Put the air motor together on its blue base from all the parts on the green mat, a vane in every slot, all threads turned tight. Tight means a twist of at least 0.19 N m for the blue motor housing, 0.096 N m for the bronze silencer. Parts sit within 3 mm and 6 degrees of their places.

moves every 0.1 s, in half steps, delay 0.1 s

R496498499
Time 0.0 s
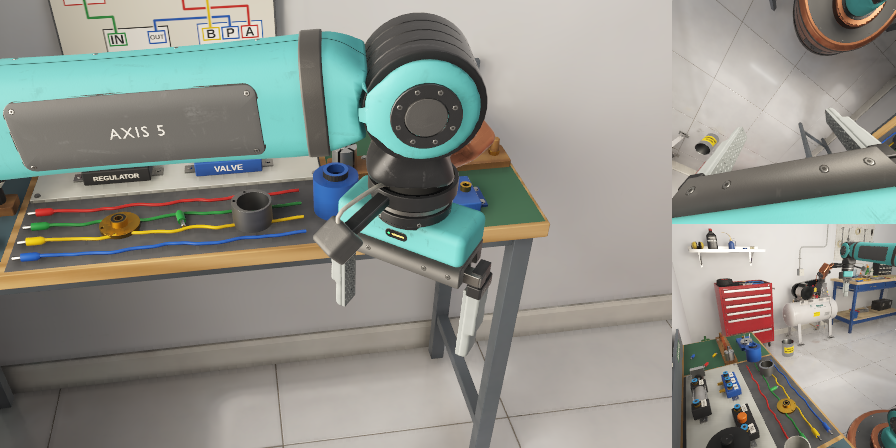C537 R518616363500600500414500552110

B503498500
B510491500
R500498500 B520482500
B529474501
B537468501
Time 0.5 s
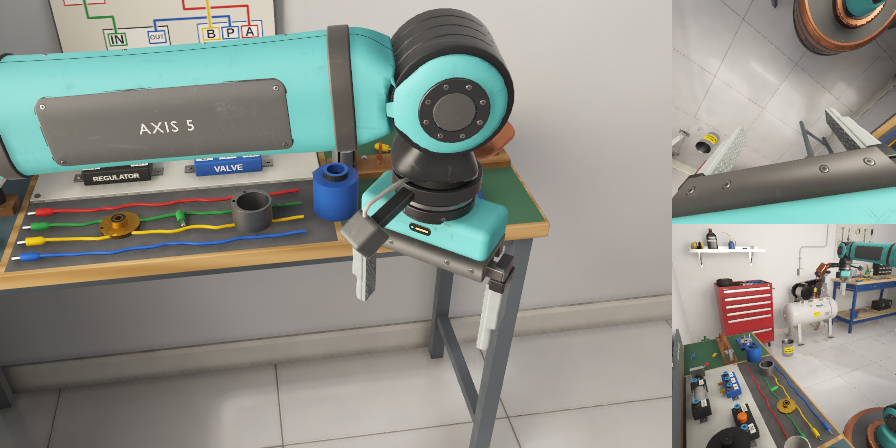C537 R527616366500600501414500552110

B542463501
B546459501
B547458501
B546459501
B542463501
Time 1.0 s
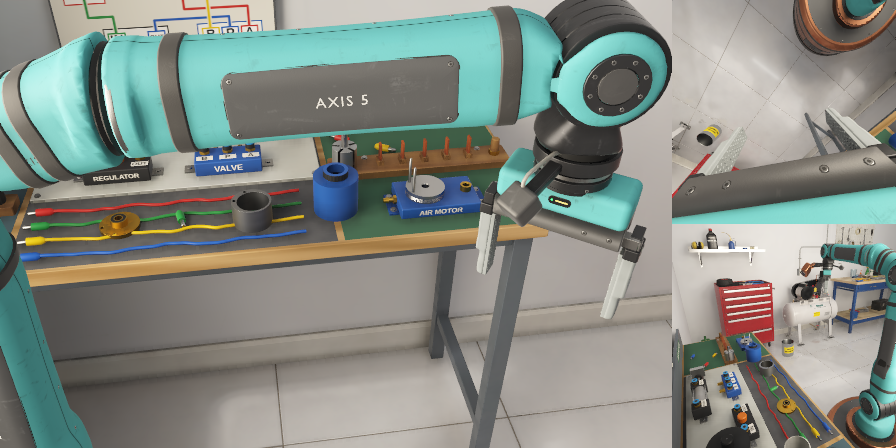C537 R559616377500600500414500551110

B537467501
B530474500
B521481500
B511490500
hold
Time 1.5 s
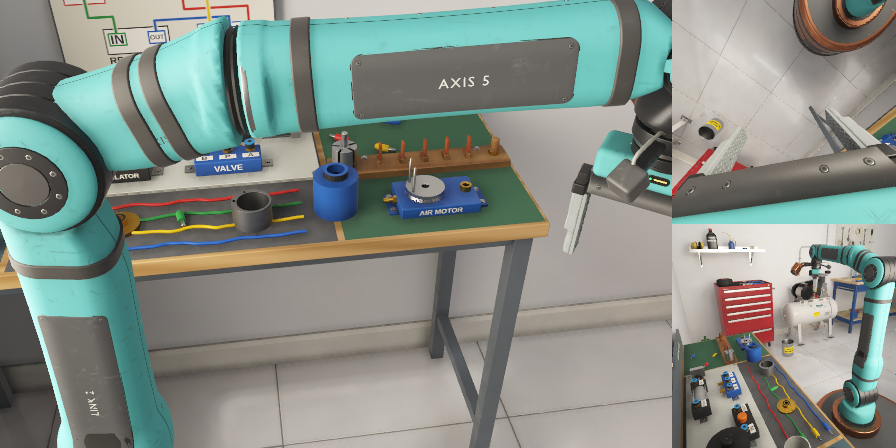C537 R577616383500600500414500551110

hold
hold
hold
hold
hold
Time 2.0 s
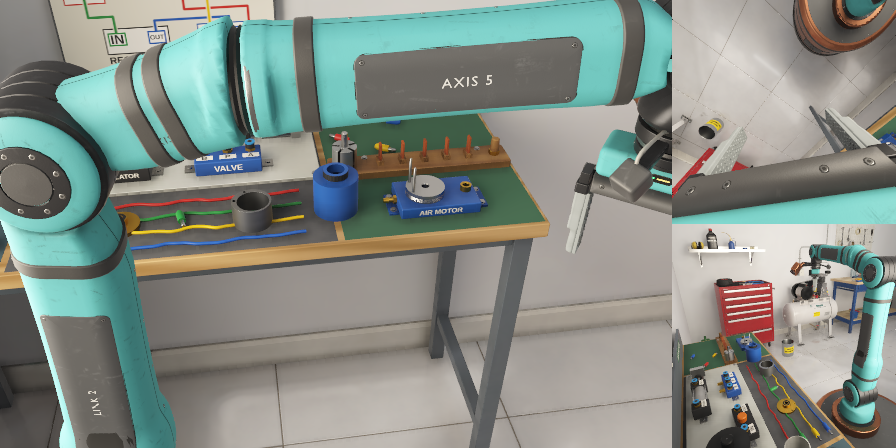C537 R576616382500600500414500551110

hold
R482506530
R467516562502500498500
R448524598504498499500
R439530617505498497500
R433534628507498497500
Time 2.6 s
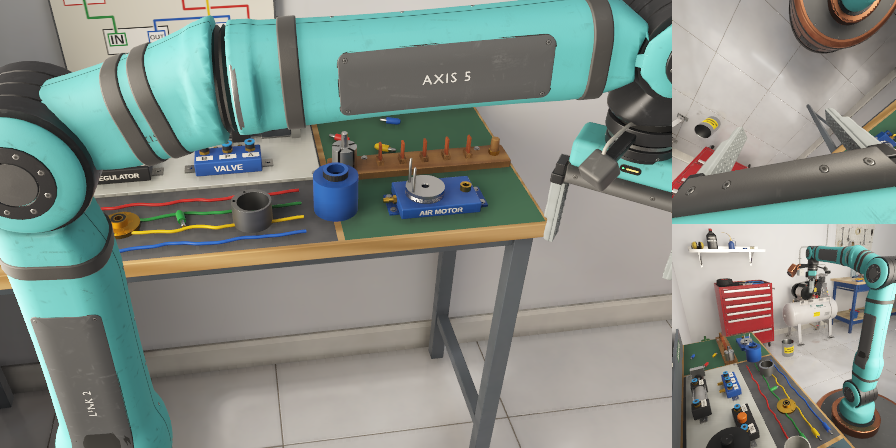C537 R570620395501600502414500551110

R433536632509496495500
R430538636513496496500
R430536636515496494500
R430536638515496494500
R430536636515496494460
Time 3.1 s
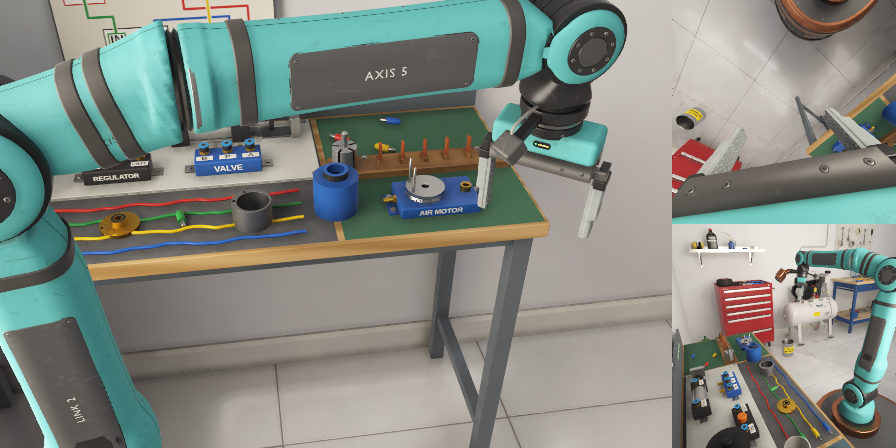C537 R557627421504600508413500549110

R432536638515494494460
R432538638515494494460
R432536638513496494460
R432538638513496494475
R430538638515496494500
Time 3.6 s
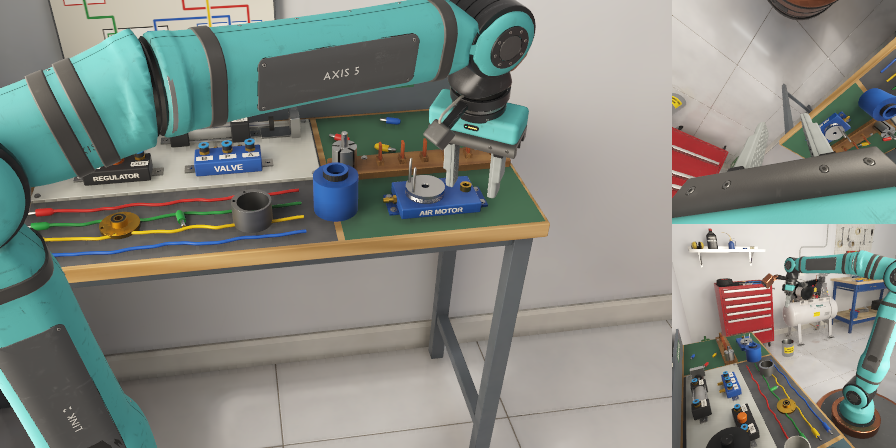C537 R544635448508598516411499546042

R430536636515494494500
R432536636515494494500
R432536636515496494500
R432538638515496494500
R432538638515496494500
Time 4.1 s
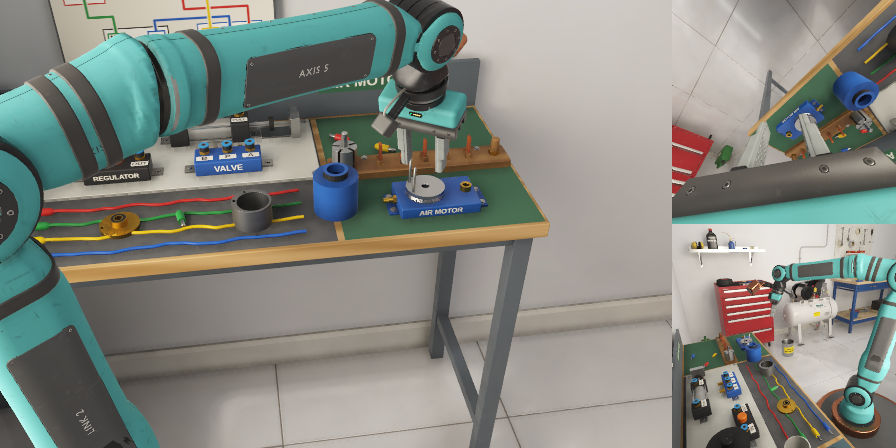C537 R532642473511596524410499543042

R432538638513494494500
R434538638513494494500
R434538638513494494500
R434538638515496494500
R434540636513496494500
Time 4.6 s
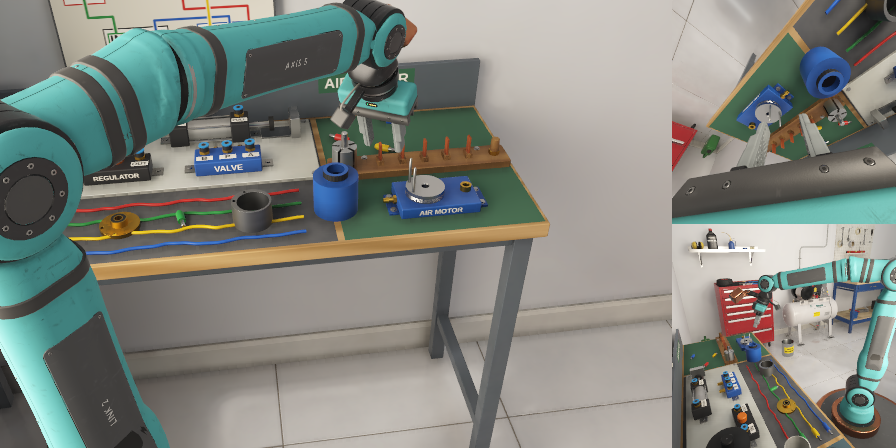C537 R518651502515593533408500540042

R434540636513496496500
R434542634511496495500
R437540628
R448538608
R462530583504500499500
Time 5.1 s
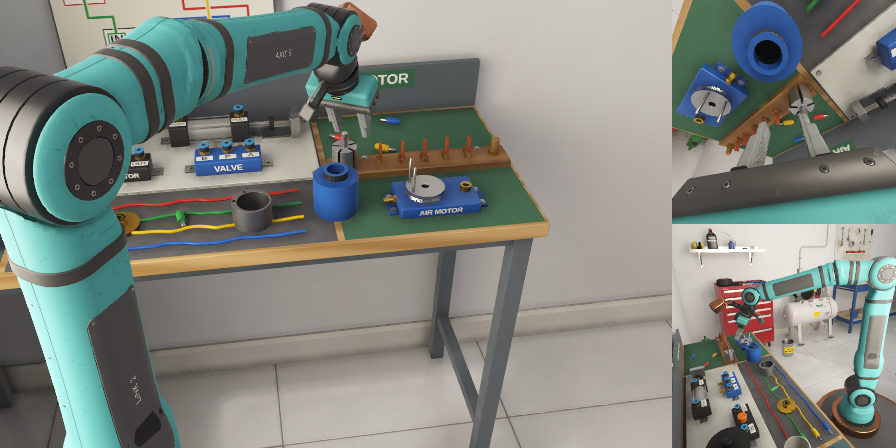C537 R506659528517591538408501538042

R477518551
hold
hold
hold
hold
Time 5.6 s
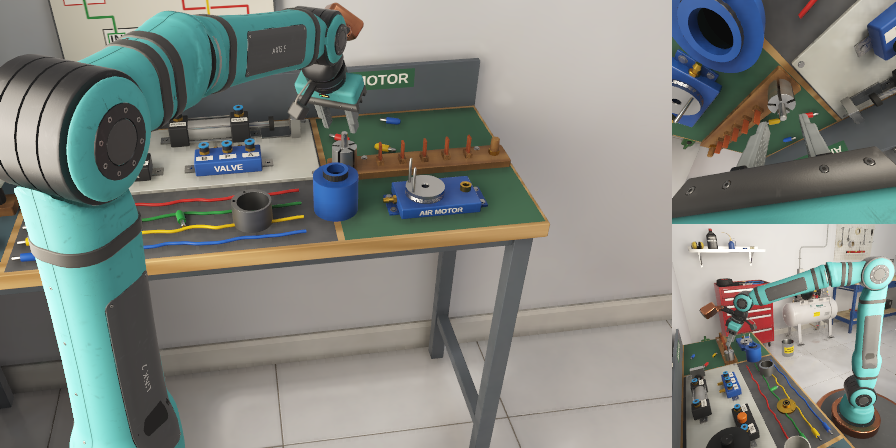C537 R503661534517590540408500539042

hold
hold
hold
R501496496
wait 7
R503520507500498500485
R506542513
R510554518
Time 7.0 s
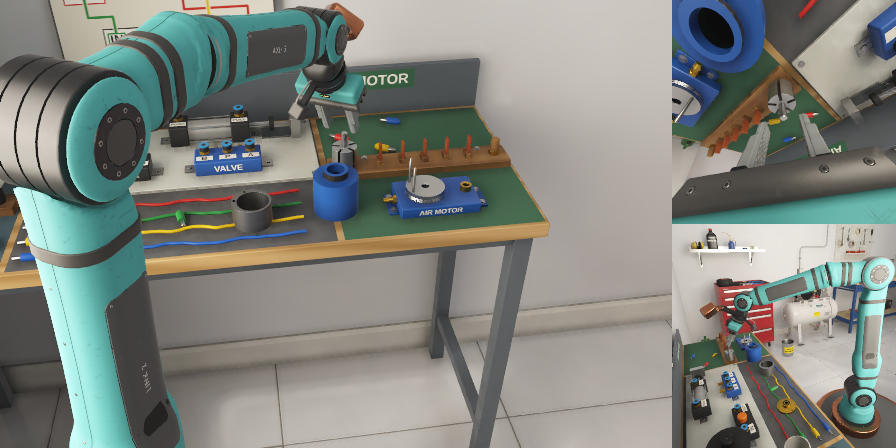C537 R503663535517590540408500538027

R508548517
R507532511
R503518507
hold
hold
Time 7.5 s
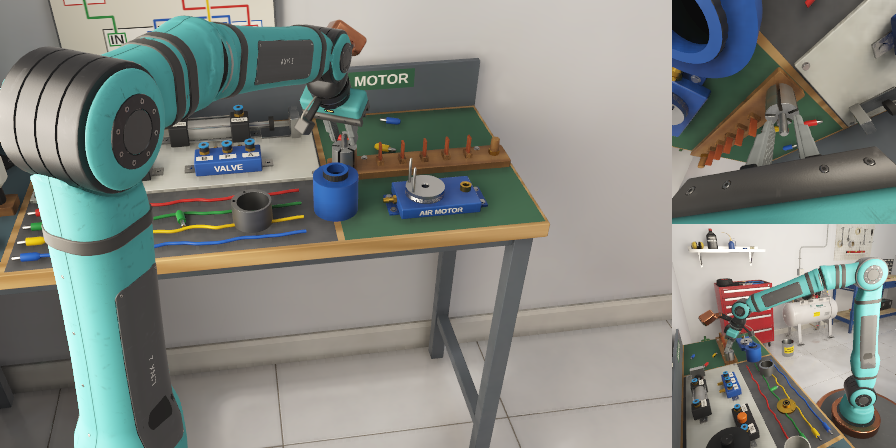C537 R505671537517590540407500538027

hold
R500498498500500500493
hold
hold
hold
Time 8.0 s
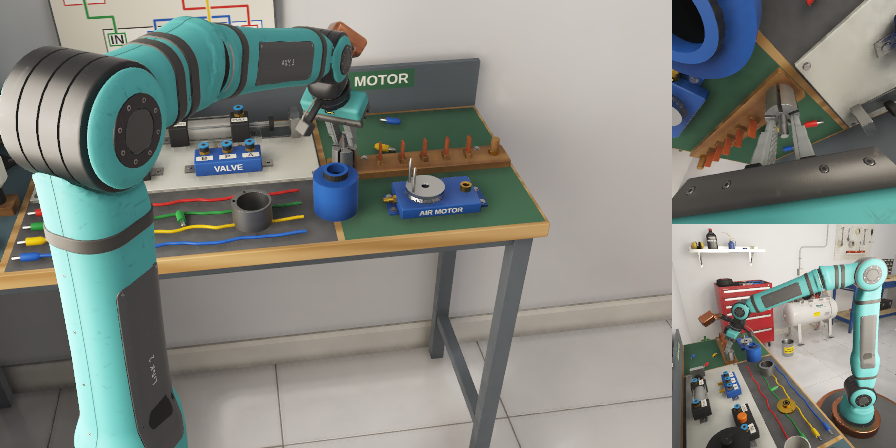C537 R505671538517590540407500538020

R498498498500502500480
hold
hold
hold
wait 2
R500470498
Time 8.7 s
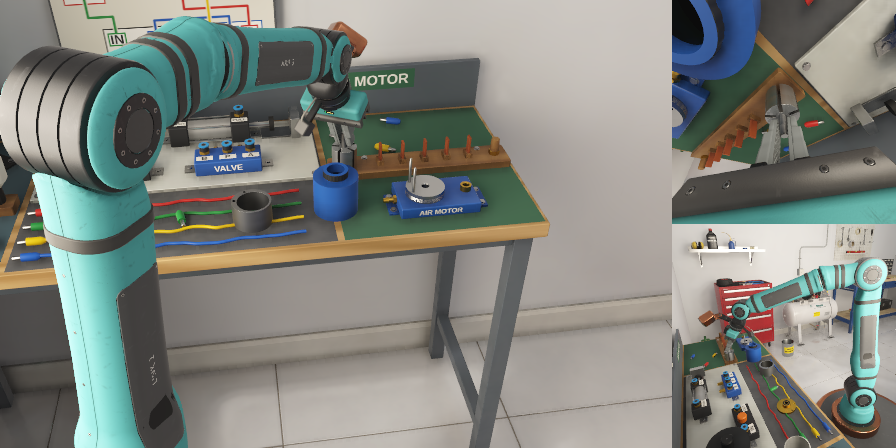C537 R505671538517590540408500539012

R503440496
R521410483500506500500
R543392466502514500500
R570398445500522500500
R593410430500528500500
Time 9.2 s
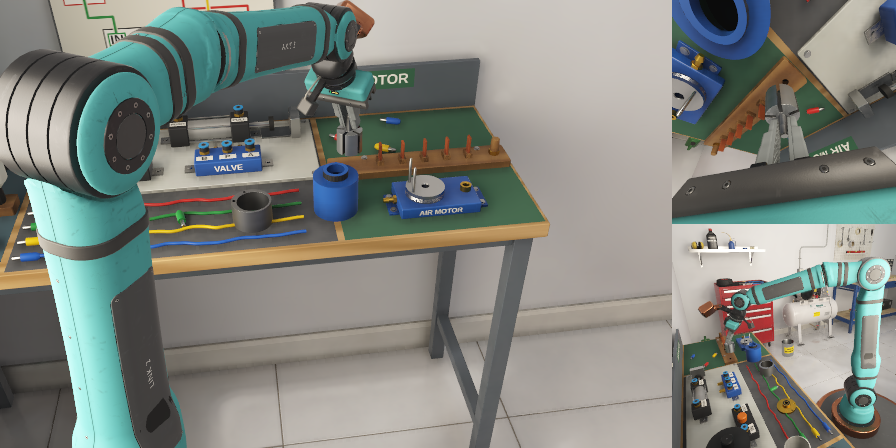C537 R510657534519591538410500544012

R606430422500532498500
R615446415500532498500
R618462412500532498500
R615476413500530498500
R595498427500524498500
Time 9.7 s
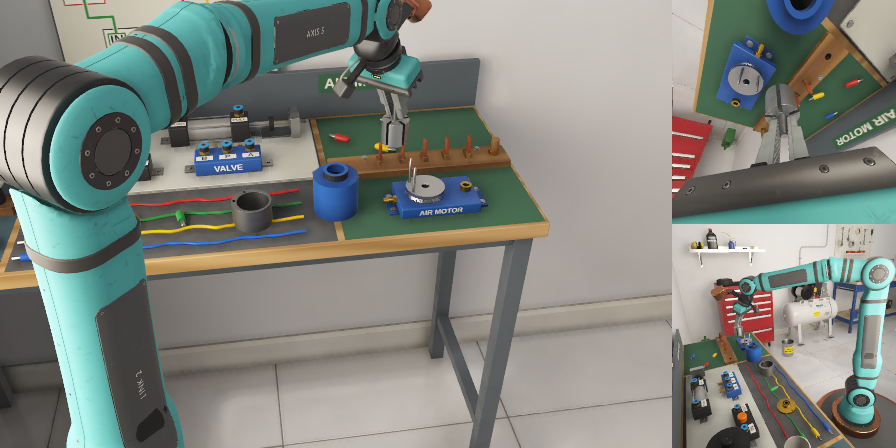C537 R532647518526591533421500561012

R570514445500516498500
R541516467
hold
hold
hold
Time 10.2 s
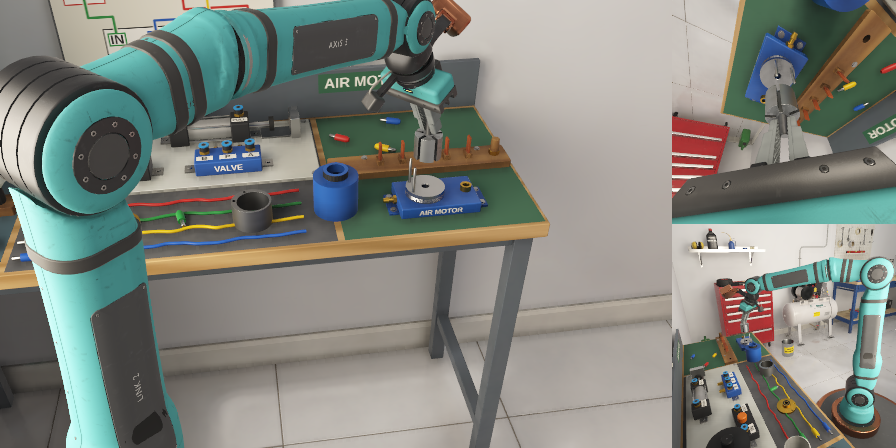C537 R541650512529590531426501567012

hold
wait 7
R496510499502502498500
R498524500505502497500
R498544500505502495500
R498552498
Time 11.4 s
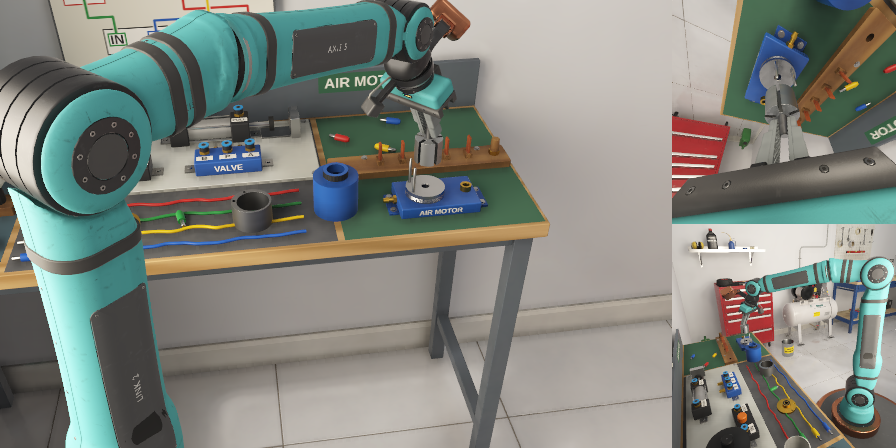C537 R541653512531589533426501568012

R496552497502500498500
R496546497
R498534498
R498524498
R498516498
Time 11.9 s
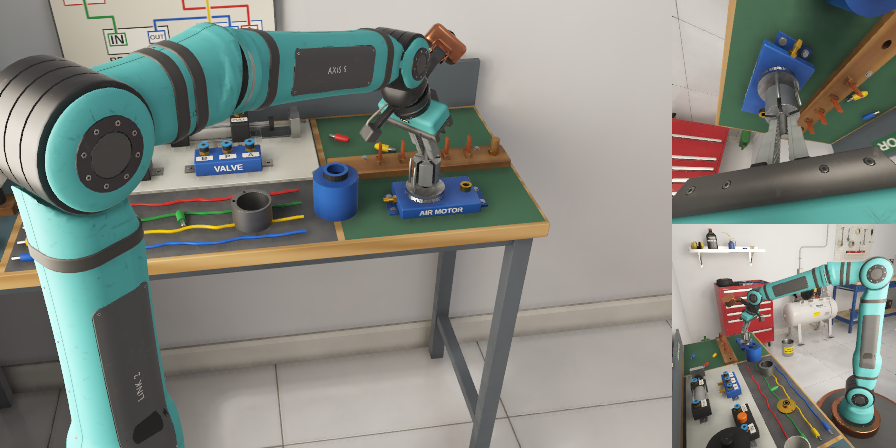C537 R541663512531589533426500568012

R498514498
hold
hold
hold
R498500500500500500516
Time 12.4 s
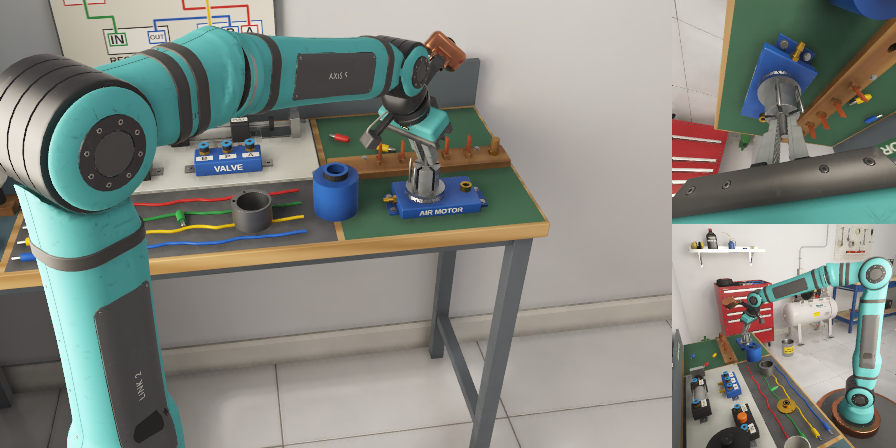C537 R541665512531589534426500568012

hold
hold
hold
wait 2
R488476488
R473454478
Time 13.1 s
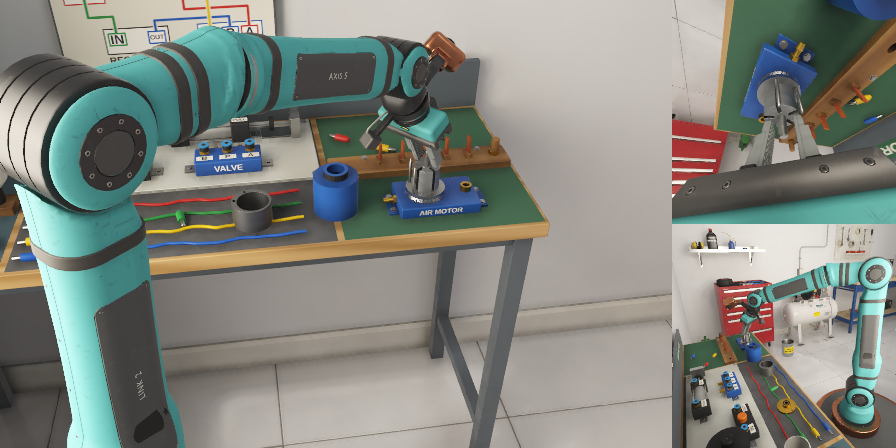C537 R541665512531589533426500568028

R442440468
R413442461
R388460462498500502500
R374476464
R365494467
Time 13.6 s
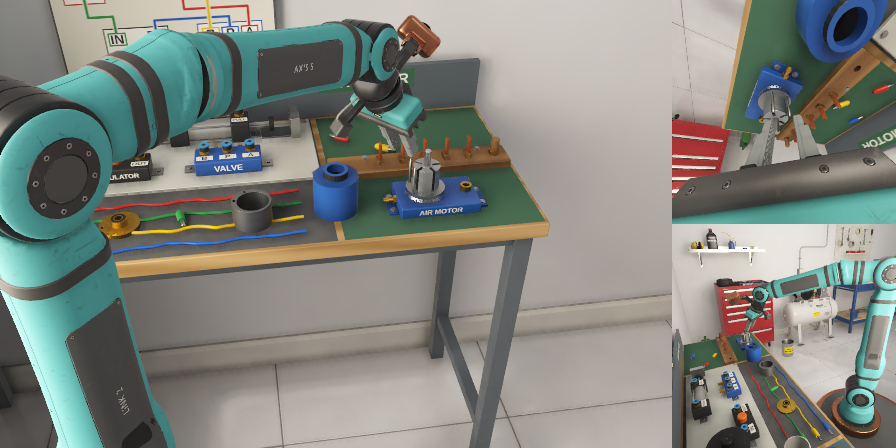C537 R525656505531589533426501568028

R363506468498498502540
R363516470497498504540
R363522472497500504540
R364528475497500504537
R364532477
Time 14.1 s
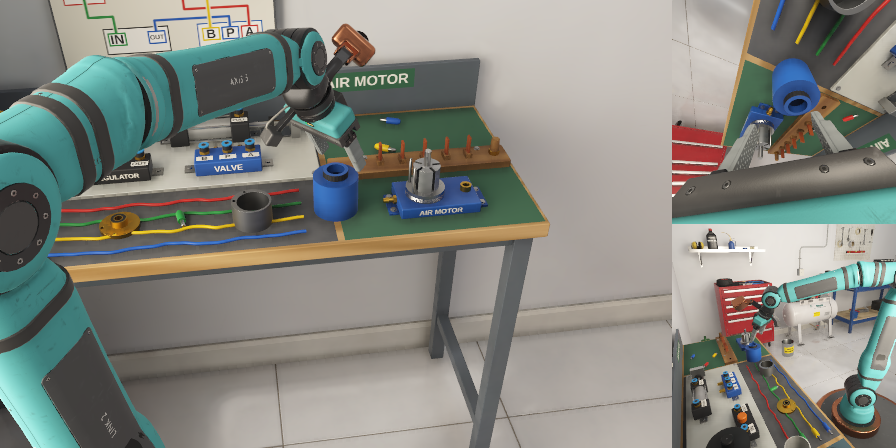C537 R498659499530590532426501567094

R364536477
R366540479499498504500
R368544479
R375546482
R395544487
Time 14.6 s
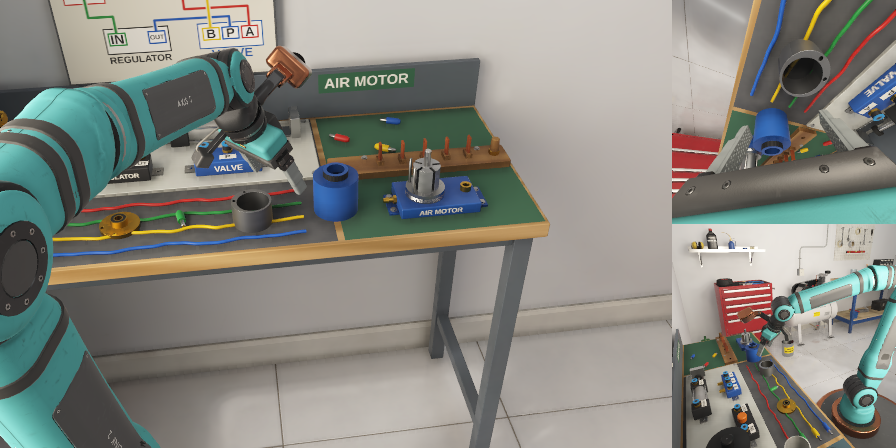C537 R472667495529591531426500567094

R422538493498500502500
R452526495
hold
hold
hold
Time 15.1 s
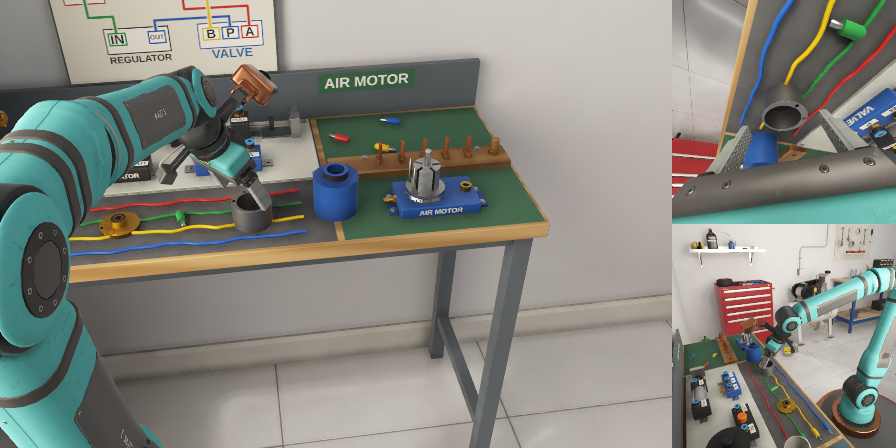C537 R462672494528591530426501567094

hold
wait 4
R505522507502500500491
R510544512
R514556516500500500500
R514552514
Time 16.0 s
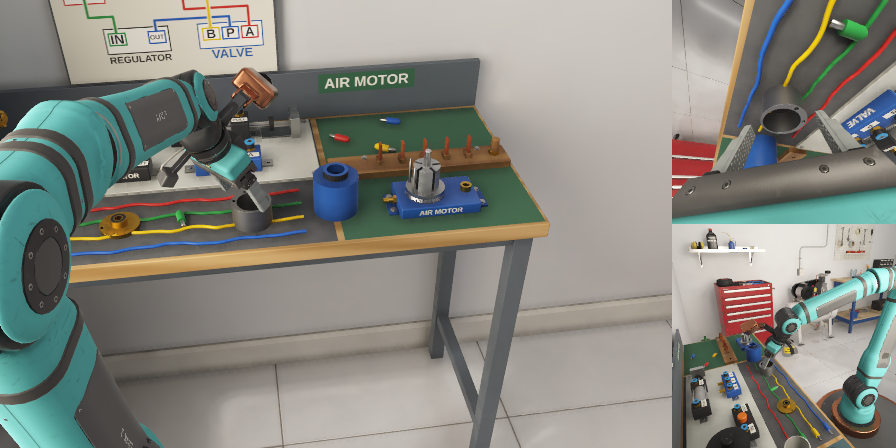C537 R463676496528591531426500567085

R511536510
R507522505
hold
hold
R500500500
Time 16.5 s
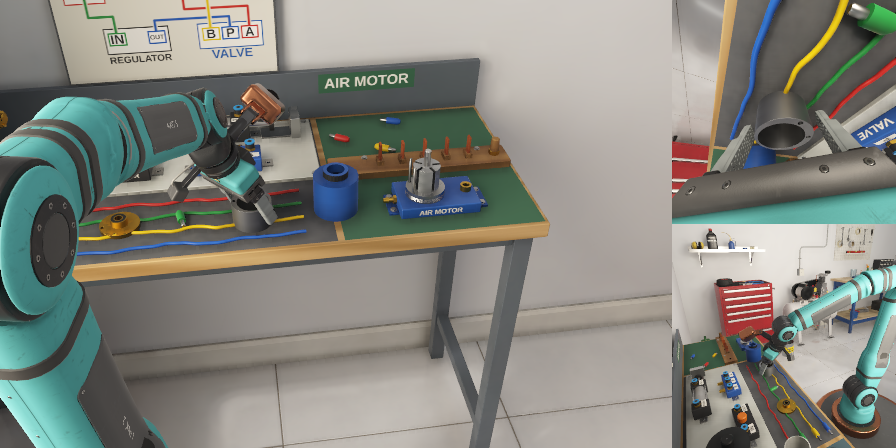C537 R464683497528591530426500567085

R500498500500500500493
hold
hold
hold
R498498498500500500460
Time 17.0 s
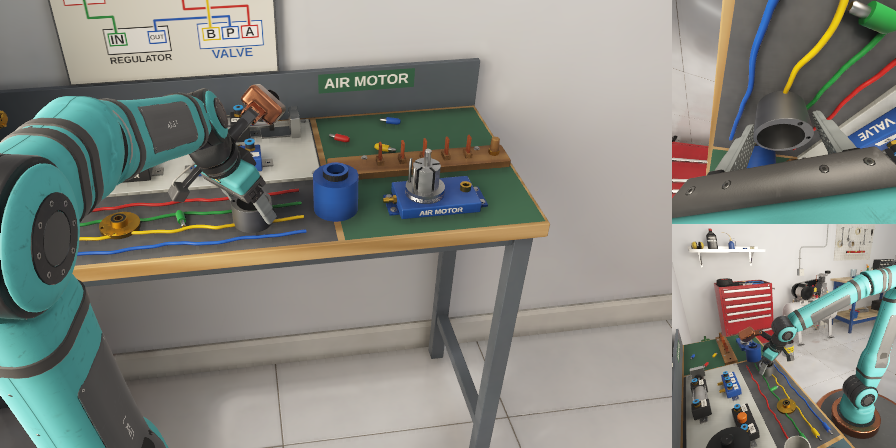C537 R464683498528591530426501567078

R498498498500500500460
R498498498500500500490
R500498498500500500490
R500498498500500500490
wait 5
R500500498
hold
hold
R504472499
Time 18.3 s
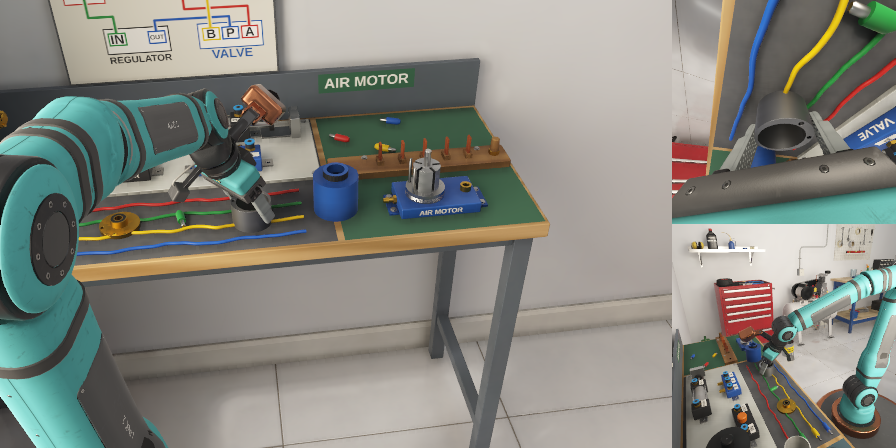C537 R464683498528591531426500567069

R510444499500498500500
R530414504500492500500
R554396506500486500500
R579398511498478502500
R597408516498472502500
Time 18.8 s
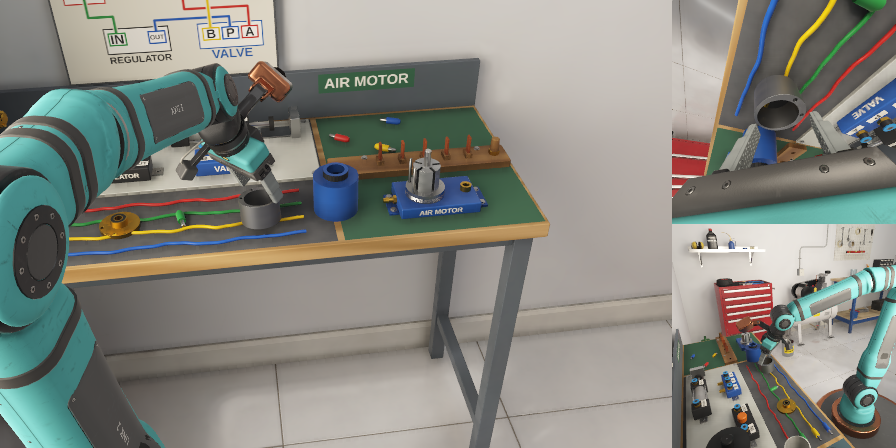C537 R471668499525592531422500562070

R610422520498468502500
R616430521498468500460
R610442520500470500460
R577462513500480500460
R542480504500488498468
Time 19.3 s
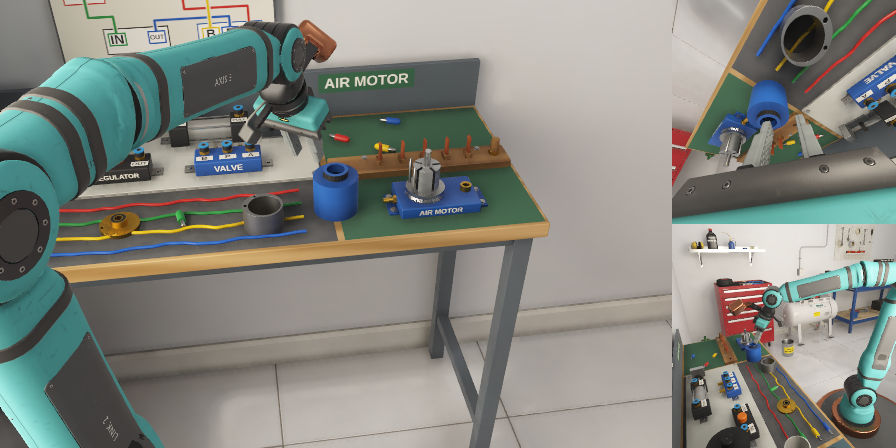C537 R492656503517592535411500545014

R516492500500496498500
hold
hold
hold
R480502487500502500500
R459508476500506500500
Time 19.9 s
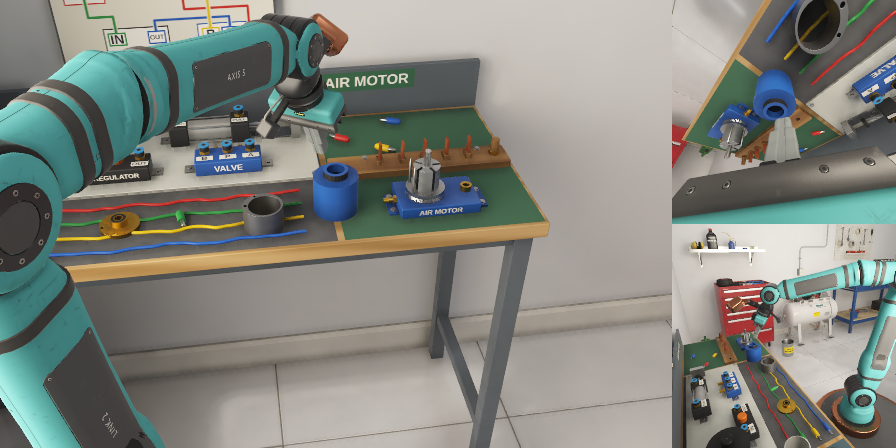C537 R494655503517592535410500543000

R427524461502516500500
R406544452502524498540
R390562448504532499540
R390572450504532499540
R407570460504528499540
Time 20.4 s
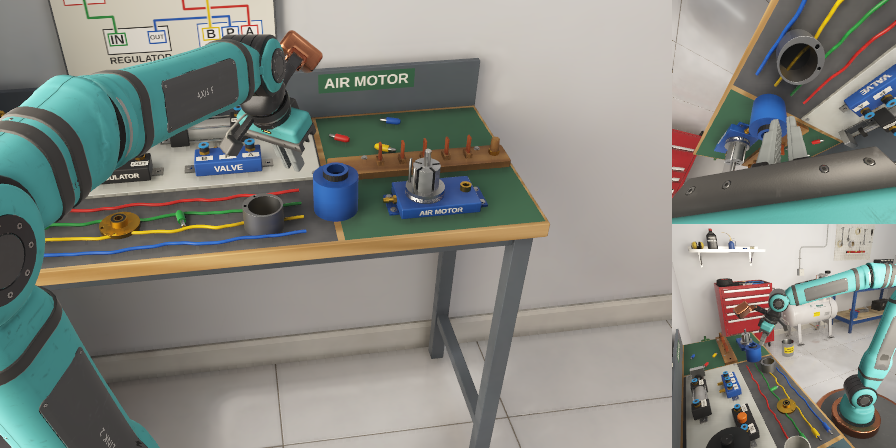C537 R479662496523592533417500555031

R427562471502518498540
R456542482500510500534
R477522491
hold
hold
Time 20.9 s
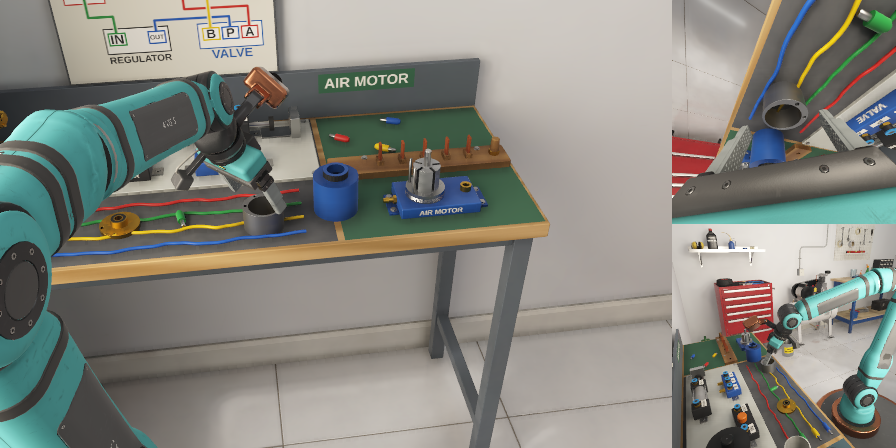C537 R467672491527591532423500564094

hold
hold
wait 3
R505522507502500500491
R510542514
R514556518
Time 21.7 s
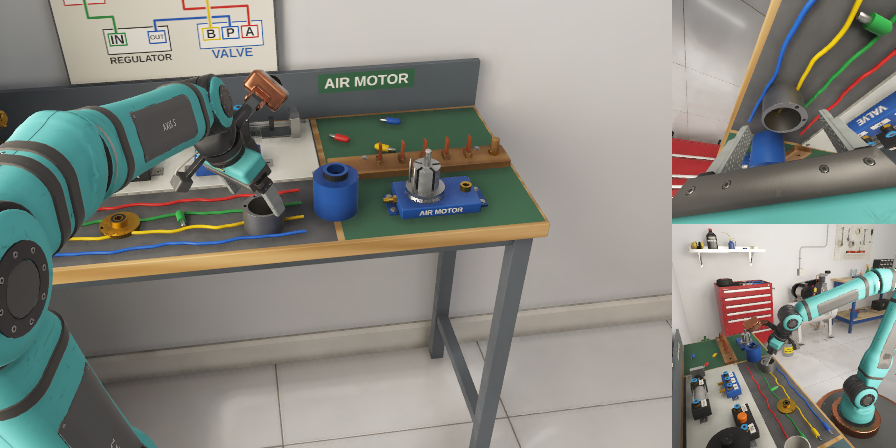C537 R468675492526591532423500564085

R512552516
R509536509
R505520505
hold
hold
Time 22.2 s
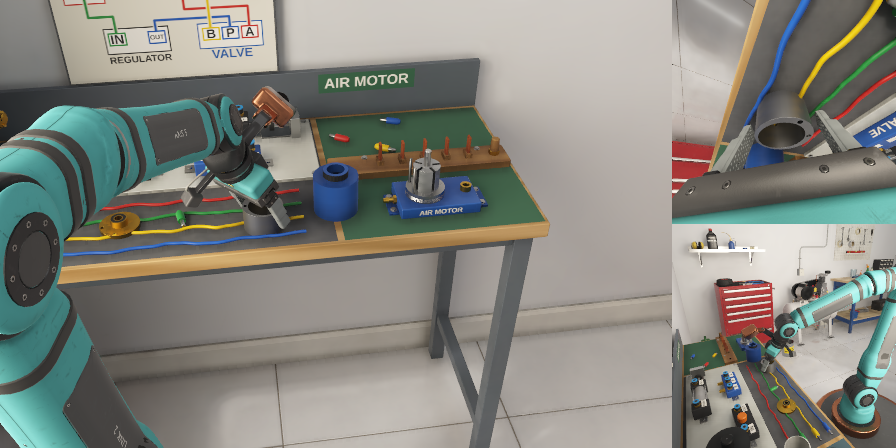C537 R470682494526591532423500564085

hold
R500500498500500500493
hold
hold
hold
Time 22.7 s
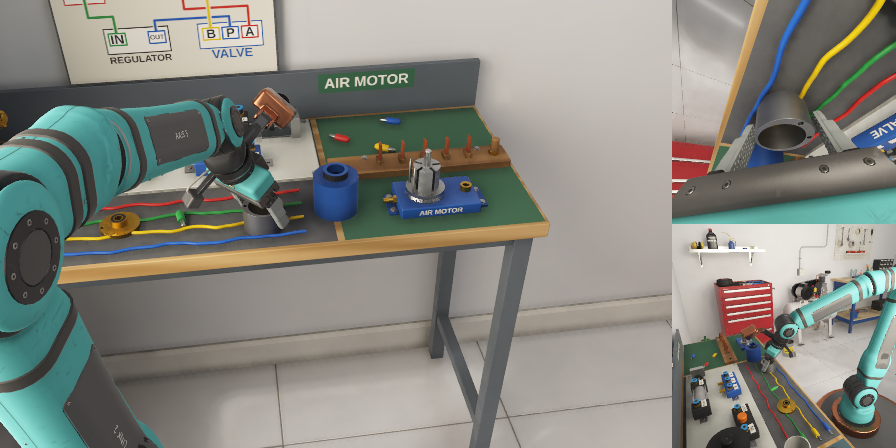C537 R470683494526591532423500564078

R498498500500500500460
R498496500500500500460
R498496500500500500490
R500496498500500500490
R500496498500500500490
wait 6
R498496498
hold
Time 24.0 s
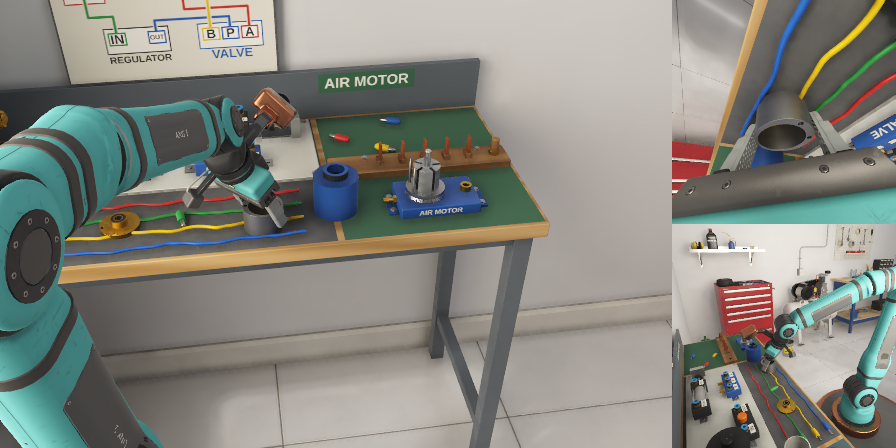C537 R470683494526591532423500564070

hold
R500466498
R506434501500498500500
R523400505500492500500
R545382508498484500500
R572384516498478502500
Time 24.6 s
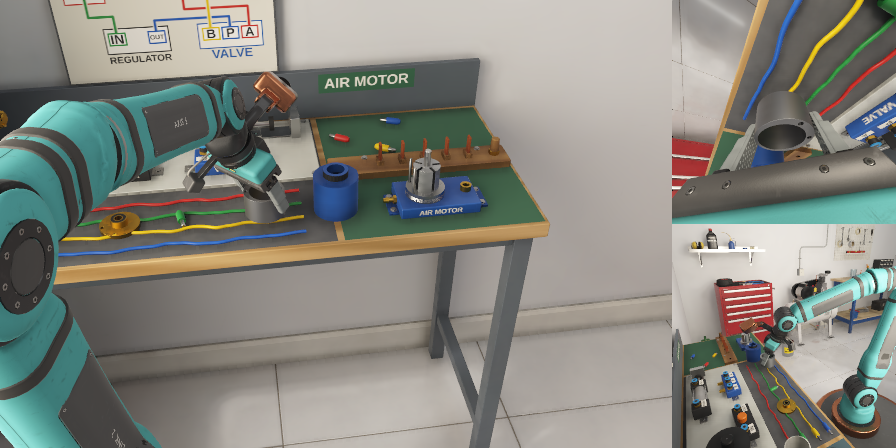C537 R473671495525591532421500561070

R594394521498472502500
R611412526500468502500
R623426528500466500500
R631440529500466500500
R635452529500466500500
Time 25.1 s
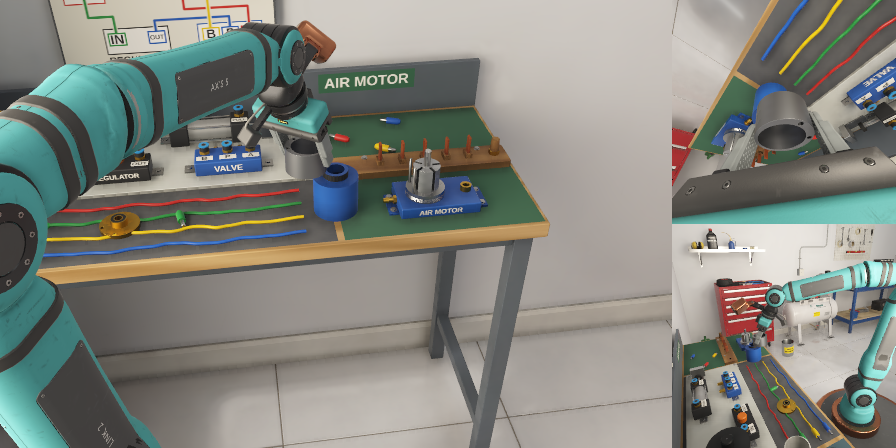C537 R491655500517592535411500545070

R639464532502466500500
R639474532502466498500
R641486530502466498500
R641496530502468498500
R637512530502472498500
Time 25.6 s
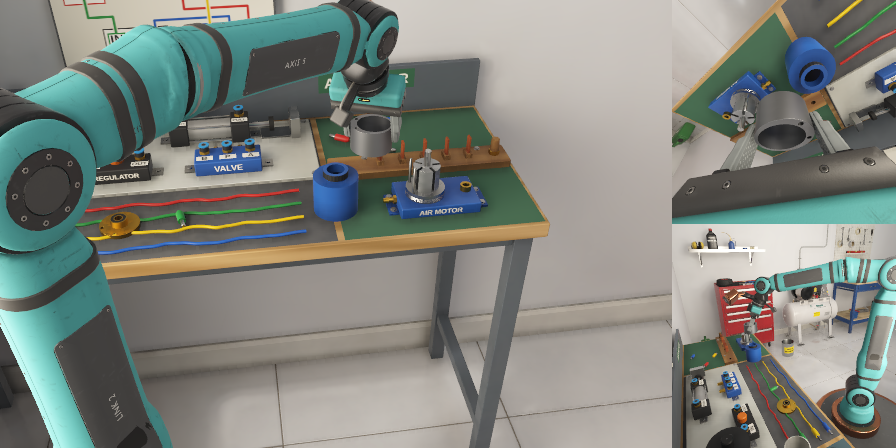C537 R521650507508592539402500521070

R627526528502476498500
R596536522502482498500
R563540513
R532528505
hold
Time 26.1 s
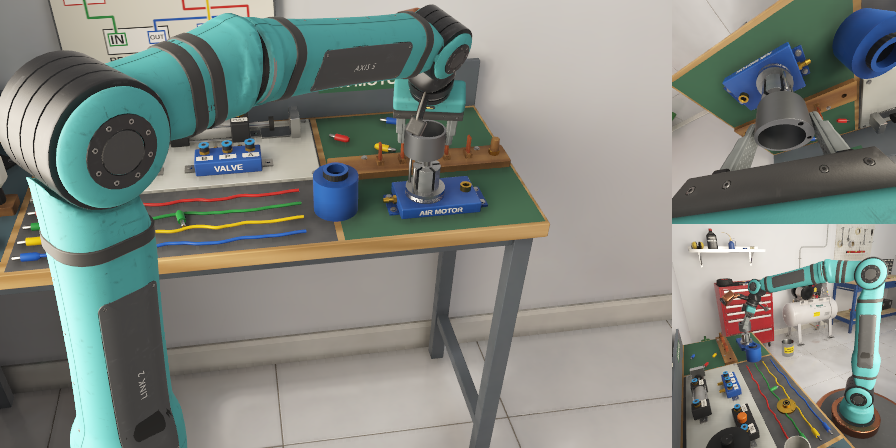C537 R540657512504591541400500509070

hold
R500498498
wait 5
R496496499
hold
hold
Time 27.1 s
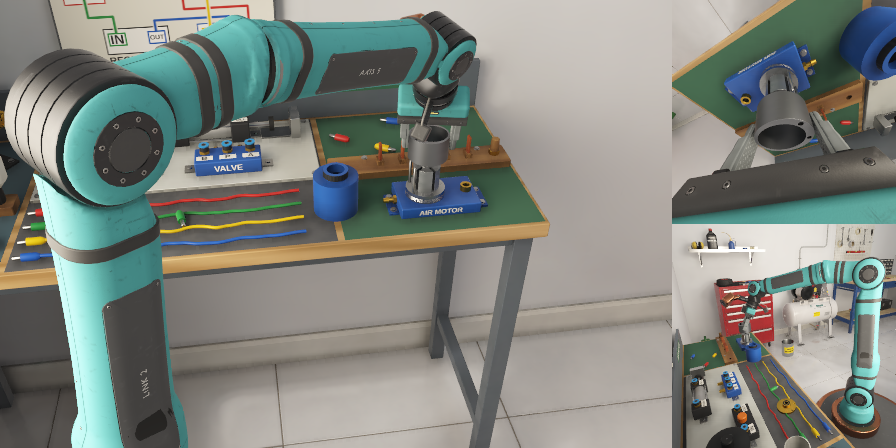C537 R541658512504591541400500509070

R498496498
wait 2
R498506498
R500516498
R500522498
R500524498
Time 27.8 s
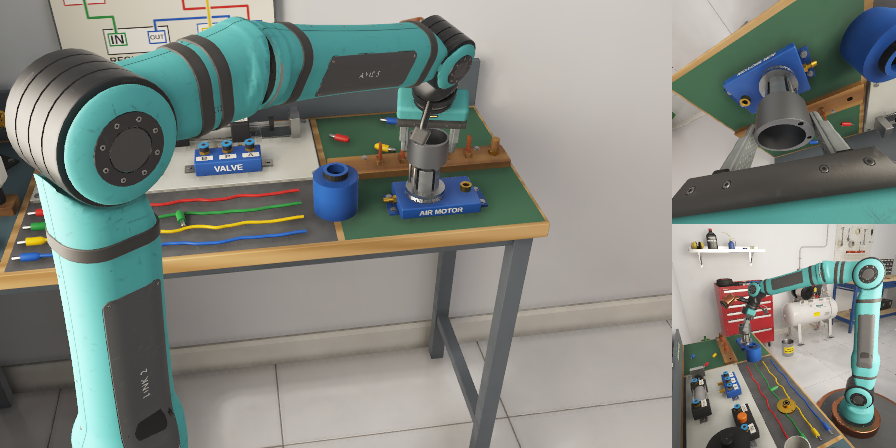C537 R541660512504591541400500509070

R498532498
R498544498
R498552498
R498554500
R498542500
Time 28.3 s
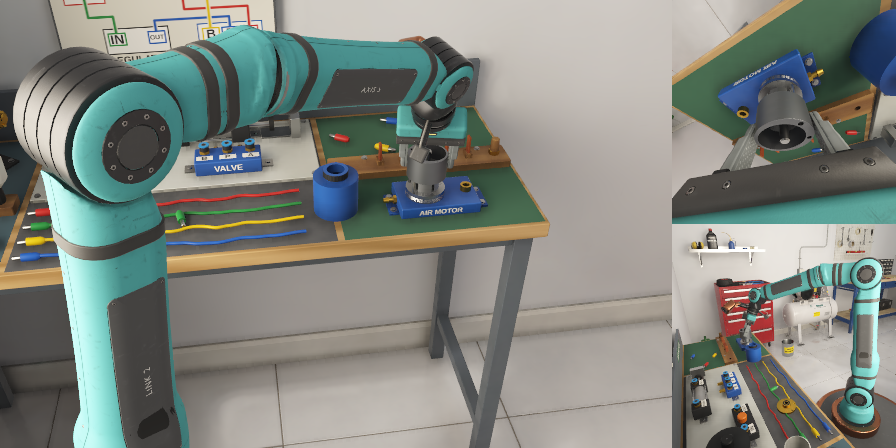C537 R541669512504591541400500509070

R496528499
hold
R498502498
hold
R498498498
hold
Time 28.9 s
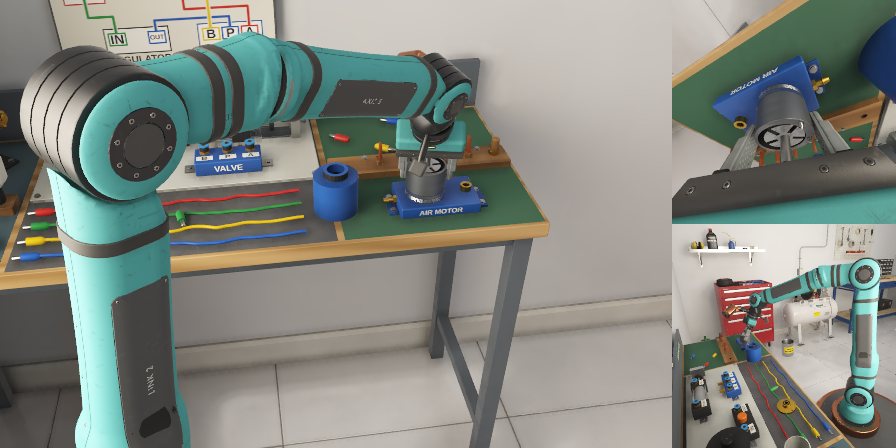C537 R541673512504591541400500509070

hold
R498500500500500500517
hold
hold
hold
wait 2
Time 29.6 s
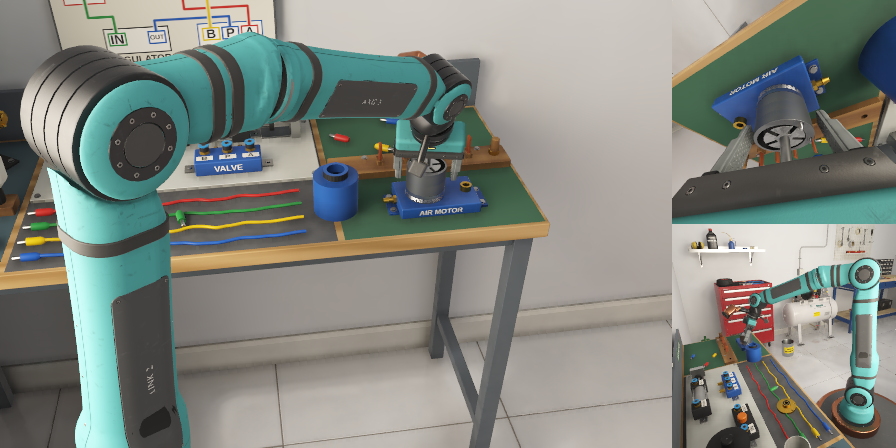C537 R541673512504591541400500509087

R498472488
R495448477
R491432479498498500500
R483434494494496499500
R467450530484492500500
R452468566472486498500
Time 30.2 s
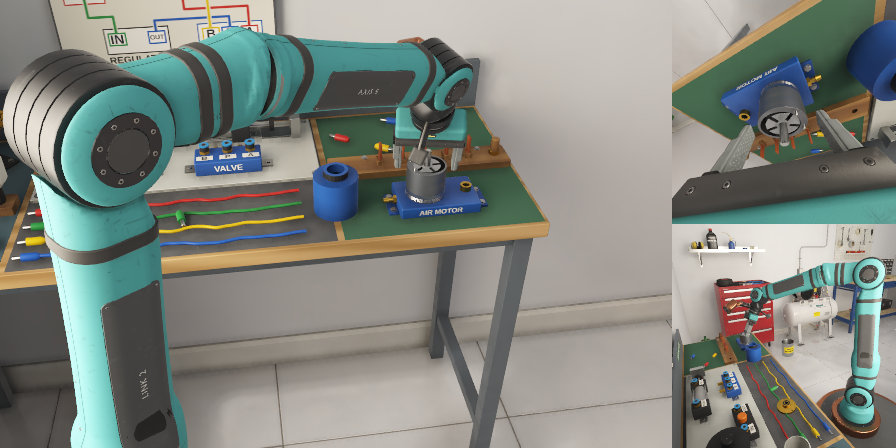C537 R539664510503592540400500508087

R440486596462480497500
R433502614456474498460
R433516618454472497460
R436530612454474499460
R447538591464480501469
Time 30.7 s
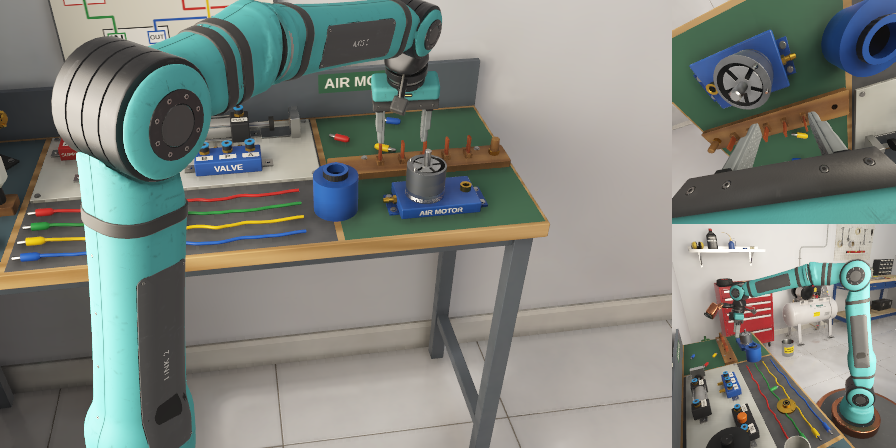C537 R528663529501599514400502492047

R462542565476486501500
R477530535
R490516517
hold
hold
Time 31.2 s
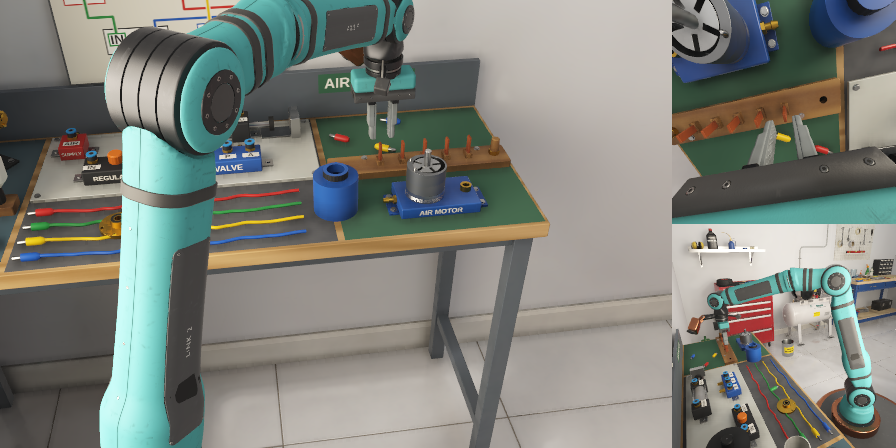C537 R521670540501600500401501484024

hold
hold
hold
hold
R498498498
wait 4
R499512494500502500495
R499524492
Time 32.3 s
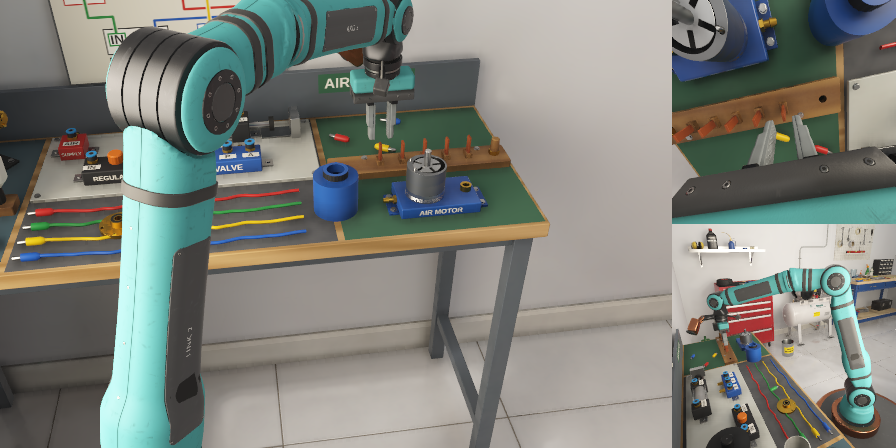C537 R521670540500600500401500484021

R499526492
R501518496500502500500
hold
hold
R498500498
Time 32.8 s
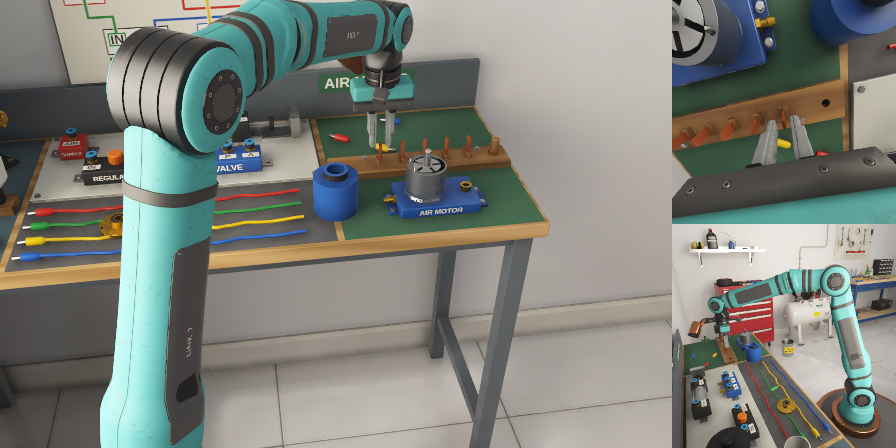C537 R521674539500600500401500486019

R498498498500500500493
hold
hold
hold
R500498498500500500488
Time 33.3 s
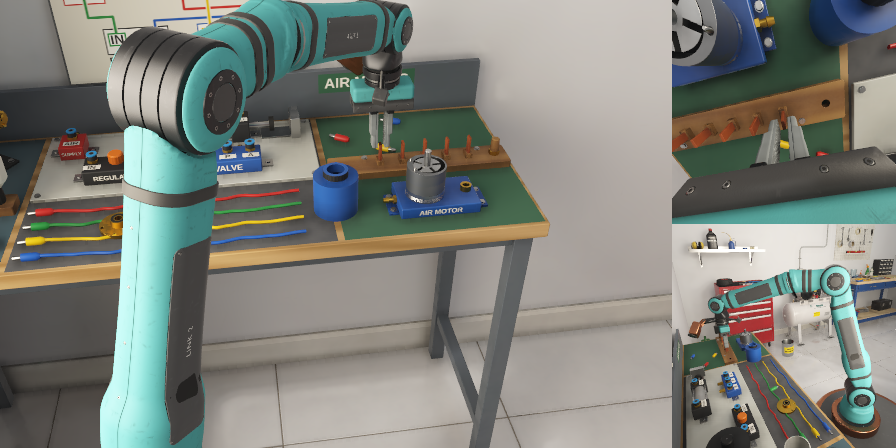C537 R521674539500600500401500486012

hold
hold
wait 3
R500470498
R503440494500504500500
R513408480500512500500
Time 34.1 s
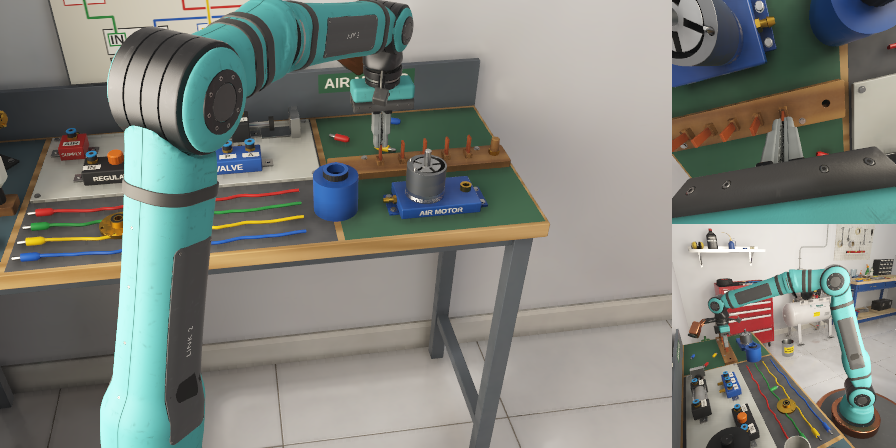C537 R521673539500600500401500486003

R528392462500522500500
R545396438500530500500
R562410420500532500500
R574434405500534500500
R579456400500532500500
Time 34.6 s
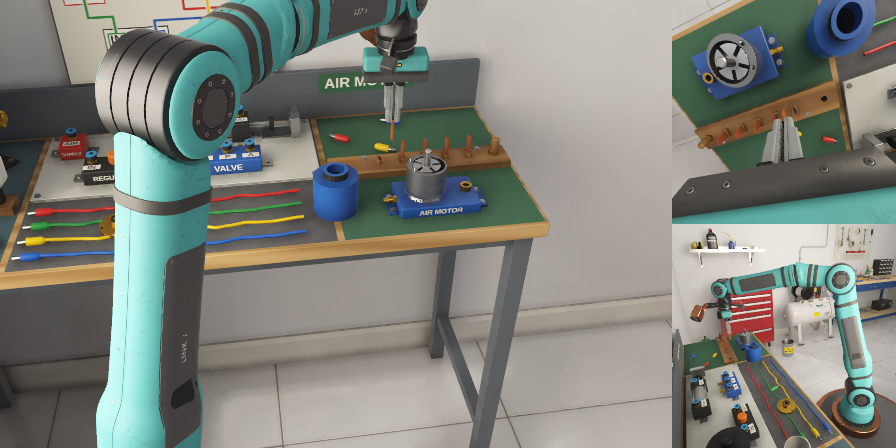C537 R529654530500600500400500502003

R569482411500526500500
R554500431
R533504456498510498500
R516504476498504498500
hold
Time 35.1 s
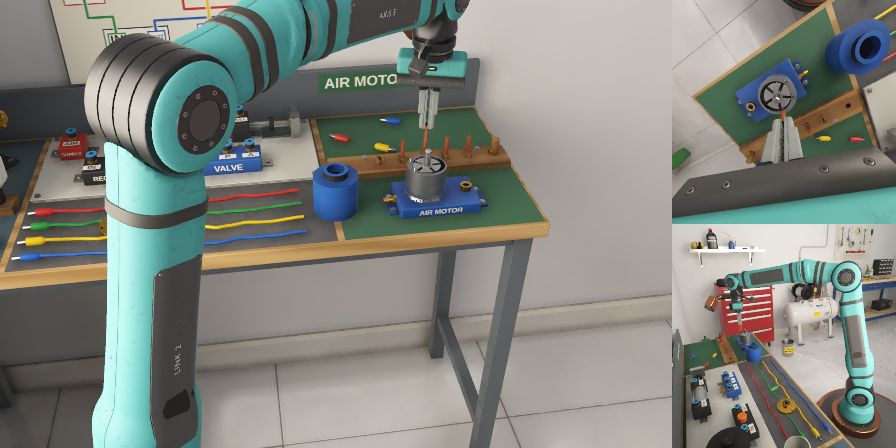C537 R541652515500600500401500516003

hold
R500498498
hold
hold
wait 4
R498514498
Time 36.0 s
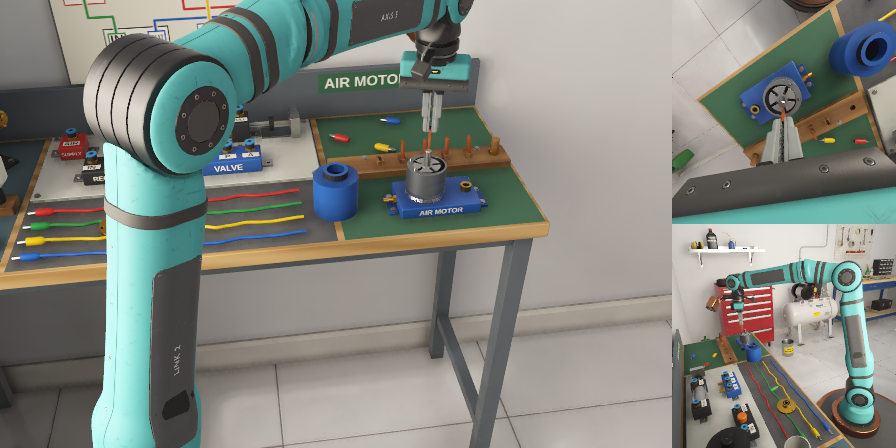C537 R541652515500600500401500517003

R496530497
R496534497
R498530500
R498530500
R498536500
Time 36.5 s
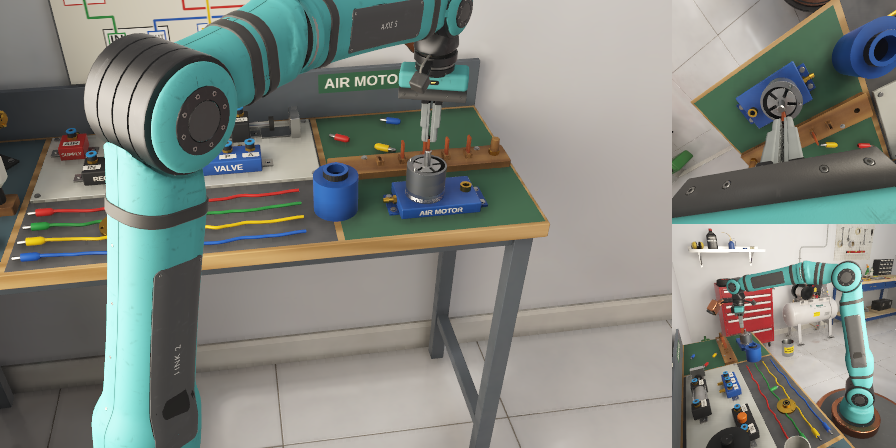C537 R541658515500600500401500517003

R498544498
R498546498
R498538498
R498524500
hold
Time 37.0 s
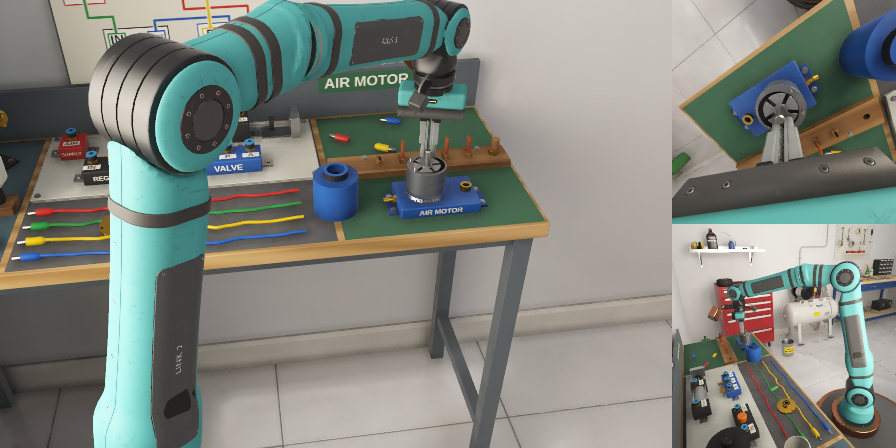C537 R541666515500600500401500517003

R498504498500500500510
R498500498502500500509
hold
hold
R500496500500500500500
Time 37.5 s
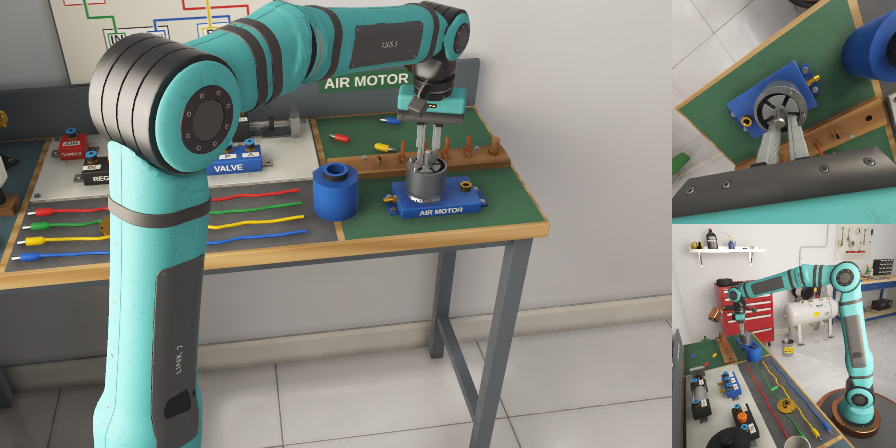C537 R541667515500600500401500517012

hold
hold
hold
R492480513500496500500
R487466533500490500500
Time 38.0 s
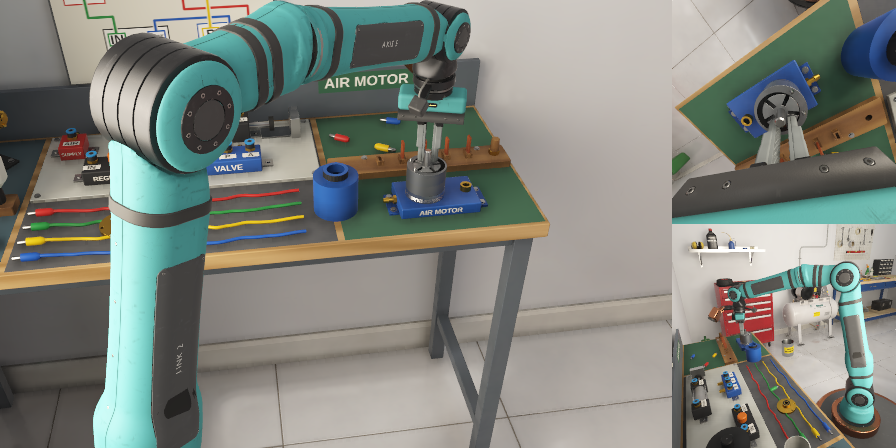C537 R541667515500600500401500516012

R476466567500478500500
R466478598500466500512
R461502618500458500500
R461522620500456500500
R468538594500466500500
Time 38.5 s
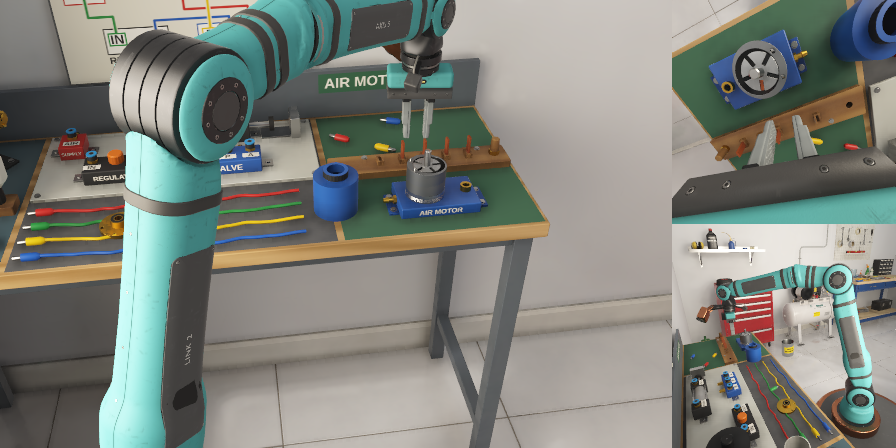C537 R535664533500600500400500495024

R477542563500476500500
R485532532
R492518513
hold
hold
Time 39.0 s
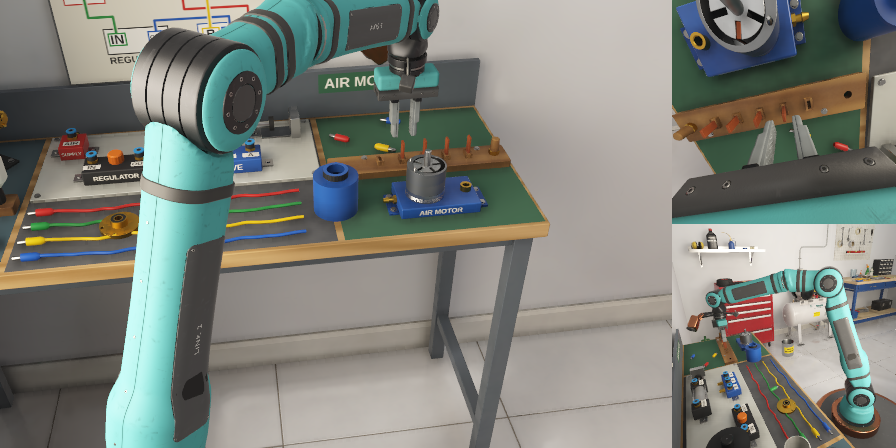C537 R532670541500600500401500484024

R500498500
hold
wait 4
R499512494502502500495
R499524492
R499526492500504500500
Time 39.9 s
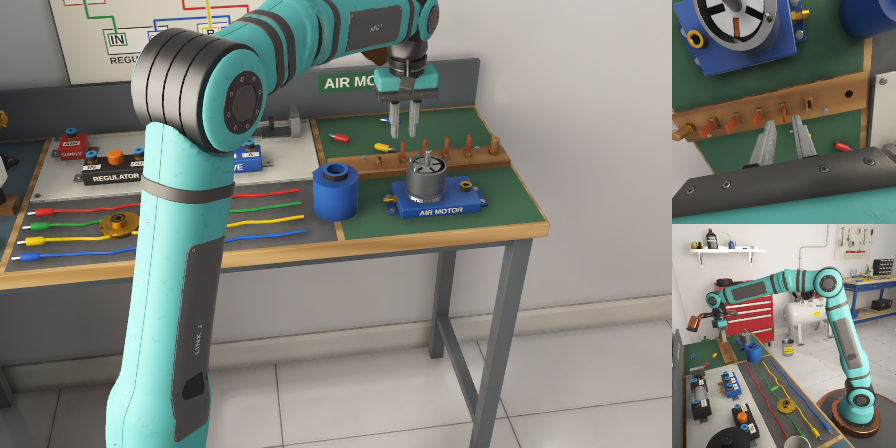C537 R532671541500600500401500485019

R499518494500502500500
hold
hold
hold
R500498498500500500493
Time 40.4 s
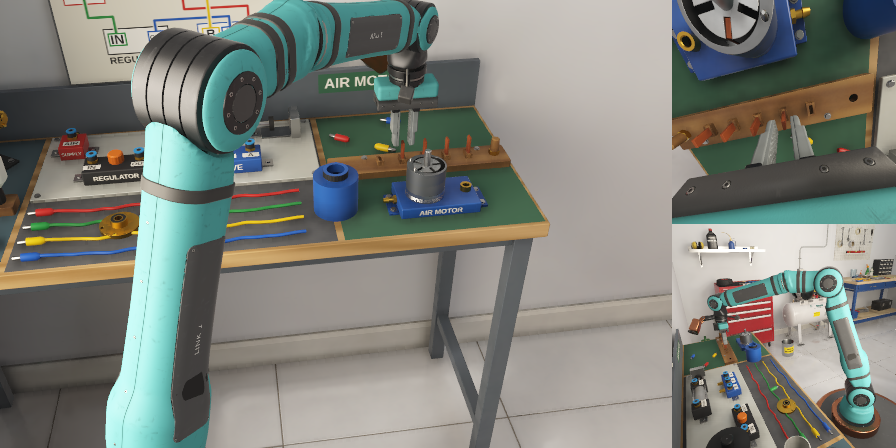C537 R532674540500600500401500486019

hold
hold
hold
R498498498500500500488
hold
hold
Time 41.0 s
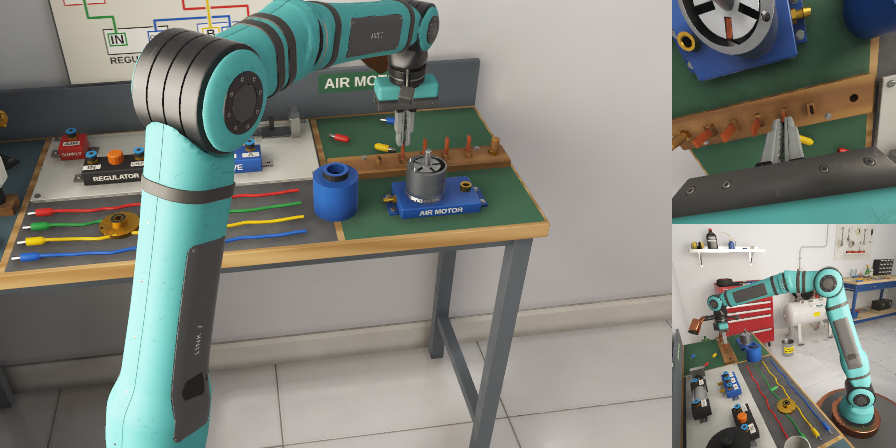C537 R532674540500600500401500486003

hold
R500472498500496500500
R501444496500488500500
R502418484500470500500
R502406472500448500500
R504410454500434500500
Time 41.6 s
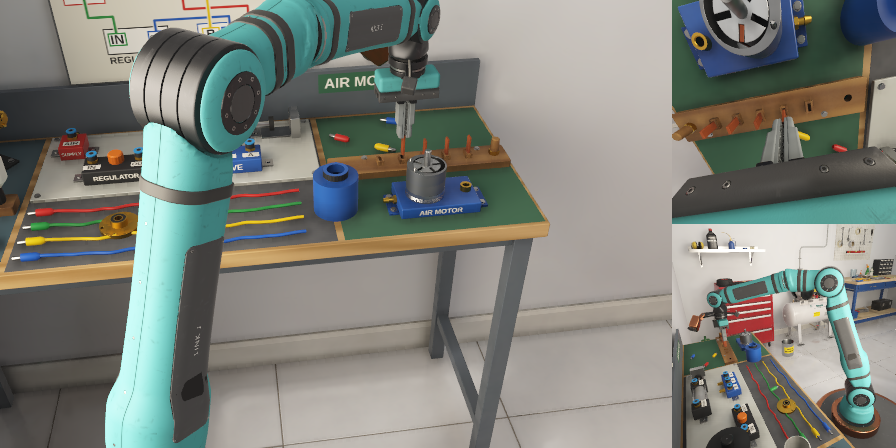C537 R533666539500600500403500477003

R508418441500426500500
R510432427500424500500
R512448419500422502500
R513462411498422502500
R513474409498426500500
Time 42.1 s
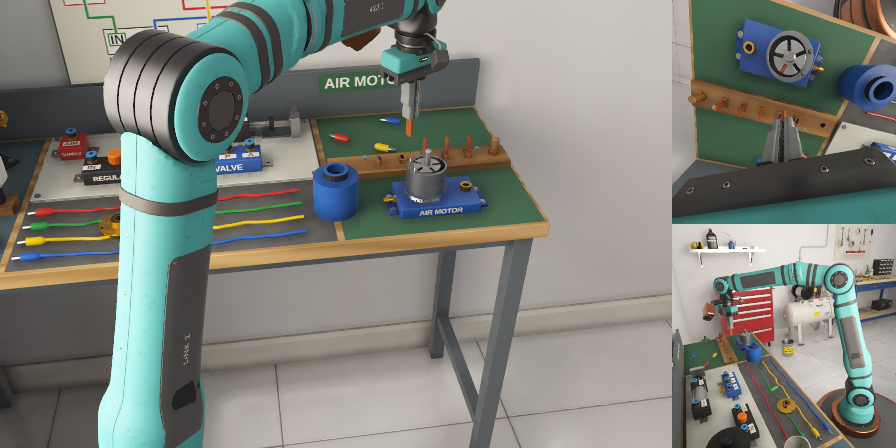C537 R535652527500600501427501432003

R510490415498440500500
R508502426500458500500
R505508450500476500500
hold
hold
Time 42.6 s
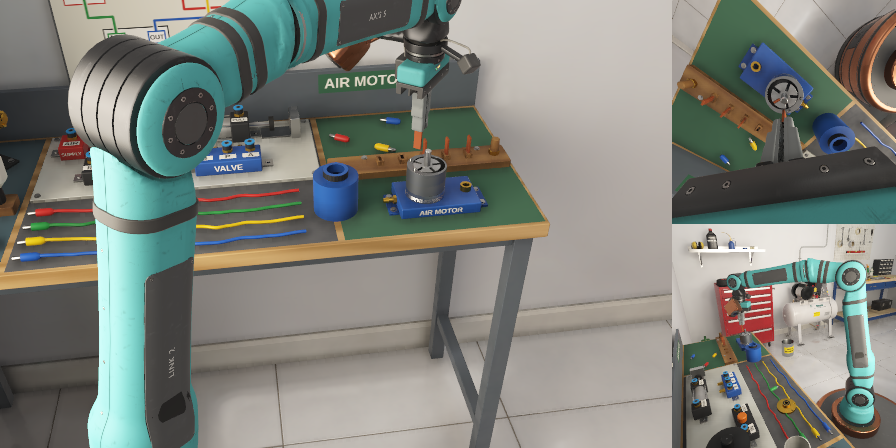C537 R537651513500600501453501411003

R498498498498498500500
hold
hold
hold
hold
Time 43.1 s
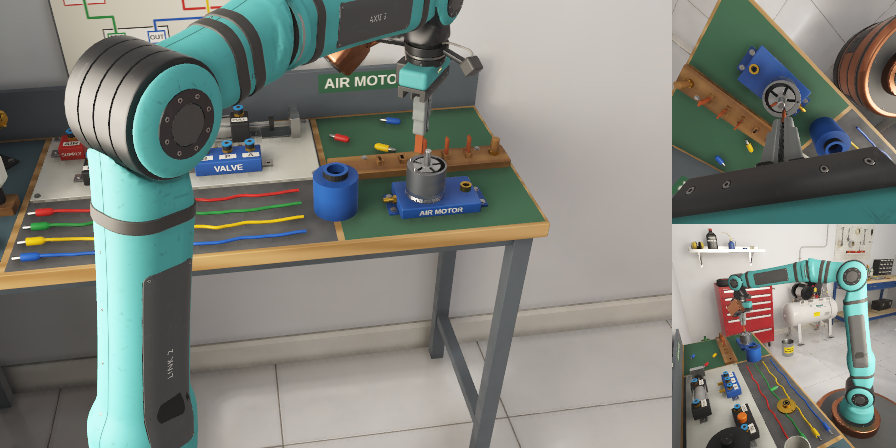C537 R537652512500600500455500411003

hold
R500516498
R500532500
R500536500
R498530500
R498530498
R498536498
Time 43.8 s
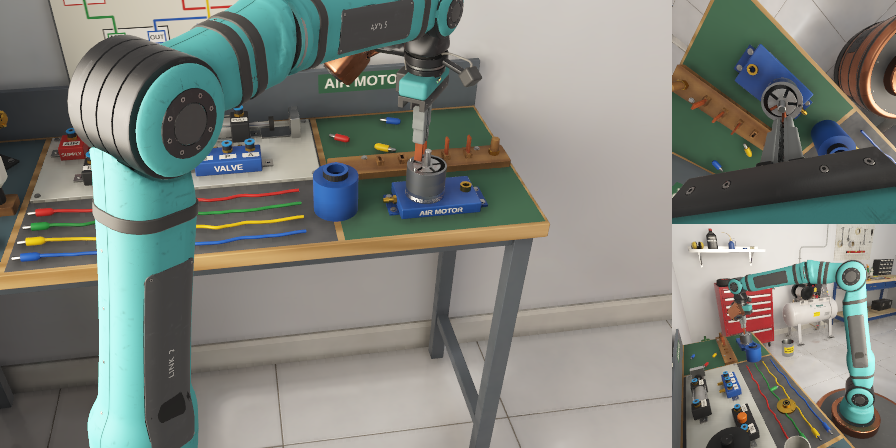C537 R537657512500600500455500411003

R498544498
R498548500
R498538498
R498524500
R498512498
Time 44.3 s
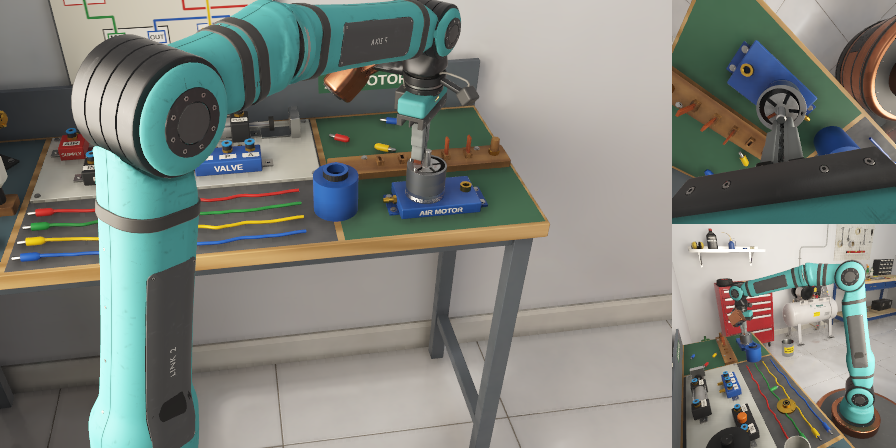C537 R537666512500600500455500411003

R498504498502500500510
R500500498502500500509
hold
R498498500500500500500
R498498500
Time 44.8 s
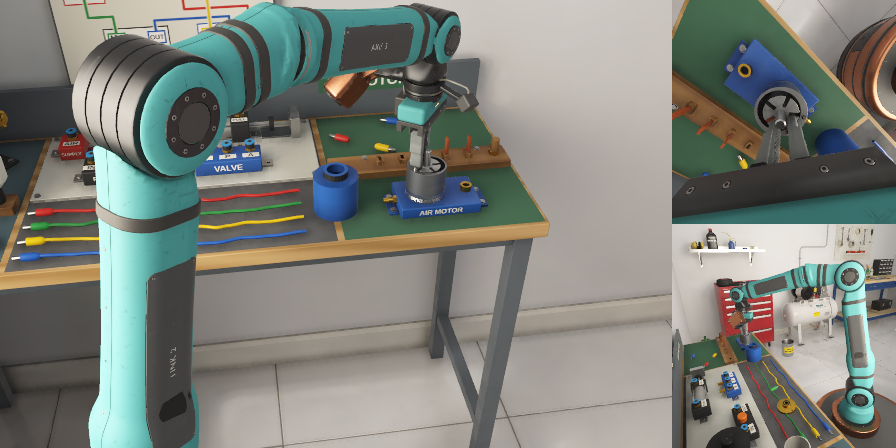C537 R537667512500600500455500411012

hold
hold
R498468500500502500500
R500436502500508500500
R501400508500524500500
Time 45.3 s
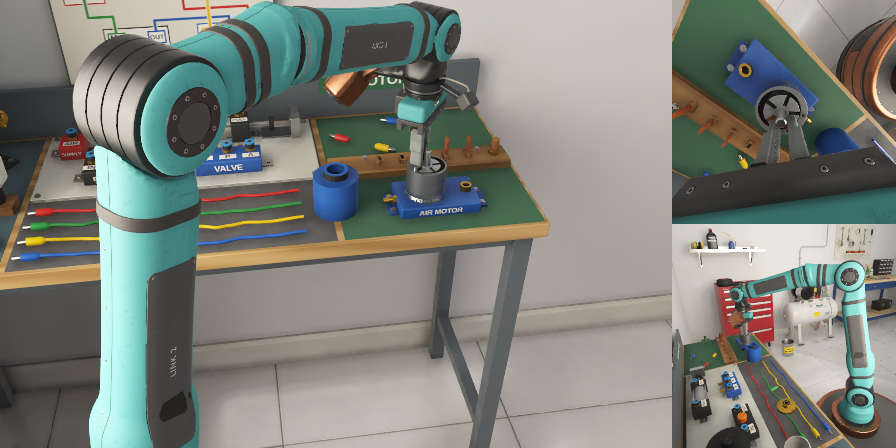C537 R537663512500600500454500411012

R502384516500542500500
R507392535500552500500
R510416554500556500512
R516462575500560498500
R519506592500564498500
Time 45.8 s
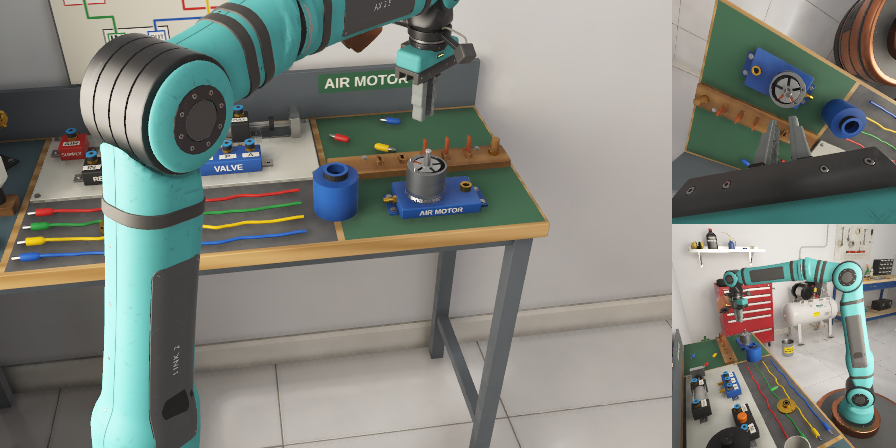C537 R538645520500600500428500431024

R520550598500570498500
R519580596500572500500
R516598587500570500500
R514604575502562500500
R510592554502546498500
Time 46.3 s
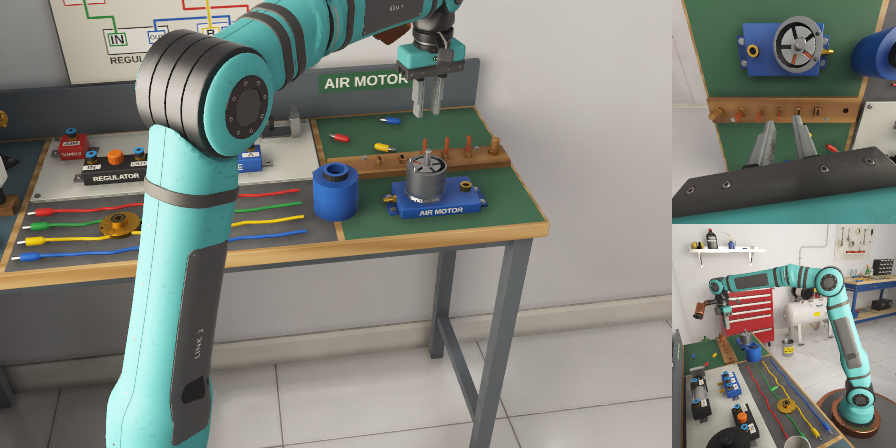C537 R542660538500600499404499472024

R505574535502530498500
R501546518
hold
hold
hold
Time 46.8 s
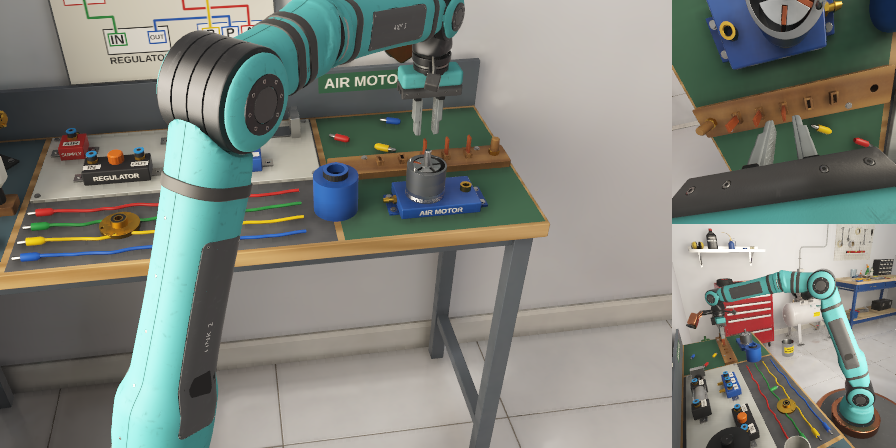C537 R543670543500600500401500485024

hold
hold
R500498498
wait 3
R499510496500502500495
R499524494
R499526494
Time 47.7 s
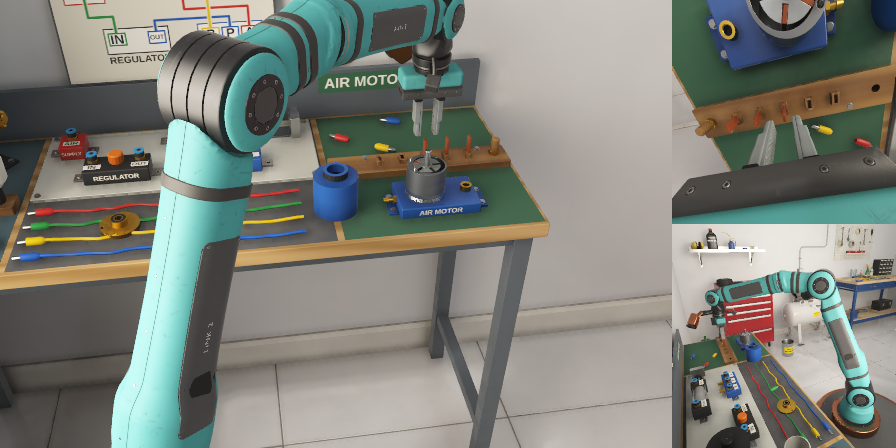C537 R543671543500600500401500485019

R499518496500502500500
R499508496
hold
hold
R500498498500500500493
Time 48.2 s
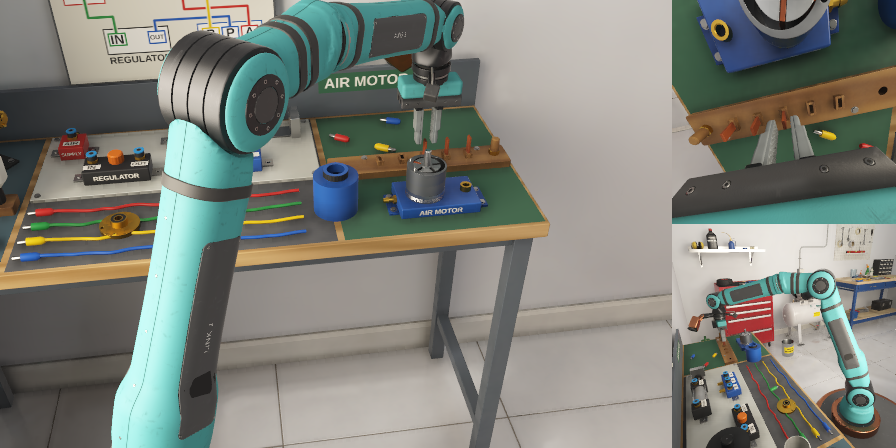C537 R543674542500600500401500486019

hold
hold
R498498500
hold
hold
R498496498500500500488
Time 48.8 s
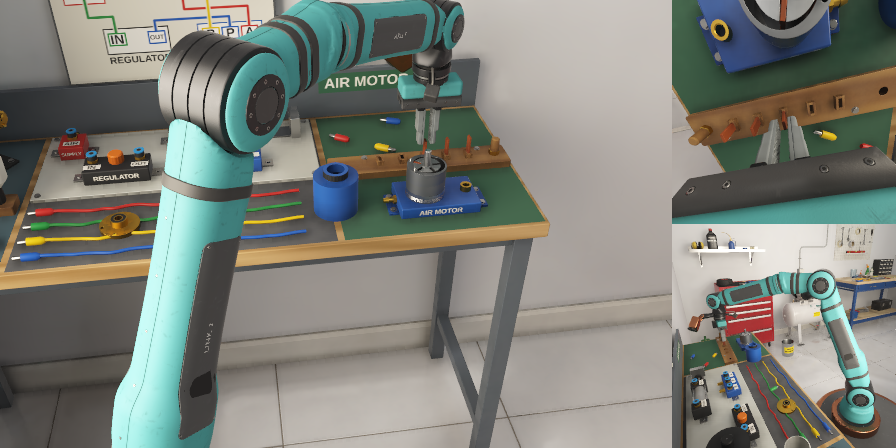C537 R543674542500600500401500486012

hold
hold
hold
R498472498500502500500
R499446496500508500500
R497416481500524500500
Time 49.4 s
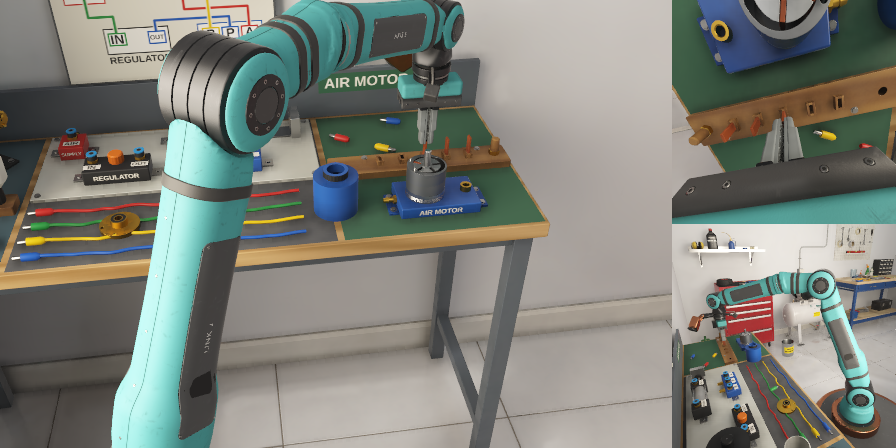C537 R543673542500600500401500486003

R493400467500544498500
R490398444500560498500
R486404427500568498500
R484416413500572500500
R484430403500574500500
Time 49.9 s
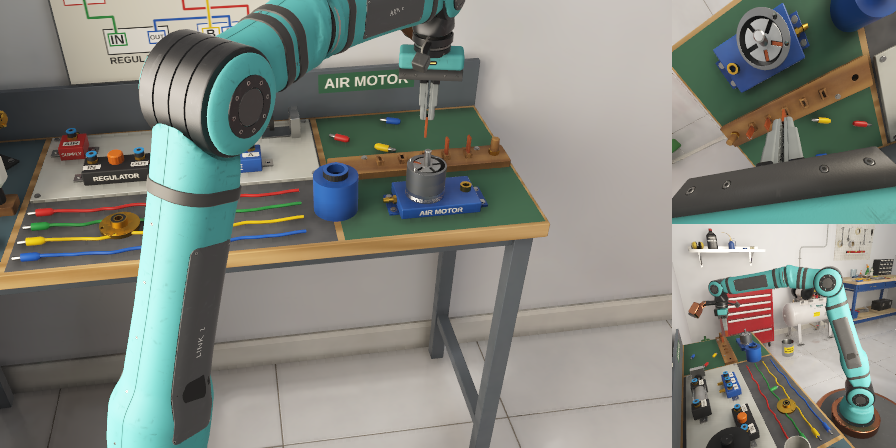C537 R542655534500600500402500520003

R481444394500576500500
R479460390500574500500
R480482396500562500500
R483504409500546500500
R487526436500528500500
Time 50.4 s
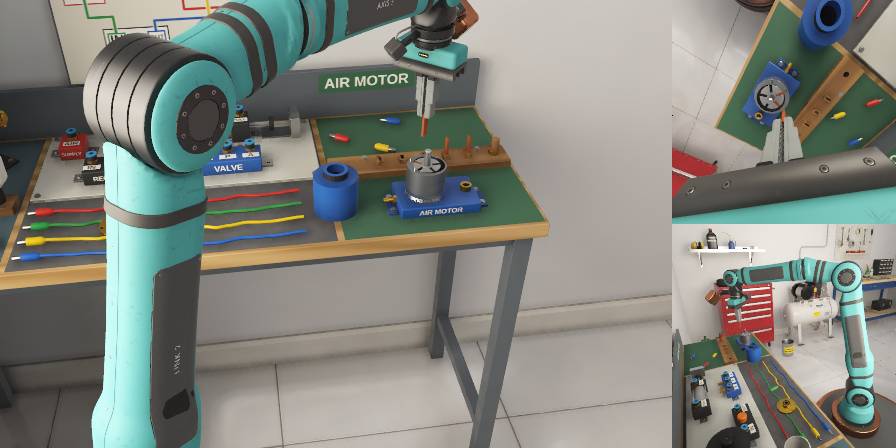C537 R538646513500600501423499563003

R491536462498516500500
R496530483
hold
hold
hold
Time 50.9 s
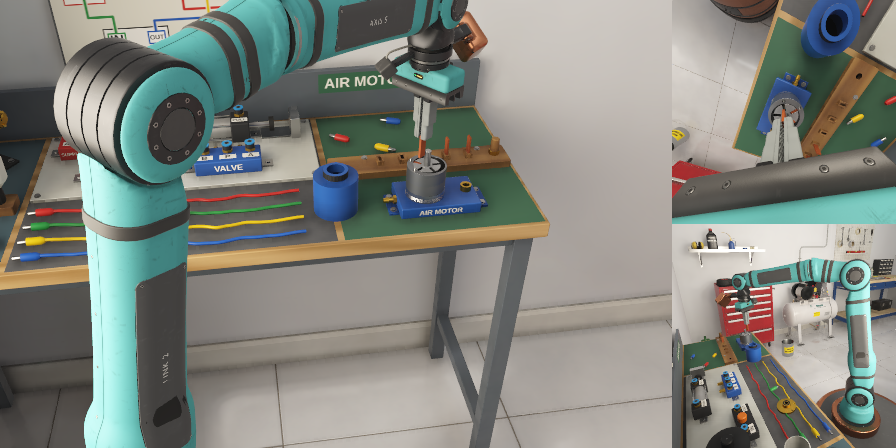C537 R537652507500600500429500571003

hold
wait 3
R498516500
R498532500
R498536500
R500530498
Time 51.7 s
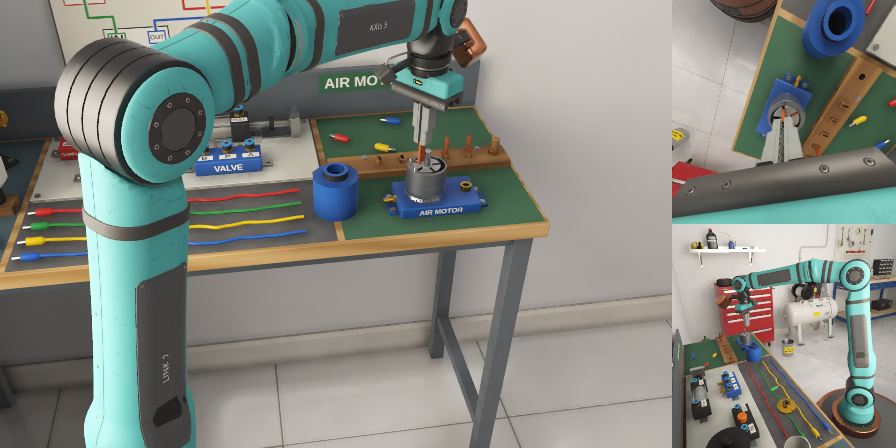C537 R537656507500600500429500571003

R498530498
R498536498
R498544500
R498548500
R498538498
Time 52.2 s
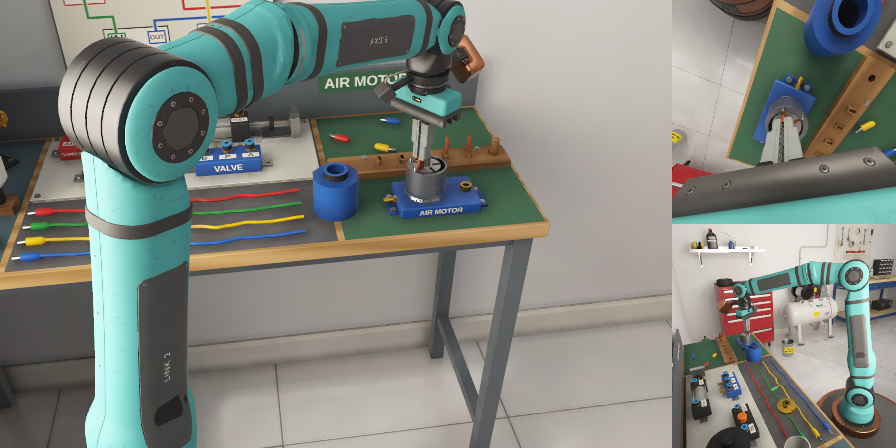C537 R537663507500600500429500571003

R500524498
R498512498
R498504498500500500510
R498500500500500500509
hold
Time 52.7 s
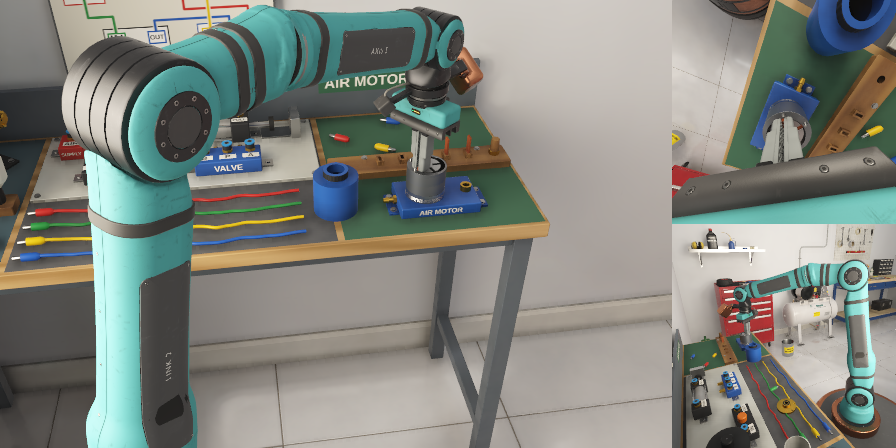C537 R537667507500600500429500571012

hold
hold
hold
hold
hold
hold
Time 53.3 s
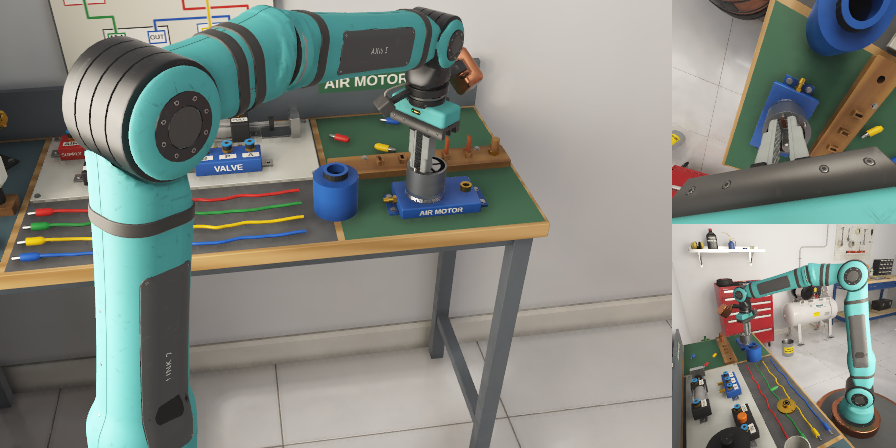C537 R537667507500600500429500571012

R498470498
R500438500500496498500
R505404511502482498500
R510388526500468500500
R523402554500452500500
R535432580500440500512
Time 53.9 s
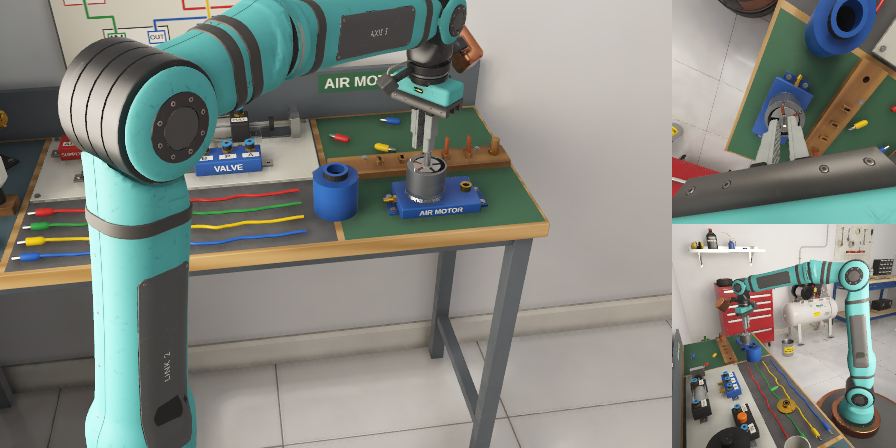C537 R538653510500600500422500563012

R546476602500430500500
R550512614500424502500
R552544617500422502500
R550566614500422500500
R546582603500428500500
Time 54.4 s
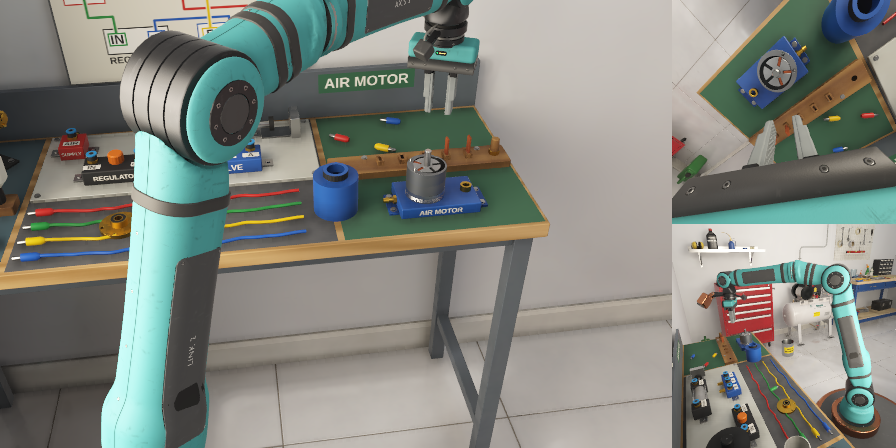C537 R548651530500600500402500519024

R538590588500438500500
R525586562500458500500
R515574536502476500500
R506548515
hold
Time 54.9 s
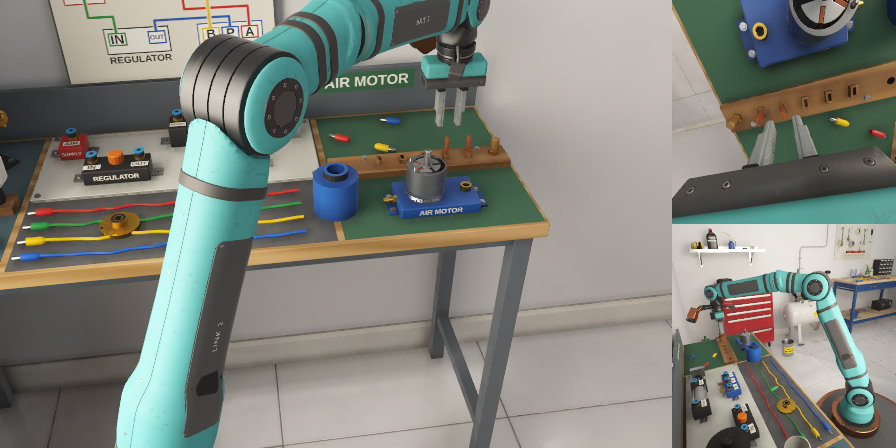C537 R554668544500600500401500485024

hold
hold
hold
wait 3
R499510496500502500495
R497522492
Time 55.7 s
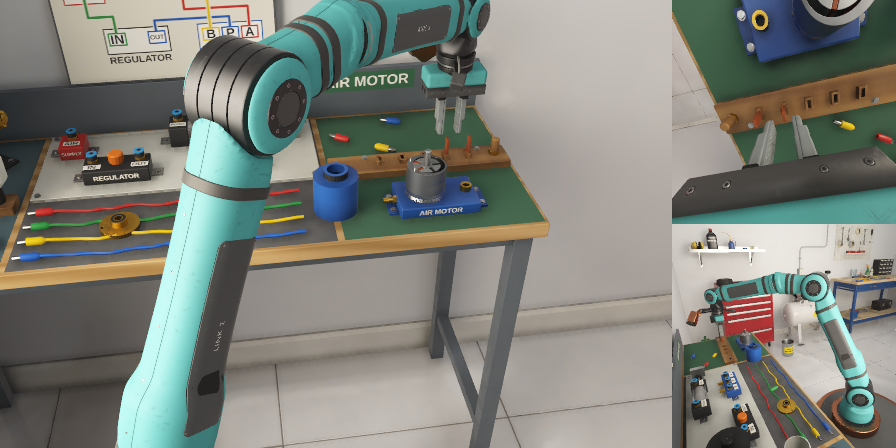C537 R554670545500600500401500485024

R497526492
R499518494
R499510496
hold
hold
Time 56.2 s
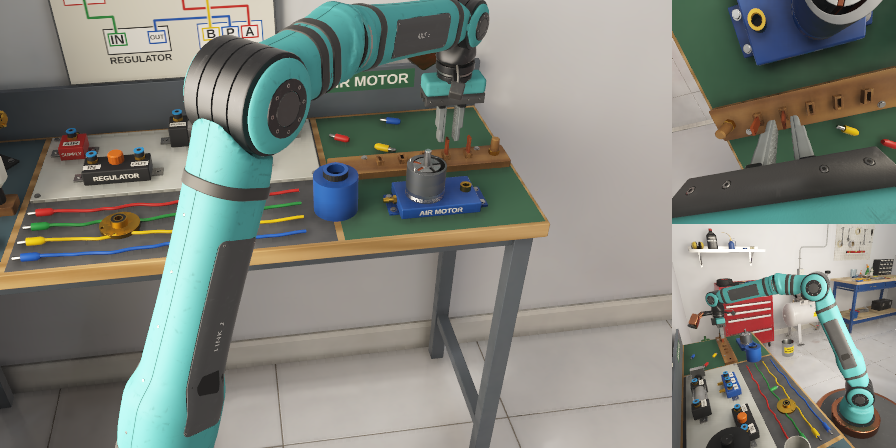C537 R554674544500600500401500485019

R498496498500500500493
hold
hold
hold
R500498500500500500488
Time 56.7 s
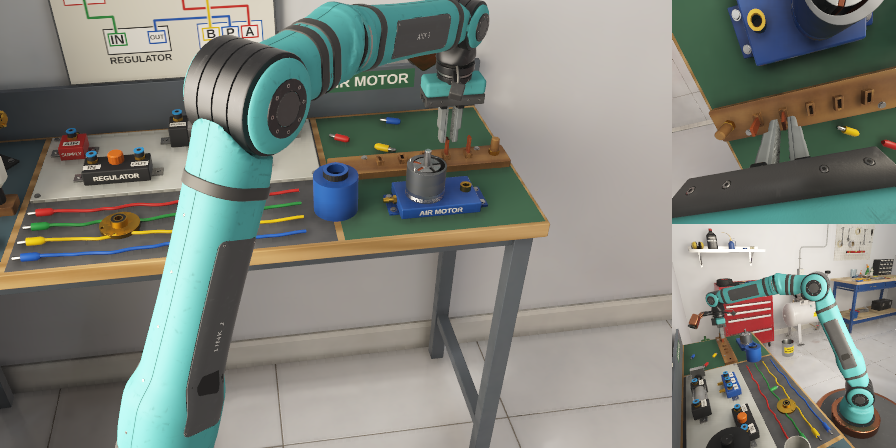C537 R554674544500600500401500485012

hold
hold
hold
R498474498
R497446493500498498500
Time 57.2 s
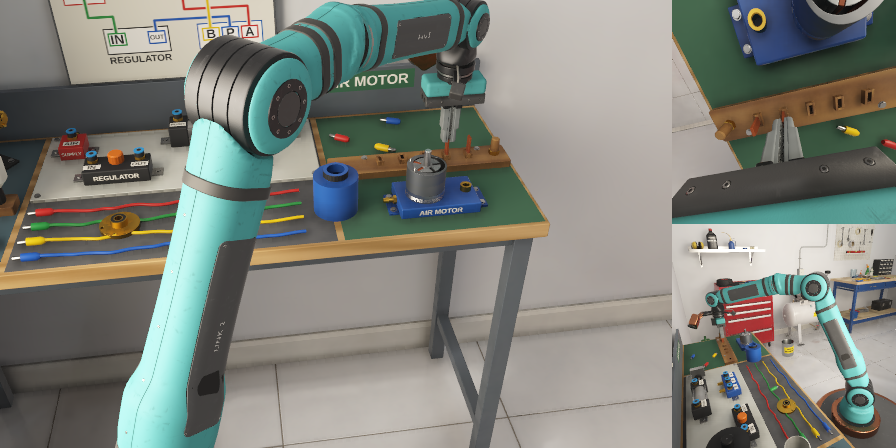C537 R554674544499600500401499485003

R491414479500492498500
R485398462500486500500
R480396439500480500500
R475402422500476500500
R469416403500474500500
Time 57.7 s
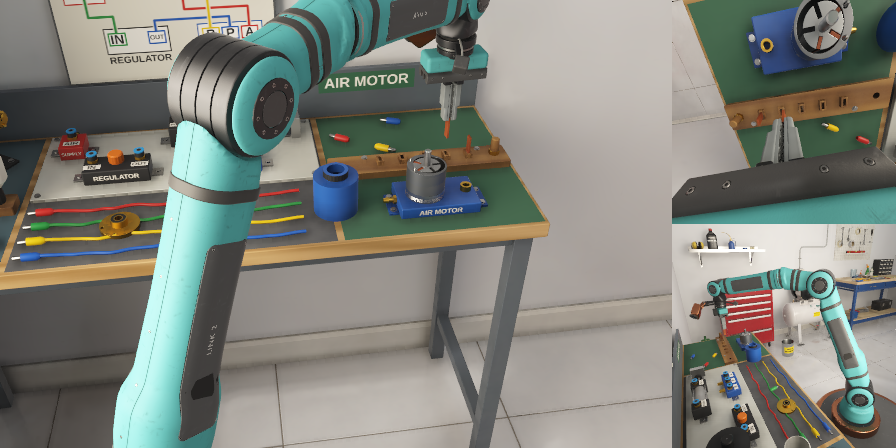C537 R552656536500600500403500476003

R465428392500472500500
R462446383500472500500
R460462381498472500500
R465484390498478500500
R469504407498484502500
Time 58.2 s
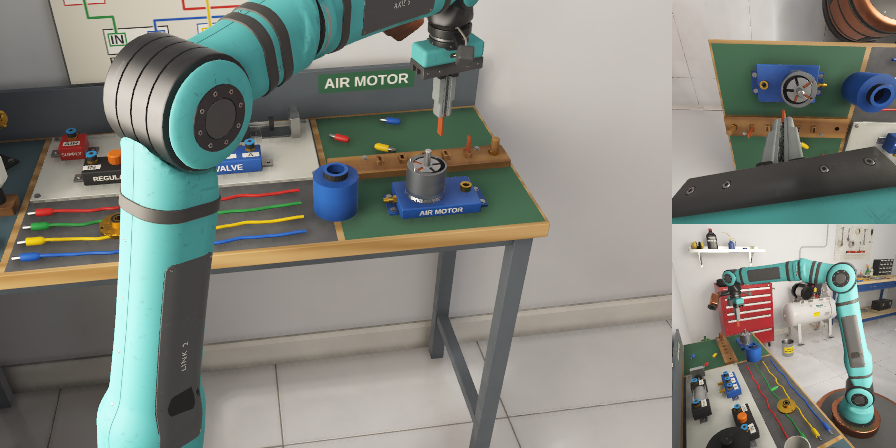C537 R545646514501600501409501458003

R478524438
R487536466
R494530485500498500500
hold
hold
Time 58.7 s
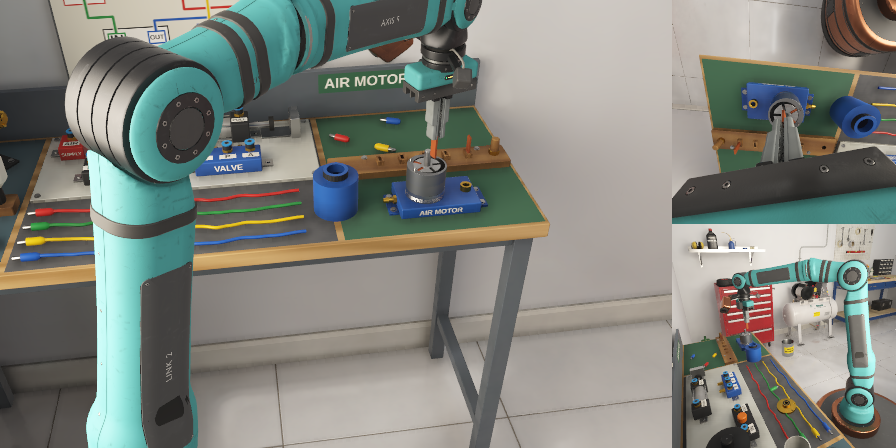C537 R542651506500600500411500455003

hold
hold
R498516498
R498532498
R498536498
R498532500
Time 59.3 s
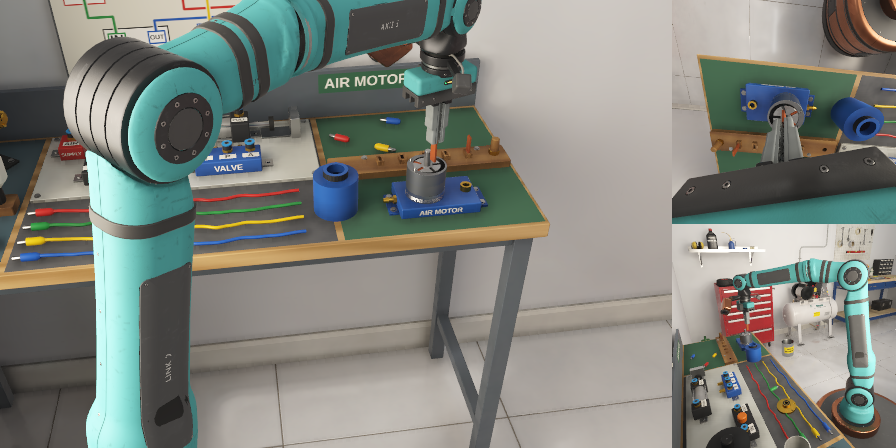C537 R542655506500600500411500454003

R498530500
R498536500
R500544500
R500548498
R498538498
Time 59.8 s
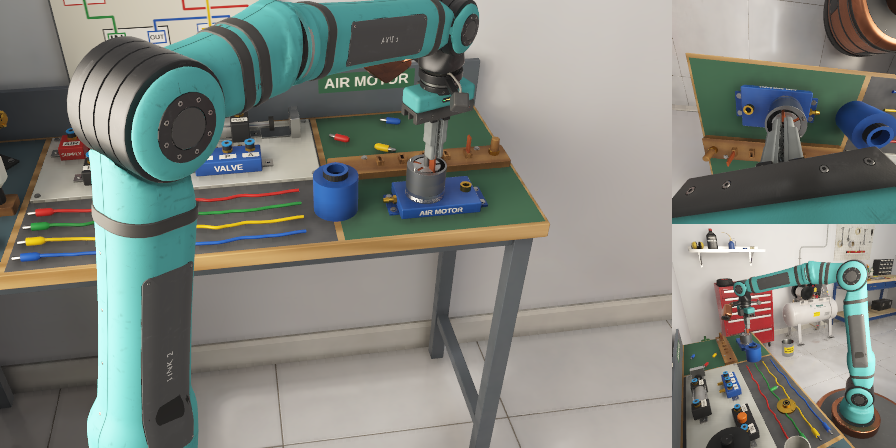C537 R542662506500600500411500454003

R498526498
hold
R498504500500500500510
R498500500500500500509
hold
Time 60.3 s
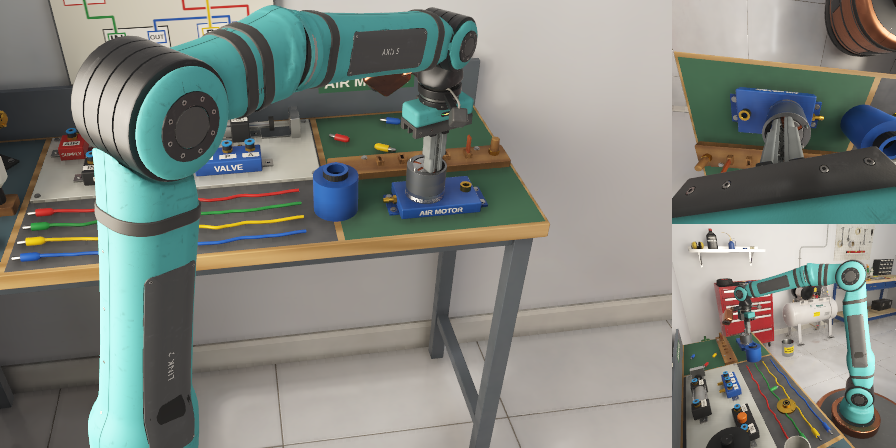C537 R542667506500600500411500455013

hold
hold
hold
hold
R498472498
R500446500
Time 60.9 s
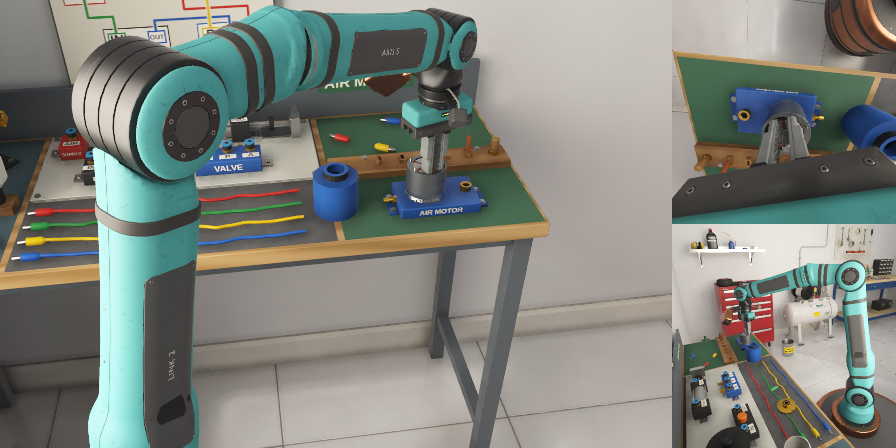C537 R542667506500600500411500454012

R503424507
R510422518500504500500
R524442546500510500500
R540468572500516500500
R553498596500522500500
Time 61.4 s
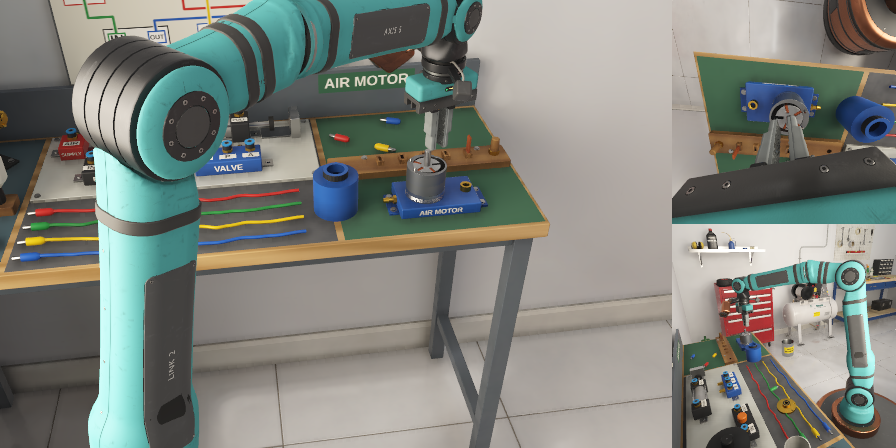C537 R545654510500600500410500457012

R559520609500526500512
R563536614500528500500
R561546614500528500500
R559554609500526498500
R556558603500524498500
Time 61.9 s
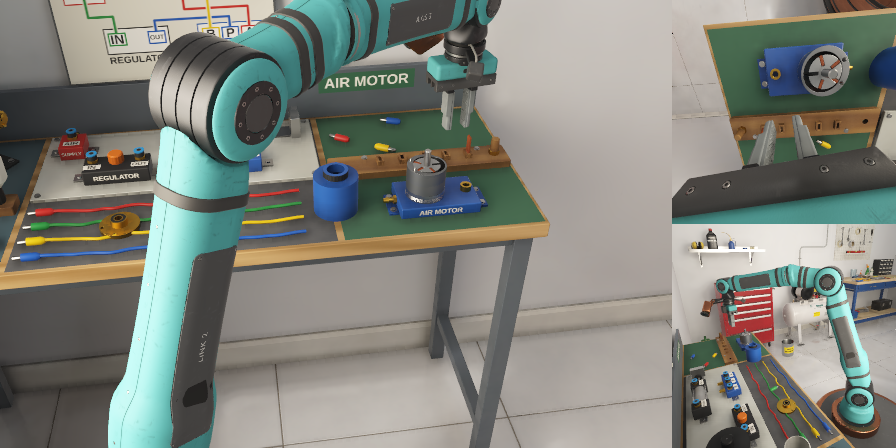C537 R557660532499600500404499474024

R547556583502518498500
R536548562502512498500
R521532537
hold
R501504506500502500500
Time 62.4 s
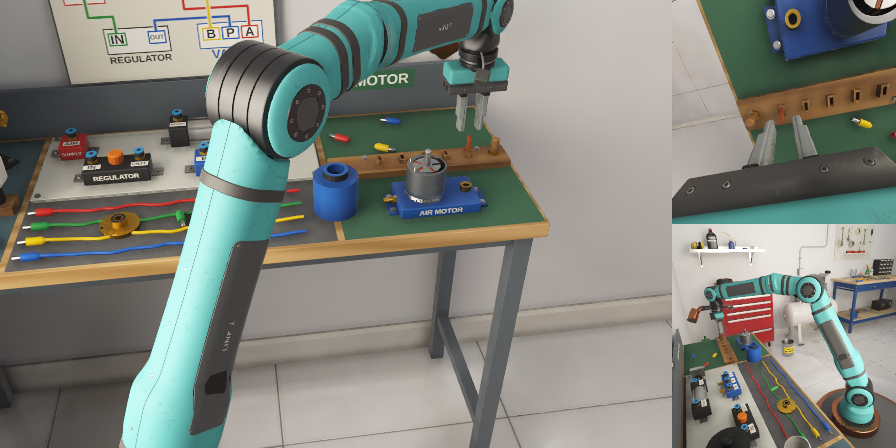C537 R565669546500600500401500484024

hold
hold
hold
hold
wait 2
R501512494500500500495
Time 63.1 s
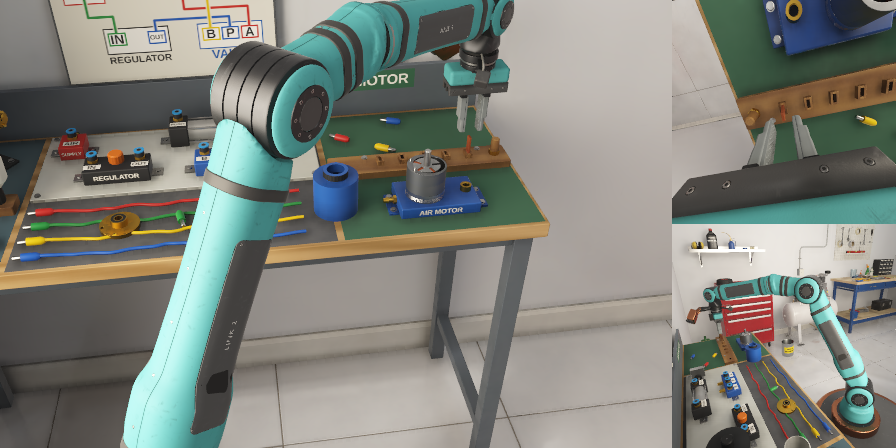C537 R565670547500600500401500485024

R501524490500502500500
R499526490
R499518494
hold
R498502498
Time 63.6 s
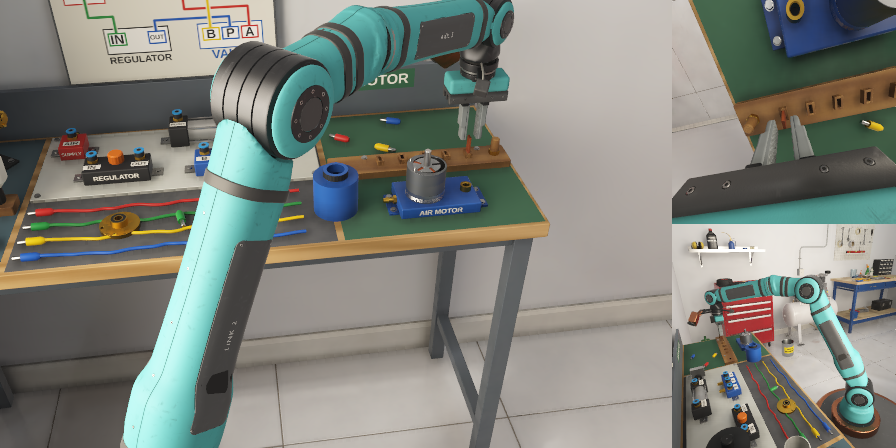C537 R565674546500600500401500485019

hold
R498498498500500500493
hold
hold
hold
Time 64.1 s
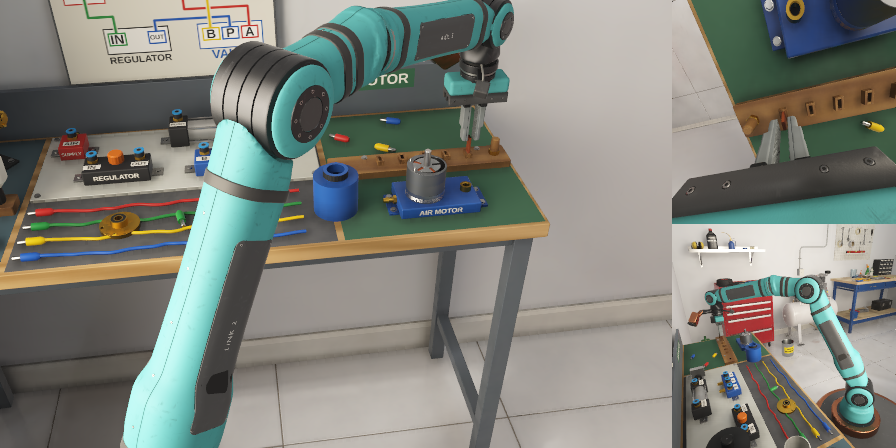C537 R565674545500600500401500485012

R498498500500500498488
hold
hold
hold
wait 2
R498470498502496500500
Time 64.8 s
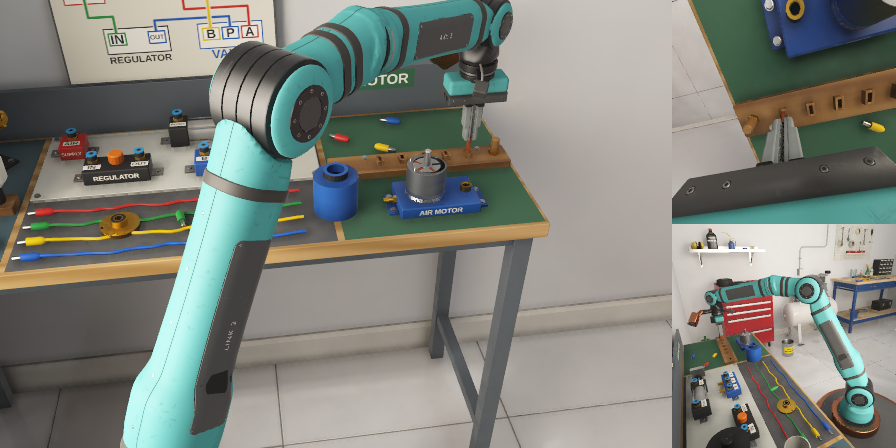C537 R565674546500600500401500485003

R499444496502490500500
R495418489500470500500
R490408482500450500500
R483412475500434500500
R478420469500426502500
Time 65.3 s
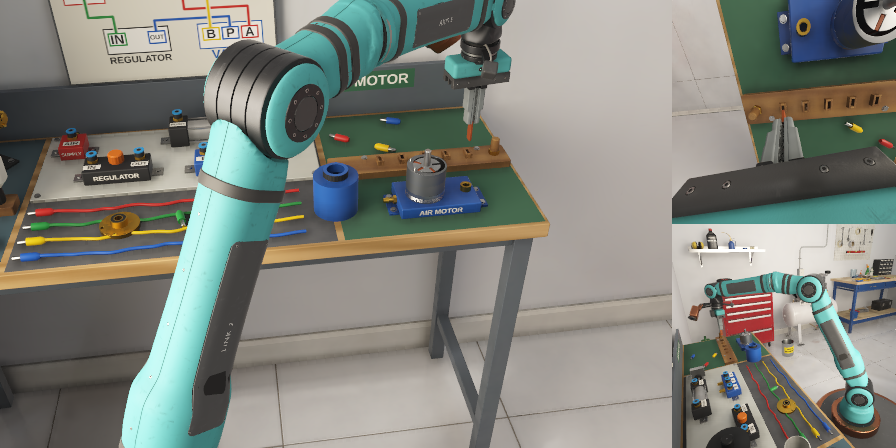C537 R564661544500600500407501464003

R473432460500424502500
R471444451498422502500
R467452445498422500500
R464460440498422500500
R463470436500422500500
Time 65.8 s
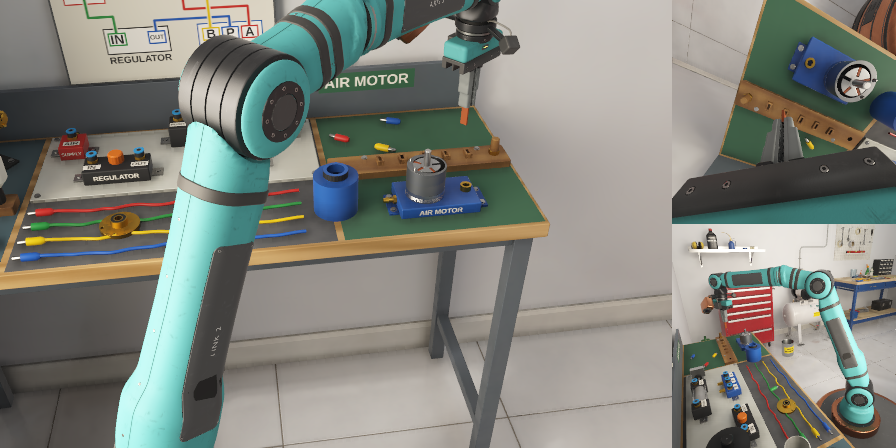C537 R558650534500600500439500421003

R461480434500422500500
R459486432500422500500
R457492431498424500500
R456502429498424502500
R456510429498428502500
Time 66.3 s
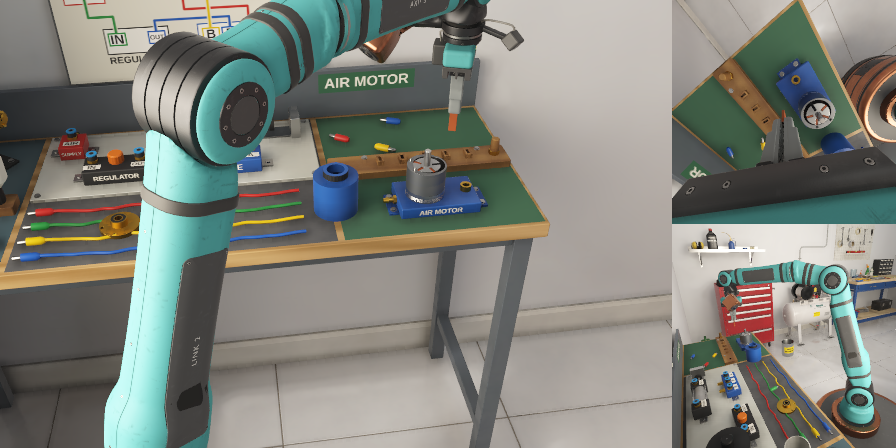C537 R551648521500600500487500401003

R459518434500440502500
R466522443500458500500
R475516460500476500500
hold
hold
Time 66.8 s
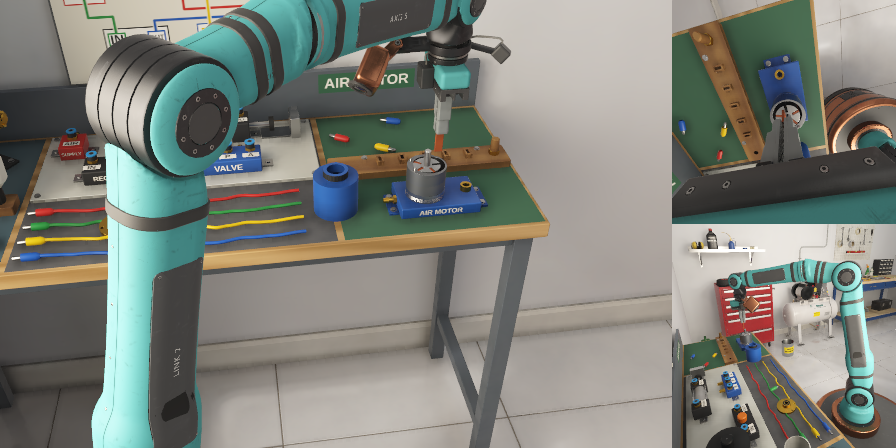C537 R545651511500600501516501401003

hold
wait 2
R500516500
R500532500
R500536500
R500530500
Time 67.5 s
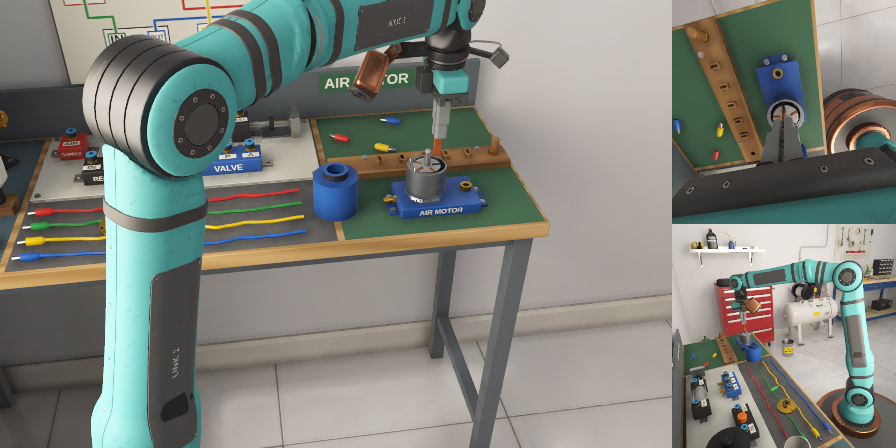C537 R545655511500600500516500401003

R498530498
R498536498
R498544498
R498548500
R498538500
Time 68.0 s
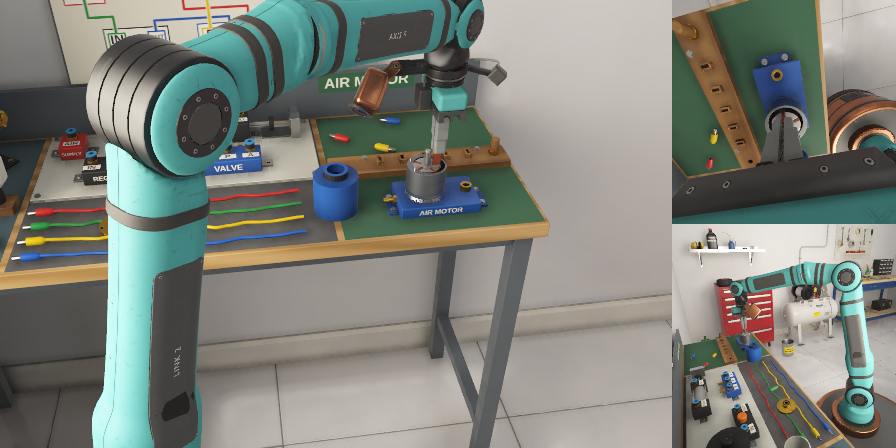C537 R545662511500600500516500401003

R498526500
R498512498
R498504498500500500510
R498498498500500500509
hold
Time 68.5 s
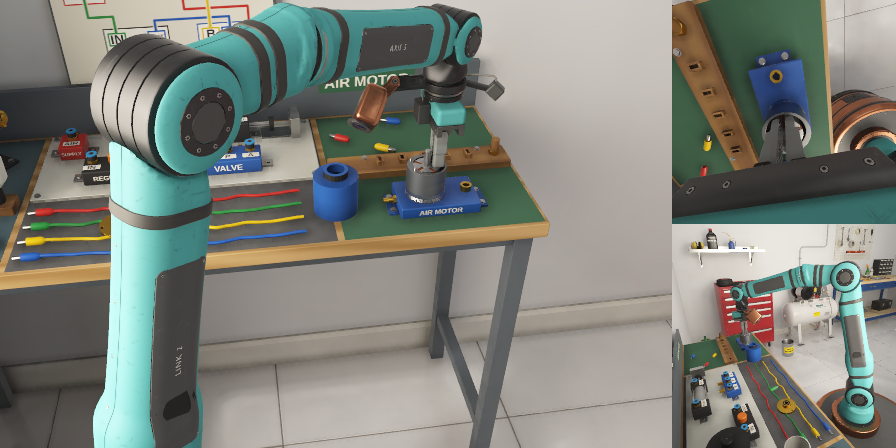C537 R545667511500600500516500401013

hold
hold
hold
hold
hold
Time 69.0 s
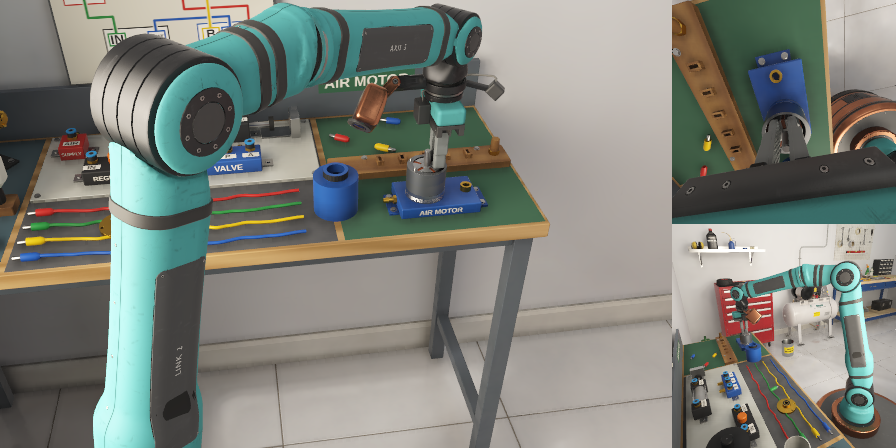C537 R545667511500600500516500401012

hold
R498470500
R496442499
R482426495500502500500
R463430493502504500500
R427450488502510500500
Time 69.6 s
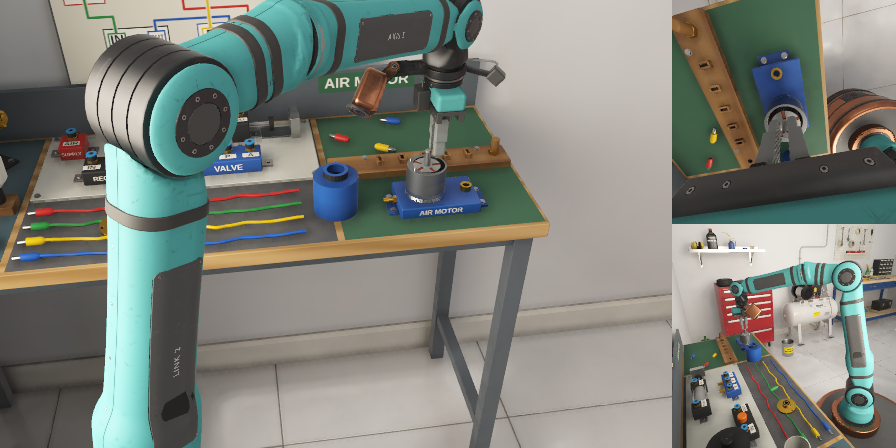C537 R543658511500600500516500401012

R391468483506518501500
R364486477508528503500
R352498475510538503500
R350508477511544506500
R348514476513550508500
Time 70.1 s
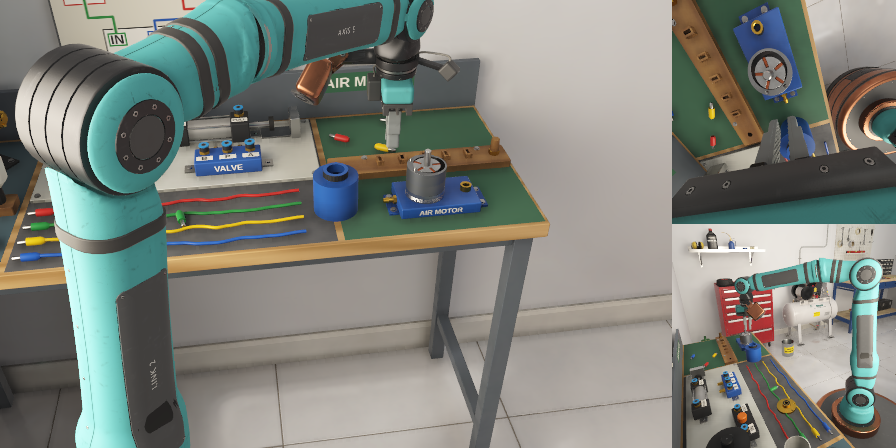C537 R518655507499600505496505400012

R348516476515552510500
R348520474514552512540
R348522476514552512540
R348524476514552514532
R348524476514552514500
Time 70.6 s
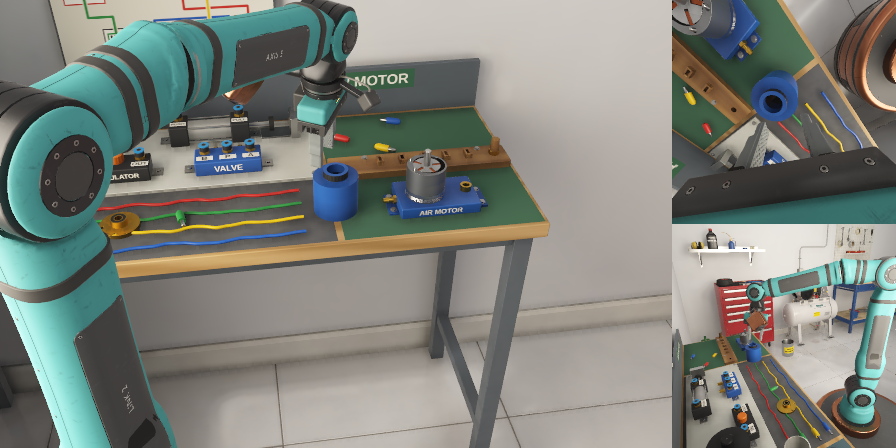C537 R489659502496599515461513409056

R348524476514552516500
R348526476514552516500
R348528476514552518500
R348530476513552520500
R348530476513550520500
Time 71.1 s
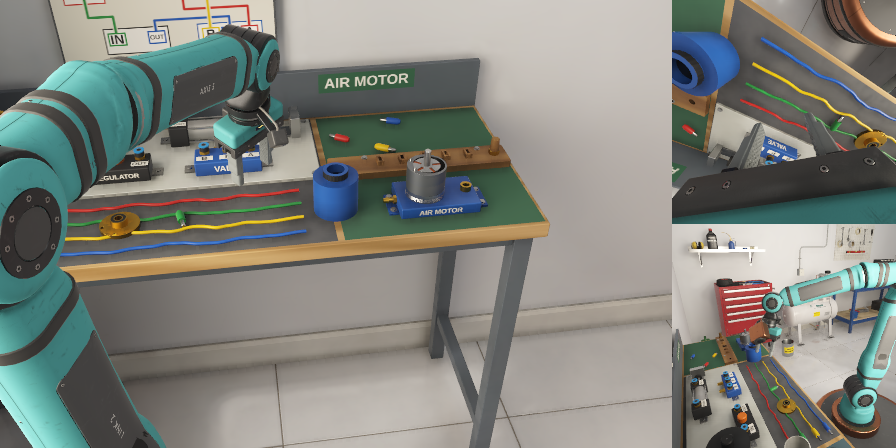C537 R459665498493596526430514430056

R350530477511550522500
R350530479511550522500
R350532479511548524500
R350534479511544522500
R352536477509536520500
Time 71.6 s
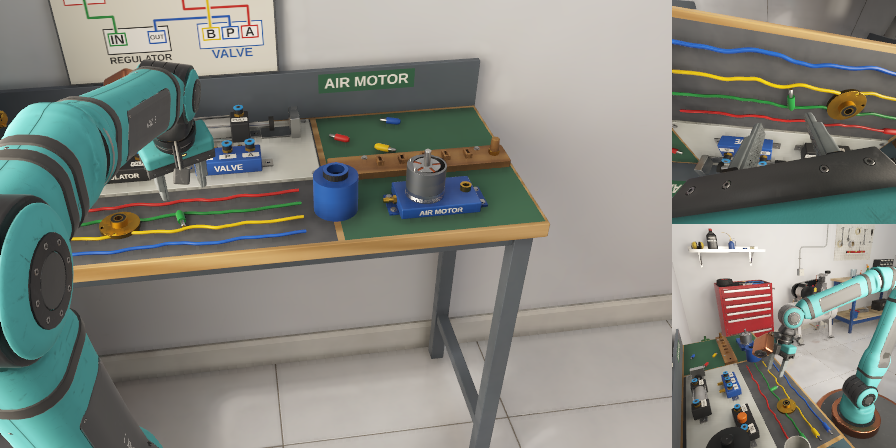C537 R430671494491593535409507458056

R357536480508528517500
R379532483504520513500
R405528488503512508500
R440518494
hold
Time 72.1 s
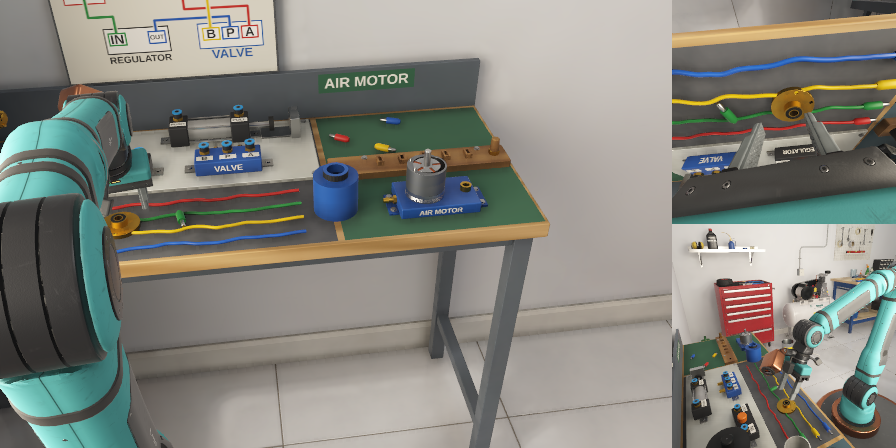C537 R408678491489591539404501471056

hold
R494500497
hold
hold
hold
hold
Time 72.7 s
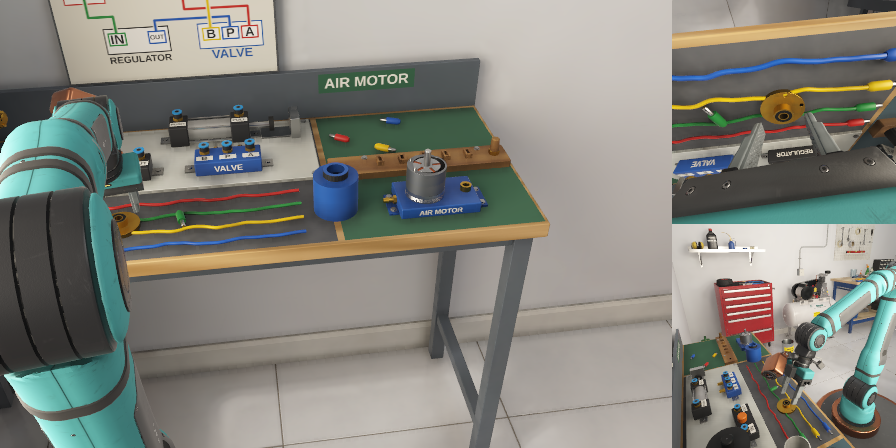C537 R406678491488591539404500471056

hold
R497514506500500500489
R494528511
R494534513
R495528509
R497518506
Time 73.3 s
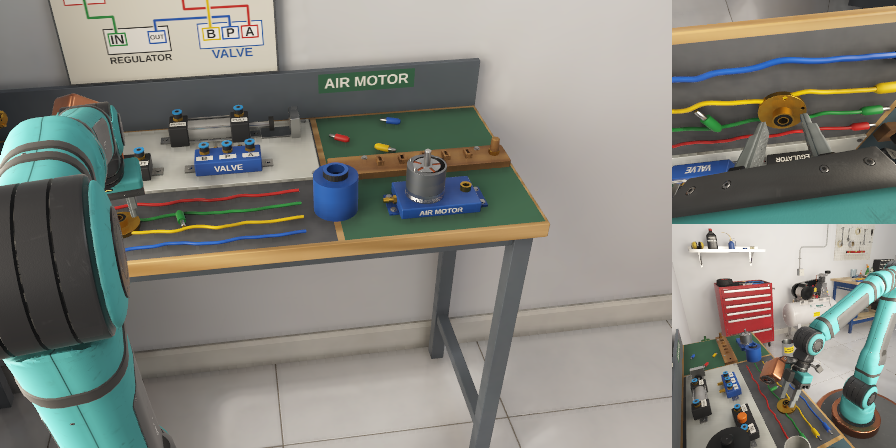C537 R405683493488591539404500471045

hold
hold
R498500500
R498500500500500500493
hold
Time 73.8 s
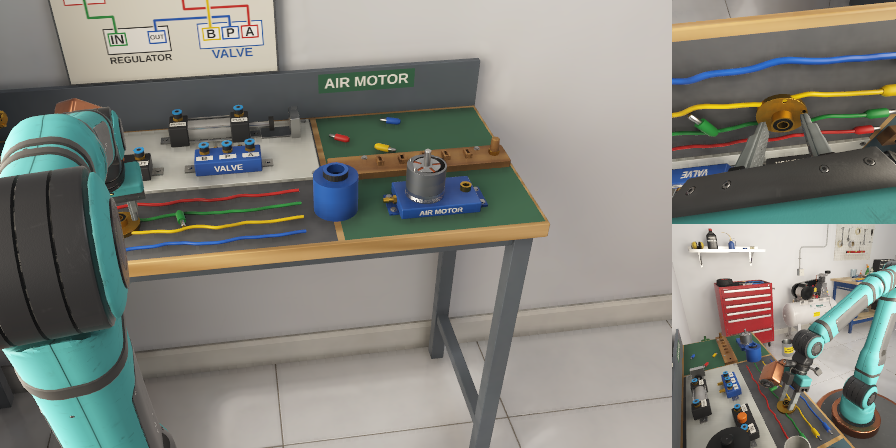C537 R405684493488591539404500471044

R500498498
hold
R500498498502500500462
R500498498
hold
hold
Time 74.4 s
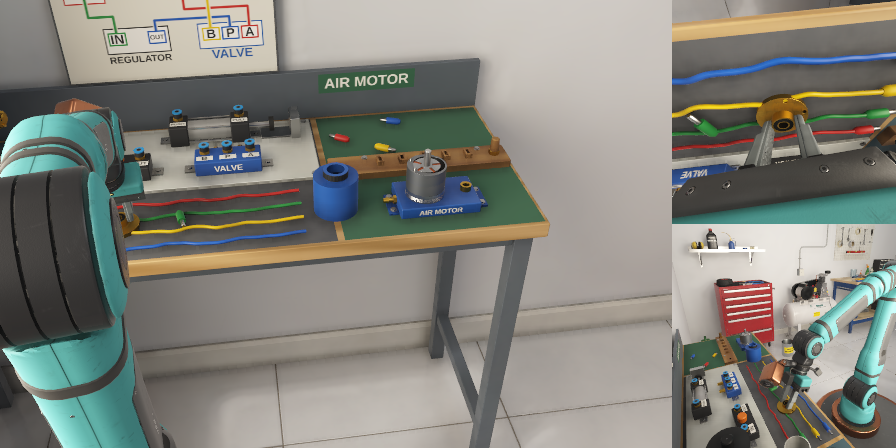C537 R405684493488591540404500471030

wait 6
R514474500500502500500
R532452503500504500500
R564430507498508500500
R594422509498512500500
R619428513498518500500
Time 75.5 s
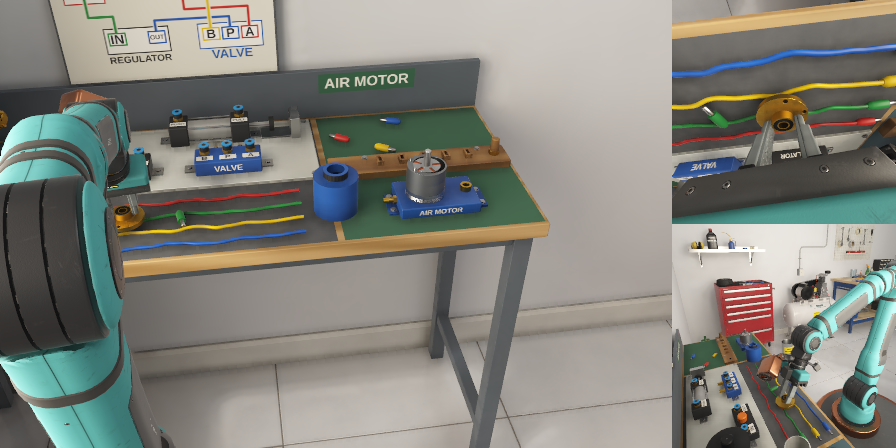C537 R411678494489591539403500474030

R633436515498522500500
R643446516496526497500
R645452517496530497500
R649456517498530498500
R649460515498530498500
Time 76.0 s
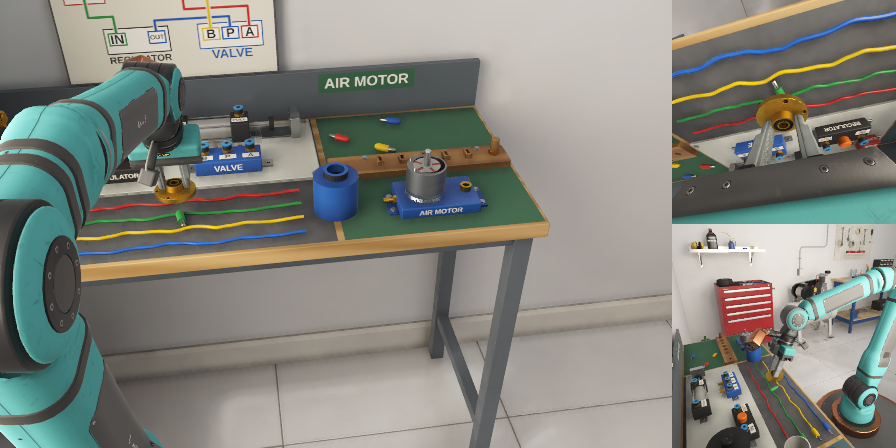C537 R437666498495592539401499490030

R651464515498530498500
R651468517498532498500
R651470517499532496500
R651470517501532496500
R653472518501530496500
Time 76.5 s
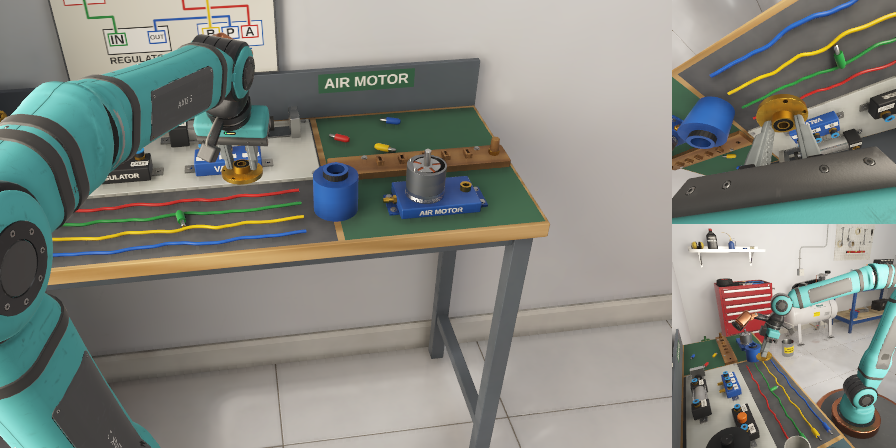C537 R467660502503593538401499510030

R653474518500530498500
R653476518500530498500
R653478518502530498500
R653480516503532496500
R653480518503532496500
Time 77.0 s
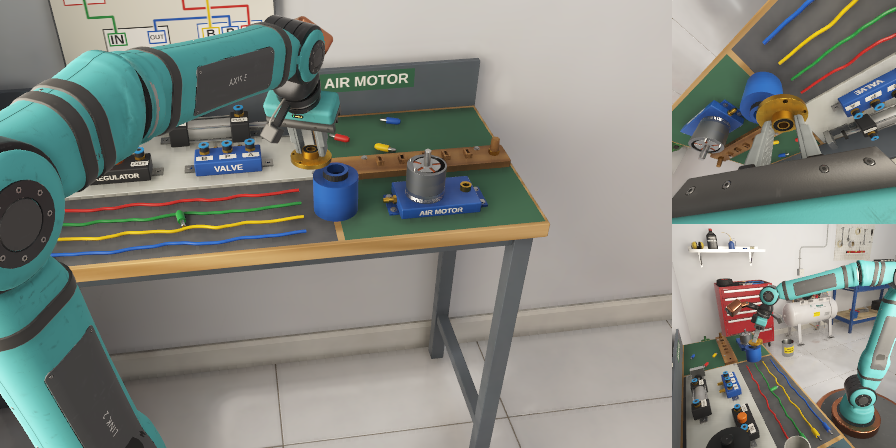C537 R496656506511592537405499530030

R653482518503530496500
R653484518505526497500
R651486517505522497500
R645490517502518498500
R621496513502514498500
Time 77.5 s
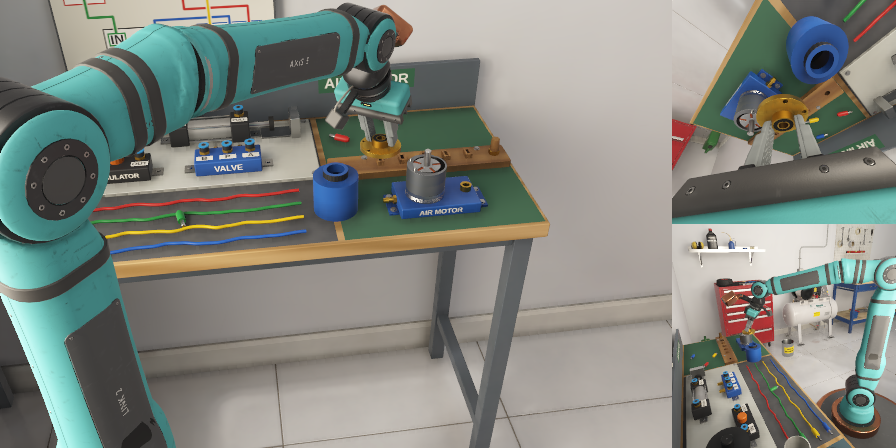C537 R526653509519591536412500547030

R593500511
R558500506
hold
hold
hold
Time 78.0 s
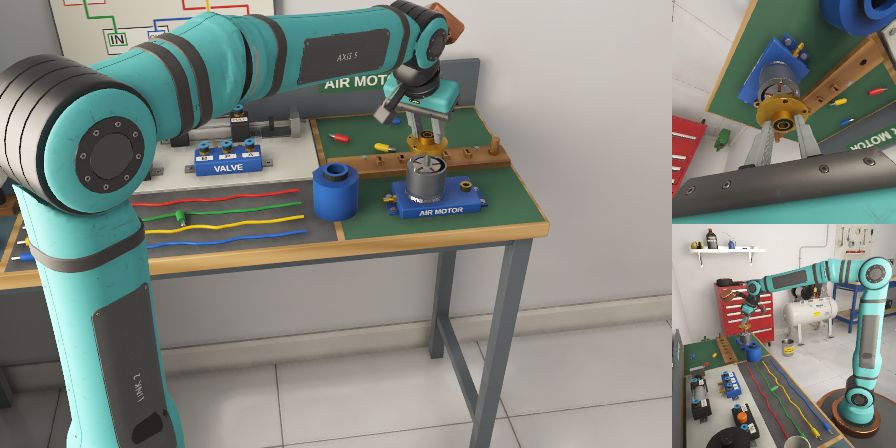C537 R541653512521591536414500551030

hold
R500506498
R500516498
R498522498
R498522498
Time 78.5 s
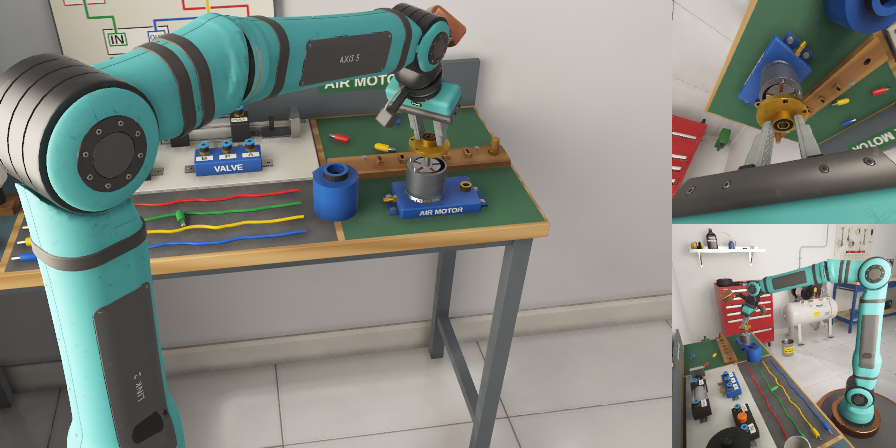C537 R542656512521591536414500551030

R498526498
R498530500
R500530500
R498524498
R498516498
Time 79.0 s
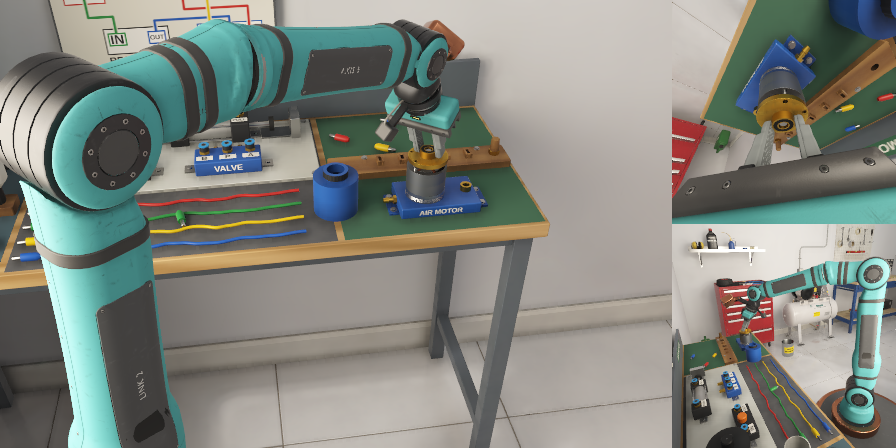C537 R541661512521591536414500551030

R498512498
hold
hold
hold
hold
R498498500500500500516
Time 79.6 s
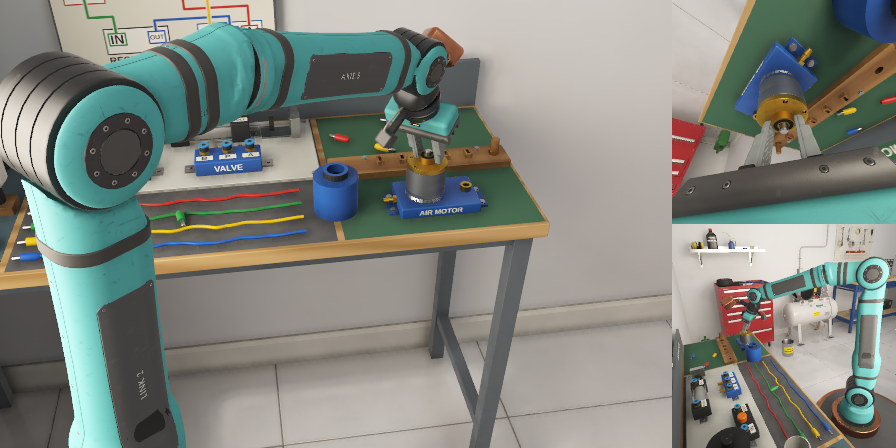C537 R541664512521591536414500551030

hold
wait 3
R500498498
hold
hold
R485480490494490497500
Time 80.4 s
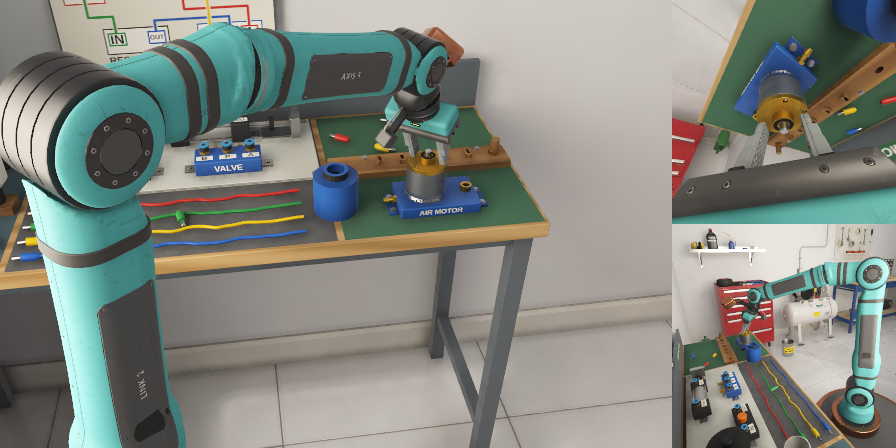C537 R542664512521591536414500551046

R470462484489478494500
R449452479479456493500
R432454478471438490500
R420466483465424491500
R411476483463416491540
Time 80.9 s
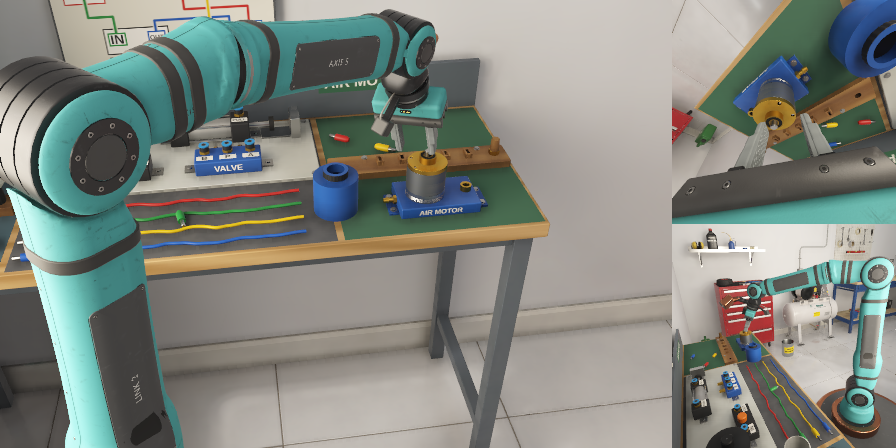C537 R534657509518594530405509528046

R407486487462412495540
R405494488464408497540
R404502490465408501534
R406508493467408503500
R410516495471410508500
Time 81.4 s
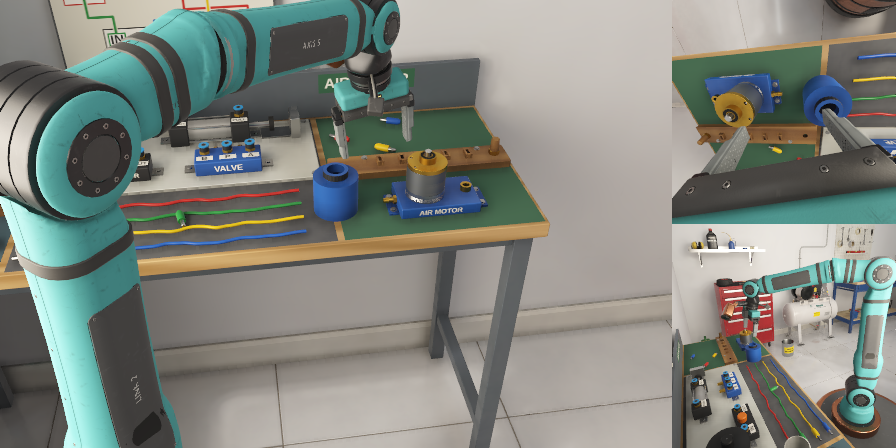C537 R514656506508599512409512460102

R414524496475418509500
R430534498480436509500
R448538499487456508500
R468530497
hold
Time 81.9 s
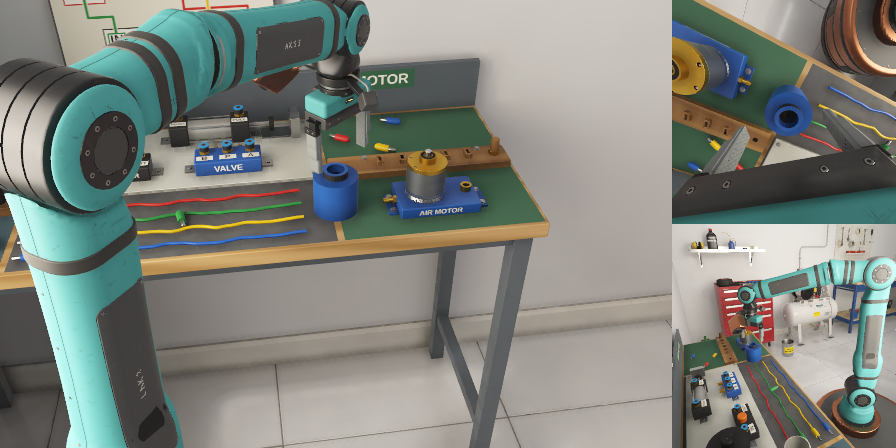C537 R502662506501600501432501426102

R492504497500496502500
hold
hold
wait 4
R500518500500500500493
R500540500
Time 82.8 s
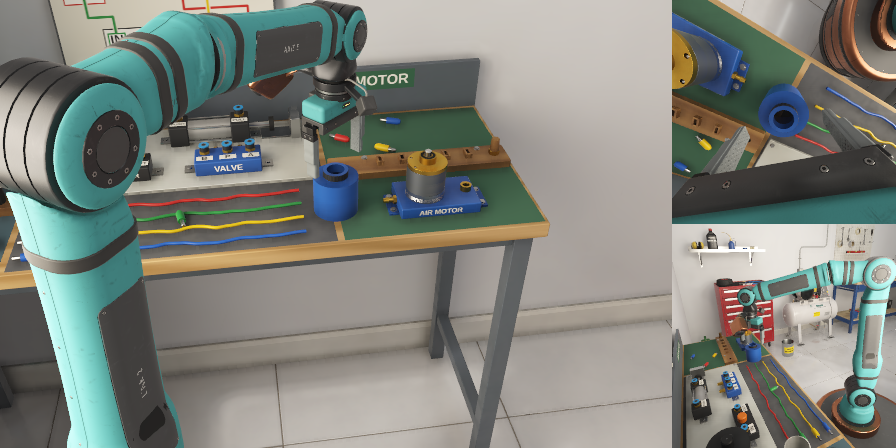C537 R500663506500600500435500424102

R500558500
R500562498
R498550498
R498536498
R498522498
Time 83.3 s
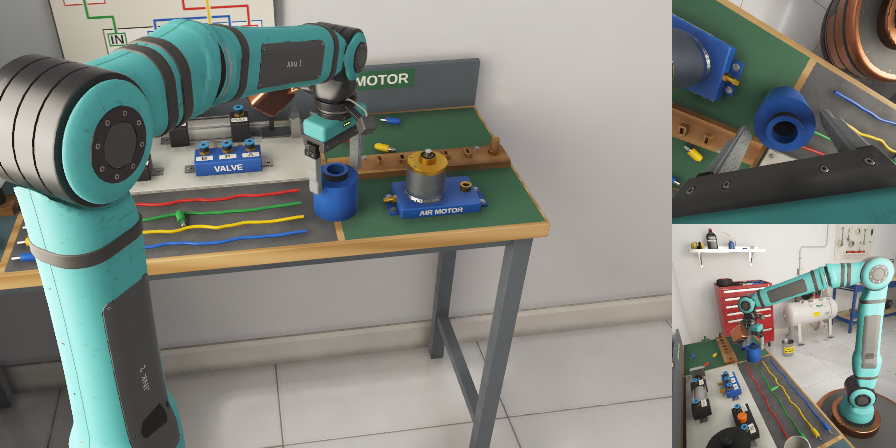C537 R500674506500600500435500424095

R500514498
hold
hold
hold
R498498498500500500493
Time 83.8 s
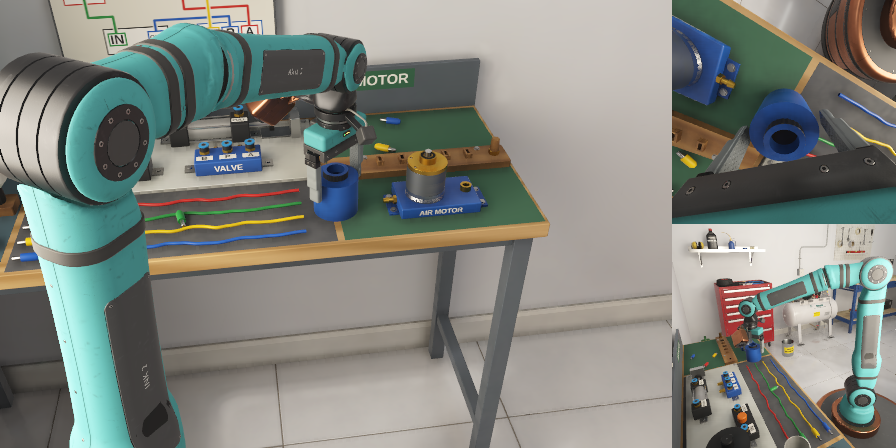C537 R500676506500600500435500424095

hold
hold
hold
hold
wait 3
R500498500500500500460
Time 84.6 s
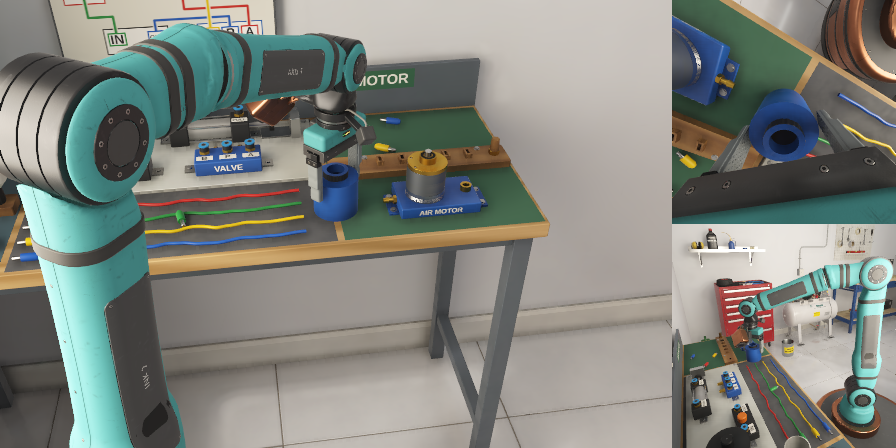C537 R500676506500600500435500424088

R500498500500500500460
R500498500500500500490
R500498498500500500490
R500498498500500500490
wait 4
R500474498500494500500
R504448499500484500500
R516414500500462500500
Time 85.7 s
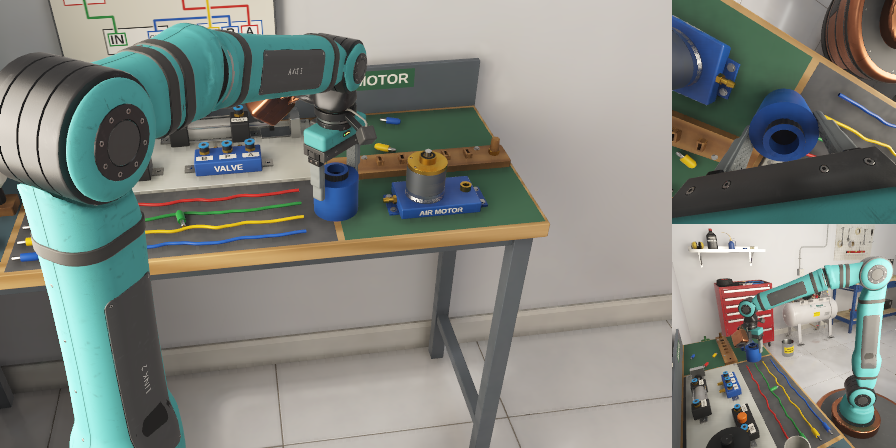C537 R500676506500600500435500424079

R530390502500438500500
R550382503500418500500
R568384506500408500500
R586398506500402500500
R602412508498400500500
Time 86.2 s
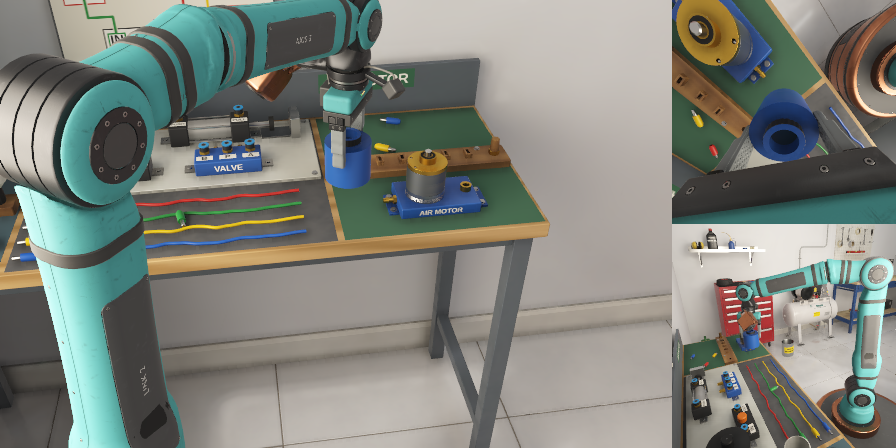C537 R509655507499600501478500402079

R616432510498398498500
R624452512500400498500
R622482509500406498500
R612508508500418500500
R584530506498442498500
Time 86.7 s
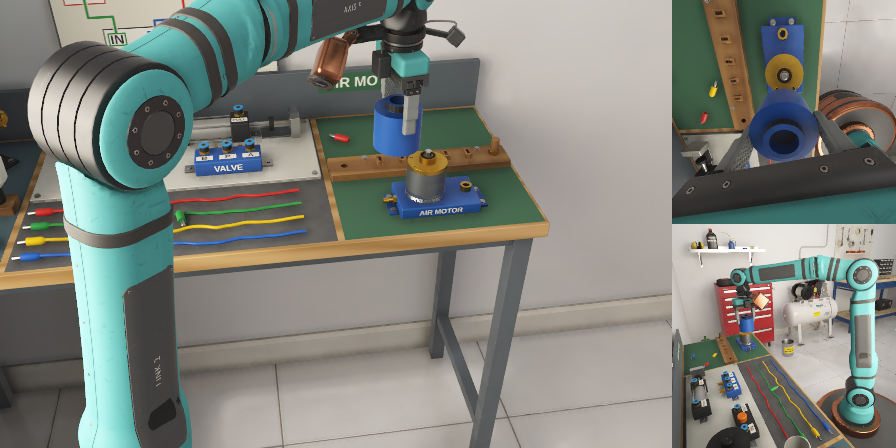C537 R531645509499600501544501410079

R554540504498464498500
R526532502
R510518499
hold
hold
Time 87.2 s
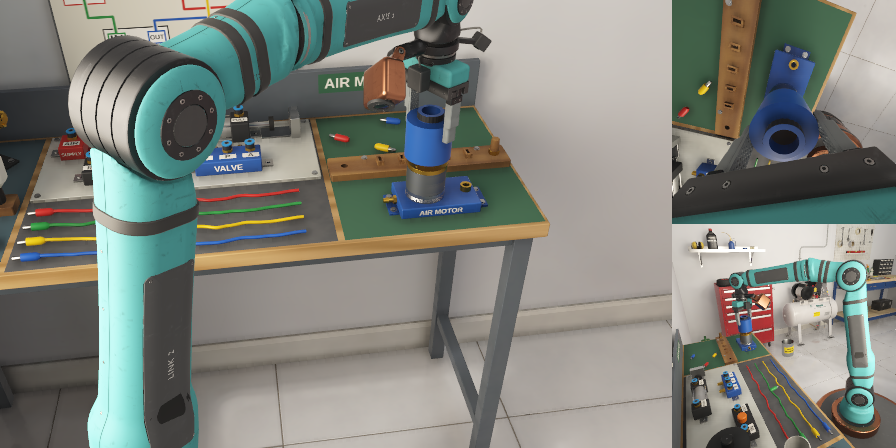C537 R541651510500600500562500422079

hold
hold
R498508500
R498518500
R498526500
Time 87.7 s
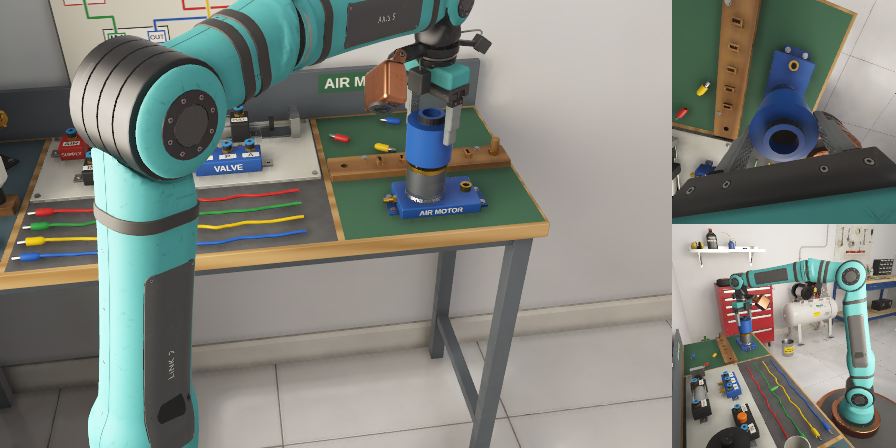C537 R541652510500600500562500422079

R498530498
R498540498
R498552498
R498560500
R498562500
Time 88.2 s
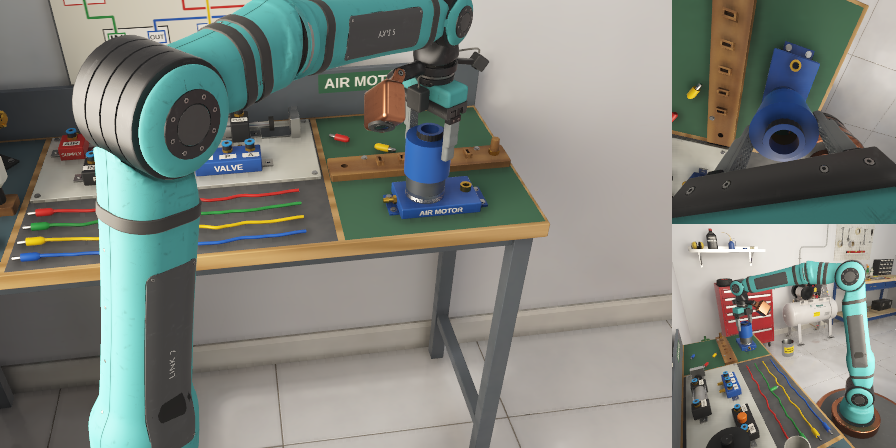C537 R541661510500600500562500421079

R498550498
R498534498
R498518498
R498510500
hold
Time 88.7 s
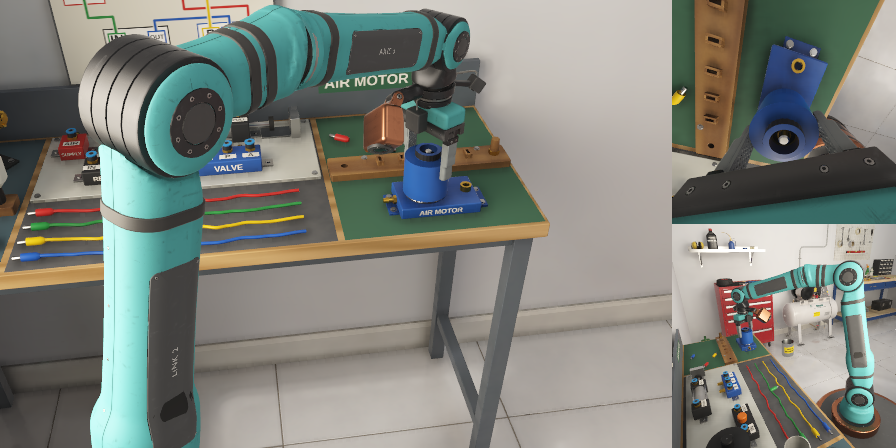C537 R541669510500600500562500421079

hold
R498498498500500500500
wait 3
R498498498500546500504
R498498498500592500500
R498498498500630500500
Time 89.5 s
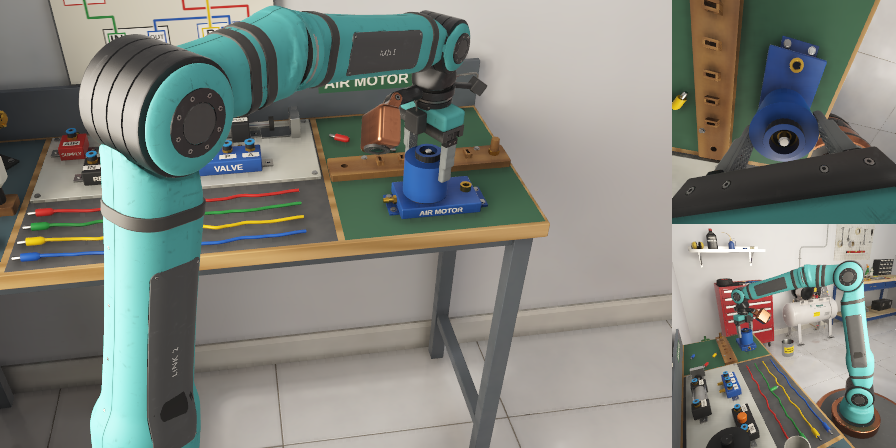C537 R541669510500600500546500411079

R498498498500644500500
R498498498500648500500
R498498498500650498500
R499498496500652498500
R496498497500652498500
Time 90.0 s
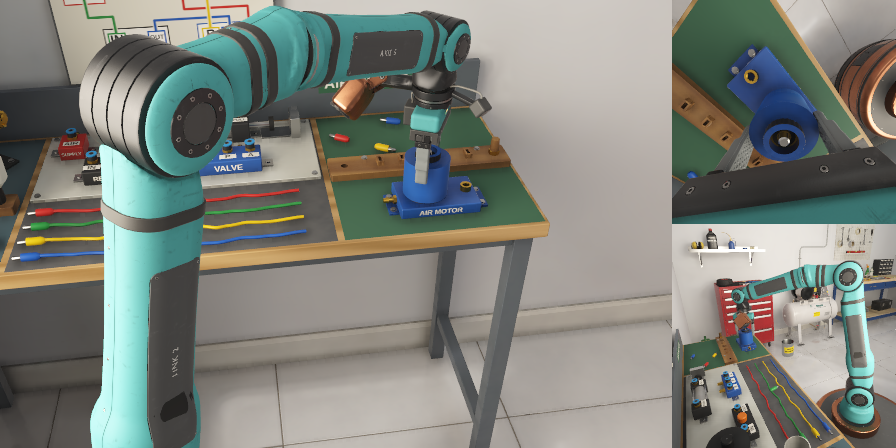C537 R541669510500600500449500414079

R496498497500652500500
R496498497500652500500
R496498497500652498500
R496498497500652498500
R496498497500652498500
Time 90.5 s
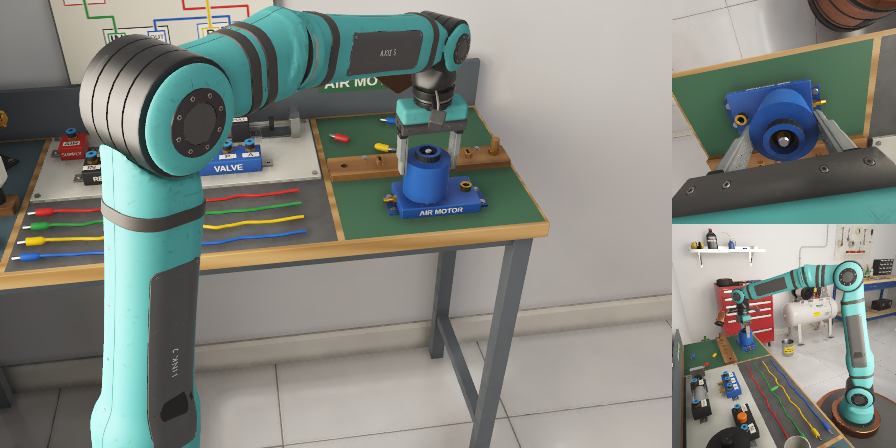C537 R540669510500600500400500501079

R496498497500652498500
R496498497500650498500
R496498499500650498500
R496498499500652498500
R496498499498652498500
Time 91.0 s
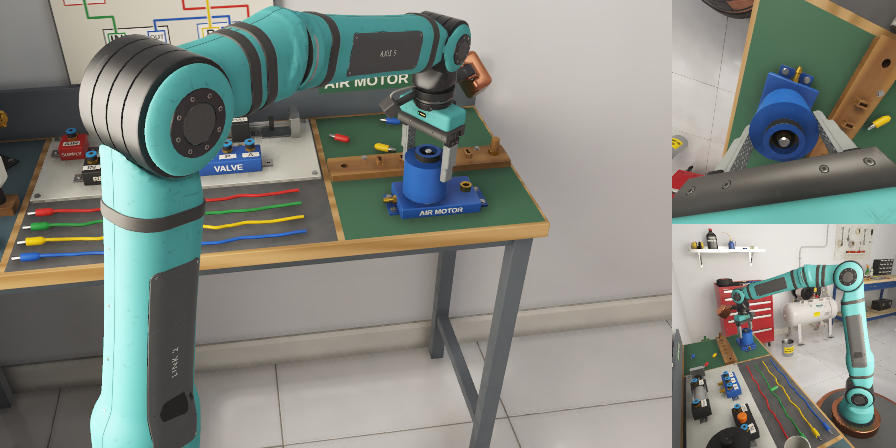C537 R540670510499600501450499587079

R496498499498652498500
R498498500498652498500
R498496500498652500500
R498496500498652500500
R498496500498652500500
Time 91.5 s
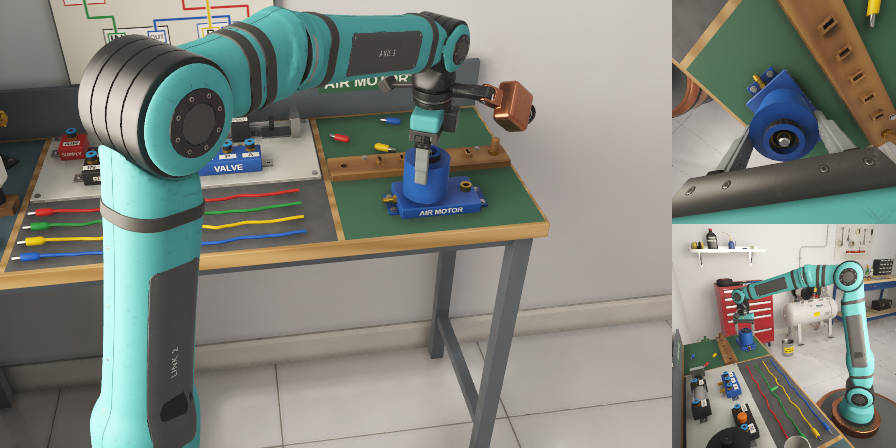C537 R540670510500600501550499586079

R498496500498652500500
R498496500500652500500
R498496500500650500500
R498496498500650500500
R498496498500644500500
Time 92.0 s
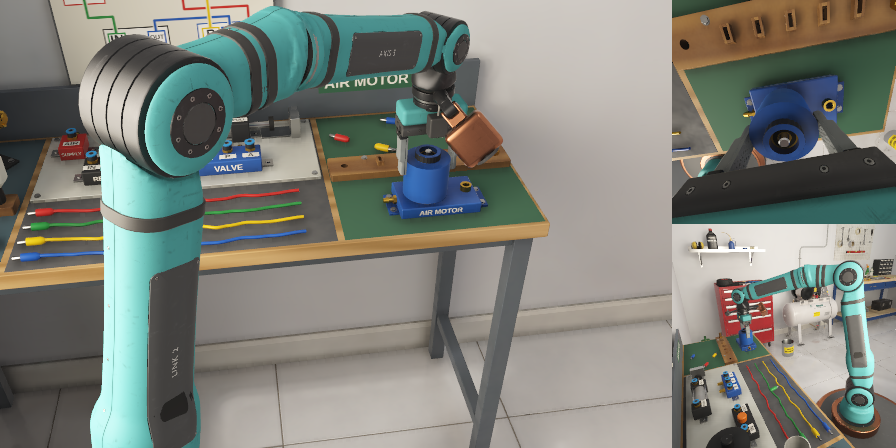C537 R540670510500600500600500501079

R498496498500606500500
hold
R498496498500526500500
hold
hold
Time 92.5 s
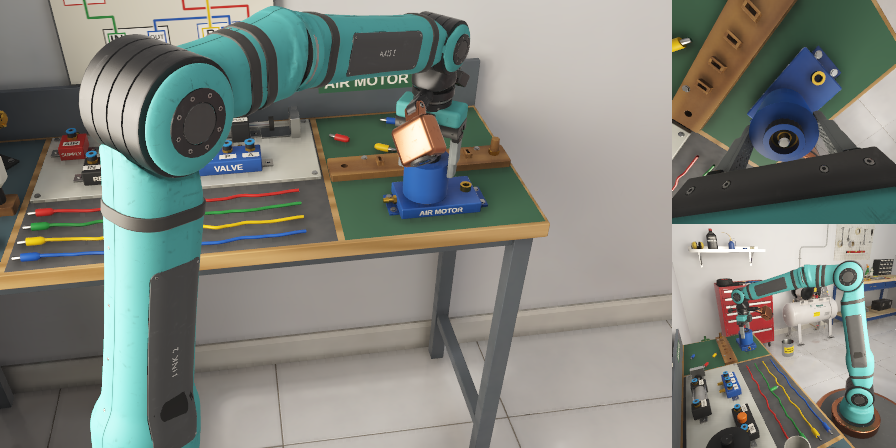C537 R541670510500600500590500456079

hold
hold
R498498500500500500510
R498498500500500500509
hold
hold
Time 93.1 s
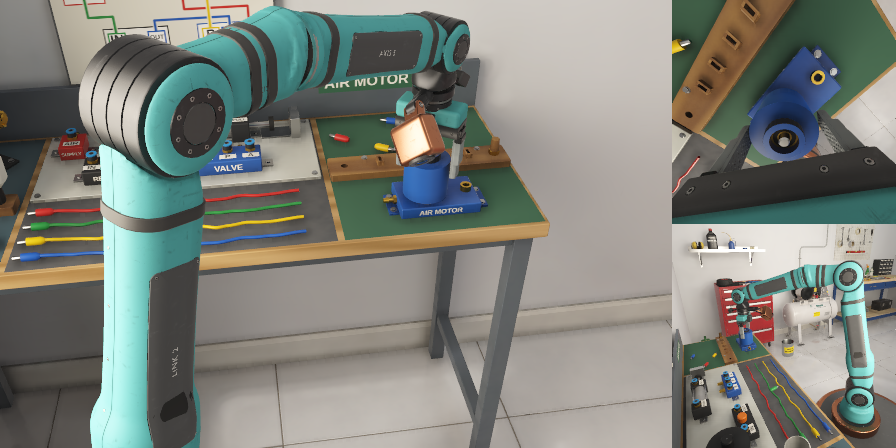C537 R540670510500600500589500455088

R498498498500492500500
R498498498500454500500
R498496498500408500500
R500496498500374500500
R500498500500356500500
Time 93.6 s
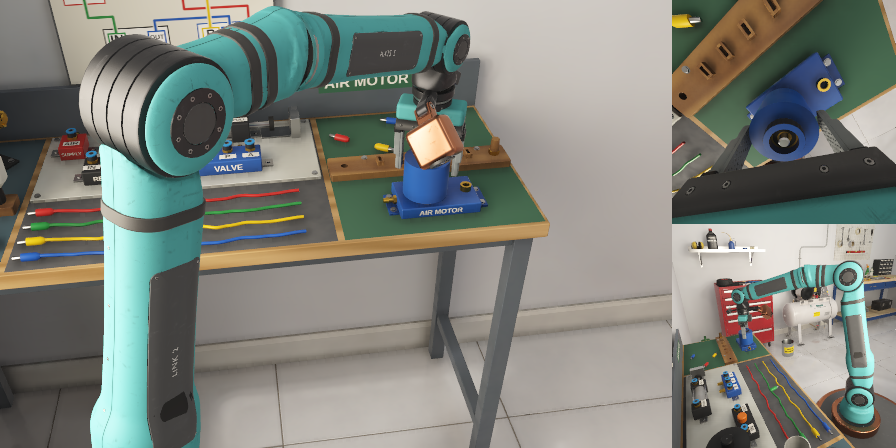C537 R541670510500600500600500492088

R498498500500350500500
R498498500500348500500
R498498498500348500500
R498498498500348500500
R498498498500348500500
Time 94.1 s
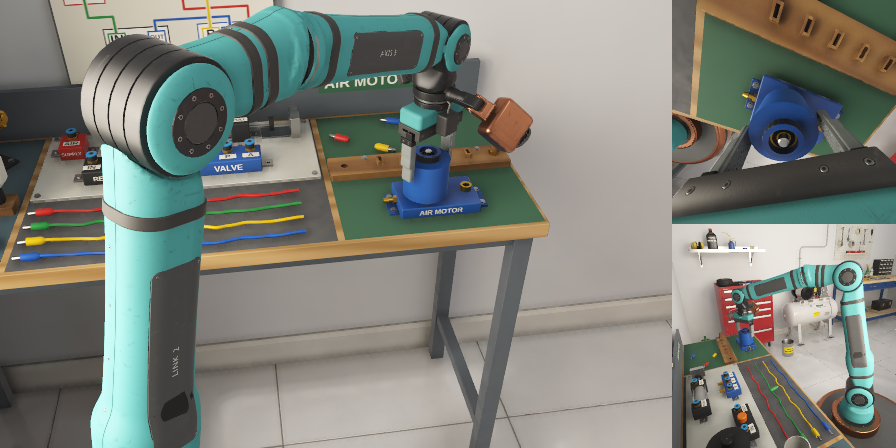C537 R541670510499600500558501581088

R498496500502348500500
R498496500502348500500
R498496500502348500500
R498498498502348500500
R500498498502348500500
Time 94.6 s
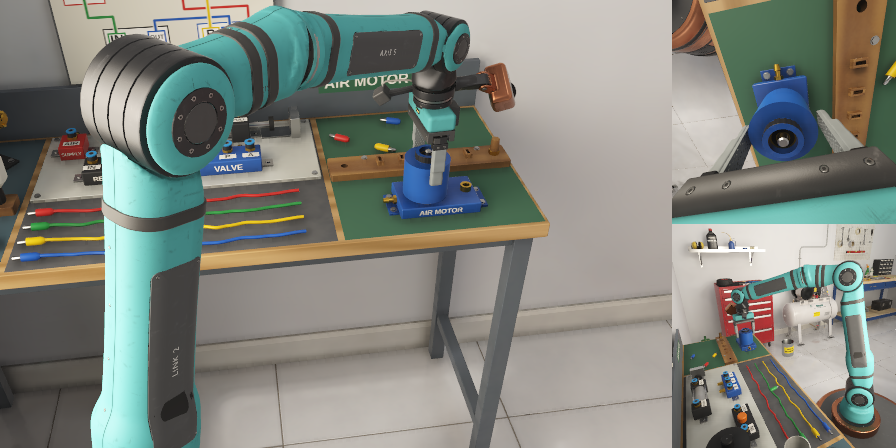C537 R540670511500600500458500591088

R500498498500348500500
R498498498500348500500
R498498500500348500500
R498498498500348502500
R500498498500348502500
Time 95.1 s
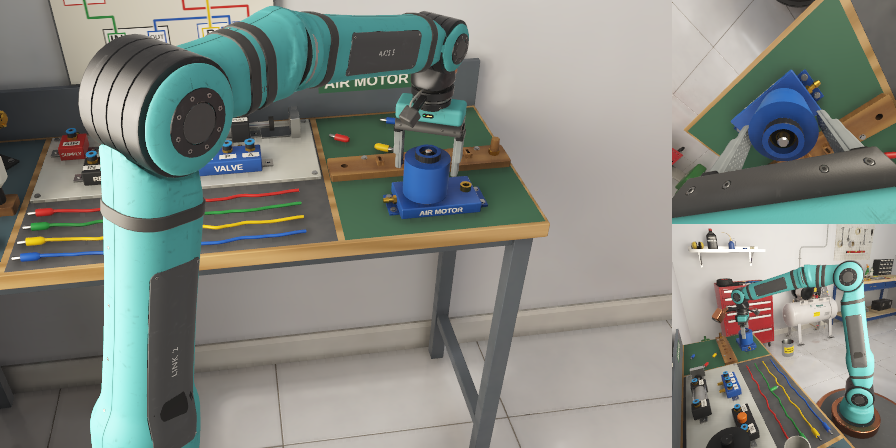C537 R540670510501600500402501520088

R500498498500348502500
R498496500500348502500
R498496500500348502500
R498496500500348502500
R498498498500356502500
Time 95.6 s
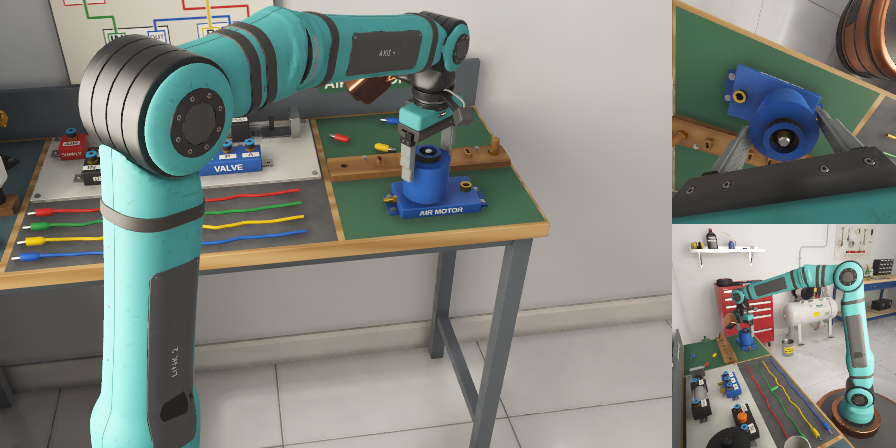C537 R540670510500600500442500419088

R498498498500394500500
hold
R498498498500474500500
hold
hold
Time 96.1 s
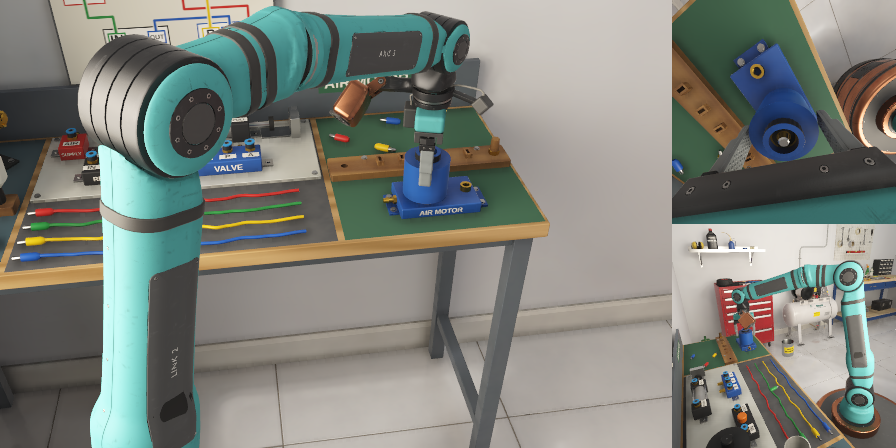C537 R540670510500600501485501401088

R500498498500500500494
hold
R498498500500500500494
R498498500500500500494
hold
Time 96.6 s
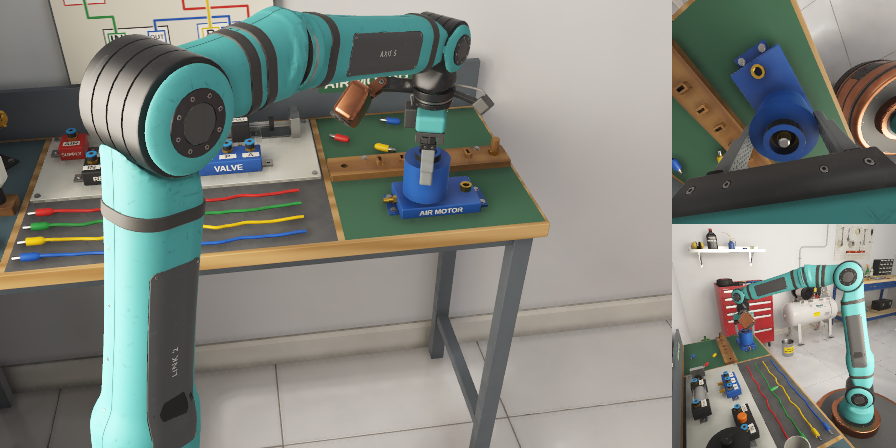C537 R541670510500600500485500401080

hold
R498498498500508500494
R498498498500548500500
R498498498500592500500
R498498498500626500500
R498498498500642500500
R498498500500648500500
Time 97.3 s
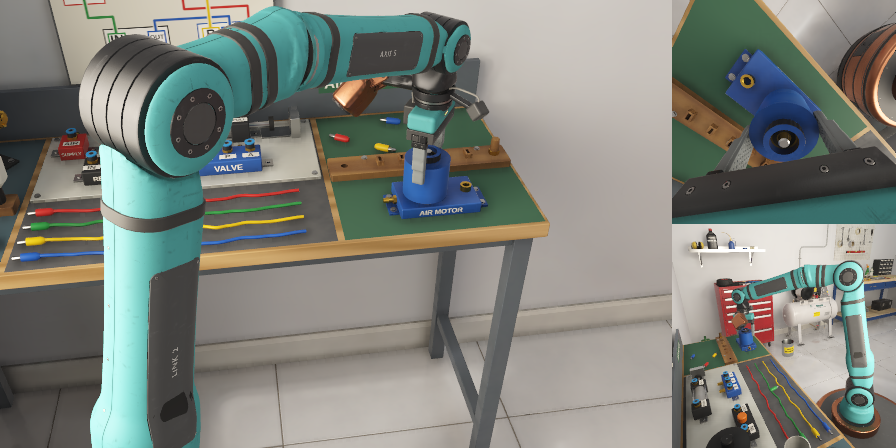C537 R541670510500600500441500419080

R498498500500652500500
R498498500500652500500
R498498500500652500500
R498498500500652500500
R500496500500652498500
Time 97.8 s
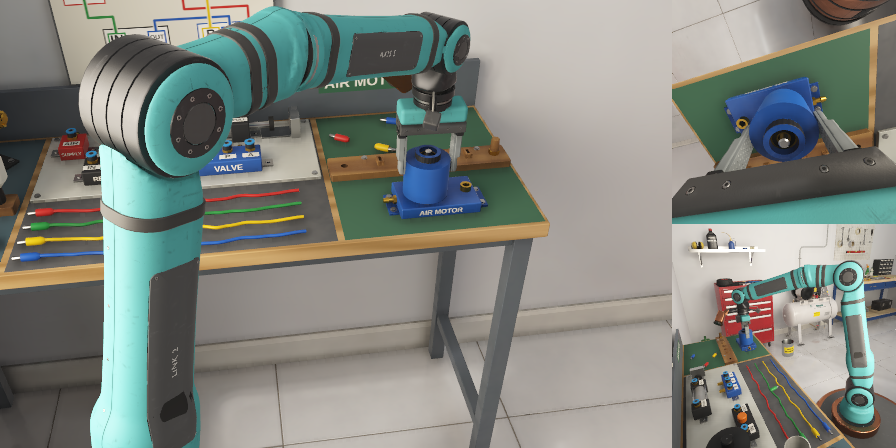C537 R540670510500600500401500510080

R500496500500652498500
R500496500500652498500
R500496500500652498500
R500496500500652498500
R500496498500652498500
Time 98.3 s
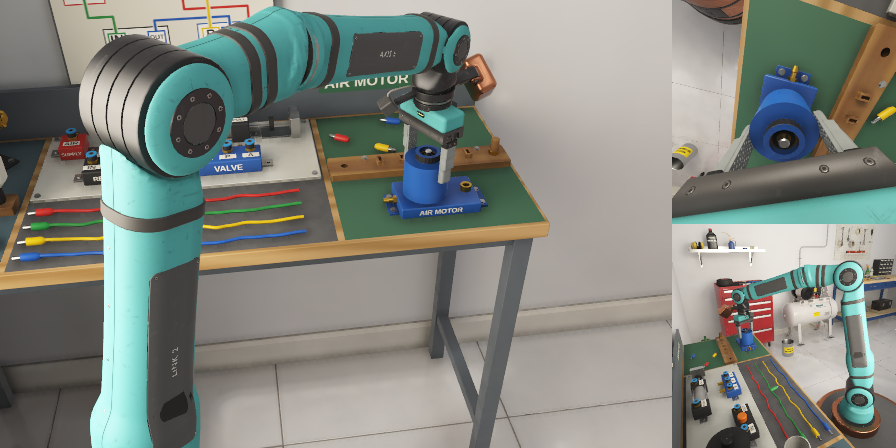C537 R540670510499600500459499591080

R500496498498652498500
R500496498498652500500
R500496498500652500500
R500496498500652500500
R500496498500652500500
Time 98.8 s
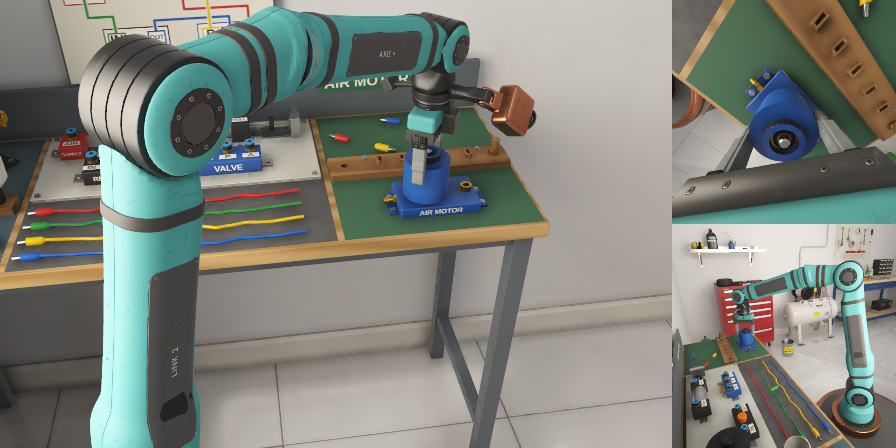C537 R540670510500600501558500581080

R500496498498652500500
R500496498498644500500
R500496498500606500500
R500496498500562500500
hold
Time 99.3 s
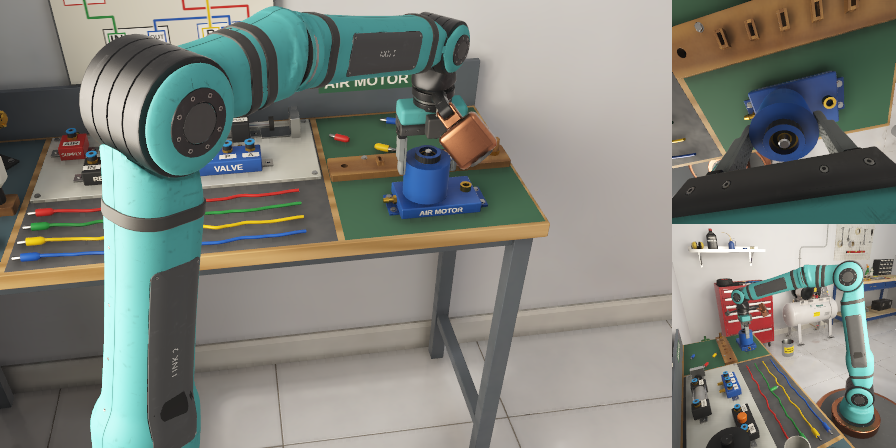C537 R540670511500600500600500502080

hold
hold
hold
R499496496500500500510
R499496496500498500508
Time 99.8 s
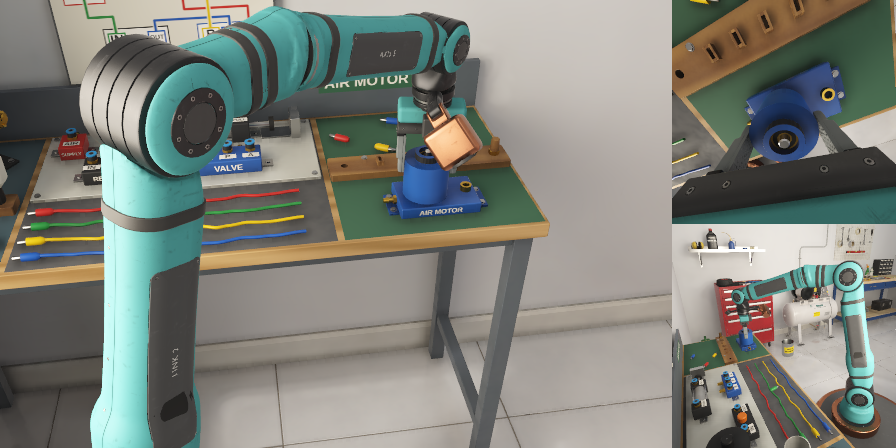C537 R541670511500600500600500495080

R498496498
hold
R498498500500492500500
R498498498500454500500
R498498498500410500500
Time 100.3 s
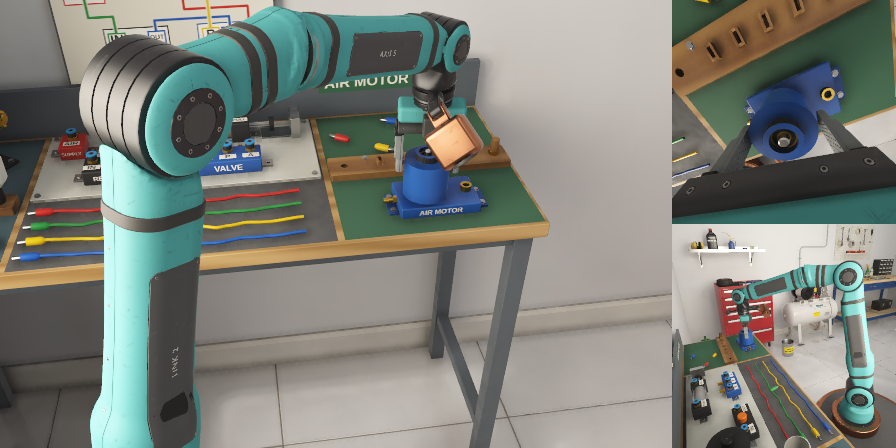C537 R541670510500600500600500496088

R500496498500374500500
R500496500500356500500
R498498500500350500500
R498498500500348500500
R498498498500348500500
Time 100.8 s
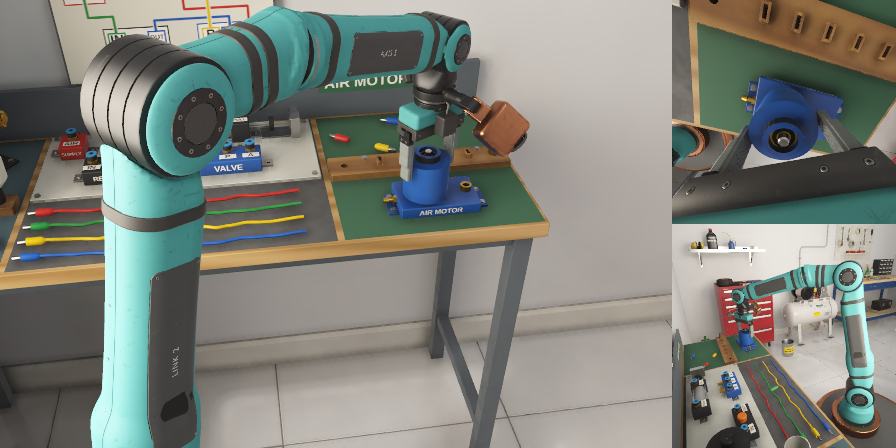C537 R541670510500600500566501575088

R498498498502348500500
R498498498502348500500
R498496500502348500500
R498496500500348500500
R498496500500348500500
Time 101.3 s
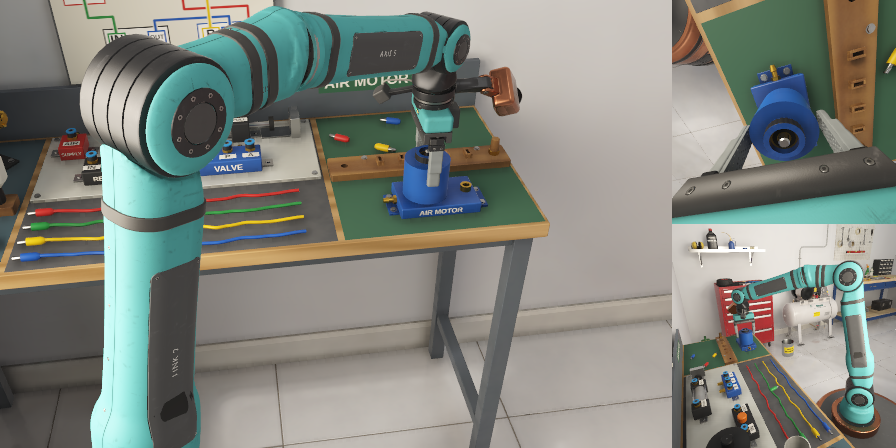C537 R540670510500600500468500595088

R500498498500348500500
R500498498502348502500
R500498498502348502500
R498498498500348502500
R498498498500348500500
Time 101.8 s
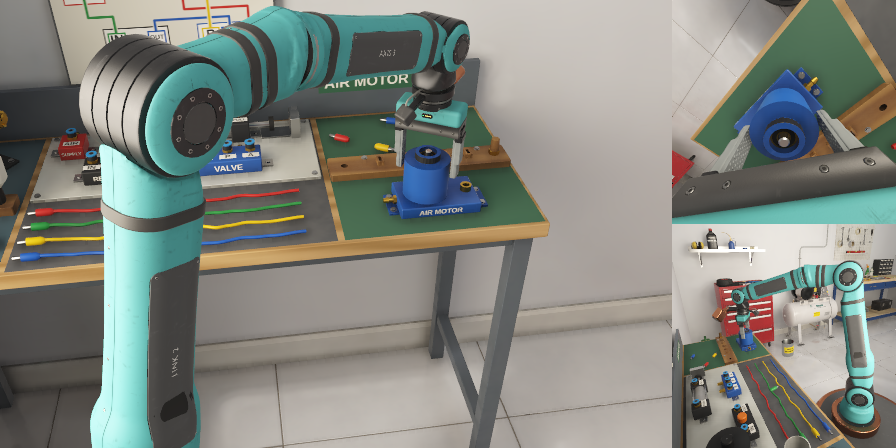C537 R541670510500600500402500520088

R498498500500348500500
R498498500500348502500
R498498500500348502500
R498498498500348502500
R498496498500356502500
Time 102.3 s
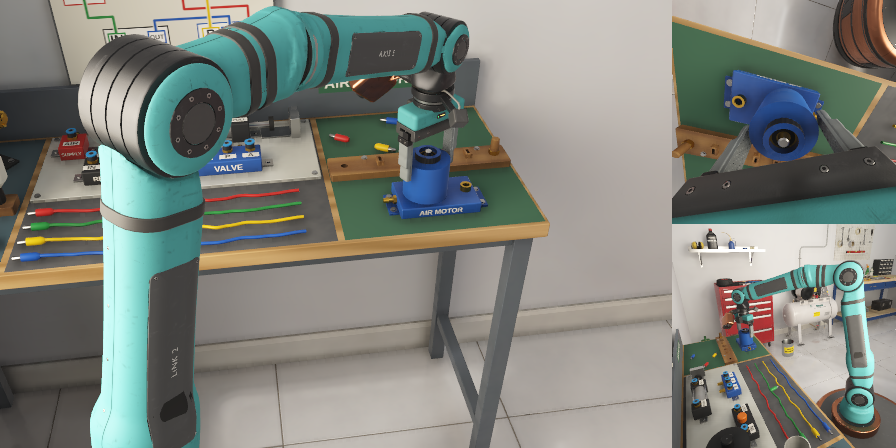C537 R540670510500600500433500425088

R498498498500394500500
R500498500498438500500
R500500500
hold
hold
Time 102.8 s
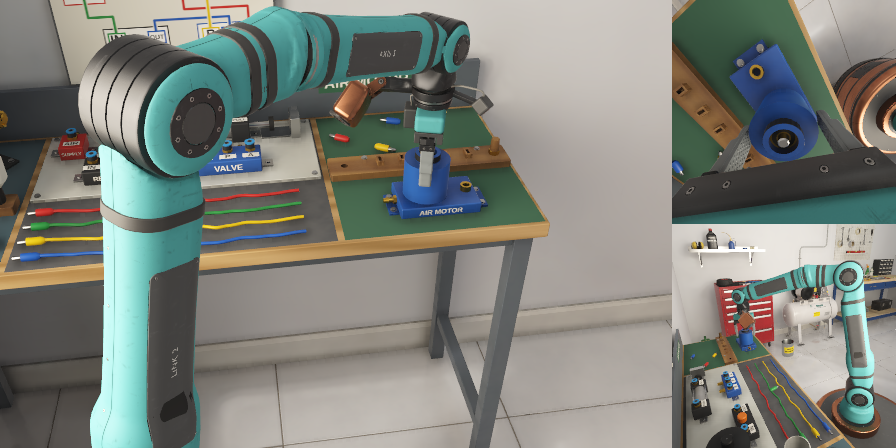C537 R541670510500600500485500401088

R498498498500500500494
hold
R498498498500502500494
hold
R498498498500508500500
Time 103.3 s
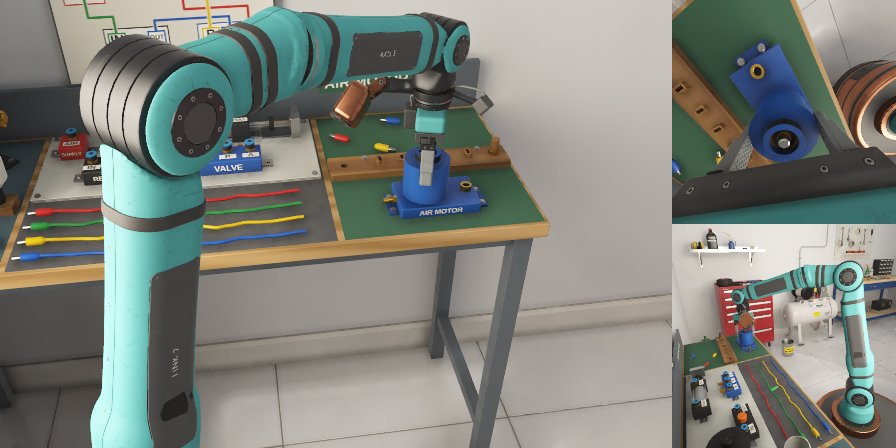C537 R541670510500600500485500401080

R498498498500546500500
R498498498500590500494
R498498498500626500500
R498496500500644498500
R498496500500650498500
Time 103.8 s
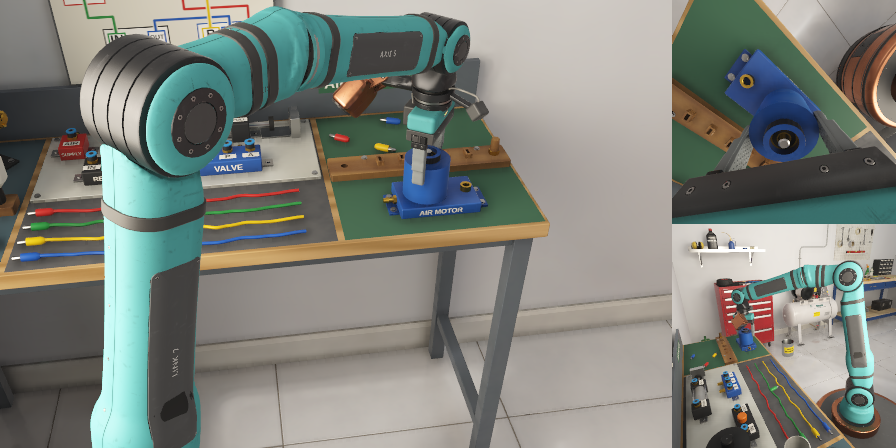C537 R541670510500600500441500419080

R498496500500652498500
R498496500502652498500
R498496500502652498500
R500496500500652498500
R500496500500652498500
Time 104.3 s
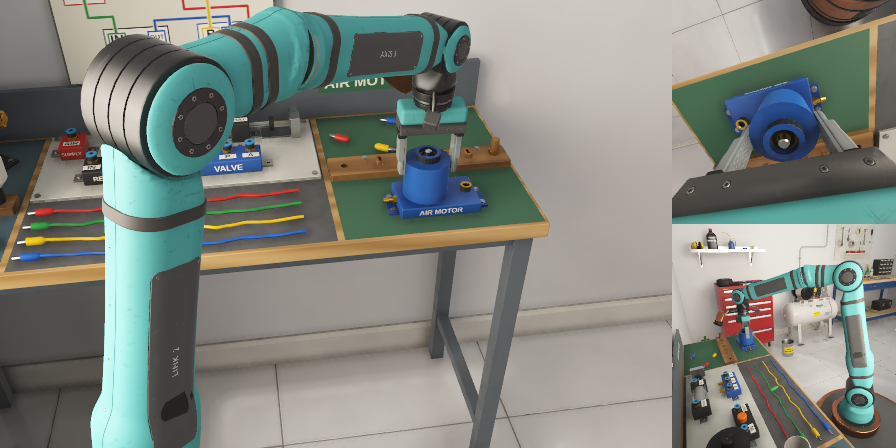C537 R540670510499600500401499511080

R500496500500652498500
R500496500501652496500
R500496498499652496500
R500496498498652498500
R500496498498652498500
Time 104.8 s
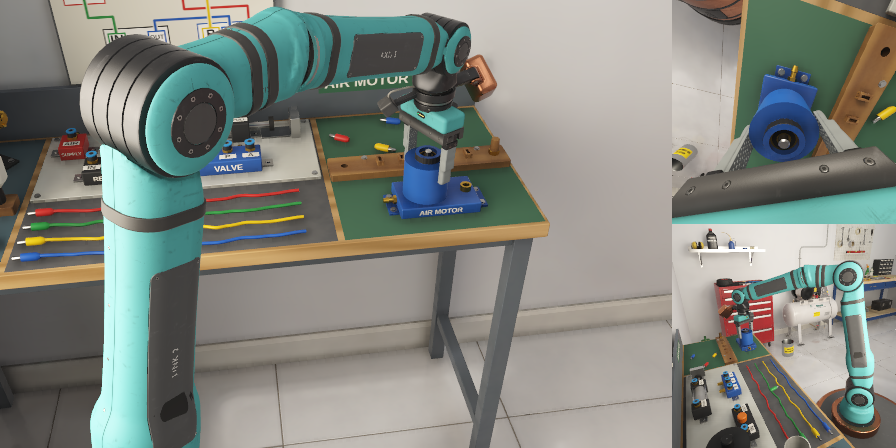C537 R540670510499600501459499591080

R500496498498652498500
R500496498498652498500
R500496498498652498500
R500496498498652500500
R500496498498652500500
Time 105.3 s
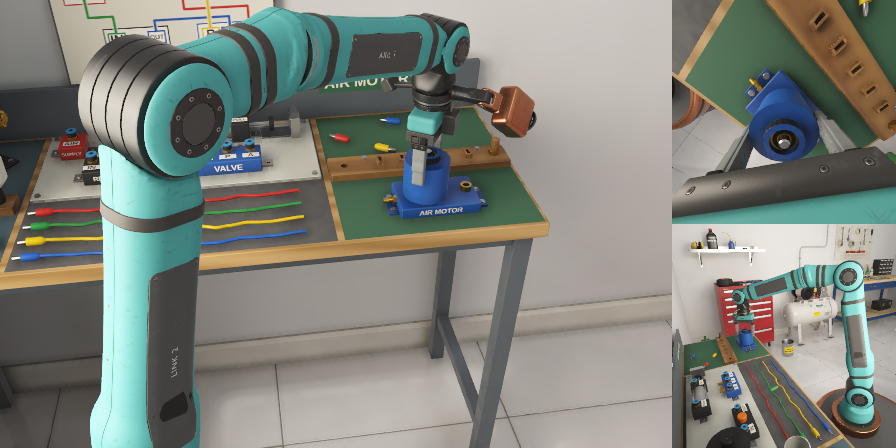C537 R540670510500600501559499581080

R500496498498652500500
R500496498500644500500
R498496498500604500500
R498496498500560500500
hold
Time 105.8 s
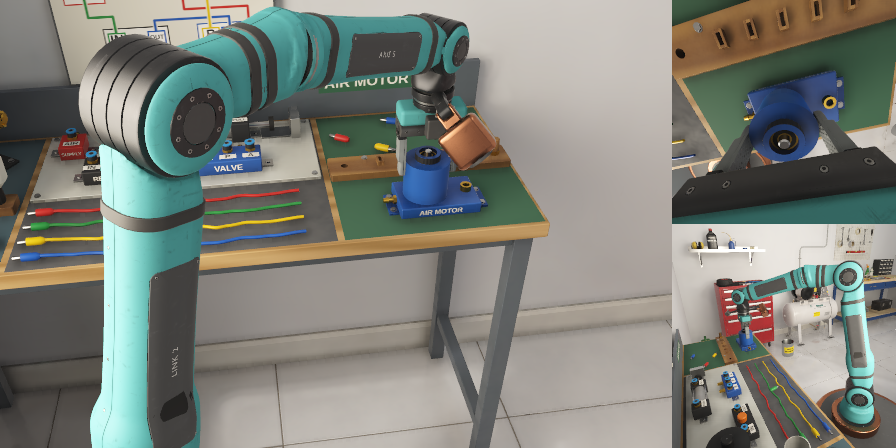C537 R541670510500600500600500502080

hold
hold
hold
R498494498500500500510
R498494498500500500508
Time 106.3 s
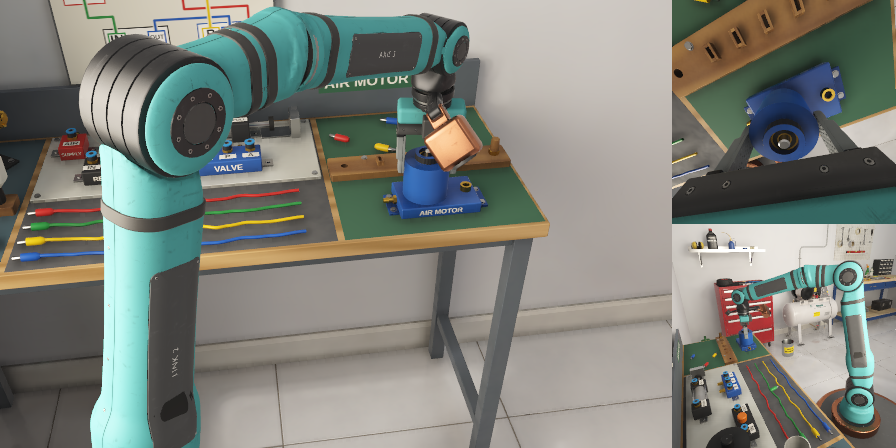C537 R541670510500600500600500496080

hold
hold
R500500498500492500500
R500498498500454500500
R498498498500408500500
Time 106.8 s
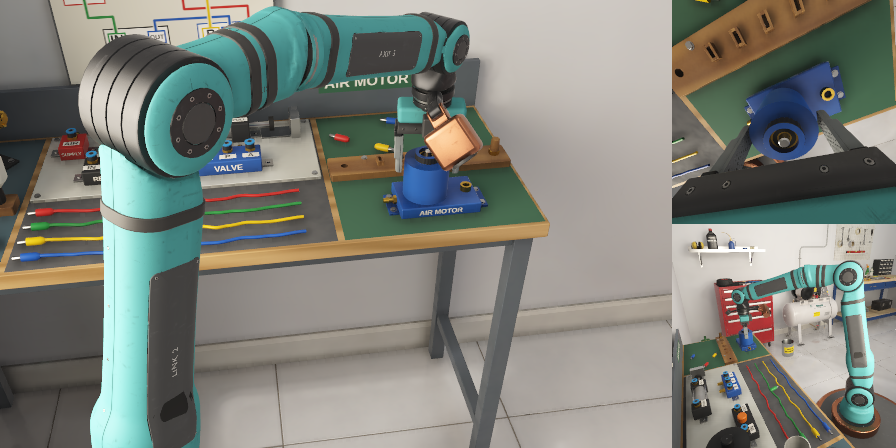C537 R541670510500600500600500498088

R498498500500374500500
R498498500500356500500
R498498500500350500500
R498498498500348500500
R498498498500348500500
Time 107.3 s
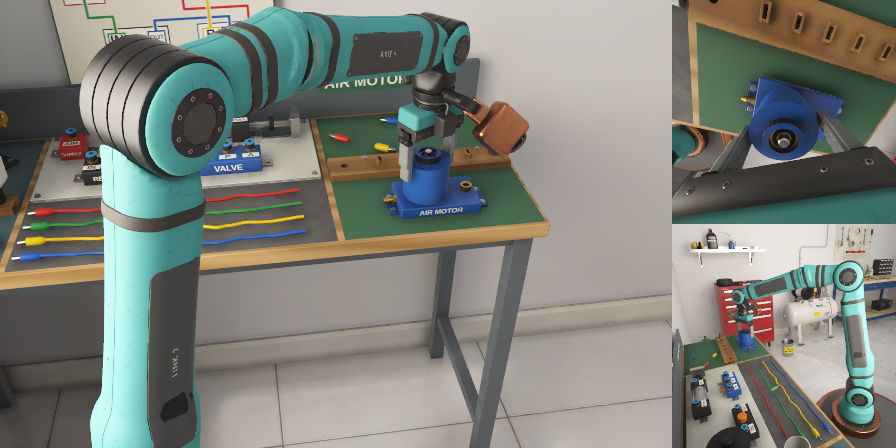C537 R541670510500600500566500575088

R498498498500348500500
R498496500500348500500
R498496500500348500500
R498496498502348500500
R500498498502348500500
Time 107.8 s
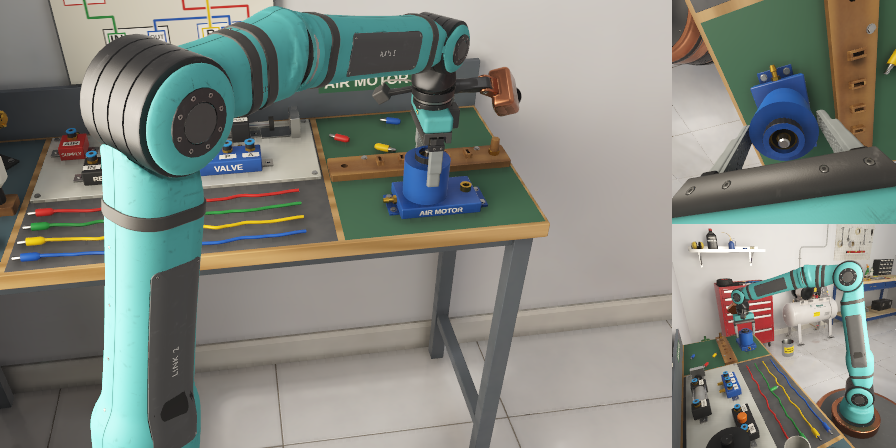C537 R540670510500600499468501595088

R500498498502348502500
R500498500500348502500
R498498500500348500500
R498498498500348500500
R498498498500348500500
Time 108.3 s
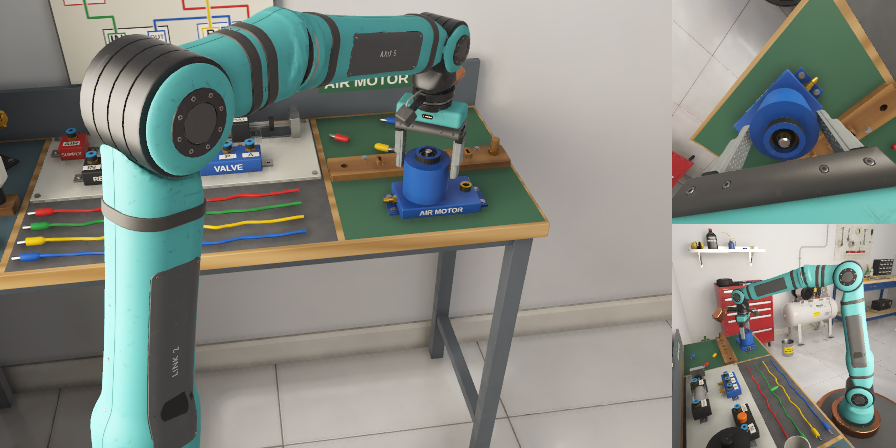C537 R541670510500600500402500520088

R498498498500348502500
R498498500500348502500
R498498500500356502500
R500498500500394502500
hold
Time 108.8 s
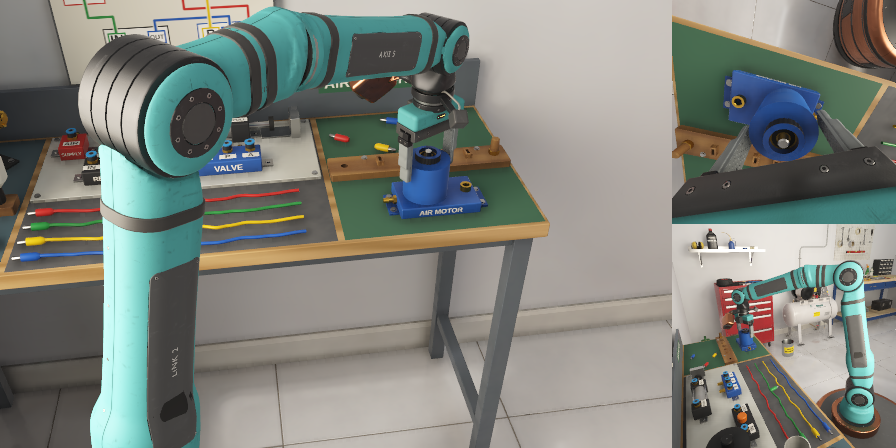C537 R540670510500600500432500427088

hold
R498498498500492500500
hold
R498498498500500500494
hold
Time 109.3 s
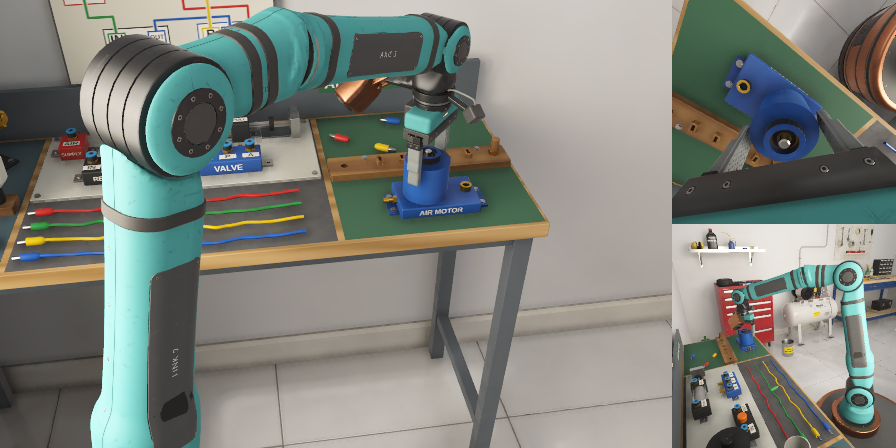C537 R541670510500600500446500416085

R498498500500500500494
hold
R498498500500500500494
hold
R498498500500506500500
R498498500500542500500
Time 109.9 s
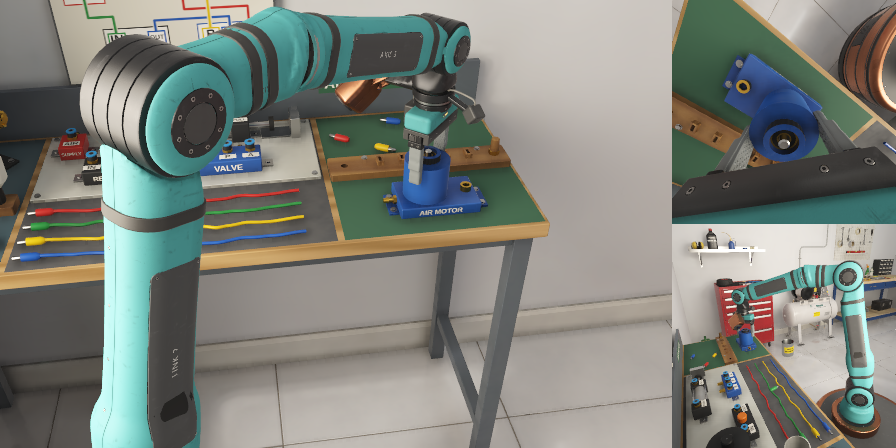C537 R541670510500600500445500416079

R498498500500582500500
R498498500500614498500
R498498500500630498500
R498498500500636498500
R498498500500638498500
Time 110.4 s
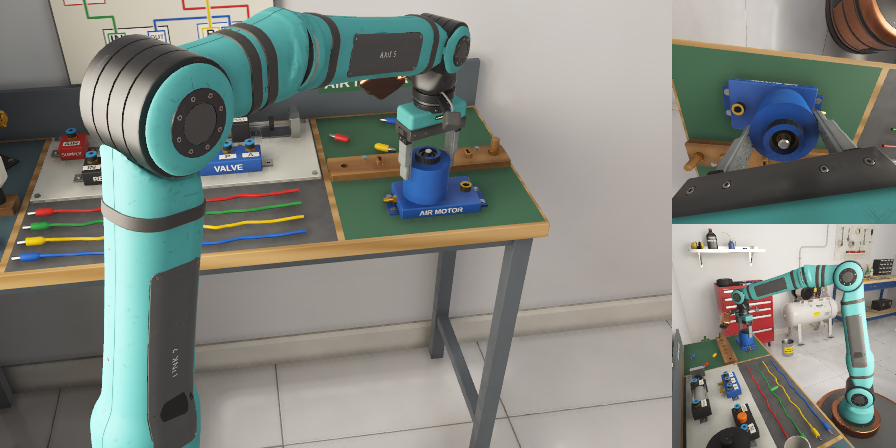C537 R541670510500600500404500471079

R498498500500638498500
R500498500500638498500
R500498500500638498500
R500498500500638498500
R500498500500638498500
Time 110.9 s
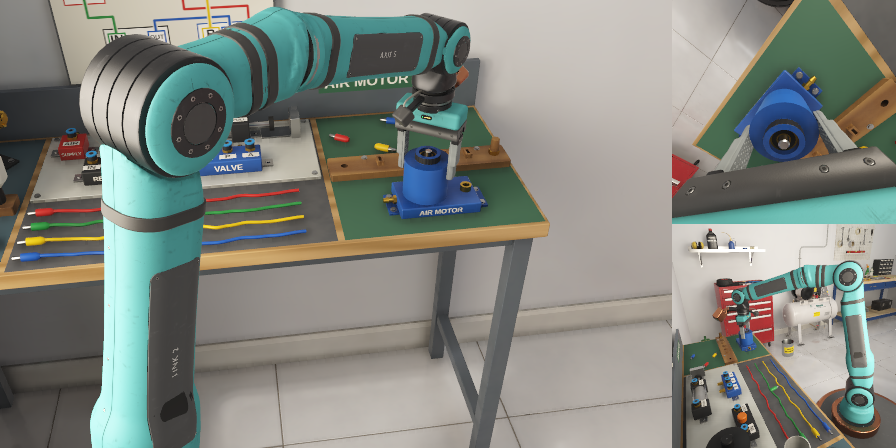C537 R540670510499600500421499561079

R500498500500638498500
R500496500500638498500
R500496500498638498500
R500496498498638498500
R500496498498638498500
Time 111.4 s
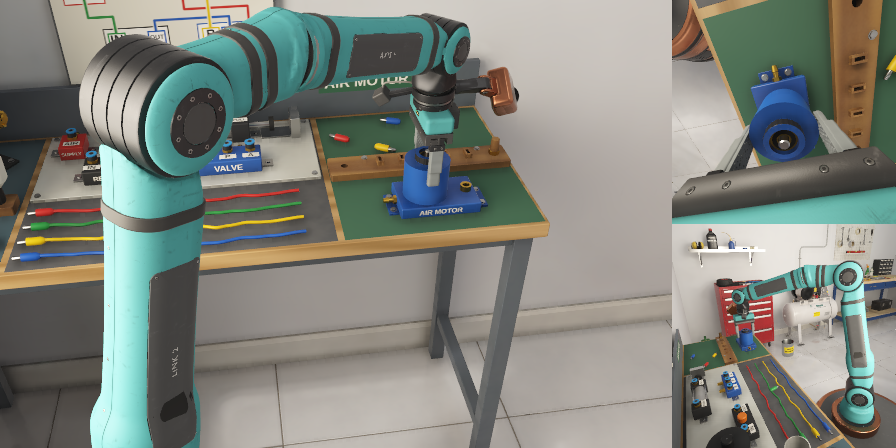C537 R540670510499600501503499600079

R500496498498638498500
R500496498498638498500
R500496498498636500500
R500496498498634500500
R500496498500618500500
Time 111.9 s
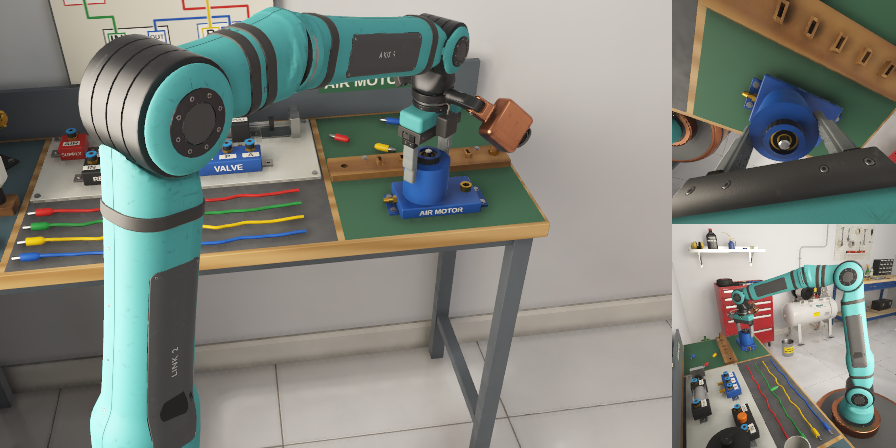C537 R540670510500600501582500557079

R500496498500602500500
R500496498500588500500
R500496498500578500500
R498496500500558500504
R498496498500538500500
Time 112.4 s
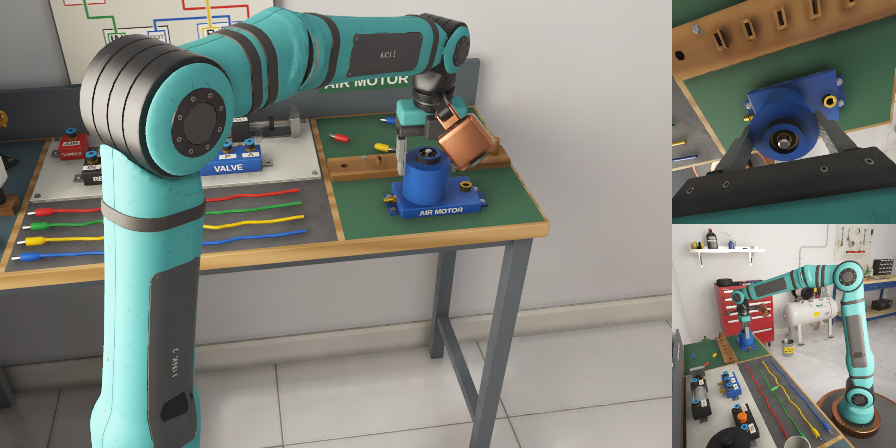C537 R541670510500600500600500502080

hold
hold
hold
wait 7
R498496500500504500512
hold
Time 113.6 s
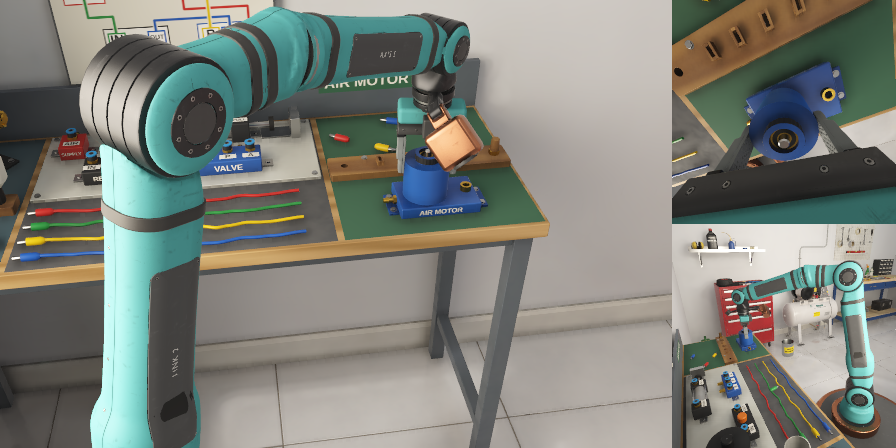C537 R540670510500600500600500496080

hold
R498498498
hold
R498498498
hold
hold
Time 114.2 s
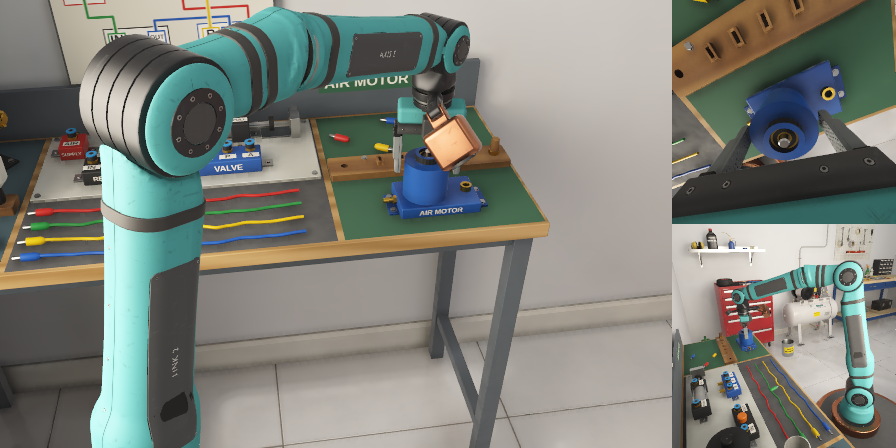C537 R540670510500600500600500494092

R500468500500494500500
R502440502500484500500
R512416512500460500500
R525410526500434500500
R539426538500414500500
R548448547500404500500
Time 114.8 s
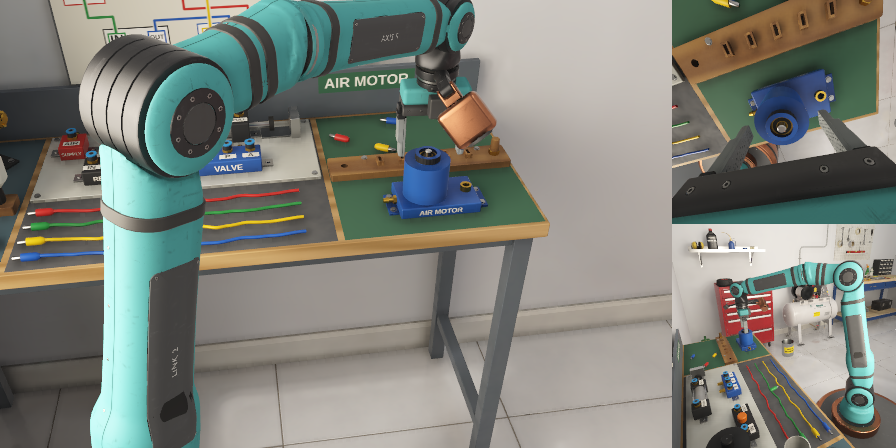C537 R543658513500600500598500518092

R553472554500400500500
R557488557502398500460
R558502559502398500460
R559512557502398500460
R557520557500398498470
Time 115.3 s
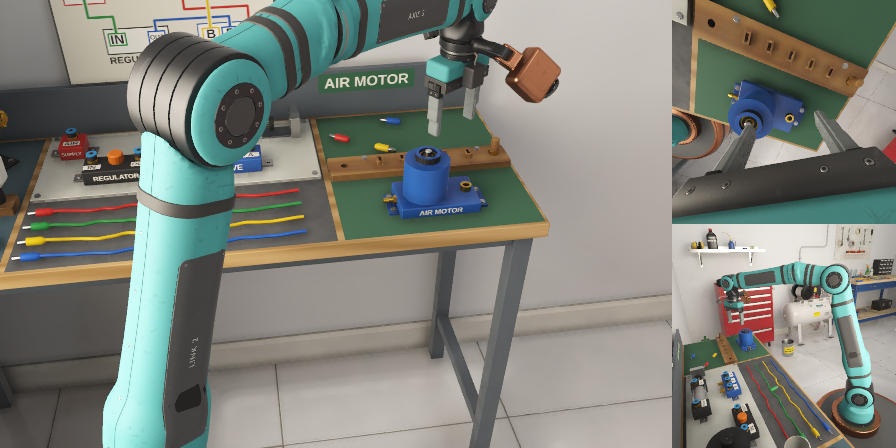C537 R554654524499600500564501577060

R557524555500396498500
R555528554502396500500
R555532552502398500500
R553536552502398500500
R553538552500398500500
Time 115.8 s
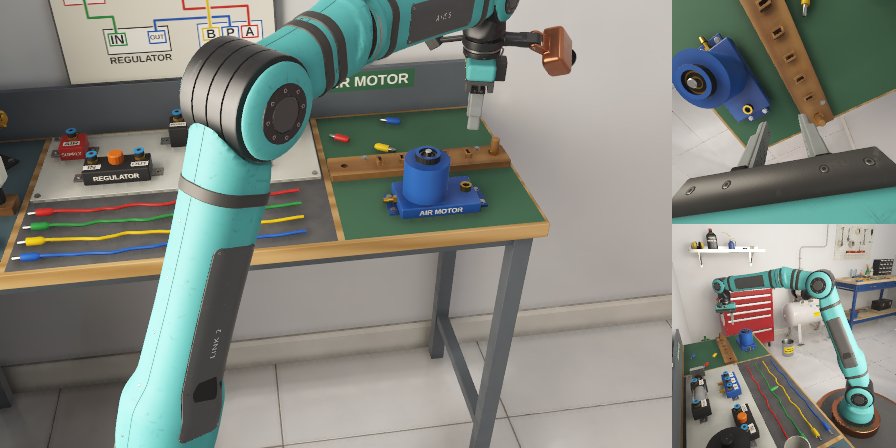C537 R565660535500600500499500600041

R553542554500402500500
R553546552500410500500
R548548547502430500500
R539546538502450500500
R525532526
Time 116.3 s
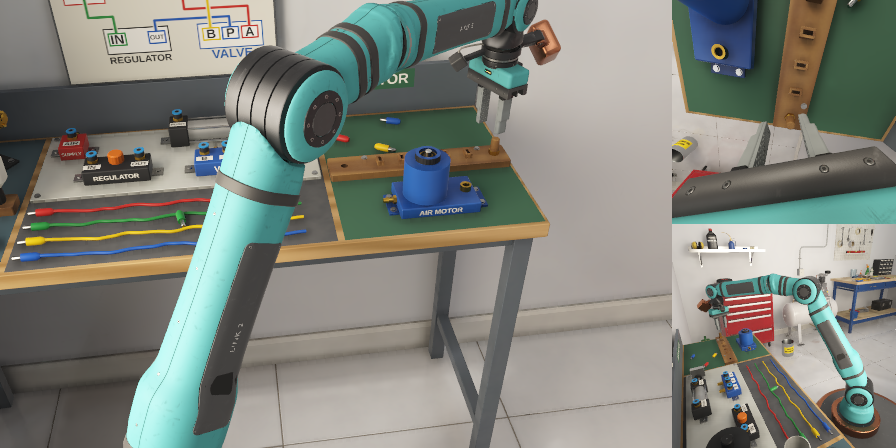C537 R576669545500600499442500581041

hold
hold
hold
hold
hold
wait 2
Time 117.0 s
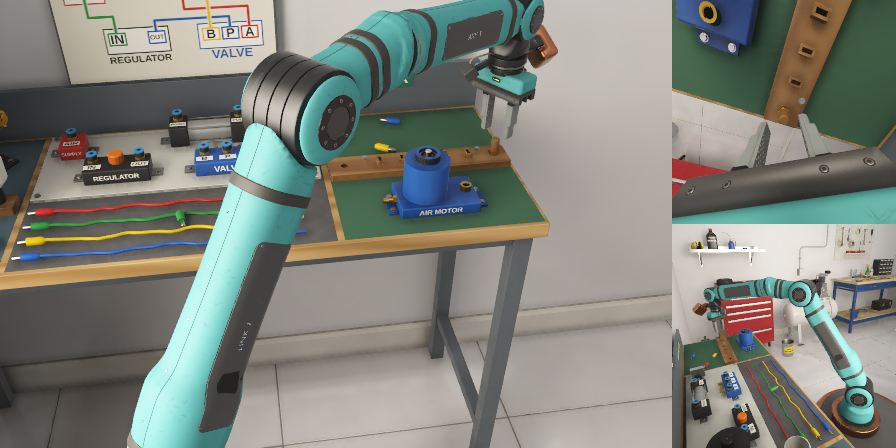C537 R578672548500600500435500576041

R498522500500500500493
R500548500
R500562500500502500500
R500558500
R498540498
R498524498
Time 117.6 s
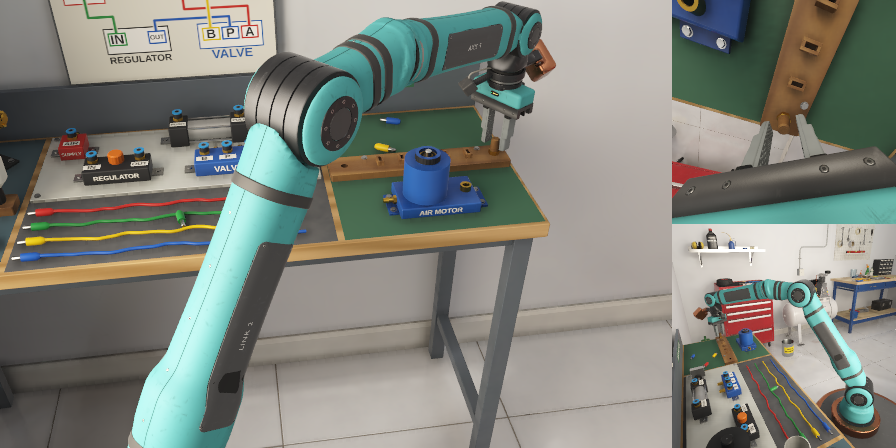C537 R578680548500600500436500577034

hold
hold
hold
R498498500500500500493
hold
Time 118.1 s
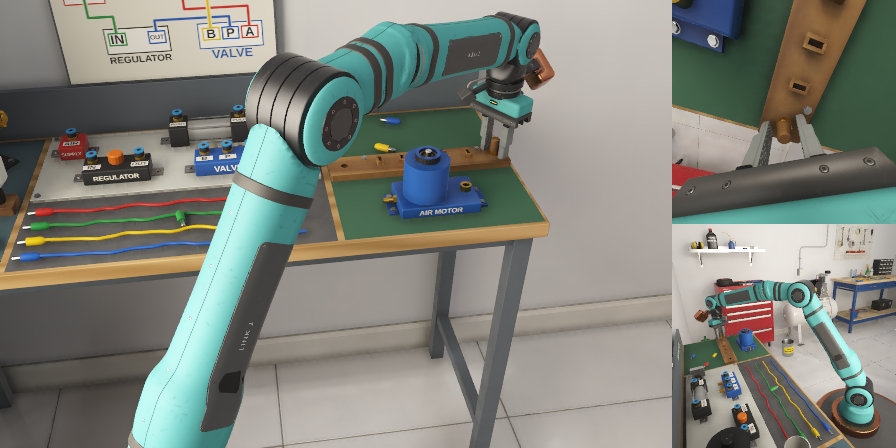C537 R578684548500600500436500577034

hold
hold
R498496500500500498473
hold
hold
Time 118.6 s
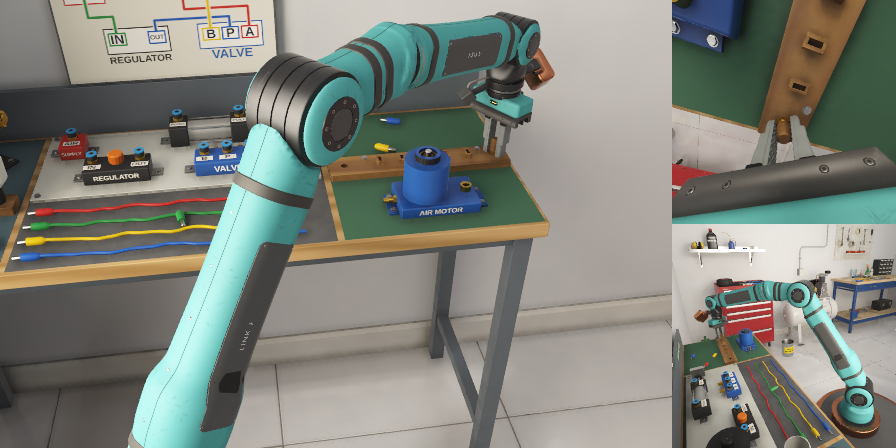C537 R578684548500600500436500577018

R498498498500500500500
hold
hold
R498466498500492500500
R497436495500480500500
R492410487500454500500
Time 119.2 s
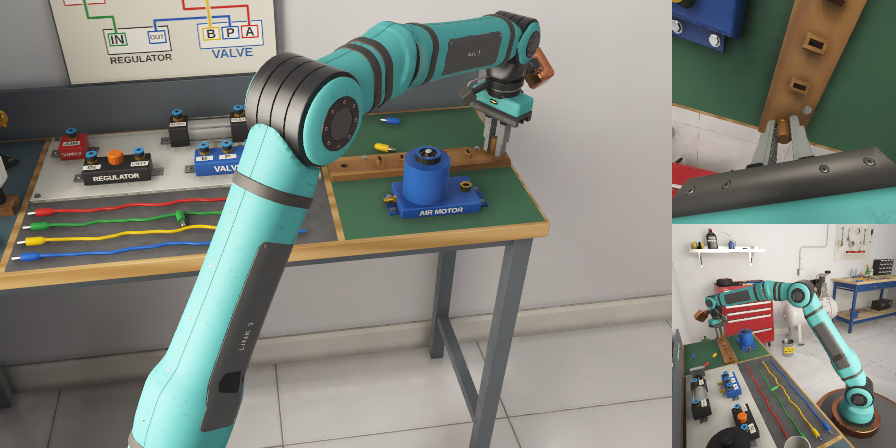C537 R578680548500600500433500574018

R485404476500428500500
R477414462500408500500
R471430449500398500500
R464452438500394500500
R460470430500392502500
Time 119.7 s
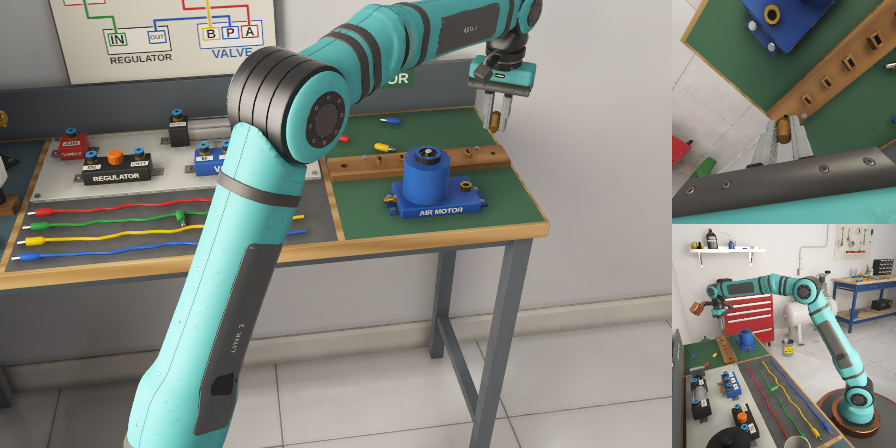C537 R574665540501600500403500525018

R456488425500392502500
R456502425500390502500
R456514425500390502500
R456522425498392500500
R458530425498396500500
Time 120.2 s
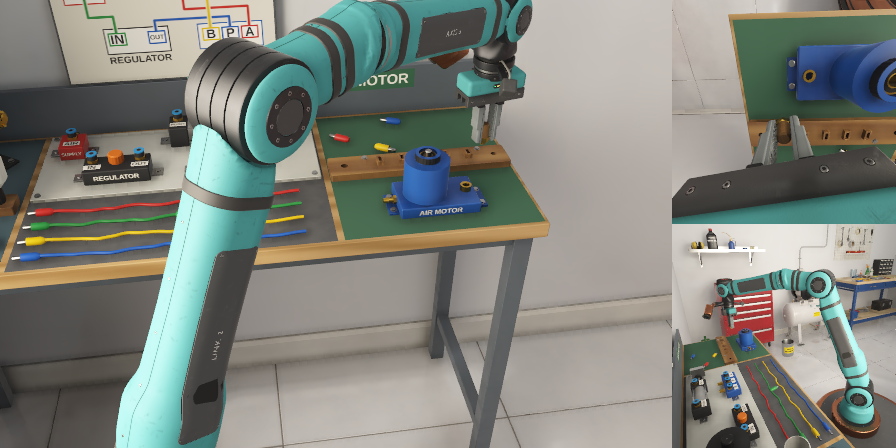C537 R566666526500600501412500452018

R458536427498402500500
R463540436500420502500
R469540447500442502500
R479530465
R488516482500484500500
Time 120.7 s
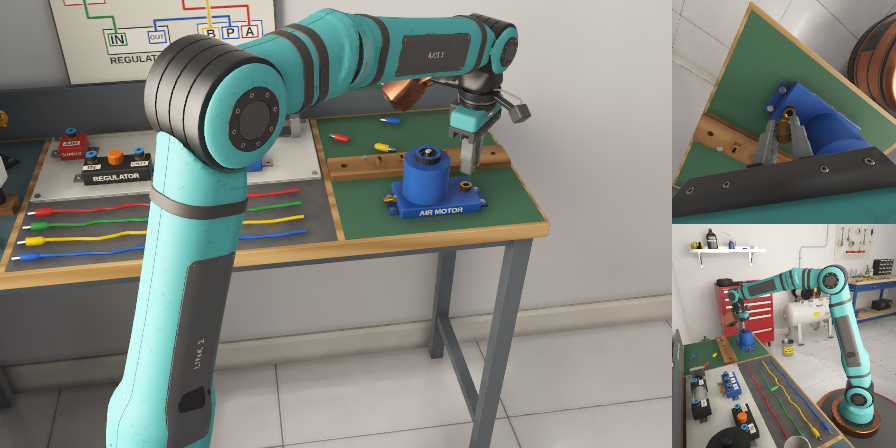C537 R560673515500600501446500416018

hold
R496500497
hold
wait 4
R500502500
R500510500
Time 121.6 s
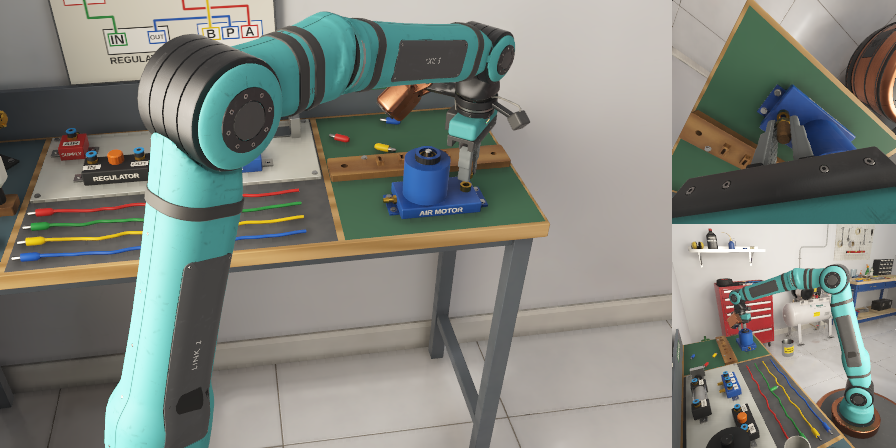C537 R559675513500600500450500414018

R500514500
R498514498
R498510498
R498508498
hold
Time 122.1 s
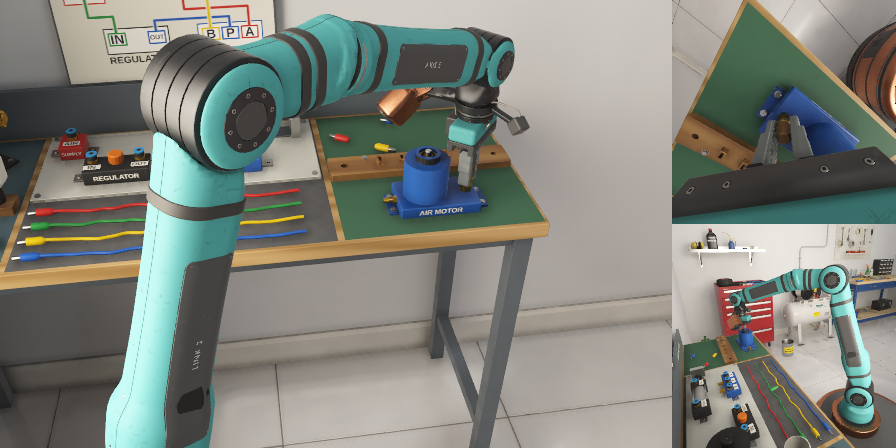C537 R559678513500600501449500414018

hold
hold
R498500498500544500504
R498500498500588500500
R498500498500622500500
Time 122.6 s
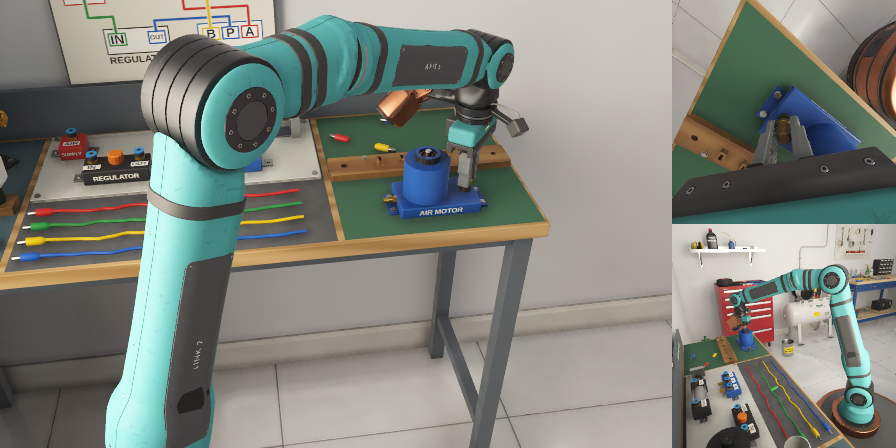C537 R559678513500600501441500419018

R498500498500636500500
R498500498500642500500
R498500498500644500500
R498500498500644498500
R498500498500644498500
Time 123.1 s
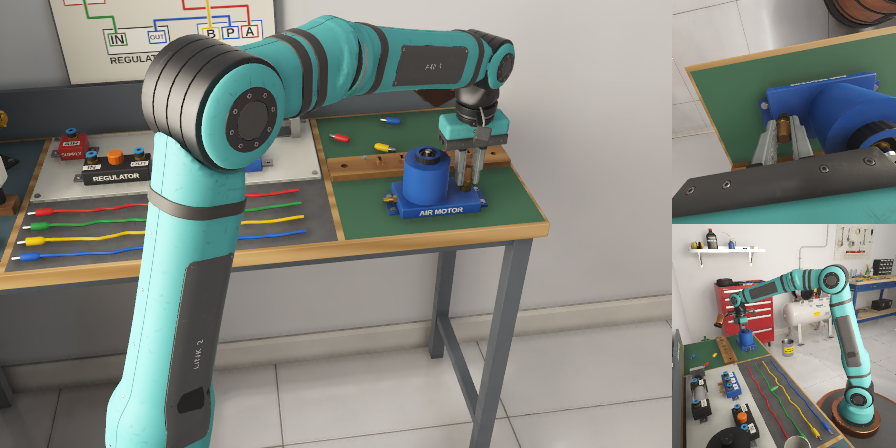C537 R559678513500600500400500499018

R498498498500644498500
R498498498500644500500
R498498498498644500500
R498498498498644498500
R498498498498644498500
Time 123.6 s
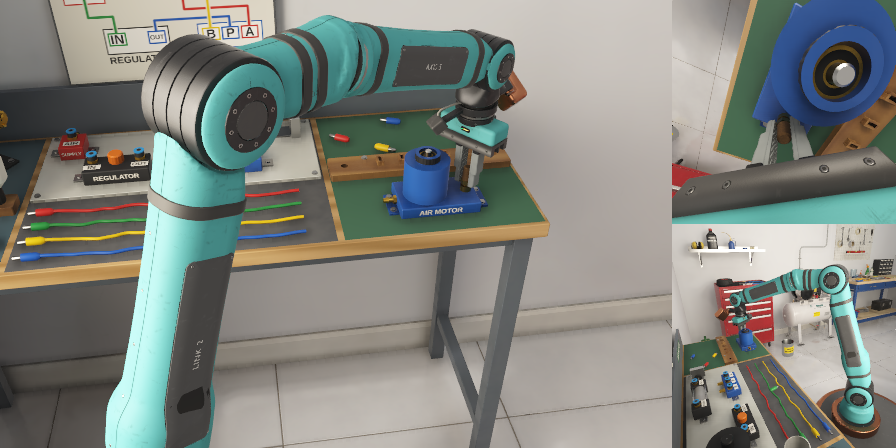C537 R559678513499600501444499583018

R498498498498644498500
R498498498498644500500
R498498498498644500500
R498498498498644500500
R498498498498644500500
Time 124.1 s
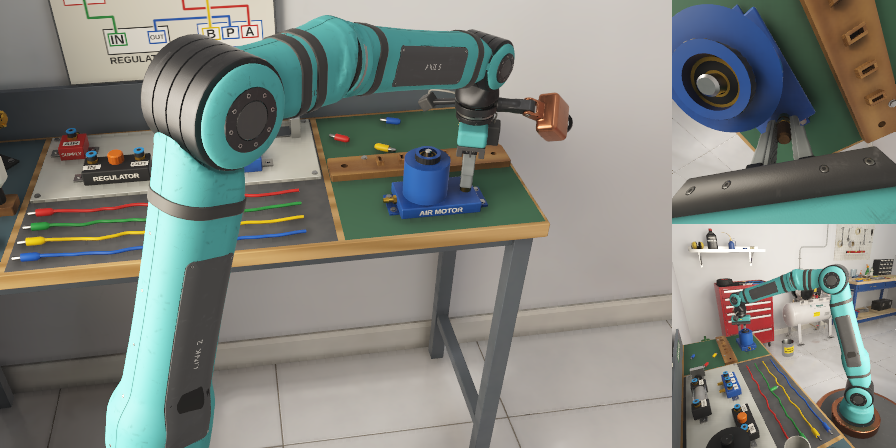C537 R559678513500600501538499592018

R498498498498644500500
R498498498498642500500
R498498498498642500500
R498498498498642500500
R498498498500644500500
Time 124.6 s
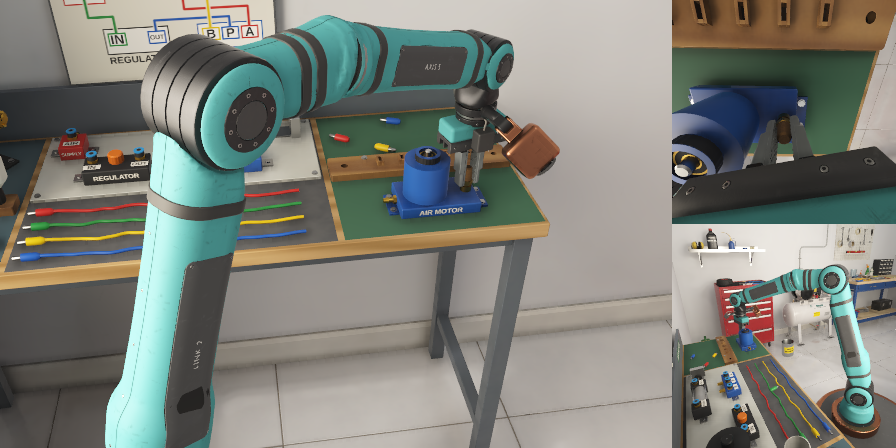C537 R559678513500600501598500520018

R498498498500636500500
R498498498500600500500
hold
R498498498500524500500
hold
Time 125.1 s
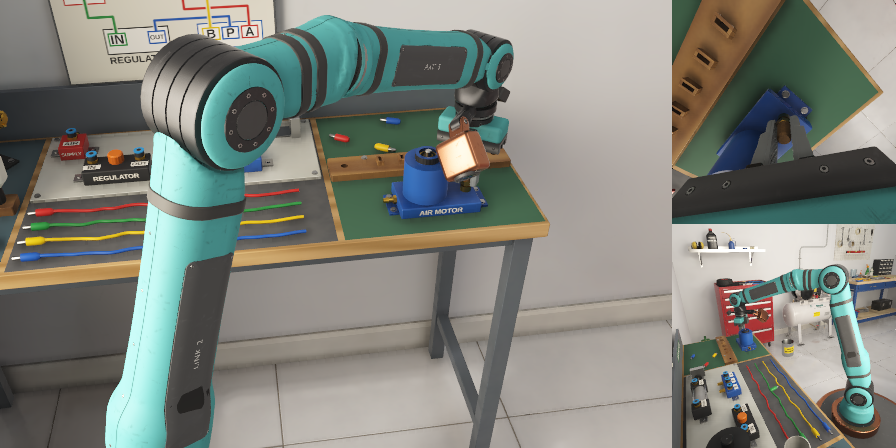C537 R559678513500600500587500450018

hold
hold
R498498498500500500510
R498498498500500500509
hold
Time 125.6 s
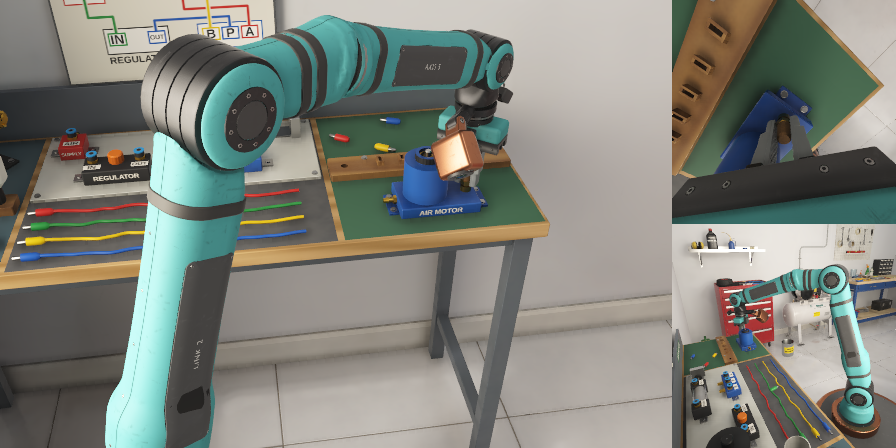C537 R559678513500600500585500448028

hold
R498498500500492500500
R498496500500452500500
R498496500500408500500
R498496500500372500500
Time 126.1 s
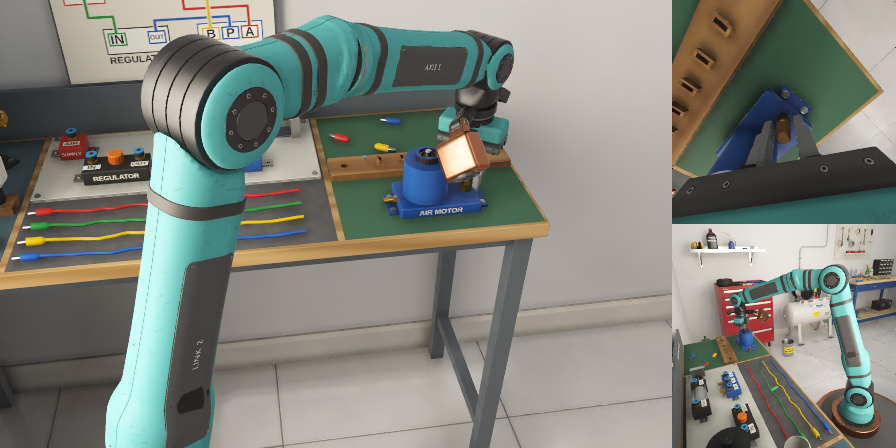C537 R559678513500600500594500466027

R498498500500356500500
R498498500498350500500
R498498498500348500500
R498498498500348500500
R498496498500348500500
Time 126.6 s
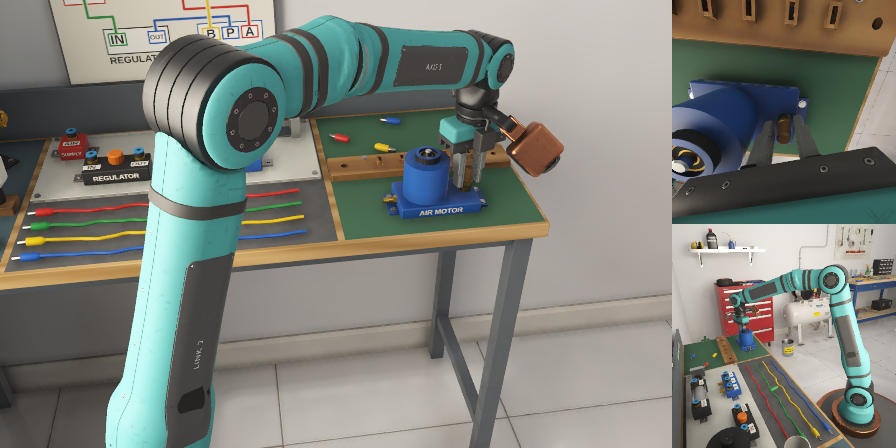C537 R559678513499600500579500562027

R498496500500348500500
R498496500500348500500
R498498500502348500500
R498498498502348500500
R498498498502348500500
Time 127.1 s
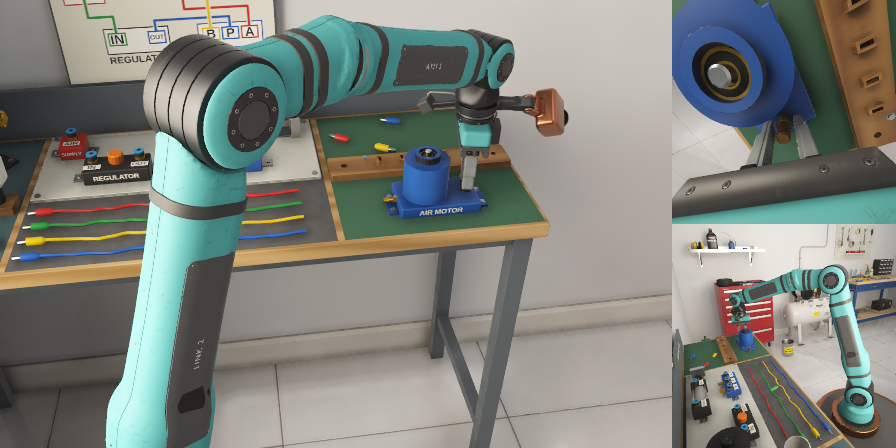C537 R559678513500600500486500599027

R498496498502348500500
R498496500500348500500
R498496500500348500500
R498498500500348500500
R498498500500348502500
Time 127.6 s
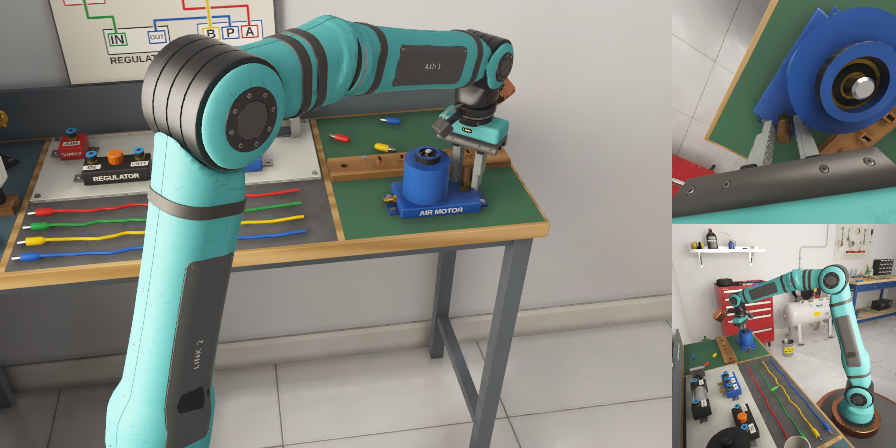C537 R559678513500600500407501538027

R498498500500348502500
R498498500500356502500
R498498498500394502500
R498498498500438502500
hold
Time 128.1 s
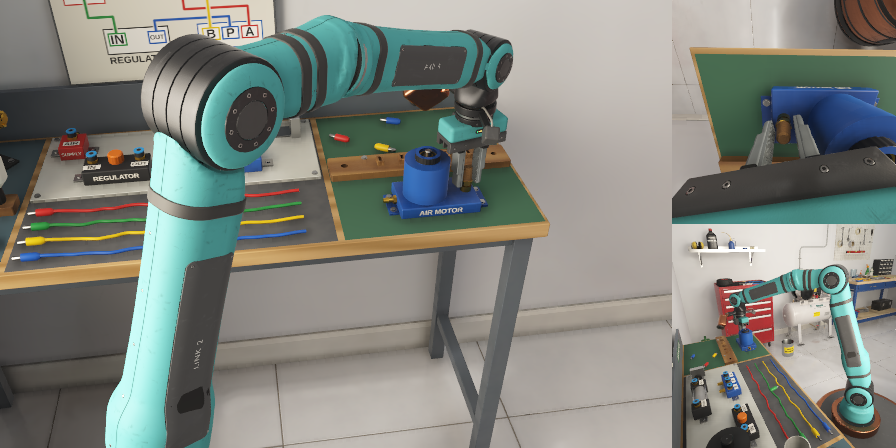C537 R559678513500600500409500458027

hold
hold
R498496500500500500494
hold
R498496500500500500494
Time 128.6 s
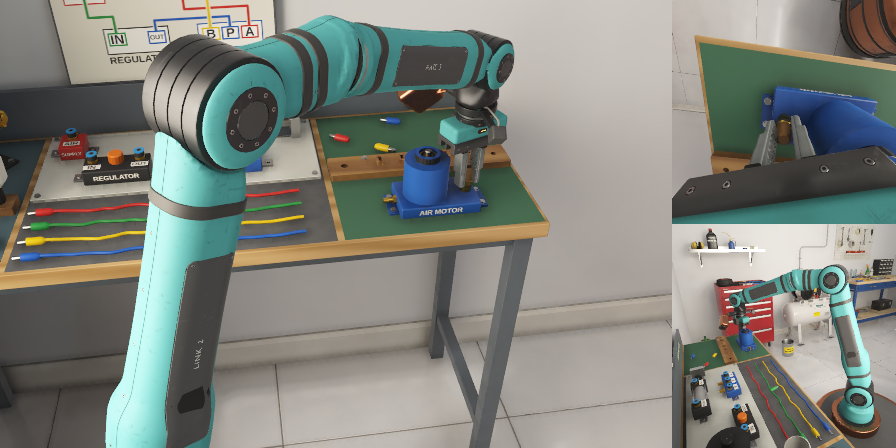C537 R559678513500600500413500451021

hold
hold
R498498498500500498494
R498498498500508498500
R498498498500548500500
R498498498500592500500
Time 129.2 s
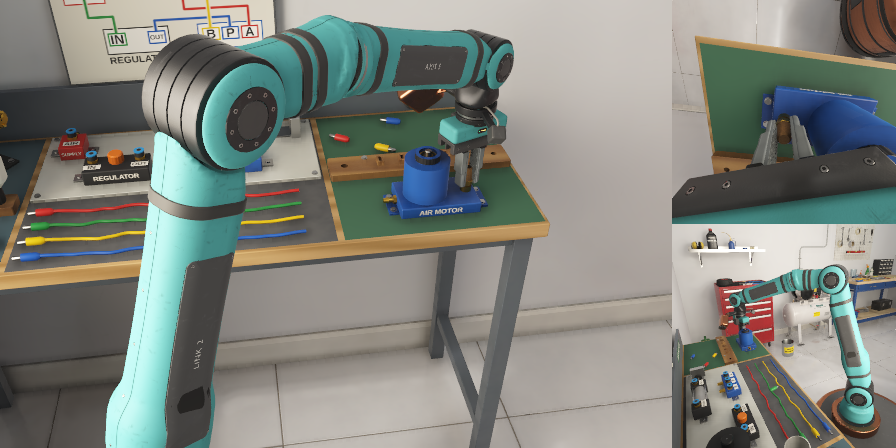C537 R559678513500600500410500457018

R498498498500628500500
R498498498500644498500
R498498498500650498500
R498498498500652498500
R498498498500652498500
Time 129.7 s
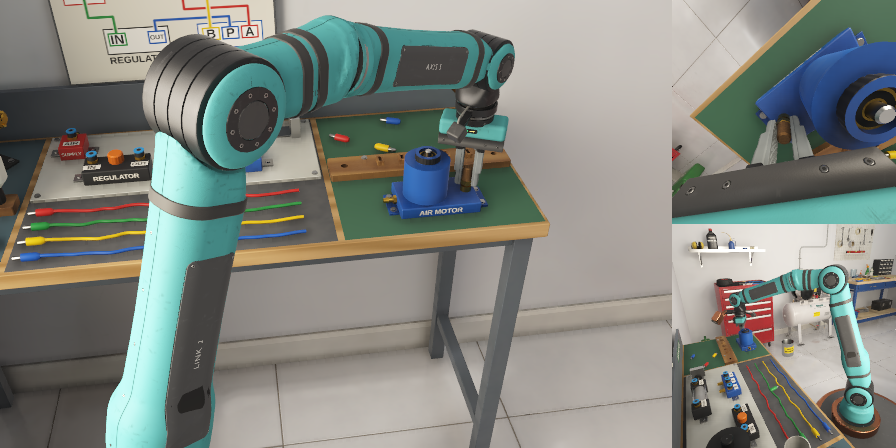C537 R559678513499600500408499538018

R498496498500652498500
R498496498500652498500
R498496498498652498500
R498496498498652498500
R498496498498652498500
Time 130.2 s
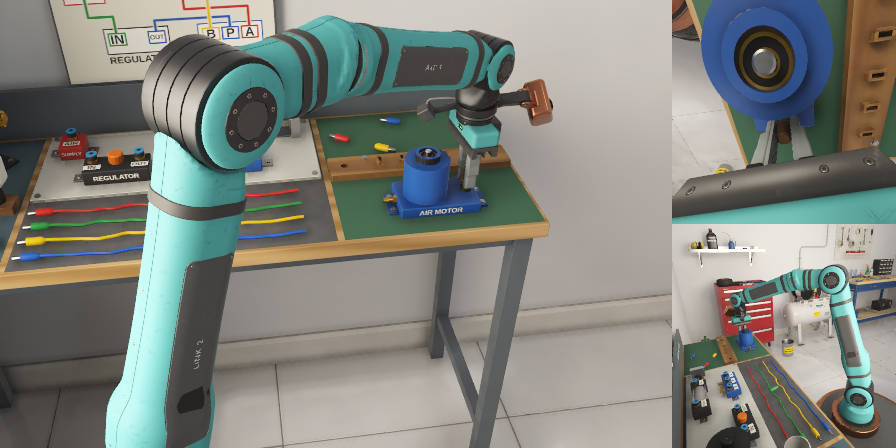C537 R559678513500600501497499600018

R498496498498652500500
R498496498498652500500
R498496498498652500500
R498496498498654500500
R498496498498654500500
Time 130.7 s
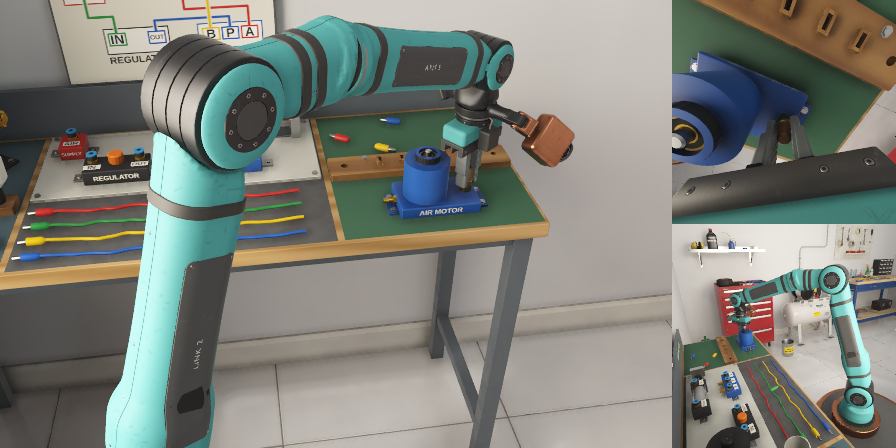C537 R559679513500600501579499562018

R498496498498652500500
R498496498500652500500
R498496498500644500500
R498496498500606500500
hold
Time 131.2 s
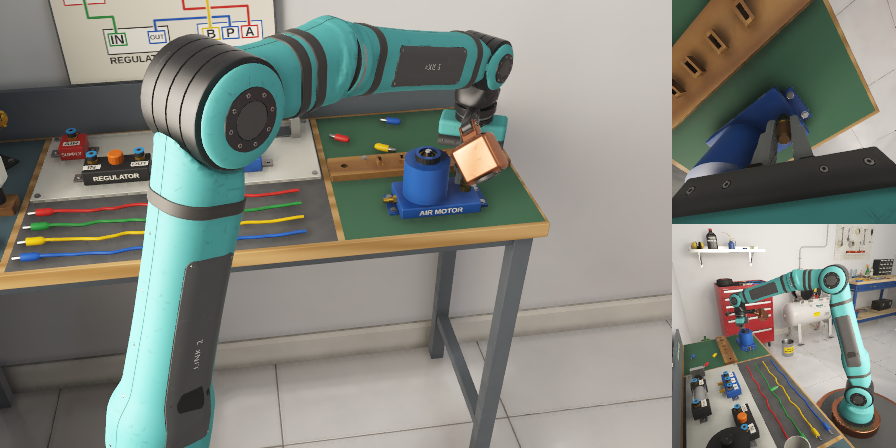C537 R559679513500600500591500459018

R498496498500526502500
hold
hold
hold
R498496498500500500510
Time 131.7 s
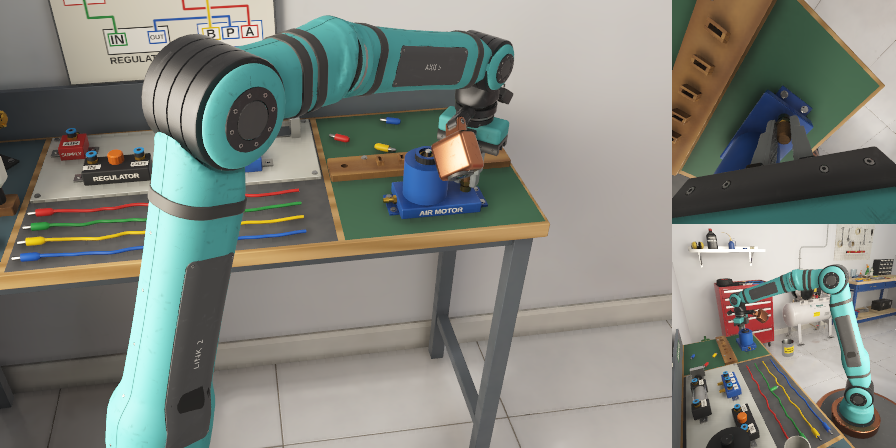C537 R559679513500600500586500448018

R498496498500500500509
hold
hold
R498498500500490500500
R498498500500452500500
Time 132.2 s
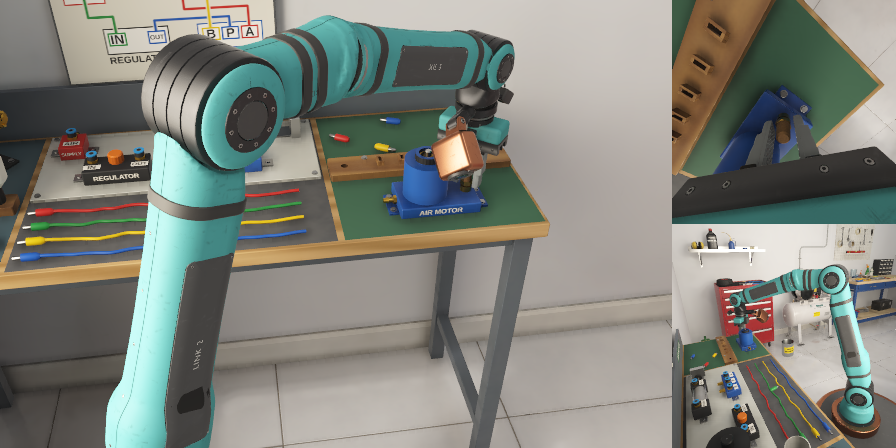C537 R559678513500600500586500449027

R498496500500408500500
R498498500500374500500
R498498500500356500500
R498498498500350500500
R498496498500348500500
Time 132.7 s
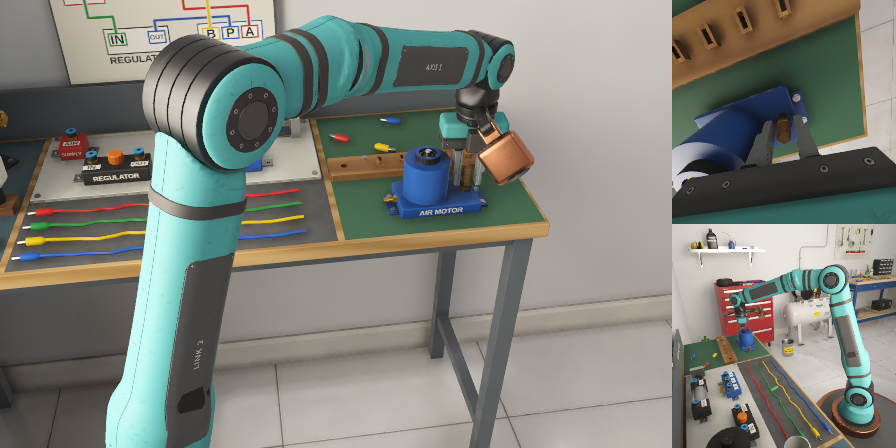C537 R559679513499600500597501524027

R498496498500348500500
R498496500500348498500
R498498500500348498500
R498498500502348500500
R498498498500348500500
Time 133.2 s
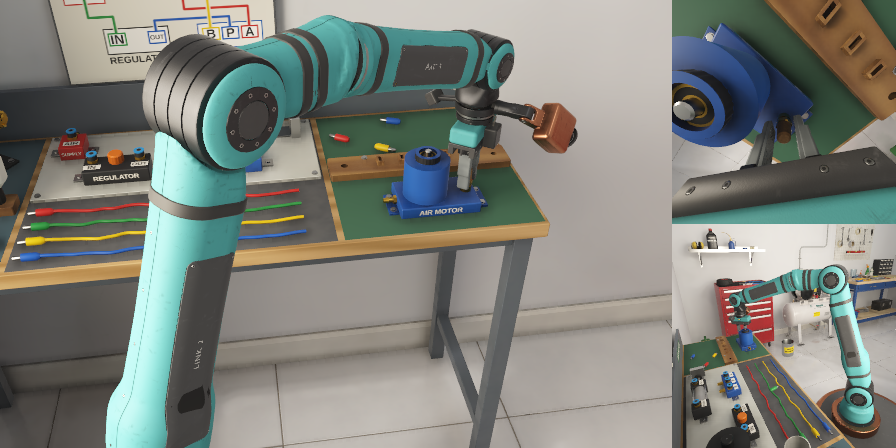C537 R559678513500600500528500596027

R498498498500348500500
R498496500502348500500
R498496500502348500500
R498496500502348502500
R498498498500348500500
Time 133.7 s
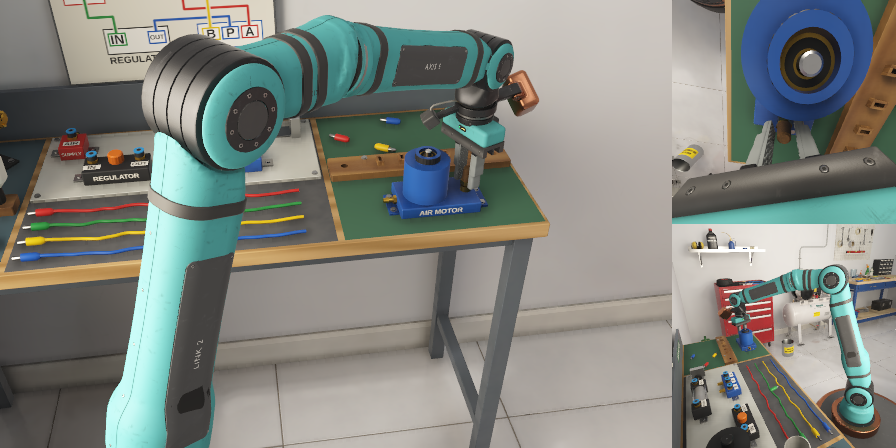C537 R559678513500600500431500572027

R498498498500348500500
R498498500500348500500
R498496500500348502500
R498498500500354502500
R498498500500394502500
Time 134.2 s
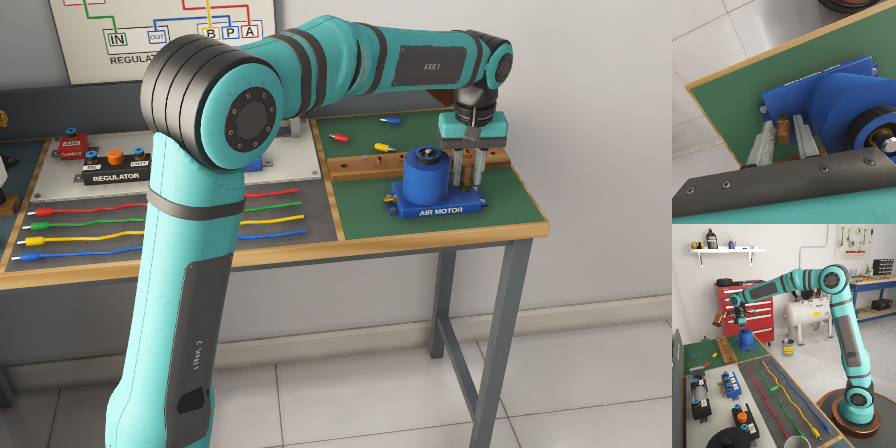C537 R559678513500600500403500477027

R498500498500438502500
hold
R500498500500492500500
hold
R498496500500500500494
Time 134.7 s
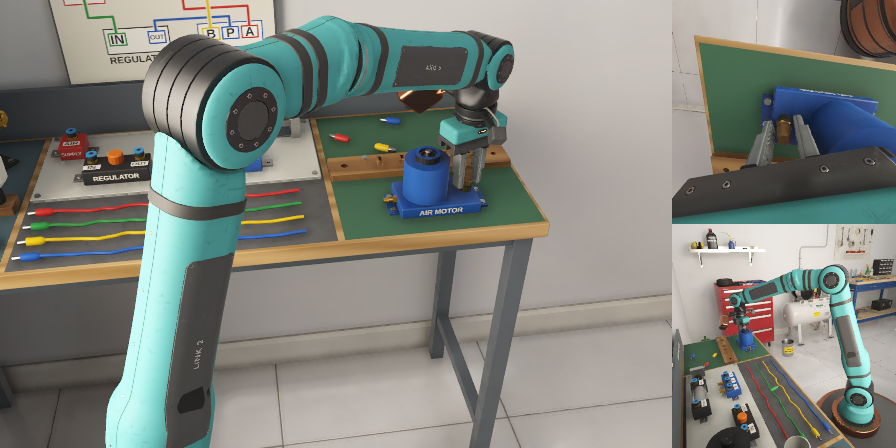C537 R559679513500600500413500452027

hold
R498498498500500500494
hold
R498498498500508500494
R498498498500548500500
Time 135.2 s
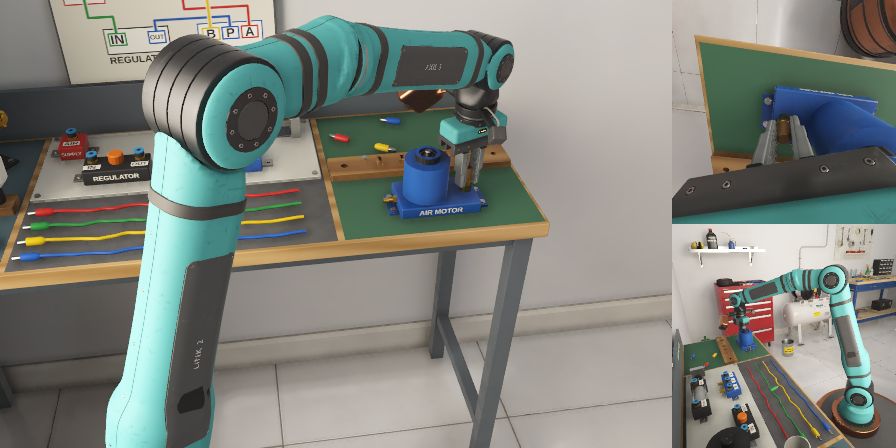C537 R559679513500600500412500452018

R498498498500592500500
R498498498500626498500
R498498500500644498500
R498498500500650498500
R498498498500652498500
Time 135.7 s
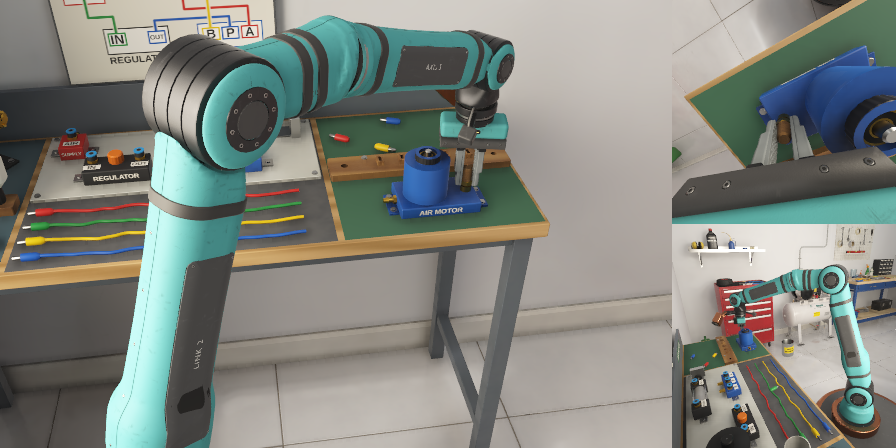C537 R559679513499600500404499528018

R498498498500652498500
R498498498500652498500
R498498498498652498500
R498498498498652498500
R498498498498652498500
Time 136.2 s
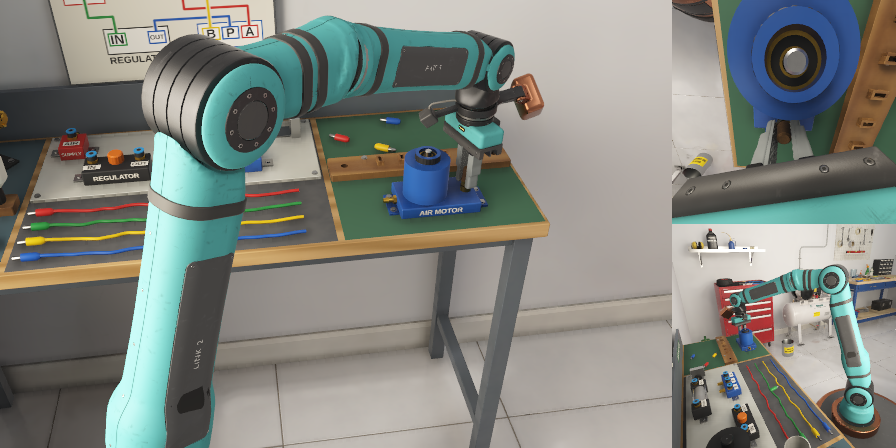C537 R559679513500600501466499594018

R498498498498652500500
R498498498498652500500
R498496498498652500500
R498496498498652500500
R498496498498652500500
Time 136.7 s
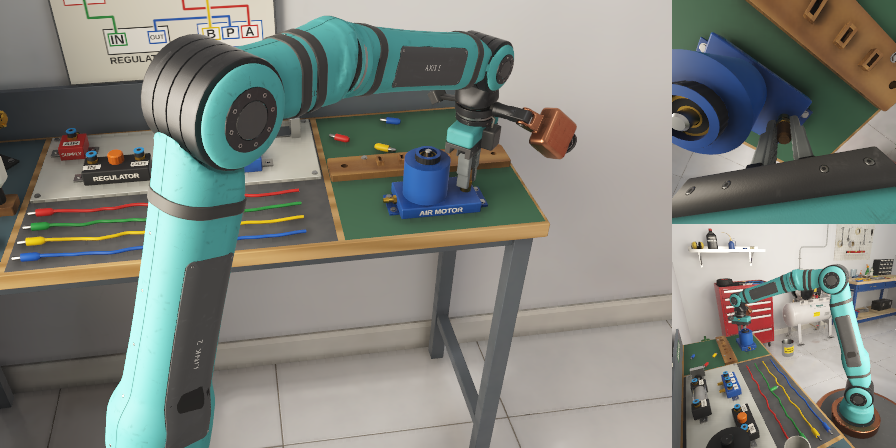C537 R559679513500600501572499569018

R498496498498652500500
R498496498498652500500
R498496498500652500500
R498496498500646500500
R498496498500606500500
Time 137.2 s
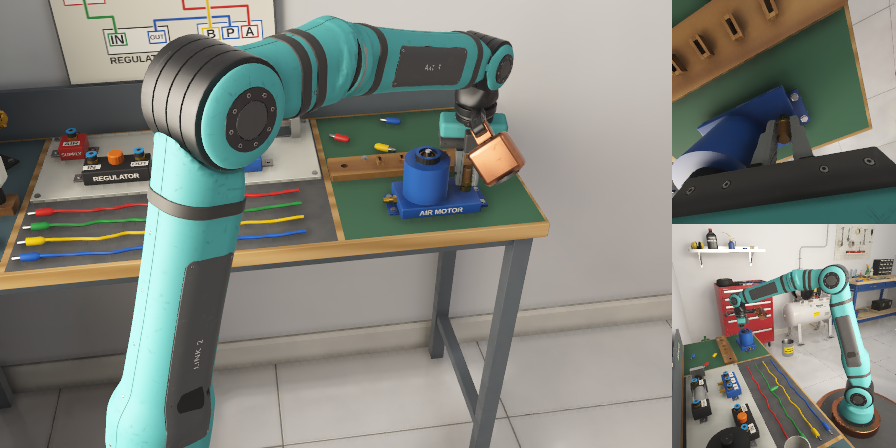C537 R559679513500600501596500473018

R498496498500562500500
hold
hold
hold
hold
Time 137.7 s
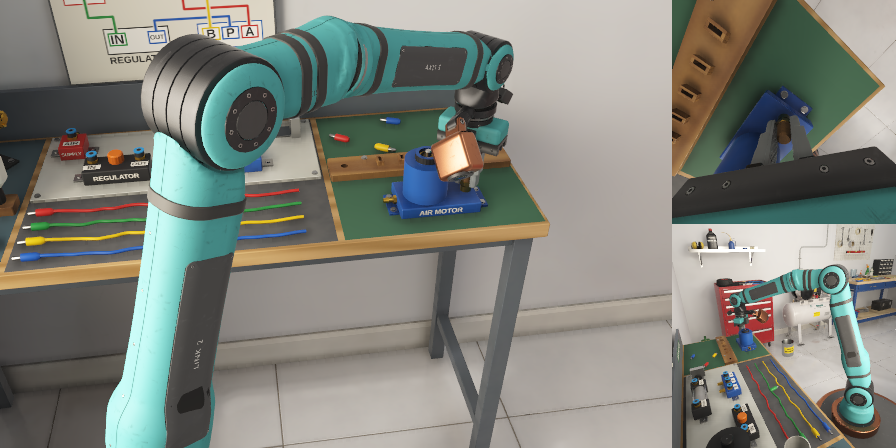C537 R559679513500600501585500448018

R498496498500498500510
R498496498500498500509
hold
hold
R498498500500492500500
R498498500500456500500
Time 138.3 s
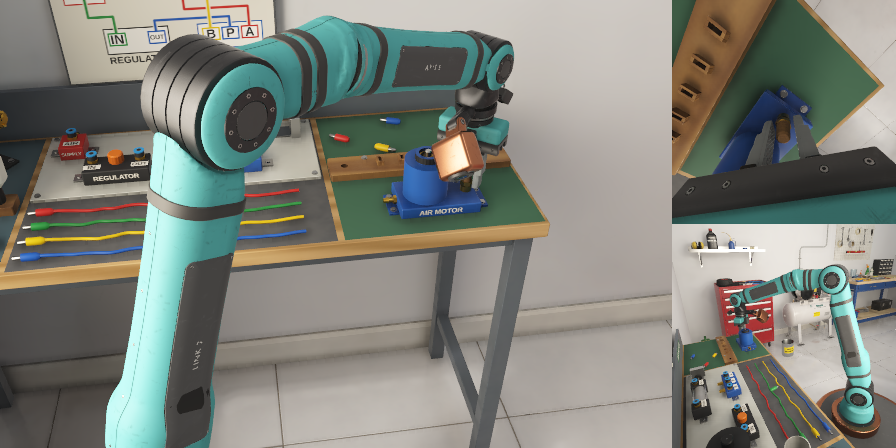C537 R559679513500600501586500449027

R498498500500414500500
R498498500498382500500
R498498498498366500500
R498496498500360500500
R498496498500358500500
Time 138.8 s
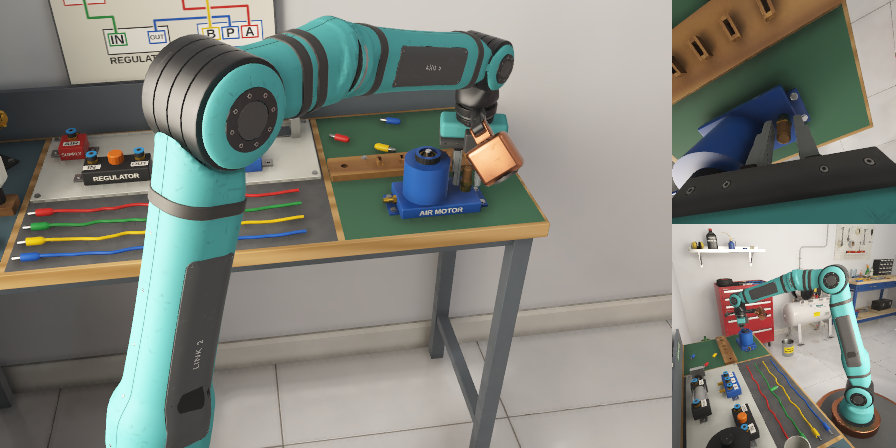C537 R559679513500600500599500510027

R498496500500358500500
R498498500500358500500
R498498500500358500500
R498498500500358500500
R498496500500356500500
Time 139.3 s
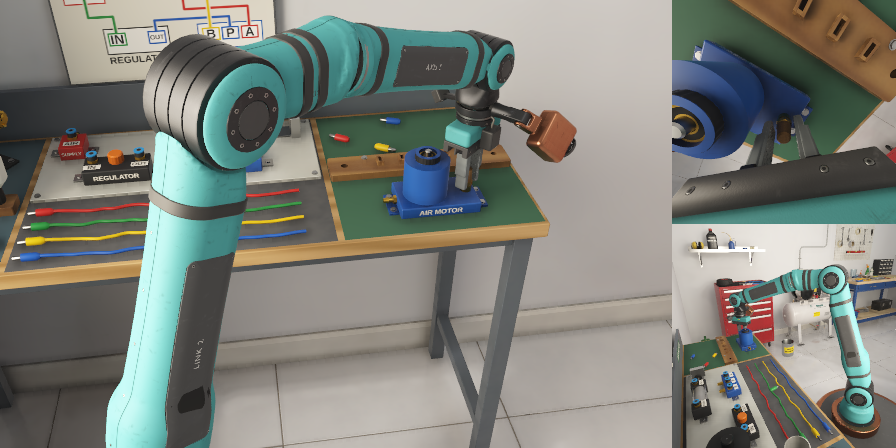C537 R559679513500600500547500588027

R498496498502356500500
R498496498502356500500
R498498498502358500500
R498498500500358500500
R498498500500366500500
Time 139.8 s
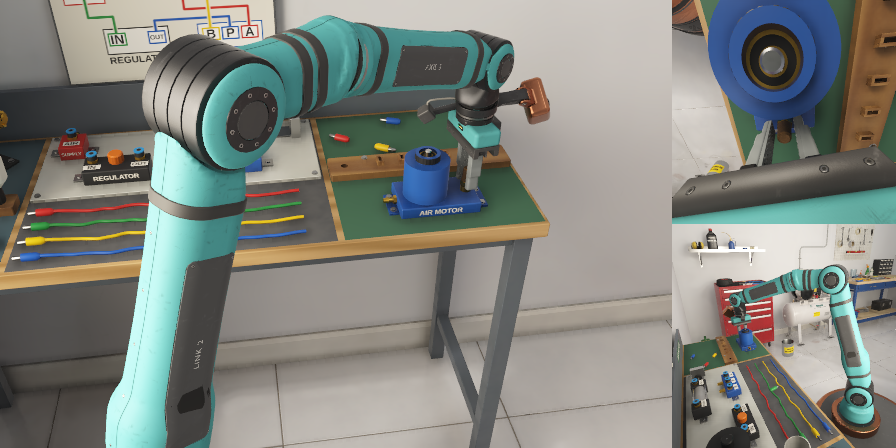C537 R559679513500600500453500588027

R498498500500400500500
hold
hold
hold
hold
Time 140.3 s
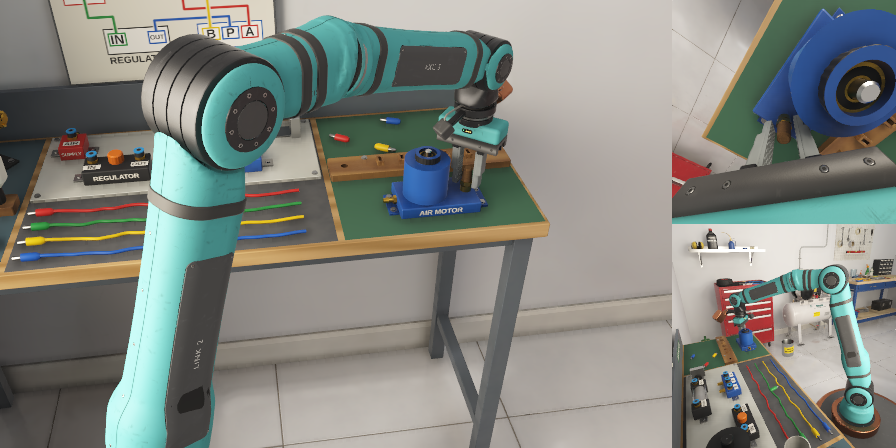C537 R559679513500600500415500552027

R498498500500500500494
hold
R498498498500500500494
R498498498500500500494
hold
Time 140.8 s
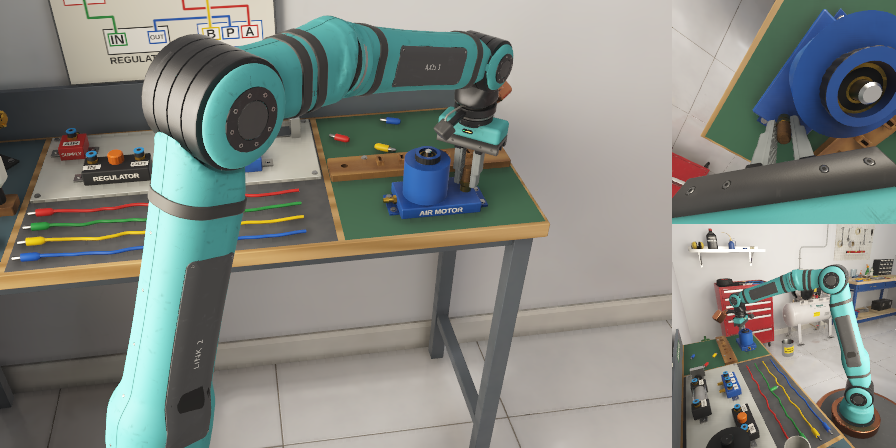C537 R559679513500600500414500552019

R498498498500500500494
R498498498500508500500
R498498498500544500500
R498498498500586500500
R498498498500618500500
R498498498500634500500
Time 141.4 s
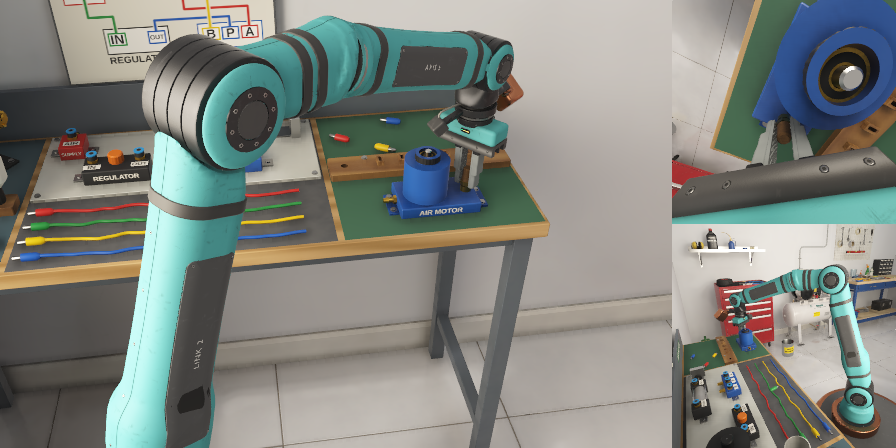C537 R559679513500600500438500578018

R498498498500640498500
R498498498500642498500
R498498498500644498500
R498498498500644500500
R498498498498644500500
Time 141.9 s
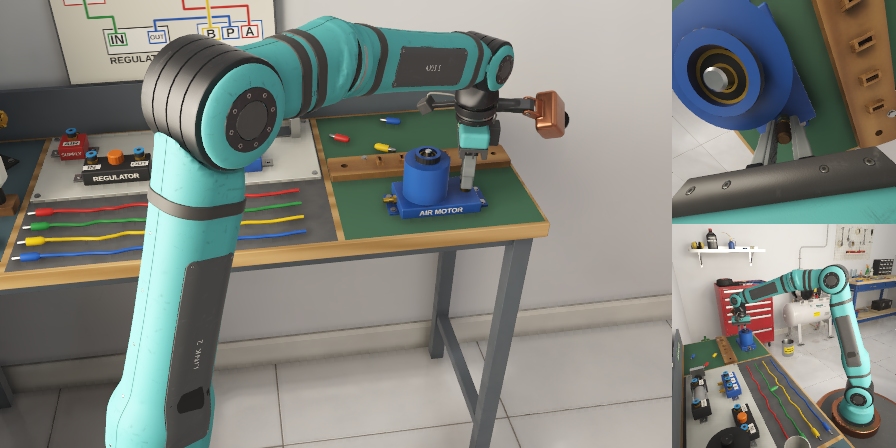C537 R559679513500600501529499596018

R498498498498644500500
R498496498498644500500
R498496498500642500500
R498496498500642500500
R498496498500642500500
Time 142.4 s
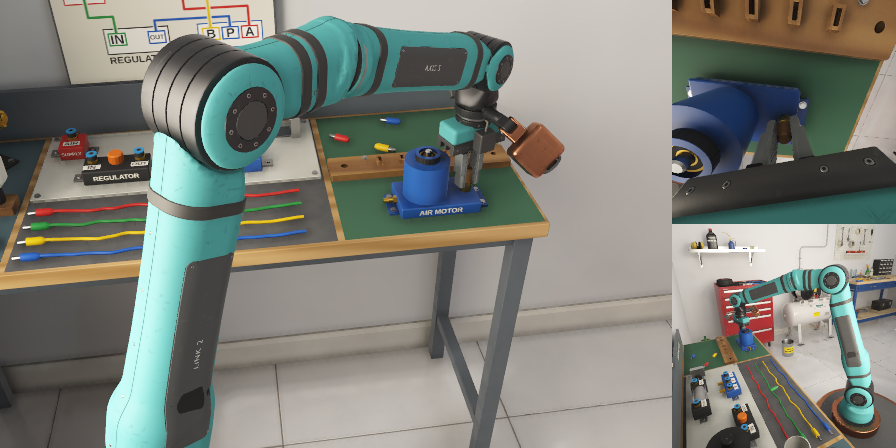C537 R559679513500600501596499529018

R498496498500644500500
R498496498500636500500
R498496498500600500500
hold
hold
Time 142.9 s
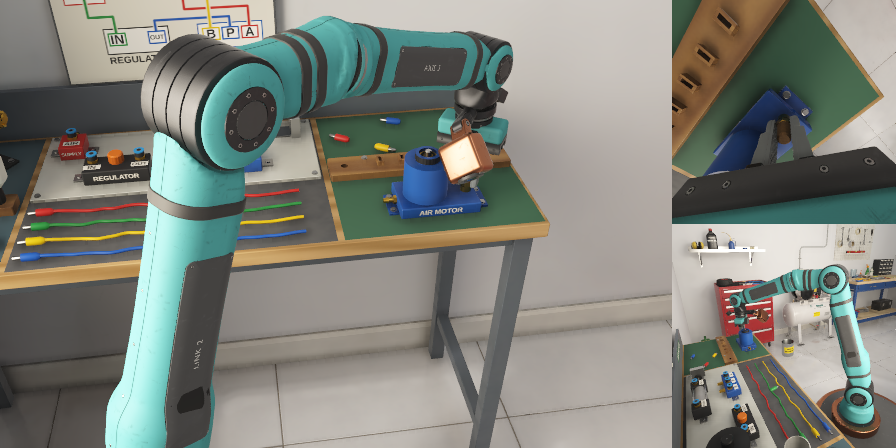C537 R559679513500600500587500452018

hold
hold
hold
R498496498500500502510
R498496498500500500509
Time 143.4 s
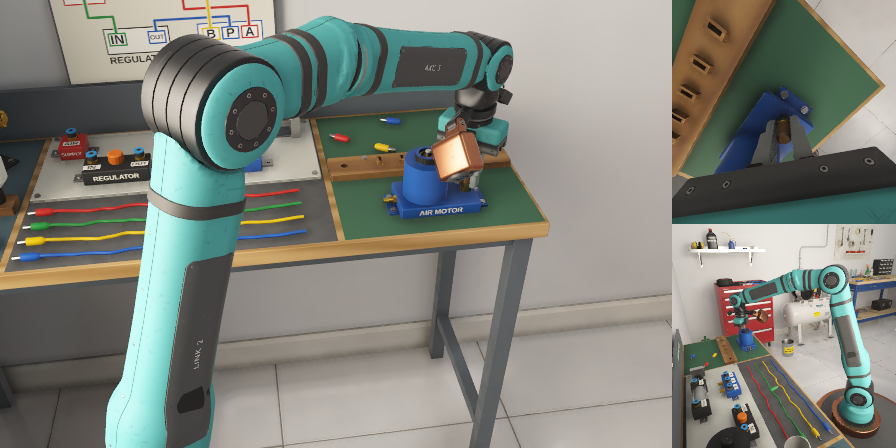C537 R559679513500600500586500448019

hold
hold
R498498500500492500500
R498498500500456500500
R498498500500414500500
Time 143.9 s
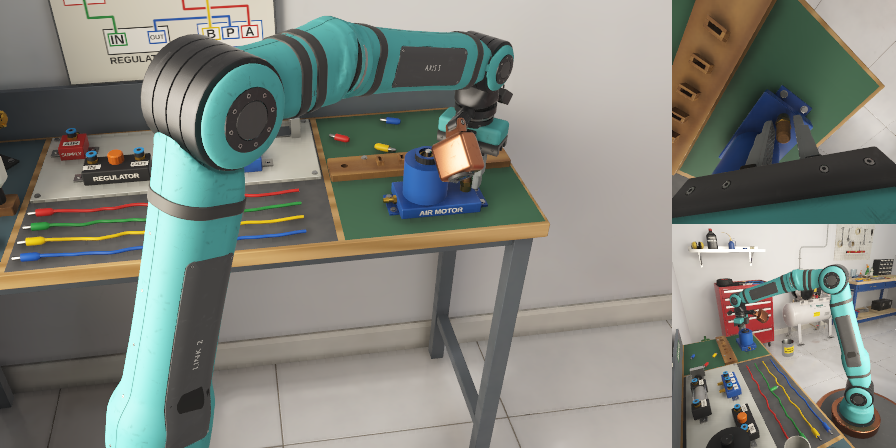C537 R559679513500600500589500453027

R498498500500382500500
R498498500498366500500
R498498500498360500500
R498496500500358500500
R498496498500356500500
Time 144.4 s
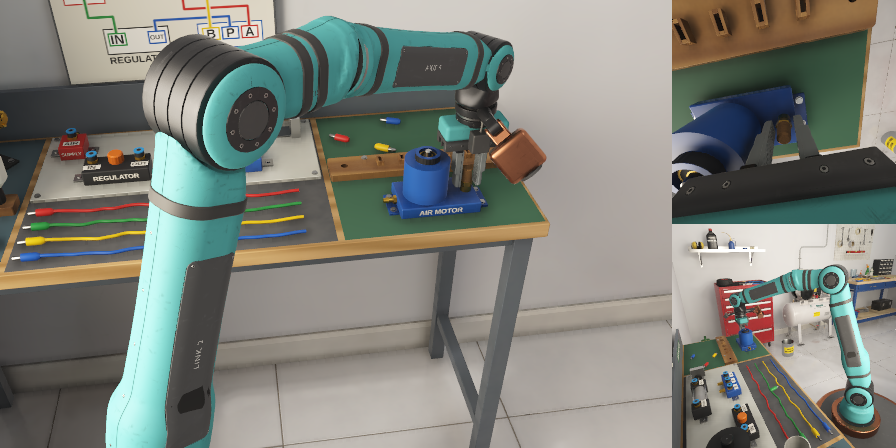C537 R559679513500600500592500538027

R498496498500356500500
R498496498500358500500
R498498500500358500500
R498498500502358500500
R498498500502358500500
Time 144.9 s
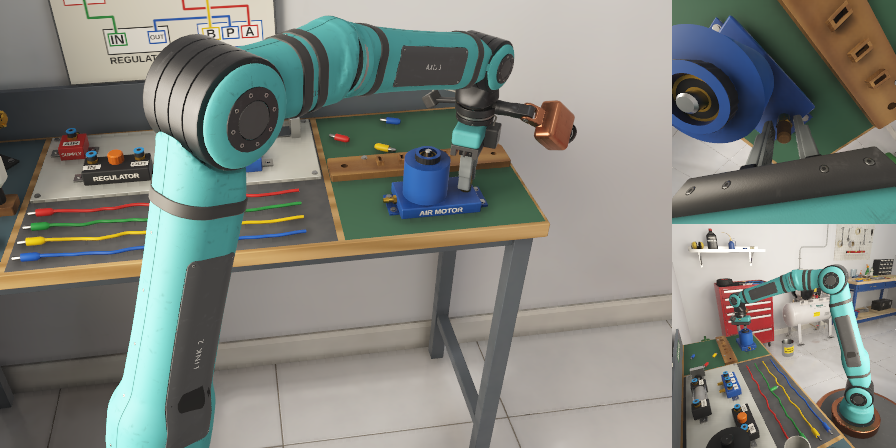C537 R559679513500600500520500598027

R498496498502358500500
R498496498500356500500
R498498498500356500500
R498498500500364500500
R498498500500402500500
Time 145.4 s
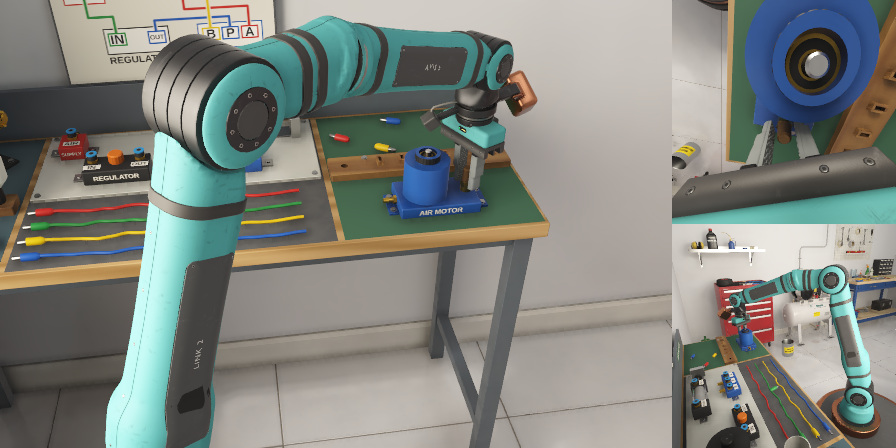C537 R559679513500600500430500571027

R498498500502444500500
hold
hold
R498498498500498500500
R498498500500500500494
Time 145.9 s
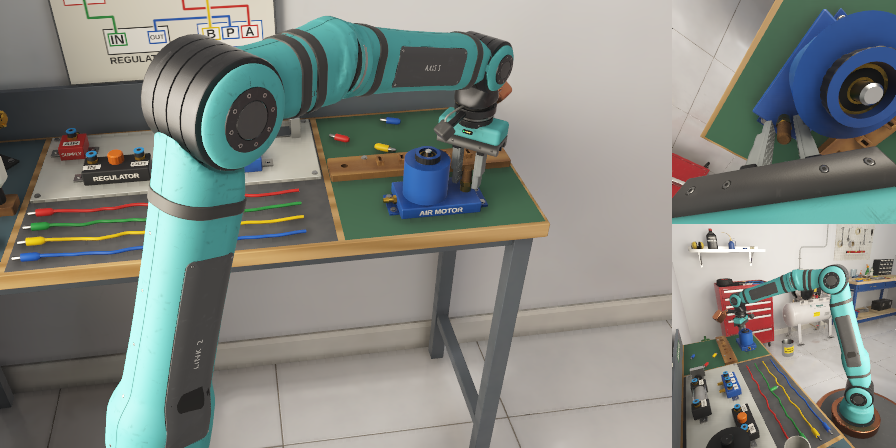C537 R559679513500600500414500552027

hold
R498498500500500500494
hold
R498496498500506500500
R498496498500544500500
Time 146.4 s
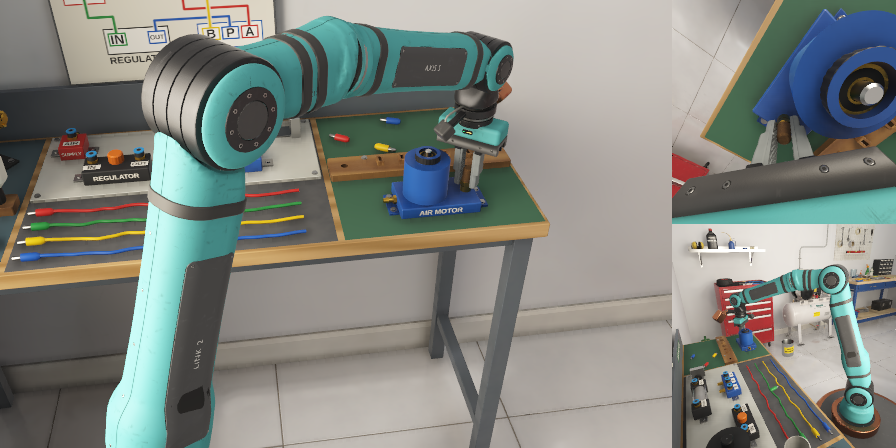C537 R559679513500600500415500552018

R498496498500586500494
R498496498500620500500
R498496498500636500500
R498496498500642500500
R498496498500644498500
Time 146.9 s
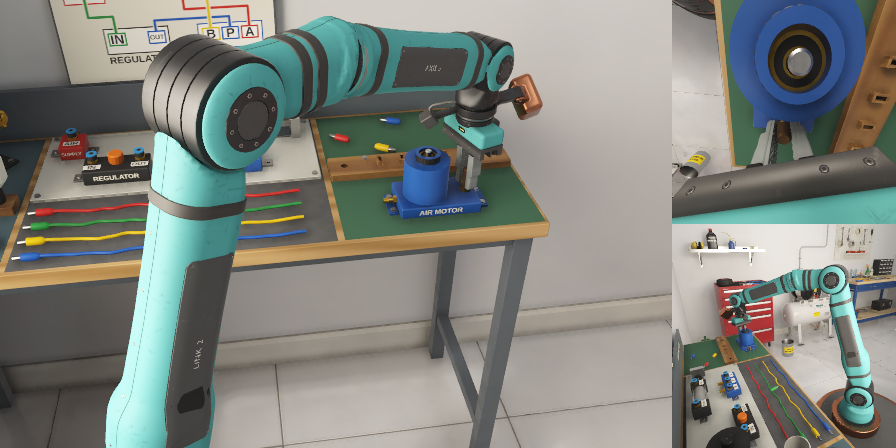C537 R559679513500600500463499593018

R498496498498644498500
R498496498498644500500
R498496498498644500500
R498496498498644500500
R498496498498644500500
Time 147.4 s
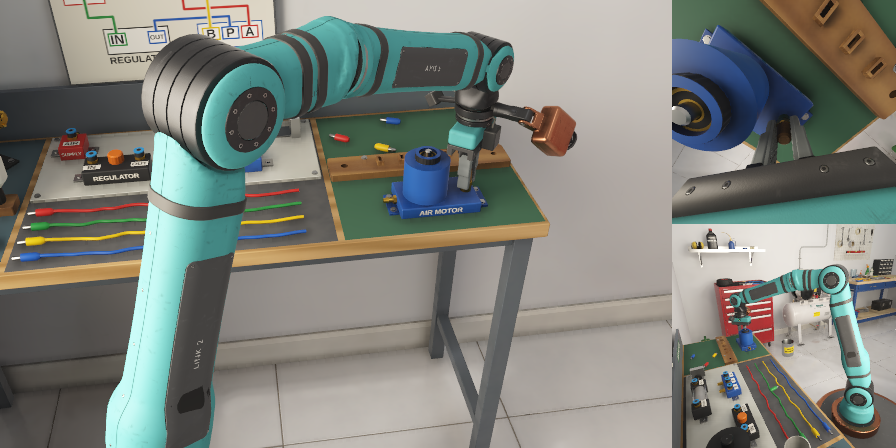C537 R559679513500600501565500576018

R498496498498642500500
R498496498498624500500
R498496498498604500500
R498496498500588500500
R498496498500578500500
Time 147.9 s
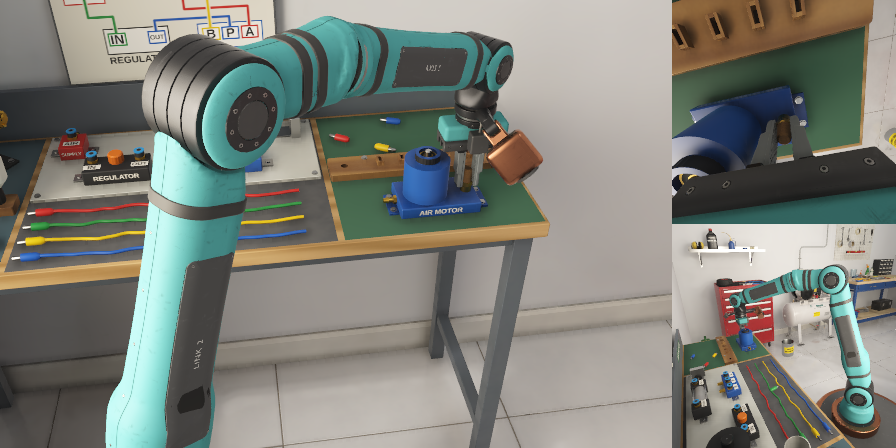C537 R559679513500600500600500510018

R498496498500556500500
hold
R498496500500514500504
hold
hold
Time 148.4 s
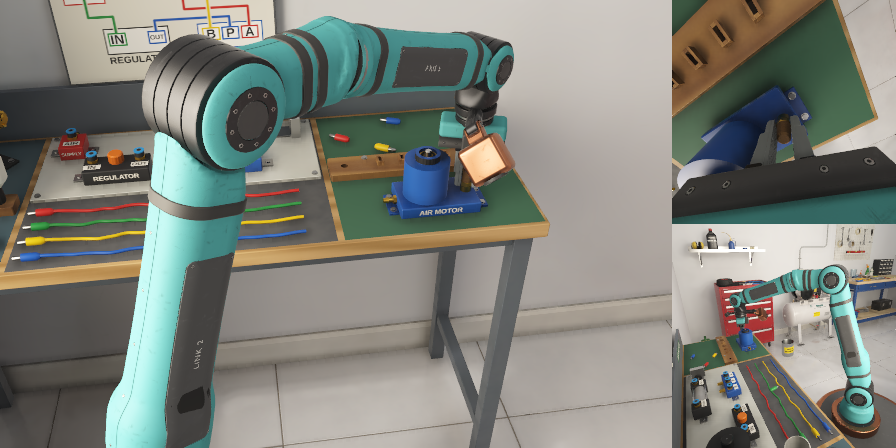C537 R559679513500600500598500481019

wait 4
R498496500500502500512
hold
hold
hold
R498498498
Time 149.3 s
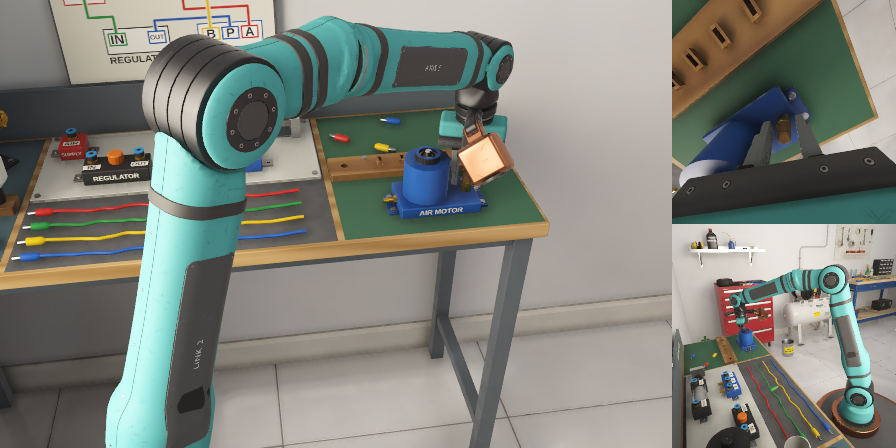C537 R559679513500600500598500479031

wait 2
R498476500
R498450500
R498418500505500495500
R498398498514500488500
R495384493525500477500
R488380486535500467540
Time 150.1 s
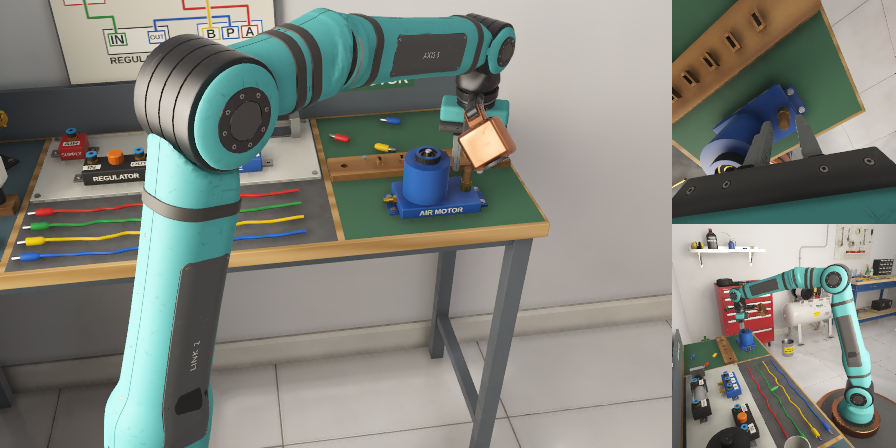C537 R559667513503600504598498479031

R474392472542500462540
R462410458542500462540
R456434453535500469519
R460456458523500479500
R472476472
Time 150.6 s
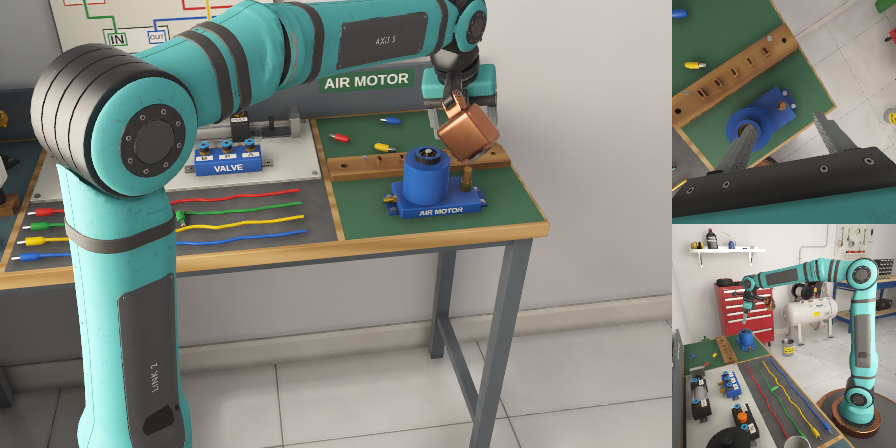C537 R555650508524593527596482477080

R486488486505500495500
hold
hold
hold
hold
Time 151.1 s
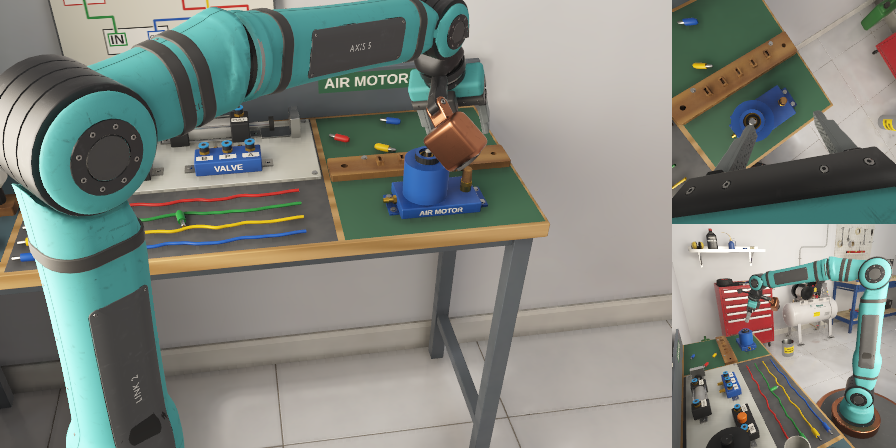C537 R552647505529590532595478476080

hold
R498498498
hold
hold
hold
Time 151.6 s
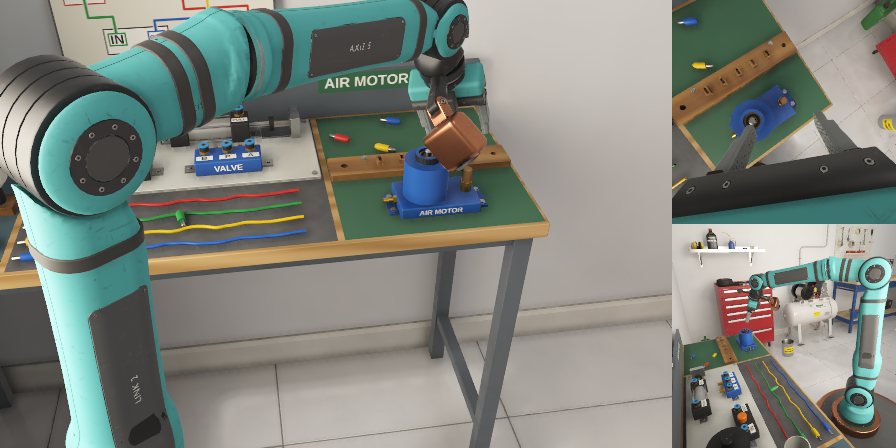C537 R552647504529590532595478476080

hold
hold
hold
hold
hold
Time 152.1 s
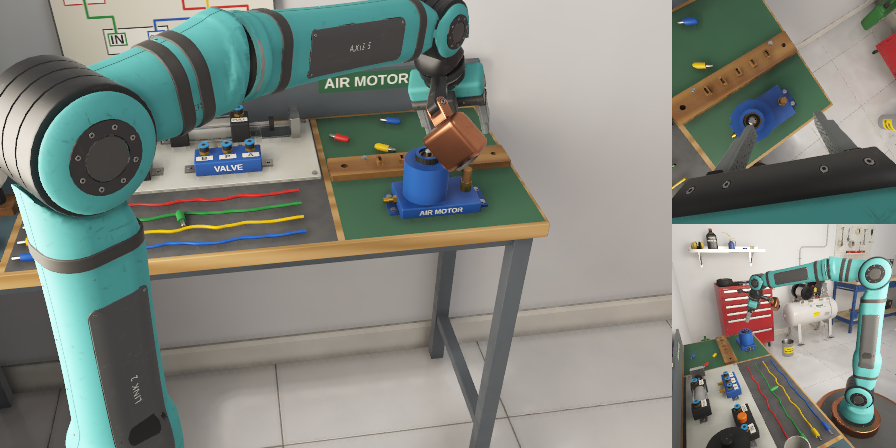C537 R552647504529590532595478476080

done
